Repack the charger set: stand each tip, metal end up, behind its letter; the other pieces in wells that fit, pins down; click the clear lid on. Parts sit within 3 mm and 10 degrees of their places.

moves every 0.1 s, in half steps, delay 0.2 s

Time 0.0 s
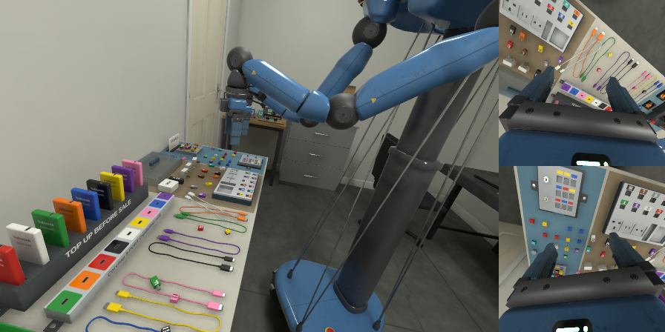C524 R500579530500600500524500403094e572545506 L491558431500600500524500403094e565521410

hold
B500501498
B501502492
B501505483
B502507474
B502510466
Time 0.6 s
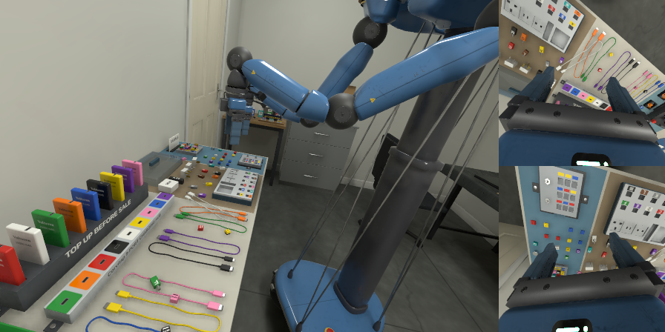C524 R501579531500600500523500403094e573545506 L491558433500600500523500403094e565521410

B503512458
B503514451
B504515445
B505517439
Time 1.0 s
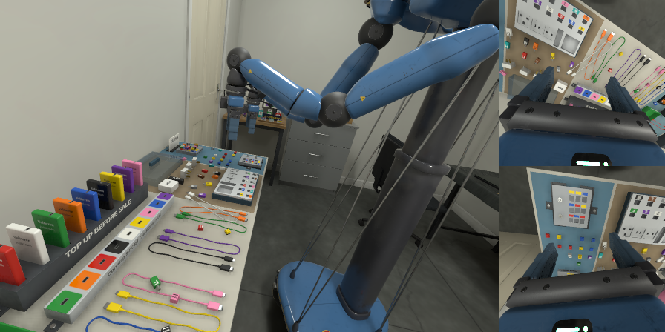C524 R512579541500600500511500401094e579545508 L490558445500600500512500401094e561521413

R500500500 B506519433
L500500500 B506520429
B506520425
B506521423
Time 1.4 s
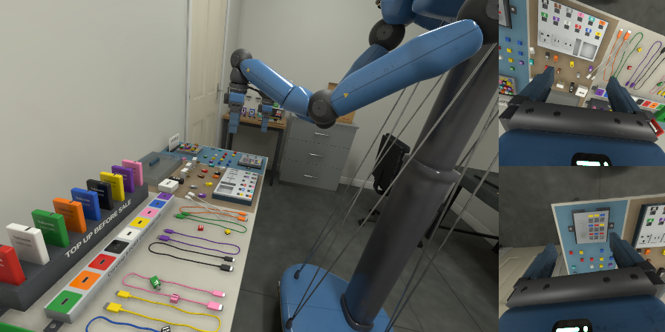C524 R532579556500600500492500400094e591545510 L492558466500600500492500400094e556521420

B506522421
B506523419
B506522419
B507522420
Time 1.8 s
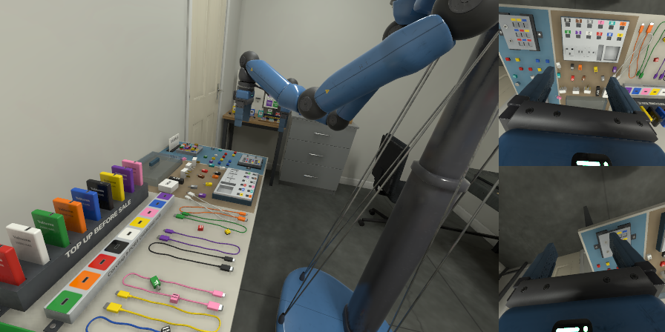C524 R560579568500600500468500405094e606545509 L500558490500600500469500405094e551521430

B507522422
B506521425
B505520428
B505518433
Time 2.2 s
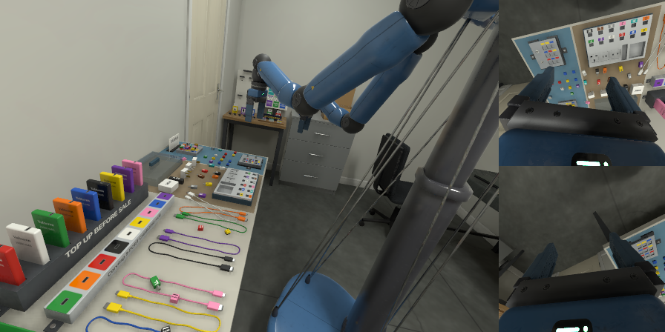C524 R590579573500600500446500416094e621545505 L513558512500600500446500416094e548521442

B505517437
B505516443
B504514449
B503512457
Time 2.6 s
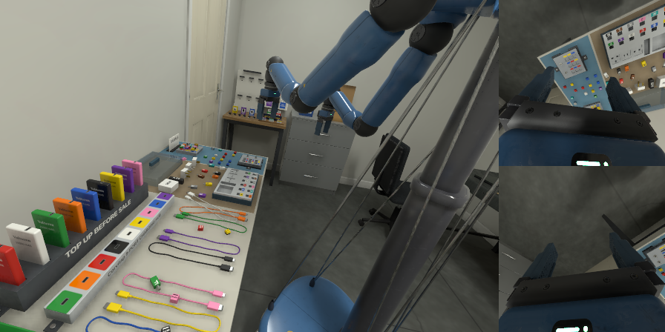C524 R616579571500600500430500428094e633545498 L529558527500600500430500428094e549521452

B502510464
B502508472
B501505481
B500503489
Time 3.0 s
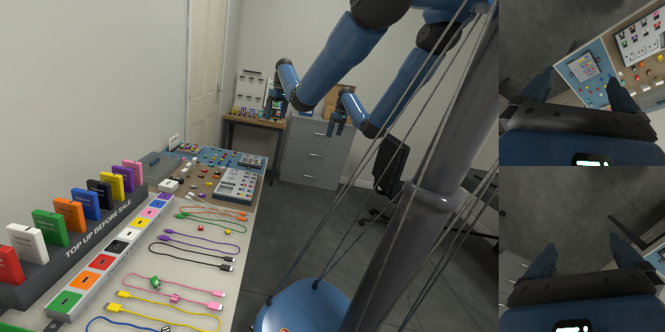C524 R632579568500600500422500438094e639545492 L539558535500600500422500438094e550521458

hold
hold
hold
hold
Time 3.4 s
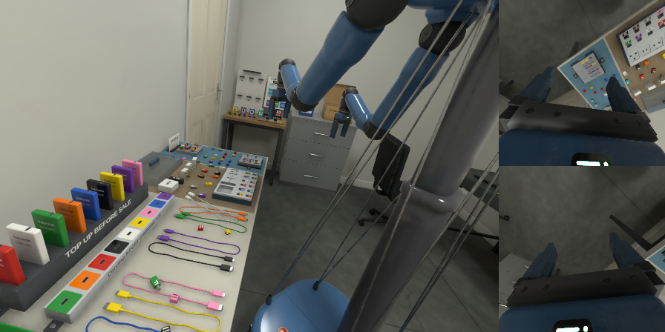C524 R636579566500600500420500440094e641545490 L542558536500600500420500440094e550521460

L484504491503496500460
L462508478504492502460
L431514462504488502460
L405520447506482500500
L390526439503478500466
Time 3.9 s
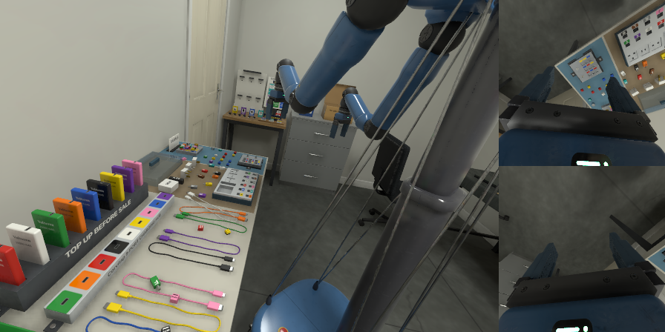C524 R636579567500600500420500440094e641545491 L538559534499600502422501438094e549523457

L385526436500478500500
L385524436499478499500
L385526436497476500500
L386526438496476501500
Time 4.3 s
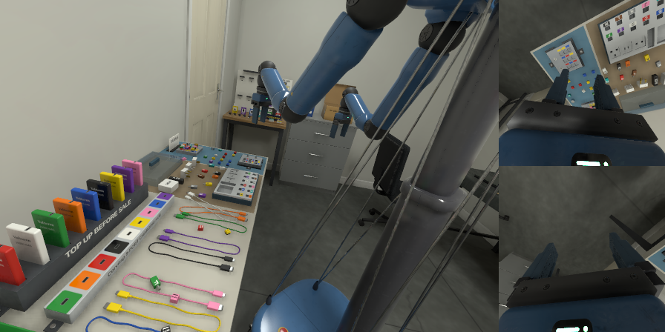C524 R635579566500600500420500440094e641545491 L515564522499600504432502426046e539530447

L385526436494478500500
L385526436496478498500
L385526436499476499500
L385526436500476500500
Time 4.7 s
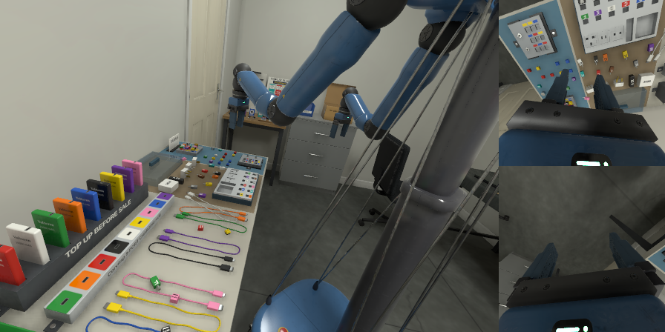C524 R636579566500600500420500440094e641545491 L489570508500600501446501416046e529532441

L385524436499478501500
L389522438499480501500
L398520446500480503500
L423516458501484501500
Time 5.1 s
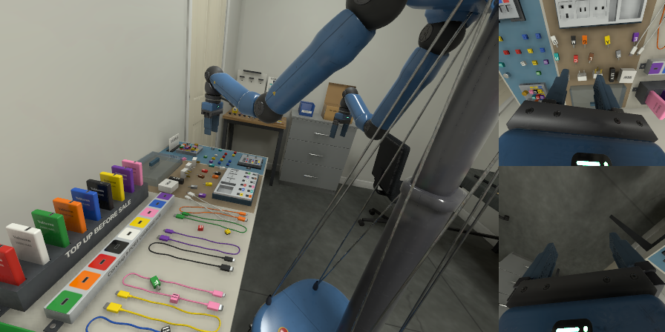C524 R635579566500600500420500440094e641545491 L463576494501600500462500407046e517529436

L452510473500490500500
L478502487
hold
L501498501
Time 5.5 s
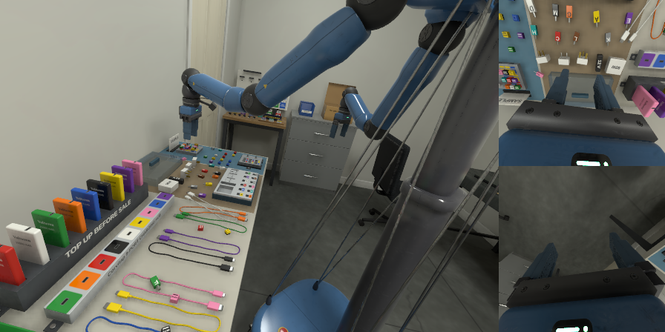C524 R635579566500600500420500440094e641545490 L446580484501600500474500404046e507524433

L501500501
L500500500
hold
R500506500e500506500 L500506500e501508499
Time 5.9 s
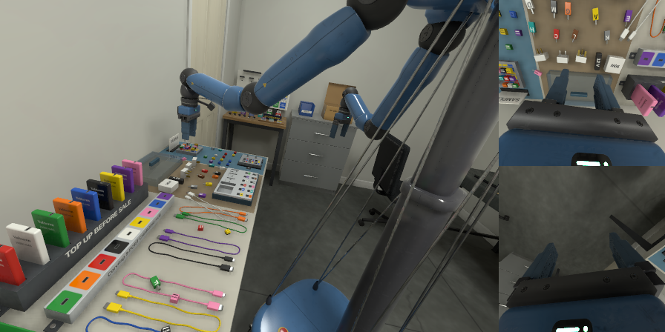C524 R636579566500600500420500440094e641545490 L445580484500600500474500404046e507524433

R500518500e500520500 L500518500e501520499
R500532500e500532500 L501530499e501534499
R500542500e500540500 L500540500e501540499
R500550500e500544497 L500552500e501544499
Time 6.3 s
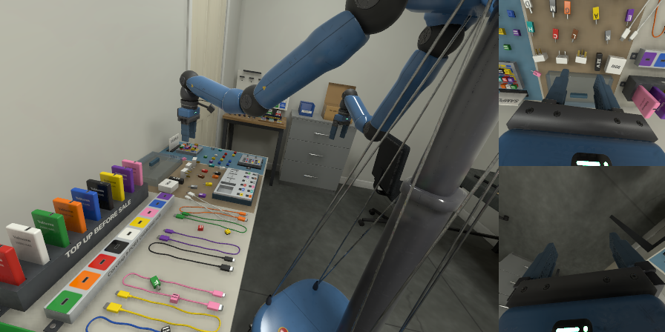C524 R635582566500600500420500440094e641547491 L445583484500600500474500404046e507526433

R500552500e500544497 L500554500e501544499
R500544500e500542497 L500544500e501542499
R501538499e500540500 L500538500e500542500
R501538499e500542500 L500538500e501542499
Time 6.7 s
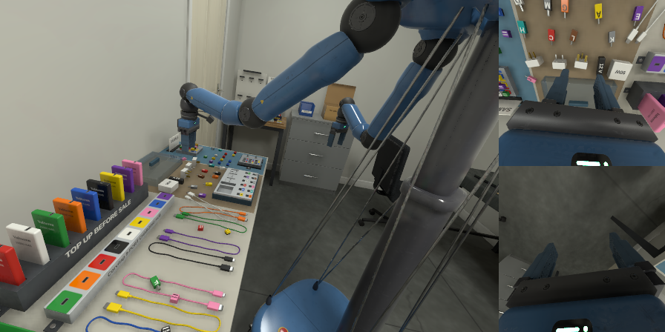C524 R635593566500600500420500440094e641556490 L445594484500600500474500404046e507535433

R500542500e500542500 L500542500e501544499
R500540500e500542500 L500540500e501544499
R500540500e500542500 L500540500e501544499
R500542500e500542500 L500542500e501542499
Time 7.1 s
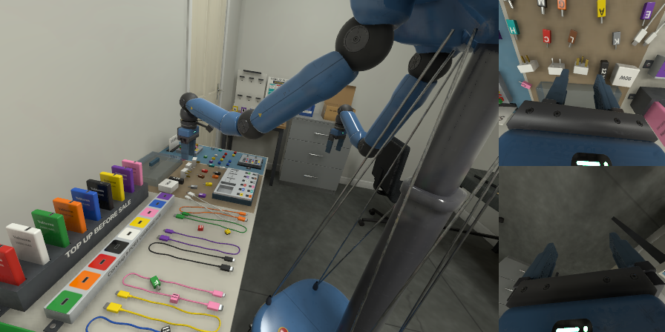C524 R635603566500600500420500440094e641566490 L445603484500600500474500404046e507544433

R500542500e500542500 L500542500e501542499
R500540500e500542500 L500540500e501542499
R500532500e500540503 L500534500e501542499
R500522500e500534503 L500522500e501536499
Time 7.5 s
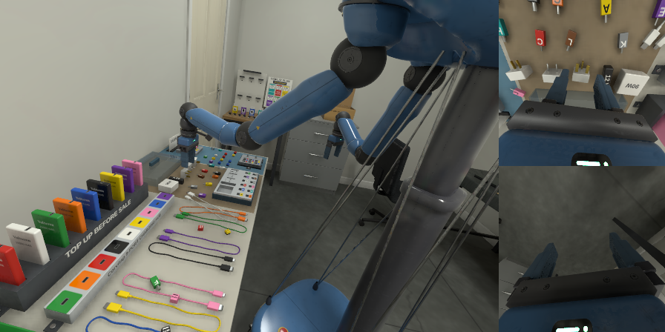C524 R635612566500600500420500440094e641575490 L445613484500600500474500404046e507554433

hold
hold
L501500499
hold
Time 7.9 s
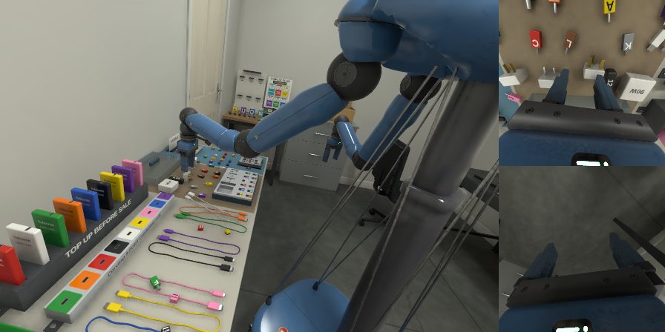C524 R635616567500600500420500440094e641582491 L445616484500600500474500404046e507561433

hold
L500492500
L500480503
L500472516501496501500
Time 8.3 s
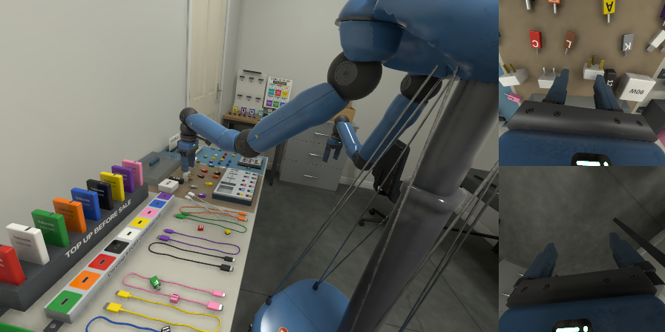C524 R635616566500600500420500440094e641582491 L445616484500600500474500404046e507560433

L502474533501492501500
L502494557500488500500
L504516571500484500500
L504526558500488500500
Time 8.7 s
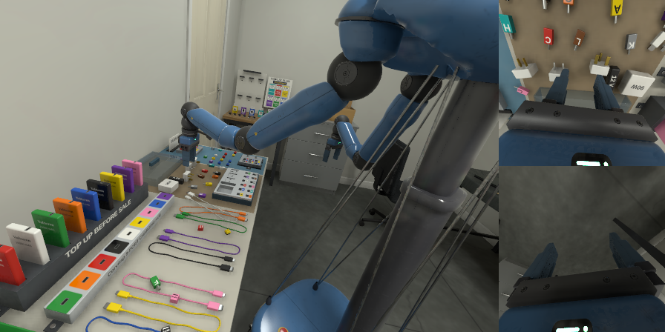C524 R635616566500600500420500440094e641582491 L445611489500600501478500402046e506558436

L501526537500492500500
L500514516
hold
L501500499501500501500
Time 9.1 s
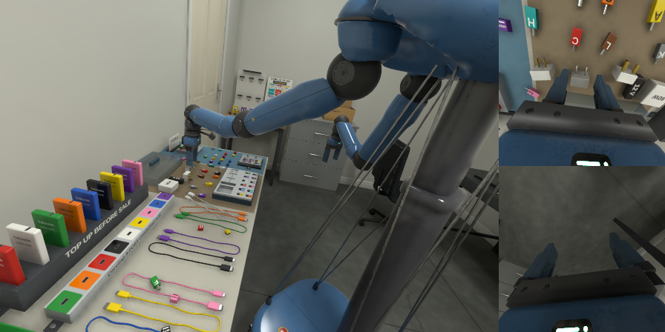C524 R635616567500600500420500440094e641582491 L446617500500600500486500401046e503548445

L500500500
L500502500
L500508500
L499516499
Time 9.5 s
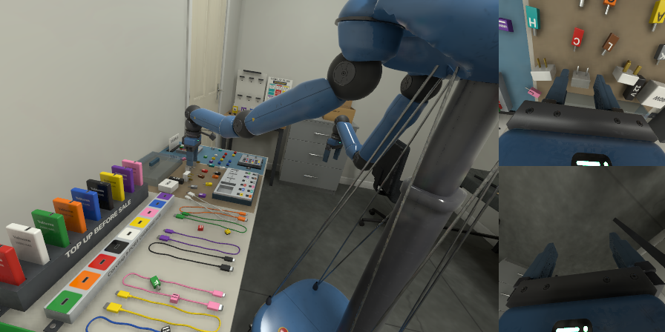C524 R635616566500600500420500440094e641582491 L446617500499600500486500401046e503548445

L499522499
L499528499
L500526500
L500518500500500500460
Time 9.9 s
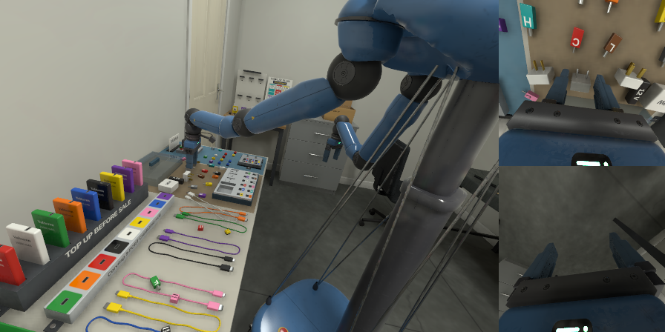C524 R635616566500600500420500440094e641582491 L446621500500600500486500401046e503546445

L500508500500500500460
L500500500500500500460
L500500500500500500460
L500500500500500500490
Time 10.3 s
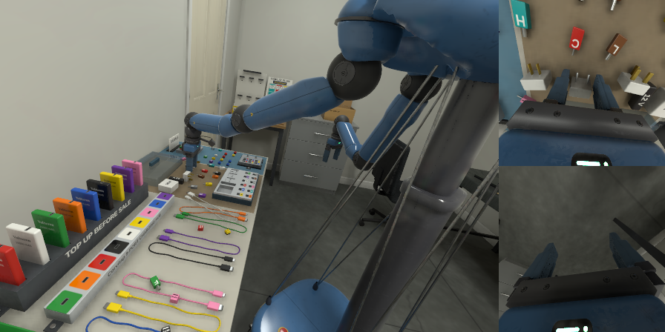C524 R635616566500600500420500440094e641582491 L446624500500600500486500401037e501543447

L501500499500500500490
L501498499500500500490
R500490500506500500500 L500490500
R497478497513500502460 L501480501500502500500
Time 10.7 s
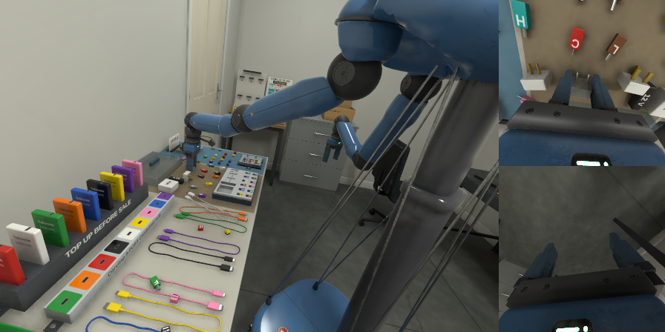C524 R635616566500600500420500440094e641582491 L446624500500600500486500401035e501543447

R481466493518498508460 L510464505500510503500
R460458488520496514460 L522454507502522506500
R433464479516494521460 L540454512506540510500
R410472473508490527472 L557458519508554515500
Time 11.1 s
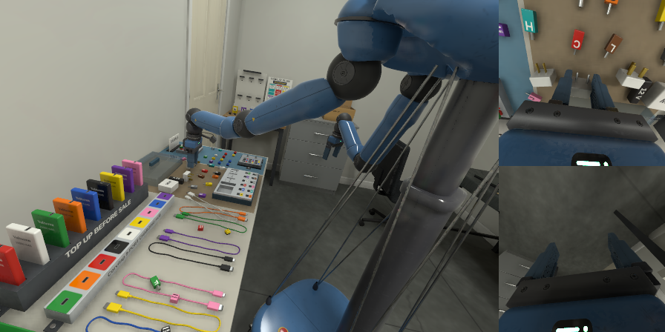C524 R632610566496599510420503439082e641583487 L447618501498600501480500402035e504547445

R393476469501488534500 L569462524509566519500
R379478466492486539500 L579466529511578522500
R372476464485484540500 L586470531510584523500
R368474462478482538500 L587474532511586525500
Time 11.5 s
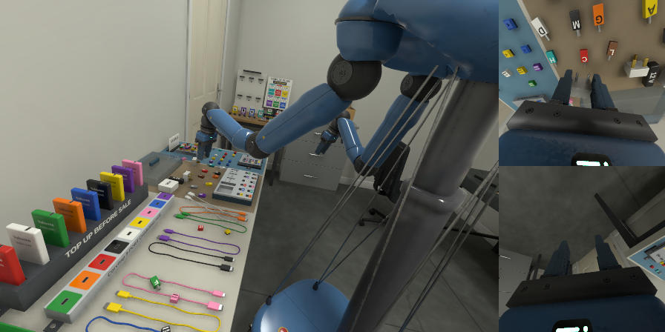C524 R611604559473595514426489434046e640585482 L460609506488599511440501420035e516563440

R368476462471480534500 L587478532513588523500
R368474462466476530500 L587480532511586522500
R368474462463474527500 L586478534511586522500
R368474462463472525500 L584476532513586523500
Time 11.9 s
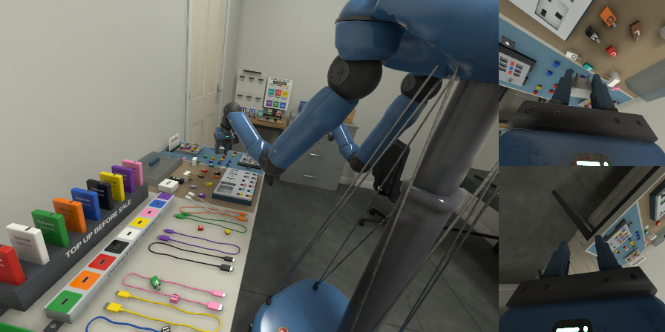C524 R582599551449585492443459429046e635583486 L480604512483594530404491473035e530574433

R368474462466472525500 L583472531513582523500
R369474461470474527500 L580472530511580522500
R369474461471476528500 L565476522509566516500
R368474462474480531500 L546484516506544510500
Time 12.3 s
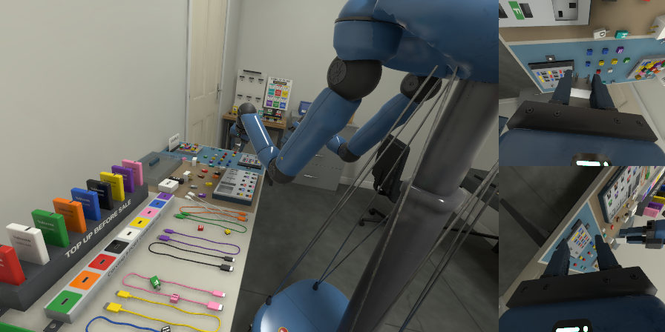C524 R553594543439568460468432434046e625577497 L499598519491588546409474533035e538578428

R376478463478484530500 L524492509504524507500
R392486465482488524500
R418492471488492519500 L501498499500502500500
R452498479494496511500 L500498500
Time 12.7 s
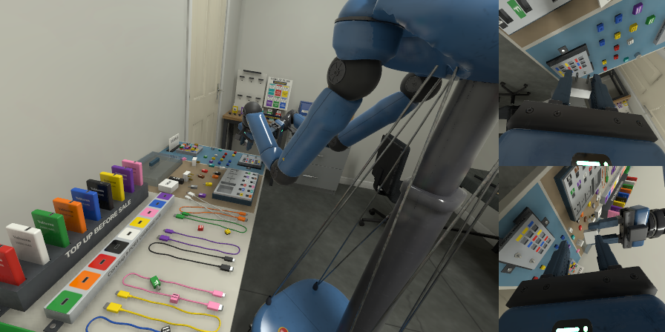C524 R526589535434545440493417445046e612568504 L507595522499586551425465557035e540579428

R478502487
hold
R500500500
hold
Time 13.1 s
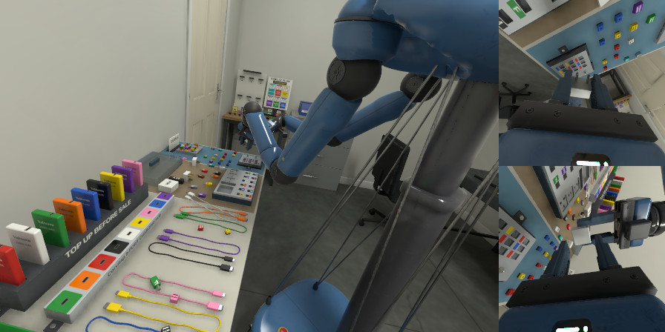C524 R516588531434538436501414449046e605563506 L507595522499586551426465557035e540579428

hold
R496502496
R491506490
R481510482499500501500
R475514474500500503500
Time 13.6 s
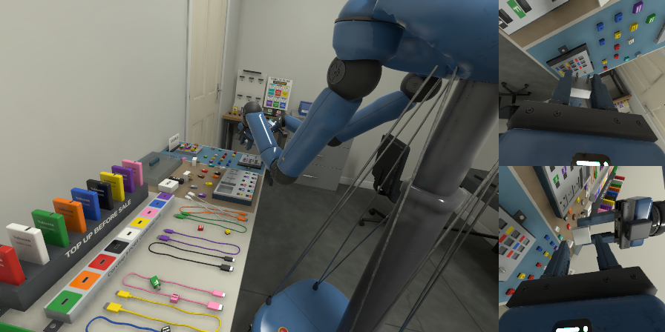C524 R516589531433538436500414449046e605563506 L507595522499586551426465557035e540579428

R475514474
R479512479
R487506488
hold
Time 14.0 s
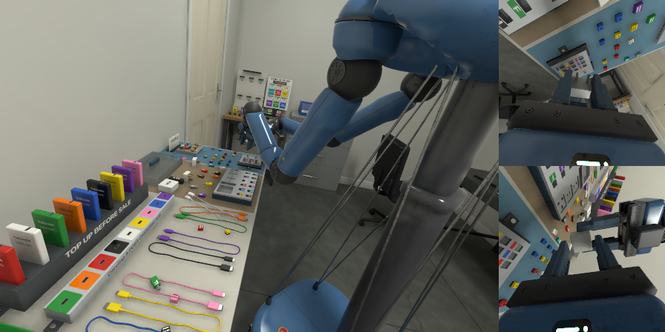C524 R511592526433537436502414449046e603564504 L507595522499586551426465557035e540579428

hold
R501498501500500500460
R500500500500500500460
R500500500500500500460
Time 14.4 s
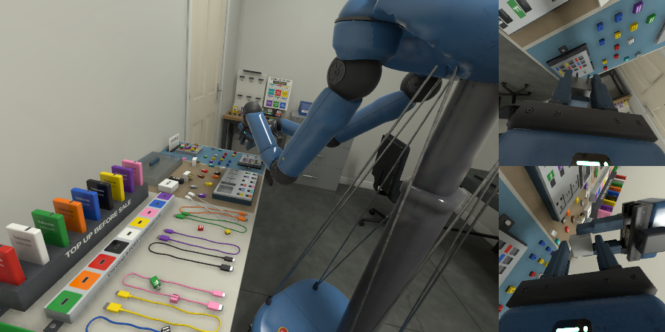C524 R509593524433537436501414449046e602563503 L507595522499586551426465557035e540579428

hold
R501498499500500500464
hold
hold
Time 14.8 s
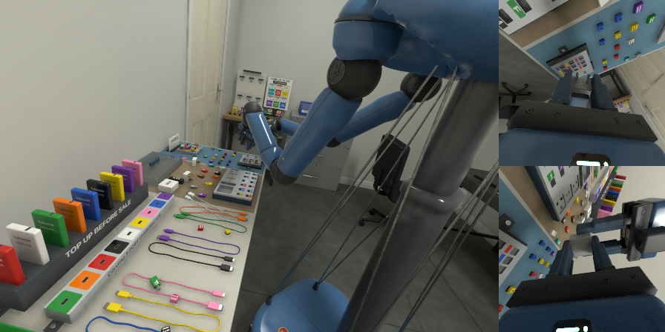C524 R509593524433537436501414449035e602563503 L507595522499586551426465557035e540579428

R500500500
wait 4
L501500499500500500511
hold
hold
hold
L499496499
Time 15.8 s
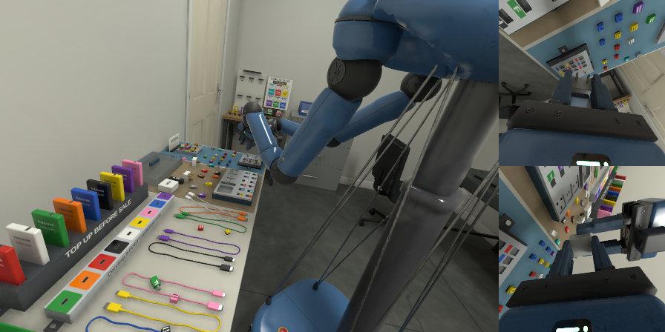C524 R509593524433537436502414449035e602563503 L507595522499586551425465557037e540579428

L500490494
L499480487
L499468474
R500500497503498500500 L492460461500496500500
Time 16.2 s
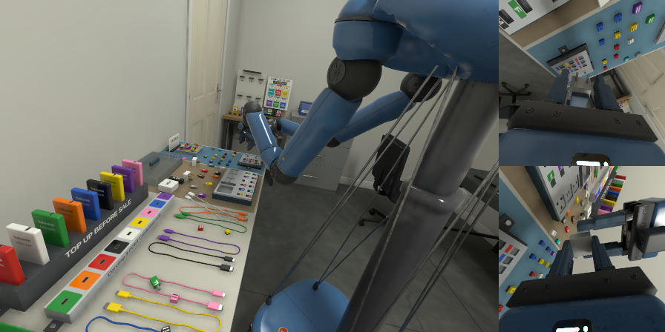C524 R509593524433537436501414449035e602563503 L507594522499586551426465557046e540579428

R498502489508490501500 L480466441497490503500
R494504478515480502500 L464478420496484504500
R488510462530466503500 L448490402495476507500
R482516449541452504500 L439498389494472508500
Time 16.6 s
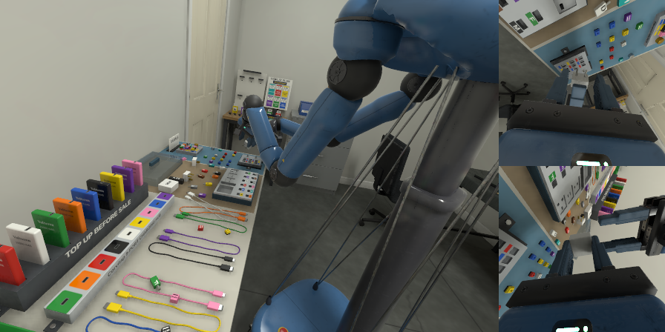C524 R509593523435539435503416447035e601563503 L505587513497586551424465555046e539580425

R481518442546444504500 L436502383493472507500
R481518439549442504500 L435504384491472508500
R481520439551442506500 L435504384491470508500
R481520439551442506500 L436502383492470509500
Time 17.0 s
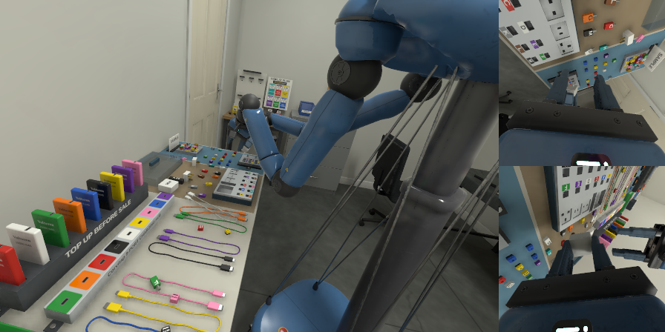C524 R506596513457556429527433430035e591555503 L492586490483588545416463541046e541584414

R481518439549442507500 L436502383492470509500
R481518439549442507500 L435502384491470508500
R481518439549442504500 L436502388493472507500
R481520439549444504500 L442502399494474508500
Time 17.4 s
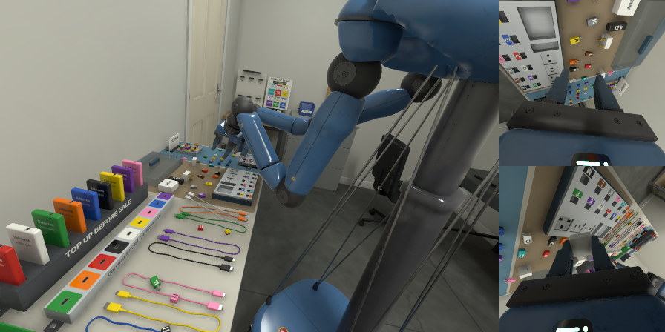C524 R501601500483580442562463431035e580551494 L478586465469588535412459524046e543586405

R481520439549444507500 L458502425495480507500
R482520441548444506500 L475500453496488504500
R485522449542450505500 L487498477
R487524461534460505500
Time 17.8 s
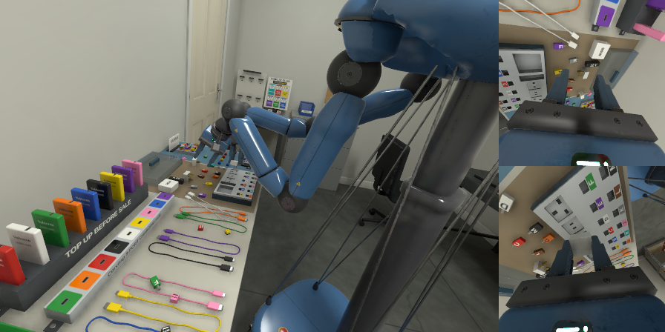C524 R497605486499596473589489455035e574551479 L466587444459588525411456509046e544587400

R492522475521476503500
R497516487510488502500
R500508497 L501500501
hold
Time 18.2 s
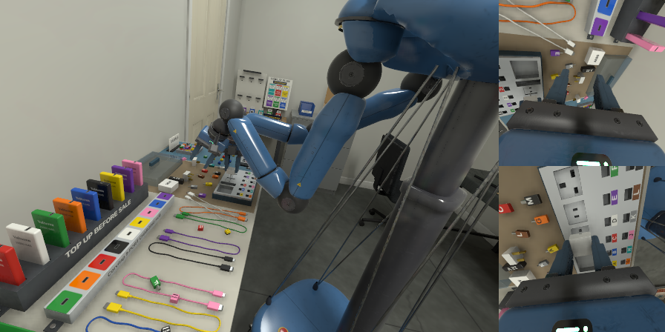C524 R494610477500600498599499483035e573553467 L465586441458588523411455507046e544587399

hold
L500500500
R500500500
R500502500501502499500
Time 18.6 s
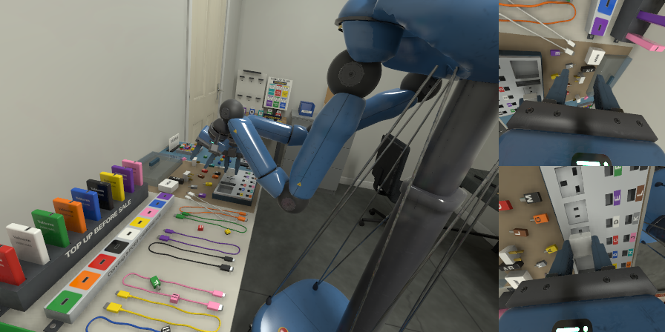C524 R494611477500600499599500485035e573553466 L465587441458588523411455507046e544587399

R499506501
R499508499
R501510499
R501510499
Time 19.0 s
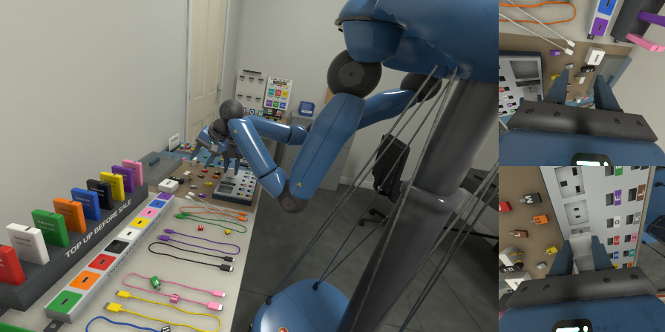C524 R493612477500600500599500484035e572553466 L465587441458588523411455507046e544587399

R500510500
R500510500
R501512501
R501512501
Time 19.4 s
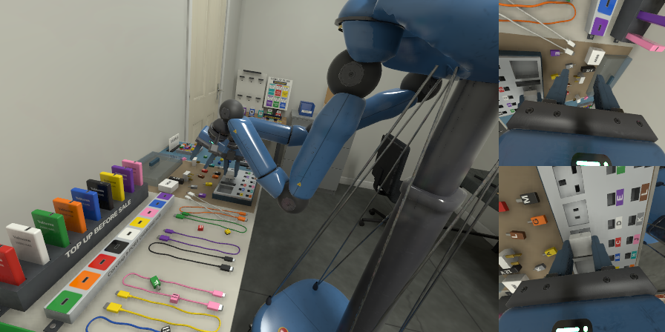C524 R493614477500600500599500484035e572553466 L465587441458588523411455507046e544587399

R500510500
R500510500
R500510500
R500508500501500501510
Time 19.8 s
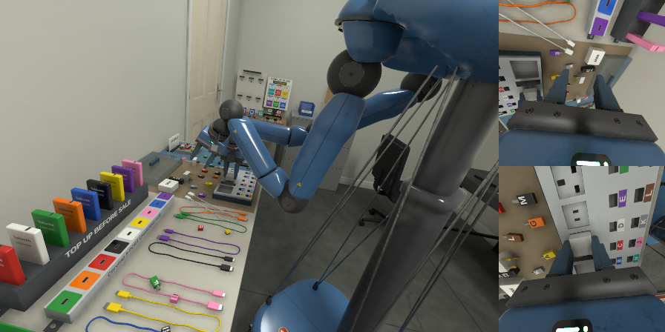C524 R494617477501600500599499484035e572552466 L465587441458588523411455507046e544587399

R500504500501500501509
R501500499
hold
hold
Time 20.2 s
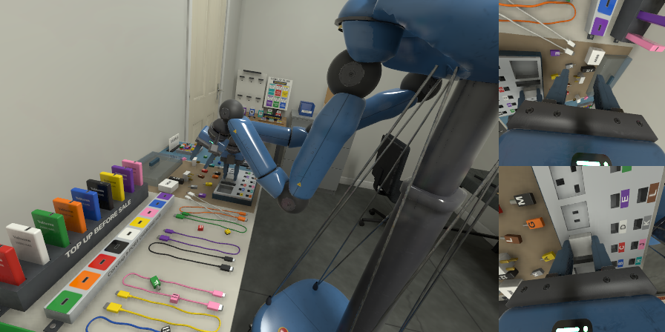C524 R493619477500600501599500484036e572553466 L465587441458588523411455507046e544587399

hold
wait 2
R500490500 L501508510496510498480
R500478503 L502522520490526495500
R502464511500502500500 L503538537485546489500
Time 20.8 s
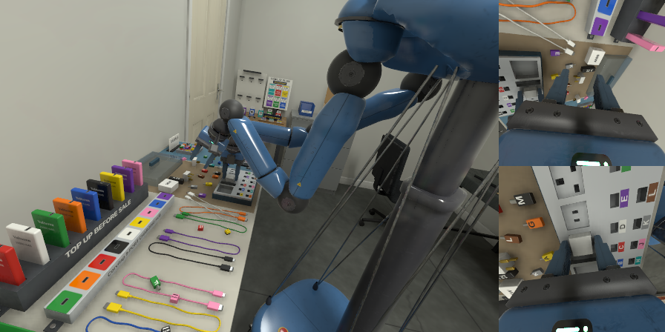C524 R494618477500600501599500484044e573553466 L465587441458588523411455509046e544587399

R505454527501506501500 L504552550481564485500
R508452557501510504500 L504562558478574485500
R513454587502514509500 L505564563477578486500
R518456607504520510500 L506564564477580486500
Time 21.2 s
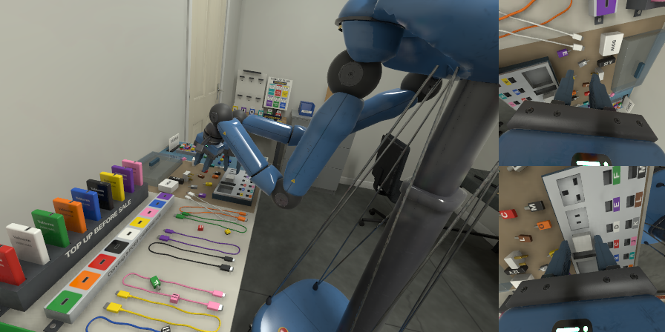C524 R494610481499600501598502481044e574554467 L465597450476594524419466548026e539586402

R520458619504522510500 L506562564477582486500
R518460623504522510500 L506558561477578486500
R518462620505522512500 L505554554478568487500
R518462620505522512500 L503542537484550488500
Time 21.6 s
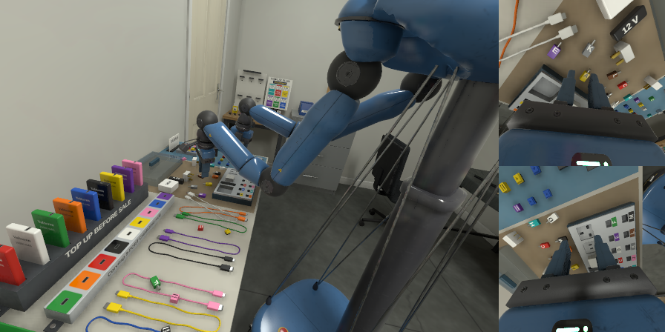C524 R498600506491600504594510467044e578556477 L466611464499599514461487591026e529581411

R520462622505522512500 L503526521489532491500
R520462616505520512500 L502512509495514497500
R518466605504518510500
R514472579504514507500
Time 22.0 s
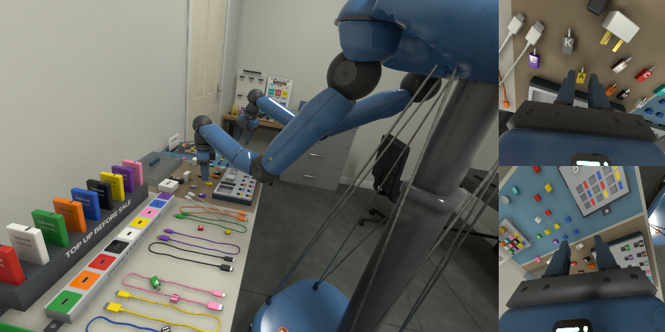C524 R502592533484598510586519452044e580554489 L467619472510599501493500600026e522576421

R508482549501510504500
R503492521501506501500
R500498506
hold
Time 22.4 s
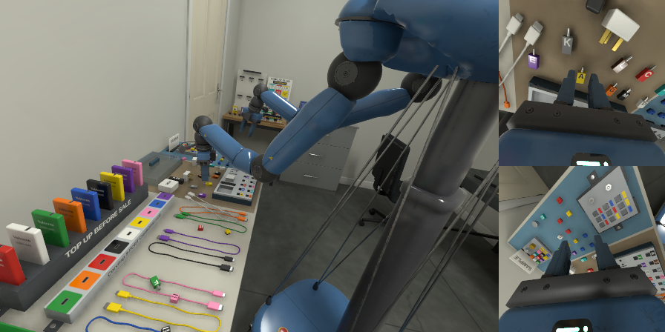C524 R505587548480597513579524444044e582549498 L467619472510599501493500600026e522576421

hold
hold
hold
L501506501
L501514501500502497500
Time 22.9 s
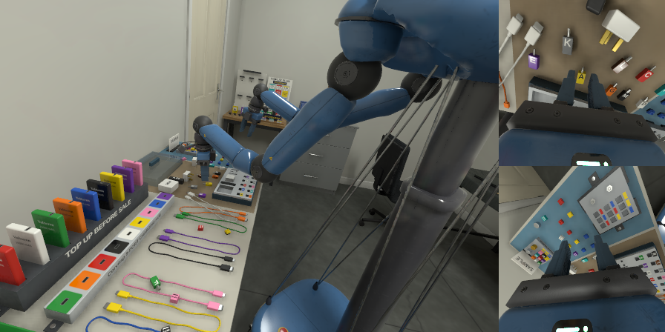C524 R505587548480597513579524444044e581549498 L467619472510599501493500600026e522576421

L500524500
L500528500
L500526500
L500518500501500501474
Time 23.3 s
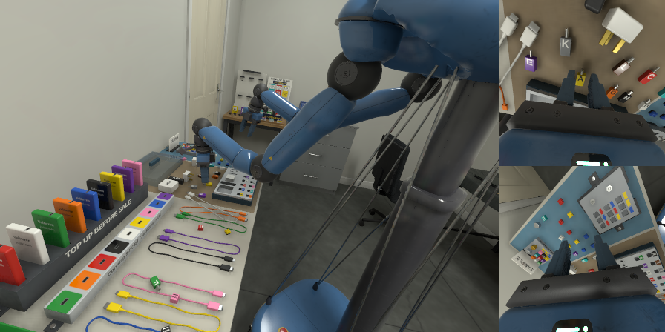C524 R505587548480597513579524444044e581549498 L467622472511599501494500600026e522575421

hold
hold
hold
hold
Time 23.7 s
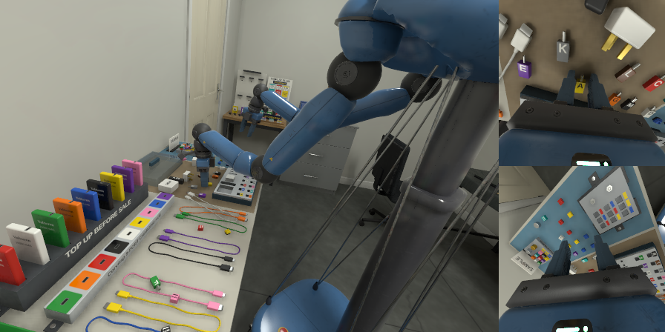C524 R505587548480597513579524444044e581549498 L467627472511599501494500600026e523576421

hold
hold
L501488499500500503500
L506472495498500507500
L518450490499502520500
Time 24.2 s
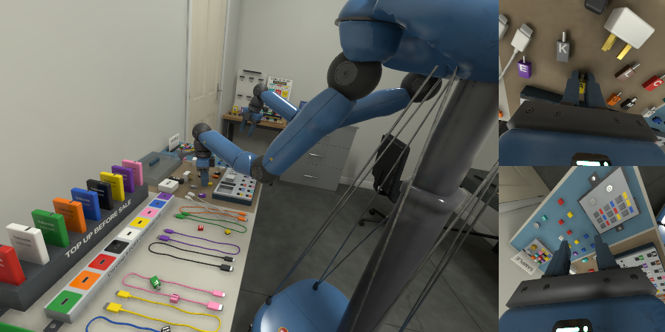C524 R505587548480597513579524444044e581549498 L467627472511599501494500600015e523576421

L531432483502504536500
L543430476503506548500
L550440469502508560500
L554456468502508565500
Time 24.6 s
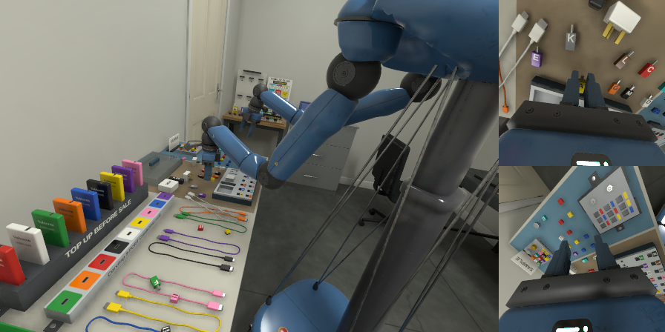C524 R505587548480597513579524444044e581549498 L471616470495600502495498600015e530580417

L553472466503506567500
R500498500 L552484468503506567500
L552492468502508568500
L552496468502508568500
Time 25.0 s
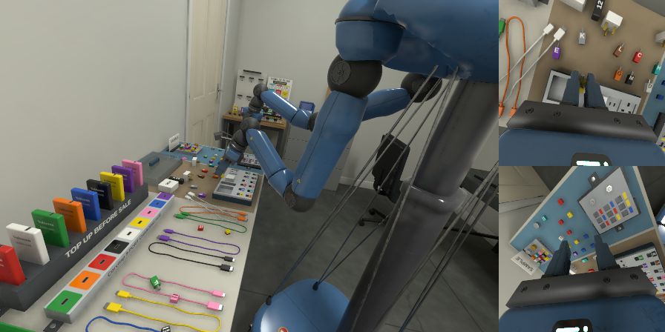C524 R505587548480597513579524444044e581549498 L482606463450586505502495600015e553588400

L552498468503508567500
R500500500 L552500468503508567500
L549504470502508562500
L541514477503508551500
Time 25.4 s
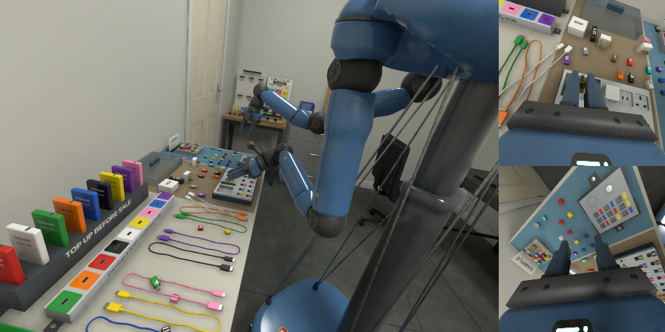C524 R505587548480597513579524444044e581549498 L493605456415551510509497600015e562586373

L531522483502506538500
L516524491500502521500
L506520498
L500512500500500500500
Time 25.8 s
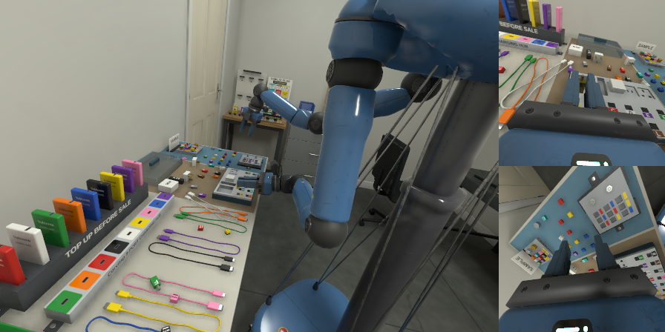C524 R505587548480597513579524444044e581549498 L502608450402514516516499599015e556583363

L500504500
hold
hold
L501502499
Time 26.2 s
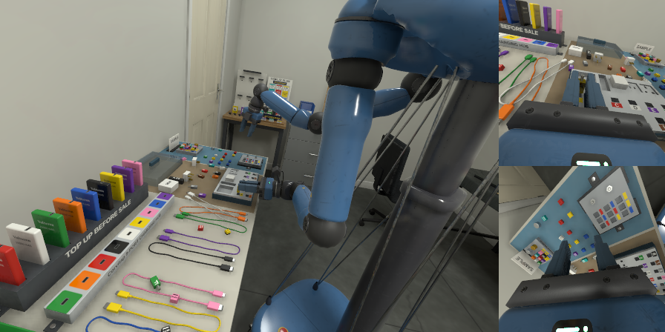C524 R505587548480597513579524444044e582549498 L503610450402511516516500599015e556584363

L502504496500500503500
L500506497
L501508499
L500510500
L500510500
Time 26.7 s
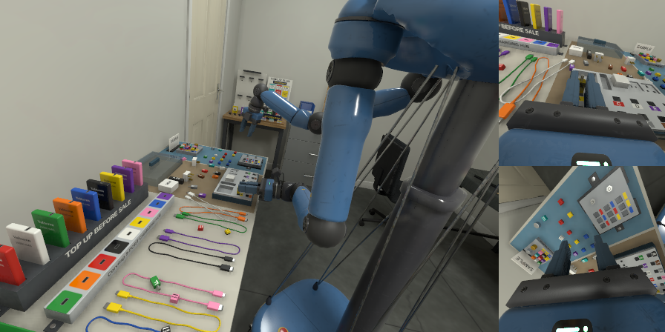C524 R505587548480597513579524444044e582549498 L503611449402510516516500599015e556584363

L500510500
L500512500
L500510500
L501510499
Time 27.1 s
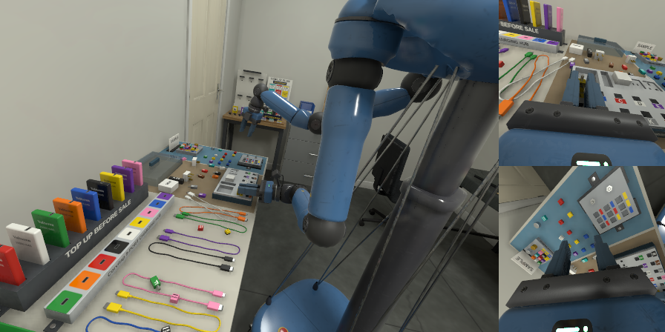C524 R505587548480597513579524444044e582549498 L503614449402510516516500599015e556584364

L501508499500500500510
L500504500500500500508
hold
hold
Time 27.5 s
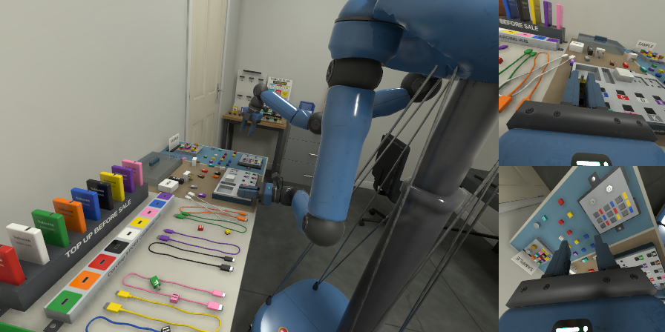C524 R505587548480597513579524444044e582549498 L503616449402510516516500599015e556584365

hold
hold
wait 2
L500490500
L500478500
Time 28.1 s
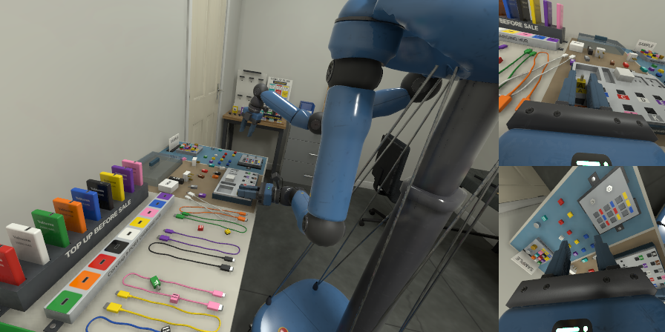C524 R505587548480597513579524444044e582549498 L503616449402510516516500599023e556584365

L496462498501496499500
L490452495506492498525
L472458490517480493500
L452472481530466489500
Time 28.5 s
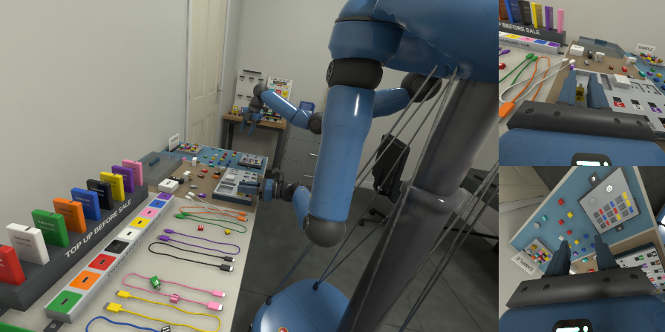C524 R505587548480597513579524444044e582549498 L503610449402511514514499599023e556584364

L430484469541452485500
L412496455548444482500
L403500442549442480500
L399500429548442482500
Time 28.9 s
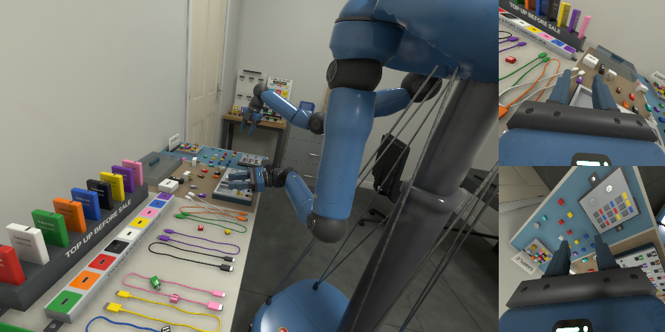C524 R505587548480597513579524444044e582549498 L490605444403520489484474595047e561585370

L400500417546446483500
L404500406545450484500
L411500397541452485500
L419498393538456485500
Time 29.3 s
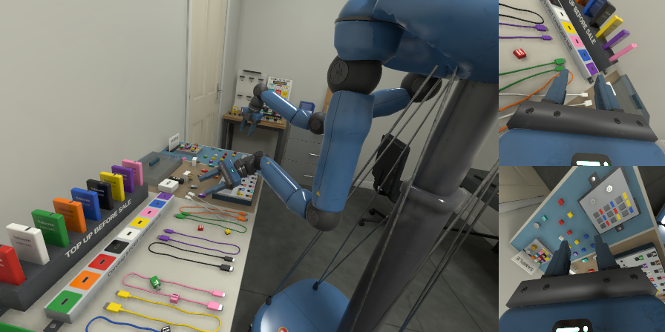C524 R505587548480597513579524444044e582549498 L468605427418542462444450566048e563588384

L423498389536458487500
L429500384535458488500
L435502381533458486500
L441504379533460486500
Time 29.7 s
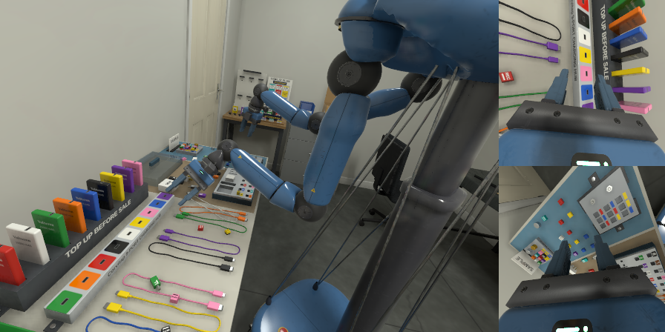C524 R505587548480597513579524444044e582549498 L450605404438563453422443527048e556588393

L451508372533462486500
L461510369532462488500
L471510368532462488500
L480512366532462488500
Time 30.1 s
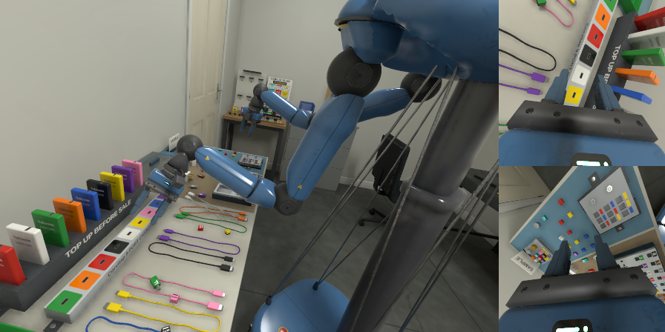C524 R505587548480597513579524444044e582549498 L437606376459580456414450488048e539586395

L493512365532464488500
L505512367530464489500
L515512366530464489500
L522512368529464488500
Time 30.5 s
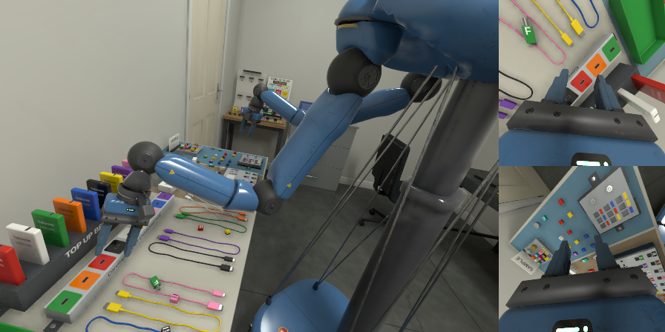C524 R505587548480597513579524444044e582549498 L434609347479592468419465454048e522580385

L533516372529464488500
L544520381530466489500
L546526398526470490500
L542530418519476491500
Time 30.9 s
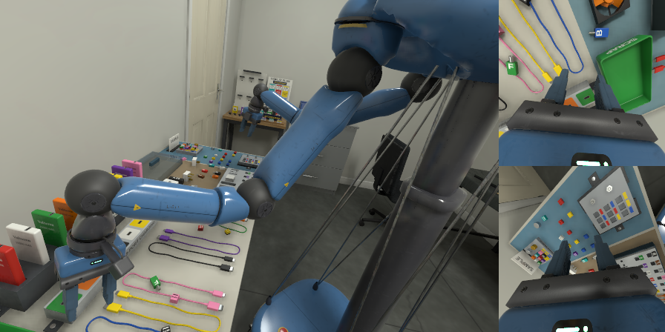C524 R505587548480597513579524444044e582549498 L440613318494599487433487427048e512572367

L527526452510486496500
L511520479504494499500
L503510495
hold
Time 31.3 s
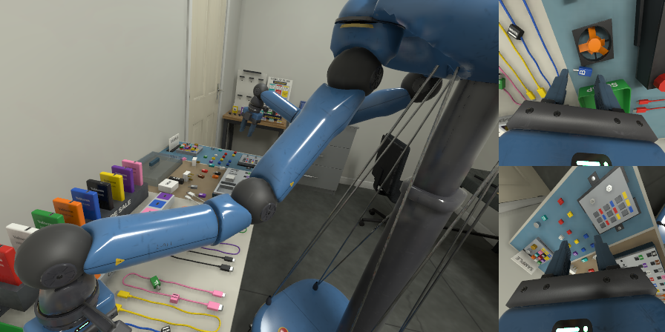C524 R505587548480597513579524444044e582549498 L447619303500600500444500417048e509564353

hold
hold
L499506501500498500500
L497514503
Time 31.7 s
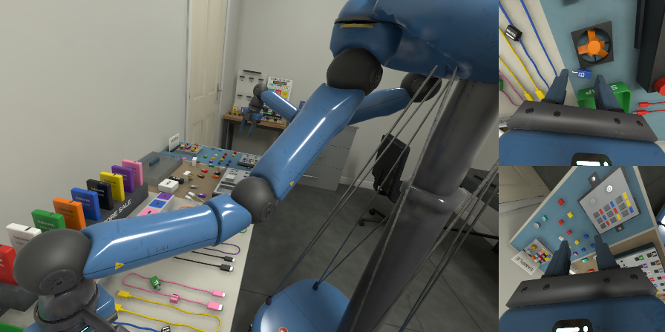C524 R505587548480597513579524444044e582549498 L447620303500600500445500417048e509563353

L498524504
L499528501
L500526500
L500518500
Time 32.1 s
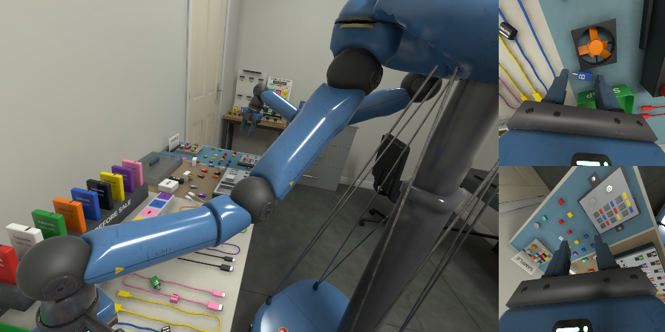C524 R505587548480597513579524444044e582549498 L447624303500600500446500416048e509563353

hold
hold
L501500499500500500496
hold
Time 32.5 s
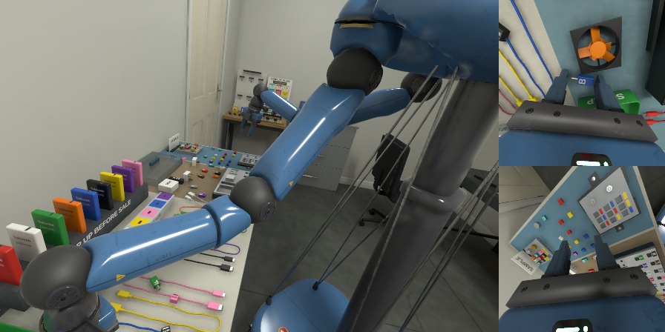C524 R505587548480597513579524444044e582549498 L447627303500600500445500416048e509563353

hold
L500498500500500500496
hold
L500500500500500500496
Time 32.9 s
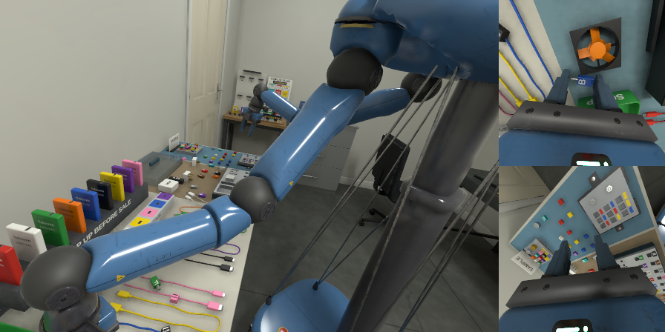C524 R505587548480597513579524444044e582549498 L447627303500600500445500416040e509563353

L500500500
L500500500500500500496
hold
L500500500500500500496
hold
L501496504500500500505
L502494509
L503494519
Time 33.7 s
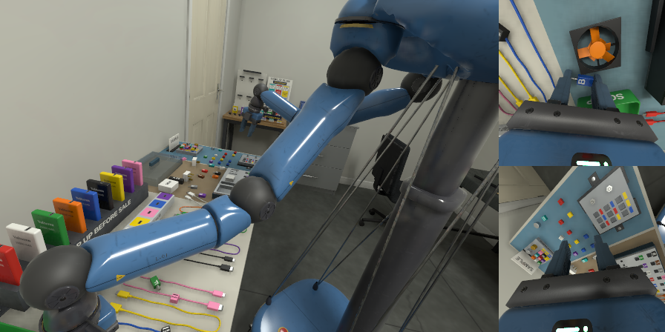C524 R505587548480597513579524444044e582549498 L447627303500600500445500416037e509563353

L503498524
L503504519
L501504510500500500511
L501504504
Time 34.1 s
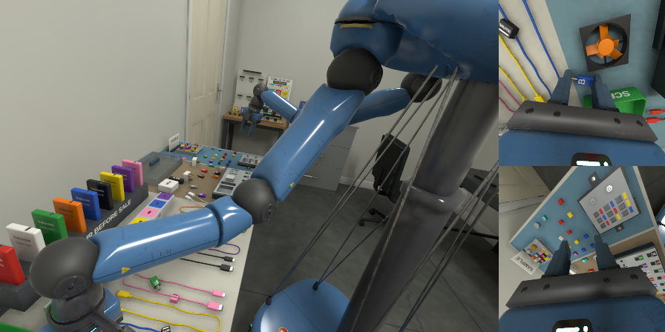C524 R505587548480597513579524444044e582549498 L447626307500600500445500416037e510566356

hold
hold
L500498500
hold
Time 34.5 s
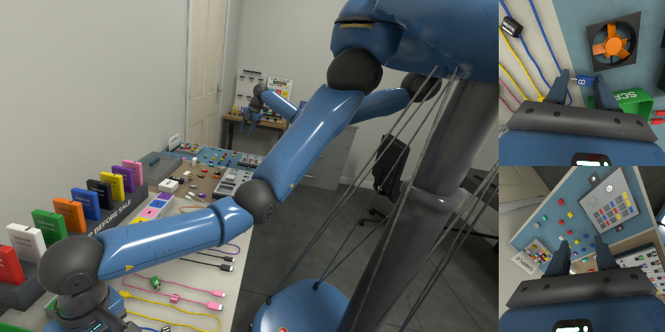C524 R505587548480597513579524444044e582549498 L447627308500600500445500416048e511567356

hold
hold
L500490500
L500480500500498500496
L500466500500490503500
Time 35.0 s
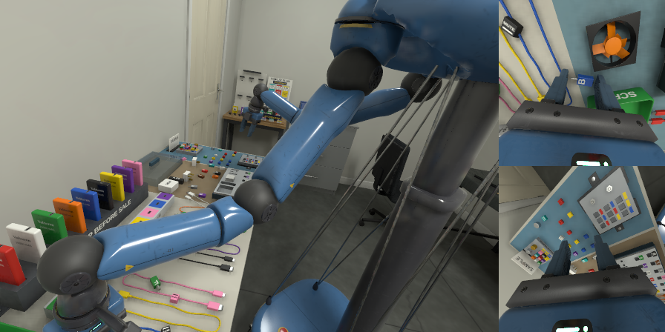C524 R505587548480597513579524444044e582549498 L447627308500600500445500416048e511567356

L501458501500476503500
L504464502498452504500
L503476503498430507496
L503488503499416508500
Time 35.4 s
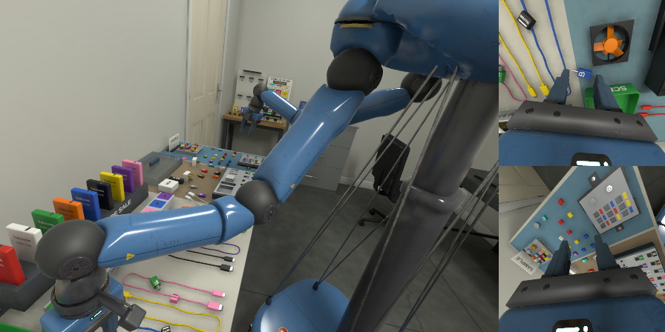C524 R505587548480597513579524444044e582549498 L447619308499600499458499409044e511567357

L504498504499410508496
L504502504499408508500
L502502506498408510496
L501504504498410510500
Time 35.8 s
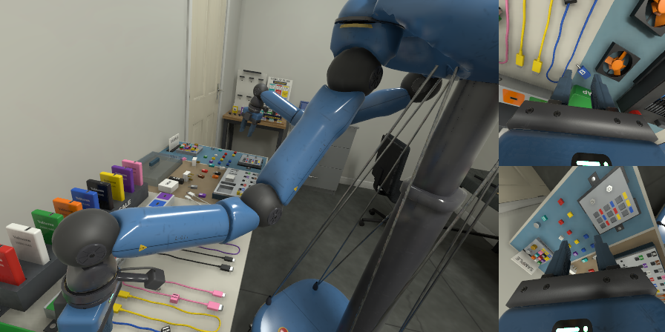C524 R505587548480597513579524444044e582549498 L448617309494600496521497402036e514570359

L503506503499418508496
L503506503500438506500
L501506501498460504500
L501504501500480503500
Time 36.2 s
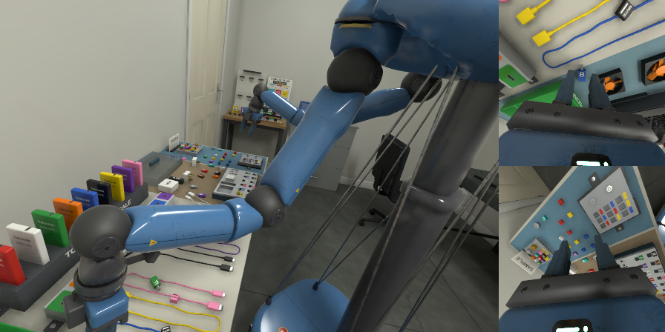C524 R505587548480597513579524444044e582549498 L449618310492599490575500434028e517573362

L501500501500494500500
hold
L501500499500500500497
hold
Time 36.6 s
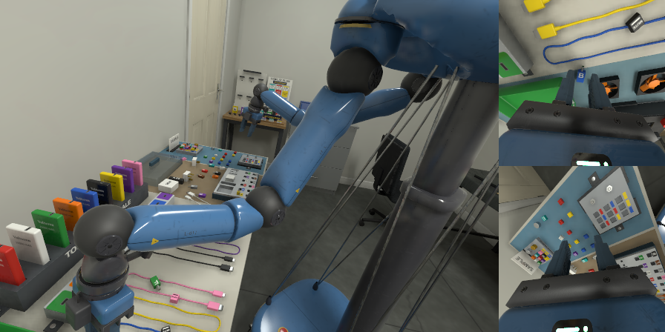C524 R505587548480597513579524444044e582549498 L449619310492599488584500445028e518574363

L500508500
L500516500501500499500
L500524500
L500528500
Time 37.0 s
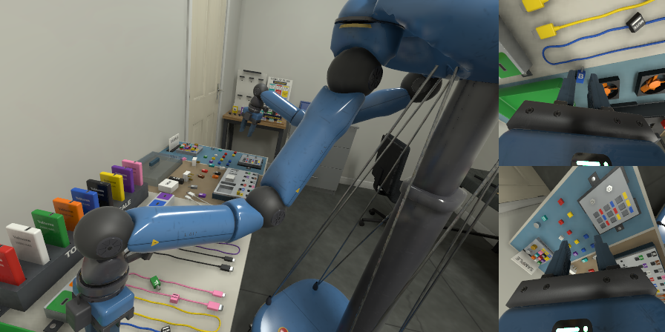C524 R505587548480597513579524444044e582549498 L449620310492599488584500445025e518574363

L501526501
L500518500500500500475
L500508500
hold
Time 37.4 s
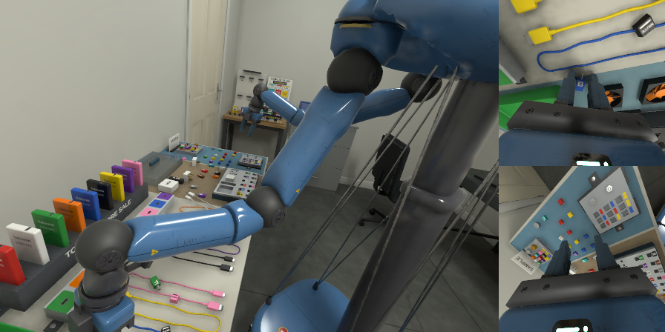C524 R505587548480597513579524444044e582549498 L449626310493599489584500445025e518574363

hold
hold
hold
L500498500
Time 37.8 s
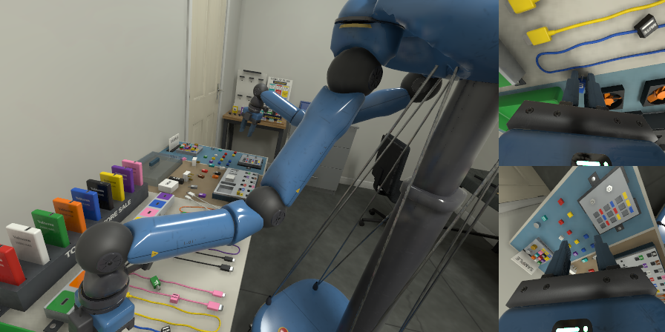C524 R505587548480597513579524444044e582549498 L449627310493599489584500445015e518574363

L503490503497502500500
L505476512496508498500
L512454532492524494500
L521436557487542488500
L532434581480560483500
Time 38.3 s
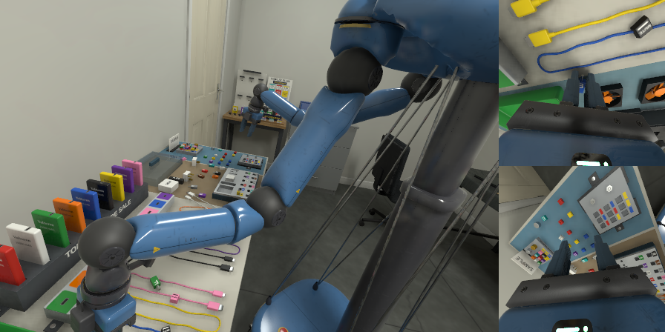C524 R505587548480597513579524444044e582549498 L449624311493599487582499443015e519575365

L538438600476574479500
L543450612472582477500
L544464616469586477500
L545474618467588475500
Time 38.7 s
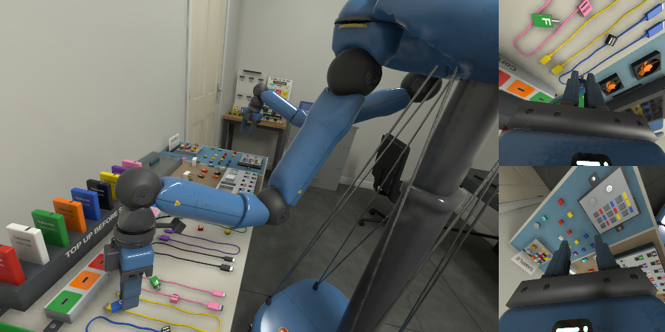C524 R505587548480597513579524444044e582549498 L455610328496597475550481415015e525581376

L545480618466588477500
L545486615463586479500
L545488615462584481500
L544492613460584482500
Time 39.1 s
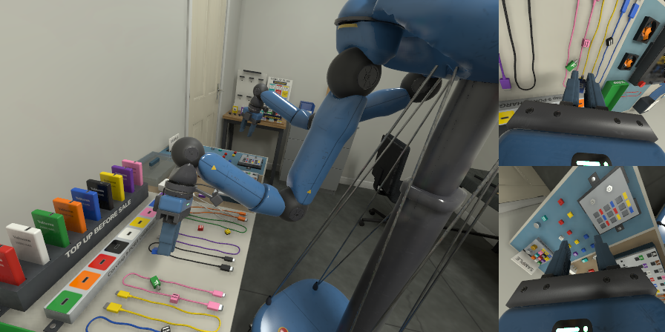C524 R505587548480597513579524444044e581549498 L465604354489589456484455412015e543587390

L543496612460582485500
L541498613457582487500
L541498613455580489500
L540498609457576490500
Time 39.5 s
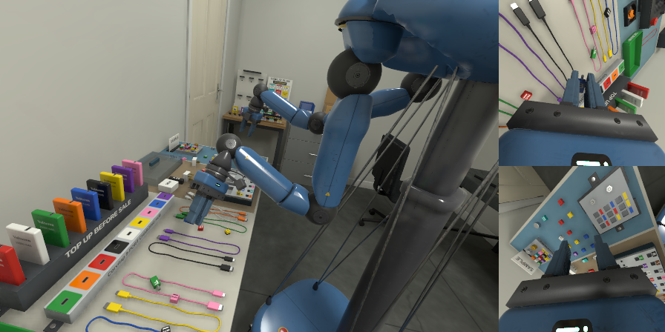C524 R505587548480597513579524444044e581549498 L475602379467576444434439456015e565588390

L537500606456574493500
L539502607455572497500
L540502609452572500500
L540502609450570504500
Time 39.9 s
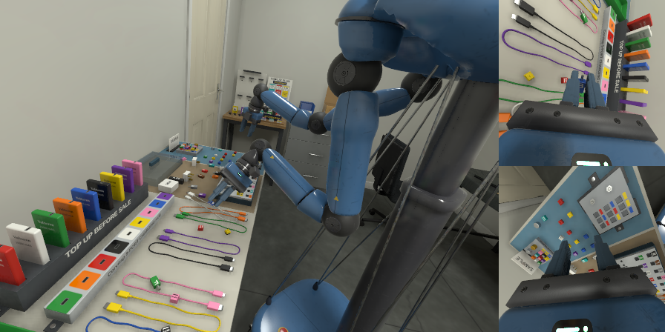C524 R505587548480597513579524444044e581549498 L484601403439560448423440521015e572586376

L539502610450570510500
L539502610450568513500
L540504609451566517500
L540510609453564520500
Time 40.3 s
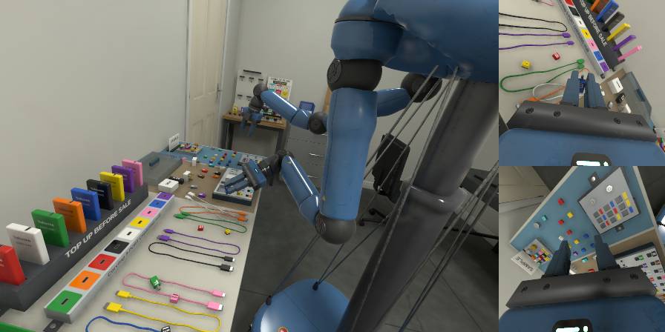C524 R505587548480597513579524444044e581549498 L493601427414541468451457576015e564585369

L539518607455560521500
L533528588462550520500
L526536565472538517500
L515536538484522509500
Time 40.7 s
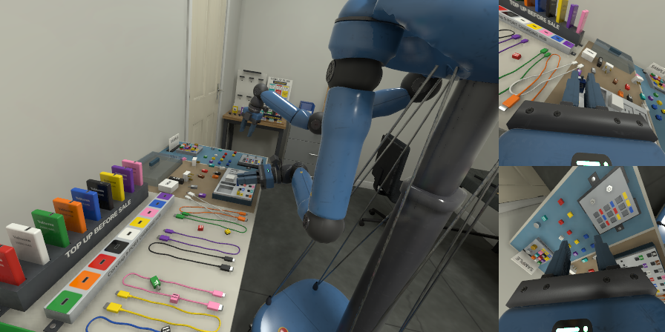C524 R505587548480597513579524444044e582549498 L502603450402521500497486599015e557585370

L506528516494508502500
L501514504499502501500
hold
hold
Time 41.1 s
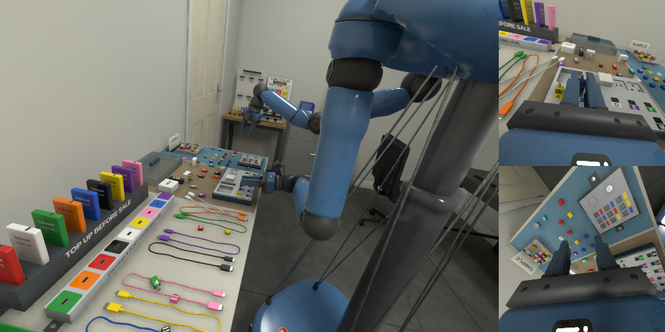C524 R505587548480597513579524444044e582549498 L506610459402514515515500599015e556586372

L500500500
L499502501
L494506502
L496508501
L499510501
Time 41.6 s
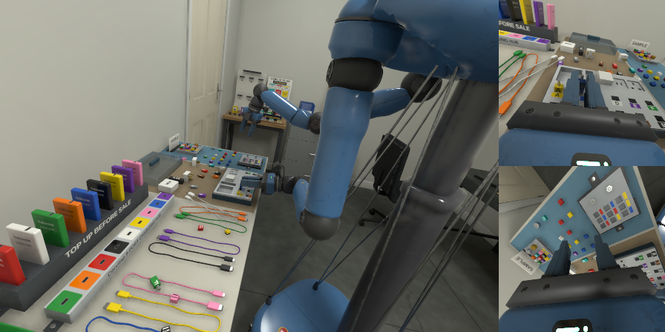C524 R505587548480597513579524444044e582549498 L505611459402514516516500599015e556586372

L500510500
L501510499
L501512499
L500512500
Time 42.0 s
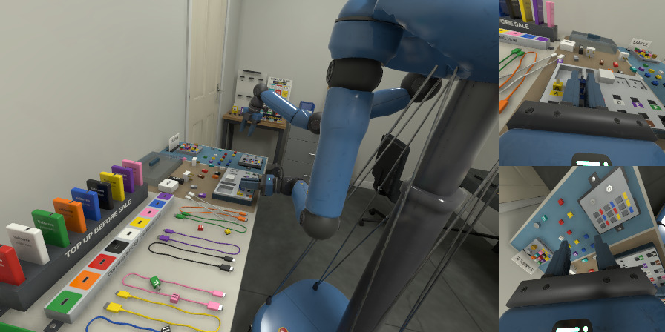C524 R505587548480597513579524444044e582549498 L505613460402514515516500599015e556586373

L500510500
L500510500
L500508500500500500510
L500504500500500500508
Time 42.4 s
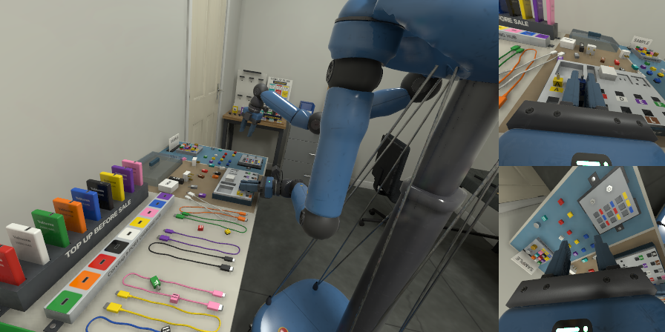C524 R505587548480597513579524444044e582549498 L505615459402514515516500599015e556586373

hold
hold
hold
hold
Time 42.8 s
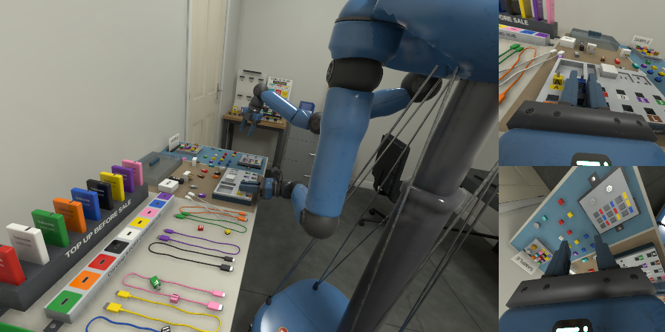C524 R505587548480597513579524444044e582549498 L505616459402514515516500599025e556586374

hold
hold
L501490499
L500478500
L499464501500500497500
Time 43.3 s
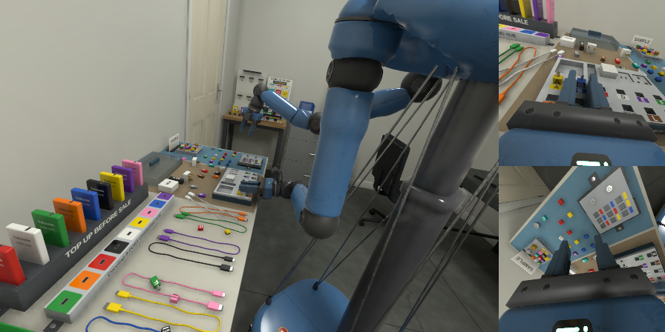C524 R505587548480597513579524444044e582549498 L505616459402514516516500599023e556586374

L495454507500500494503
L489458523498498483500
L480468541498496467500
L471482561499494453500
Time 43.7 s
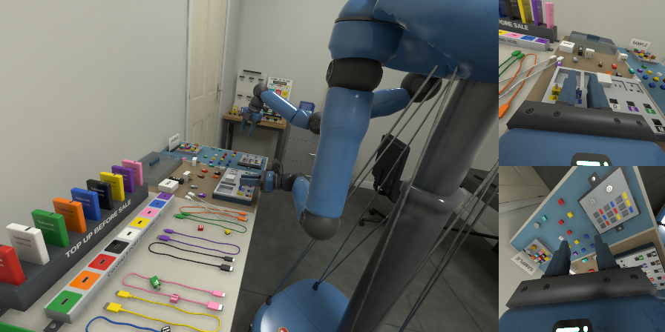C524 R505587548480597513579524444044e582549498 L504608461403518515515499599023e556586372

L464494574498492443500
L461498583497492439500
L462500584498494438500
L462502581500494436500
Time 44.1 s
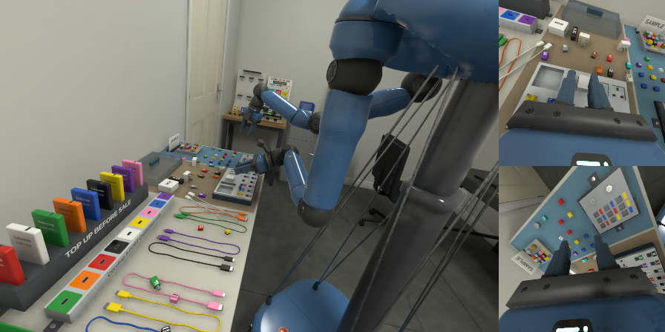C524 R505587548480597513579524444044e582549498 L497605475416553510509497600026e558588388

L463502578497494436500
L462508581497494436500
L462516581498494438500
L466522573499494442500
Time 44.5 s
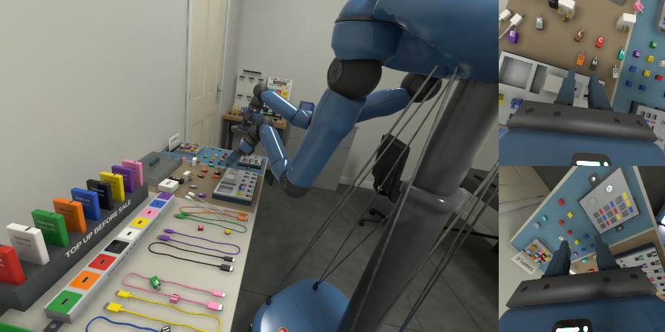C524 R505587548480597513579524444044e582549498 L488606493449586505502496600026e548584417

L469524568499494448500
L474528558500494455500
L480534547499496463500
L483538539499496469500
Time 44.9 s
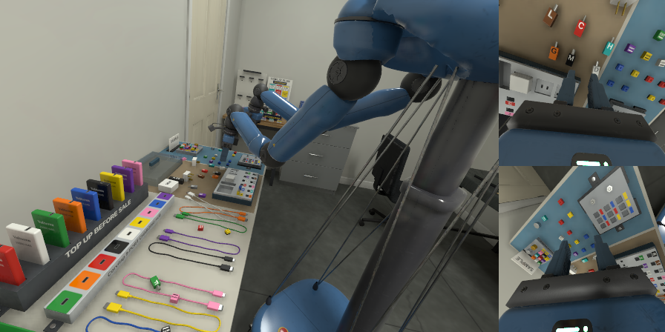C524 R505587548480597513579524444044e582549498 L481611509490599501497498600026e530570439

L488532526501496480500
L496526514502498490500
L501518504
L501508501500500500500
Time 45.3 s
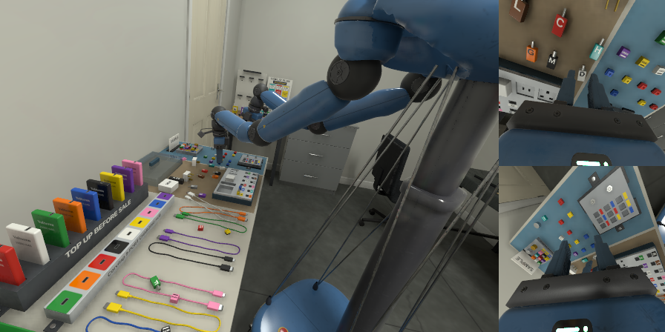C524 R505587548480597513579524444044e581549498 L477618516510600501494500600026e518555450

hold
hold
L501508499
L501516499
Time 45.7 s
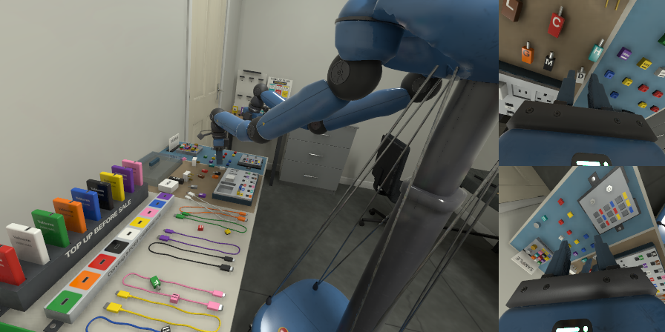C524 R505587548480597513579524444044e581549498 L477619517511599500494500600026e516553451

L501524499
L500528500501500501500
L500524500
L501518499500500500474
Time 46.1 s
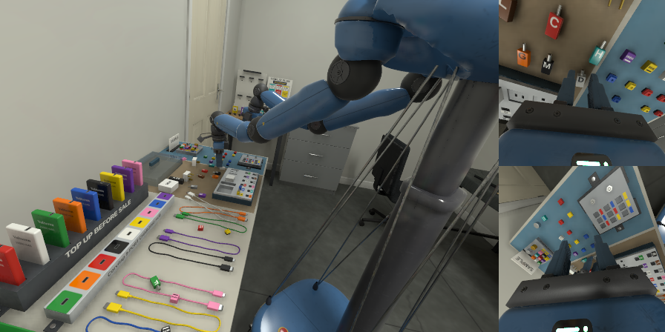C524 R505587548480597513579524444044e582549498 L477624517511599501494500600026e516552451

hold
L500502500
hold
hold
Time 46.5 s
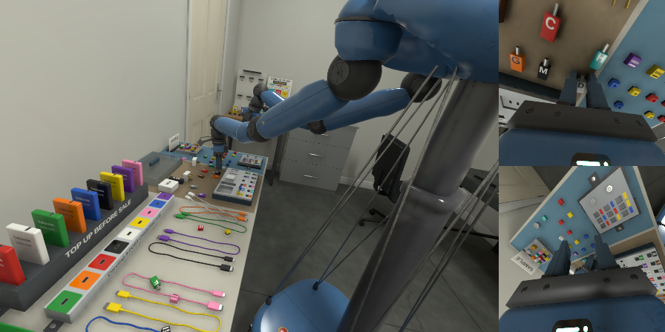C524 R505587548480597513579524444044e582549498 L478627517510599501494500600016e516552452

hold
L500498500
L501488499500500503500
L503474495501500507500
L511462488502502514500
L515452481500504521500
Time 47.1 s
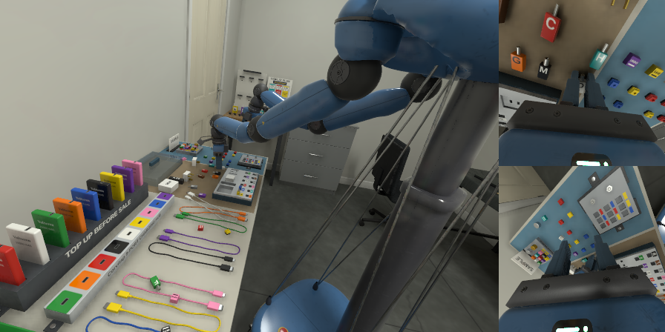C524 R505587548480597513579524444044e582549498 L478626517510600501494500600015e517553451

L520450477500504527500
L526450469499504535500
L533452462500504545500
L538460456502504554500
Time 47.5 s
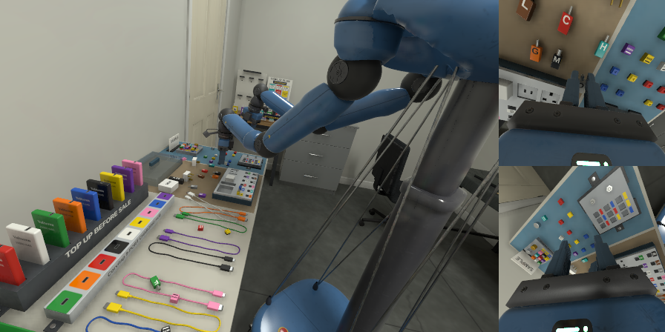C524 R505587548480597513579524444044e582549498 L480616513494600502496498600015e526565444

L543470449503506561500
L544478445502508565500
L546486443502506568500
L544494445502506568500
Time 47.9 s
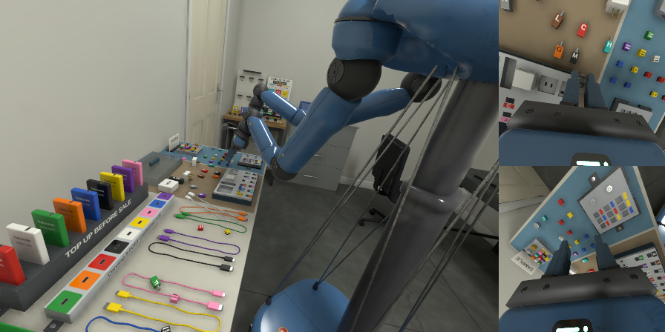C524 R505587548480597513579524444044e581549498 L488607503457590505501495600015e543579430

L544498445502508568500
L546498446502508568500
L544500447503508567500
L540508454502508560500
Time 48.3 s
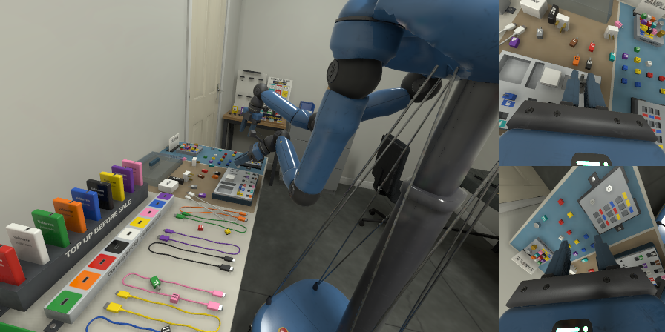C524 R505587548480597513579524444044e581549498 L498605491419558509508496600015e556587407

L532518464501506547500
L521524476501504531500
L509524489500502516500
L503518497
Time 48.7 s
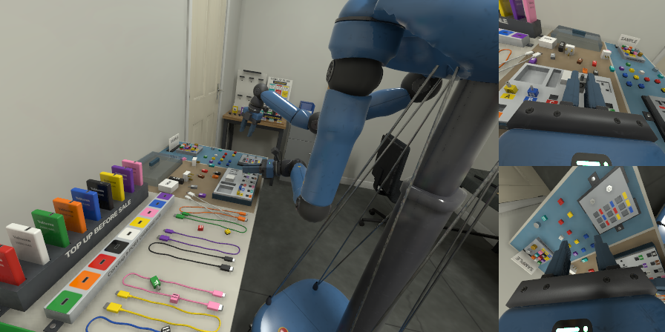C524 R505587548480597513579524444044e581549498 L507607481403517515515499599015e558588393

hold
L500502500500500500500
hold
hold
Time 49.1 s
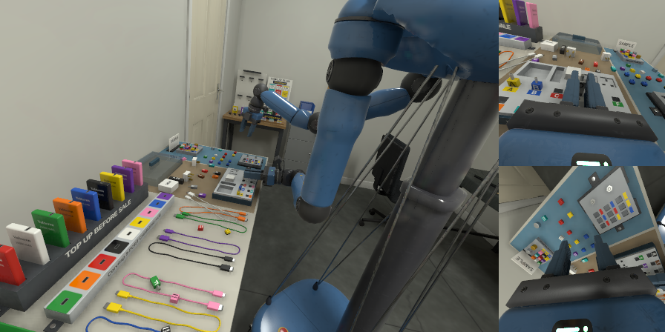C524 R505587548480597513579524444044e582549498 L508611479402510516516500599015e558588392

L500500500
L500504500
L500508500
L500508500
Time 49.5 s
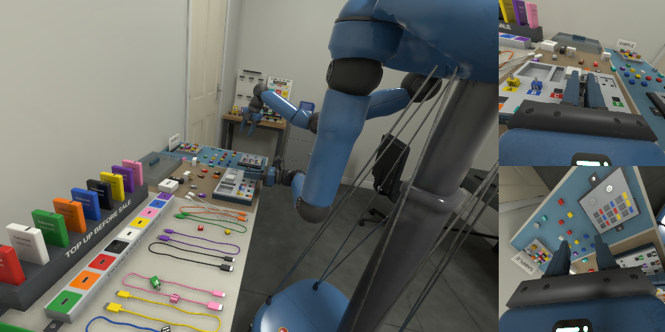C524 R505587548480597513579524444044e582549498 L508611479402510516516500599015e558588392

L500510500
L500512500
L500510500
L499510499
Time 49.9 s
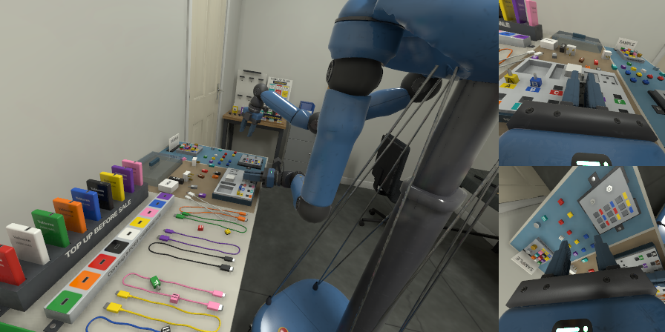C524 R505587548480597513579524444044e582549498 L508613479402510516516500599015e558588393

L499512499
L500510500499498499510
L501504499500498500508
L501500499500500500500
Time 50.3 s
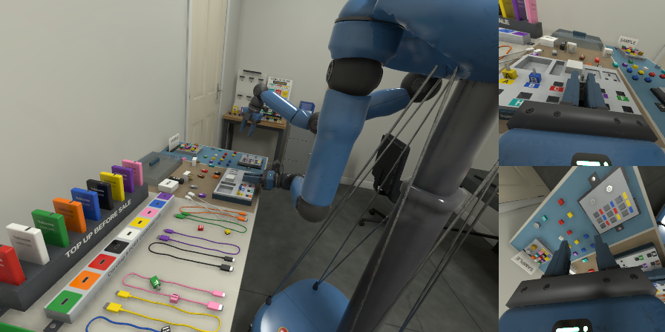C524 R505587548480597513579524444044e582549498 L508616479402510516516500599015e558588393

hold
hold
L500500500
hold
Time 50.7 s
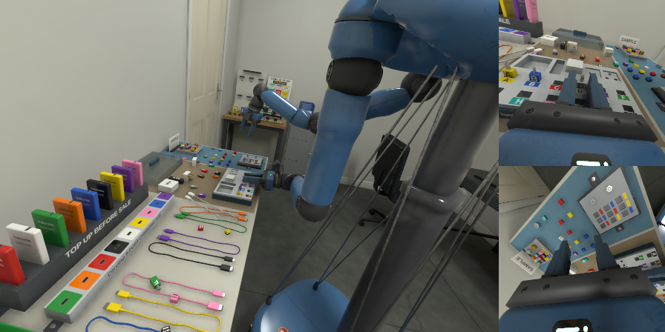C524 R505587548480597513579524444044e582549498 L508616479402511515515500599023e558588394

hold
L500490500
L500478500
L497464497
L489454494504496499503
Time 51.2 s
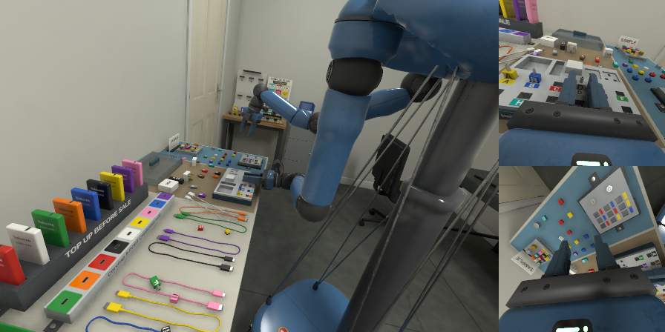C524 R505587548480597513579524444044e582549498 L508615479402511515515500599023e558588393

L466458482515486492500
L441468467525476486500
L418482450535466482500
L403494433541460480500
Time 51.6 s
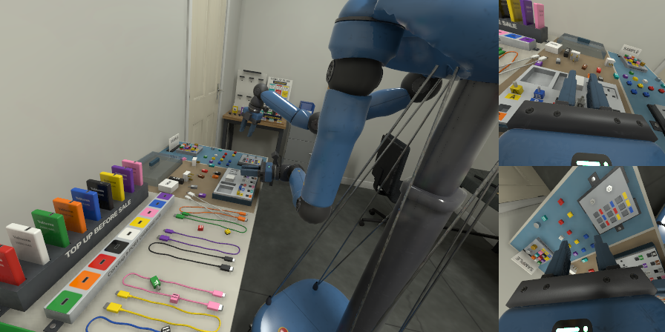C524 R505587548480597513579524444044e582549498 L502606476401514509508492599024e558588392

L403498420544458477500
L407500414544458477500
L415500407540460478500
L421498399540462478500
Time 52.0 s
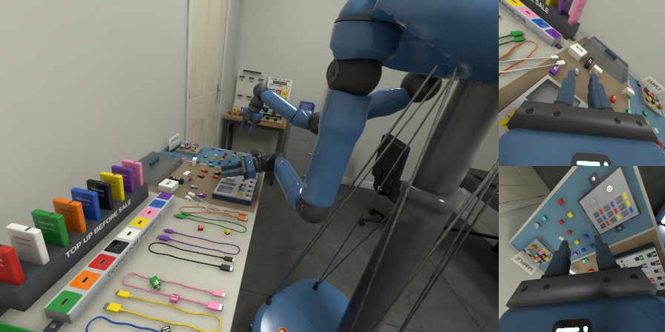C524 R505587548480597513579524444044e582549498 L482605461406531487475464590026e558588392

L427498394540462478500
L434500390538462480500
L443500387538462480500
L449500382538462480500
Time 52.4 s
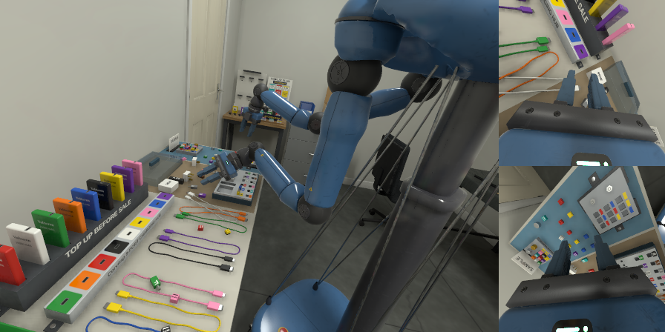C524 R505587548480597513579524444044e582549498 L464605439419552474445447564026e559588391

L455500380538462480500
L459500379538462480500
L468504376538462480500
L476508374540462478500
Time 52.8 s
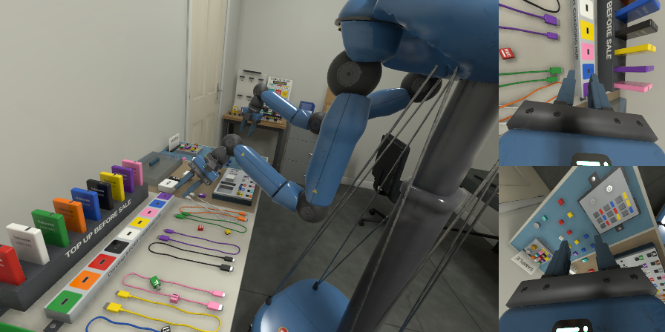C524 R505587548480597513579524444044e582549498 L453605413437572472423443529026e557588392

L486510373540460478500
L496512372540460478500
L511514373540460478500
L523514375541460477500
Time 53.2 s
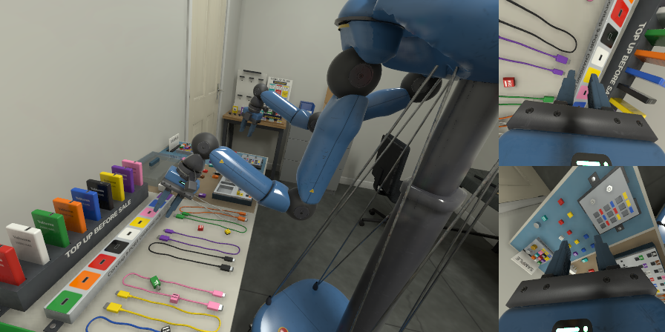C524 R505587548480597513579524444044e582549498 L448607386457588481412455488026e548588393

L533520380541458477500
L541524386540460475500
L545532406535466479500
L541536429526472485500
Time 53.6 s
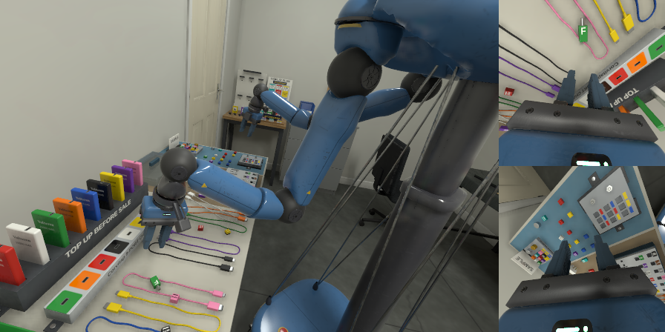C524 R505587548480597513579524444044e582549498 L454611358477597501416480450026e537586385

L527532458515482490500
L512520484506492495500
L504510496
L500504500500500500500
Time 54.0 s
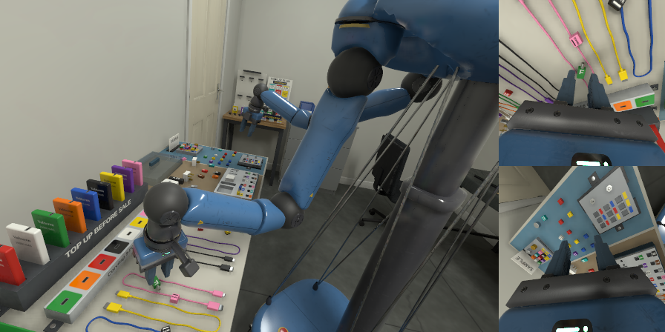C524 R505587548480597513579524444044e582549498 L461618345486598515425499434026e534584377

L500500500
hold
hold
hold
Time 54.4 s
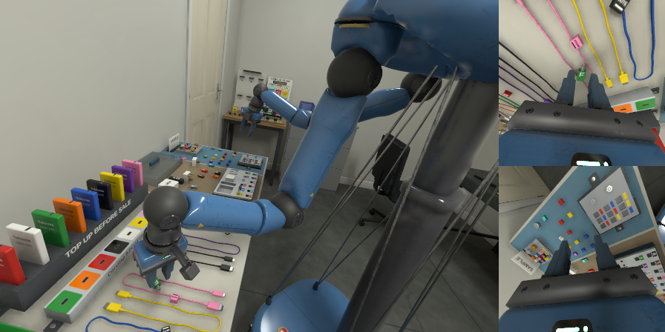C524 R505587548480597513579524444044e582549498 L461619345486598516425500434026e534584377

L499506501
L499514501
L499524501
L499530501
L500526500
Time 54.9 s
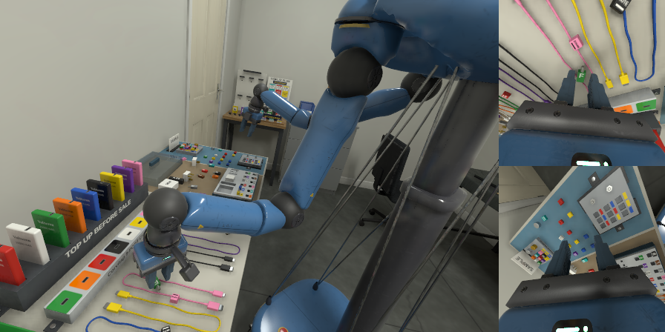C524 R505587548480597513579524444044e582549498 L461620345486598515425500434026e534584377

L501520499500500500474
L500510500
hold
hold
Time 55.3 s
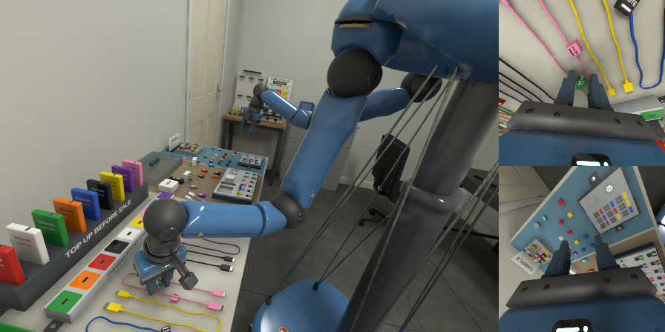C524 R505587548480597513579524444044e582549498 L461626345486598516425500434026e535584378

hold
hold
L500498500
L501490504499502501500
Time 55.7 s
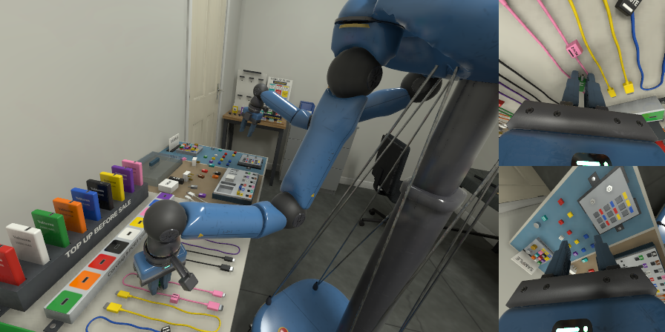C524 R505587548480597513579524444044e582549498 L461626345486598515425500434015e535584378

L501478513496506501500
L498460540487514506500
L496446568478524511500
L498444598469534517500
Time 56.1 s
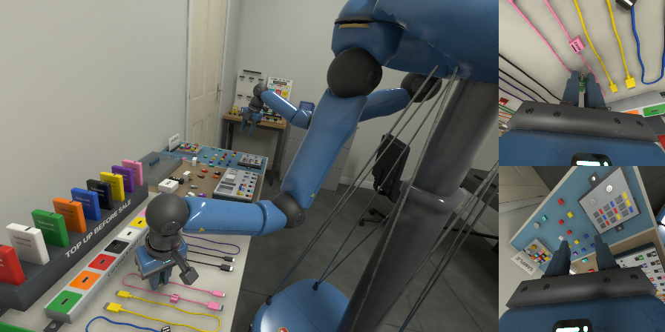C524 R505587548480597513579524444044e582549498 L461623347485598513423497437015e536584379

L500450618463540522500
L504460628460542522500
L508468629460544522500
L512478628463544522500
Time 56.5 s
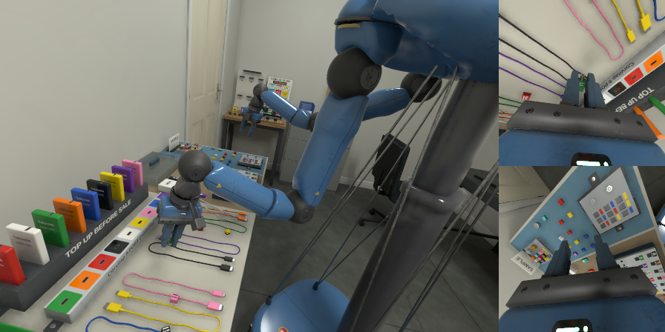C524 R505587548480597513579524444044e582549498 L460612370473596494411472463015e546587389

L516484627463542522500
L521488626463540522500
L525492628465540521500
L529496626463540519500
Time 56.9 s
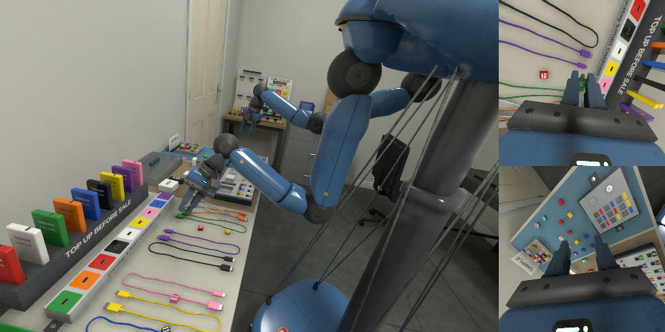C524 R505587548480597513579524444044e581549498 L464607398453585478412453503015e561588391

L533498625463540519500
L539500626463542519500
L542500626463542519500
L546500627463542519500
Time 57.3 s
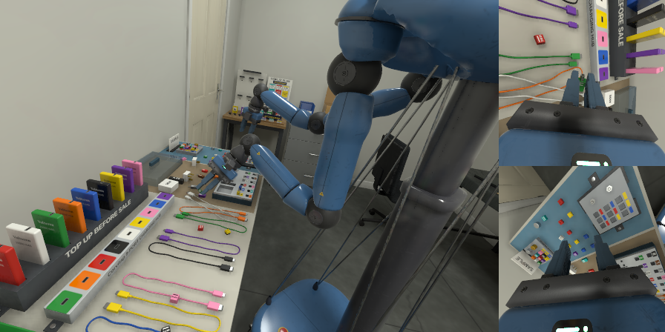C524 R505587548480597513579524444044e581549498 L471605426433569473427446542015e563588387

L552502628462542520500
L558502625462542520500
L561502623462542520500
L565502619461542519500
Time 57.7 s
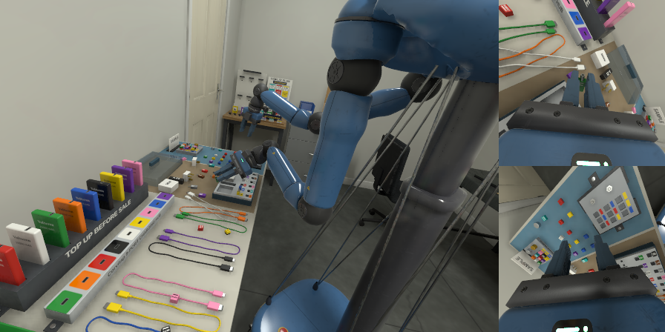C524 R505587548480597513579524444044e581549498 L482605454416550480454454576015e559588390

L569502618461542519500
L572502615460542522500
L574504611460542522500
L565512595466536516500
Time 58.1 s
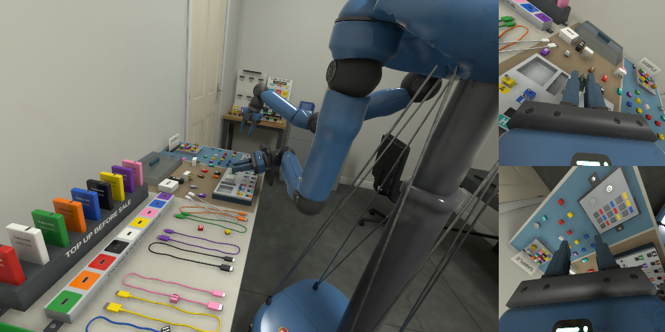C524 R505587548480597513579524444044e581549498 L497605479405532496487475596015e557588401

L551522573474528513500
L530528543483518507500
L512526516491508502500
L501516504
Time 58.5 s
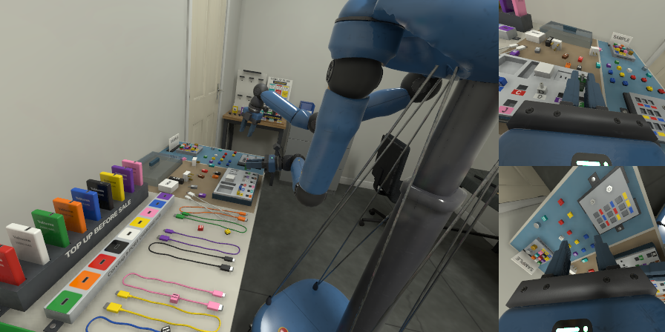C524 R505587548480597513579524444044e582549498 L510608498403521513513498599015e559586410

L500506500500502500500
L500500500
hold
hold
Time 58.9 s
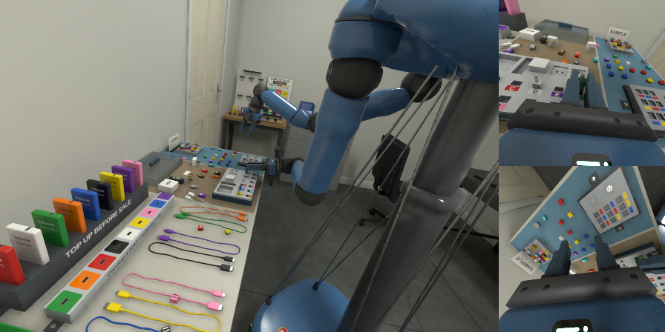C524 R505587548480597513579524444044e582549498 L511611499403521515516500599015e560586412

hold
L500500500
L503502500
L503506500501500499500
L501508499
L500510500
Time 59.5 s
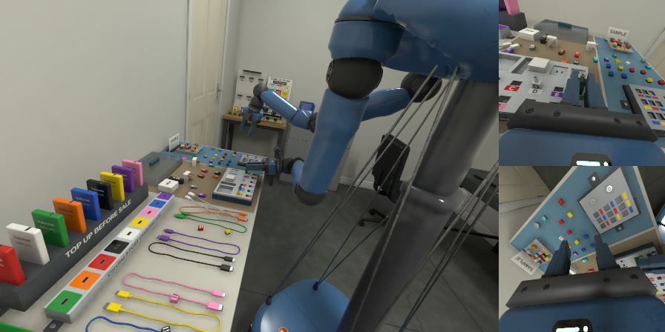C524 R505587548480597513579524444044e582549498 L511611499403521515516500599015e560586412

L500512500
L500510500
L500512500
L500510500
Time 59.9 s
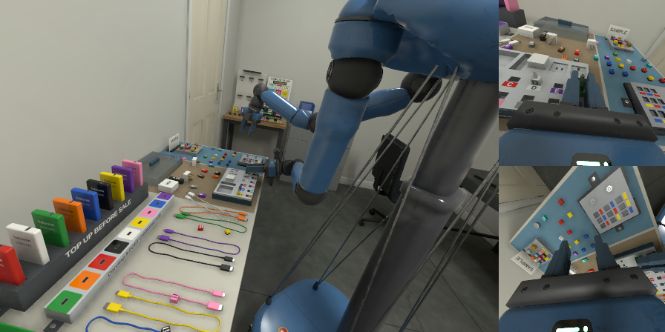C524 R505587548480597513579524444044e582549498 L511613499403521515515500599015e560586412

L501510499500500500510
L501508499500500500508
hold
hold
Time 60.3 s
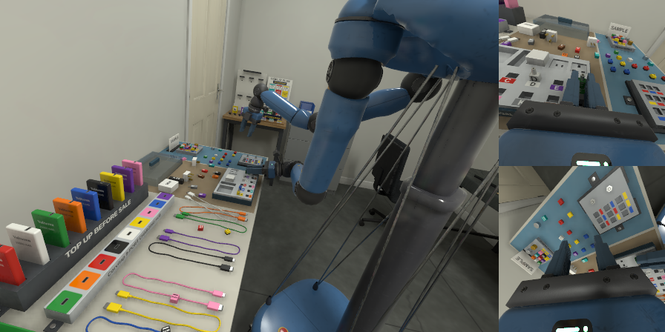C524 R505587548480597513579524444044e582549498 L511616499403521515516500599015e560586412

hold
hold
L500490500
L499480499500500500503
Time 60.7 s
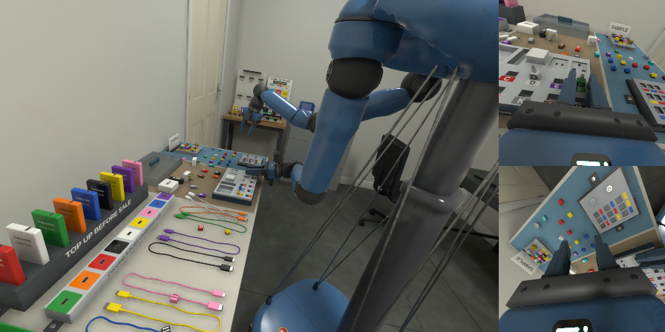C524 R505587548480597513579524444044e582549498 L512616499403521515516500599023e560586412

L493470498499500493500
L485466498497500481500
L469474495494500466500
L455486492492500451500
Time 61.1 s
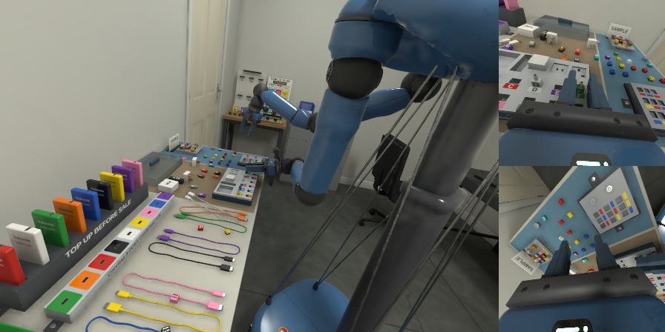C524 R505587548480597513579524444044e582549498 L510612499404525515516500599025e560586411

L447494488492500443500
L445498490491500439500
L447500491490500437500
L447500491490500437500
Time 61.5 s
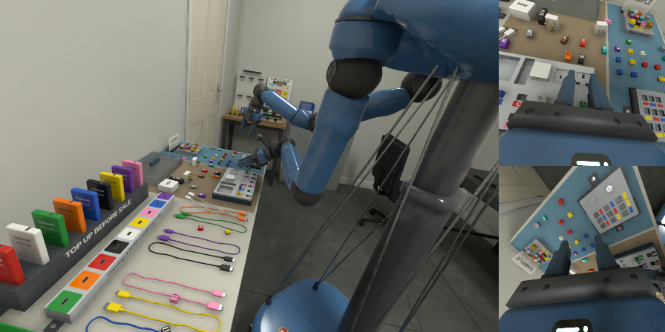C524 R505587548480597513579524444044e582549498 L500609497421560512515500599026e556586410

L447504491490500437500
L447508491490500437500
L445516490491502439500
L445522490491502439500
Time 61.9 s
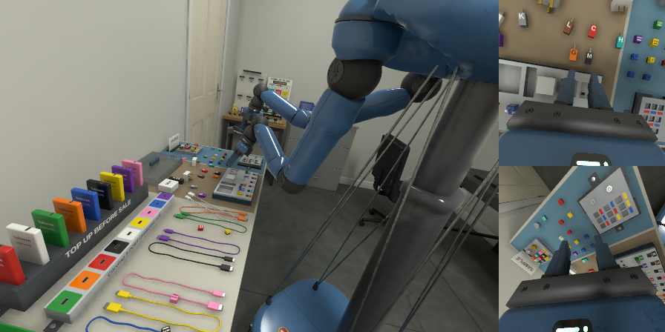C524 R505587548480597513579524444044e582549498 L488610495458591506516501599026e546583421

L448528490491500439500
L454532490492500446500
L466528492494500460500
L479520494496500474500
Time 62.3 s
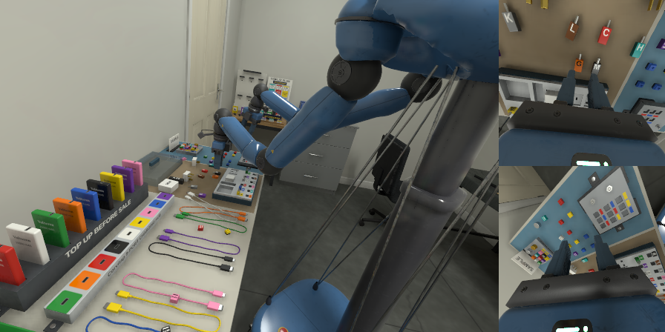C524 R505587548480597513579524444044e582549498 L476615493504600499517500599026e527573432

L490510498499500487500
L497502500500500497500
hold
hold
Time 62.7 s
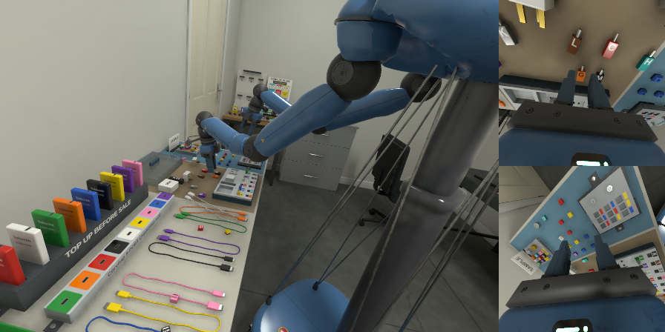C524 R505587548480597513579524444044e581549498 L472619492521598497517500599026e515564436

L503508500
L503516500
L501524499
L501528499
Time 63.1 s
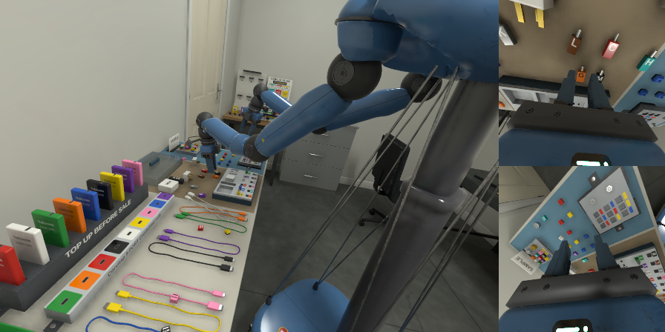C524 R505587548480597513579524444044e582549498 L472620492521598497517500599026e515565436

L501526499
L500518500500500500474
L500508500
hold
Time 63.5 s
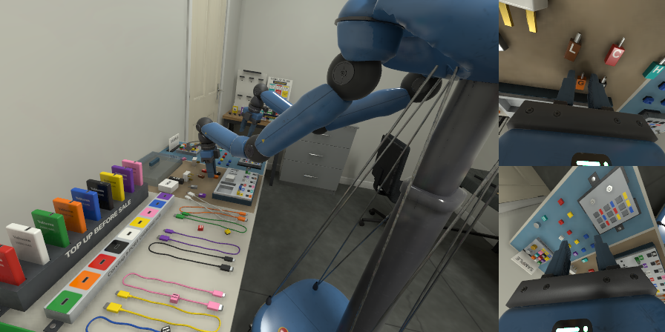C524 R505587548480597513579524444044e582549498 L472626492521598496517500599026e516565436

L500500500
hold
hold
L500498500
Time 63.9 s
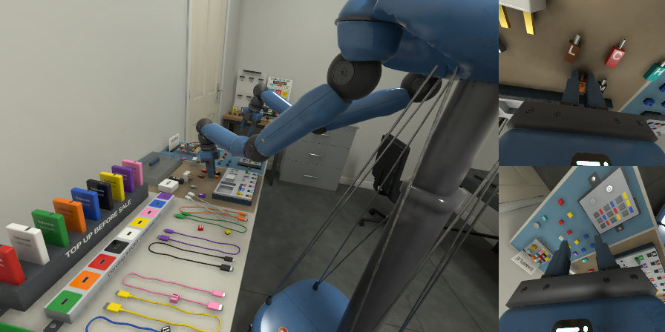C524 R505587548480597513579524444044e582549498 L472626492521598497517500599015e515565436

L501488499500500503500
L506474495501500507500
L512456487506500516500
L518440481510500523500
L527436473508500530500
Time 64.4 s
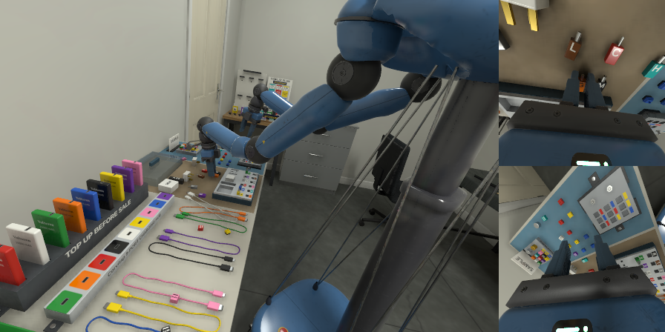C524 R505587548480597513579524444044e582549498 L473624491518598497517500599015e517566435

L535440464508500539500
L541444456507498544500
L551454446505498551500
L562466437503498561500
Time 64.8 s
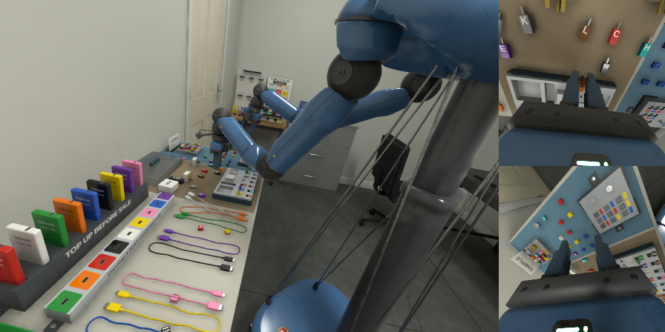C524 R505587548480597513579524444044e582549498 L478611486494600504517497598015e530577425

L565476432505498565500
L564484430507498566500
L559494431507498566500
L559498434509500567500
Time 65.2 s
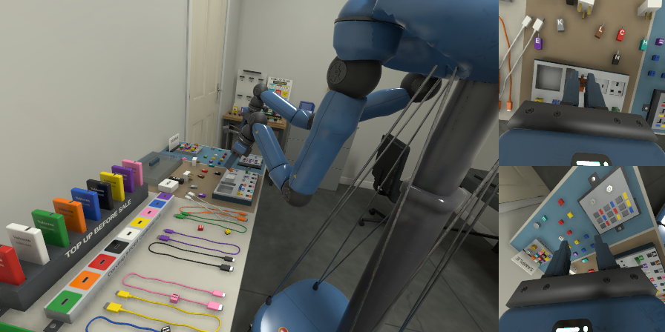C524 R505587548480597513579524444044e581549498 L491603473453588508516500599015e551587404

L559504437510500566500
L558512438510500566500
L549522446509502559500
L538536458507502544500
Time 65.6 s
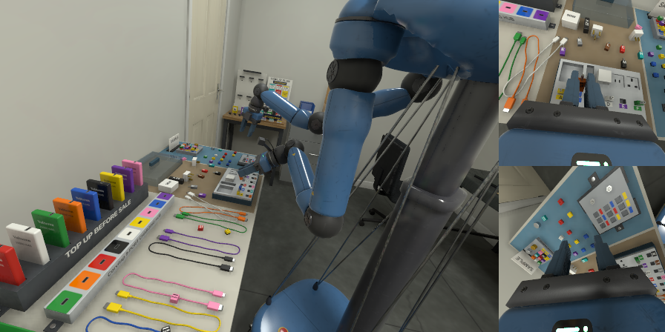C524 R505587548480597513579524444044e582549498 L504602458417554512515501599015e559586372

L524540476504500526500
L510532491501500513500
L503520497
hold
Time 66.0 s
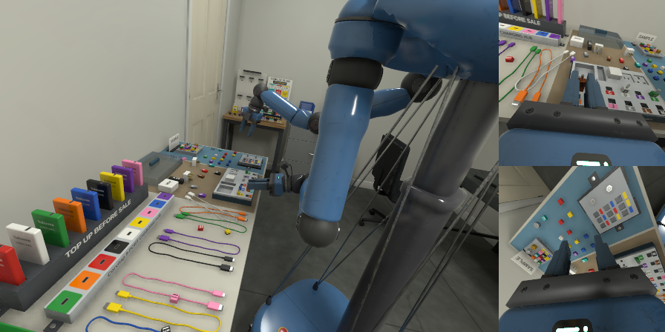C524 R505587548480597513579524444044e581549498 L512608448404522515516500599015e551583363

hold
hold
L500502500
L499504501501500499500
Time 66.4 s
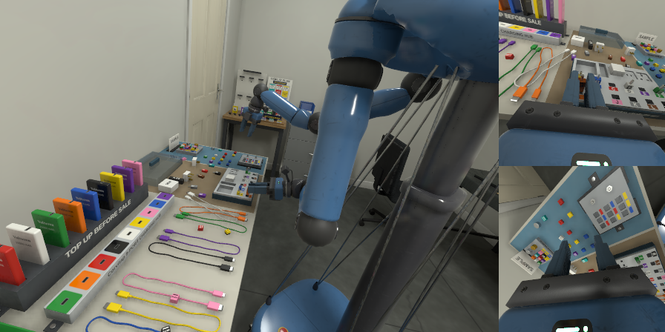C524 R505587548480597513579524444044e582549498 L513611448403520515516500599015e551583363

L499506501
L500510500
L501512499
L500510500
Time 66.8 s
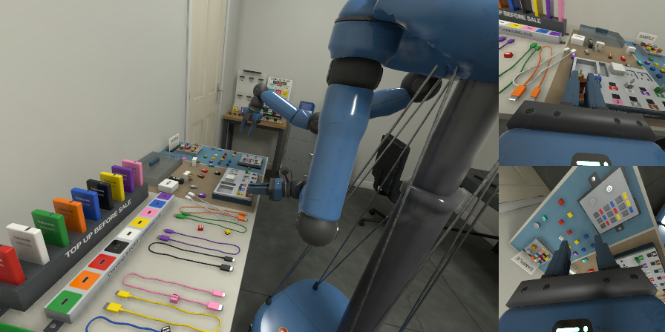C524 R505587548480597513579524444044e582549498 L512612448403521515516500599015e551583363

L500510500
L500510500
L500510500
L500510500500500500510
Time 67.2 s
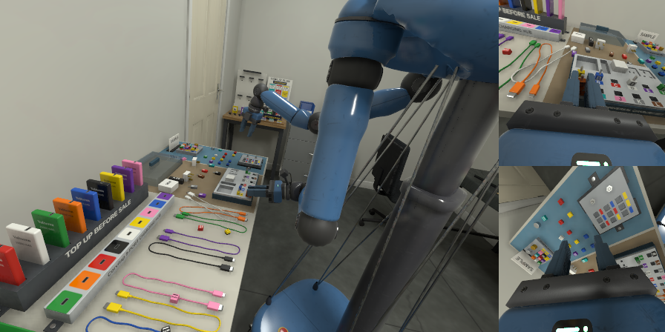C524 R505587548480597513579524444044e582549498 L512615448403521515516500599015e551583364

L501504499500500500508
hold
L500500500
hold
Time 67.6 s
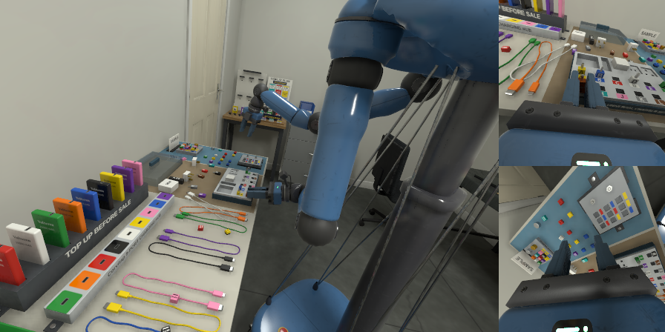C524 R505587548480597513579524444044e582549498 L513616448403521515516500599019e551583364

hold
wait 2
L500490500
L500480500500498500503
L496470501499498493500
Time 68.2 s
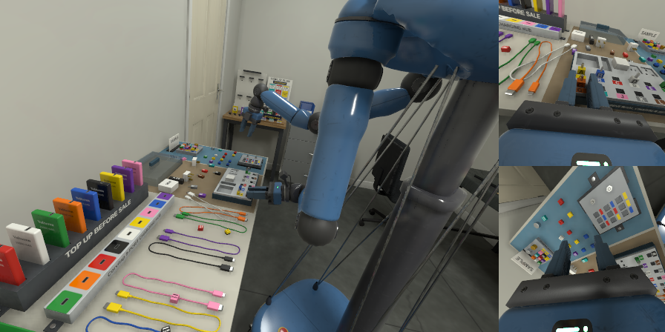C524 R505587548480597513579524444044e582549498 L512616448403521515516500599023e551583364

L487466503500498482500
L476474506501496467500
L465486509499494453500
L454494514498492446500
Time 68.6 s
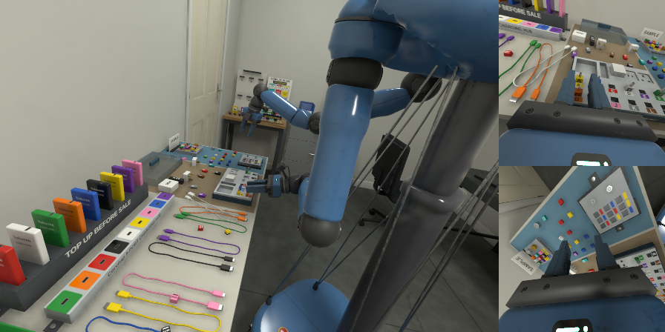C524 R505587548480597513579524444044e582549498 L510610449406531514514499599026e552583363

L445496517498492440500
L437498519498492440500
L429500520499492442500
L418506519499492442500
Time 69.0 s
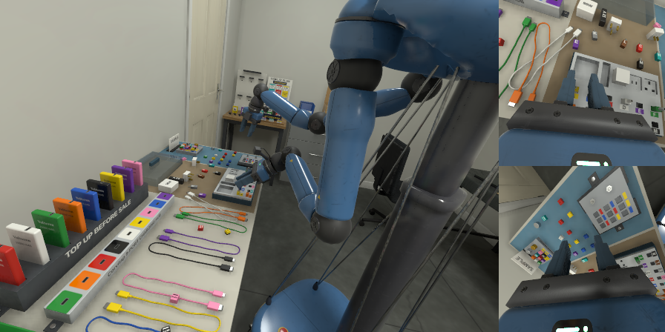C524 R505587548480597513579524444044e582549498 L499609452427567508506496600026e563585369

L408512520499492439500
L397518522498492438500
L392522523498494440500
L398524521499494448500
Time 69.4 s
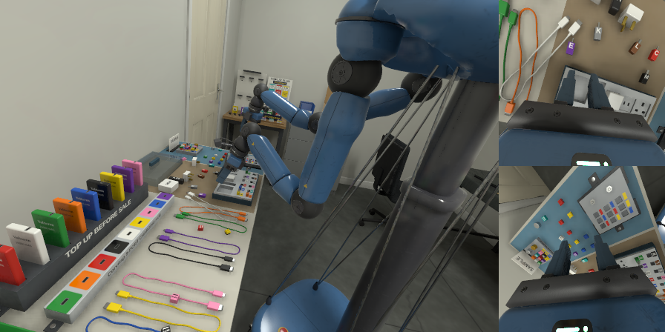C524 R505587548480597513579524444044e582549498 L480611457464593503498496600026e554588397

L410526519498494456500
L427526514499494466500
L450522510500496476500
L471514507499498487500
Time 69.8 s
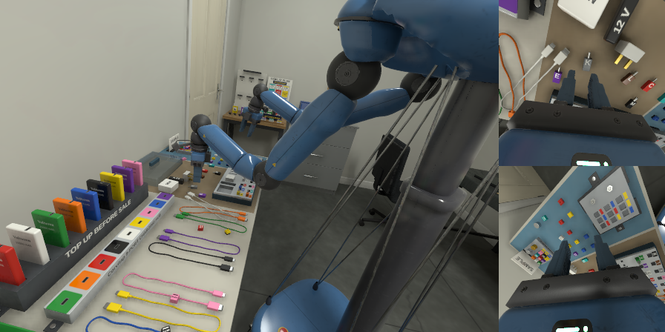C524 R505587548480597513579524444044e582549498 L458617461502600501493499600026e525579415

hold
hold
hold
L500500500
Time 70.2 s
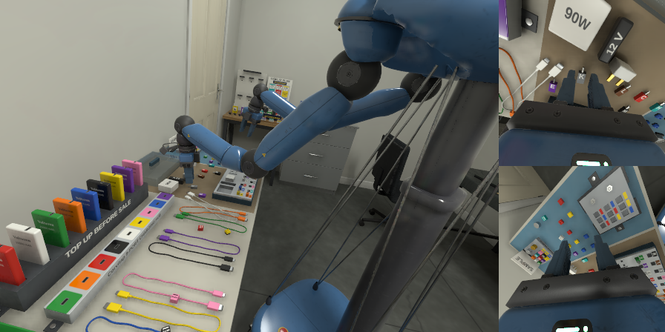C524 R505587548480597513579524444044e581549498 L453619462511599501491500600026e514572420

L500504500
L500512503500504500500
L503520503500506500500
L503526503500504500500
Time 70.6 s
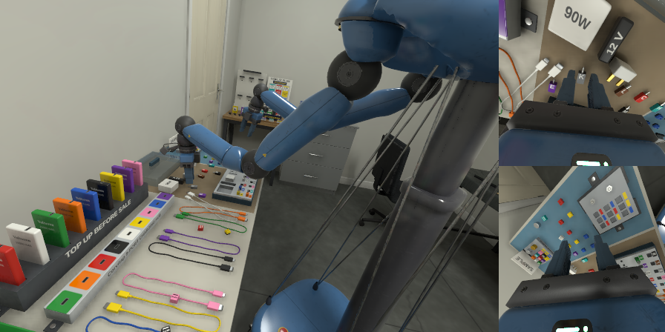C524 R505587548480597513579524444044e582549498 L453620462510599501492500600026e514572420

L501528501
L500522500
L500514500501502501474
hold
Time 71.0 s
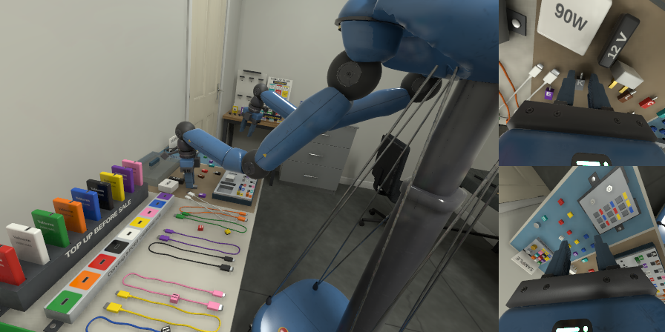C524 R505587548480597513579524444044e582549498 L453626463510599500494500600026e514572420

L500500500500500500500
hold
hold
hold
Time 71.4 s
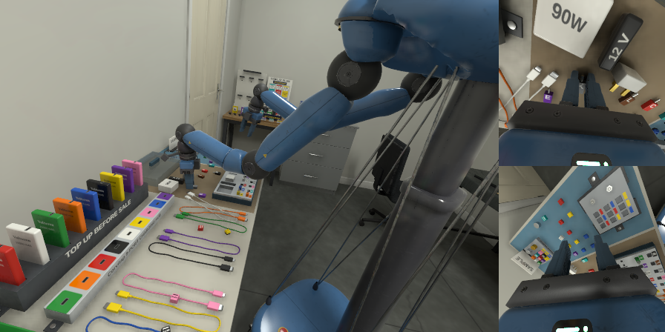C524 R505587548480597513579524444044e582549498 L453627463510599501495500600015e515572420

L503494500501500501500
L507482499500500503500
L523464501501500510500
L546444507501502523500
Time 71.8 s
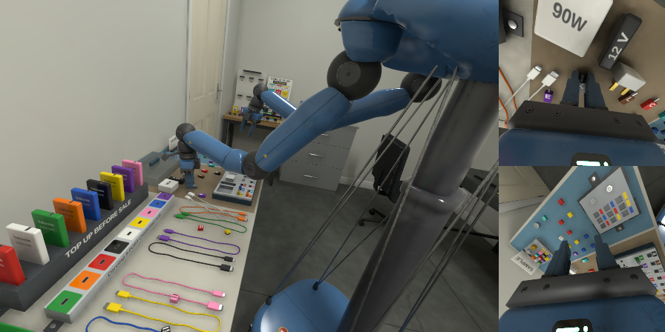C524 R505587548480597513579524444044e582549498 L454626463510600501495500600015e515573419

L570438507501504534500
L589442510500504543500
L600450513501504547500
L608462516502506557500
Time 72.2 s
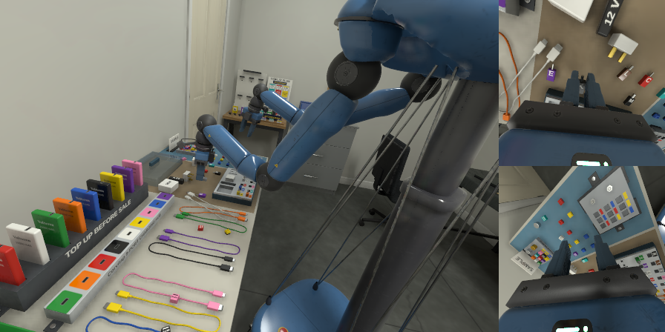C524 R505587548480597513579524444044e581549498 L465614464489599502497498600015e527580416

L614474517503506564500
L607482518503506567500
L595488520503508567500
L586494522503508567500
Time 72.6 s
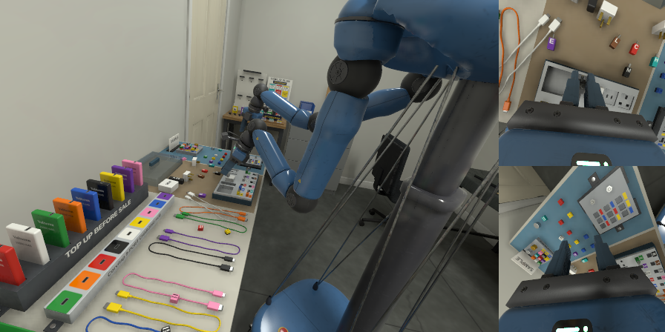C524 R505587548480597513579524444044e582549498 L489607468448585505503496600015e552587402

L579500526503508567500
L569502530502508568500
L559502531503508567500
L547512526504506555500
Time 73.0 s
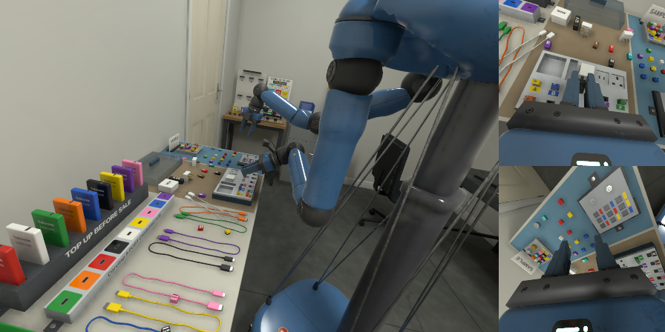C524 R505587548480597513579524444044e581549498 L507605473413548510510497599015e558588388

L533522519502506541500
L518524511501504523500
L507522505502502509500
L500512500
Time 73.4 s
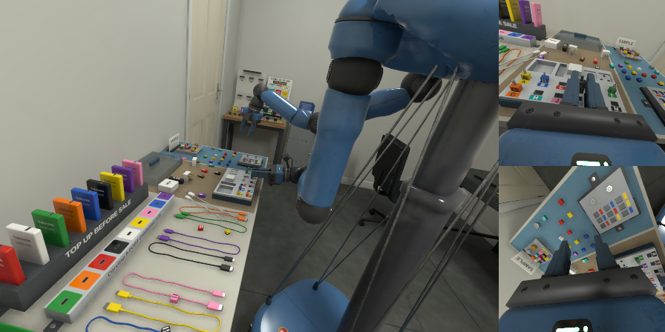C524 R505587548480597513579524444044e581549498 L517609478402512515515500599015e558588391

hold
hold
hold
L501502499497498500500
L501504499
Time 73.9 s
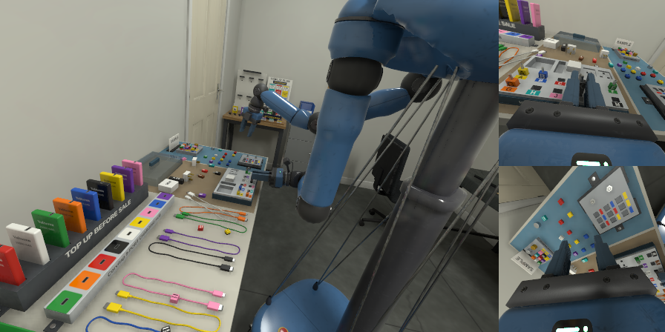C524 R505587548480597513579524444044e582549498 L517611478402510516516499599015e558588392

L500506500
L499508499
L499510499
L500512500
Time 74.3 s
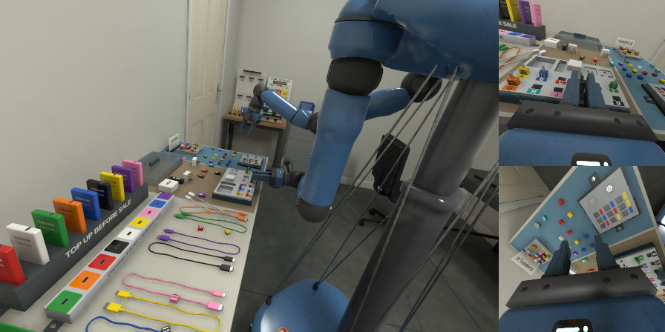C524 R505587548480597513579524444044e582549498 L517612478402510515515500599015e558588393

L500510500
L500510500
L500510500
L500510500500500500510
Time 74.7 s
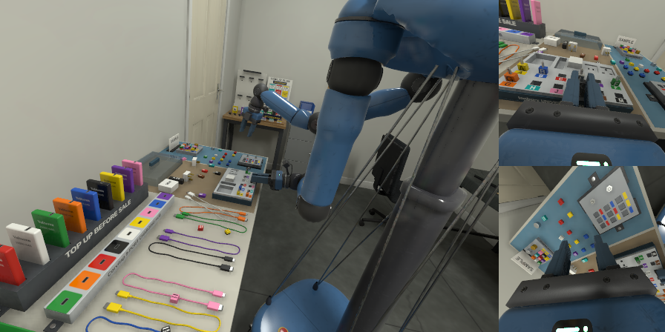C524 R505587548480597513579524444044e582549498 L517614478402510515515500599015e558588393

L501506499500500500508
hold
L500500500
hold
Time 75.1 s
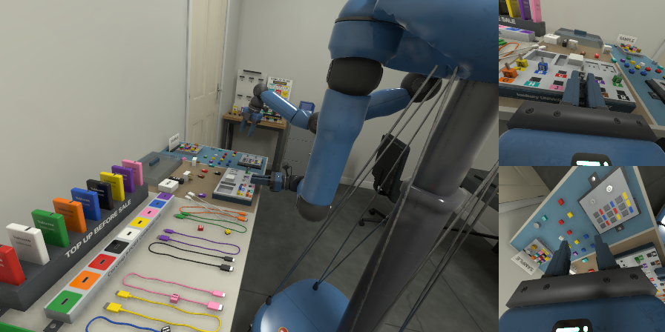C524 R505587548480597513579524444044e582549498 L517616478402510515515500599015e558588394

hold
hold
hold
L500488500
L500476500
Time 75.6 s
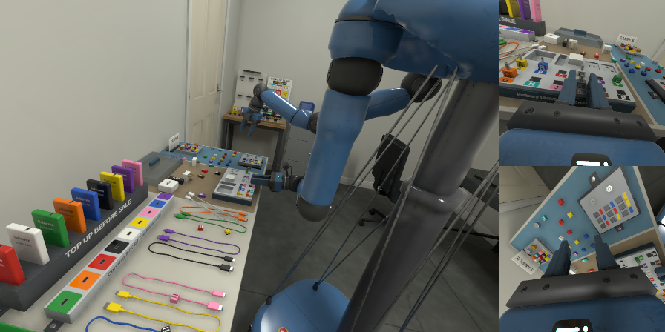C524 R505587548480597513579524444044e582549498 L517616478402510515515500599023e558588394

L497462500499500496500
L491452502498500491503
L478460511496500477500
L463472522492502461500
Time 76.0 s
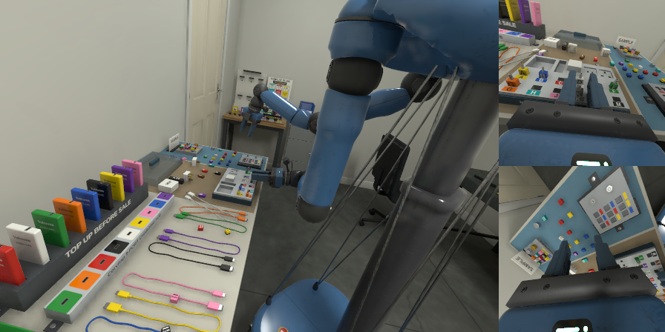C524 R505587548480597513579524444044e582549498 L516610478402513515515501599023e558588393

L449484529490502447500
L438496533490502437500
L435500536489502433500
L437500537489502433500
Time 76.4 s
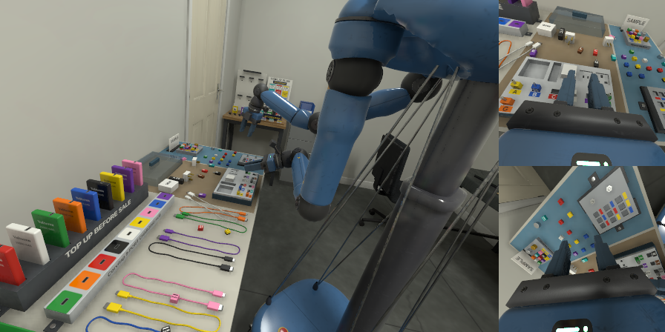C524 R505587548480597513579524444044e582549498 L507605483412545514516502599026e558588394

L438504539489502433500
L438510536489502433500
L437516537489502433500
L438524536489502433500
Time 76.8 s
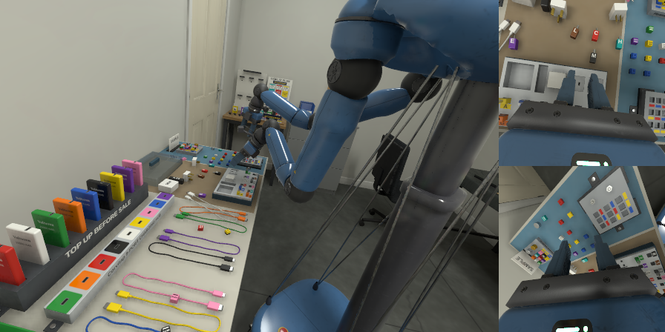C524 R505587548480597513579524444044e582549498 L492606491446584508518502598026e551586413

L446534532491502441500
L453540525493502450500
L463542519494502457500
L474538515495500470500
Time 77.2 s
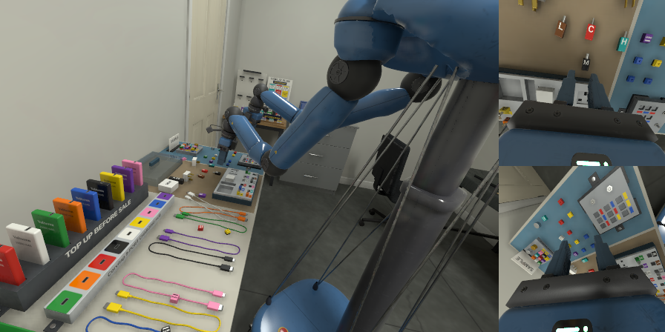C524 R505587548480597513579524444044e582549498 L479612499490600501520501598026e531574433

L485528510498500483500
hold
L503502500
hold
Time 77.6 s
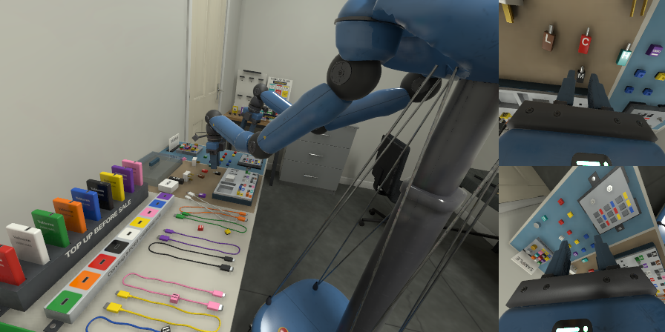C524 R505587548480597513579524444044e581549498 L474619502511599498521500598026e518563441

hold
L500500500
L500502500
L499508499
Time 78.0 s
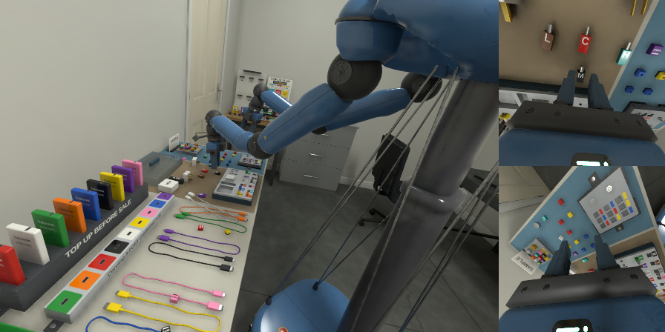C524 R505587548480597513579524444044e582549498 L474619502510599498521500598026e518563441

L499514499
L499522499500498500500
L500528500
L500526500
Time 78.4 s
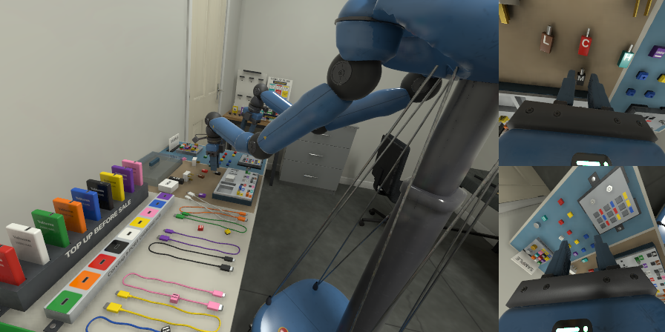C524 R505587548480597513579524444044e582549498 L474622502510599498521500598026e518563441

L500518500500500500474
L500508500
hold
hold
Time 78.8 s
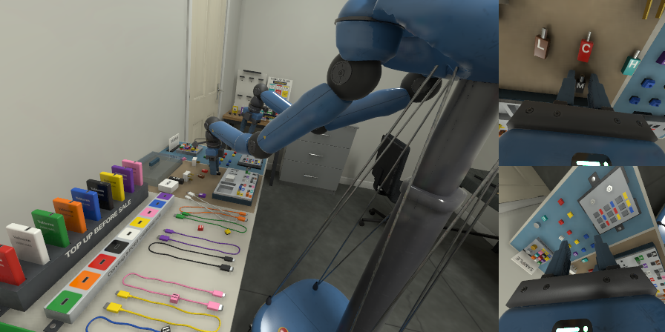C524 R505587548480597513579524444044e582549498 L474627502511599498520500598026e518563441

L501500499
hold
R500496500 L500498500
R500482500496500496500 L503488500499500501500
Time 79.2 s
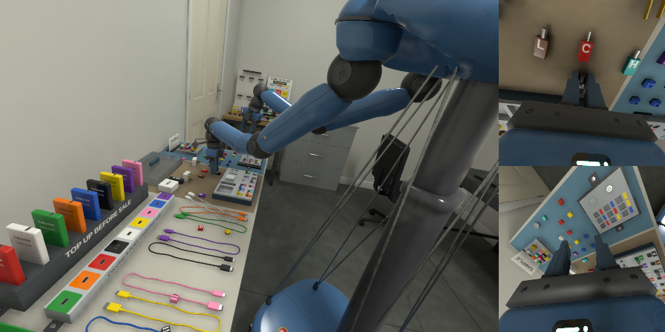C524 R505587548480597513579524444044e582549498 L474627502510599498520500598015e518563441

R500464500494500490500 L506470500500500506500
R497442500487500482500 L517446498503500516500
R496426501484500476500 L529424496505500527500
R499430501487500479500 L544420496506500540500
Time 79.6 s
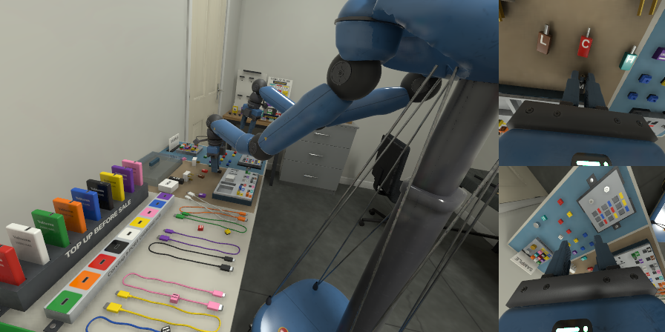C524 R505582548486598510580517443044e579545499 L475622502507600498520500598015e519564440

R501452499490500485500 L555428496508498552500
R501474499 L564446494511498560500
R500490500499500499500 L568462493510498566500
L570478494510498569500
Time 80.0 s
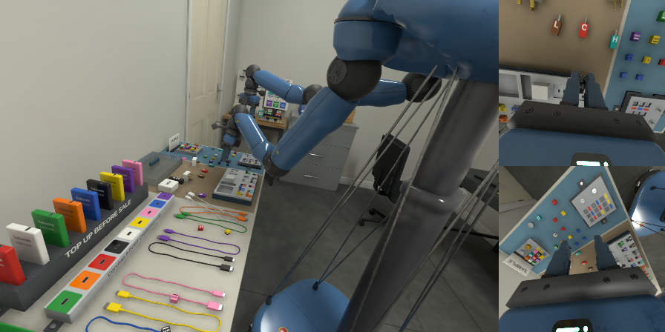C524 R504569549499600500582501442044e571523505 L485606501474596505519500598015e534575433

L570488494510498569500
L570494494511498567500
L570496494513498569500
L568504496513500569500
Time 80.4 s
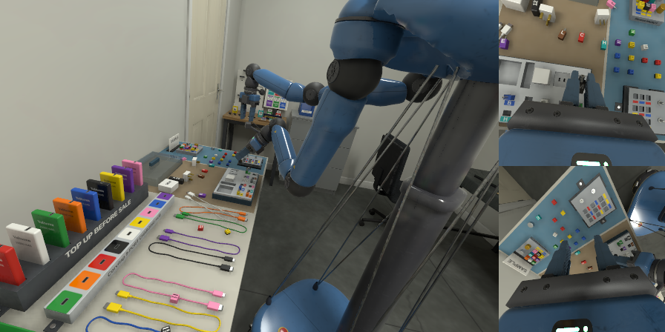C524 R504569549499600500582500442044e571521505 L500602499430571511517502599015e552584419

L568512496511500567500
L558524496509500556500
L544536498507500542500
L524536497506500524500
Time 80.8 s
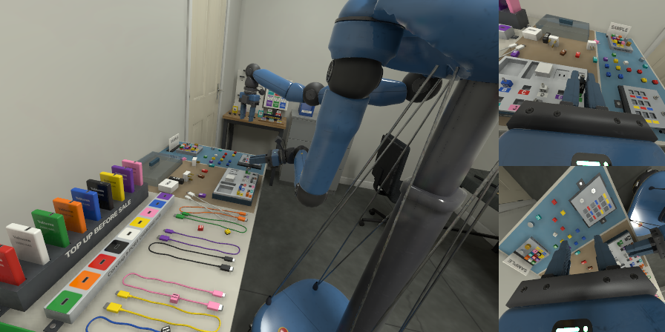C524 R504569548499600500582500442044e571521505 L515603498405526515516501599015e560586410

L509528498502500509500
L501516499
L500506500
hold
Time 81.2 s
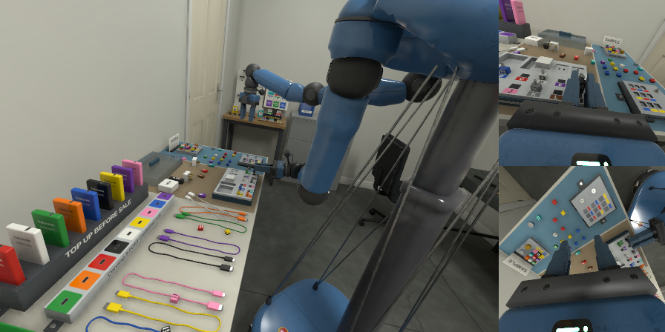C524 R504569549499600500582500442044e571521505 L520610498402510516516500599015e562586412

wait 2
L499502499
L499504499
L500506500
L500508500
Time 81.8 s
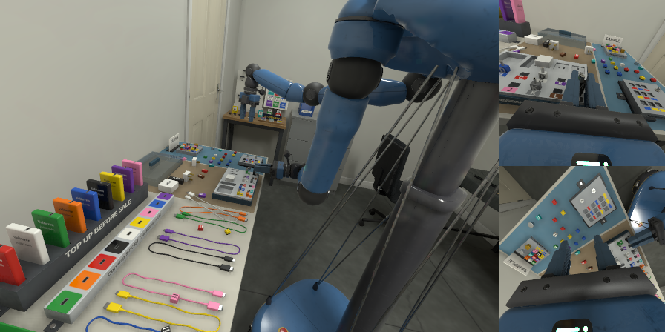C524 R504569549499600500582500442044e571521505 L520611498402511516516500599015e562586412

L501510499
L501512499
L500512500
L500510500
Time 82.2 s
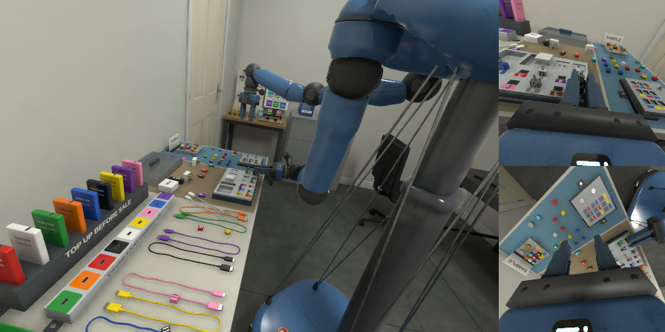C524 R504569549499600500582500442044e571521505 L520613497402511516516500599015e562586413

L500510500
L500508500500500500510
L500504500500500500508
hold
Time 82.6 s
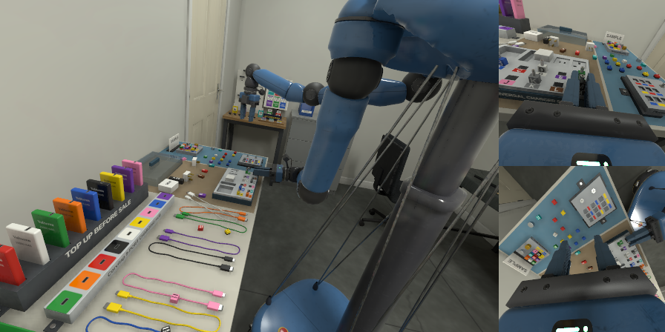C524 R504569549499600500582500442044e571521505 L520616498402511516516500599015e562586414

hold
hold
hold
hold
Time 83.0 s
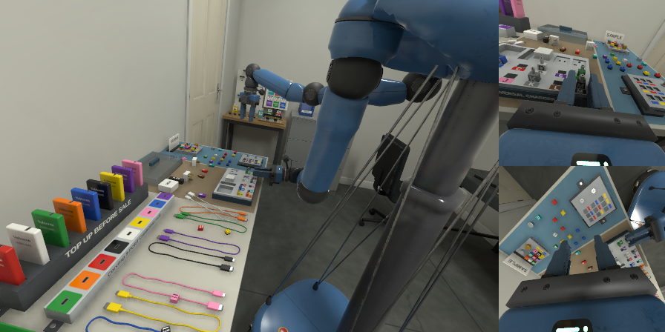C524 R504569549499600500582500442044e571521505 L520616498402511516516500599025e562585414

hold
L500490500
L500480500
L501464501
L502448506
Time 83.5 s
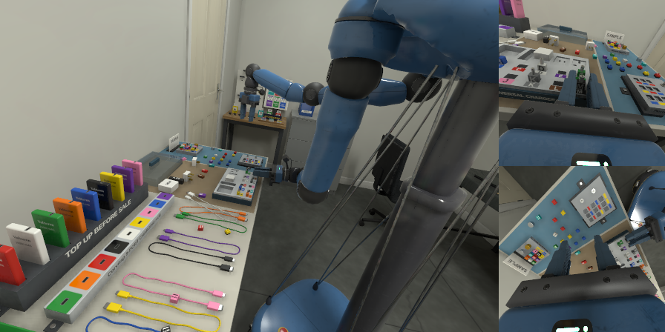C524 R504569549499600500582500442044e571521505 L520615498402511516516500599023e562586414

L506432522
L508420536
L511416549
L512422556
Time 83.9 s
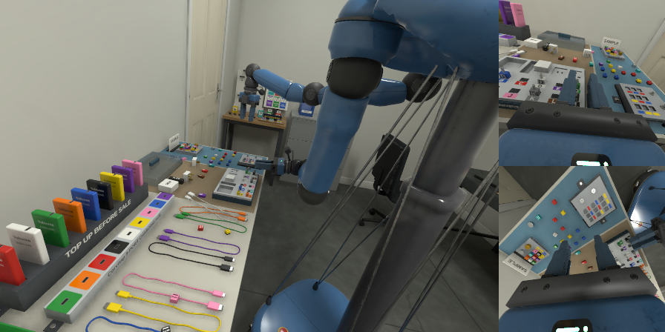C524 R504569548499600500582500442044e571521505 L520605500402511516516500599023e562586413

L509442546
L507462529
L503482513
L500494503501500501500
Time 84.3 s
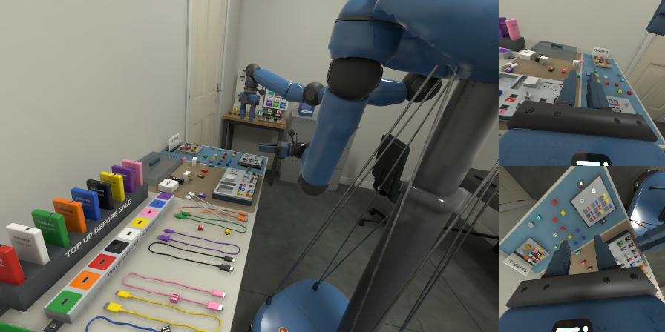C524 R504569549499600500582500442044e571521505 L523588511402511515516500599023e564582423

hold
hold
hold
B500499503
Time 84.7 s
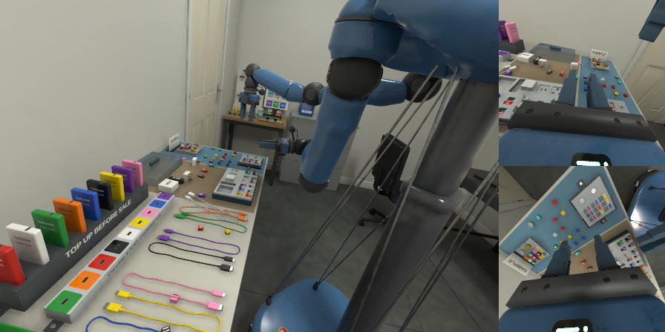C524 R504569548499600500582500442044e571521505 L523586512402510515515500599023e565582425

B499496508
B498493514
B497490520
B497488525
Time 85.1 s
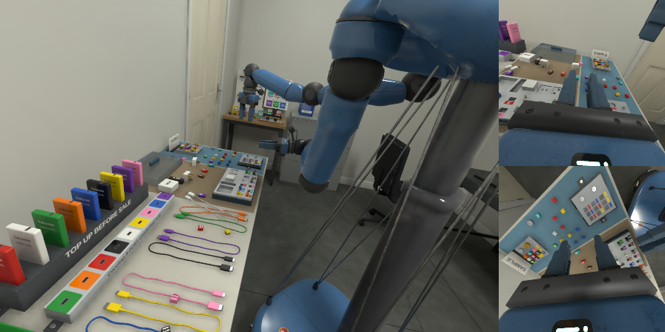C524 R503569547499600500583500444044e570521505 L522586511402510514514500599023e565582425

B496486530
B495483536
B495480542
B495478547
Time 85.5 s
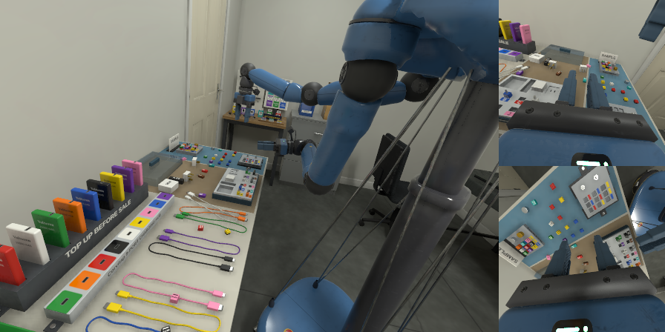C524 R497569540499600500587500451044e568521503 L519586505401510506506500600023e569582423

B494476551
B494474555
B493472559
B493470563
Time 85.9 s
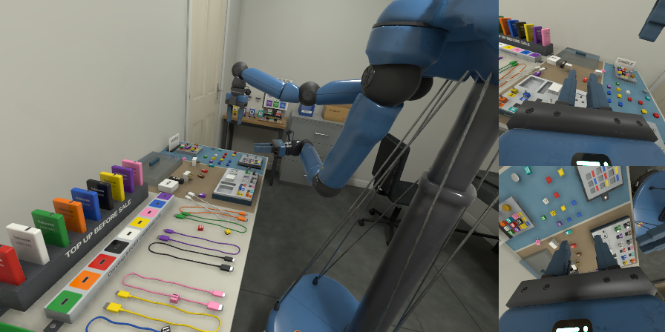C524 R488569525499600500593500464044e564521500 L515586495401510491491500600023e576582421

B493468567
B493467571
L501500501 B492465574
B492464576
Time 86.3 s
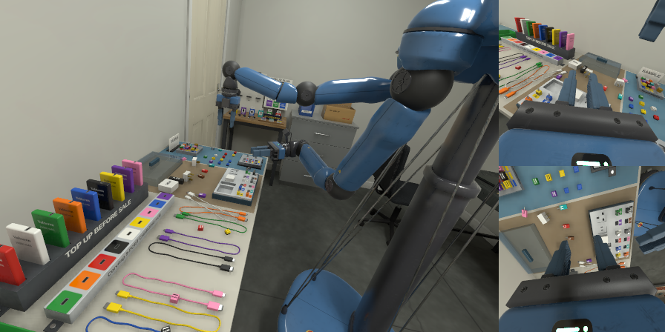C524 R480569504500600500599500484044e559521495 L513586480405510471471500596023e587582419

B492463578
B492462580
B492461582
B492461583
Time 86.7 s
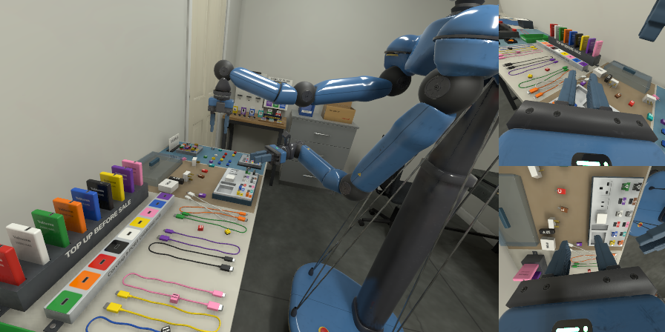C524 R476569478500600499600500507044e555521487 L514586462414510449449500586023e599582420

B491460584
B491460584
B492460584
B492461583
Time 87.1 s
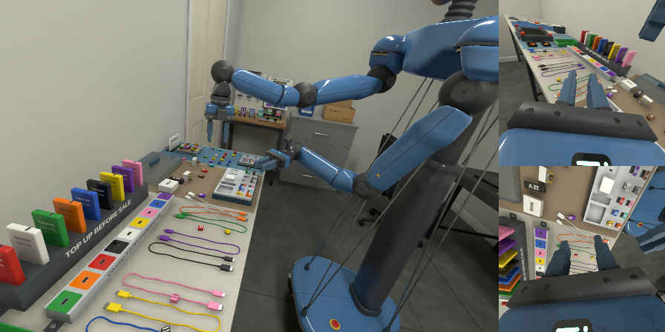C524 R479569449500600499594500533044e553521478 L519586443430510429429500570023e613582425

B491461582
B491462581
B492462580
B492463578
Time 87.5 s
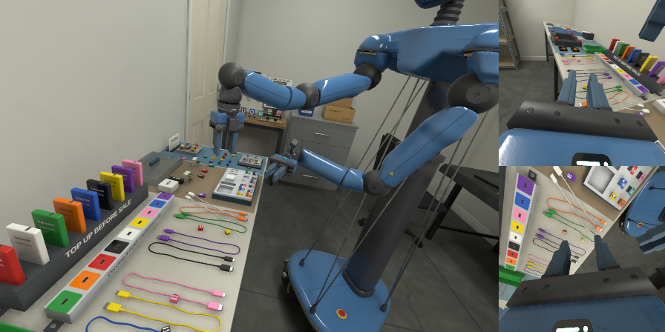C524 R489569422500600499583500556044e553521469 L529586426450510414413500550023e624582433

B492464576
B493466572
B493467569
B493469566
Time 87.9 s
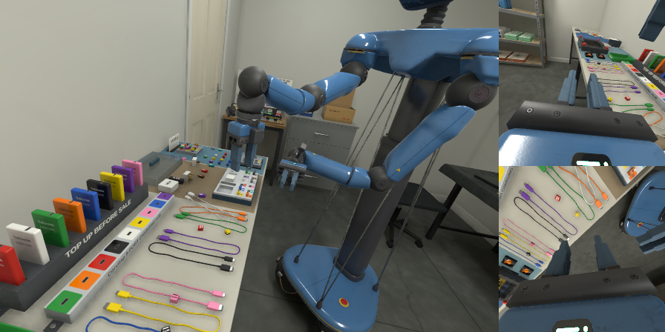C524 R504569399500600499567500574044e555521461 L542586413472510404404500528023e633582442

B493471562
B493473558
B494475554
B494477550
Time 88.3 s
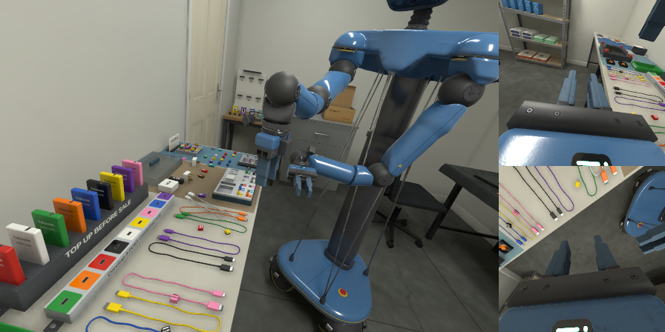C524 R520569384500600499551500586044e558521454 L555586405492510401400500508023e639582452

B495479545
B495481539
B496484534
B496487529
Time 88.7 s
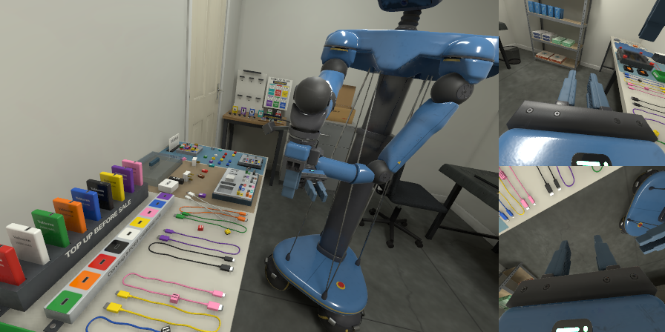C524 R534569375500600499538500592044e562521449 L566586401507510401400500493023e641582460

B497489523
B498491517
B499494512
B499497507
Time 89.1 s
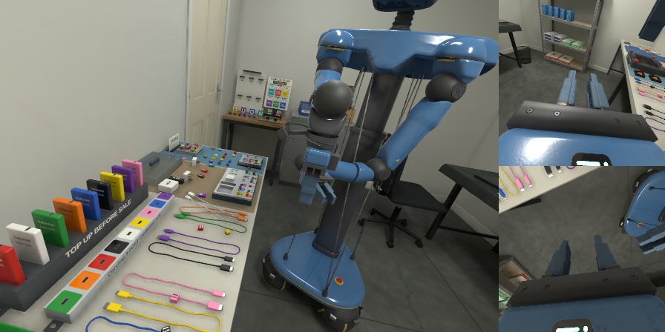C524 R543569371500600499530500595044e564521447 L572586399515510402401500485023e642582465

hold
hold
hold
R483504507500500500482
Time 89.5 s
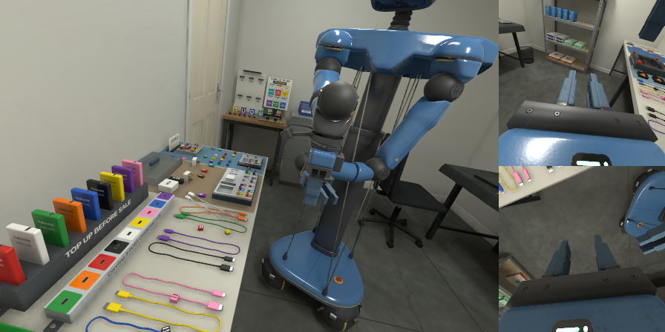C524 R544569370500600499529500596044e565521446 L573586399517510402401500483023e642582466

R461512516
R432520531499500499500
R407528543
R395532553500500497500
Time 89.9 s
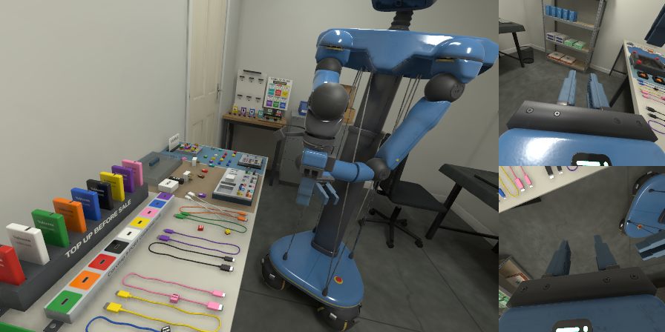C524 R539570372500600499528501596044e563523447 L573586399517510402401500483023e643582466

R393534560500500497500
R394536567500500497500
R399534570499500499500
R402534576499500499500
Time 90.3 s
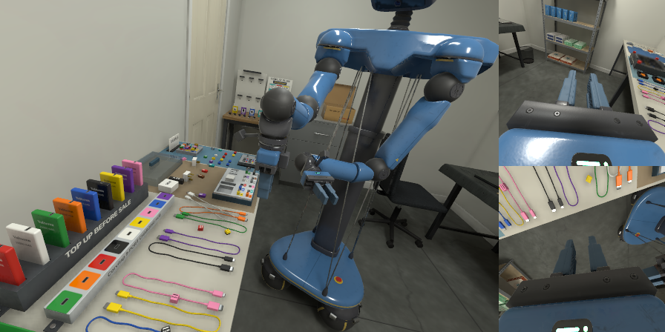C524 R516578384503600499529500596026e551530455 L573586399517510402401500483023e642582466

R407534582500500497500
R411534587500500497500
R417536590
R422536596499500499500
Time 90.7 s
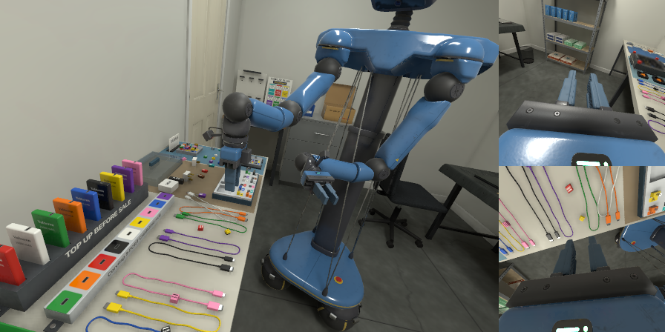C524 R494586402505600498528500596026e540538465 L573586399517510402401500483023e643582466

R429534601500500497500
R433536602500500497500
R436536605
R441536608499500499500
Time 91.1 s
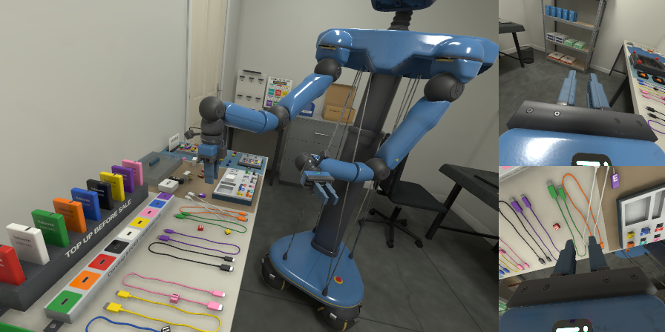C524 R477594423507600498528500596026e532545477 L573586399517510402401500483023e643582466

R446536612500500497500
R453536613500498497500
R460534615
R470536620500500497500
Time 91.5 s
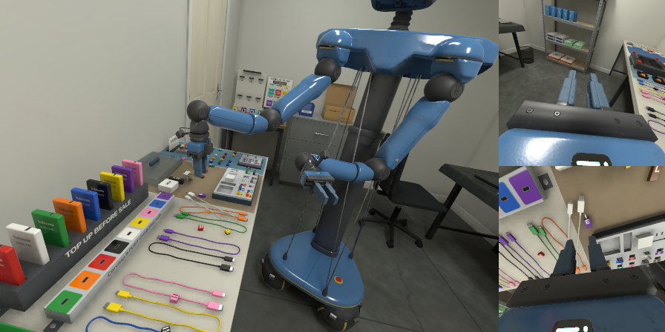C524 R465602448509600497528500596026e527552491 L573586399517510402401500483023e642582466

R474538622
R480538622500500497500
R488536623500500497500
R494534617500500497500
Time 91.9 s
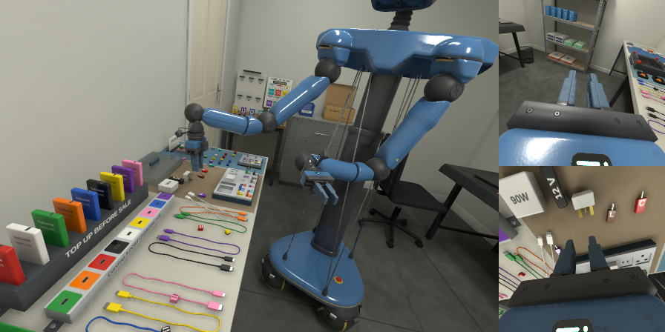C524 R458610474511599497528500596026e525559505 L573586399517510402401500483023e642582466

R499532608
R501524582
R503516551500500500500
R501508523
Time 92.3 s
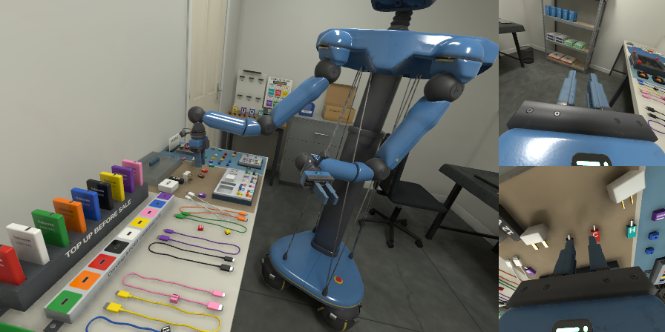C524 R457618499513599496528500596026e527564517 L573586399517510402401500483023e642582466

hold
R500498500
hold
R501500499
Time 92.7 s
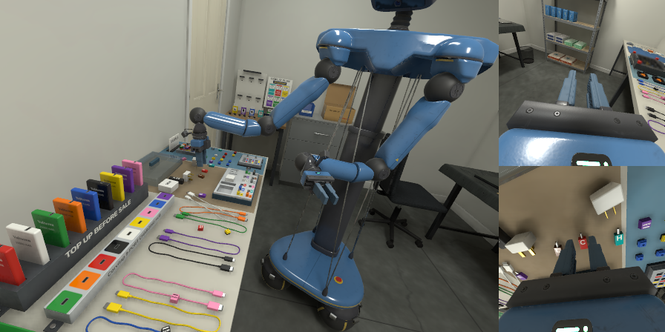C524 R457619504513599496528500596026e528566521 L573586399517510402401500483023e642582466

R501506499500496497500
R503514500500492497500
R501522501500494500500
R501528499500496500500
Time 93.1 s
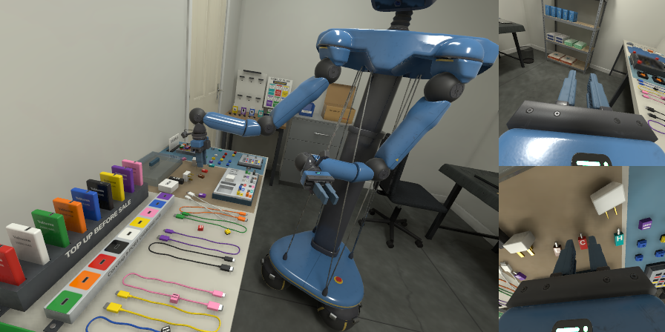C524 R458620504514599496526500597026e528566521 L573586399517510402401500483023e642582466

R501524499500498500500
R500518500500500500474
hold
hold
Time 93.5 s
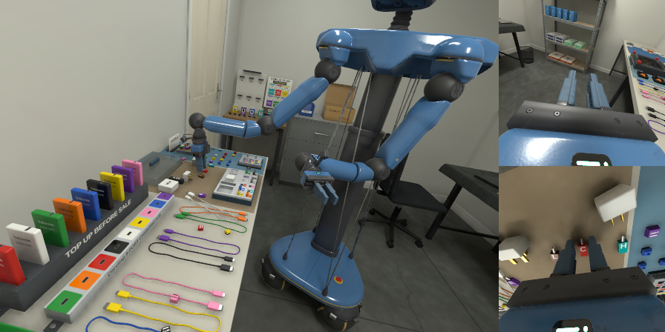C524 R458626504514599497523500597026e528566520 L573586399517510402401500483023e642582466

hold
hold
hold
R500498500 L501498499
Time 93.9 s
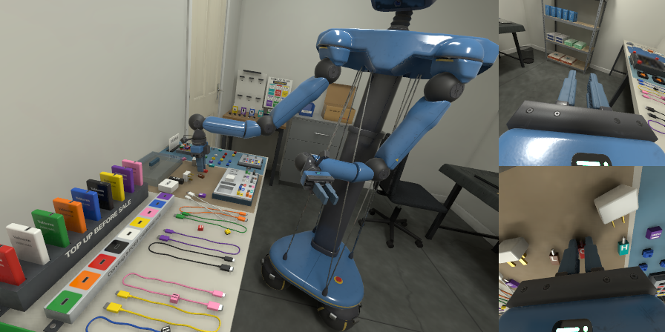C524 R458626504514599497523500597015e528565520 L573586399517510402401500483023e642582466

R501488499500500503500 L505488488500496500500
R507474496501500507500 L510476472500492500500
R518456487505498517500 L517460456500490500500
R530442479505498527500 L523446442500486500500
R541440471506498534500 L525440435500482500500
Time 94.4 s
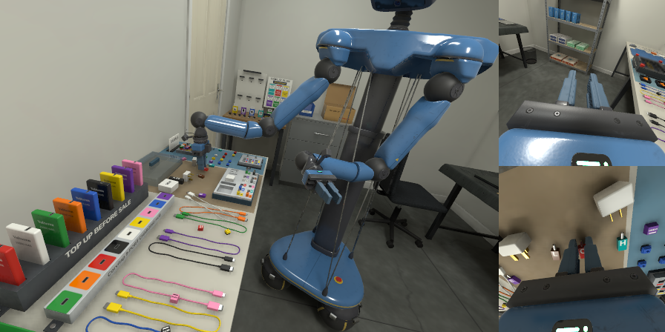C524 R459623503510599498523500597015e530567520 L574583395521510403402500479023e641581465

R552448465509498543500 L525438432500482500500
R558456460510498550500 L525436432500482500500
R565466456511498557500 L527434428500482500500
R571476450513498563500 L527436431500482500500
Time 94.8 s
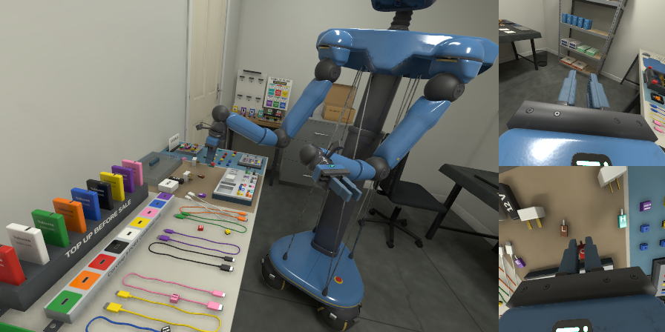C524 R468610496480598503521501598015e548578519 L580569380533511406406500467023e636578459

R573484449513498566500 L522450446500486500500
R574490451513498566500 L513468467500492500500
R574496451513498566500 L507484486
R571498450513496566500
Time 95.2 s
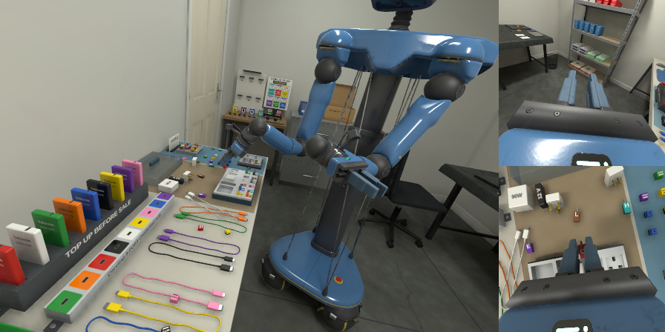C524 R484605486438577512520501598015e576587524 L585557367544511411410500456023e630573451

R570502449513494566500
R565506450512494562500
R555514459508496552500 L499500499500498500500
R540522470505498536500
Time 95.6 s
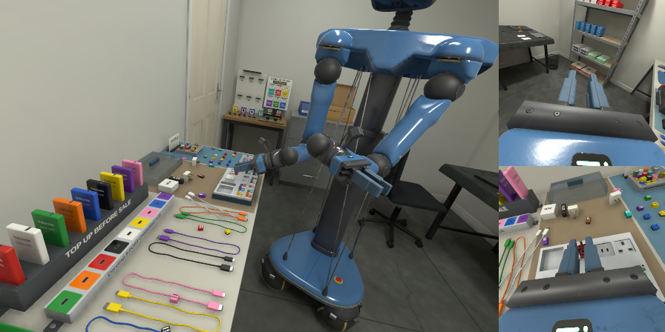C524 R499605475408537516517500599015e589588536 L585556366544511411411500455023e629572449

R521524484503498519500 L500500500
R507520496502500506500
R501512501
hold
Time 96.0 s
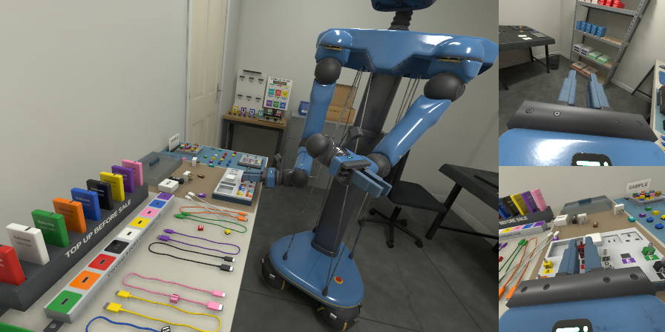C524 R507610469402514515515500599015e588588536 L585556366545511411411500454023e628572449

hold
hold
hold
R499504499499500501500
R497508500
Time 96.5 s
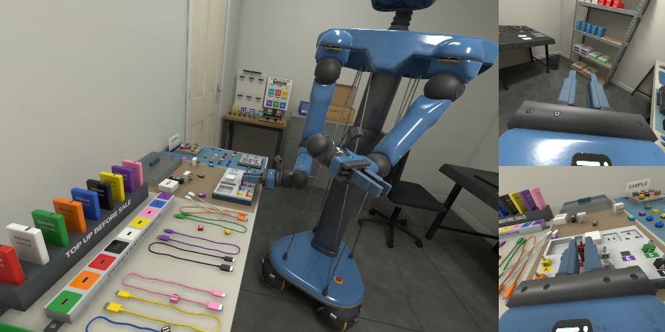C524 R507611469402514515515500599015e588588535 L585556366545511411411500455023e628572449

R499508501
R501510501
R503512500
R500510500
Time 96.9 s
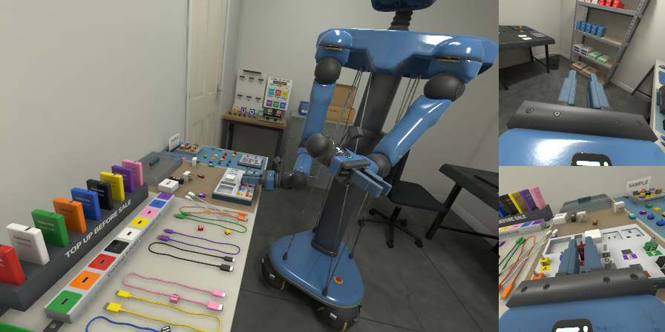C524 R506612469402514515515500599015e588588535 L585556366545511411411500455023e628572449

R500510500
R500510500
R500512500
R500508500500500500510
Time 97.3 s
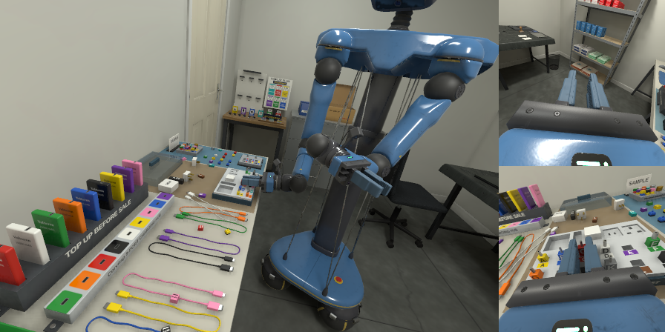C524 R507615469402514515515500599015e588588534 L585556366545511411411500455023e628572449

R500502500500500500508
hold
hold
hold
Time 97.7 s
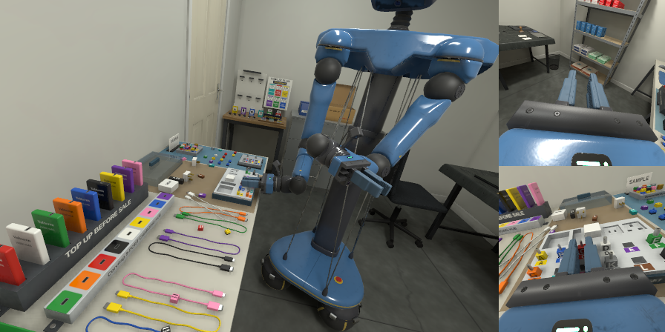C524 R506616469402514515515500599015e588588534 L585556366545511411411500455023e628572449

hold
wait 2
R501490501
R500478500
R499464499500500497500
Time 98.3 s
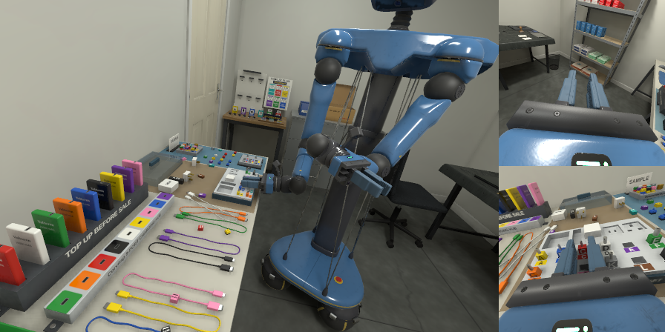C524 R506616469402514515515500599023e588588534 L585556366545511411411500455023e628572449

R495454497500500494503
R482458492498500483500
R468470482495500467500
R453484474494500451500
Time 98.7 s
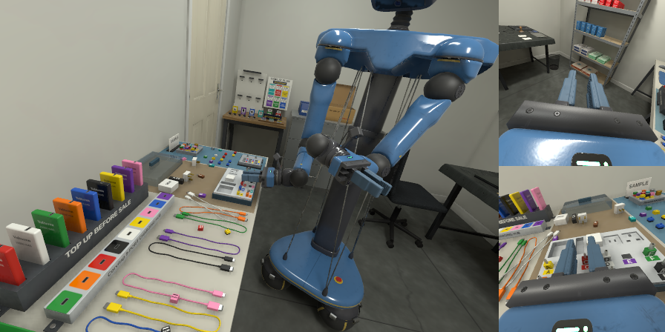C524 R505608469403518515515500599024e588588535 L585556366545511411411500455023e628572449

R447496470494498442500
R444500467492498437500
R443500465491496436500
R441504467491496436500
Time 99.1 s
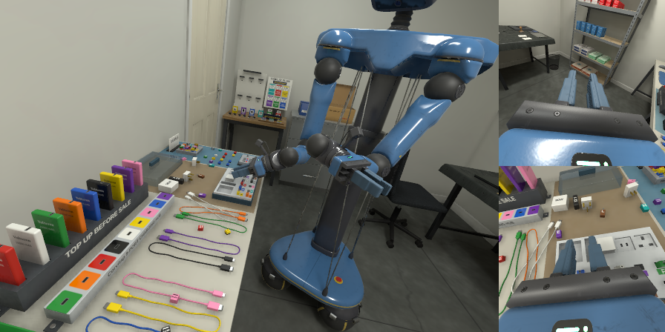C524 R495605463417554513515499599026e584588526 L585556366545511411411500455023e628572449

R441508467492496437500
R444518467492498437500
R445526468492498437500
R451536472492498443500
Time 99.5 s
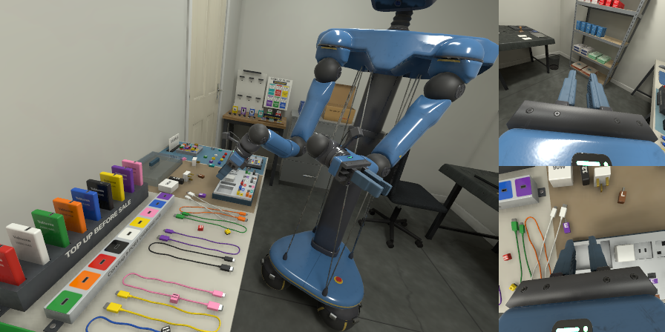C524 R481607456451587507512498599026e566583508 L585556366545511411411500455023e628572449

R456544475493498450500
R467544481494498463500
R478538487496500474500
R489526494498500486500
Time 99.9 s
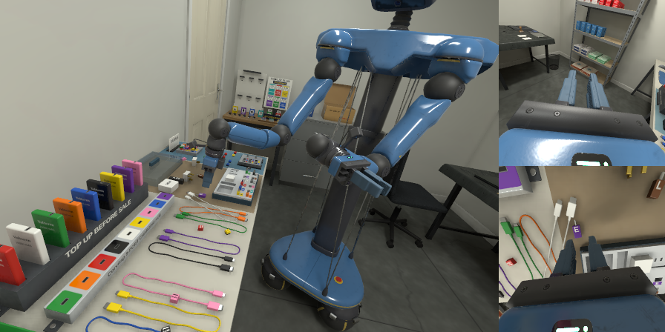C524 R471615450491600502510499599026e542568497 L585556366545511411411500455023e628572449

R497510497
hold
hold
hold
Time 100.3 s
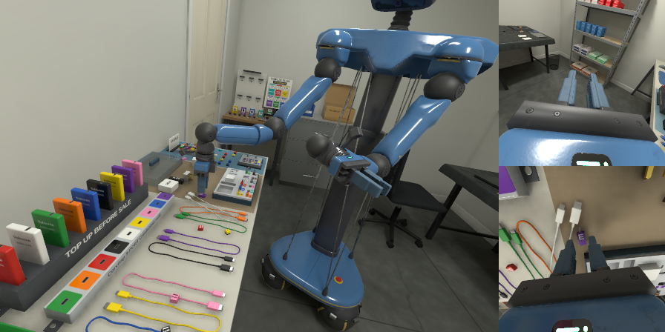C524 R468620449500600501510499600026e534561494 L585556366545511411411500455023e628572449

R500508500
R500516500497502500500
R500522500
R500526500
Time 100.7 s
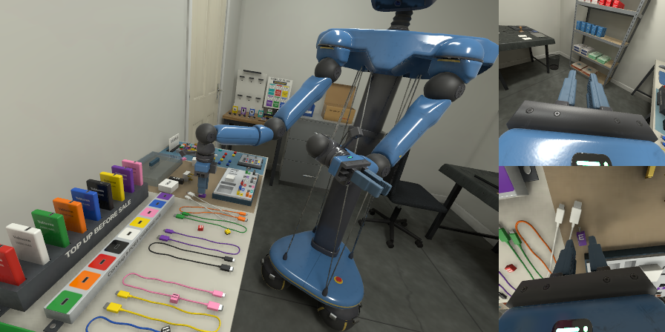C524 R468621449500600500510500600026e534561494 L585556366545511411411500455023e628572449

R501524501
R501518501
hold
hold
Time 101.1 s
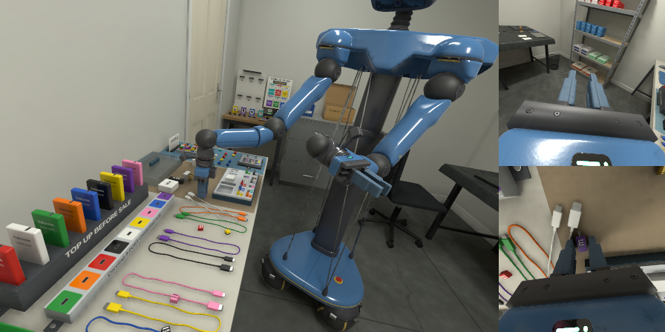C524 R469626449500600499511500599026e534561495 L585556366545511411411500455023e628572449

R500502500
R500502500500500500496
hold
R500502500500500500496
hold
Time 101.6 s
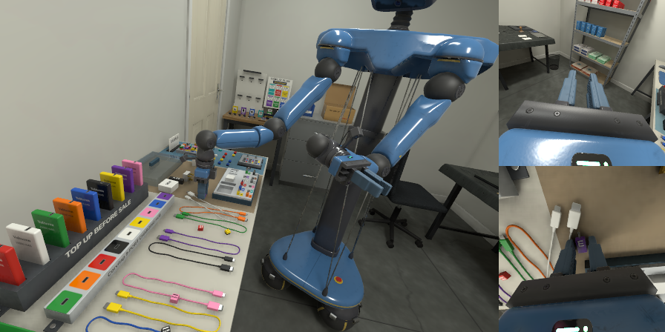C524 R469627449500600499510501599026e534561495 L585556366545511411411500455023e628572449

R499502501501500499496
hold
R500502503501500501496
hold
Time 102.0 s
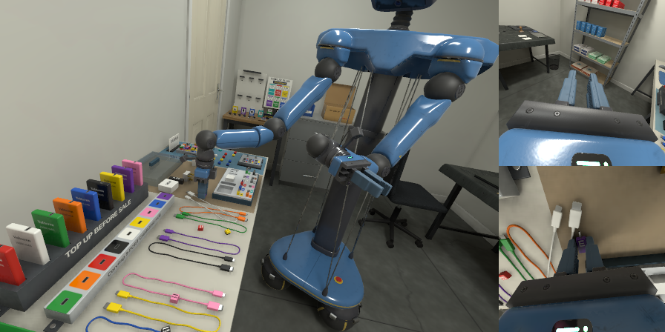C524 R468627448500600499510501599018e534561494 L585556366545511411411500455023e628572449

R501502501501500499496
hold
R501502501500500500496
R501498501
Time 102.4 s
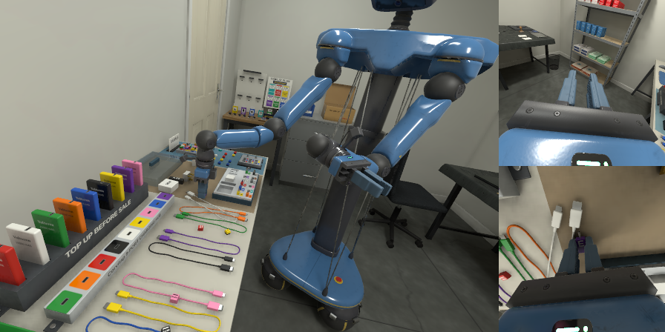C524 R468627448500600499510501599015e534561494 L585556366545511411411500455023e628572449

R504496499500500500505
R506496492
R509498486
R508500488
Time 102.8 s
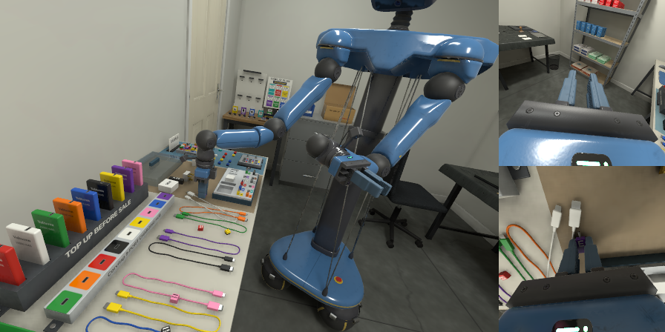C524 R469627448500600499510501599015e534562495 L585556366545511411411500455023e628572449

R503504495500500500511
hold
hold
R500502500
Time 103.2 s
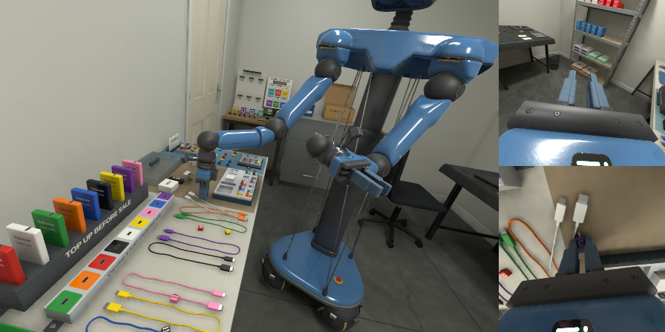C524 R470627446500600500510500599015e535561493 L585556366545511411411500455023e628572449

hold
hold
hold
hold
R501492499
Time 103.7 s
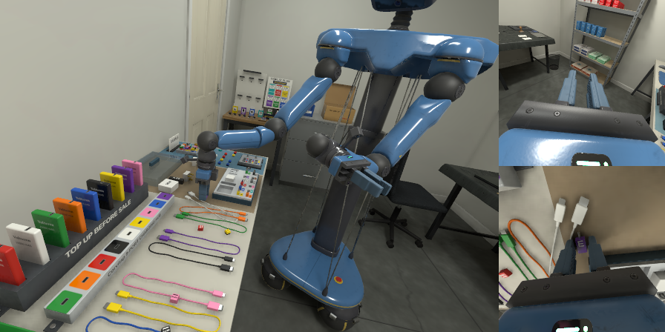C524 R470627446500600499510501599026e535561493 L585556366545511411411500455023e628572449

R500480500
R493466501500500494500
R486462502501500489500
R480474502498500486500
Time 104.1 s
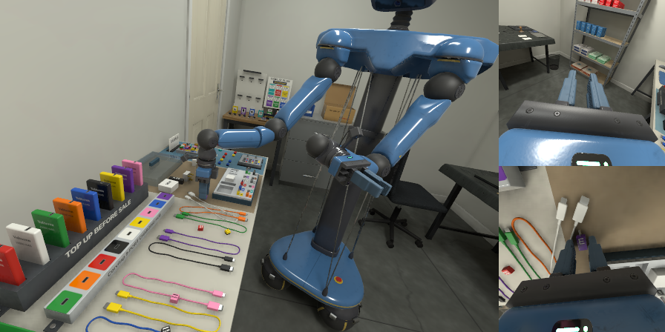C524 R470624446500600500510500599026e535562494 L585556366545511411411500455023e628572449

R483490502498500486500
R489496502
R497498500500500497500
hold
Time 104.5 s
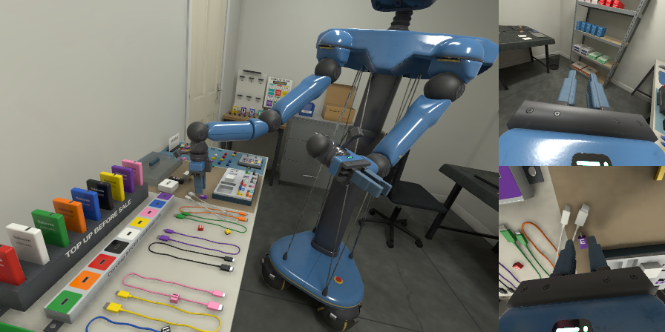C524 R466619447510599499510500599026e527553492 L585556366545511411411500455023e628572449

hold
hold
hold
R499506501
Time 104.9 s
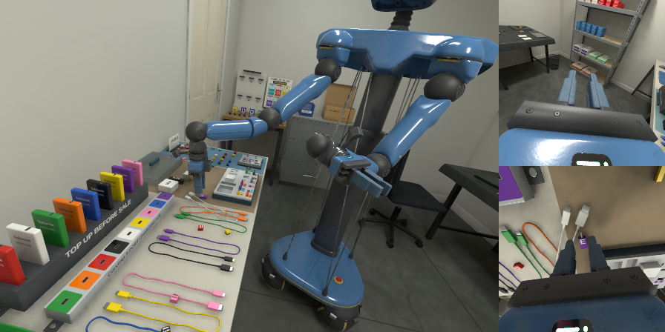C524 R466619447511599499510500599026e526552491 L585556366545511411411500455023e628572449

R499514501
R499522501
R499528501
R500524500
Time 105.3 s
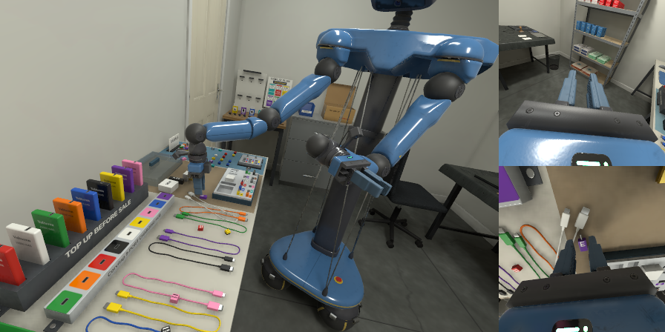C524 R466622447511599499510500599026e526551491 L585556366545511411411500455023e628572449

R500518500501500501474
hold
R500502500
hold
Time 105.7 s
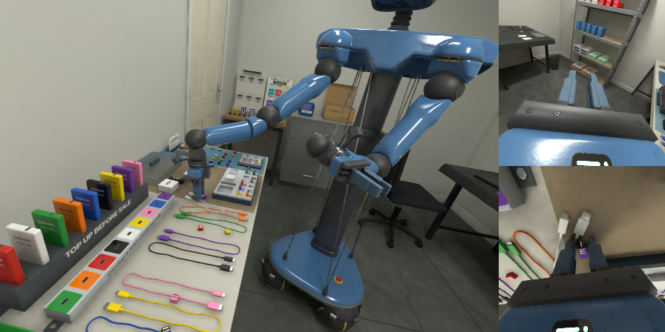C524 R466627447510599500510499599026e525549490 L585556366545511411411500455023e628572449

R501500501
hold
R501498501
R503488503499500501500
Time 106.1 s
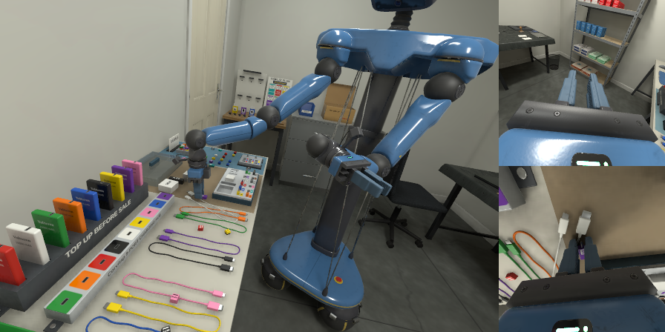C524 R466627447510599499510500599015e525549490 L585556366545511411411500455023e628572449

R505476506500500506500
R512466511502500511500
R519460515503500519500
R521456521503502521500
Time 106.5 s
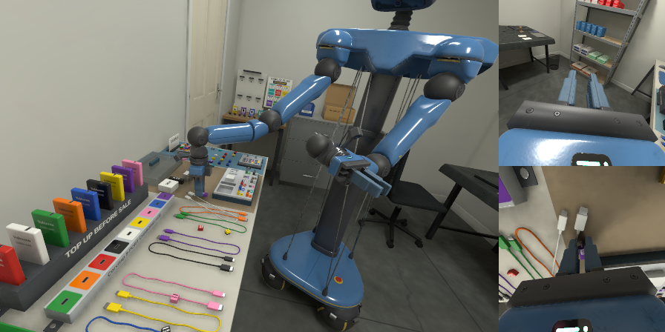C524 R466623448507600499510500599015e527554492 L585556366545511411411500455023e628572449

R525456526503502524500
R533460532505500533500
R539462538506500540500
R545466545507502547500
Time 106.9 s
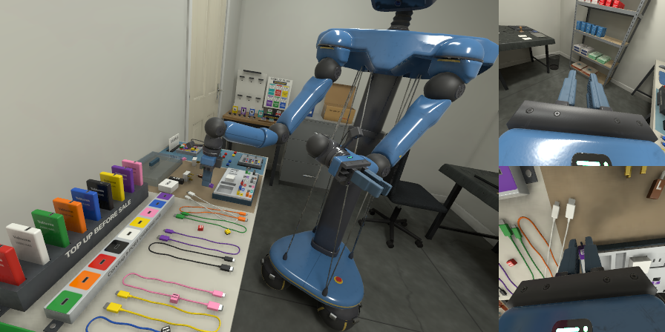C524 R472614453489599501511500599015e540567498 L585556366545511411411500454023e628572449

R556472554509502556500
R563480562509502564500
R565486565509504567500
R564492566510504569500
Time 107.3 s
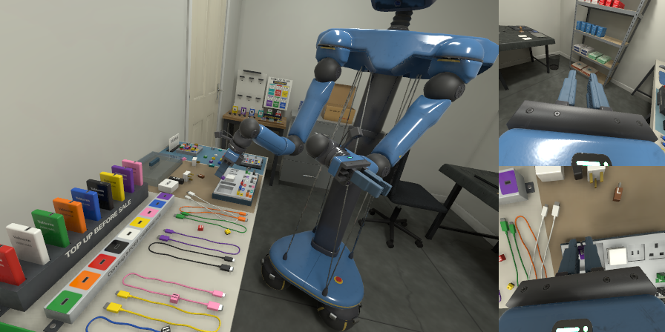C524 R483607463452588507512499599015e562582508 L585556366545511411411500454023e628572449

R563496565510502569500
R561498563510502569500
R563502562510502566500
R556508554508500560500
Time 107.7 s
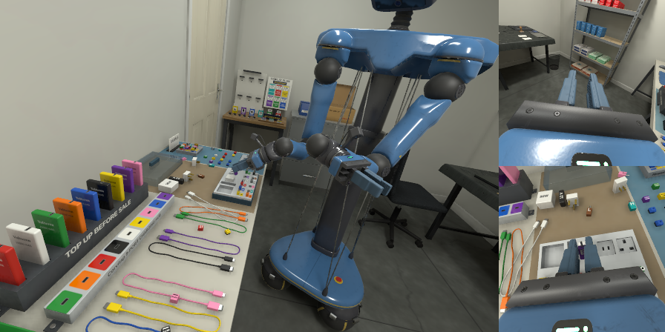C524 R497605477416553514516499599015e587588532 L585556366545511411411500454023e628572449

R544518541506498549500
R528524526505498533500
R513524512503500516500
R504518504
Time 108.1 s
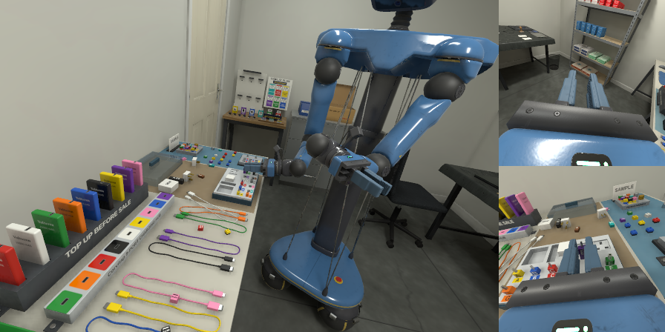C524 R509608488402514515515500599015e595586551 L585556366545511411411500455023e628572449

hold
R500502500
hold
hold
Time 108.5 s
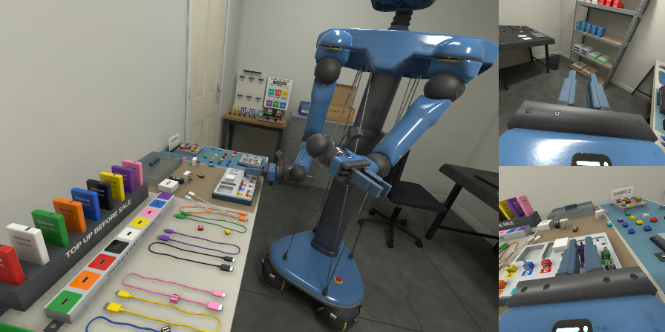C524 R510611489402510516516500599015e595585552 L585556366545511411411500455023e628572449

R500500500
R500504500 L500500500
R500508500
R500510500
R501510501
R501510501
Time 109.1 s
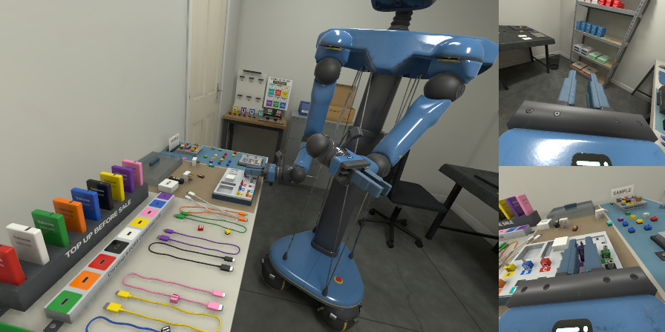C524 R509612489402510516516500599015e595585552 L585556366545511411411500455023e628572449

R500510500
R500510500
R500512500
R500510500500500500510
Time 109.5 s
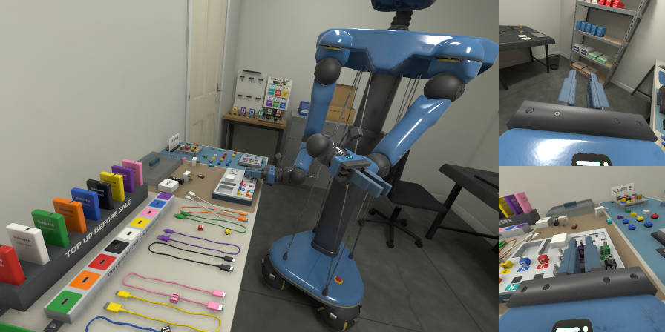C524 R510614489402510516516500599015e595586552 L585556366545511411411500455023e628572449

R500506500500500500508
hold
hold
hold
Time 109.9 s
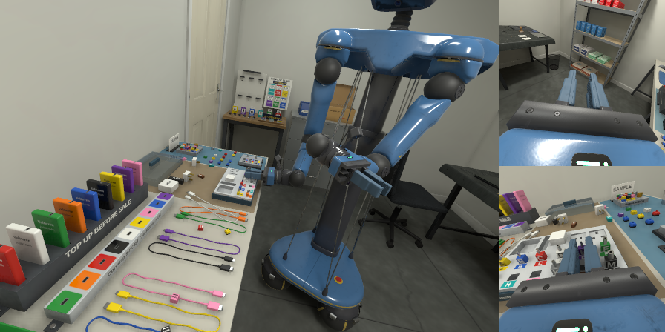C524 R510616489402510516516500599015e594586551 L585556366545511411411500455023e628572449

hold
hold
hold
R500488500
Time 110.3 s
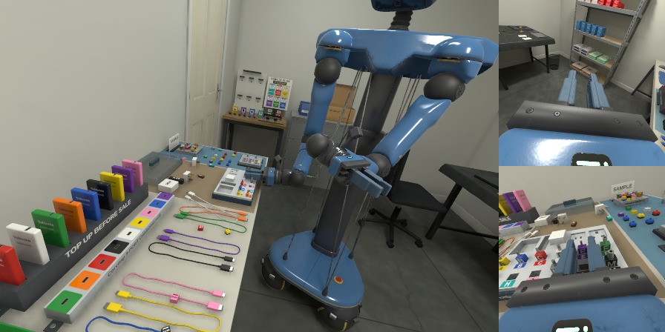C524 R509616489402510516516500599023e594586551 L585556366545511411411500455023e628572449

R500476500499500499500
R497462503499500496500
R491452508501500492503
R476460518499502477500
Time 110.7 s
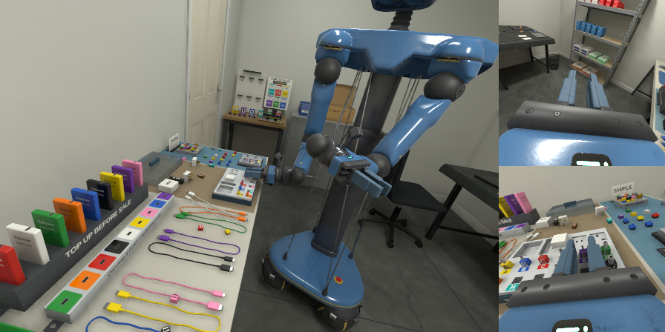C524 R509613489402511515516500599023e595586552 L585556366545511411411500455023e628572449

R460474527494502463500
R448486538492500448500
R439494543489500440500
R433498546488500436500
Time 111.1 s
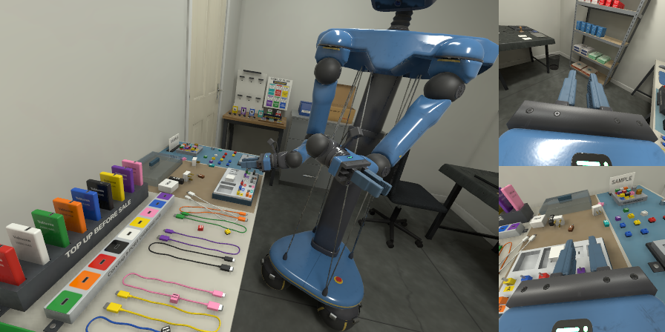C524 R503605494407533516517500599026e599585553 L585556366545511411411500455023e628572449

R432500544490500434500
R432504544489498433500
R431508545490498431500
R429518547490498431500
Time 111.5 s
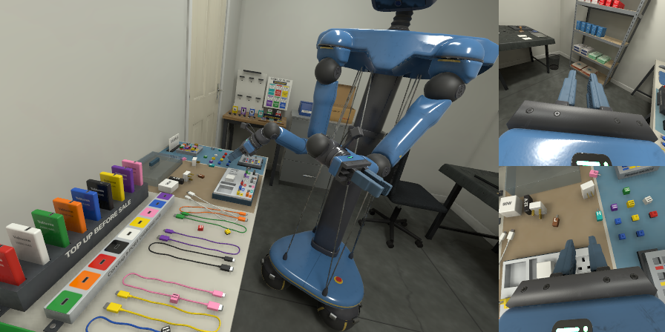C524 R488605504434574511517500599026e596588537 L585556366545511411411500455023e628572449

R429526550489498433500
R436534546491500439500
R445540541492500446500
R458542531493500456500
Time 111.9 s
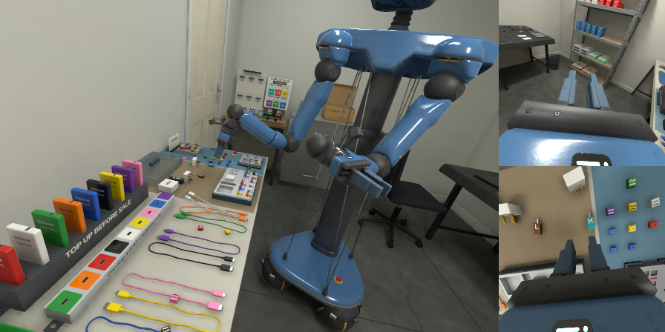C524 R472610515479598503515501599026e562584526 L585556366545511411411500455023e629572449

R472538522496502469500
R484528512500500482500
R494512502499500493500
hold
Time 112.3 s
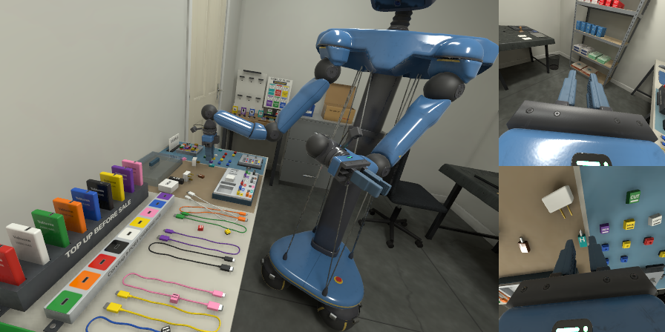C524 R464619521509600498516500599026e538574528 L585556366545511411411500455023e628572449

hold
hold
hold
R500506500501500501500
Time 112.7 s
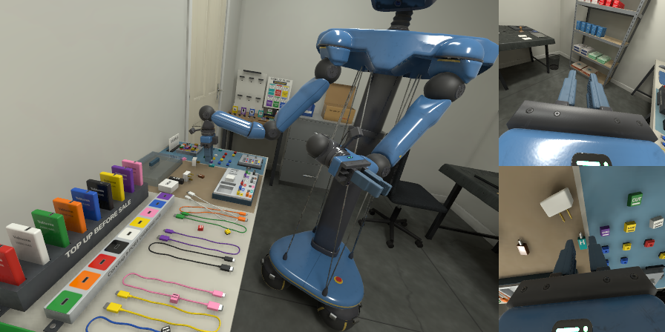C524 R463619521511599498516501599026e536572528 L585556366545511411411500455023e628572449

R500514500
R501524499
R500528500
R500524500
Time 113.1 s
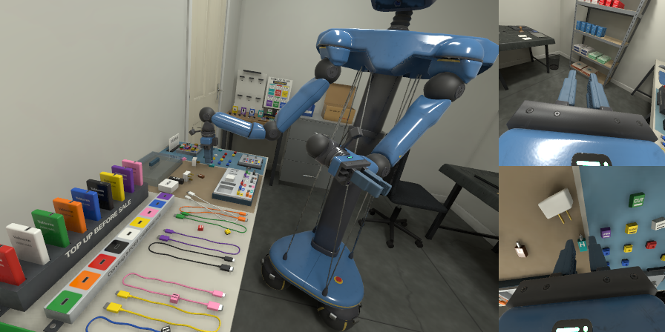C524 R463622521510599498516500599026e536573528 L585556366545511411411500455023e628572449

R500516500501498501474
R500508500
R500502500500500500500
hold
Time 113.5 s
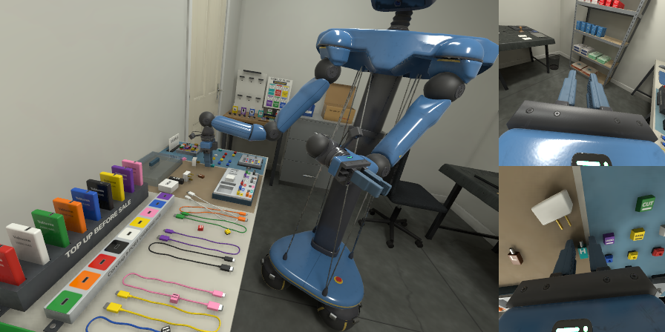C524 R463627521510599499515500599026e537573528 L585556366545511411411500455023e628572449

hold
hold
hold
R503488497500500503500
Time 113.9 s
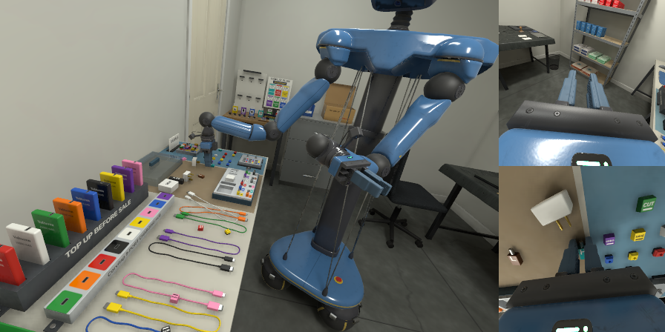C524 R463627521510599499515500599015e537573528 L585556366545511411411500455023e628572449

R507472493501500507500
R518446478502500517500
R531424462504500529500
R547420442507500542500
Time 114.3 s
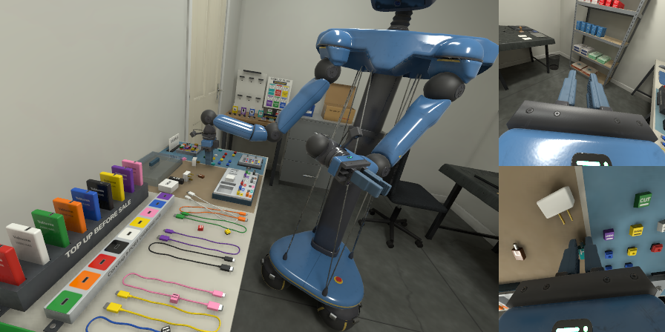C524 R464622520506600499515500599015e539574527 L585556366545511411411500455023e628572449

R561428424508500552500
R572446412509500556500
R577464405509500561500
R575480407509500564500
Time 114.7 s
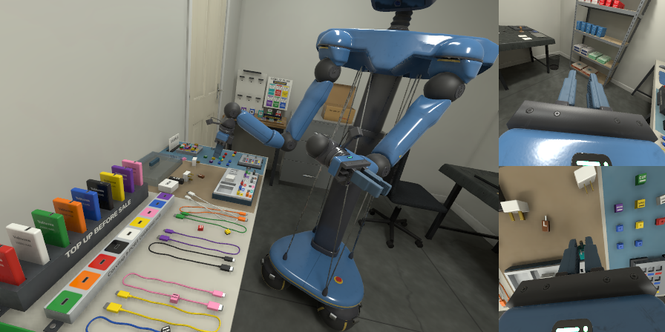C524 R475606506472596505516500599015e558583524 L585556366545511411411500454023e628572449

R572490412509500564500
R570496414510500563500
R569498412510498563500
R571504411510498563500
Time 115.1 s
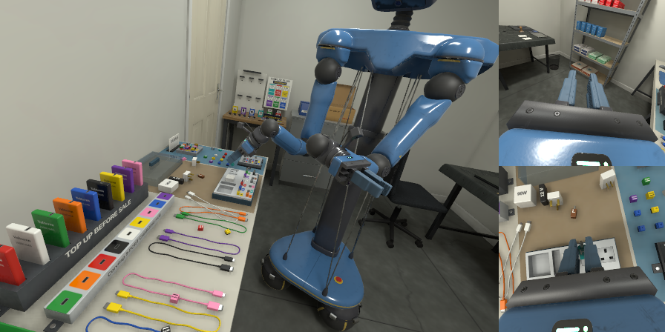C524 R492602486431572512517499599015e584588529 L585556366545511411411500454023e628572449

R574512408509498564500
R566522415508498560500
R552534432507498547500
R535538455504498531500
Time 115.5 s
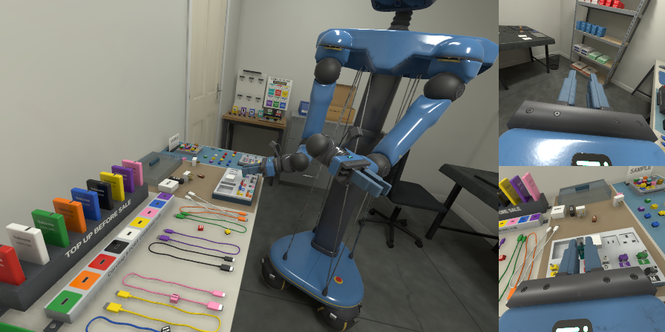C524 R507603466406530516516499599015e588588534 L585556366545511411411500455023e628572449

R517534480502500514500
R504522496
R500508500500500500500
hold
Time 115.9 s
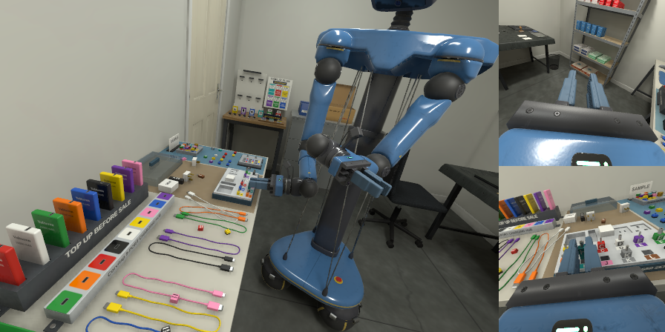C524 R514610458402510516516500599015e586588526 L585556366545511411411500455023e628572449

hold
hold
R500502500
R497506500
R497508500
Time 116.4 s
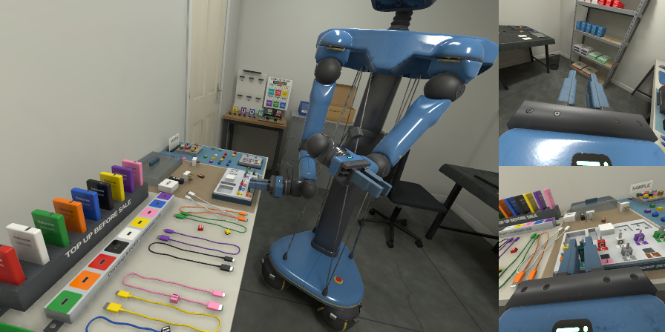C524 R514611458402510516516500599015e586588526 L585556366545511411411500455023e628572449

R500510500
R501512501
R501510501
R500510500
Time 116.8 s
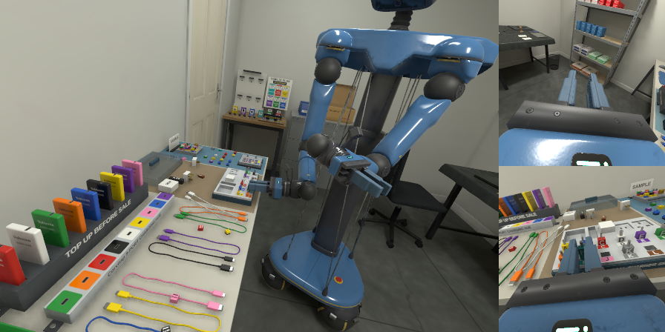C524 R513613458402510516516500599015e586588525 L585556366545511411411500455023e628572449

R500512500
R500510500499500499510
R500504500499500499508
hold
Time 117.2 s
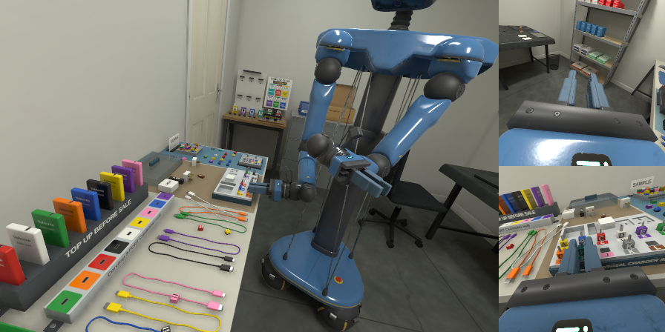C524 R514616458402510516516500599015e586588525 L585556366545511411411500455023e628572449

hold
hold
hold
hold
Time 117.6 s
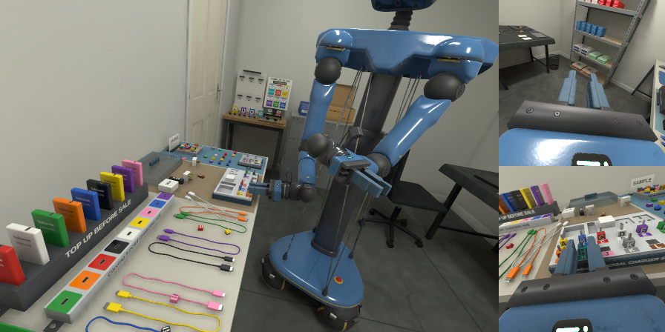C524 R513616458402511516516500599023e586588524 L585556366545511411411500455023e628572449

hold
R500490500
R500478500
R497462503499502499500
R491452511495506497503
R470458529481518493500
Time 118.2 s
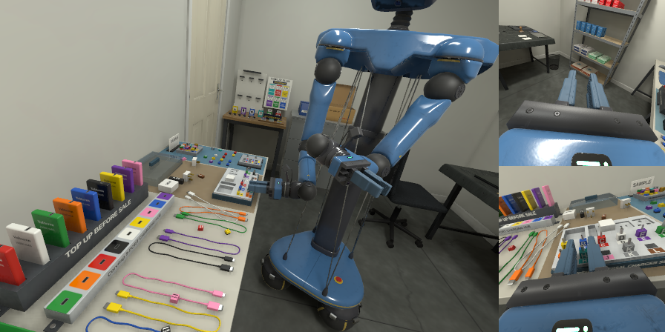C524 R513613458402511516516500599023e586588525 L585556366545511411411500455023e628572449

R446470548468530488500
R425484566456542483500
R411496581446550481500
R407498585442552479500
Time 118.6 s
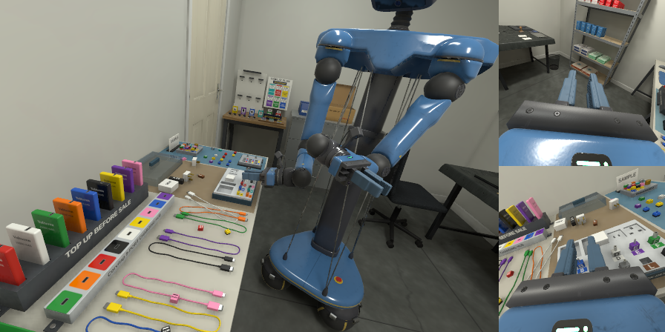C524 R505605466407522529533516593025e585588525 L585556366545511411411500455023e628572449

R407498585443552478500
R405498586442552477500
R407500585440552478500
R407502585442552479500
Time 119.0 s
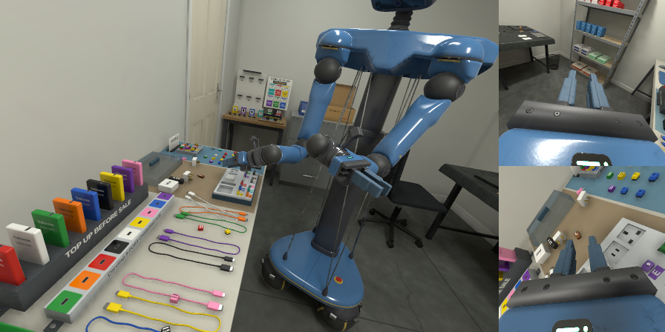C524 R484605485429553546569542559026e578587520 L585556366545511411411500455023e628572449

R404504585443552478500
R404508585442552477500
R405514586442552477500
R407520585443552478500
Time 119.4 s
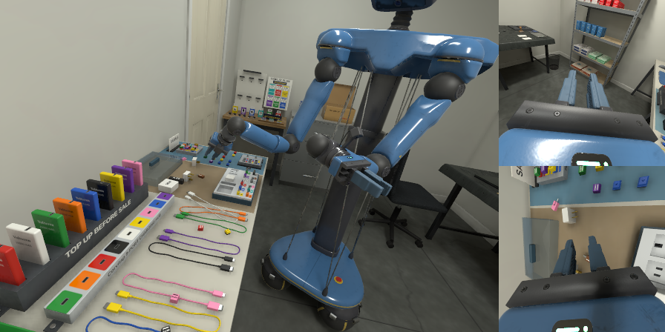C524 R463606504457582538590543507026e559582516 L585556366545511411411500455023e629572449

R410524582445550480500
R420530573450544483500
R431538561457538485500
R448538546468530488500
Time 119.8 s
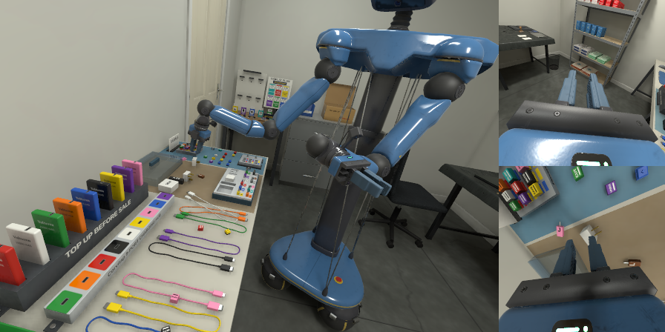C524 R443611523483598510588520457026e534571524 L585556366545511411411500455023e628572449

R463532533478520493500
R481522517486510496500
R493508504494504500500
R499500499
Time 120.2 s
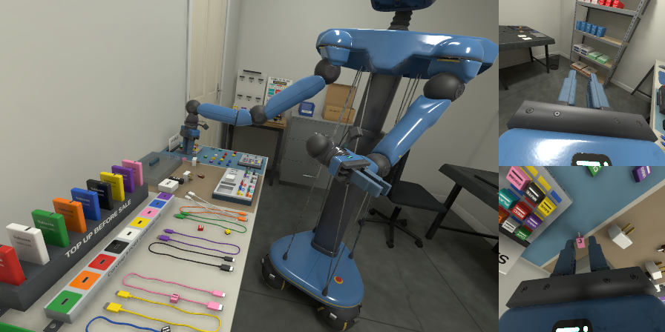C524 R432618533491599491578501437026e518557534 L585556366545511411411500455023e628572449

hold
hold
R500506500
R500512500
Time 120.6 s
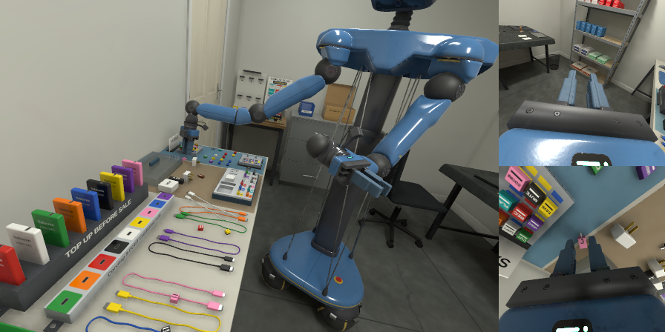C524 R432619533491599489577500437026e517555535 L585556366545511411411500455023e628572449

R500520500
R500528500
R501530499
R501522499500500500474
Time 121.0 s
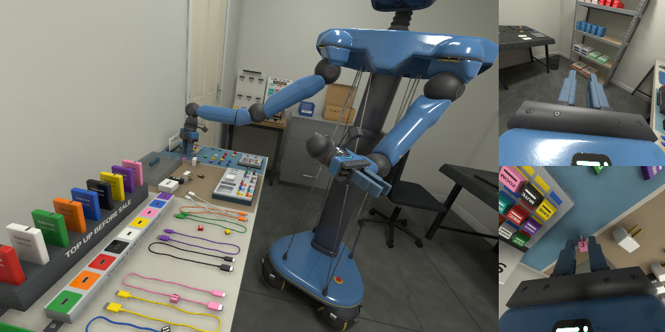C524 R432622533491599489578500437026e517555535 L585556366545511411411500455023e628572449

R500512500
hold
R500500500
hold
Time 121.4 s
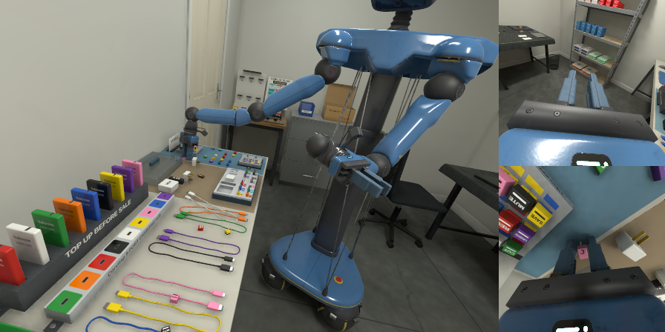C524 R432627532491599489578500437026e516554535 L585556366545511411411500455023e628572449

hold
hold
R501492499
R503482497503498500500
R515464490508492503500
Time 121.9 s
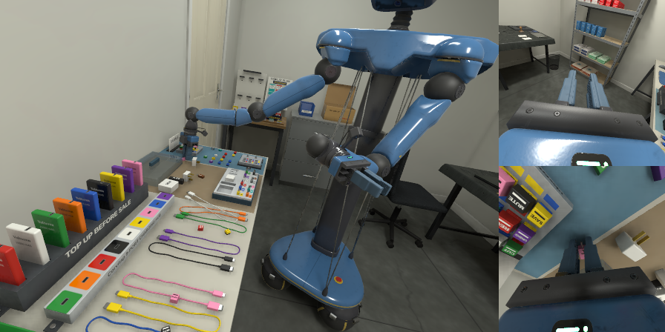C524 R432627532491599489578500437015e516554535 L585556366545511411411500455023e628572449

R528446478517484507500
R542436469524478509500
R558436457533470511500
R571442448542462514500
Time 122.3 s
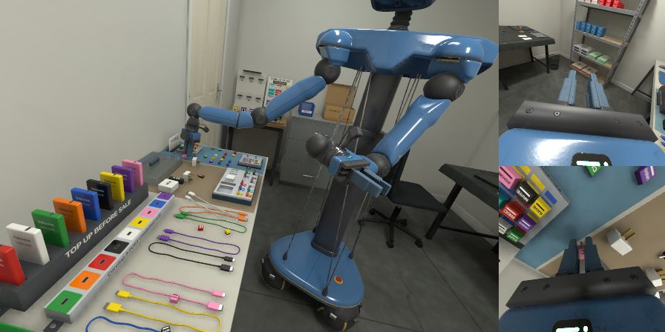C524 R435619530489599495581507442015e522561532 L585556366545511411411500455023e628572449

R583452437548456519500
R593462431553450520500
R598474427557448519500
R599484425558448521500
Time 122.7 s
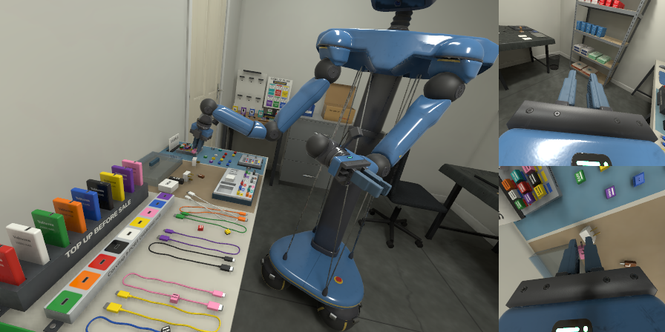C524 R449606519475595520591530472015e539574522 L585556366545511411411500454023e628572449

R598490427557448522500
R596494428557446522500
R598498427560446522500
R598498427558448523500
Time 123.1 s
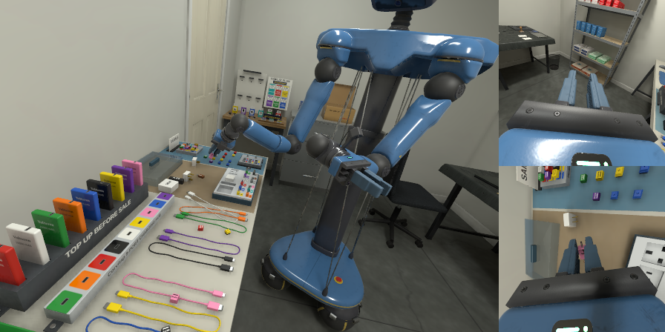C524 R471602502449575542586545524015e565584518 L585556366545511411411500454023e628572449

R596500428557446522500
R595502426558446521500
R595508426557446522500
R592518429554448522500
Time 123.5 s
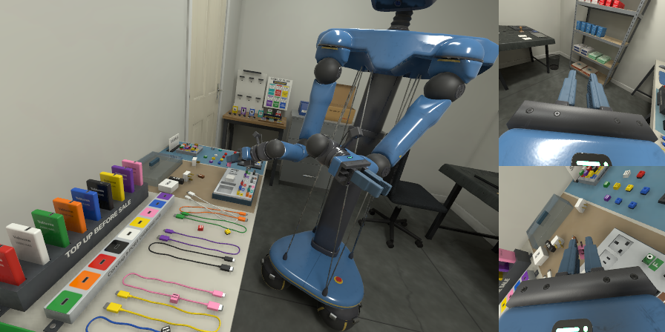C524 R492601486421545542559536572015e583588526 L585556366545511411411500454023e628572449

R576530441544458517500
R555540457535470512500
R531538475519482507500
R512530489507492502500
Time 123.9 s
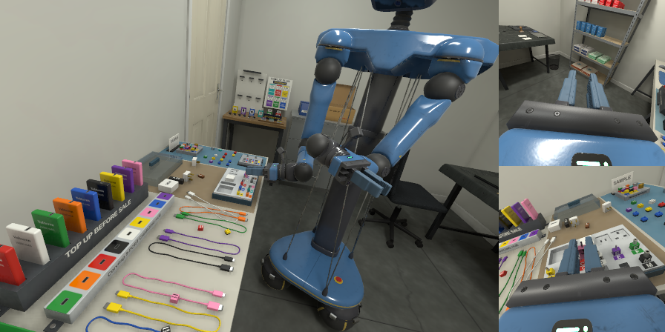C524 R512605471404519522524508597015e588588535 L585556366545511411411500455023e628572449

R503516497503496500500
hold
hold
hold
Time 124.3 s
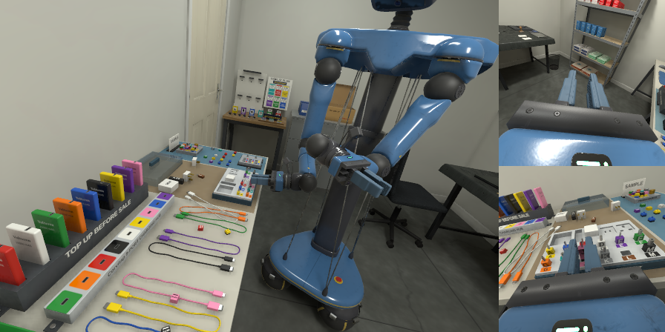C524 R516611468402514516516500599015e588588536 L585556366545511411411500455023e628572449

hold
R500504500499502499500
R497508500
R497510500
R500510500
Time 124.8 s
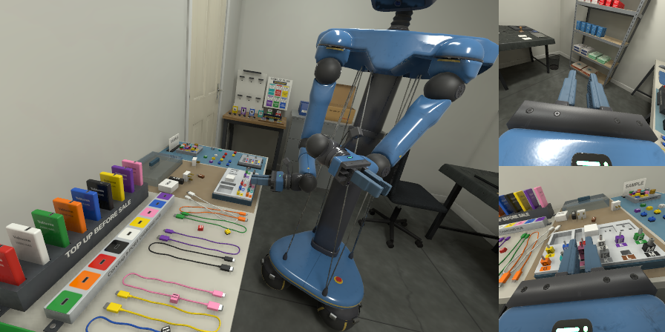C524 R516612468402514516516500599015e588588536 L585556366545511411411500455023e628572449

R503510500
R501510499
R500510500
R500508500500500500510
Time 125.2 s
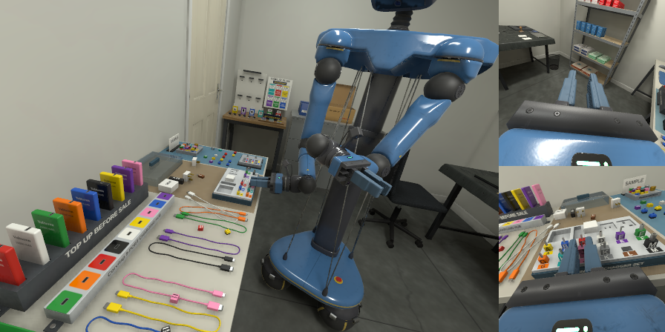C524 R515614468402514516516500599015e588588535 L585556366545511411411500455023e628572449

R500506500500500500508
hold
hold
hold
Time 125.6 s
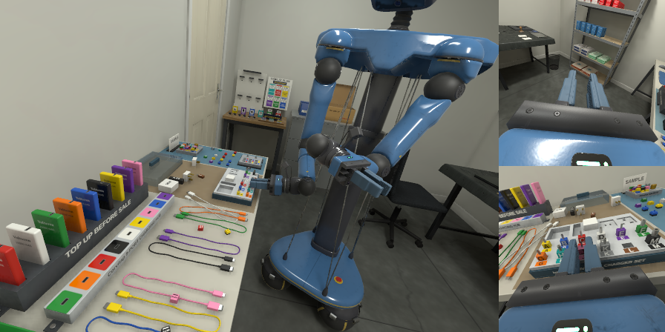C524 R515616468402514516516500599015e588588535 L585556366545511411411500455023e628572449

hold
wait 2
R501490501
R499478501499500499503
R490470504498502491500
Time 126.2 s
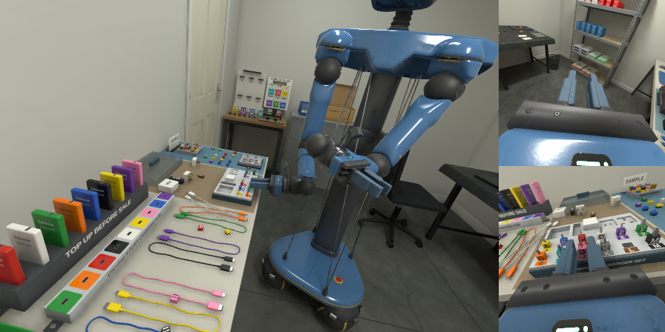C524 R515616468402514516516500599023e588588535 L585556366545511411411500455023e628572449

R475466508495502483500
R454474517489504467500
R435488526486508454500
R425496529483510445500
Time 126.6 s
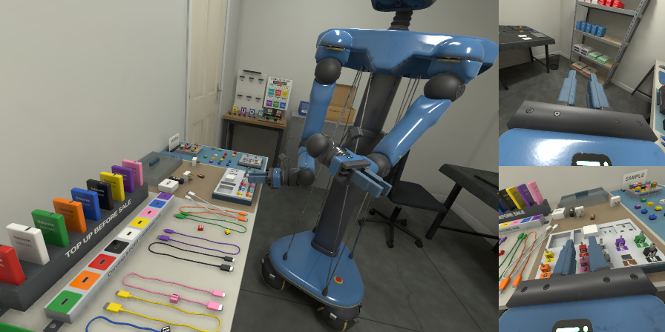C524 R511609469405525517517501598026e588588536 L585556366545511411411500455023e628572449

R422498529482508441500
R419498529481508439500
R417500530481510439500
R419506529481508439500
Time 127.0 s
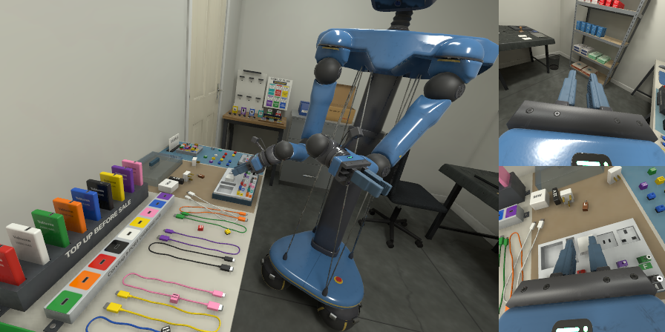C524 R495608476425564517526505596026e586588531 L585556366545511411411500455023e628572449

R418510528481508439500
R417516530481510439500
R420522531482508441500
R429526528483508448500
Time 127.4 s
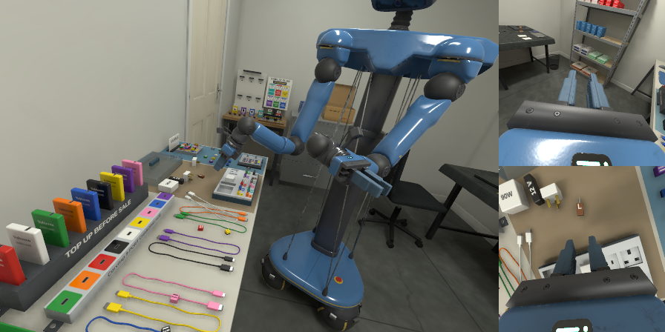C524 R476610482463592509535505594026e566585517 L585556366545511411411500455023e629572449

R438526523486508454500
R449526518488506462500
R462522515492504473500
R480518510494502481500
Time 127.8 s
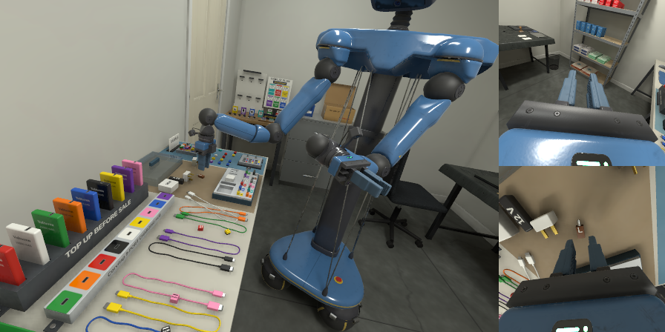C524 R460616488502600498542501591026e537572514 L585556366545511411411500455023e628572449

R493508504
hold
hold
hold
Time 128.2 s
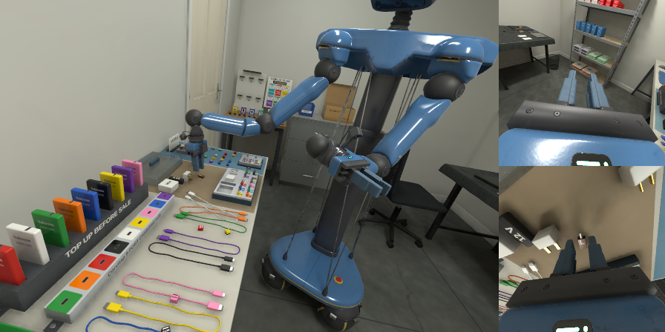C524 R456619490513599494543500590026e526562515 L585556366545511411411500455023e628572449

R500500500
hold
R499506501500502500500
R499514501
R500522500
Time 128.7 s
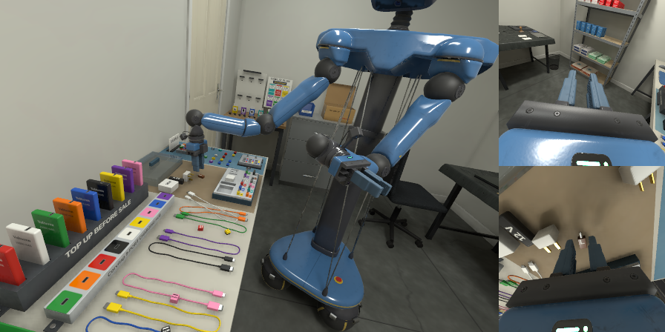C524 R456619490513599494543500590026e526563515 L585556366545511411411500455023e628572449

R500528500
R500524500
R500518500500502503474
R500510500
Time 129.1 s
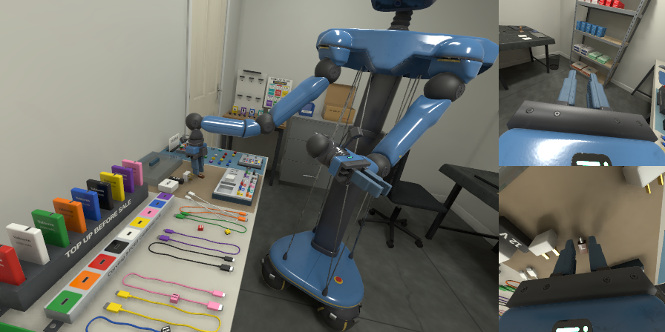C524 R456624490513599494544500590026e526562515 L585556366545511411411500455023e628572449

R500502500500500500500
hold
hold
hold
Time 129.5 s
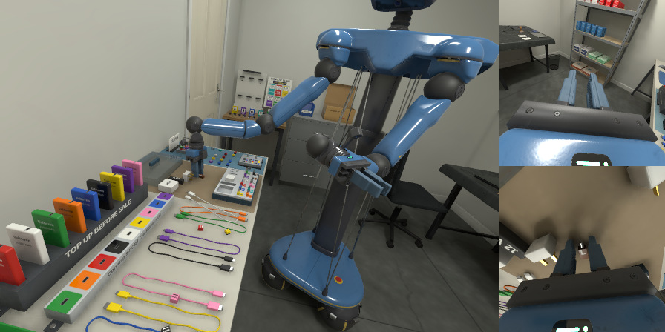C524 R456627490512599494544500590024e526563515 L585556366545511411411500455023e628572449

R501498501
R506490500500500503500
R510478499501500504500
R524464497504498510500
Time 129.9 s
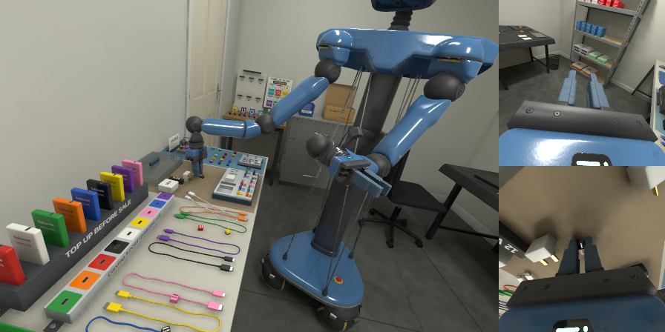C524 R456626490512599494544500590015e526563515 L585556366545511411411500455023e628572449

R541452495506496519500
R555450496508496525500
R565454495511496530500
R575458495512494535500
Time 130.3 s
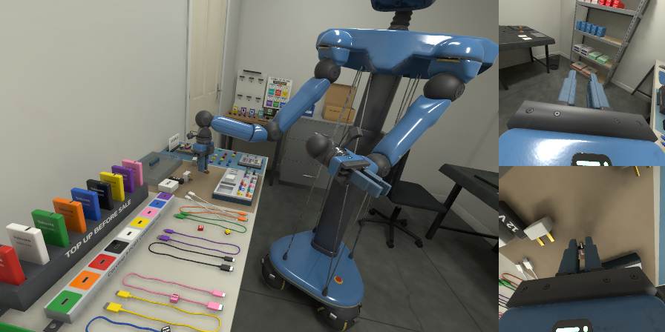C524 R463618490501600497542502591015e535570515 L585556366545511411411500455023e628572449

R584462495513494539500
R597470495517492549500
R609476494519492561500
R608484495520490565500
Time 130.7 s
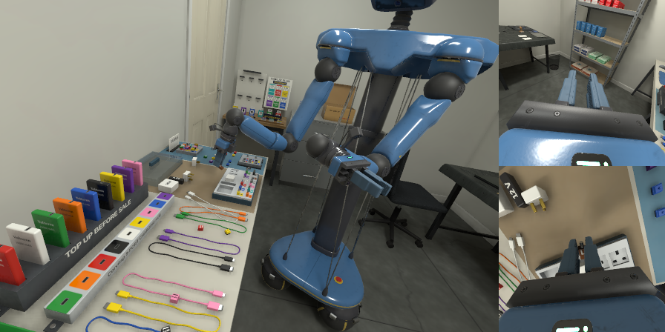C524 R480609488472596506537505593015e558582518 L585556366545511411411500454023e628572449

R598490499521490566500
R584494501521490566500
R572498500521490566500
R562502501520490565500
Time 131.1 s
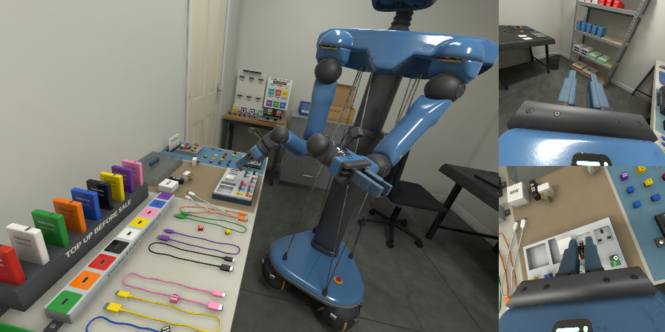C524 R503605487430570516528506596015e589588534 L585556366545511412411500454023e628572449

R554506500520488562500
R543516500515490551500
R528522499511494536500
R514524501507496520500
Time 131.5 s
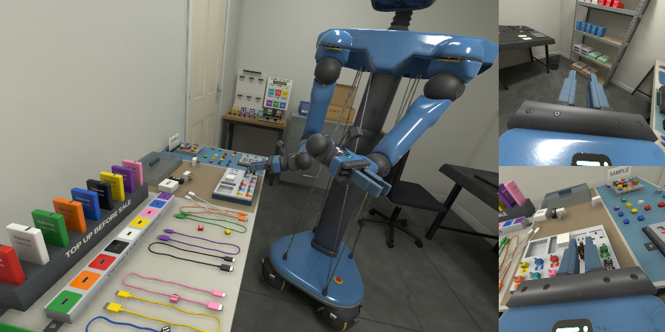C524 R516606487405527517518502598015e594585553 L585556366545511411411500455023e628572449

R506520500
R500512500
R500504500
hold
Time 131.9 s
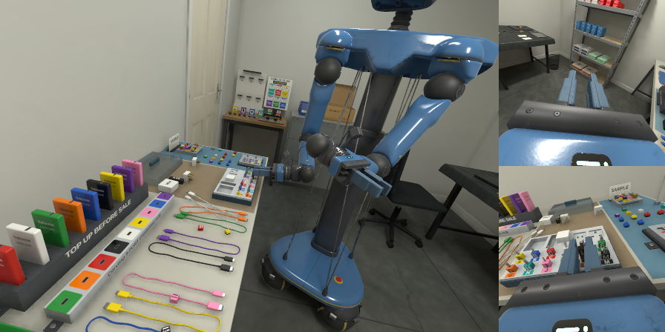C524 R519611487402514516516500599015e592585555 L585556366545511411411500455023e628572449

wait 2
R500502500
R500506500
R500508500
R501510501
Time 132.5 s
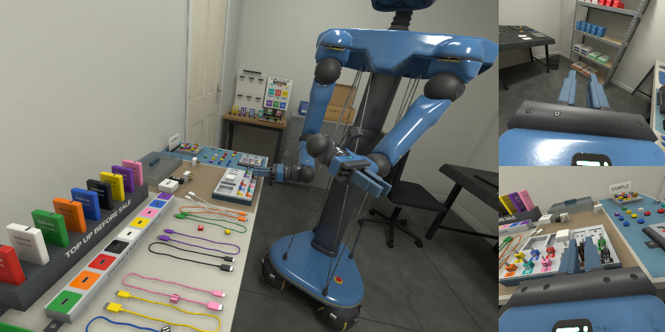C524 R519611487402514516516500599015e592585555 L585556366545511411411500455023e628572449

R501512501
R500510500
R500510500
R500512500
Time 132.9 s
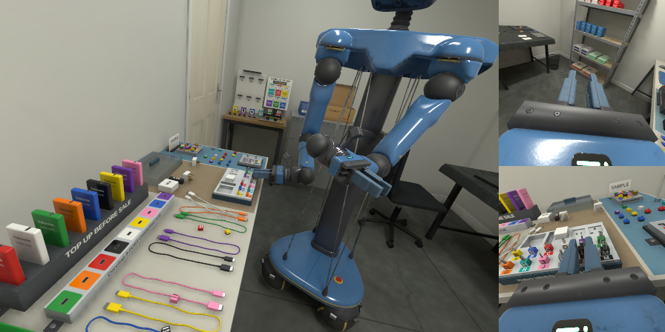C524 R519613488402514516516500599015e592585554 L585556366545511411411500455023e628572449

R500510500500500500510
R500504500500500500508
hold
hold
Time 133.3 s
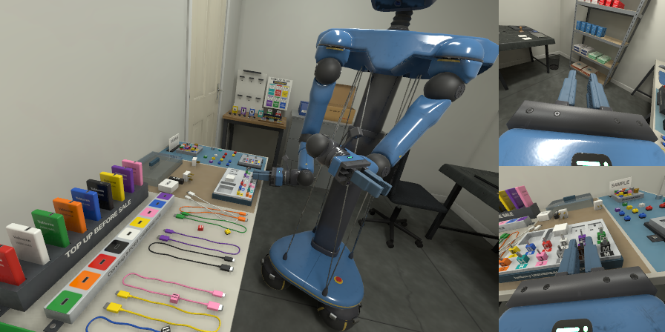C524 R519616487402514516516500599015e591585553 L585556366545511411411500455023e628572449

hold
hold
hold
hold
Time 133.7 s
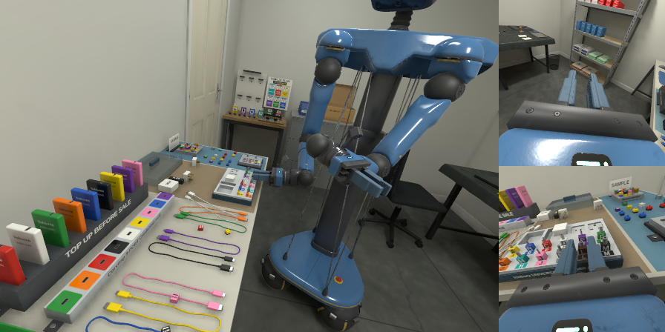C524 R519616488402514516516500599023e591585553 L585556366545511411411500455023e628572449

R500496500 L500498500
R500488500e500490500 L500488500e501490501
R500476500e499474499 L500474500e501476501
R501462501e500462500 L500462500e501464501
R501450501e500458500 L501452501e500460500
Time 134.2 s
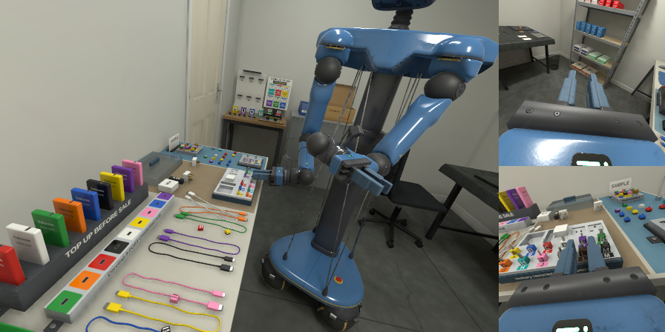C524 R518614487402514516516500599023e592585554 L585554366545511411411500455023e628571449

R500448500e501458501 L501448501e500458500
R500456500e500460500 L500454500e500460500
R500462500e499462499 L500460500e501462501
R500462500e499462499 L500462500e501462501
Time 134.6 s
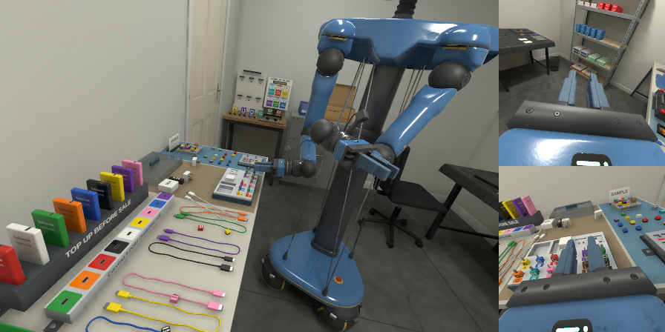C524 R519603488402514516516500599023e592576554 L585544366545511411411500455023e628562449

R500460500e499460499 L500462500e501462501
R500458500e499460499 L500460500e501460501
R500460500e499460499 L500460500e501460501
R500462500e499460499 L500460500e501460501
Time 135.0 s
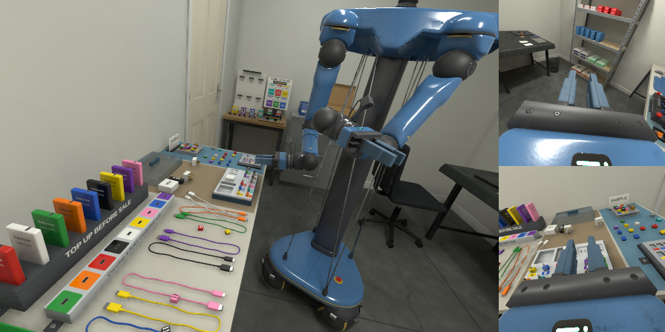C524 R519595488402514516516500599023e592567554 L585535366545511411411500455023e628554449

R500462500e499460499 L500462500e501462501
R500466500e499460499 L500466500e504462502
R500480500e499468496 L500480500e504470502
hold
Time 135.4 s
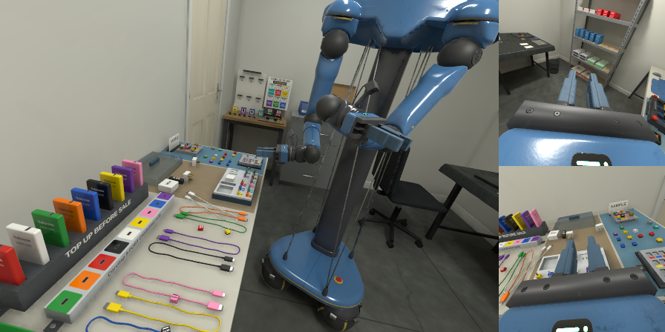C524 R518586488402514516516500599023e592558554 L585526366545511411411500455023e628545449

R501498501
hold
R500498500
hold
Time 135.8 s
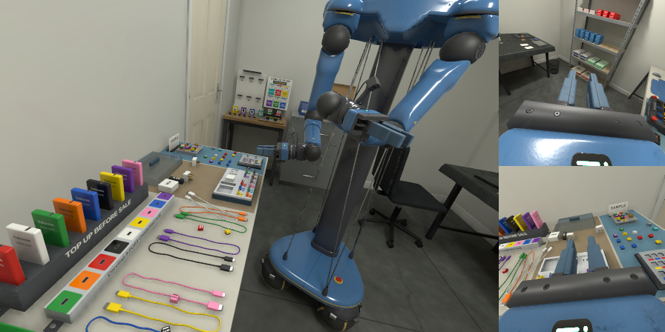C524 R519585488402514516516500599023e591554553 L585525366545511411411500455023e628541449

hold
B501501496
B503503490
B505506484
B506508479
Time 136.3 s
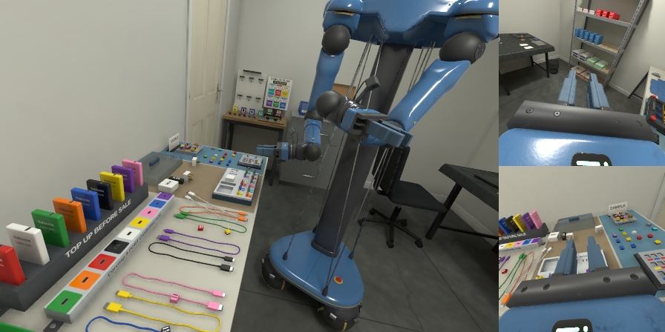C524 R518585488402514517517500599023e592554554 L584525366544511411411500455023e628541449

B508510473
B509512468
B511514463
B512515458
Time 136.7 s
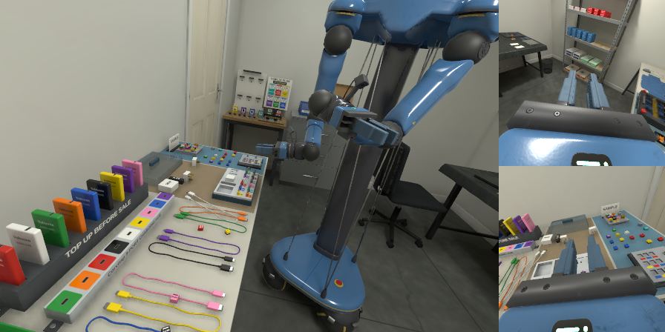C524 R518585493404514524524500597023e595554553 L574525366538511408408500462023e625541446

B514516452
B516518448
B517520443
B518521439
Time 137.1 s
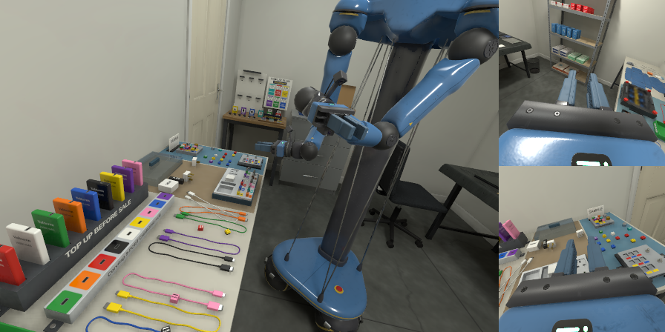C524 R518585501408514536537500593023e602554550 L557525368525511404403500475023e618541441

B519522436
B521524432
B522525429
B522526426
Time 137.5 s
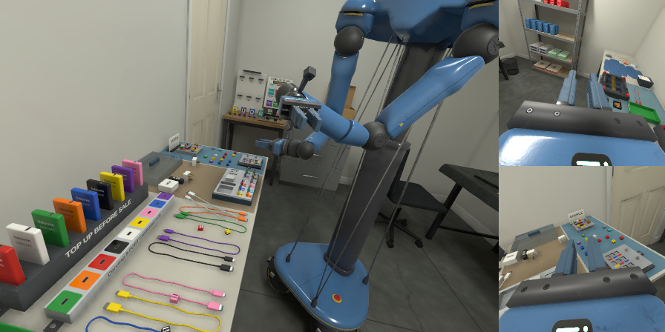C524 R520585513417514553554500584023e612554545 L532525375506511401400500494023e607541435

B523526423
B524527421
B525527420
B525528418
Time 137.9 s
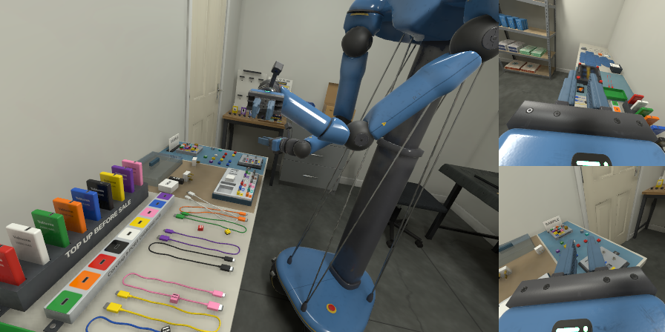C524 R525585526431514571572500569023e622554537 L505525389483511402401500517023e592541430

L500500500 B525528417
B525529416
B526529416
B526529415
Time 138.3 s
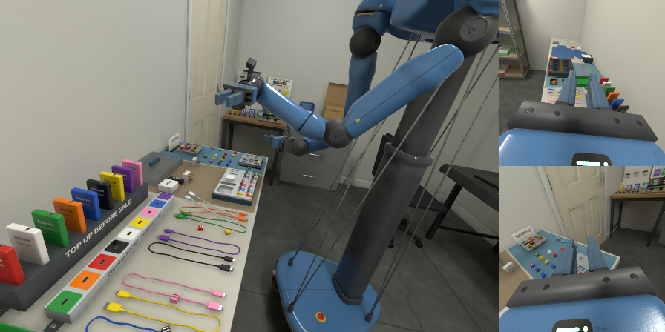C524 R535585539451514586587500549023e631554525 L481525412459511409409500541023e575541429

B526529416
B525528417
B525527419
B524527421
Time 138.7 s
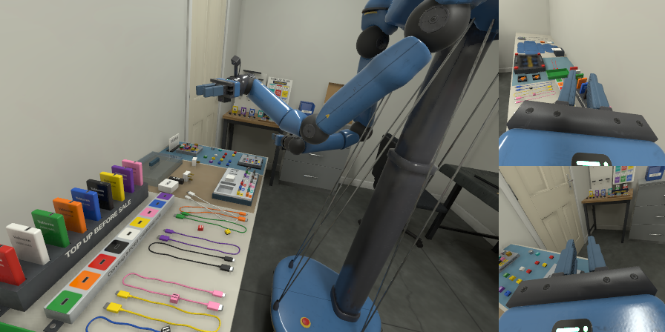C524 R547585549475514596597500525023e636554511 L462525440437511423423500563023e558541433

B523527423
B522526425
B522525428
B521524431
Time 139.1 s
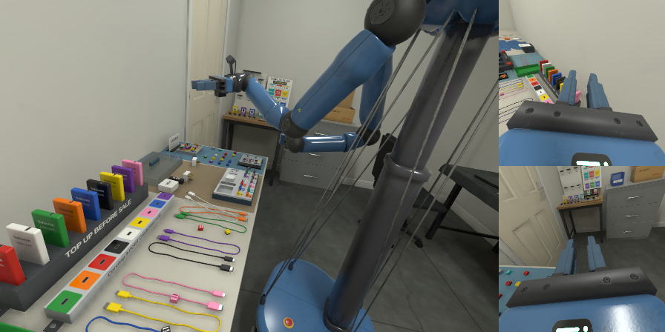C524 R561585556499514599600500501023e638554497 L452525471420511441440500580023e543541440

B520523434
B518521438
B517520442
B516519446
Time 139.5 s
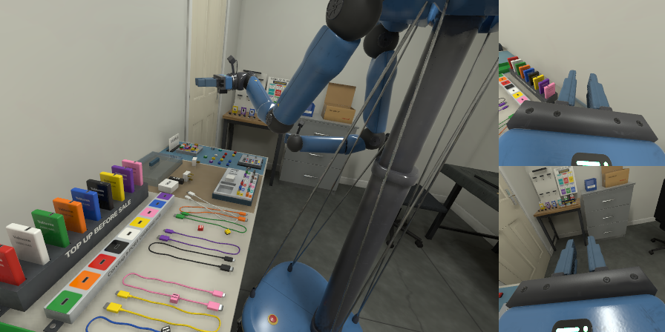C524 R573585559520514597598500480023e637554484 L449525498410511459459500591023e531541450

B515518451
B513516456
B511514461
B509512466
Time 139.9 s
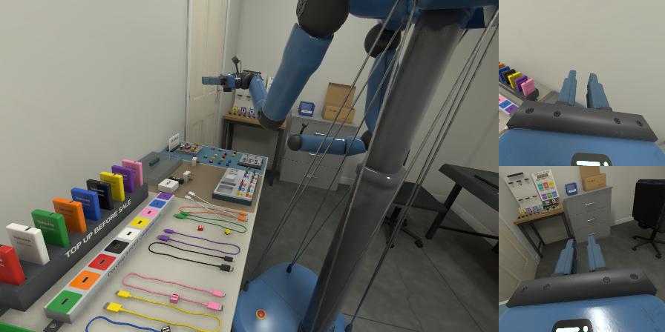C524 R584585559536514592593500464023e634554475 L451525519404511474474500597023e524541459

B508510471
B507508477
B505506482
B503504488
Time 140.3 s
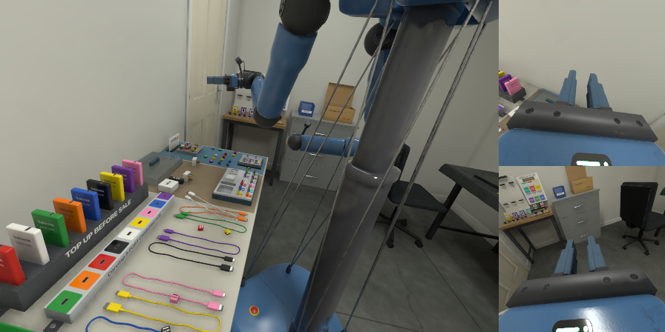C524 R590585558545514588589500455023e631554469 L454525532402511484484500599023e520541465

B502502494
hold
hold
hold
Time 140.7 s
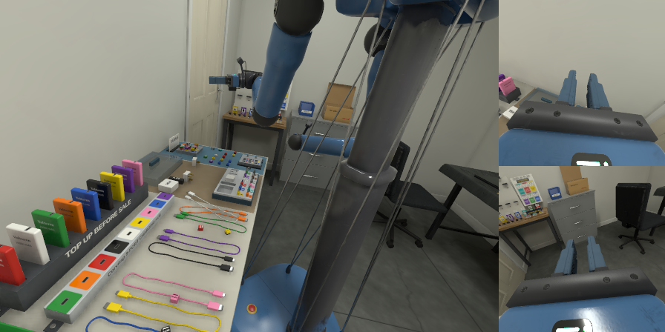C524 R592585558547514587588500452023e630554467 L455525536401511487487500599023e519541467

L497514497512498495523
L493534495528496489500
L485560492549490483500
L482580489567482476500
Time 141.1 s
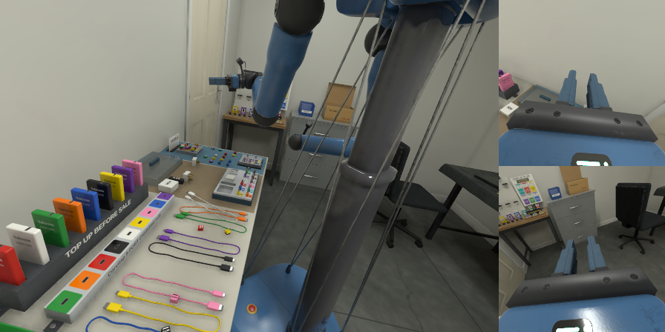C524 R592585558547514587588500452023e630554468 L455527536402514487486494599023e519541467

L484590485575476471500
L485594484578470471500
L488594484575462471500
L490592482573454470500
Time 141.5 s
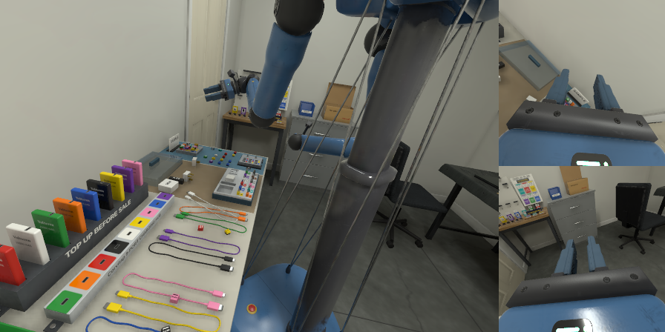C524 R592585558547514587588500452023e630554468 L451545533409539486467451581046e516542465

L493588483570448470500
L495588483565444471500
L495586483561438473500
L497584481558434472500
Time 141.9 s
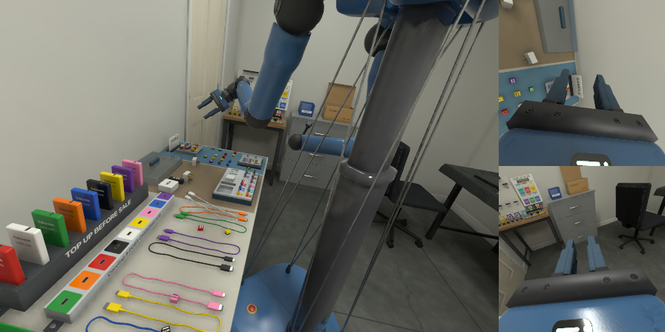C524 R592585558547514587588500452023e630554467 L449566529426566485433432528046e512543463

L500582482556430472500
L500582482550428472500
L501580483544424472500
L504580483540422473500
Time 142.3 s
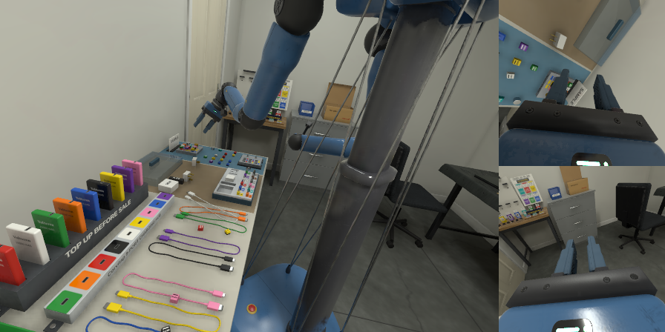C524 R592585558547514587588500452023e630554468 L448585525451586486423449462046e507544460

L504578483534420472500
L504578483531416472500
L504574486527418473500
L505568488521424473500
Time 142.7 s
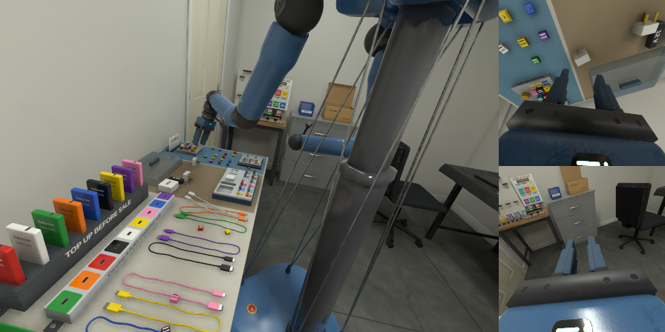C524 R592585558547514587588500452023e630554467 L449602522478597490455481413046e501544457

L505548490515442478500
L503528495509464486500
L501514499506484495500
L500504500501496499500
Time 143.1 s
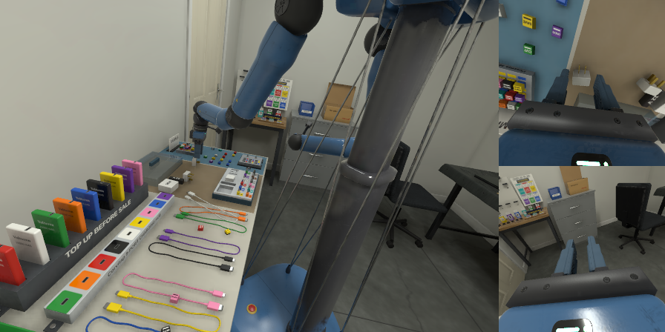C524 R592585558547514587588500452023e630554467 L450616519499600499502499400046e496543456

hold
hold
L499506499
L497514500501500501500
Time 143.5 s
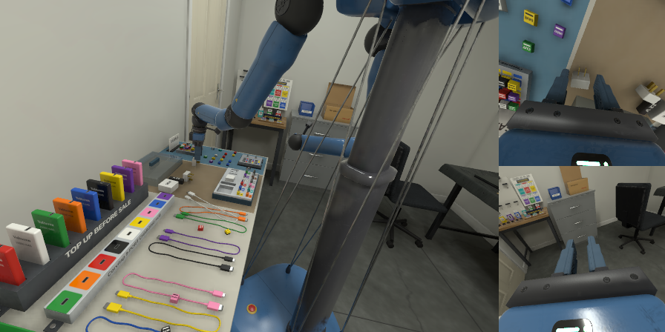C524 R592585558547514587588500452023e630554468 L450617519500600500506500400046e495543455

L497522500
L500526500
L500524500
L500518500500500500460
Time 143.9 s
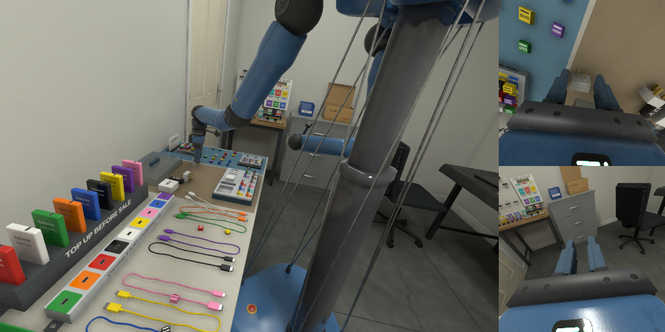C524 R592585558547514587588500452023e630554468 L449621519500600500506500400046e495543456

L500508500500500500460
L500502500500500500460
hold
L500498500500500500461
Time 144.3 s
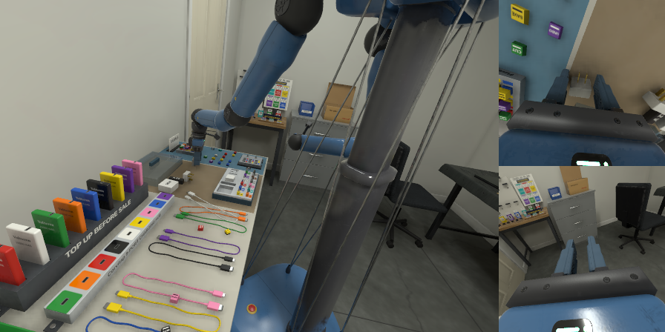C524 R592585558547514587588500452023e630554468 L449624519500600500506500400046e494542457

hold
R499502501499500501523
R487514503496504504500
R473530508490508509500
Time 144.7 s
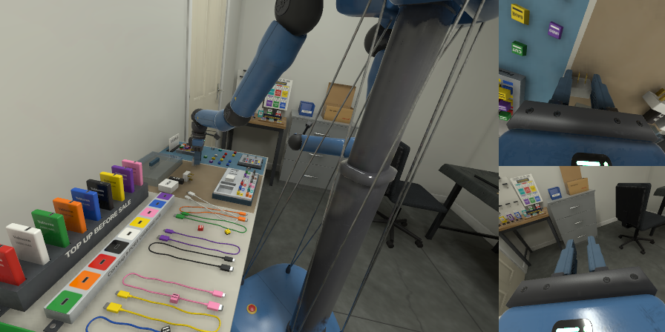C524 R592585558547514587588500452023e630554468 L449624519500600500506500400035e494542457

R448552514479514519500
R424570517471518528500
R403568517466522530500
R390556512461524532500
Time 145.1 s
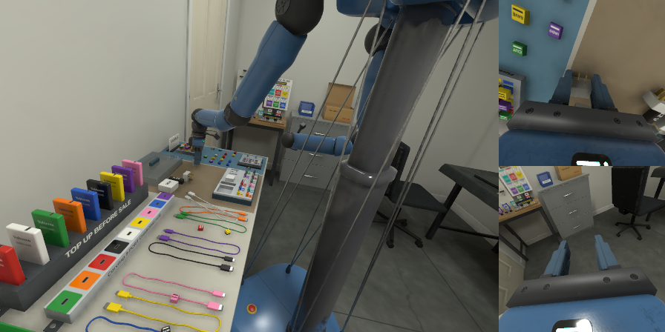C524 R583594561552529581584503445046e622556472 L449624519500600500506500400035e494542457

R379536503457524533500
R373520495456524531500 L501498499
R370506489457522530500 L501490499
R371500484457520527500 L503478500501502501500
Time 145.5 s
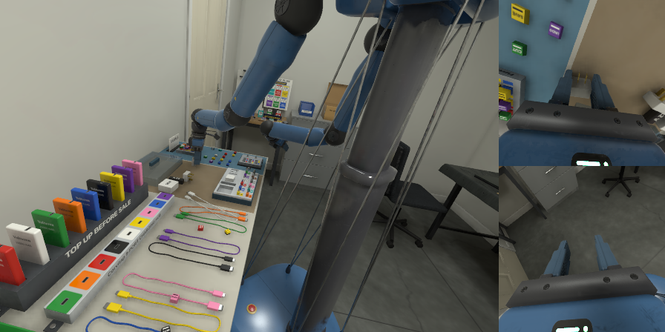C524 R558604562554562557571503430046e598556486 L449624519500600500506500400035e494542457

R372494477456520526500 L511462506504506507500
R375484474456518526500 L525450513507512517500
R380468470457516524500 L547446523517522531500
R390454466459514520500 L566450530523530541500
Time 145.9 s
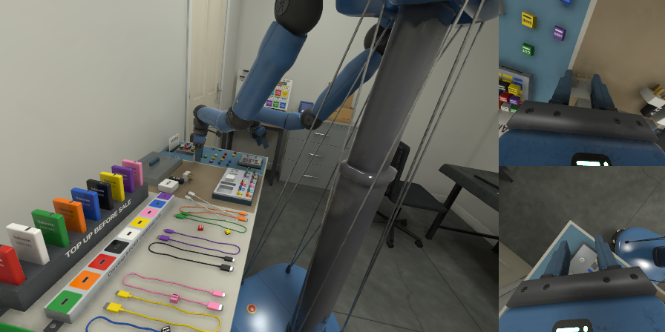C524 R530604559545586525559492420046e574546501 L451618520496600503503503400035e497544454

R399436464461512519500 L577456536525536550500
R407424465462510518500 L581464540528540553500
R425432467469508514500 L581476540529540554500
R446452473477506510500 L580484542531540553500
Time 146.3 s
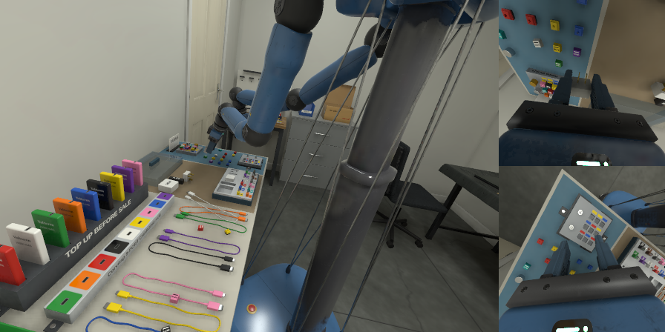C524 R505592551533594493554475419046e555530513 L465607527467592523476516404035e512553441

R470480481485504508500 L580482542531542553500
R489498491493502504500 L581478540529542554500
R499504496 L580476539528540553500
L576474537525536547500
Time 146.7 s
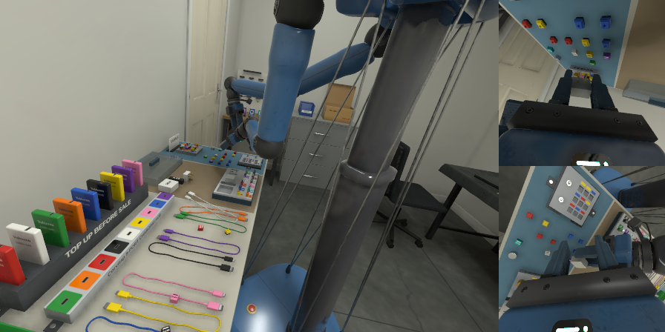C524 R495584546526594478553467422046e548519518 L483603536447565555441519421035e522556426

L556480528519528534500
L534488518514518522500
L515494508506508510500
hold
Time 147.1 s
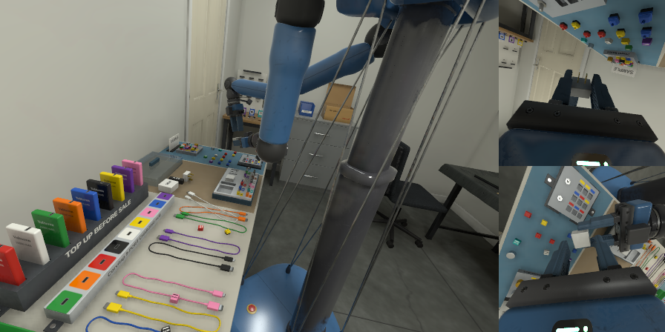C524 R495584546526594477553466422046e547519518 L497598543447537576420509440035e524557421

hold
L500500500500500500500
R501502499 L500500500
R503508497
R507518496
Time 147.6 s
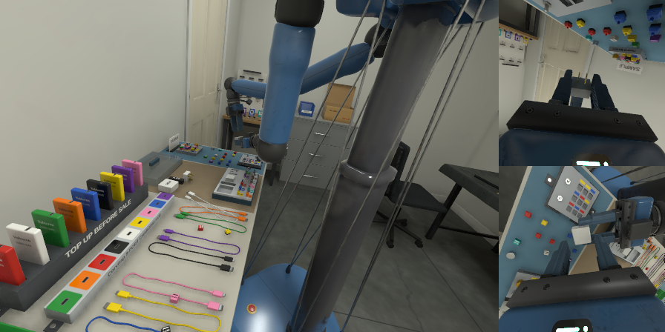C524 R495584546526594477553466422046e547519518 L498598543448534578419508442035e524557420

R512530492501502501500
R513536491
R509532492
R506522495
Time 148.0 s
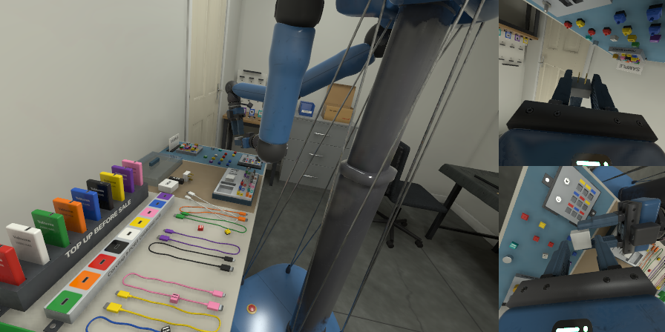C524 R497590545525594477552467421046e549522517 L498598543448534578419508442035e524557420

R503512497
hold
hold
R501500499500500500460
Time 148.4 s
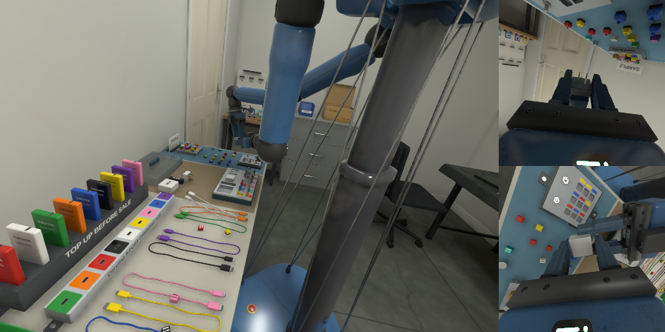C524 R498594544525594477552467421046e550523516 L498598543448534578419508442035e524557420

R501500499500500500460
R500500500500500500460
R499498499500500500460
R499498499499500501490
R499498499499500501490
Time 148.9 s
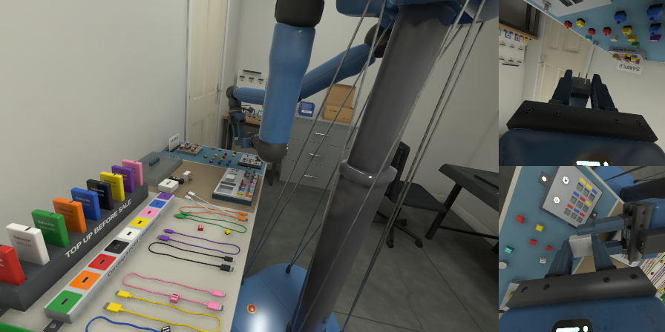C524 R498594544525594477552467421036e550523516 L498598543448534578419508442035e524557420

R500498500500500500490
hold
hold
hold
hold
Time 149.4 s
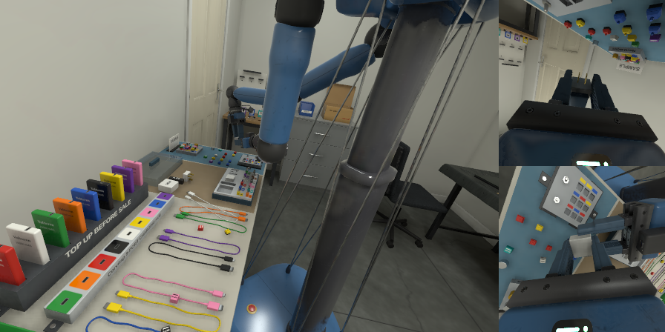C524 R498594544525594477552467421035e550524516 L498598543448534578419508442035e524557420

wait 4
L500500500500500500511
hold
hold
hold
R501498499
hold
L502496496
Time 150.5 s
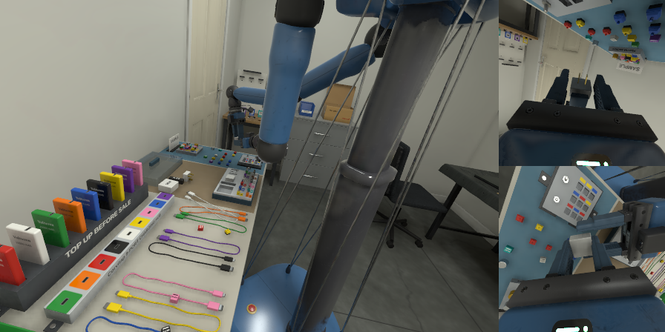C524 R498594544525594477552467421035e550524516 L498598543448534578419508442046e524557420

L508494488
L514490477
L518484463
L507482448499494493500
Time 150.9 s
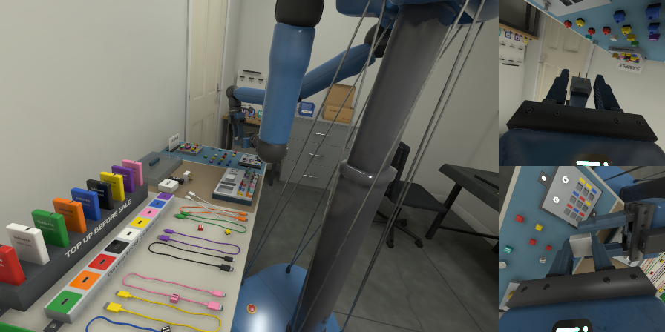C524 R498594544525594477552467421035e551524516 L499597542448534578419508442046e524557419

L483482435495484483500
L452480428493476474500
L426482419492468467500
R499502490501496501500 L412484415491464463500
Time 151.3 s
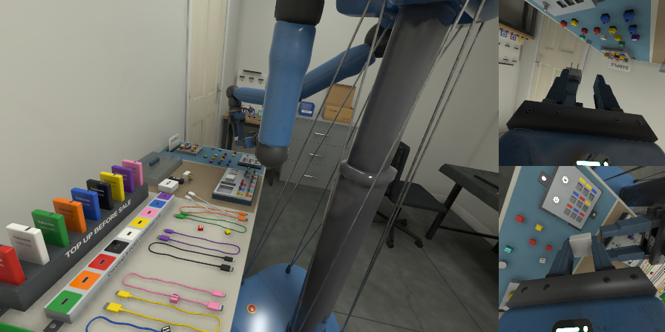C524 R498594544525594477552467421035e551524516 L499593531446539575423512438046e523557409

R499506474501488504500 L407484414491462460500
R498514446504476510500 L409482412491462460500
R497522412506464516500 L409482412490462461500
R498528389506456519500 L408482411490462461500
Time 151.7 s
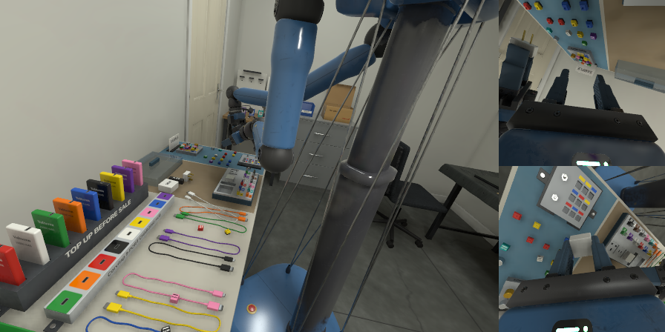C524 R498594541524595479556468423035e552527513 L481590513443559557447526419046e525556400

R497528379506450519500 L406482409490462461500
R496530378507448520500 L405482411488462460500
R493532378506450522500 L405484413488460460500
R494534388504454520500 L406484415490462461500
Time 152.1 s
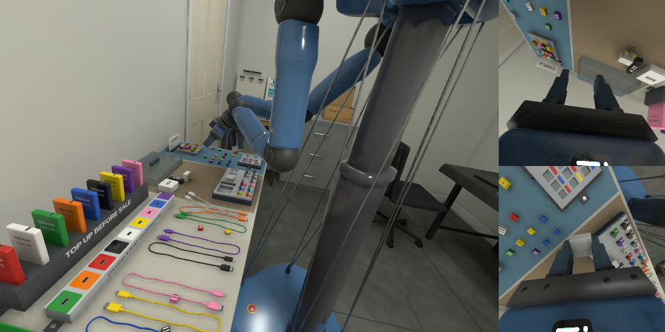C524 R497600519516598490581481445035e562541497 L461586494451579537480531407046e530556405

R496534402505458517500 L410484417488464462500
R497530428503470513500 L425486430491468468500
R498522459501484507500 L446490451493478477500
R501514483500494503500 L468494470494486487500
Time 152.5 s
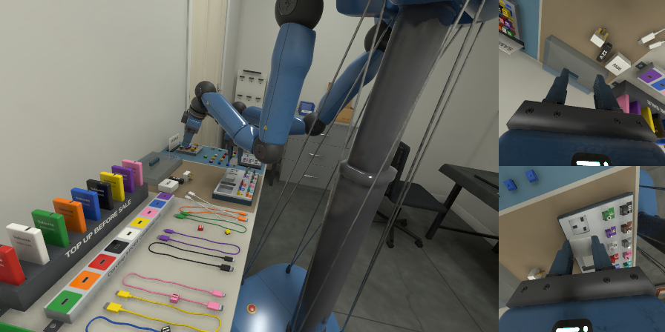C524 R496607494503600499597497477035e573549484 L442582475470593519514524404046e519557419

R500506497
hold
hold
hold
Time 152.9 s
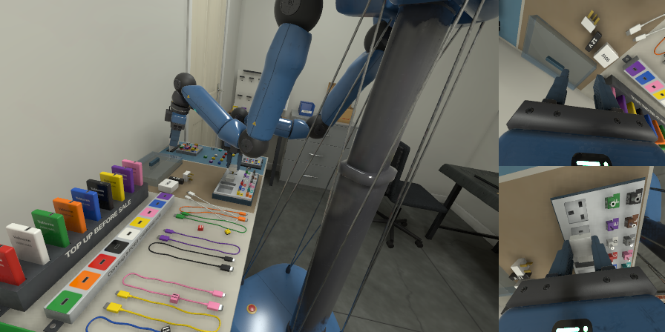C524 R495611488500600500599500484035e575550482 L434581468479597513527518406046e510556424

R500500500
R500504503 L499500499
R501508504
R500508503
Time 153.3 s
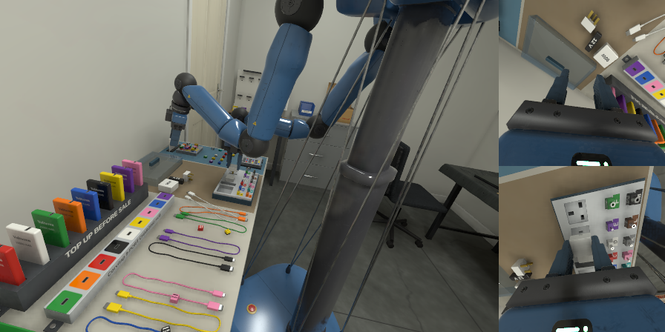C524 R495611488500600500599500484035e575550482 L434581468479597513527518406046e510556424

R501510501
R500510500
R500510500
R500510500
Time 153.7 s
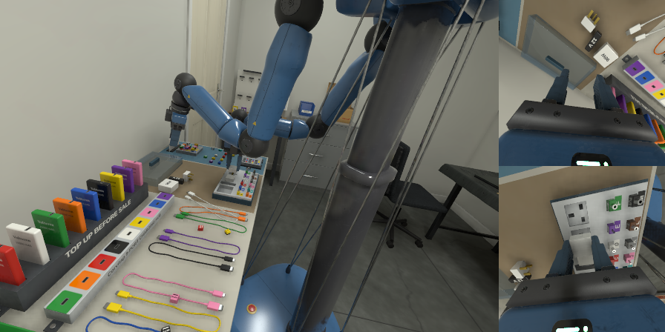C524 R495613489500600500599500484035e575550482 L434581468479597512527518406046e510556424

R501510499
R501512499
R500512500
R500510500
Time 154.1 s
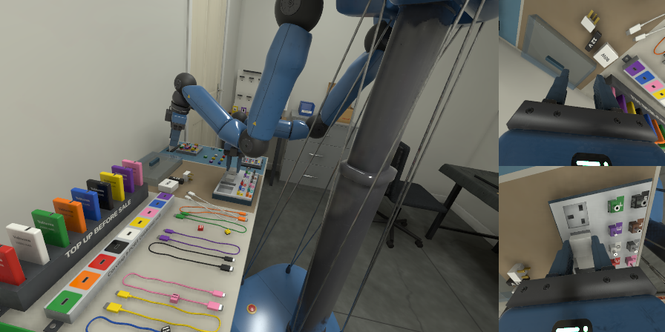C524 R496615489500600500599500484035e575550482 L434581468479597512527518406046e510556424

R500510500
R500510500499500501510
R500504500499500501509
hold
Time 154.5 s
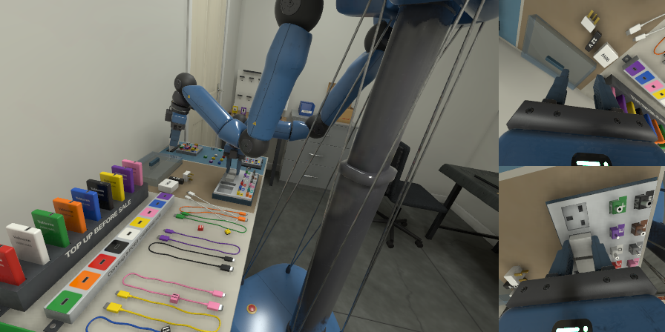C524 R496618489500600500599500484035e575550482 L434581468479597512527518406046e510556424

hold
hold
hold
hold
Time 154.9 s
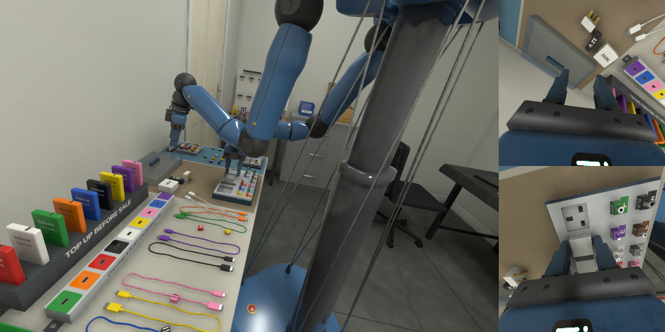C524 R496618489500600499599500484044e575550482 L434581468479597512527518406046e510556424

hold
R500490500 L499512496500490497519
R501480501 L499530490500474494500
R502466509501502501500 L500552482501456489500
R506452519501504501500 L500572473500440484500
R514446543502512506500 L498584467500428482500
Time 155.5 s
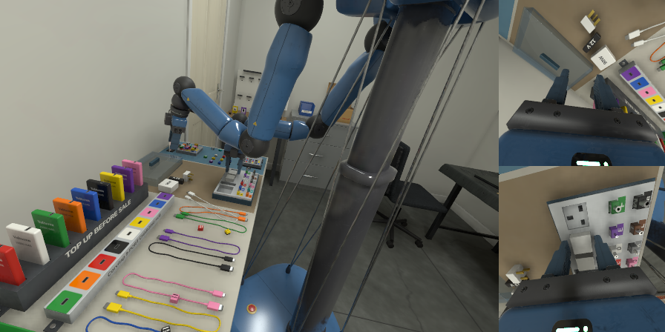C524 R496615489499600499599501484044e575550482 L434586467480598510541517410046e510556423

R523448571504518510500 L498586467500424482500
R531450593505524512500 L499584469500428482500
R535450603505526512500 L499576472500434484500
R536452604505528514500 L500556479501448489500
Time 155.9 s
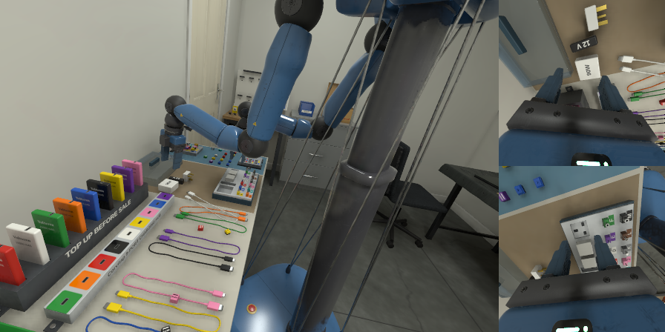C524 R499604501494600502596507474044e580552484 L433604460492600502583508445065e509556423

R535452606505528514500 L501536486501466492500
R534454601506526513500 L500516494
R531456593506524513500 L499502499500496500500
R523468571505520509500
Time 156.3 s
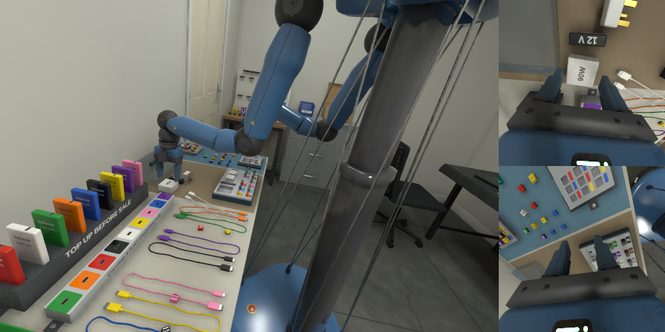C524 R507593524484598508587518455044e588554488 L433616455500600500597500476065e506555423

R514480546502512506500
R507490520 L500500500
R501496504
R499498499501502499500
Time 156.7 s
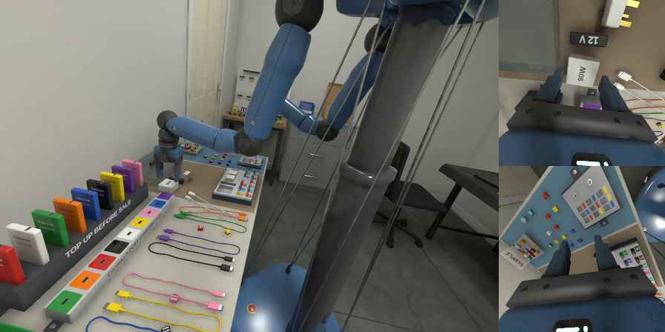C524 R512587538478597512580525445044e590554491 L433616455500600500597500476065e506555423

hold
hold
L501506499
L501514499
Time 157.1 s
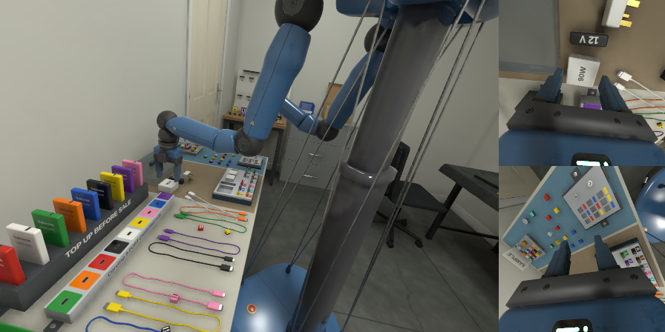C524 R512586538479597513579525444044e590554491 L433616455500600500597500476065e506555423

R500500500 L500524500
L500528500
L500524500
L500518500500500500460
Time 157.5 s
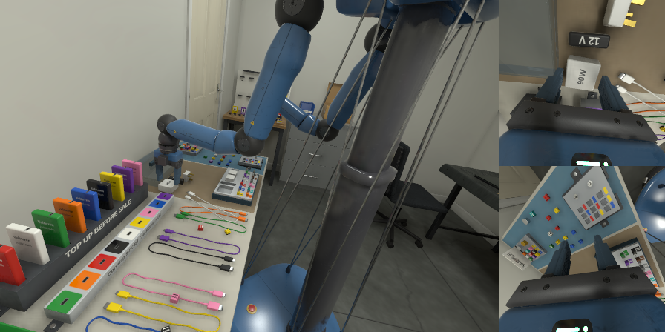C524 R512586538479597513579525444044e590554491 L433620455500600500597500476065e506555423

L500508500500500500460
L500502500500500500460
hold
L500500500500500500490
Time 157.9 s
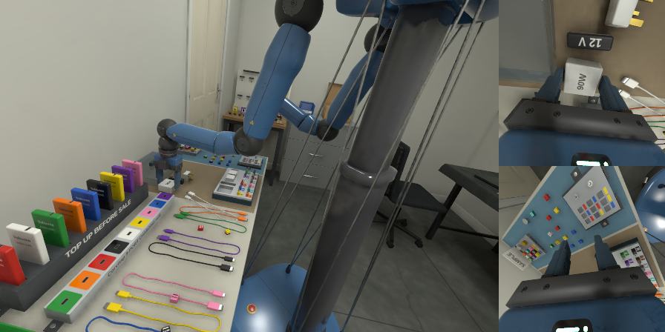C524 R512586538479597513579525444044e590554491 L433623455500600500597500476060e506555423

L500498500500500500490
L500498500500500500490
L500490500
L504476499
L523458499
L545444500500498500500
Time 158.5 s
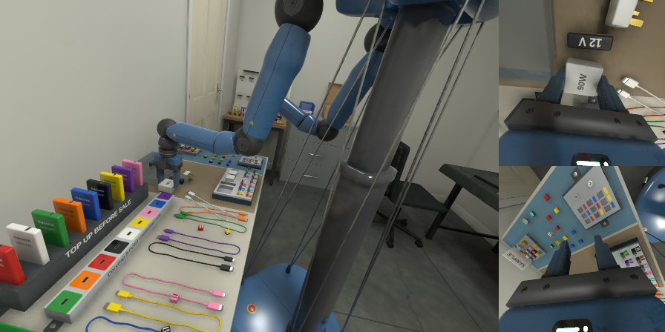C524 R512586538479597513579525444044e590554491 L433622455500600500597500476057e506555423

L575444500500496500500
L602452501500496500500
L620470500500496500500
L629488501499496499500
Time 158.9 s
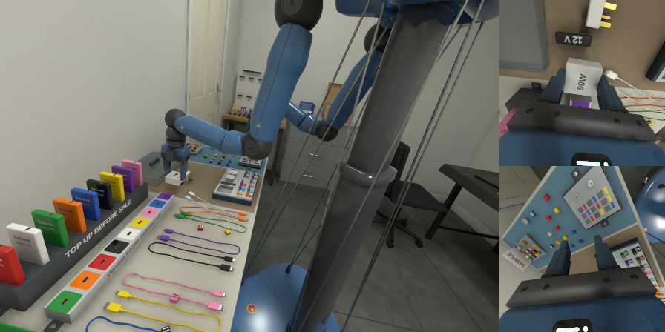C524 R512587538479597513579525444044e590554491 L442612455500600500597500478057e515556420

L632500501500496497500
L629506501501494499500
L613514501
L589520501500496497500
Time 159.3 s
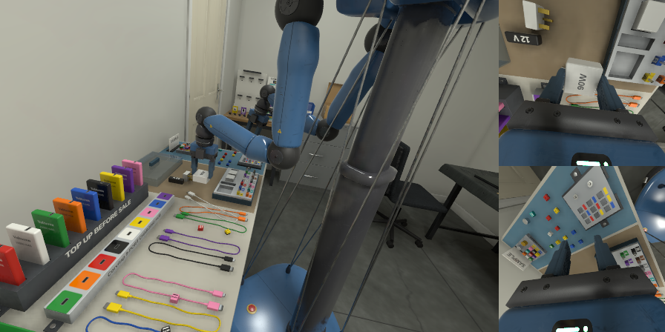C524 R512586538479597513579525444044e590554491 L470608455499600500598501481057e534556408

L554522500
L526520499
L508512501500500500500
hold
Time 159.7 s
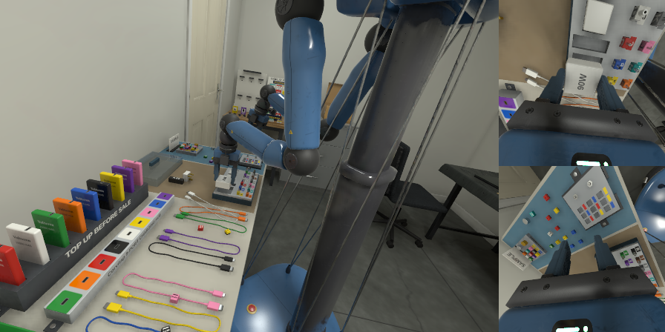C524 R512586538479597513579525444044e590554491 L489611455500600500599500484057e541553395

hold
hold
L501500501
L501502501
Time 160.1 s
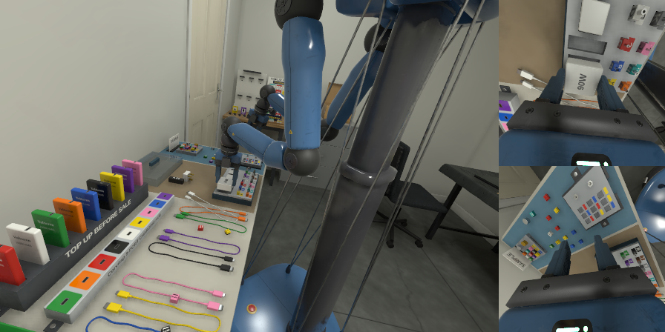C524 R512586538479597513579525444044e590554491 L490613455500600500599500484057e541553394

L501506501500498500500
L500510500
L500510500
L500510500
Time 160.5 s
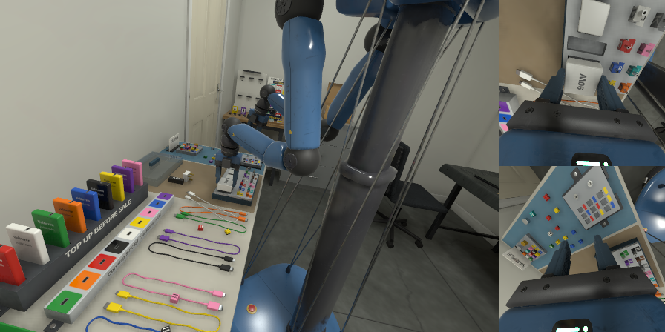C524 R512586538479597513579525444044e590554491 L490614456500600500599500485057e541553394

L500510500
L500510500
L501510499
L501508499
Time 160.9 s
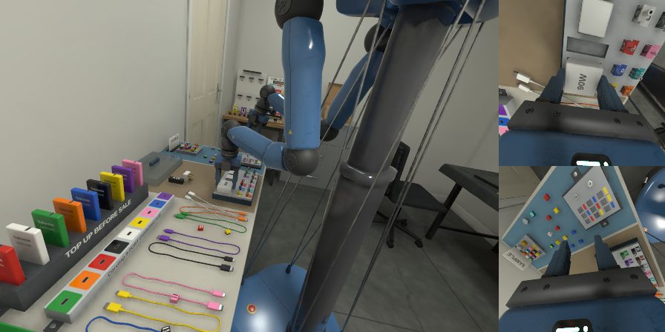C524 R512586538479597513579525444044e590554491 L490617456500600500599500485057e541553394

L500508500
L500508500500500500510
L500504500500500500509
hold
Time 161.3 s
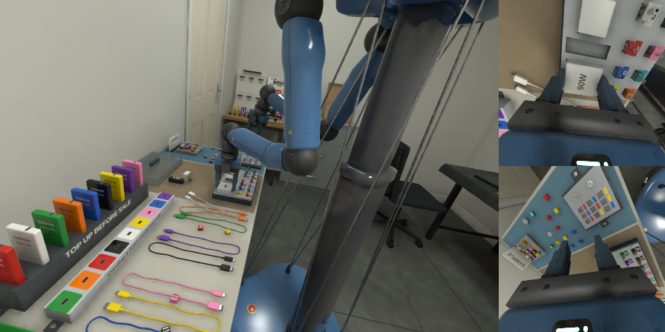C524 R512586538479597513579525444044e590554491 L490619456500600500599500485057e541553394

hold
hold
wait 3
L500492500
L500480500
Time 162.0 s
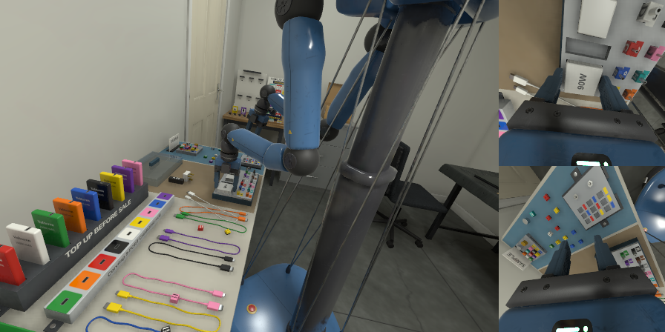C524 R512586538479597513579525444044e590554491 L490619456500600500599500485066e541553394

L489466502
L471456507
L442460516
L415472525
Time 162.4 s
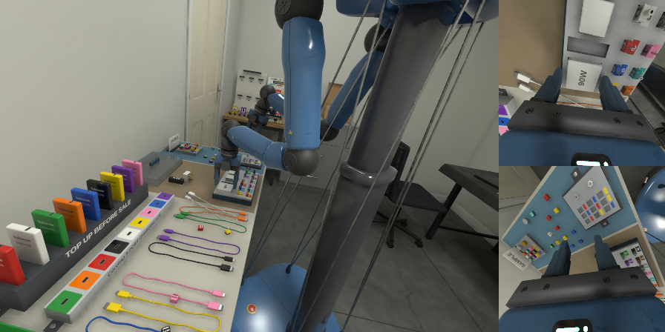C524 R512586538479597513579525444044e590554491 L489615456500600500599500484066e541553395

L396486528500498500500
L386496529
L383504531
L386510531
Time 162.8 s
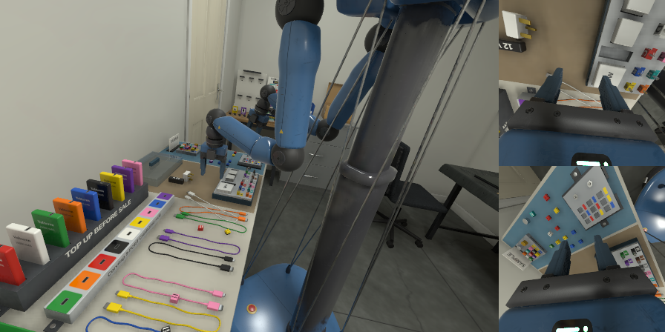C524 R512586538479597513579525444044e590554491 L472609461500600500599500485066e532556408

L395522526501498501500
L406530524
L434528519
L460522512
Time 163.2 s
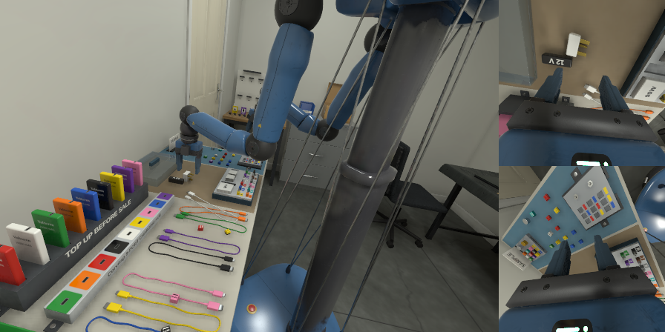C524 R512586538479597513579525444044e590554491 L447612467501600501599500486066e513556422

L483514505
hold
hold
hold
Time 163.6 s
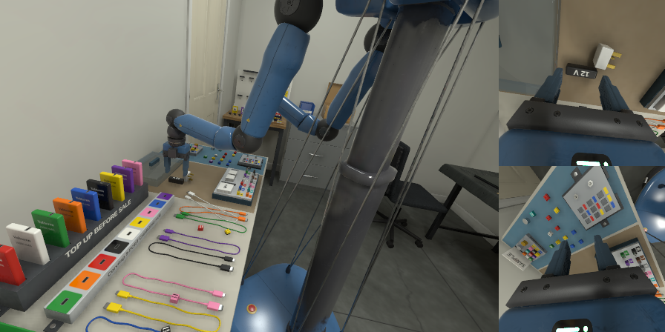C524 R512587538479597513579525444044e590554491 L437617470500600501599500486066e504554427

hold
hold
hold
L500500503
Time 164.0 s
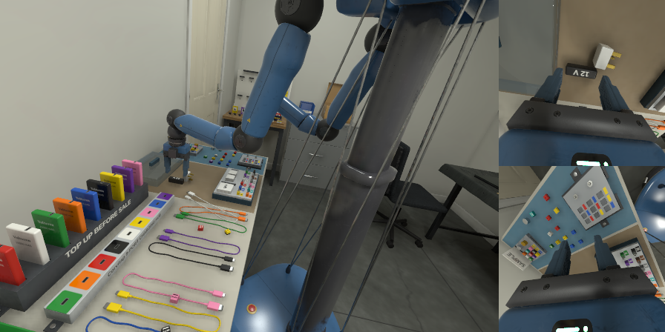C524 R512586538479597513579525444044e590554491 L437617470500600501599500486066e505554427

hold
hold
hold
L500506497497498500500
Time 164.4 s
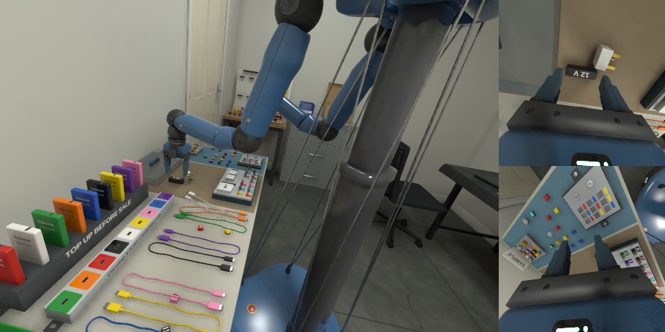C524 R512586538479597513579525444044e590554491 L437617470500600501599500486066e505554427

L499514496
L499522496
L500528497
L500526497
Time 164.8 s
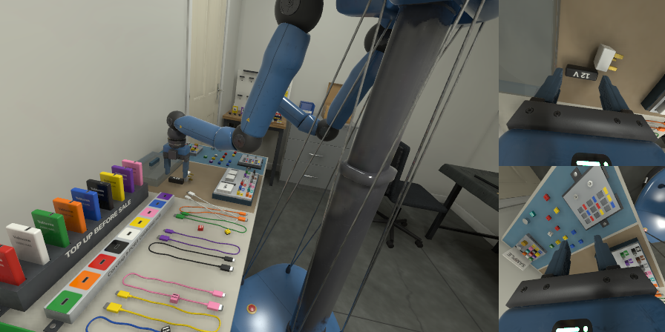C524 R512586538479597513579525444044e590554491 L437619470500600500599500487066e504554428

L500518500500500500460
L500508500500500500460
L500502500500500500460
hold
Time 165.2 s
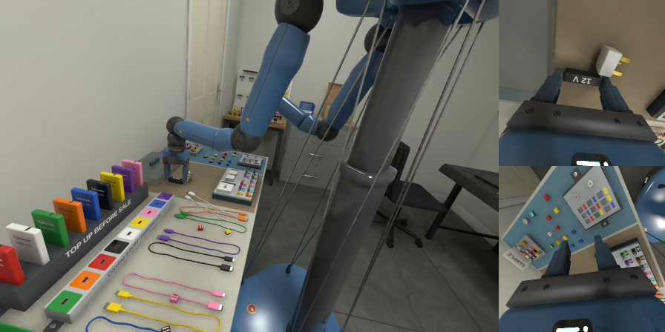C524 R512586538479597513579525444044e590554491 L437624470500600499599500487066e504554428

L501498499500500500490
L501490499500500500490
L504478499500500500490
L520460501
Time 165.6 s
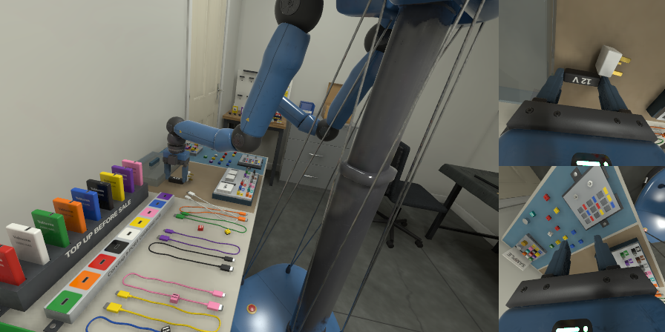C524 R512586538479597513579525444044e590554491 L437624470500600499599500487063e504554428

L541446501
L572442497
L599450498500502500500
L616468496
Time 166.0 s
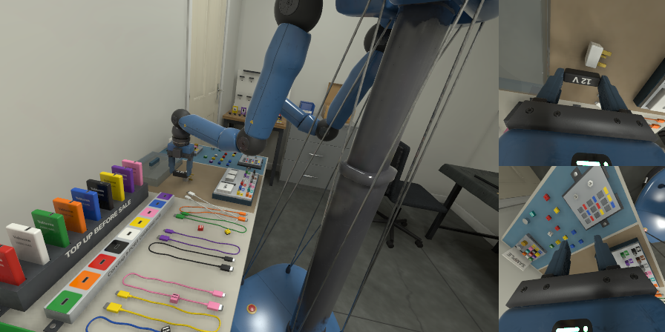C524 R512587538479597513579525444044e590554491 L443614470500600500599500487063e508555426

L625486496
L628498496500502497500
L625508496
L609516497
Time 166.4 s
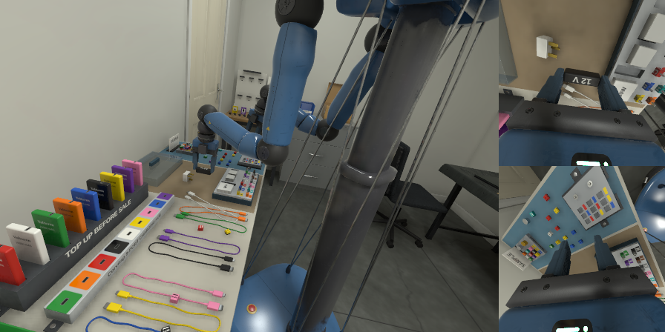C524 R512586538479597513579525444044e590554491 L469608469499600499599501486063e524557415

L587520498501502499500
L554522498
L526520499
hold
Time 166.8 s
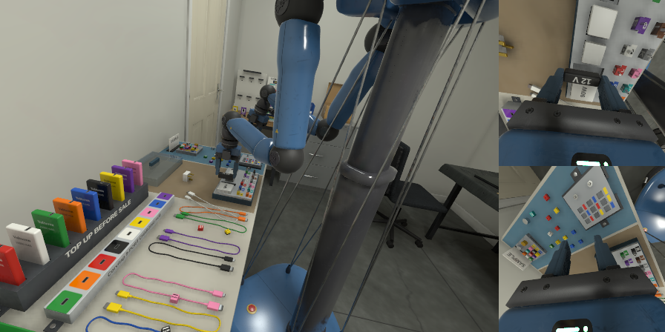C524 R512586538479597513579525444044e590554491 L490611468500600500599500485063e533555401

hold
hold
hold
L501500499
L501504499
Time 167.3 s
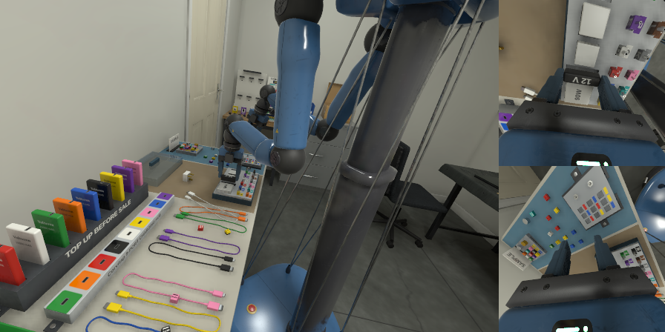C524 R512586538479597513579525444044e590554491 L492613468500600500599500485063e533555399

L501506499503500500500
L501508499
L500510500
L500510500
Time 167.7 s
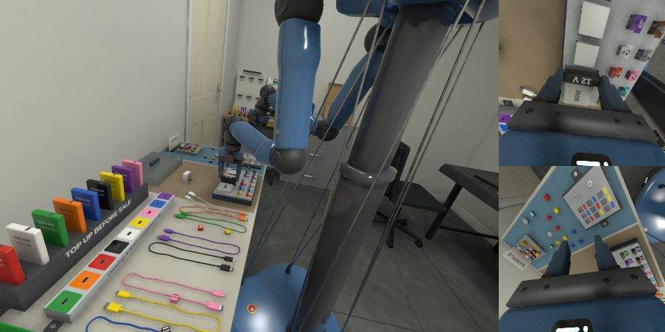C524 R512586538479597513579525444044e590554491 L492614468500600501599500485063e533555399

L500510500
L500510500
L500510500
L500510500
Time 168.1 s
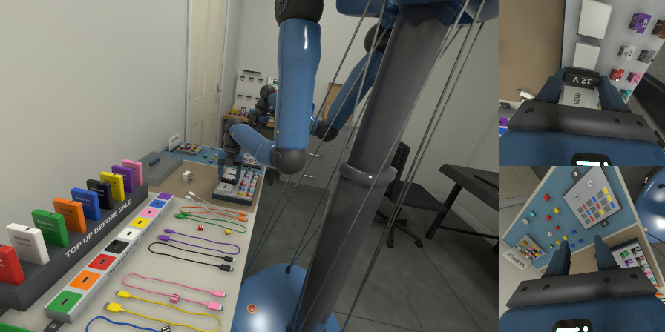C524 R512586538479597513579525444044e590554491 L492617468500600501599500485063e534555399

L500510500500500500510
L500508500500500500509
hold
hold
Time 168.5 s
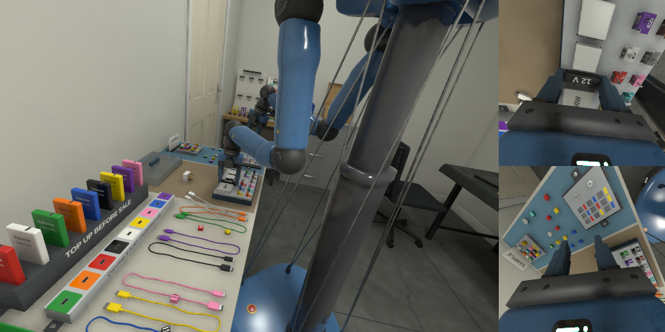C524 R512586538479597513579525444044e590554491 L492619468500600501599500485063e534555399

hold
hold
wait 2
L500490500
L500478500500502500474
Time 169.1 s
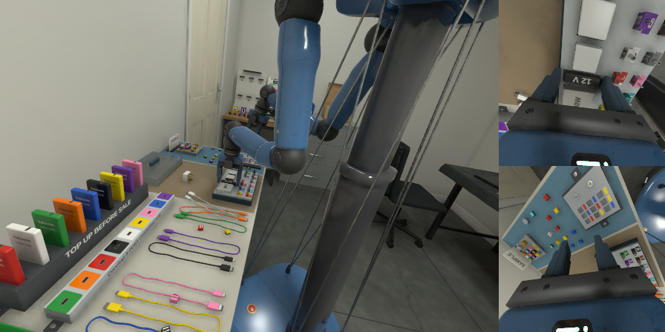C524 R512586538479597513579525444044e590554491 L492620468500600501599500485072e534555399

L489464502500512500500
L476454506500528500500
L453460510500552500500
L431474516499574501500
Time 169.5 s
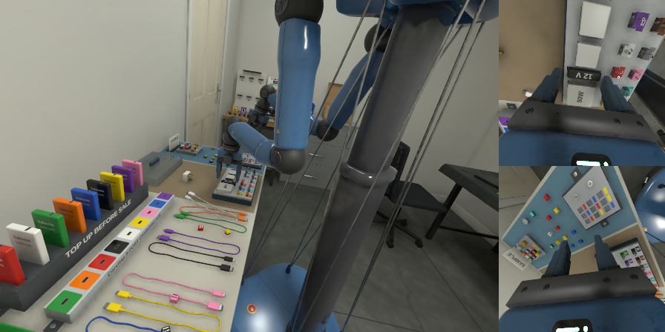C524 R512586538479597513579525444044e590554491 L490614468500600502597500478072e533555399

L418486519499588501500
L414496520499596501500
L411504520499598501500
L412512519499598501500
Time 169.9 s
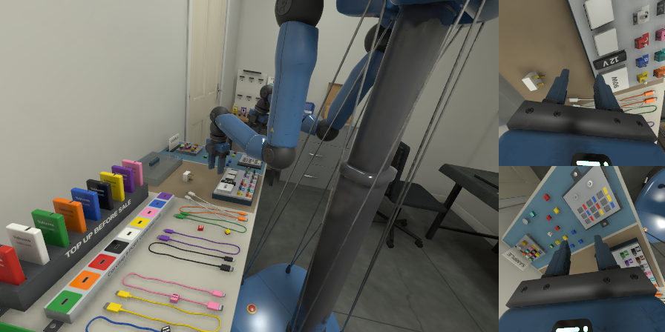C524 R512586538479597513579525444044e590554491 L475609472501600501569500428046e528557410

L417522518500594503500
L424530517501584501500
L444528512500564500500
L467522508499540501500
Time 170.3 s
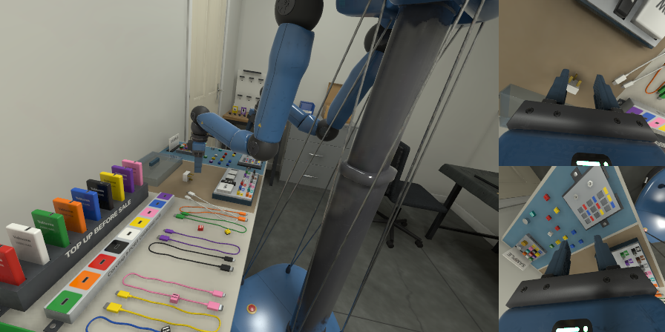C524 R512586538479597513579525444044e590554491 L456612476500600500505500400046e517557421

L484514503500520503500
hold
hold
hold
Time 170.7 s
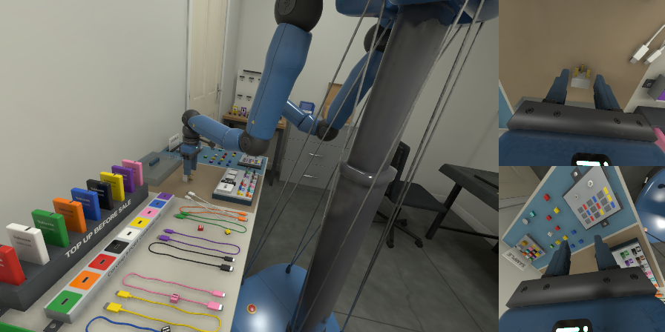C524 R512587538479597513579525444044e590554491 L449617478500600500478500402046e511555426

hold
hold
L499506501
L499514501
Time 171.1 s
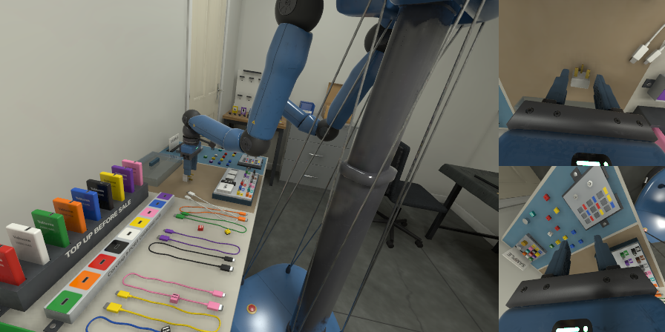C524 R512586538479597513579525444044e590554491 L449617478500600500478500402046e511556426

L500522500
L500528500
L500526500
L500518500500500500460
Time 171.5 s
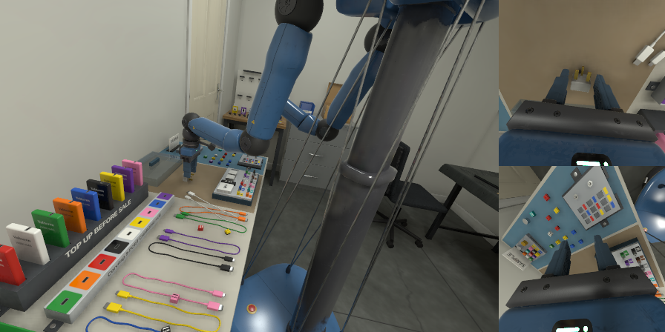C524 R512586538479597513579525444044e590554491 L449621478500600500478500402046e510555426

L500508500500500500460
L500502500500500500460
L501500499500500500460
L501500499500500500490
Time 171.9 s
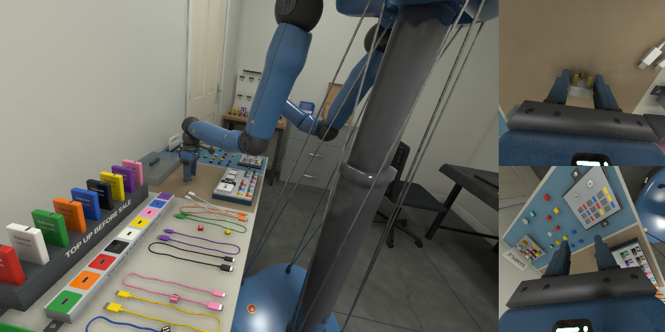C524 R512586538479597513579525444044e590554491 L449624478500600500478500402037e510555427

L501500499500500500490
R499500499497500500503 L500498500500500500490
R489500488490506495500 L500490500
R476502476481512490500 L501478501
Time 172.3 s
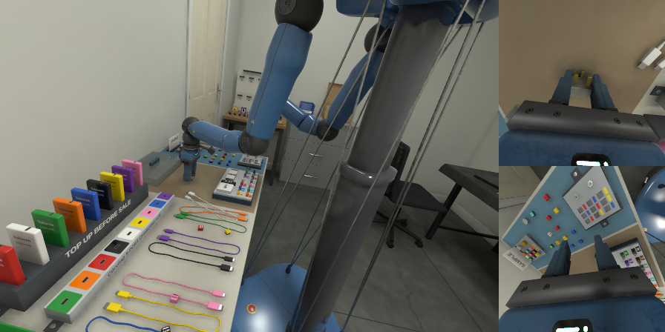C524 R512586538479597513579524444044e590554491 L449624478500600500478500402035e510555427

R456506459465524485500 L508464506502506506500
R438506442449534478500 L516452512508514512500
R431504431441538475500 L533446525514526525500
R429504426439540474500 L547448535521538535500
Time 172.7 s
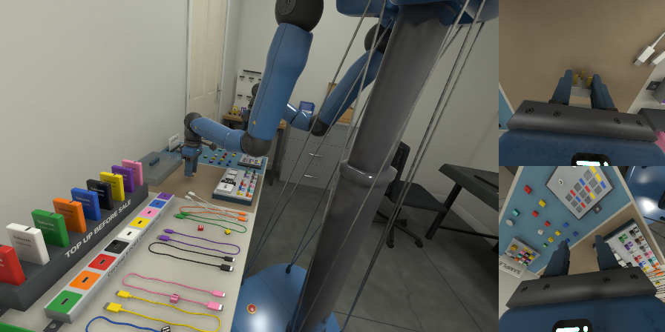C524 R505588531488599495572505431047e581551495 L451618479497600502475501403035e512556426

R438510432445536477500 L558456542524546543500
R451514442456528483500 L561464545527548546500
R470514460472518490500 L562476546528548547500
R484512476488510495500 L562488546528548547500
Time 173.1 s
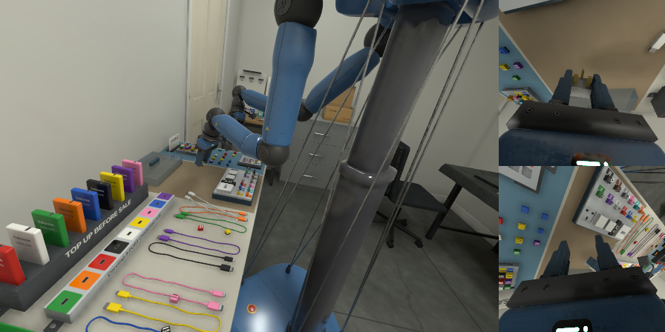C524 R490590516499589455548461421047e563539504 L461608487473594522447504415035e525557414

R495508488496504498500 L561494548528550547500
R499504496 L561498548530550546500
L560500543528548544500
L557498540526546541500
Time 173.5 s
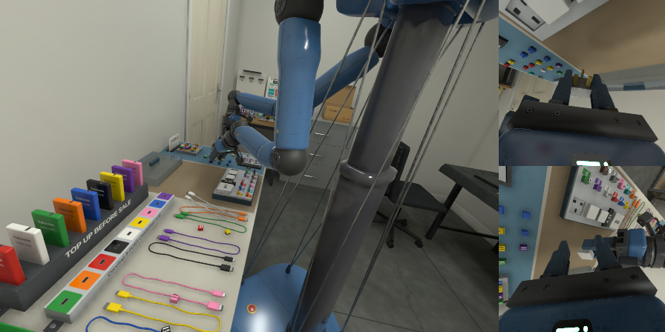C524 R487592511500585447541452423047e558535506 L474605497457573552420495440035e533554396

L543498531519534531500
L530498519513522521500
L516500509506512510500
hold
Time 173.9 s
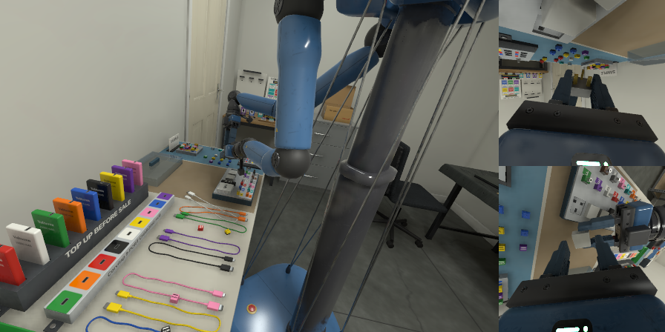C524 R487592511500585447541452423047e558535506 L485604504458551575409480463035e533552387

hold
hold
R499508496
R499518490500502500500
R500528484
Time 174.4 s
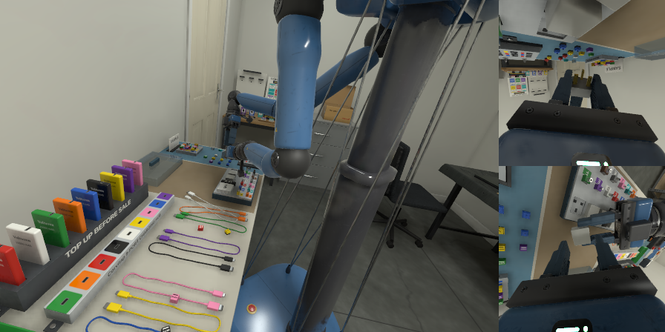C524 R487592511500585447541452423047e558535506 L486604505460548578409478466035e532552387

R501532480
R500530482
R501522486
hold
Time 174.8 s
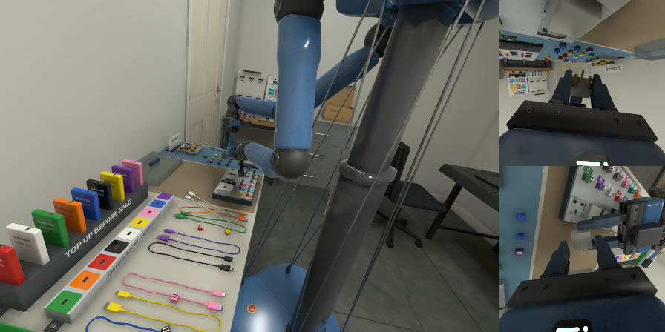C524 R487598508499585447540452422047e558536505 L486604505460548578409478466035e532552387

R500502497
R500500500501500501460
R500500500501500501460
R500498500500500500460
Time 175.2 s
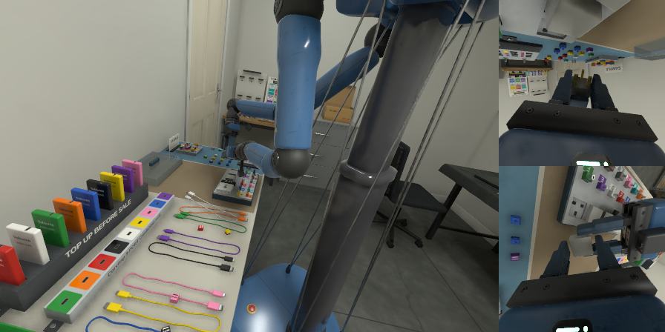C524 R487601506499585447540452422047e558536504 L486604505460548578409478466035e532552387

hold
R500500500500500500460
R500500500500500500490
R500500500500500500490
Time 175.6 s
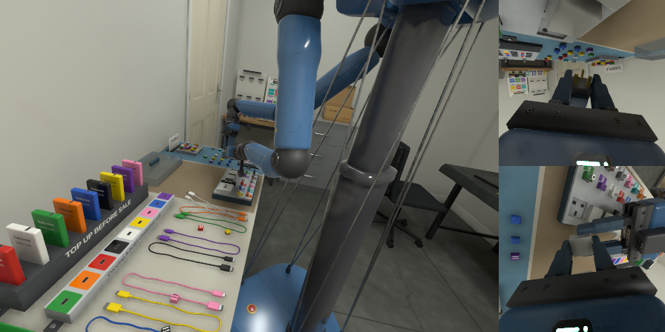C524 R487601506499585447541452422035e558537504 L486604505460548578409478466035e532552387

R500498500500500500490
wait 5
L500500500500500500511
hold
hold
hold
hold
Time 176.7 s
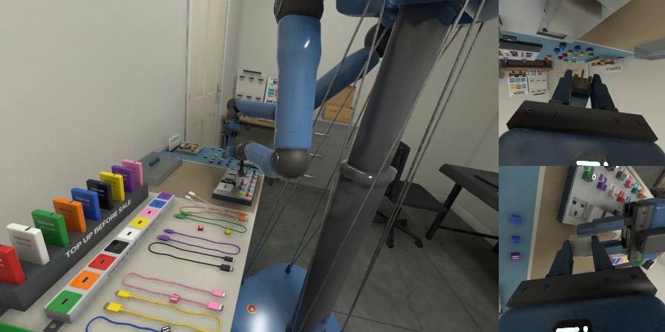C524 R487601506499585448541452422035e558536504 L486604505460548578409478466035e532552387

hold
L503496495
L506492489
L510484475
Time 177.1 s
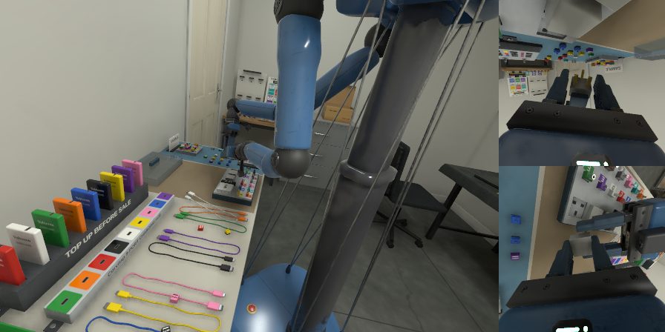C524 R487601506499585447541452422035e558536504 L486604505460548578409478466046e532552387

L514474458500498500500
R503502497504494502500 L505466437500490500500
R506504495510482505500 L484462418500482500500
R515508490519464510500 L463460404500474500500
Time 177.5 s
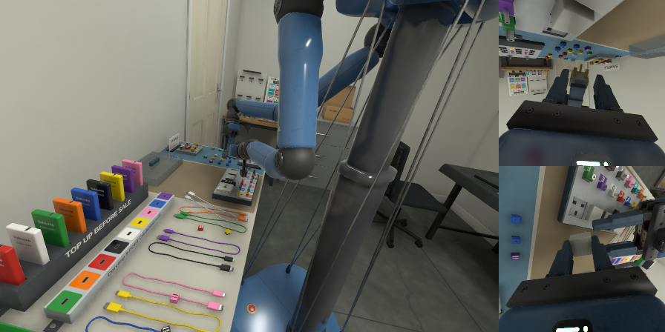C524 R487601507499585448541453422035e558536504 L488600498458548577409479464046e534549380

R522514486530444516500 L450458398501468501500
R529520482536428519500 L450464411500470503500
R531520481540422521500 L463476437500478500500
R529522482540426521500 L479486465500486500500
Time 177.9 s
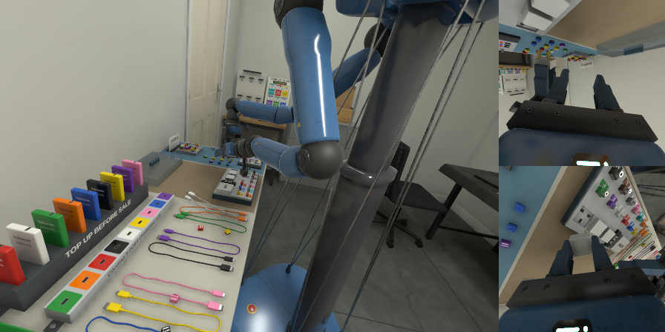C524 R490603504506593465569471434035e561540499 L480591477444548567418478447046e543541369

R525526486536434519500 L491494487
R518526490528450513500
R510522494515470508500 L497500500
R504514496505486503500
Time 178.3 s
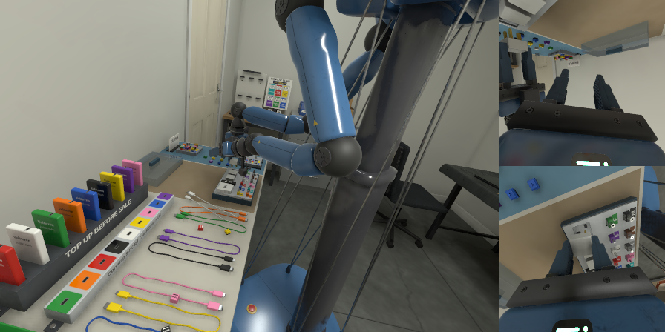C524 R496609500502600495597497475035e572548488 L476589470438548562423478440046e552538368

R501506499
hold
hold
hold
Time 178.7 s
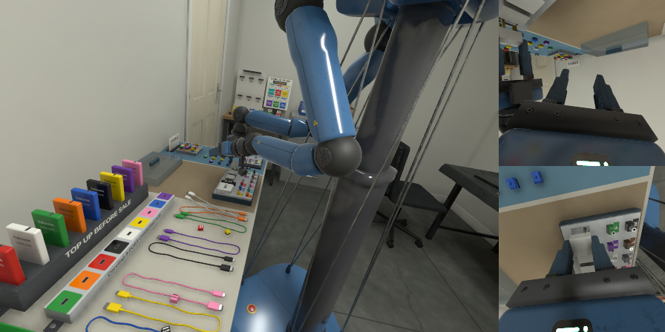C524 R497611500500600500599500485035e576550485 L476589470438548562423478440046e552538368

R500500500
R500504503500502500500
R500508503
R501510501
R500510500
R500510500
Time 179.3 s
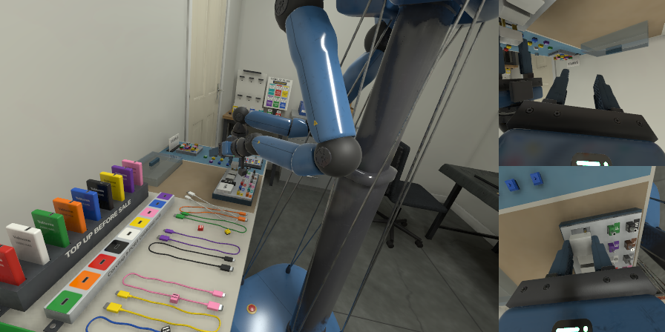C524 R497612500500600500599500484035e575550486 L476589470438548562423478440046e552538368

R500510500
R500510500
R500510500
R500510500
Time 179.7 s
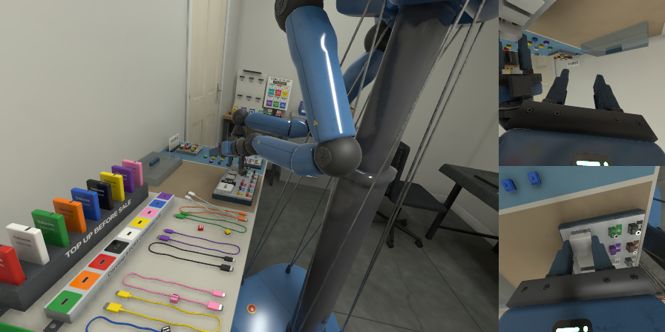C524 R497614500500600500599500484035e575550486 L476589470438548562423478440046e552538368

R500512500
R501512499
R501510499499500501510
R500506500499500501509
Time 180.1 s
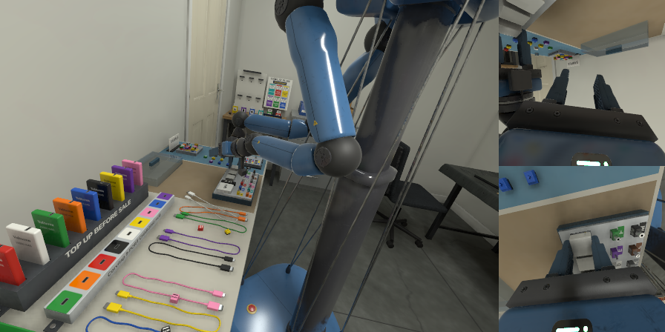C524 R497617500500600500599500484035e575550486 L476589470438548562423478440046e552538368

hold
hold
hold
hold
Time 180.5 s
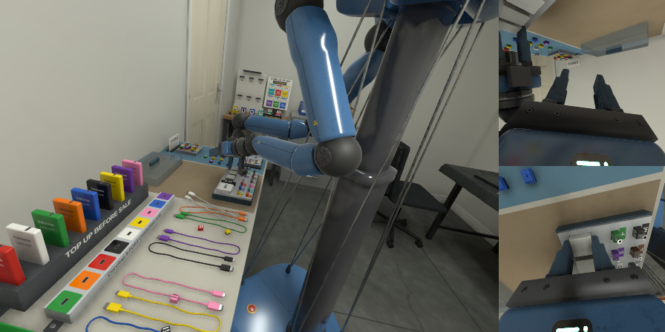C524 R497618500500600499599500484036e575550486 L476589470438548562423478440046e552538368

hold
hold
R500490500 L487506512493504498488
R500482500 L474510525486508493500
R500474506 L462514536479512489500
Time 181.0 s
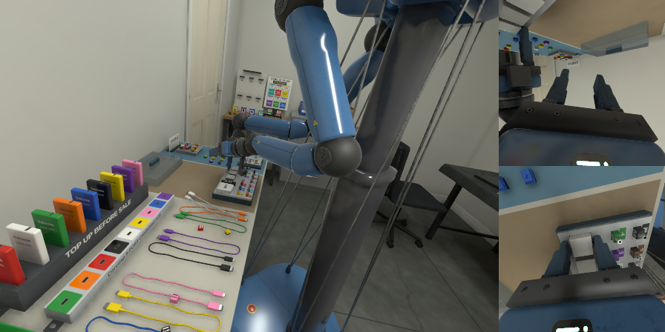C524 R497618500500600499599500484044e575550486 L476589470439549562422478441046e552538368

R499468511500502500500 L452520545472518487500
R499464514500504500500 L446522551471520485500
R498456534501508499500 L430524551467522484500
R495448561501514499500 L412528551460526482500
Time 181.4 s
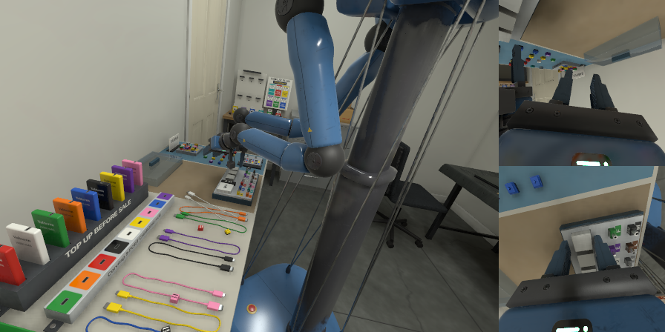C524 R497612502500600499598500483044e576550486 L467593479449564558415475453034e552546384

R494444580500518500500 L396532549456528480500
R494446596500520500500 L388534540455528479500
R494448602500522500500 L385528530455526479500
R494452596500520500500 L386522516457526479500
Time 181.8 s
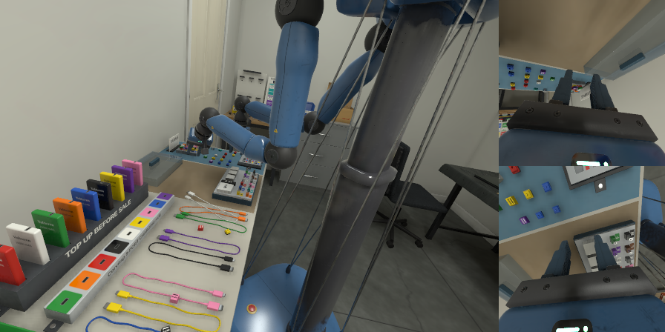C524 R496600516499600500596500472044e573548490 L446600490470585544405477479034e530557410

R496456583500518500500 L391518503460524482500
R498468558500512500500 L406516493465520485500
R501480534501508499500 L418516489470518487500
R500486521501506499500 L429516486474516488500
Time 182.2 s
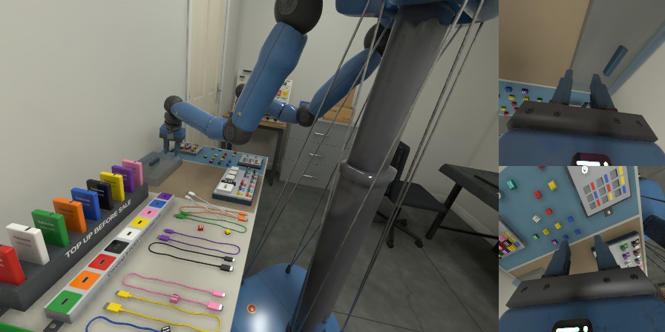C524 R495591536499600499591500458044e567543500 L422605493490598519401489503034e497551434

L444518488479512492500
L465516491488508495500
R501500499 L485508495
L497502497497500500500
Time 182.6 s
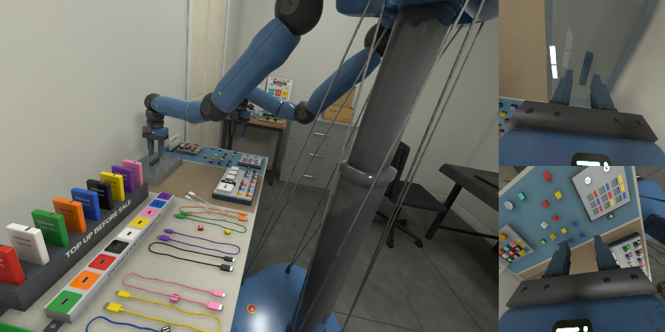C524 R495588540500600500589500455044e565541503 L407609491499600502401499515034e475537447

hold
hold
hold
hold
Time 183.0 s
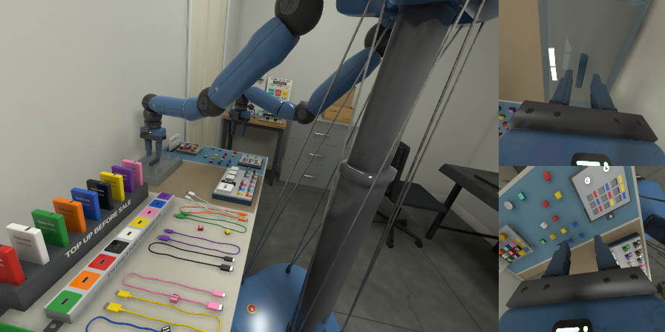C524 R495588539500600500589500455044e565541503 L406610490500600500401500516034e472534448

hold
R500500500
hold
R500500500
hold
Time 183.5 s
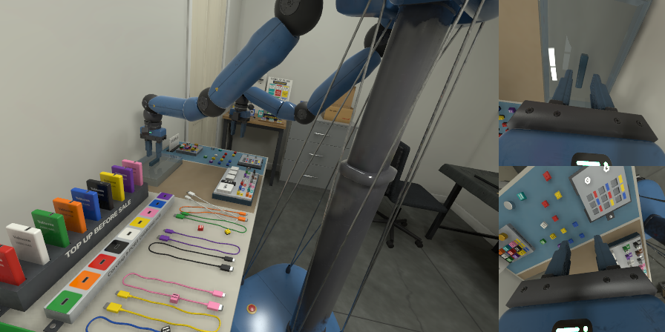C524 R495588540500600500589500455044e565541503 L406610490500600500401500516034e472534448

hold
L501506499
L501512499
L501520499501502501500
L501528499
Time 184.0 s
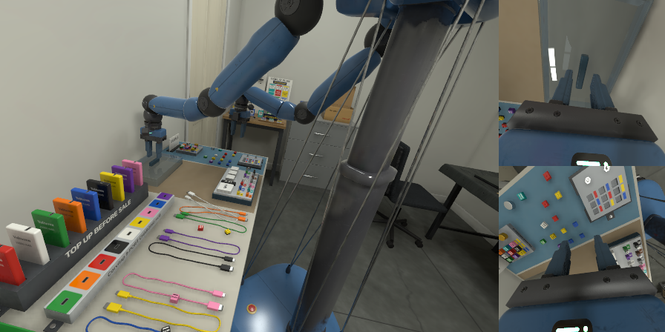C524 R495589540500600500589500455044e565541503 L406611490500600500401500516034e472534448

L503528500
L500520500500500500466
L500510500
hold
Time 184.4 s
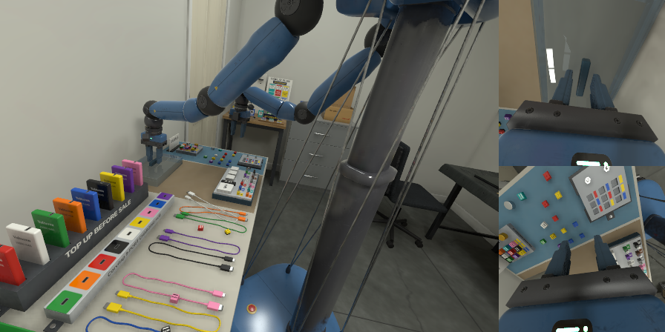C524 R495588540500600500589500455044e565541503 L407616490499600500401499517034e471533449

hold
hold
hold
L500498500
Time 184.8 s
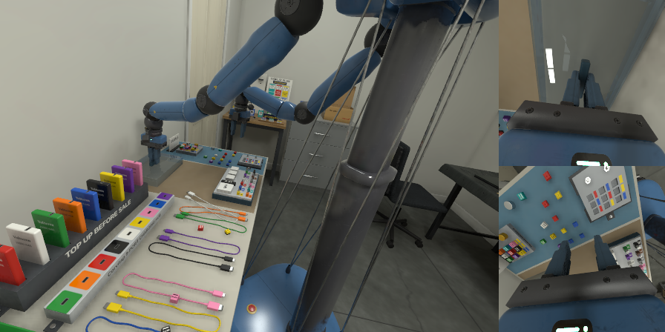C524 R495589540500600500589500455044e565541503 L407617490499600500401499517014e471532449

L500492500
L500482500
L510462499
L521444497
L547436493
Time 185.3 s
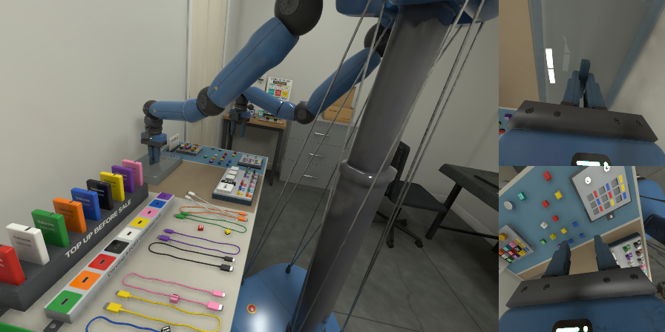C524 R495589540500600500589500455044e565541503 L407615490499600500401499517013e471533449

L572436487
L596448485
L610460483
L620476482
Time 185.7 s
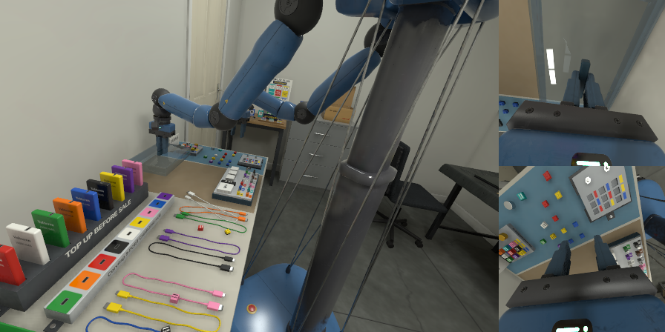C524 R495589540500600500589500455044e565541503 L419601488499600500401499517013e483543443

L623490482500498497500
L624498481
L624500481
L624502481
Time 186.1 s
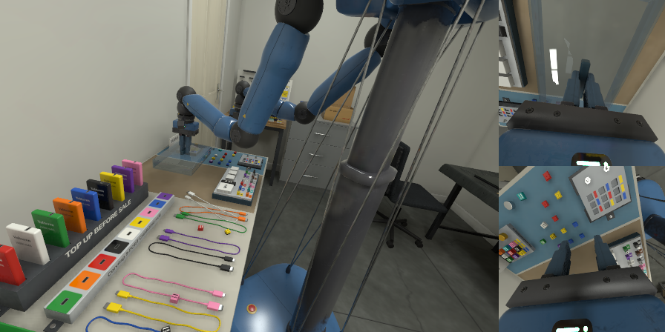C524 R495589540500600500589500455044e565541503 L445596484499600501401499516013e502553434

L624502481
L626502482
L626502482
L620510482
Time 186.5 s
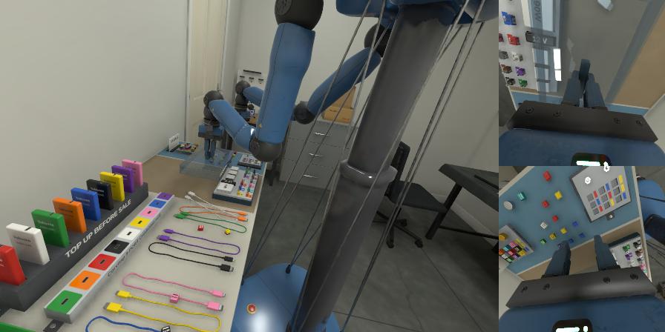C524 R495589540500600500589500455044e565541503 L472596480499600501401499516013e519557421

L612520481
L589534486
L560544492
L531542496
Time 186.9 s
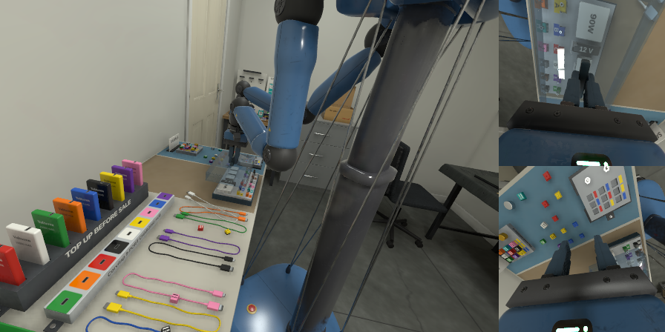C524 R495588540500600500589500455044e565541503 L497599476499600500401499516013e528556405

L511530498
L503518500
hold
hold
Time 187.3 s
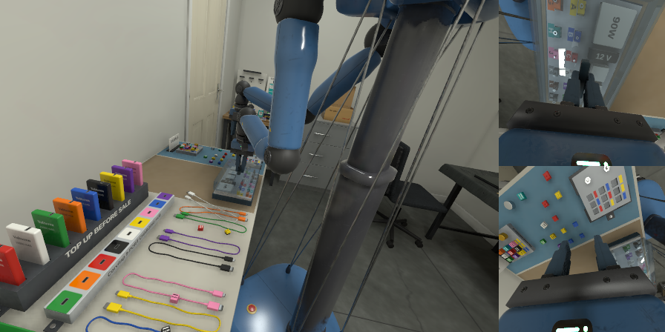C524 R495589540500600500589500455044e565541503 L503607475500600500401500516013e529555399

hold
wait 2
L499502501
L499506501499500501500
L499508501
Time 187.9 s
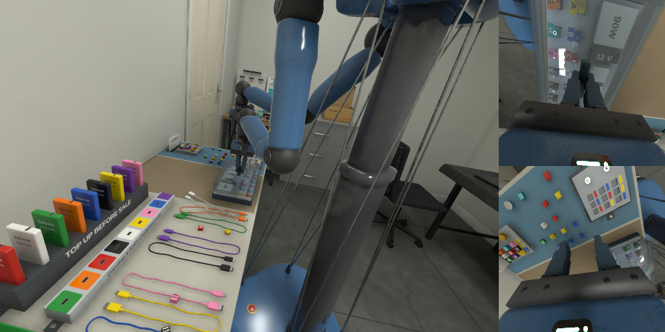C524 R495589540500600500589500455044e565541503 L503608475500600501401500516013e529555399

L500508500
L499510499
L500510497
hold
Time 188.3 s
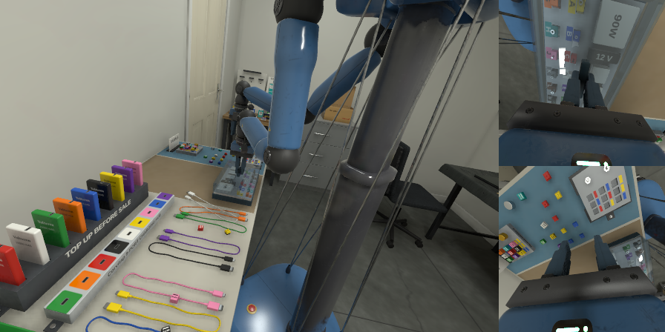C524 R495589540500600500589500455044e565541503 L503610475499600500401499516013e529555400

L500500500
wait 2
L500506500
L501512501499500499500
L501518499
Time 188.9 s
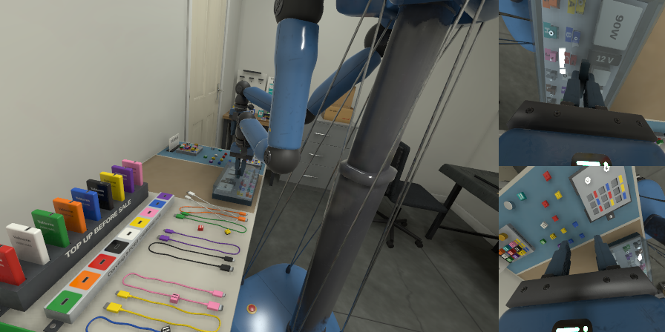C524 R495589540500600500589500455044e565541503 L503611475499600500401499516013e529555399

L501524499
L501530499
L500532500
L500534500
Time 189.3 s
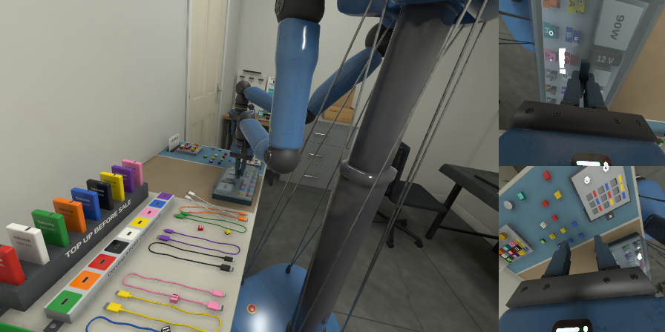C524 R495588539500600500589500455044e565541503 L503611475500600500401500516013e529555400

hold
hold
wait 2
L500520500
L500514500
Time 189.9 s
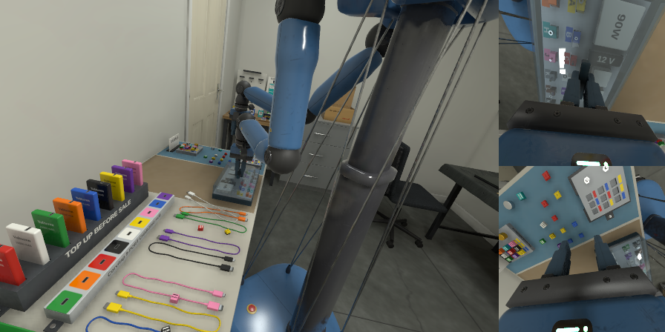C524 R495588539500600500589500455044e565541503 L503612475500600500401500516014e529555400

L500506500
L500500500
L500496500
L500494500
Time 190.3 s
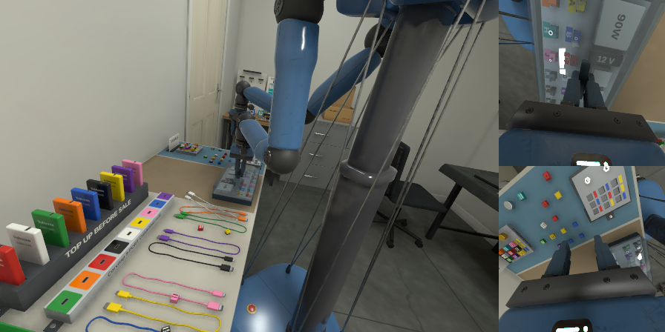C524 R495589540500600500589500455044e565541503 L503612475500600500401500516013e529556400

L500492500
hold
hold
hold
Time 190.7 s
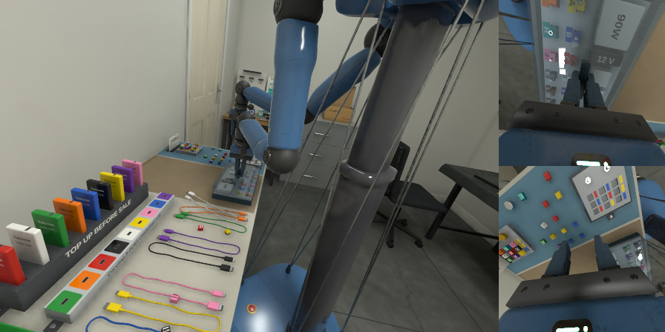C524 R495588540500600500589500455044e565541503 L503612475500600499401500516013e529556400

hold
L501498499
L501502499500500500527
hold
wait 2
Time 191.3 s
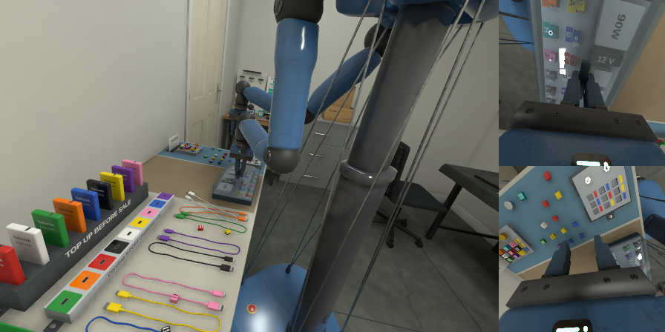C524 R495588540500600500589500455044e565541503 L503612475500600500401500516013e529555400

hold
hold
L500498500
L500492500
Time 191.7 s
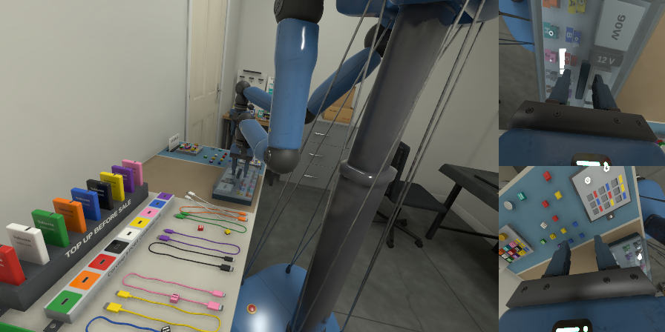C524 R495588540500600500589500455044e565541503 L503612475500600500401500516040e529555400

L500482500
L500462500503500500500
L500442500507500502500
L500426500511500504500
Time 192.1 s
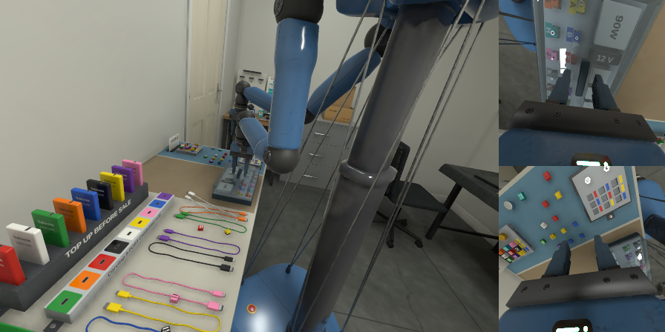C524 R495589540500600500589500455044e565541503 L503609475500600500401500516040e529555400

L500416500515500505500
L501414499517500507500
L501416499517500507500
L500436500514500504500
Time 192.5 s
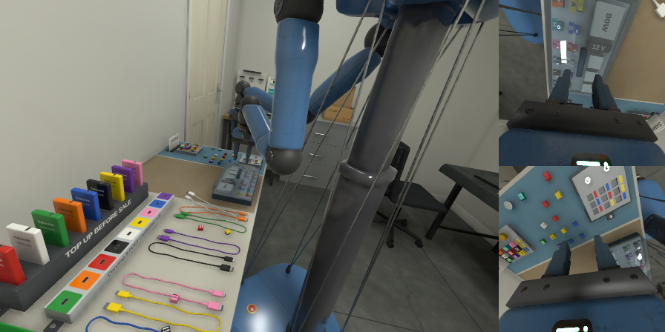C524 R495589540500600500589500455044e565541503 L503592475497599510401496516040e530555397

L499460501508500503500
L500482500504500502500
L500494500
hold
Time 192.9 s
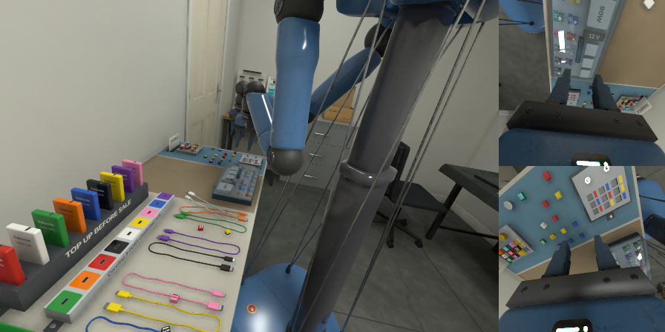C524 R495588539500600500589500455044e565541503 L503580475494598518402491515040e531554395

hold
hold
hold
hold
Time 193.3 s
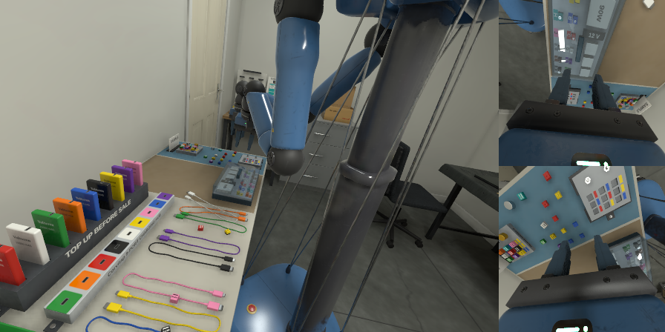C524 R495588540500600500589500455044e565541503 L503580475494598519402491515040e531554395

hold
hold
hold
hold
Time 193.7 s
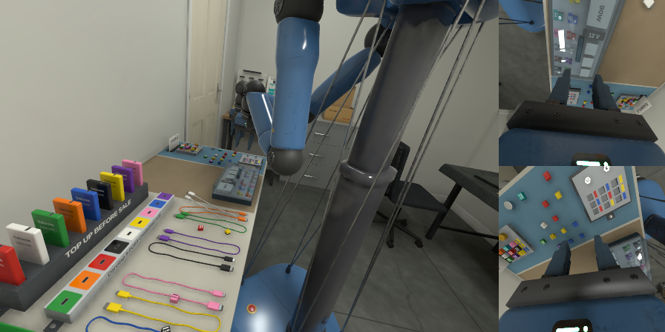C524 R495589540500600500589500455044e565541503 L503580475494598519402491515040e531554395

done
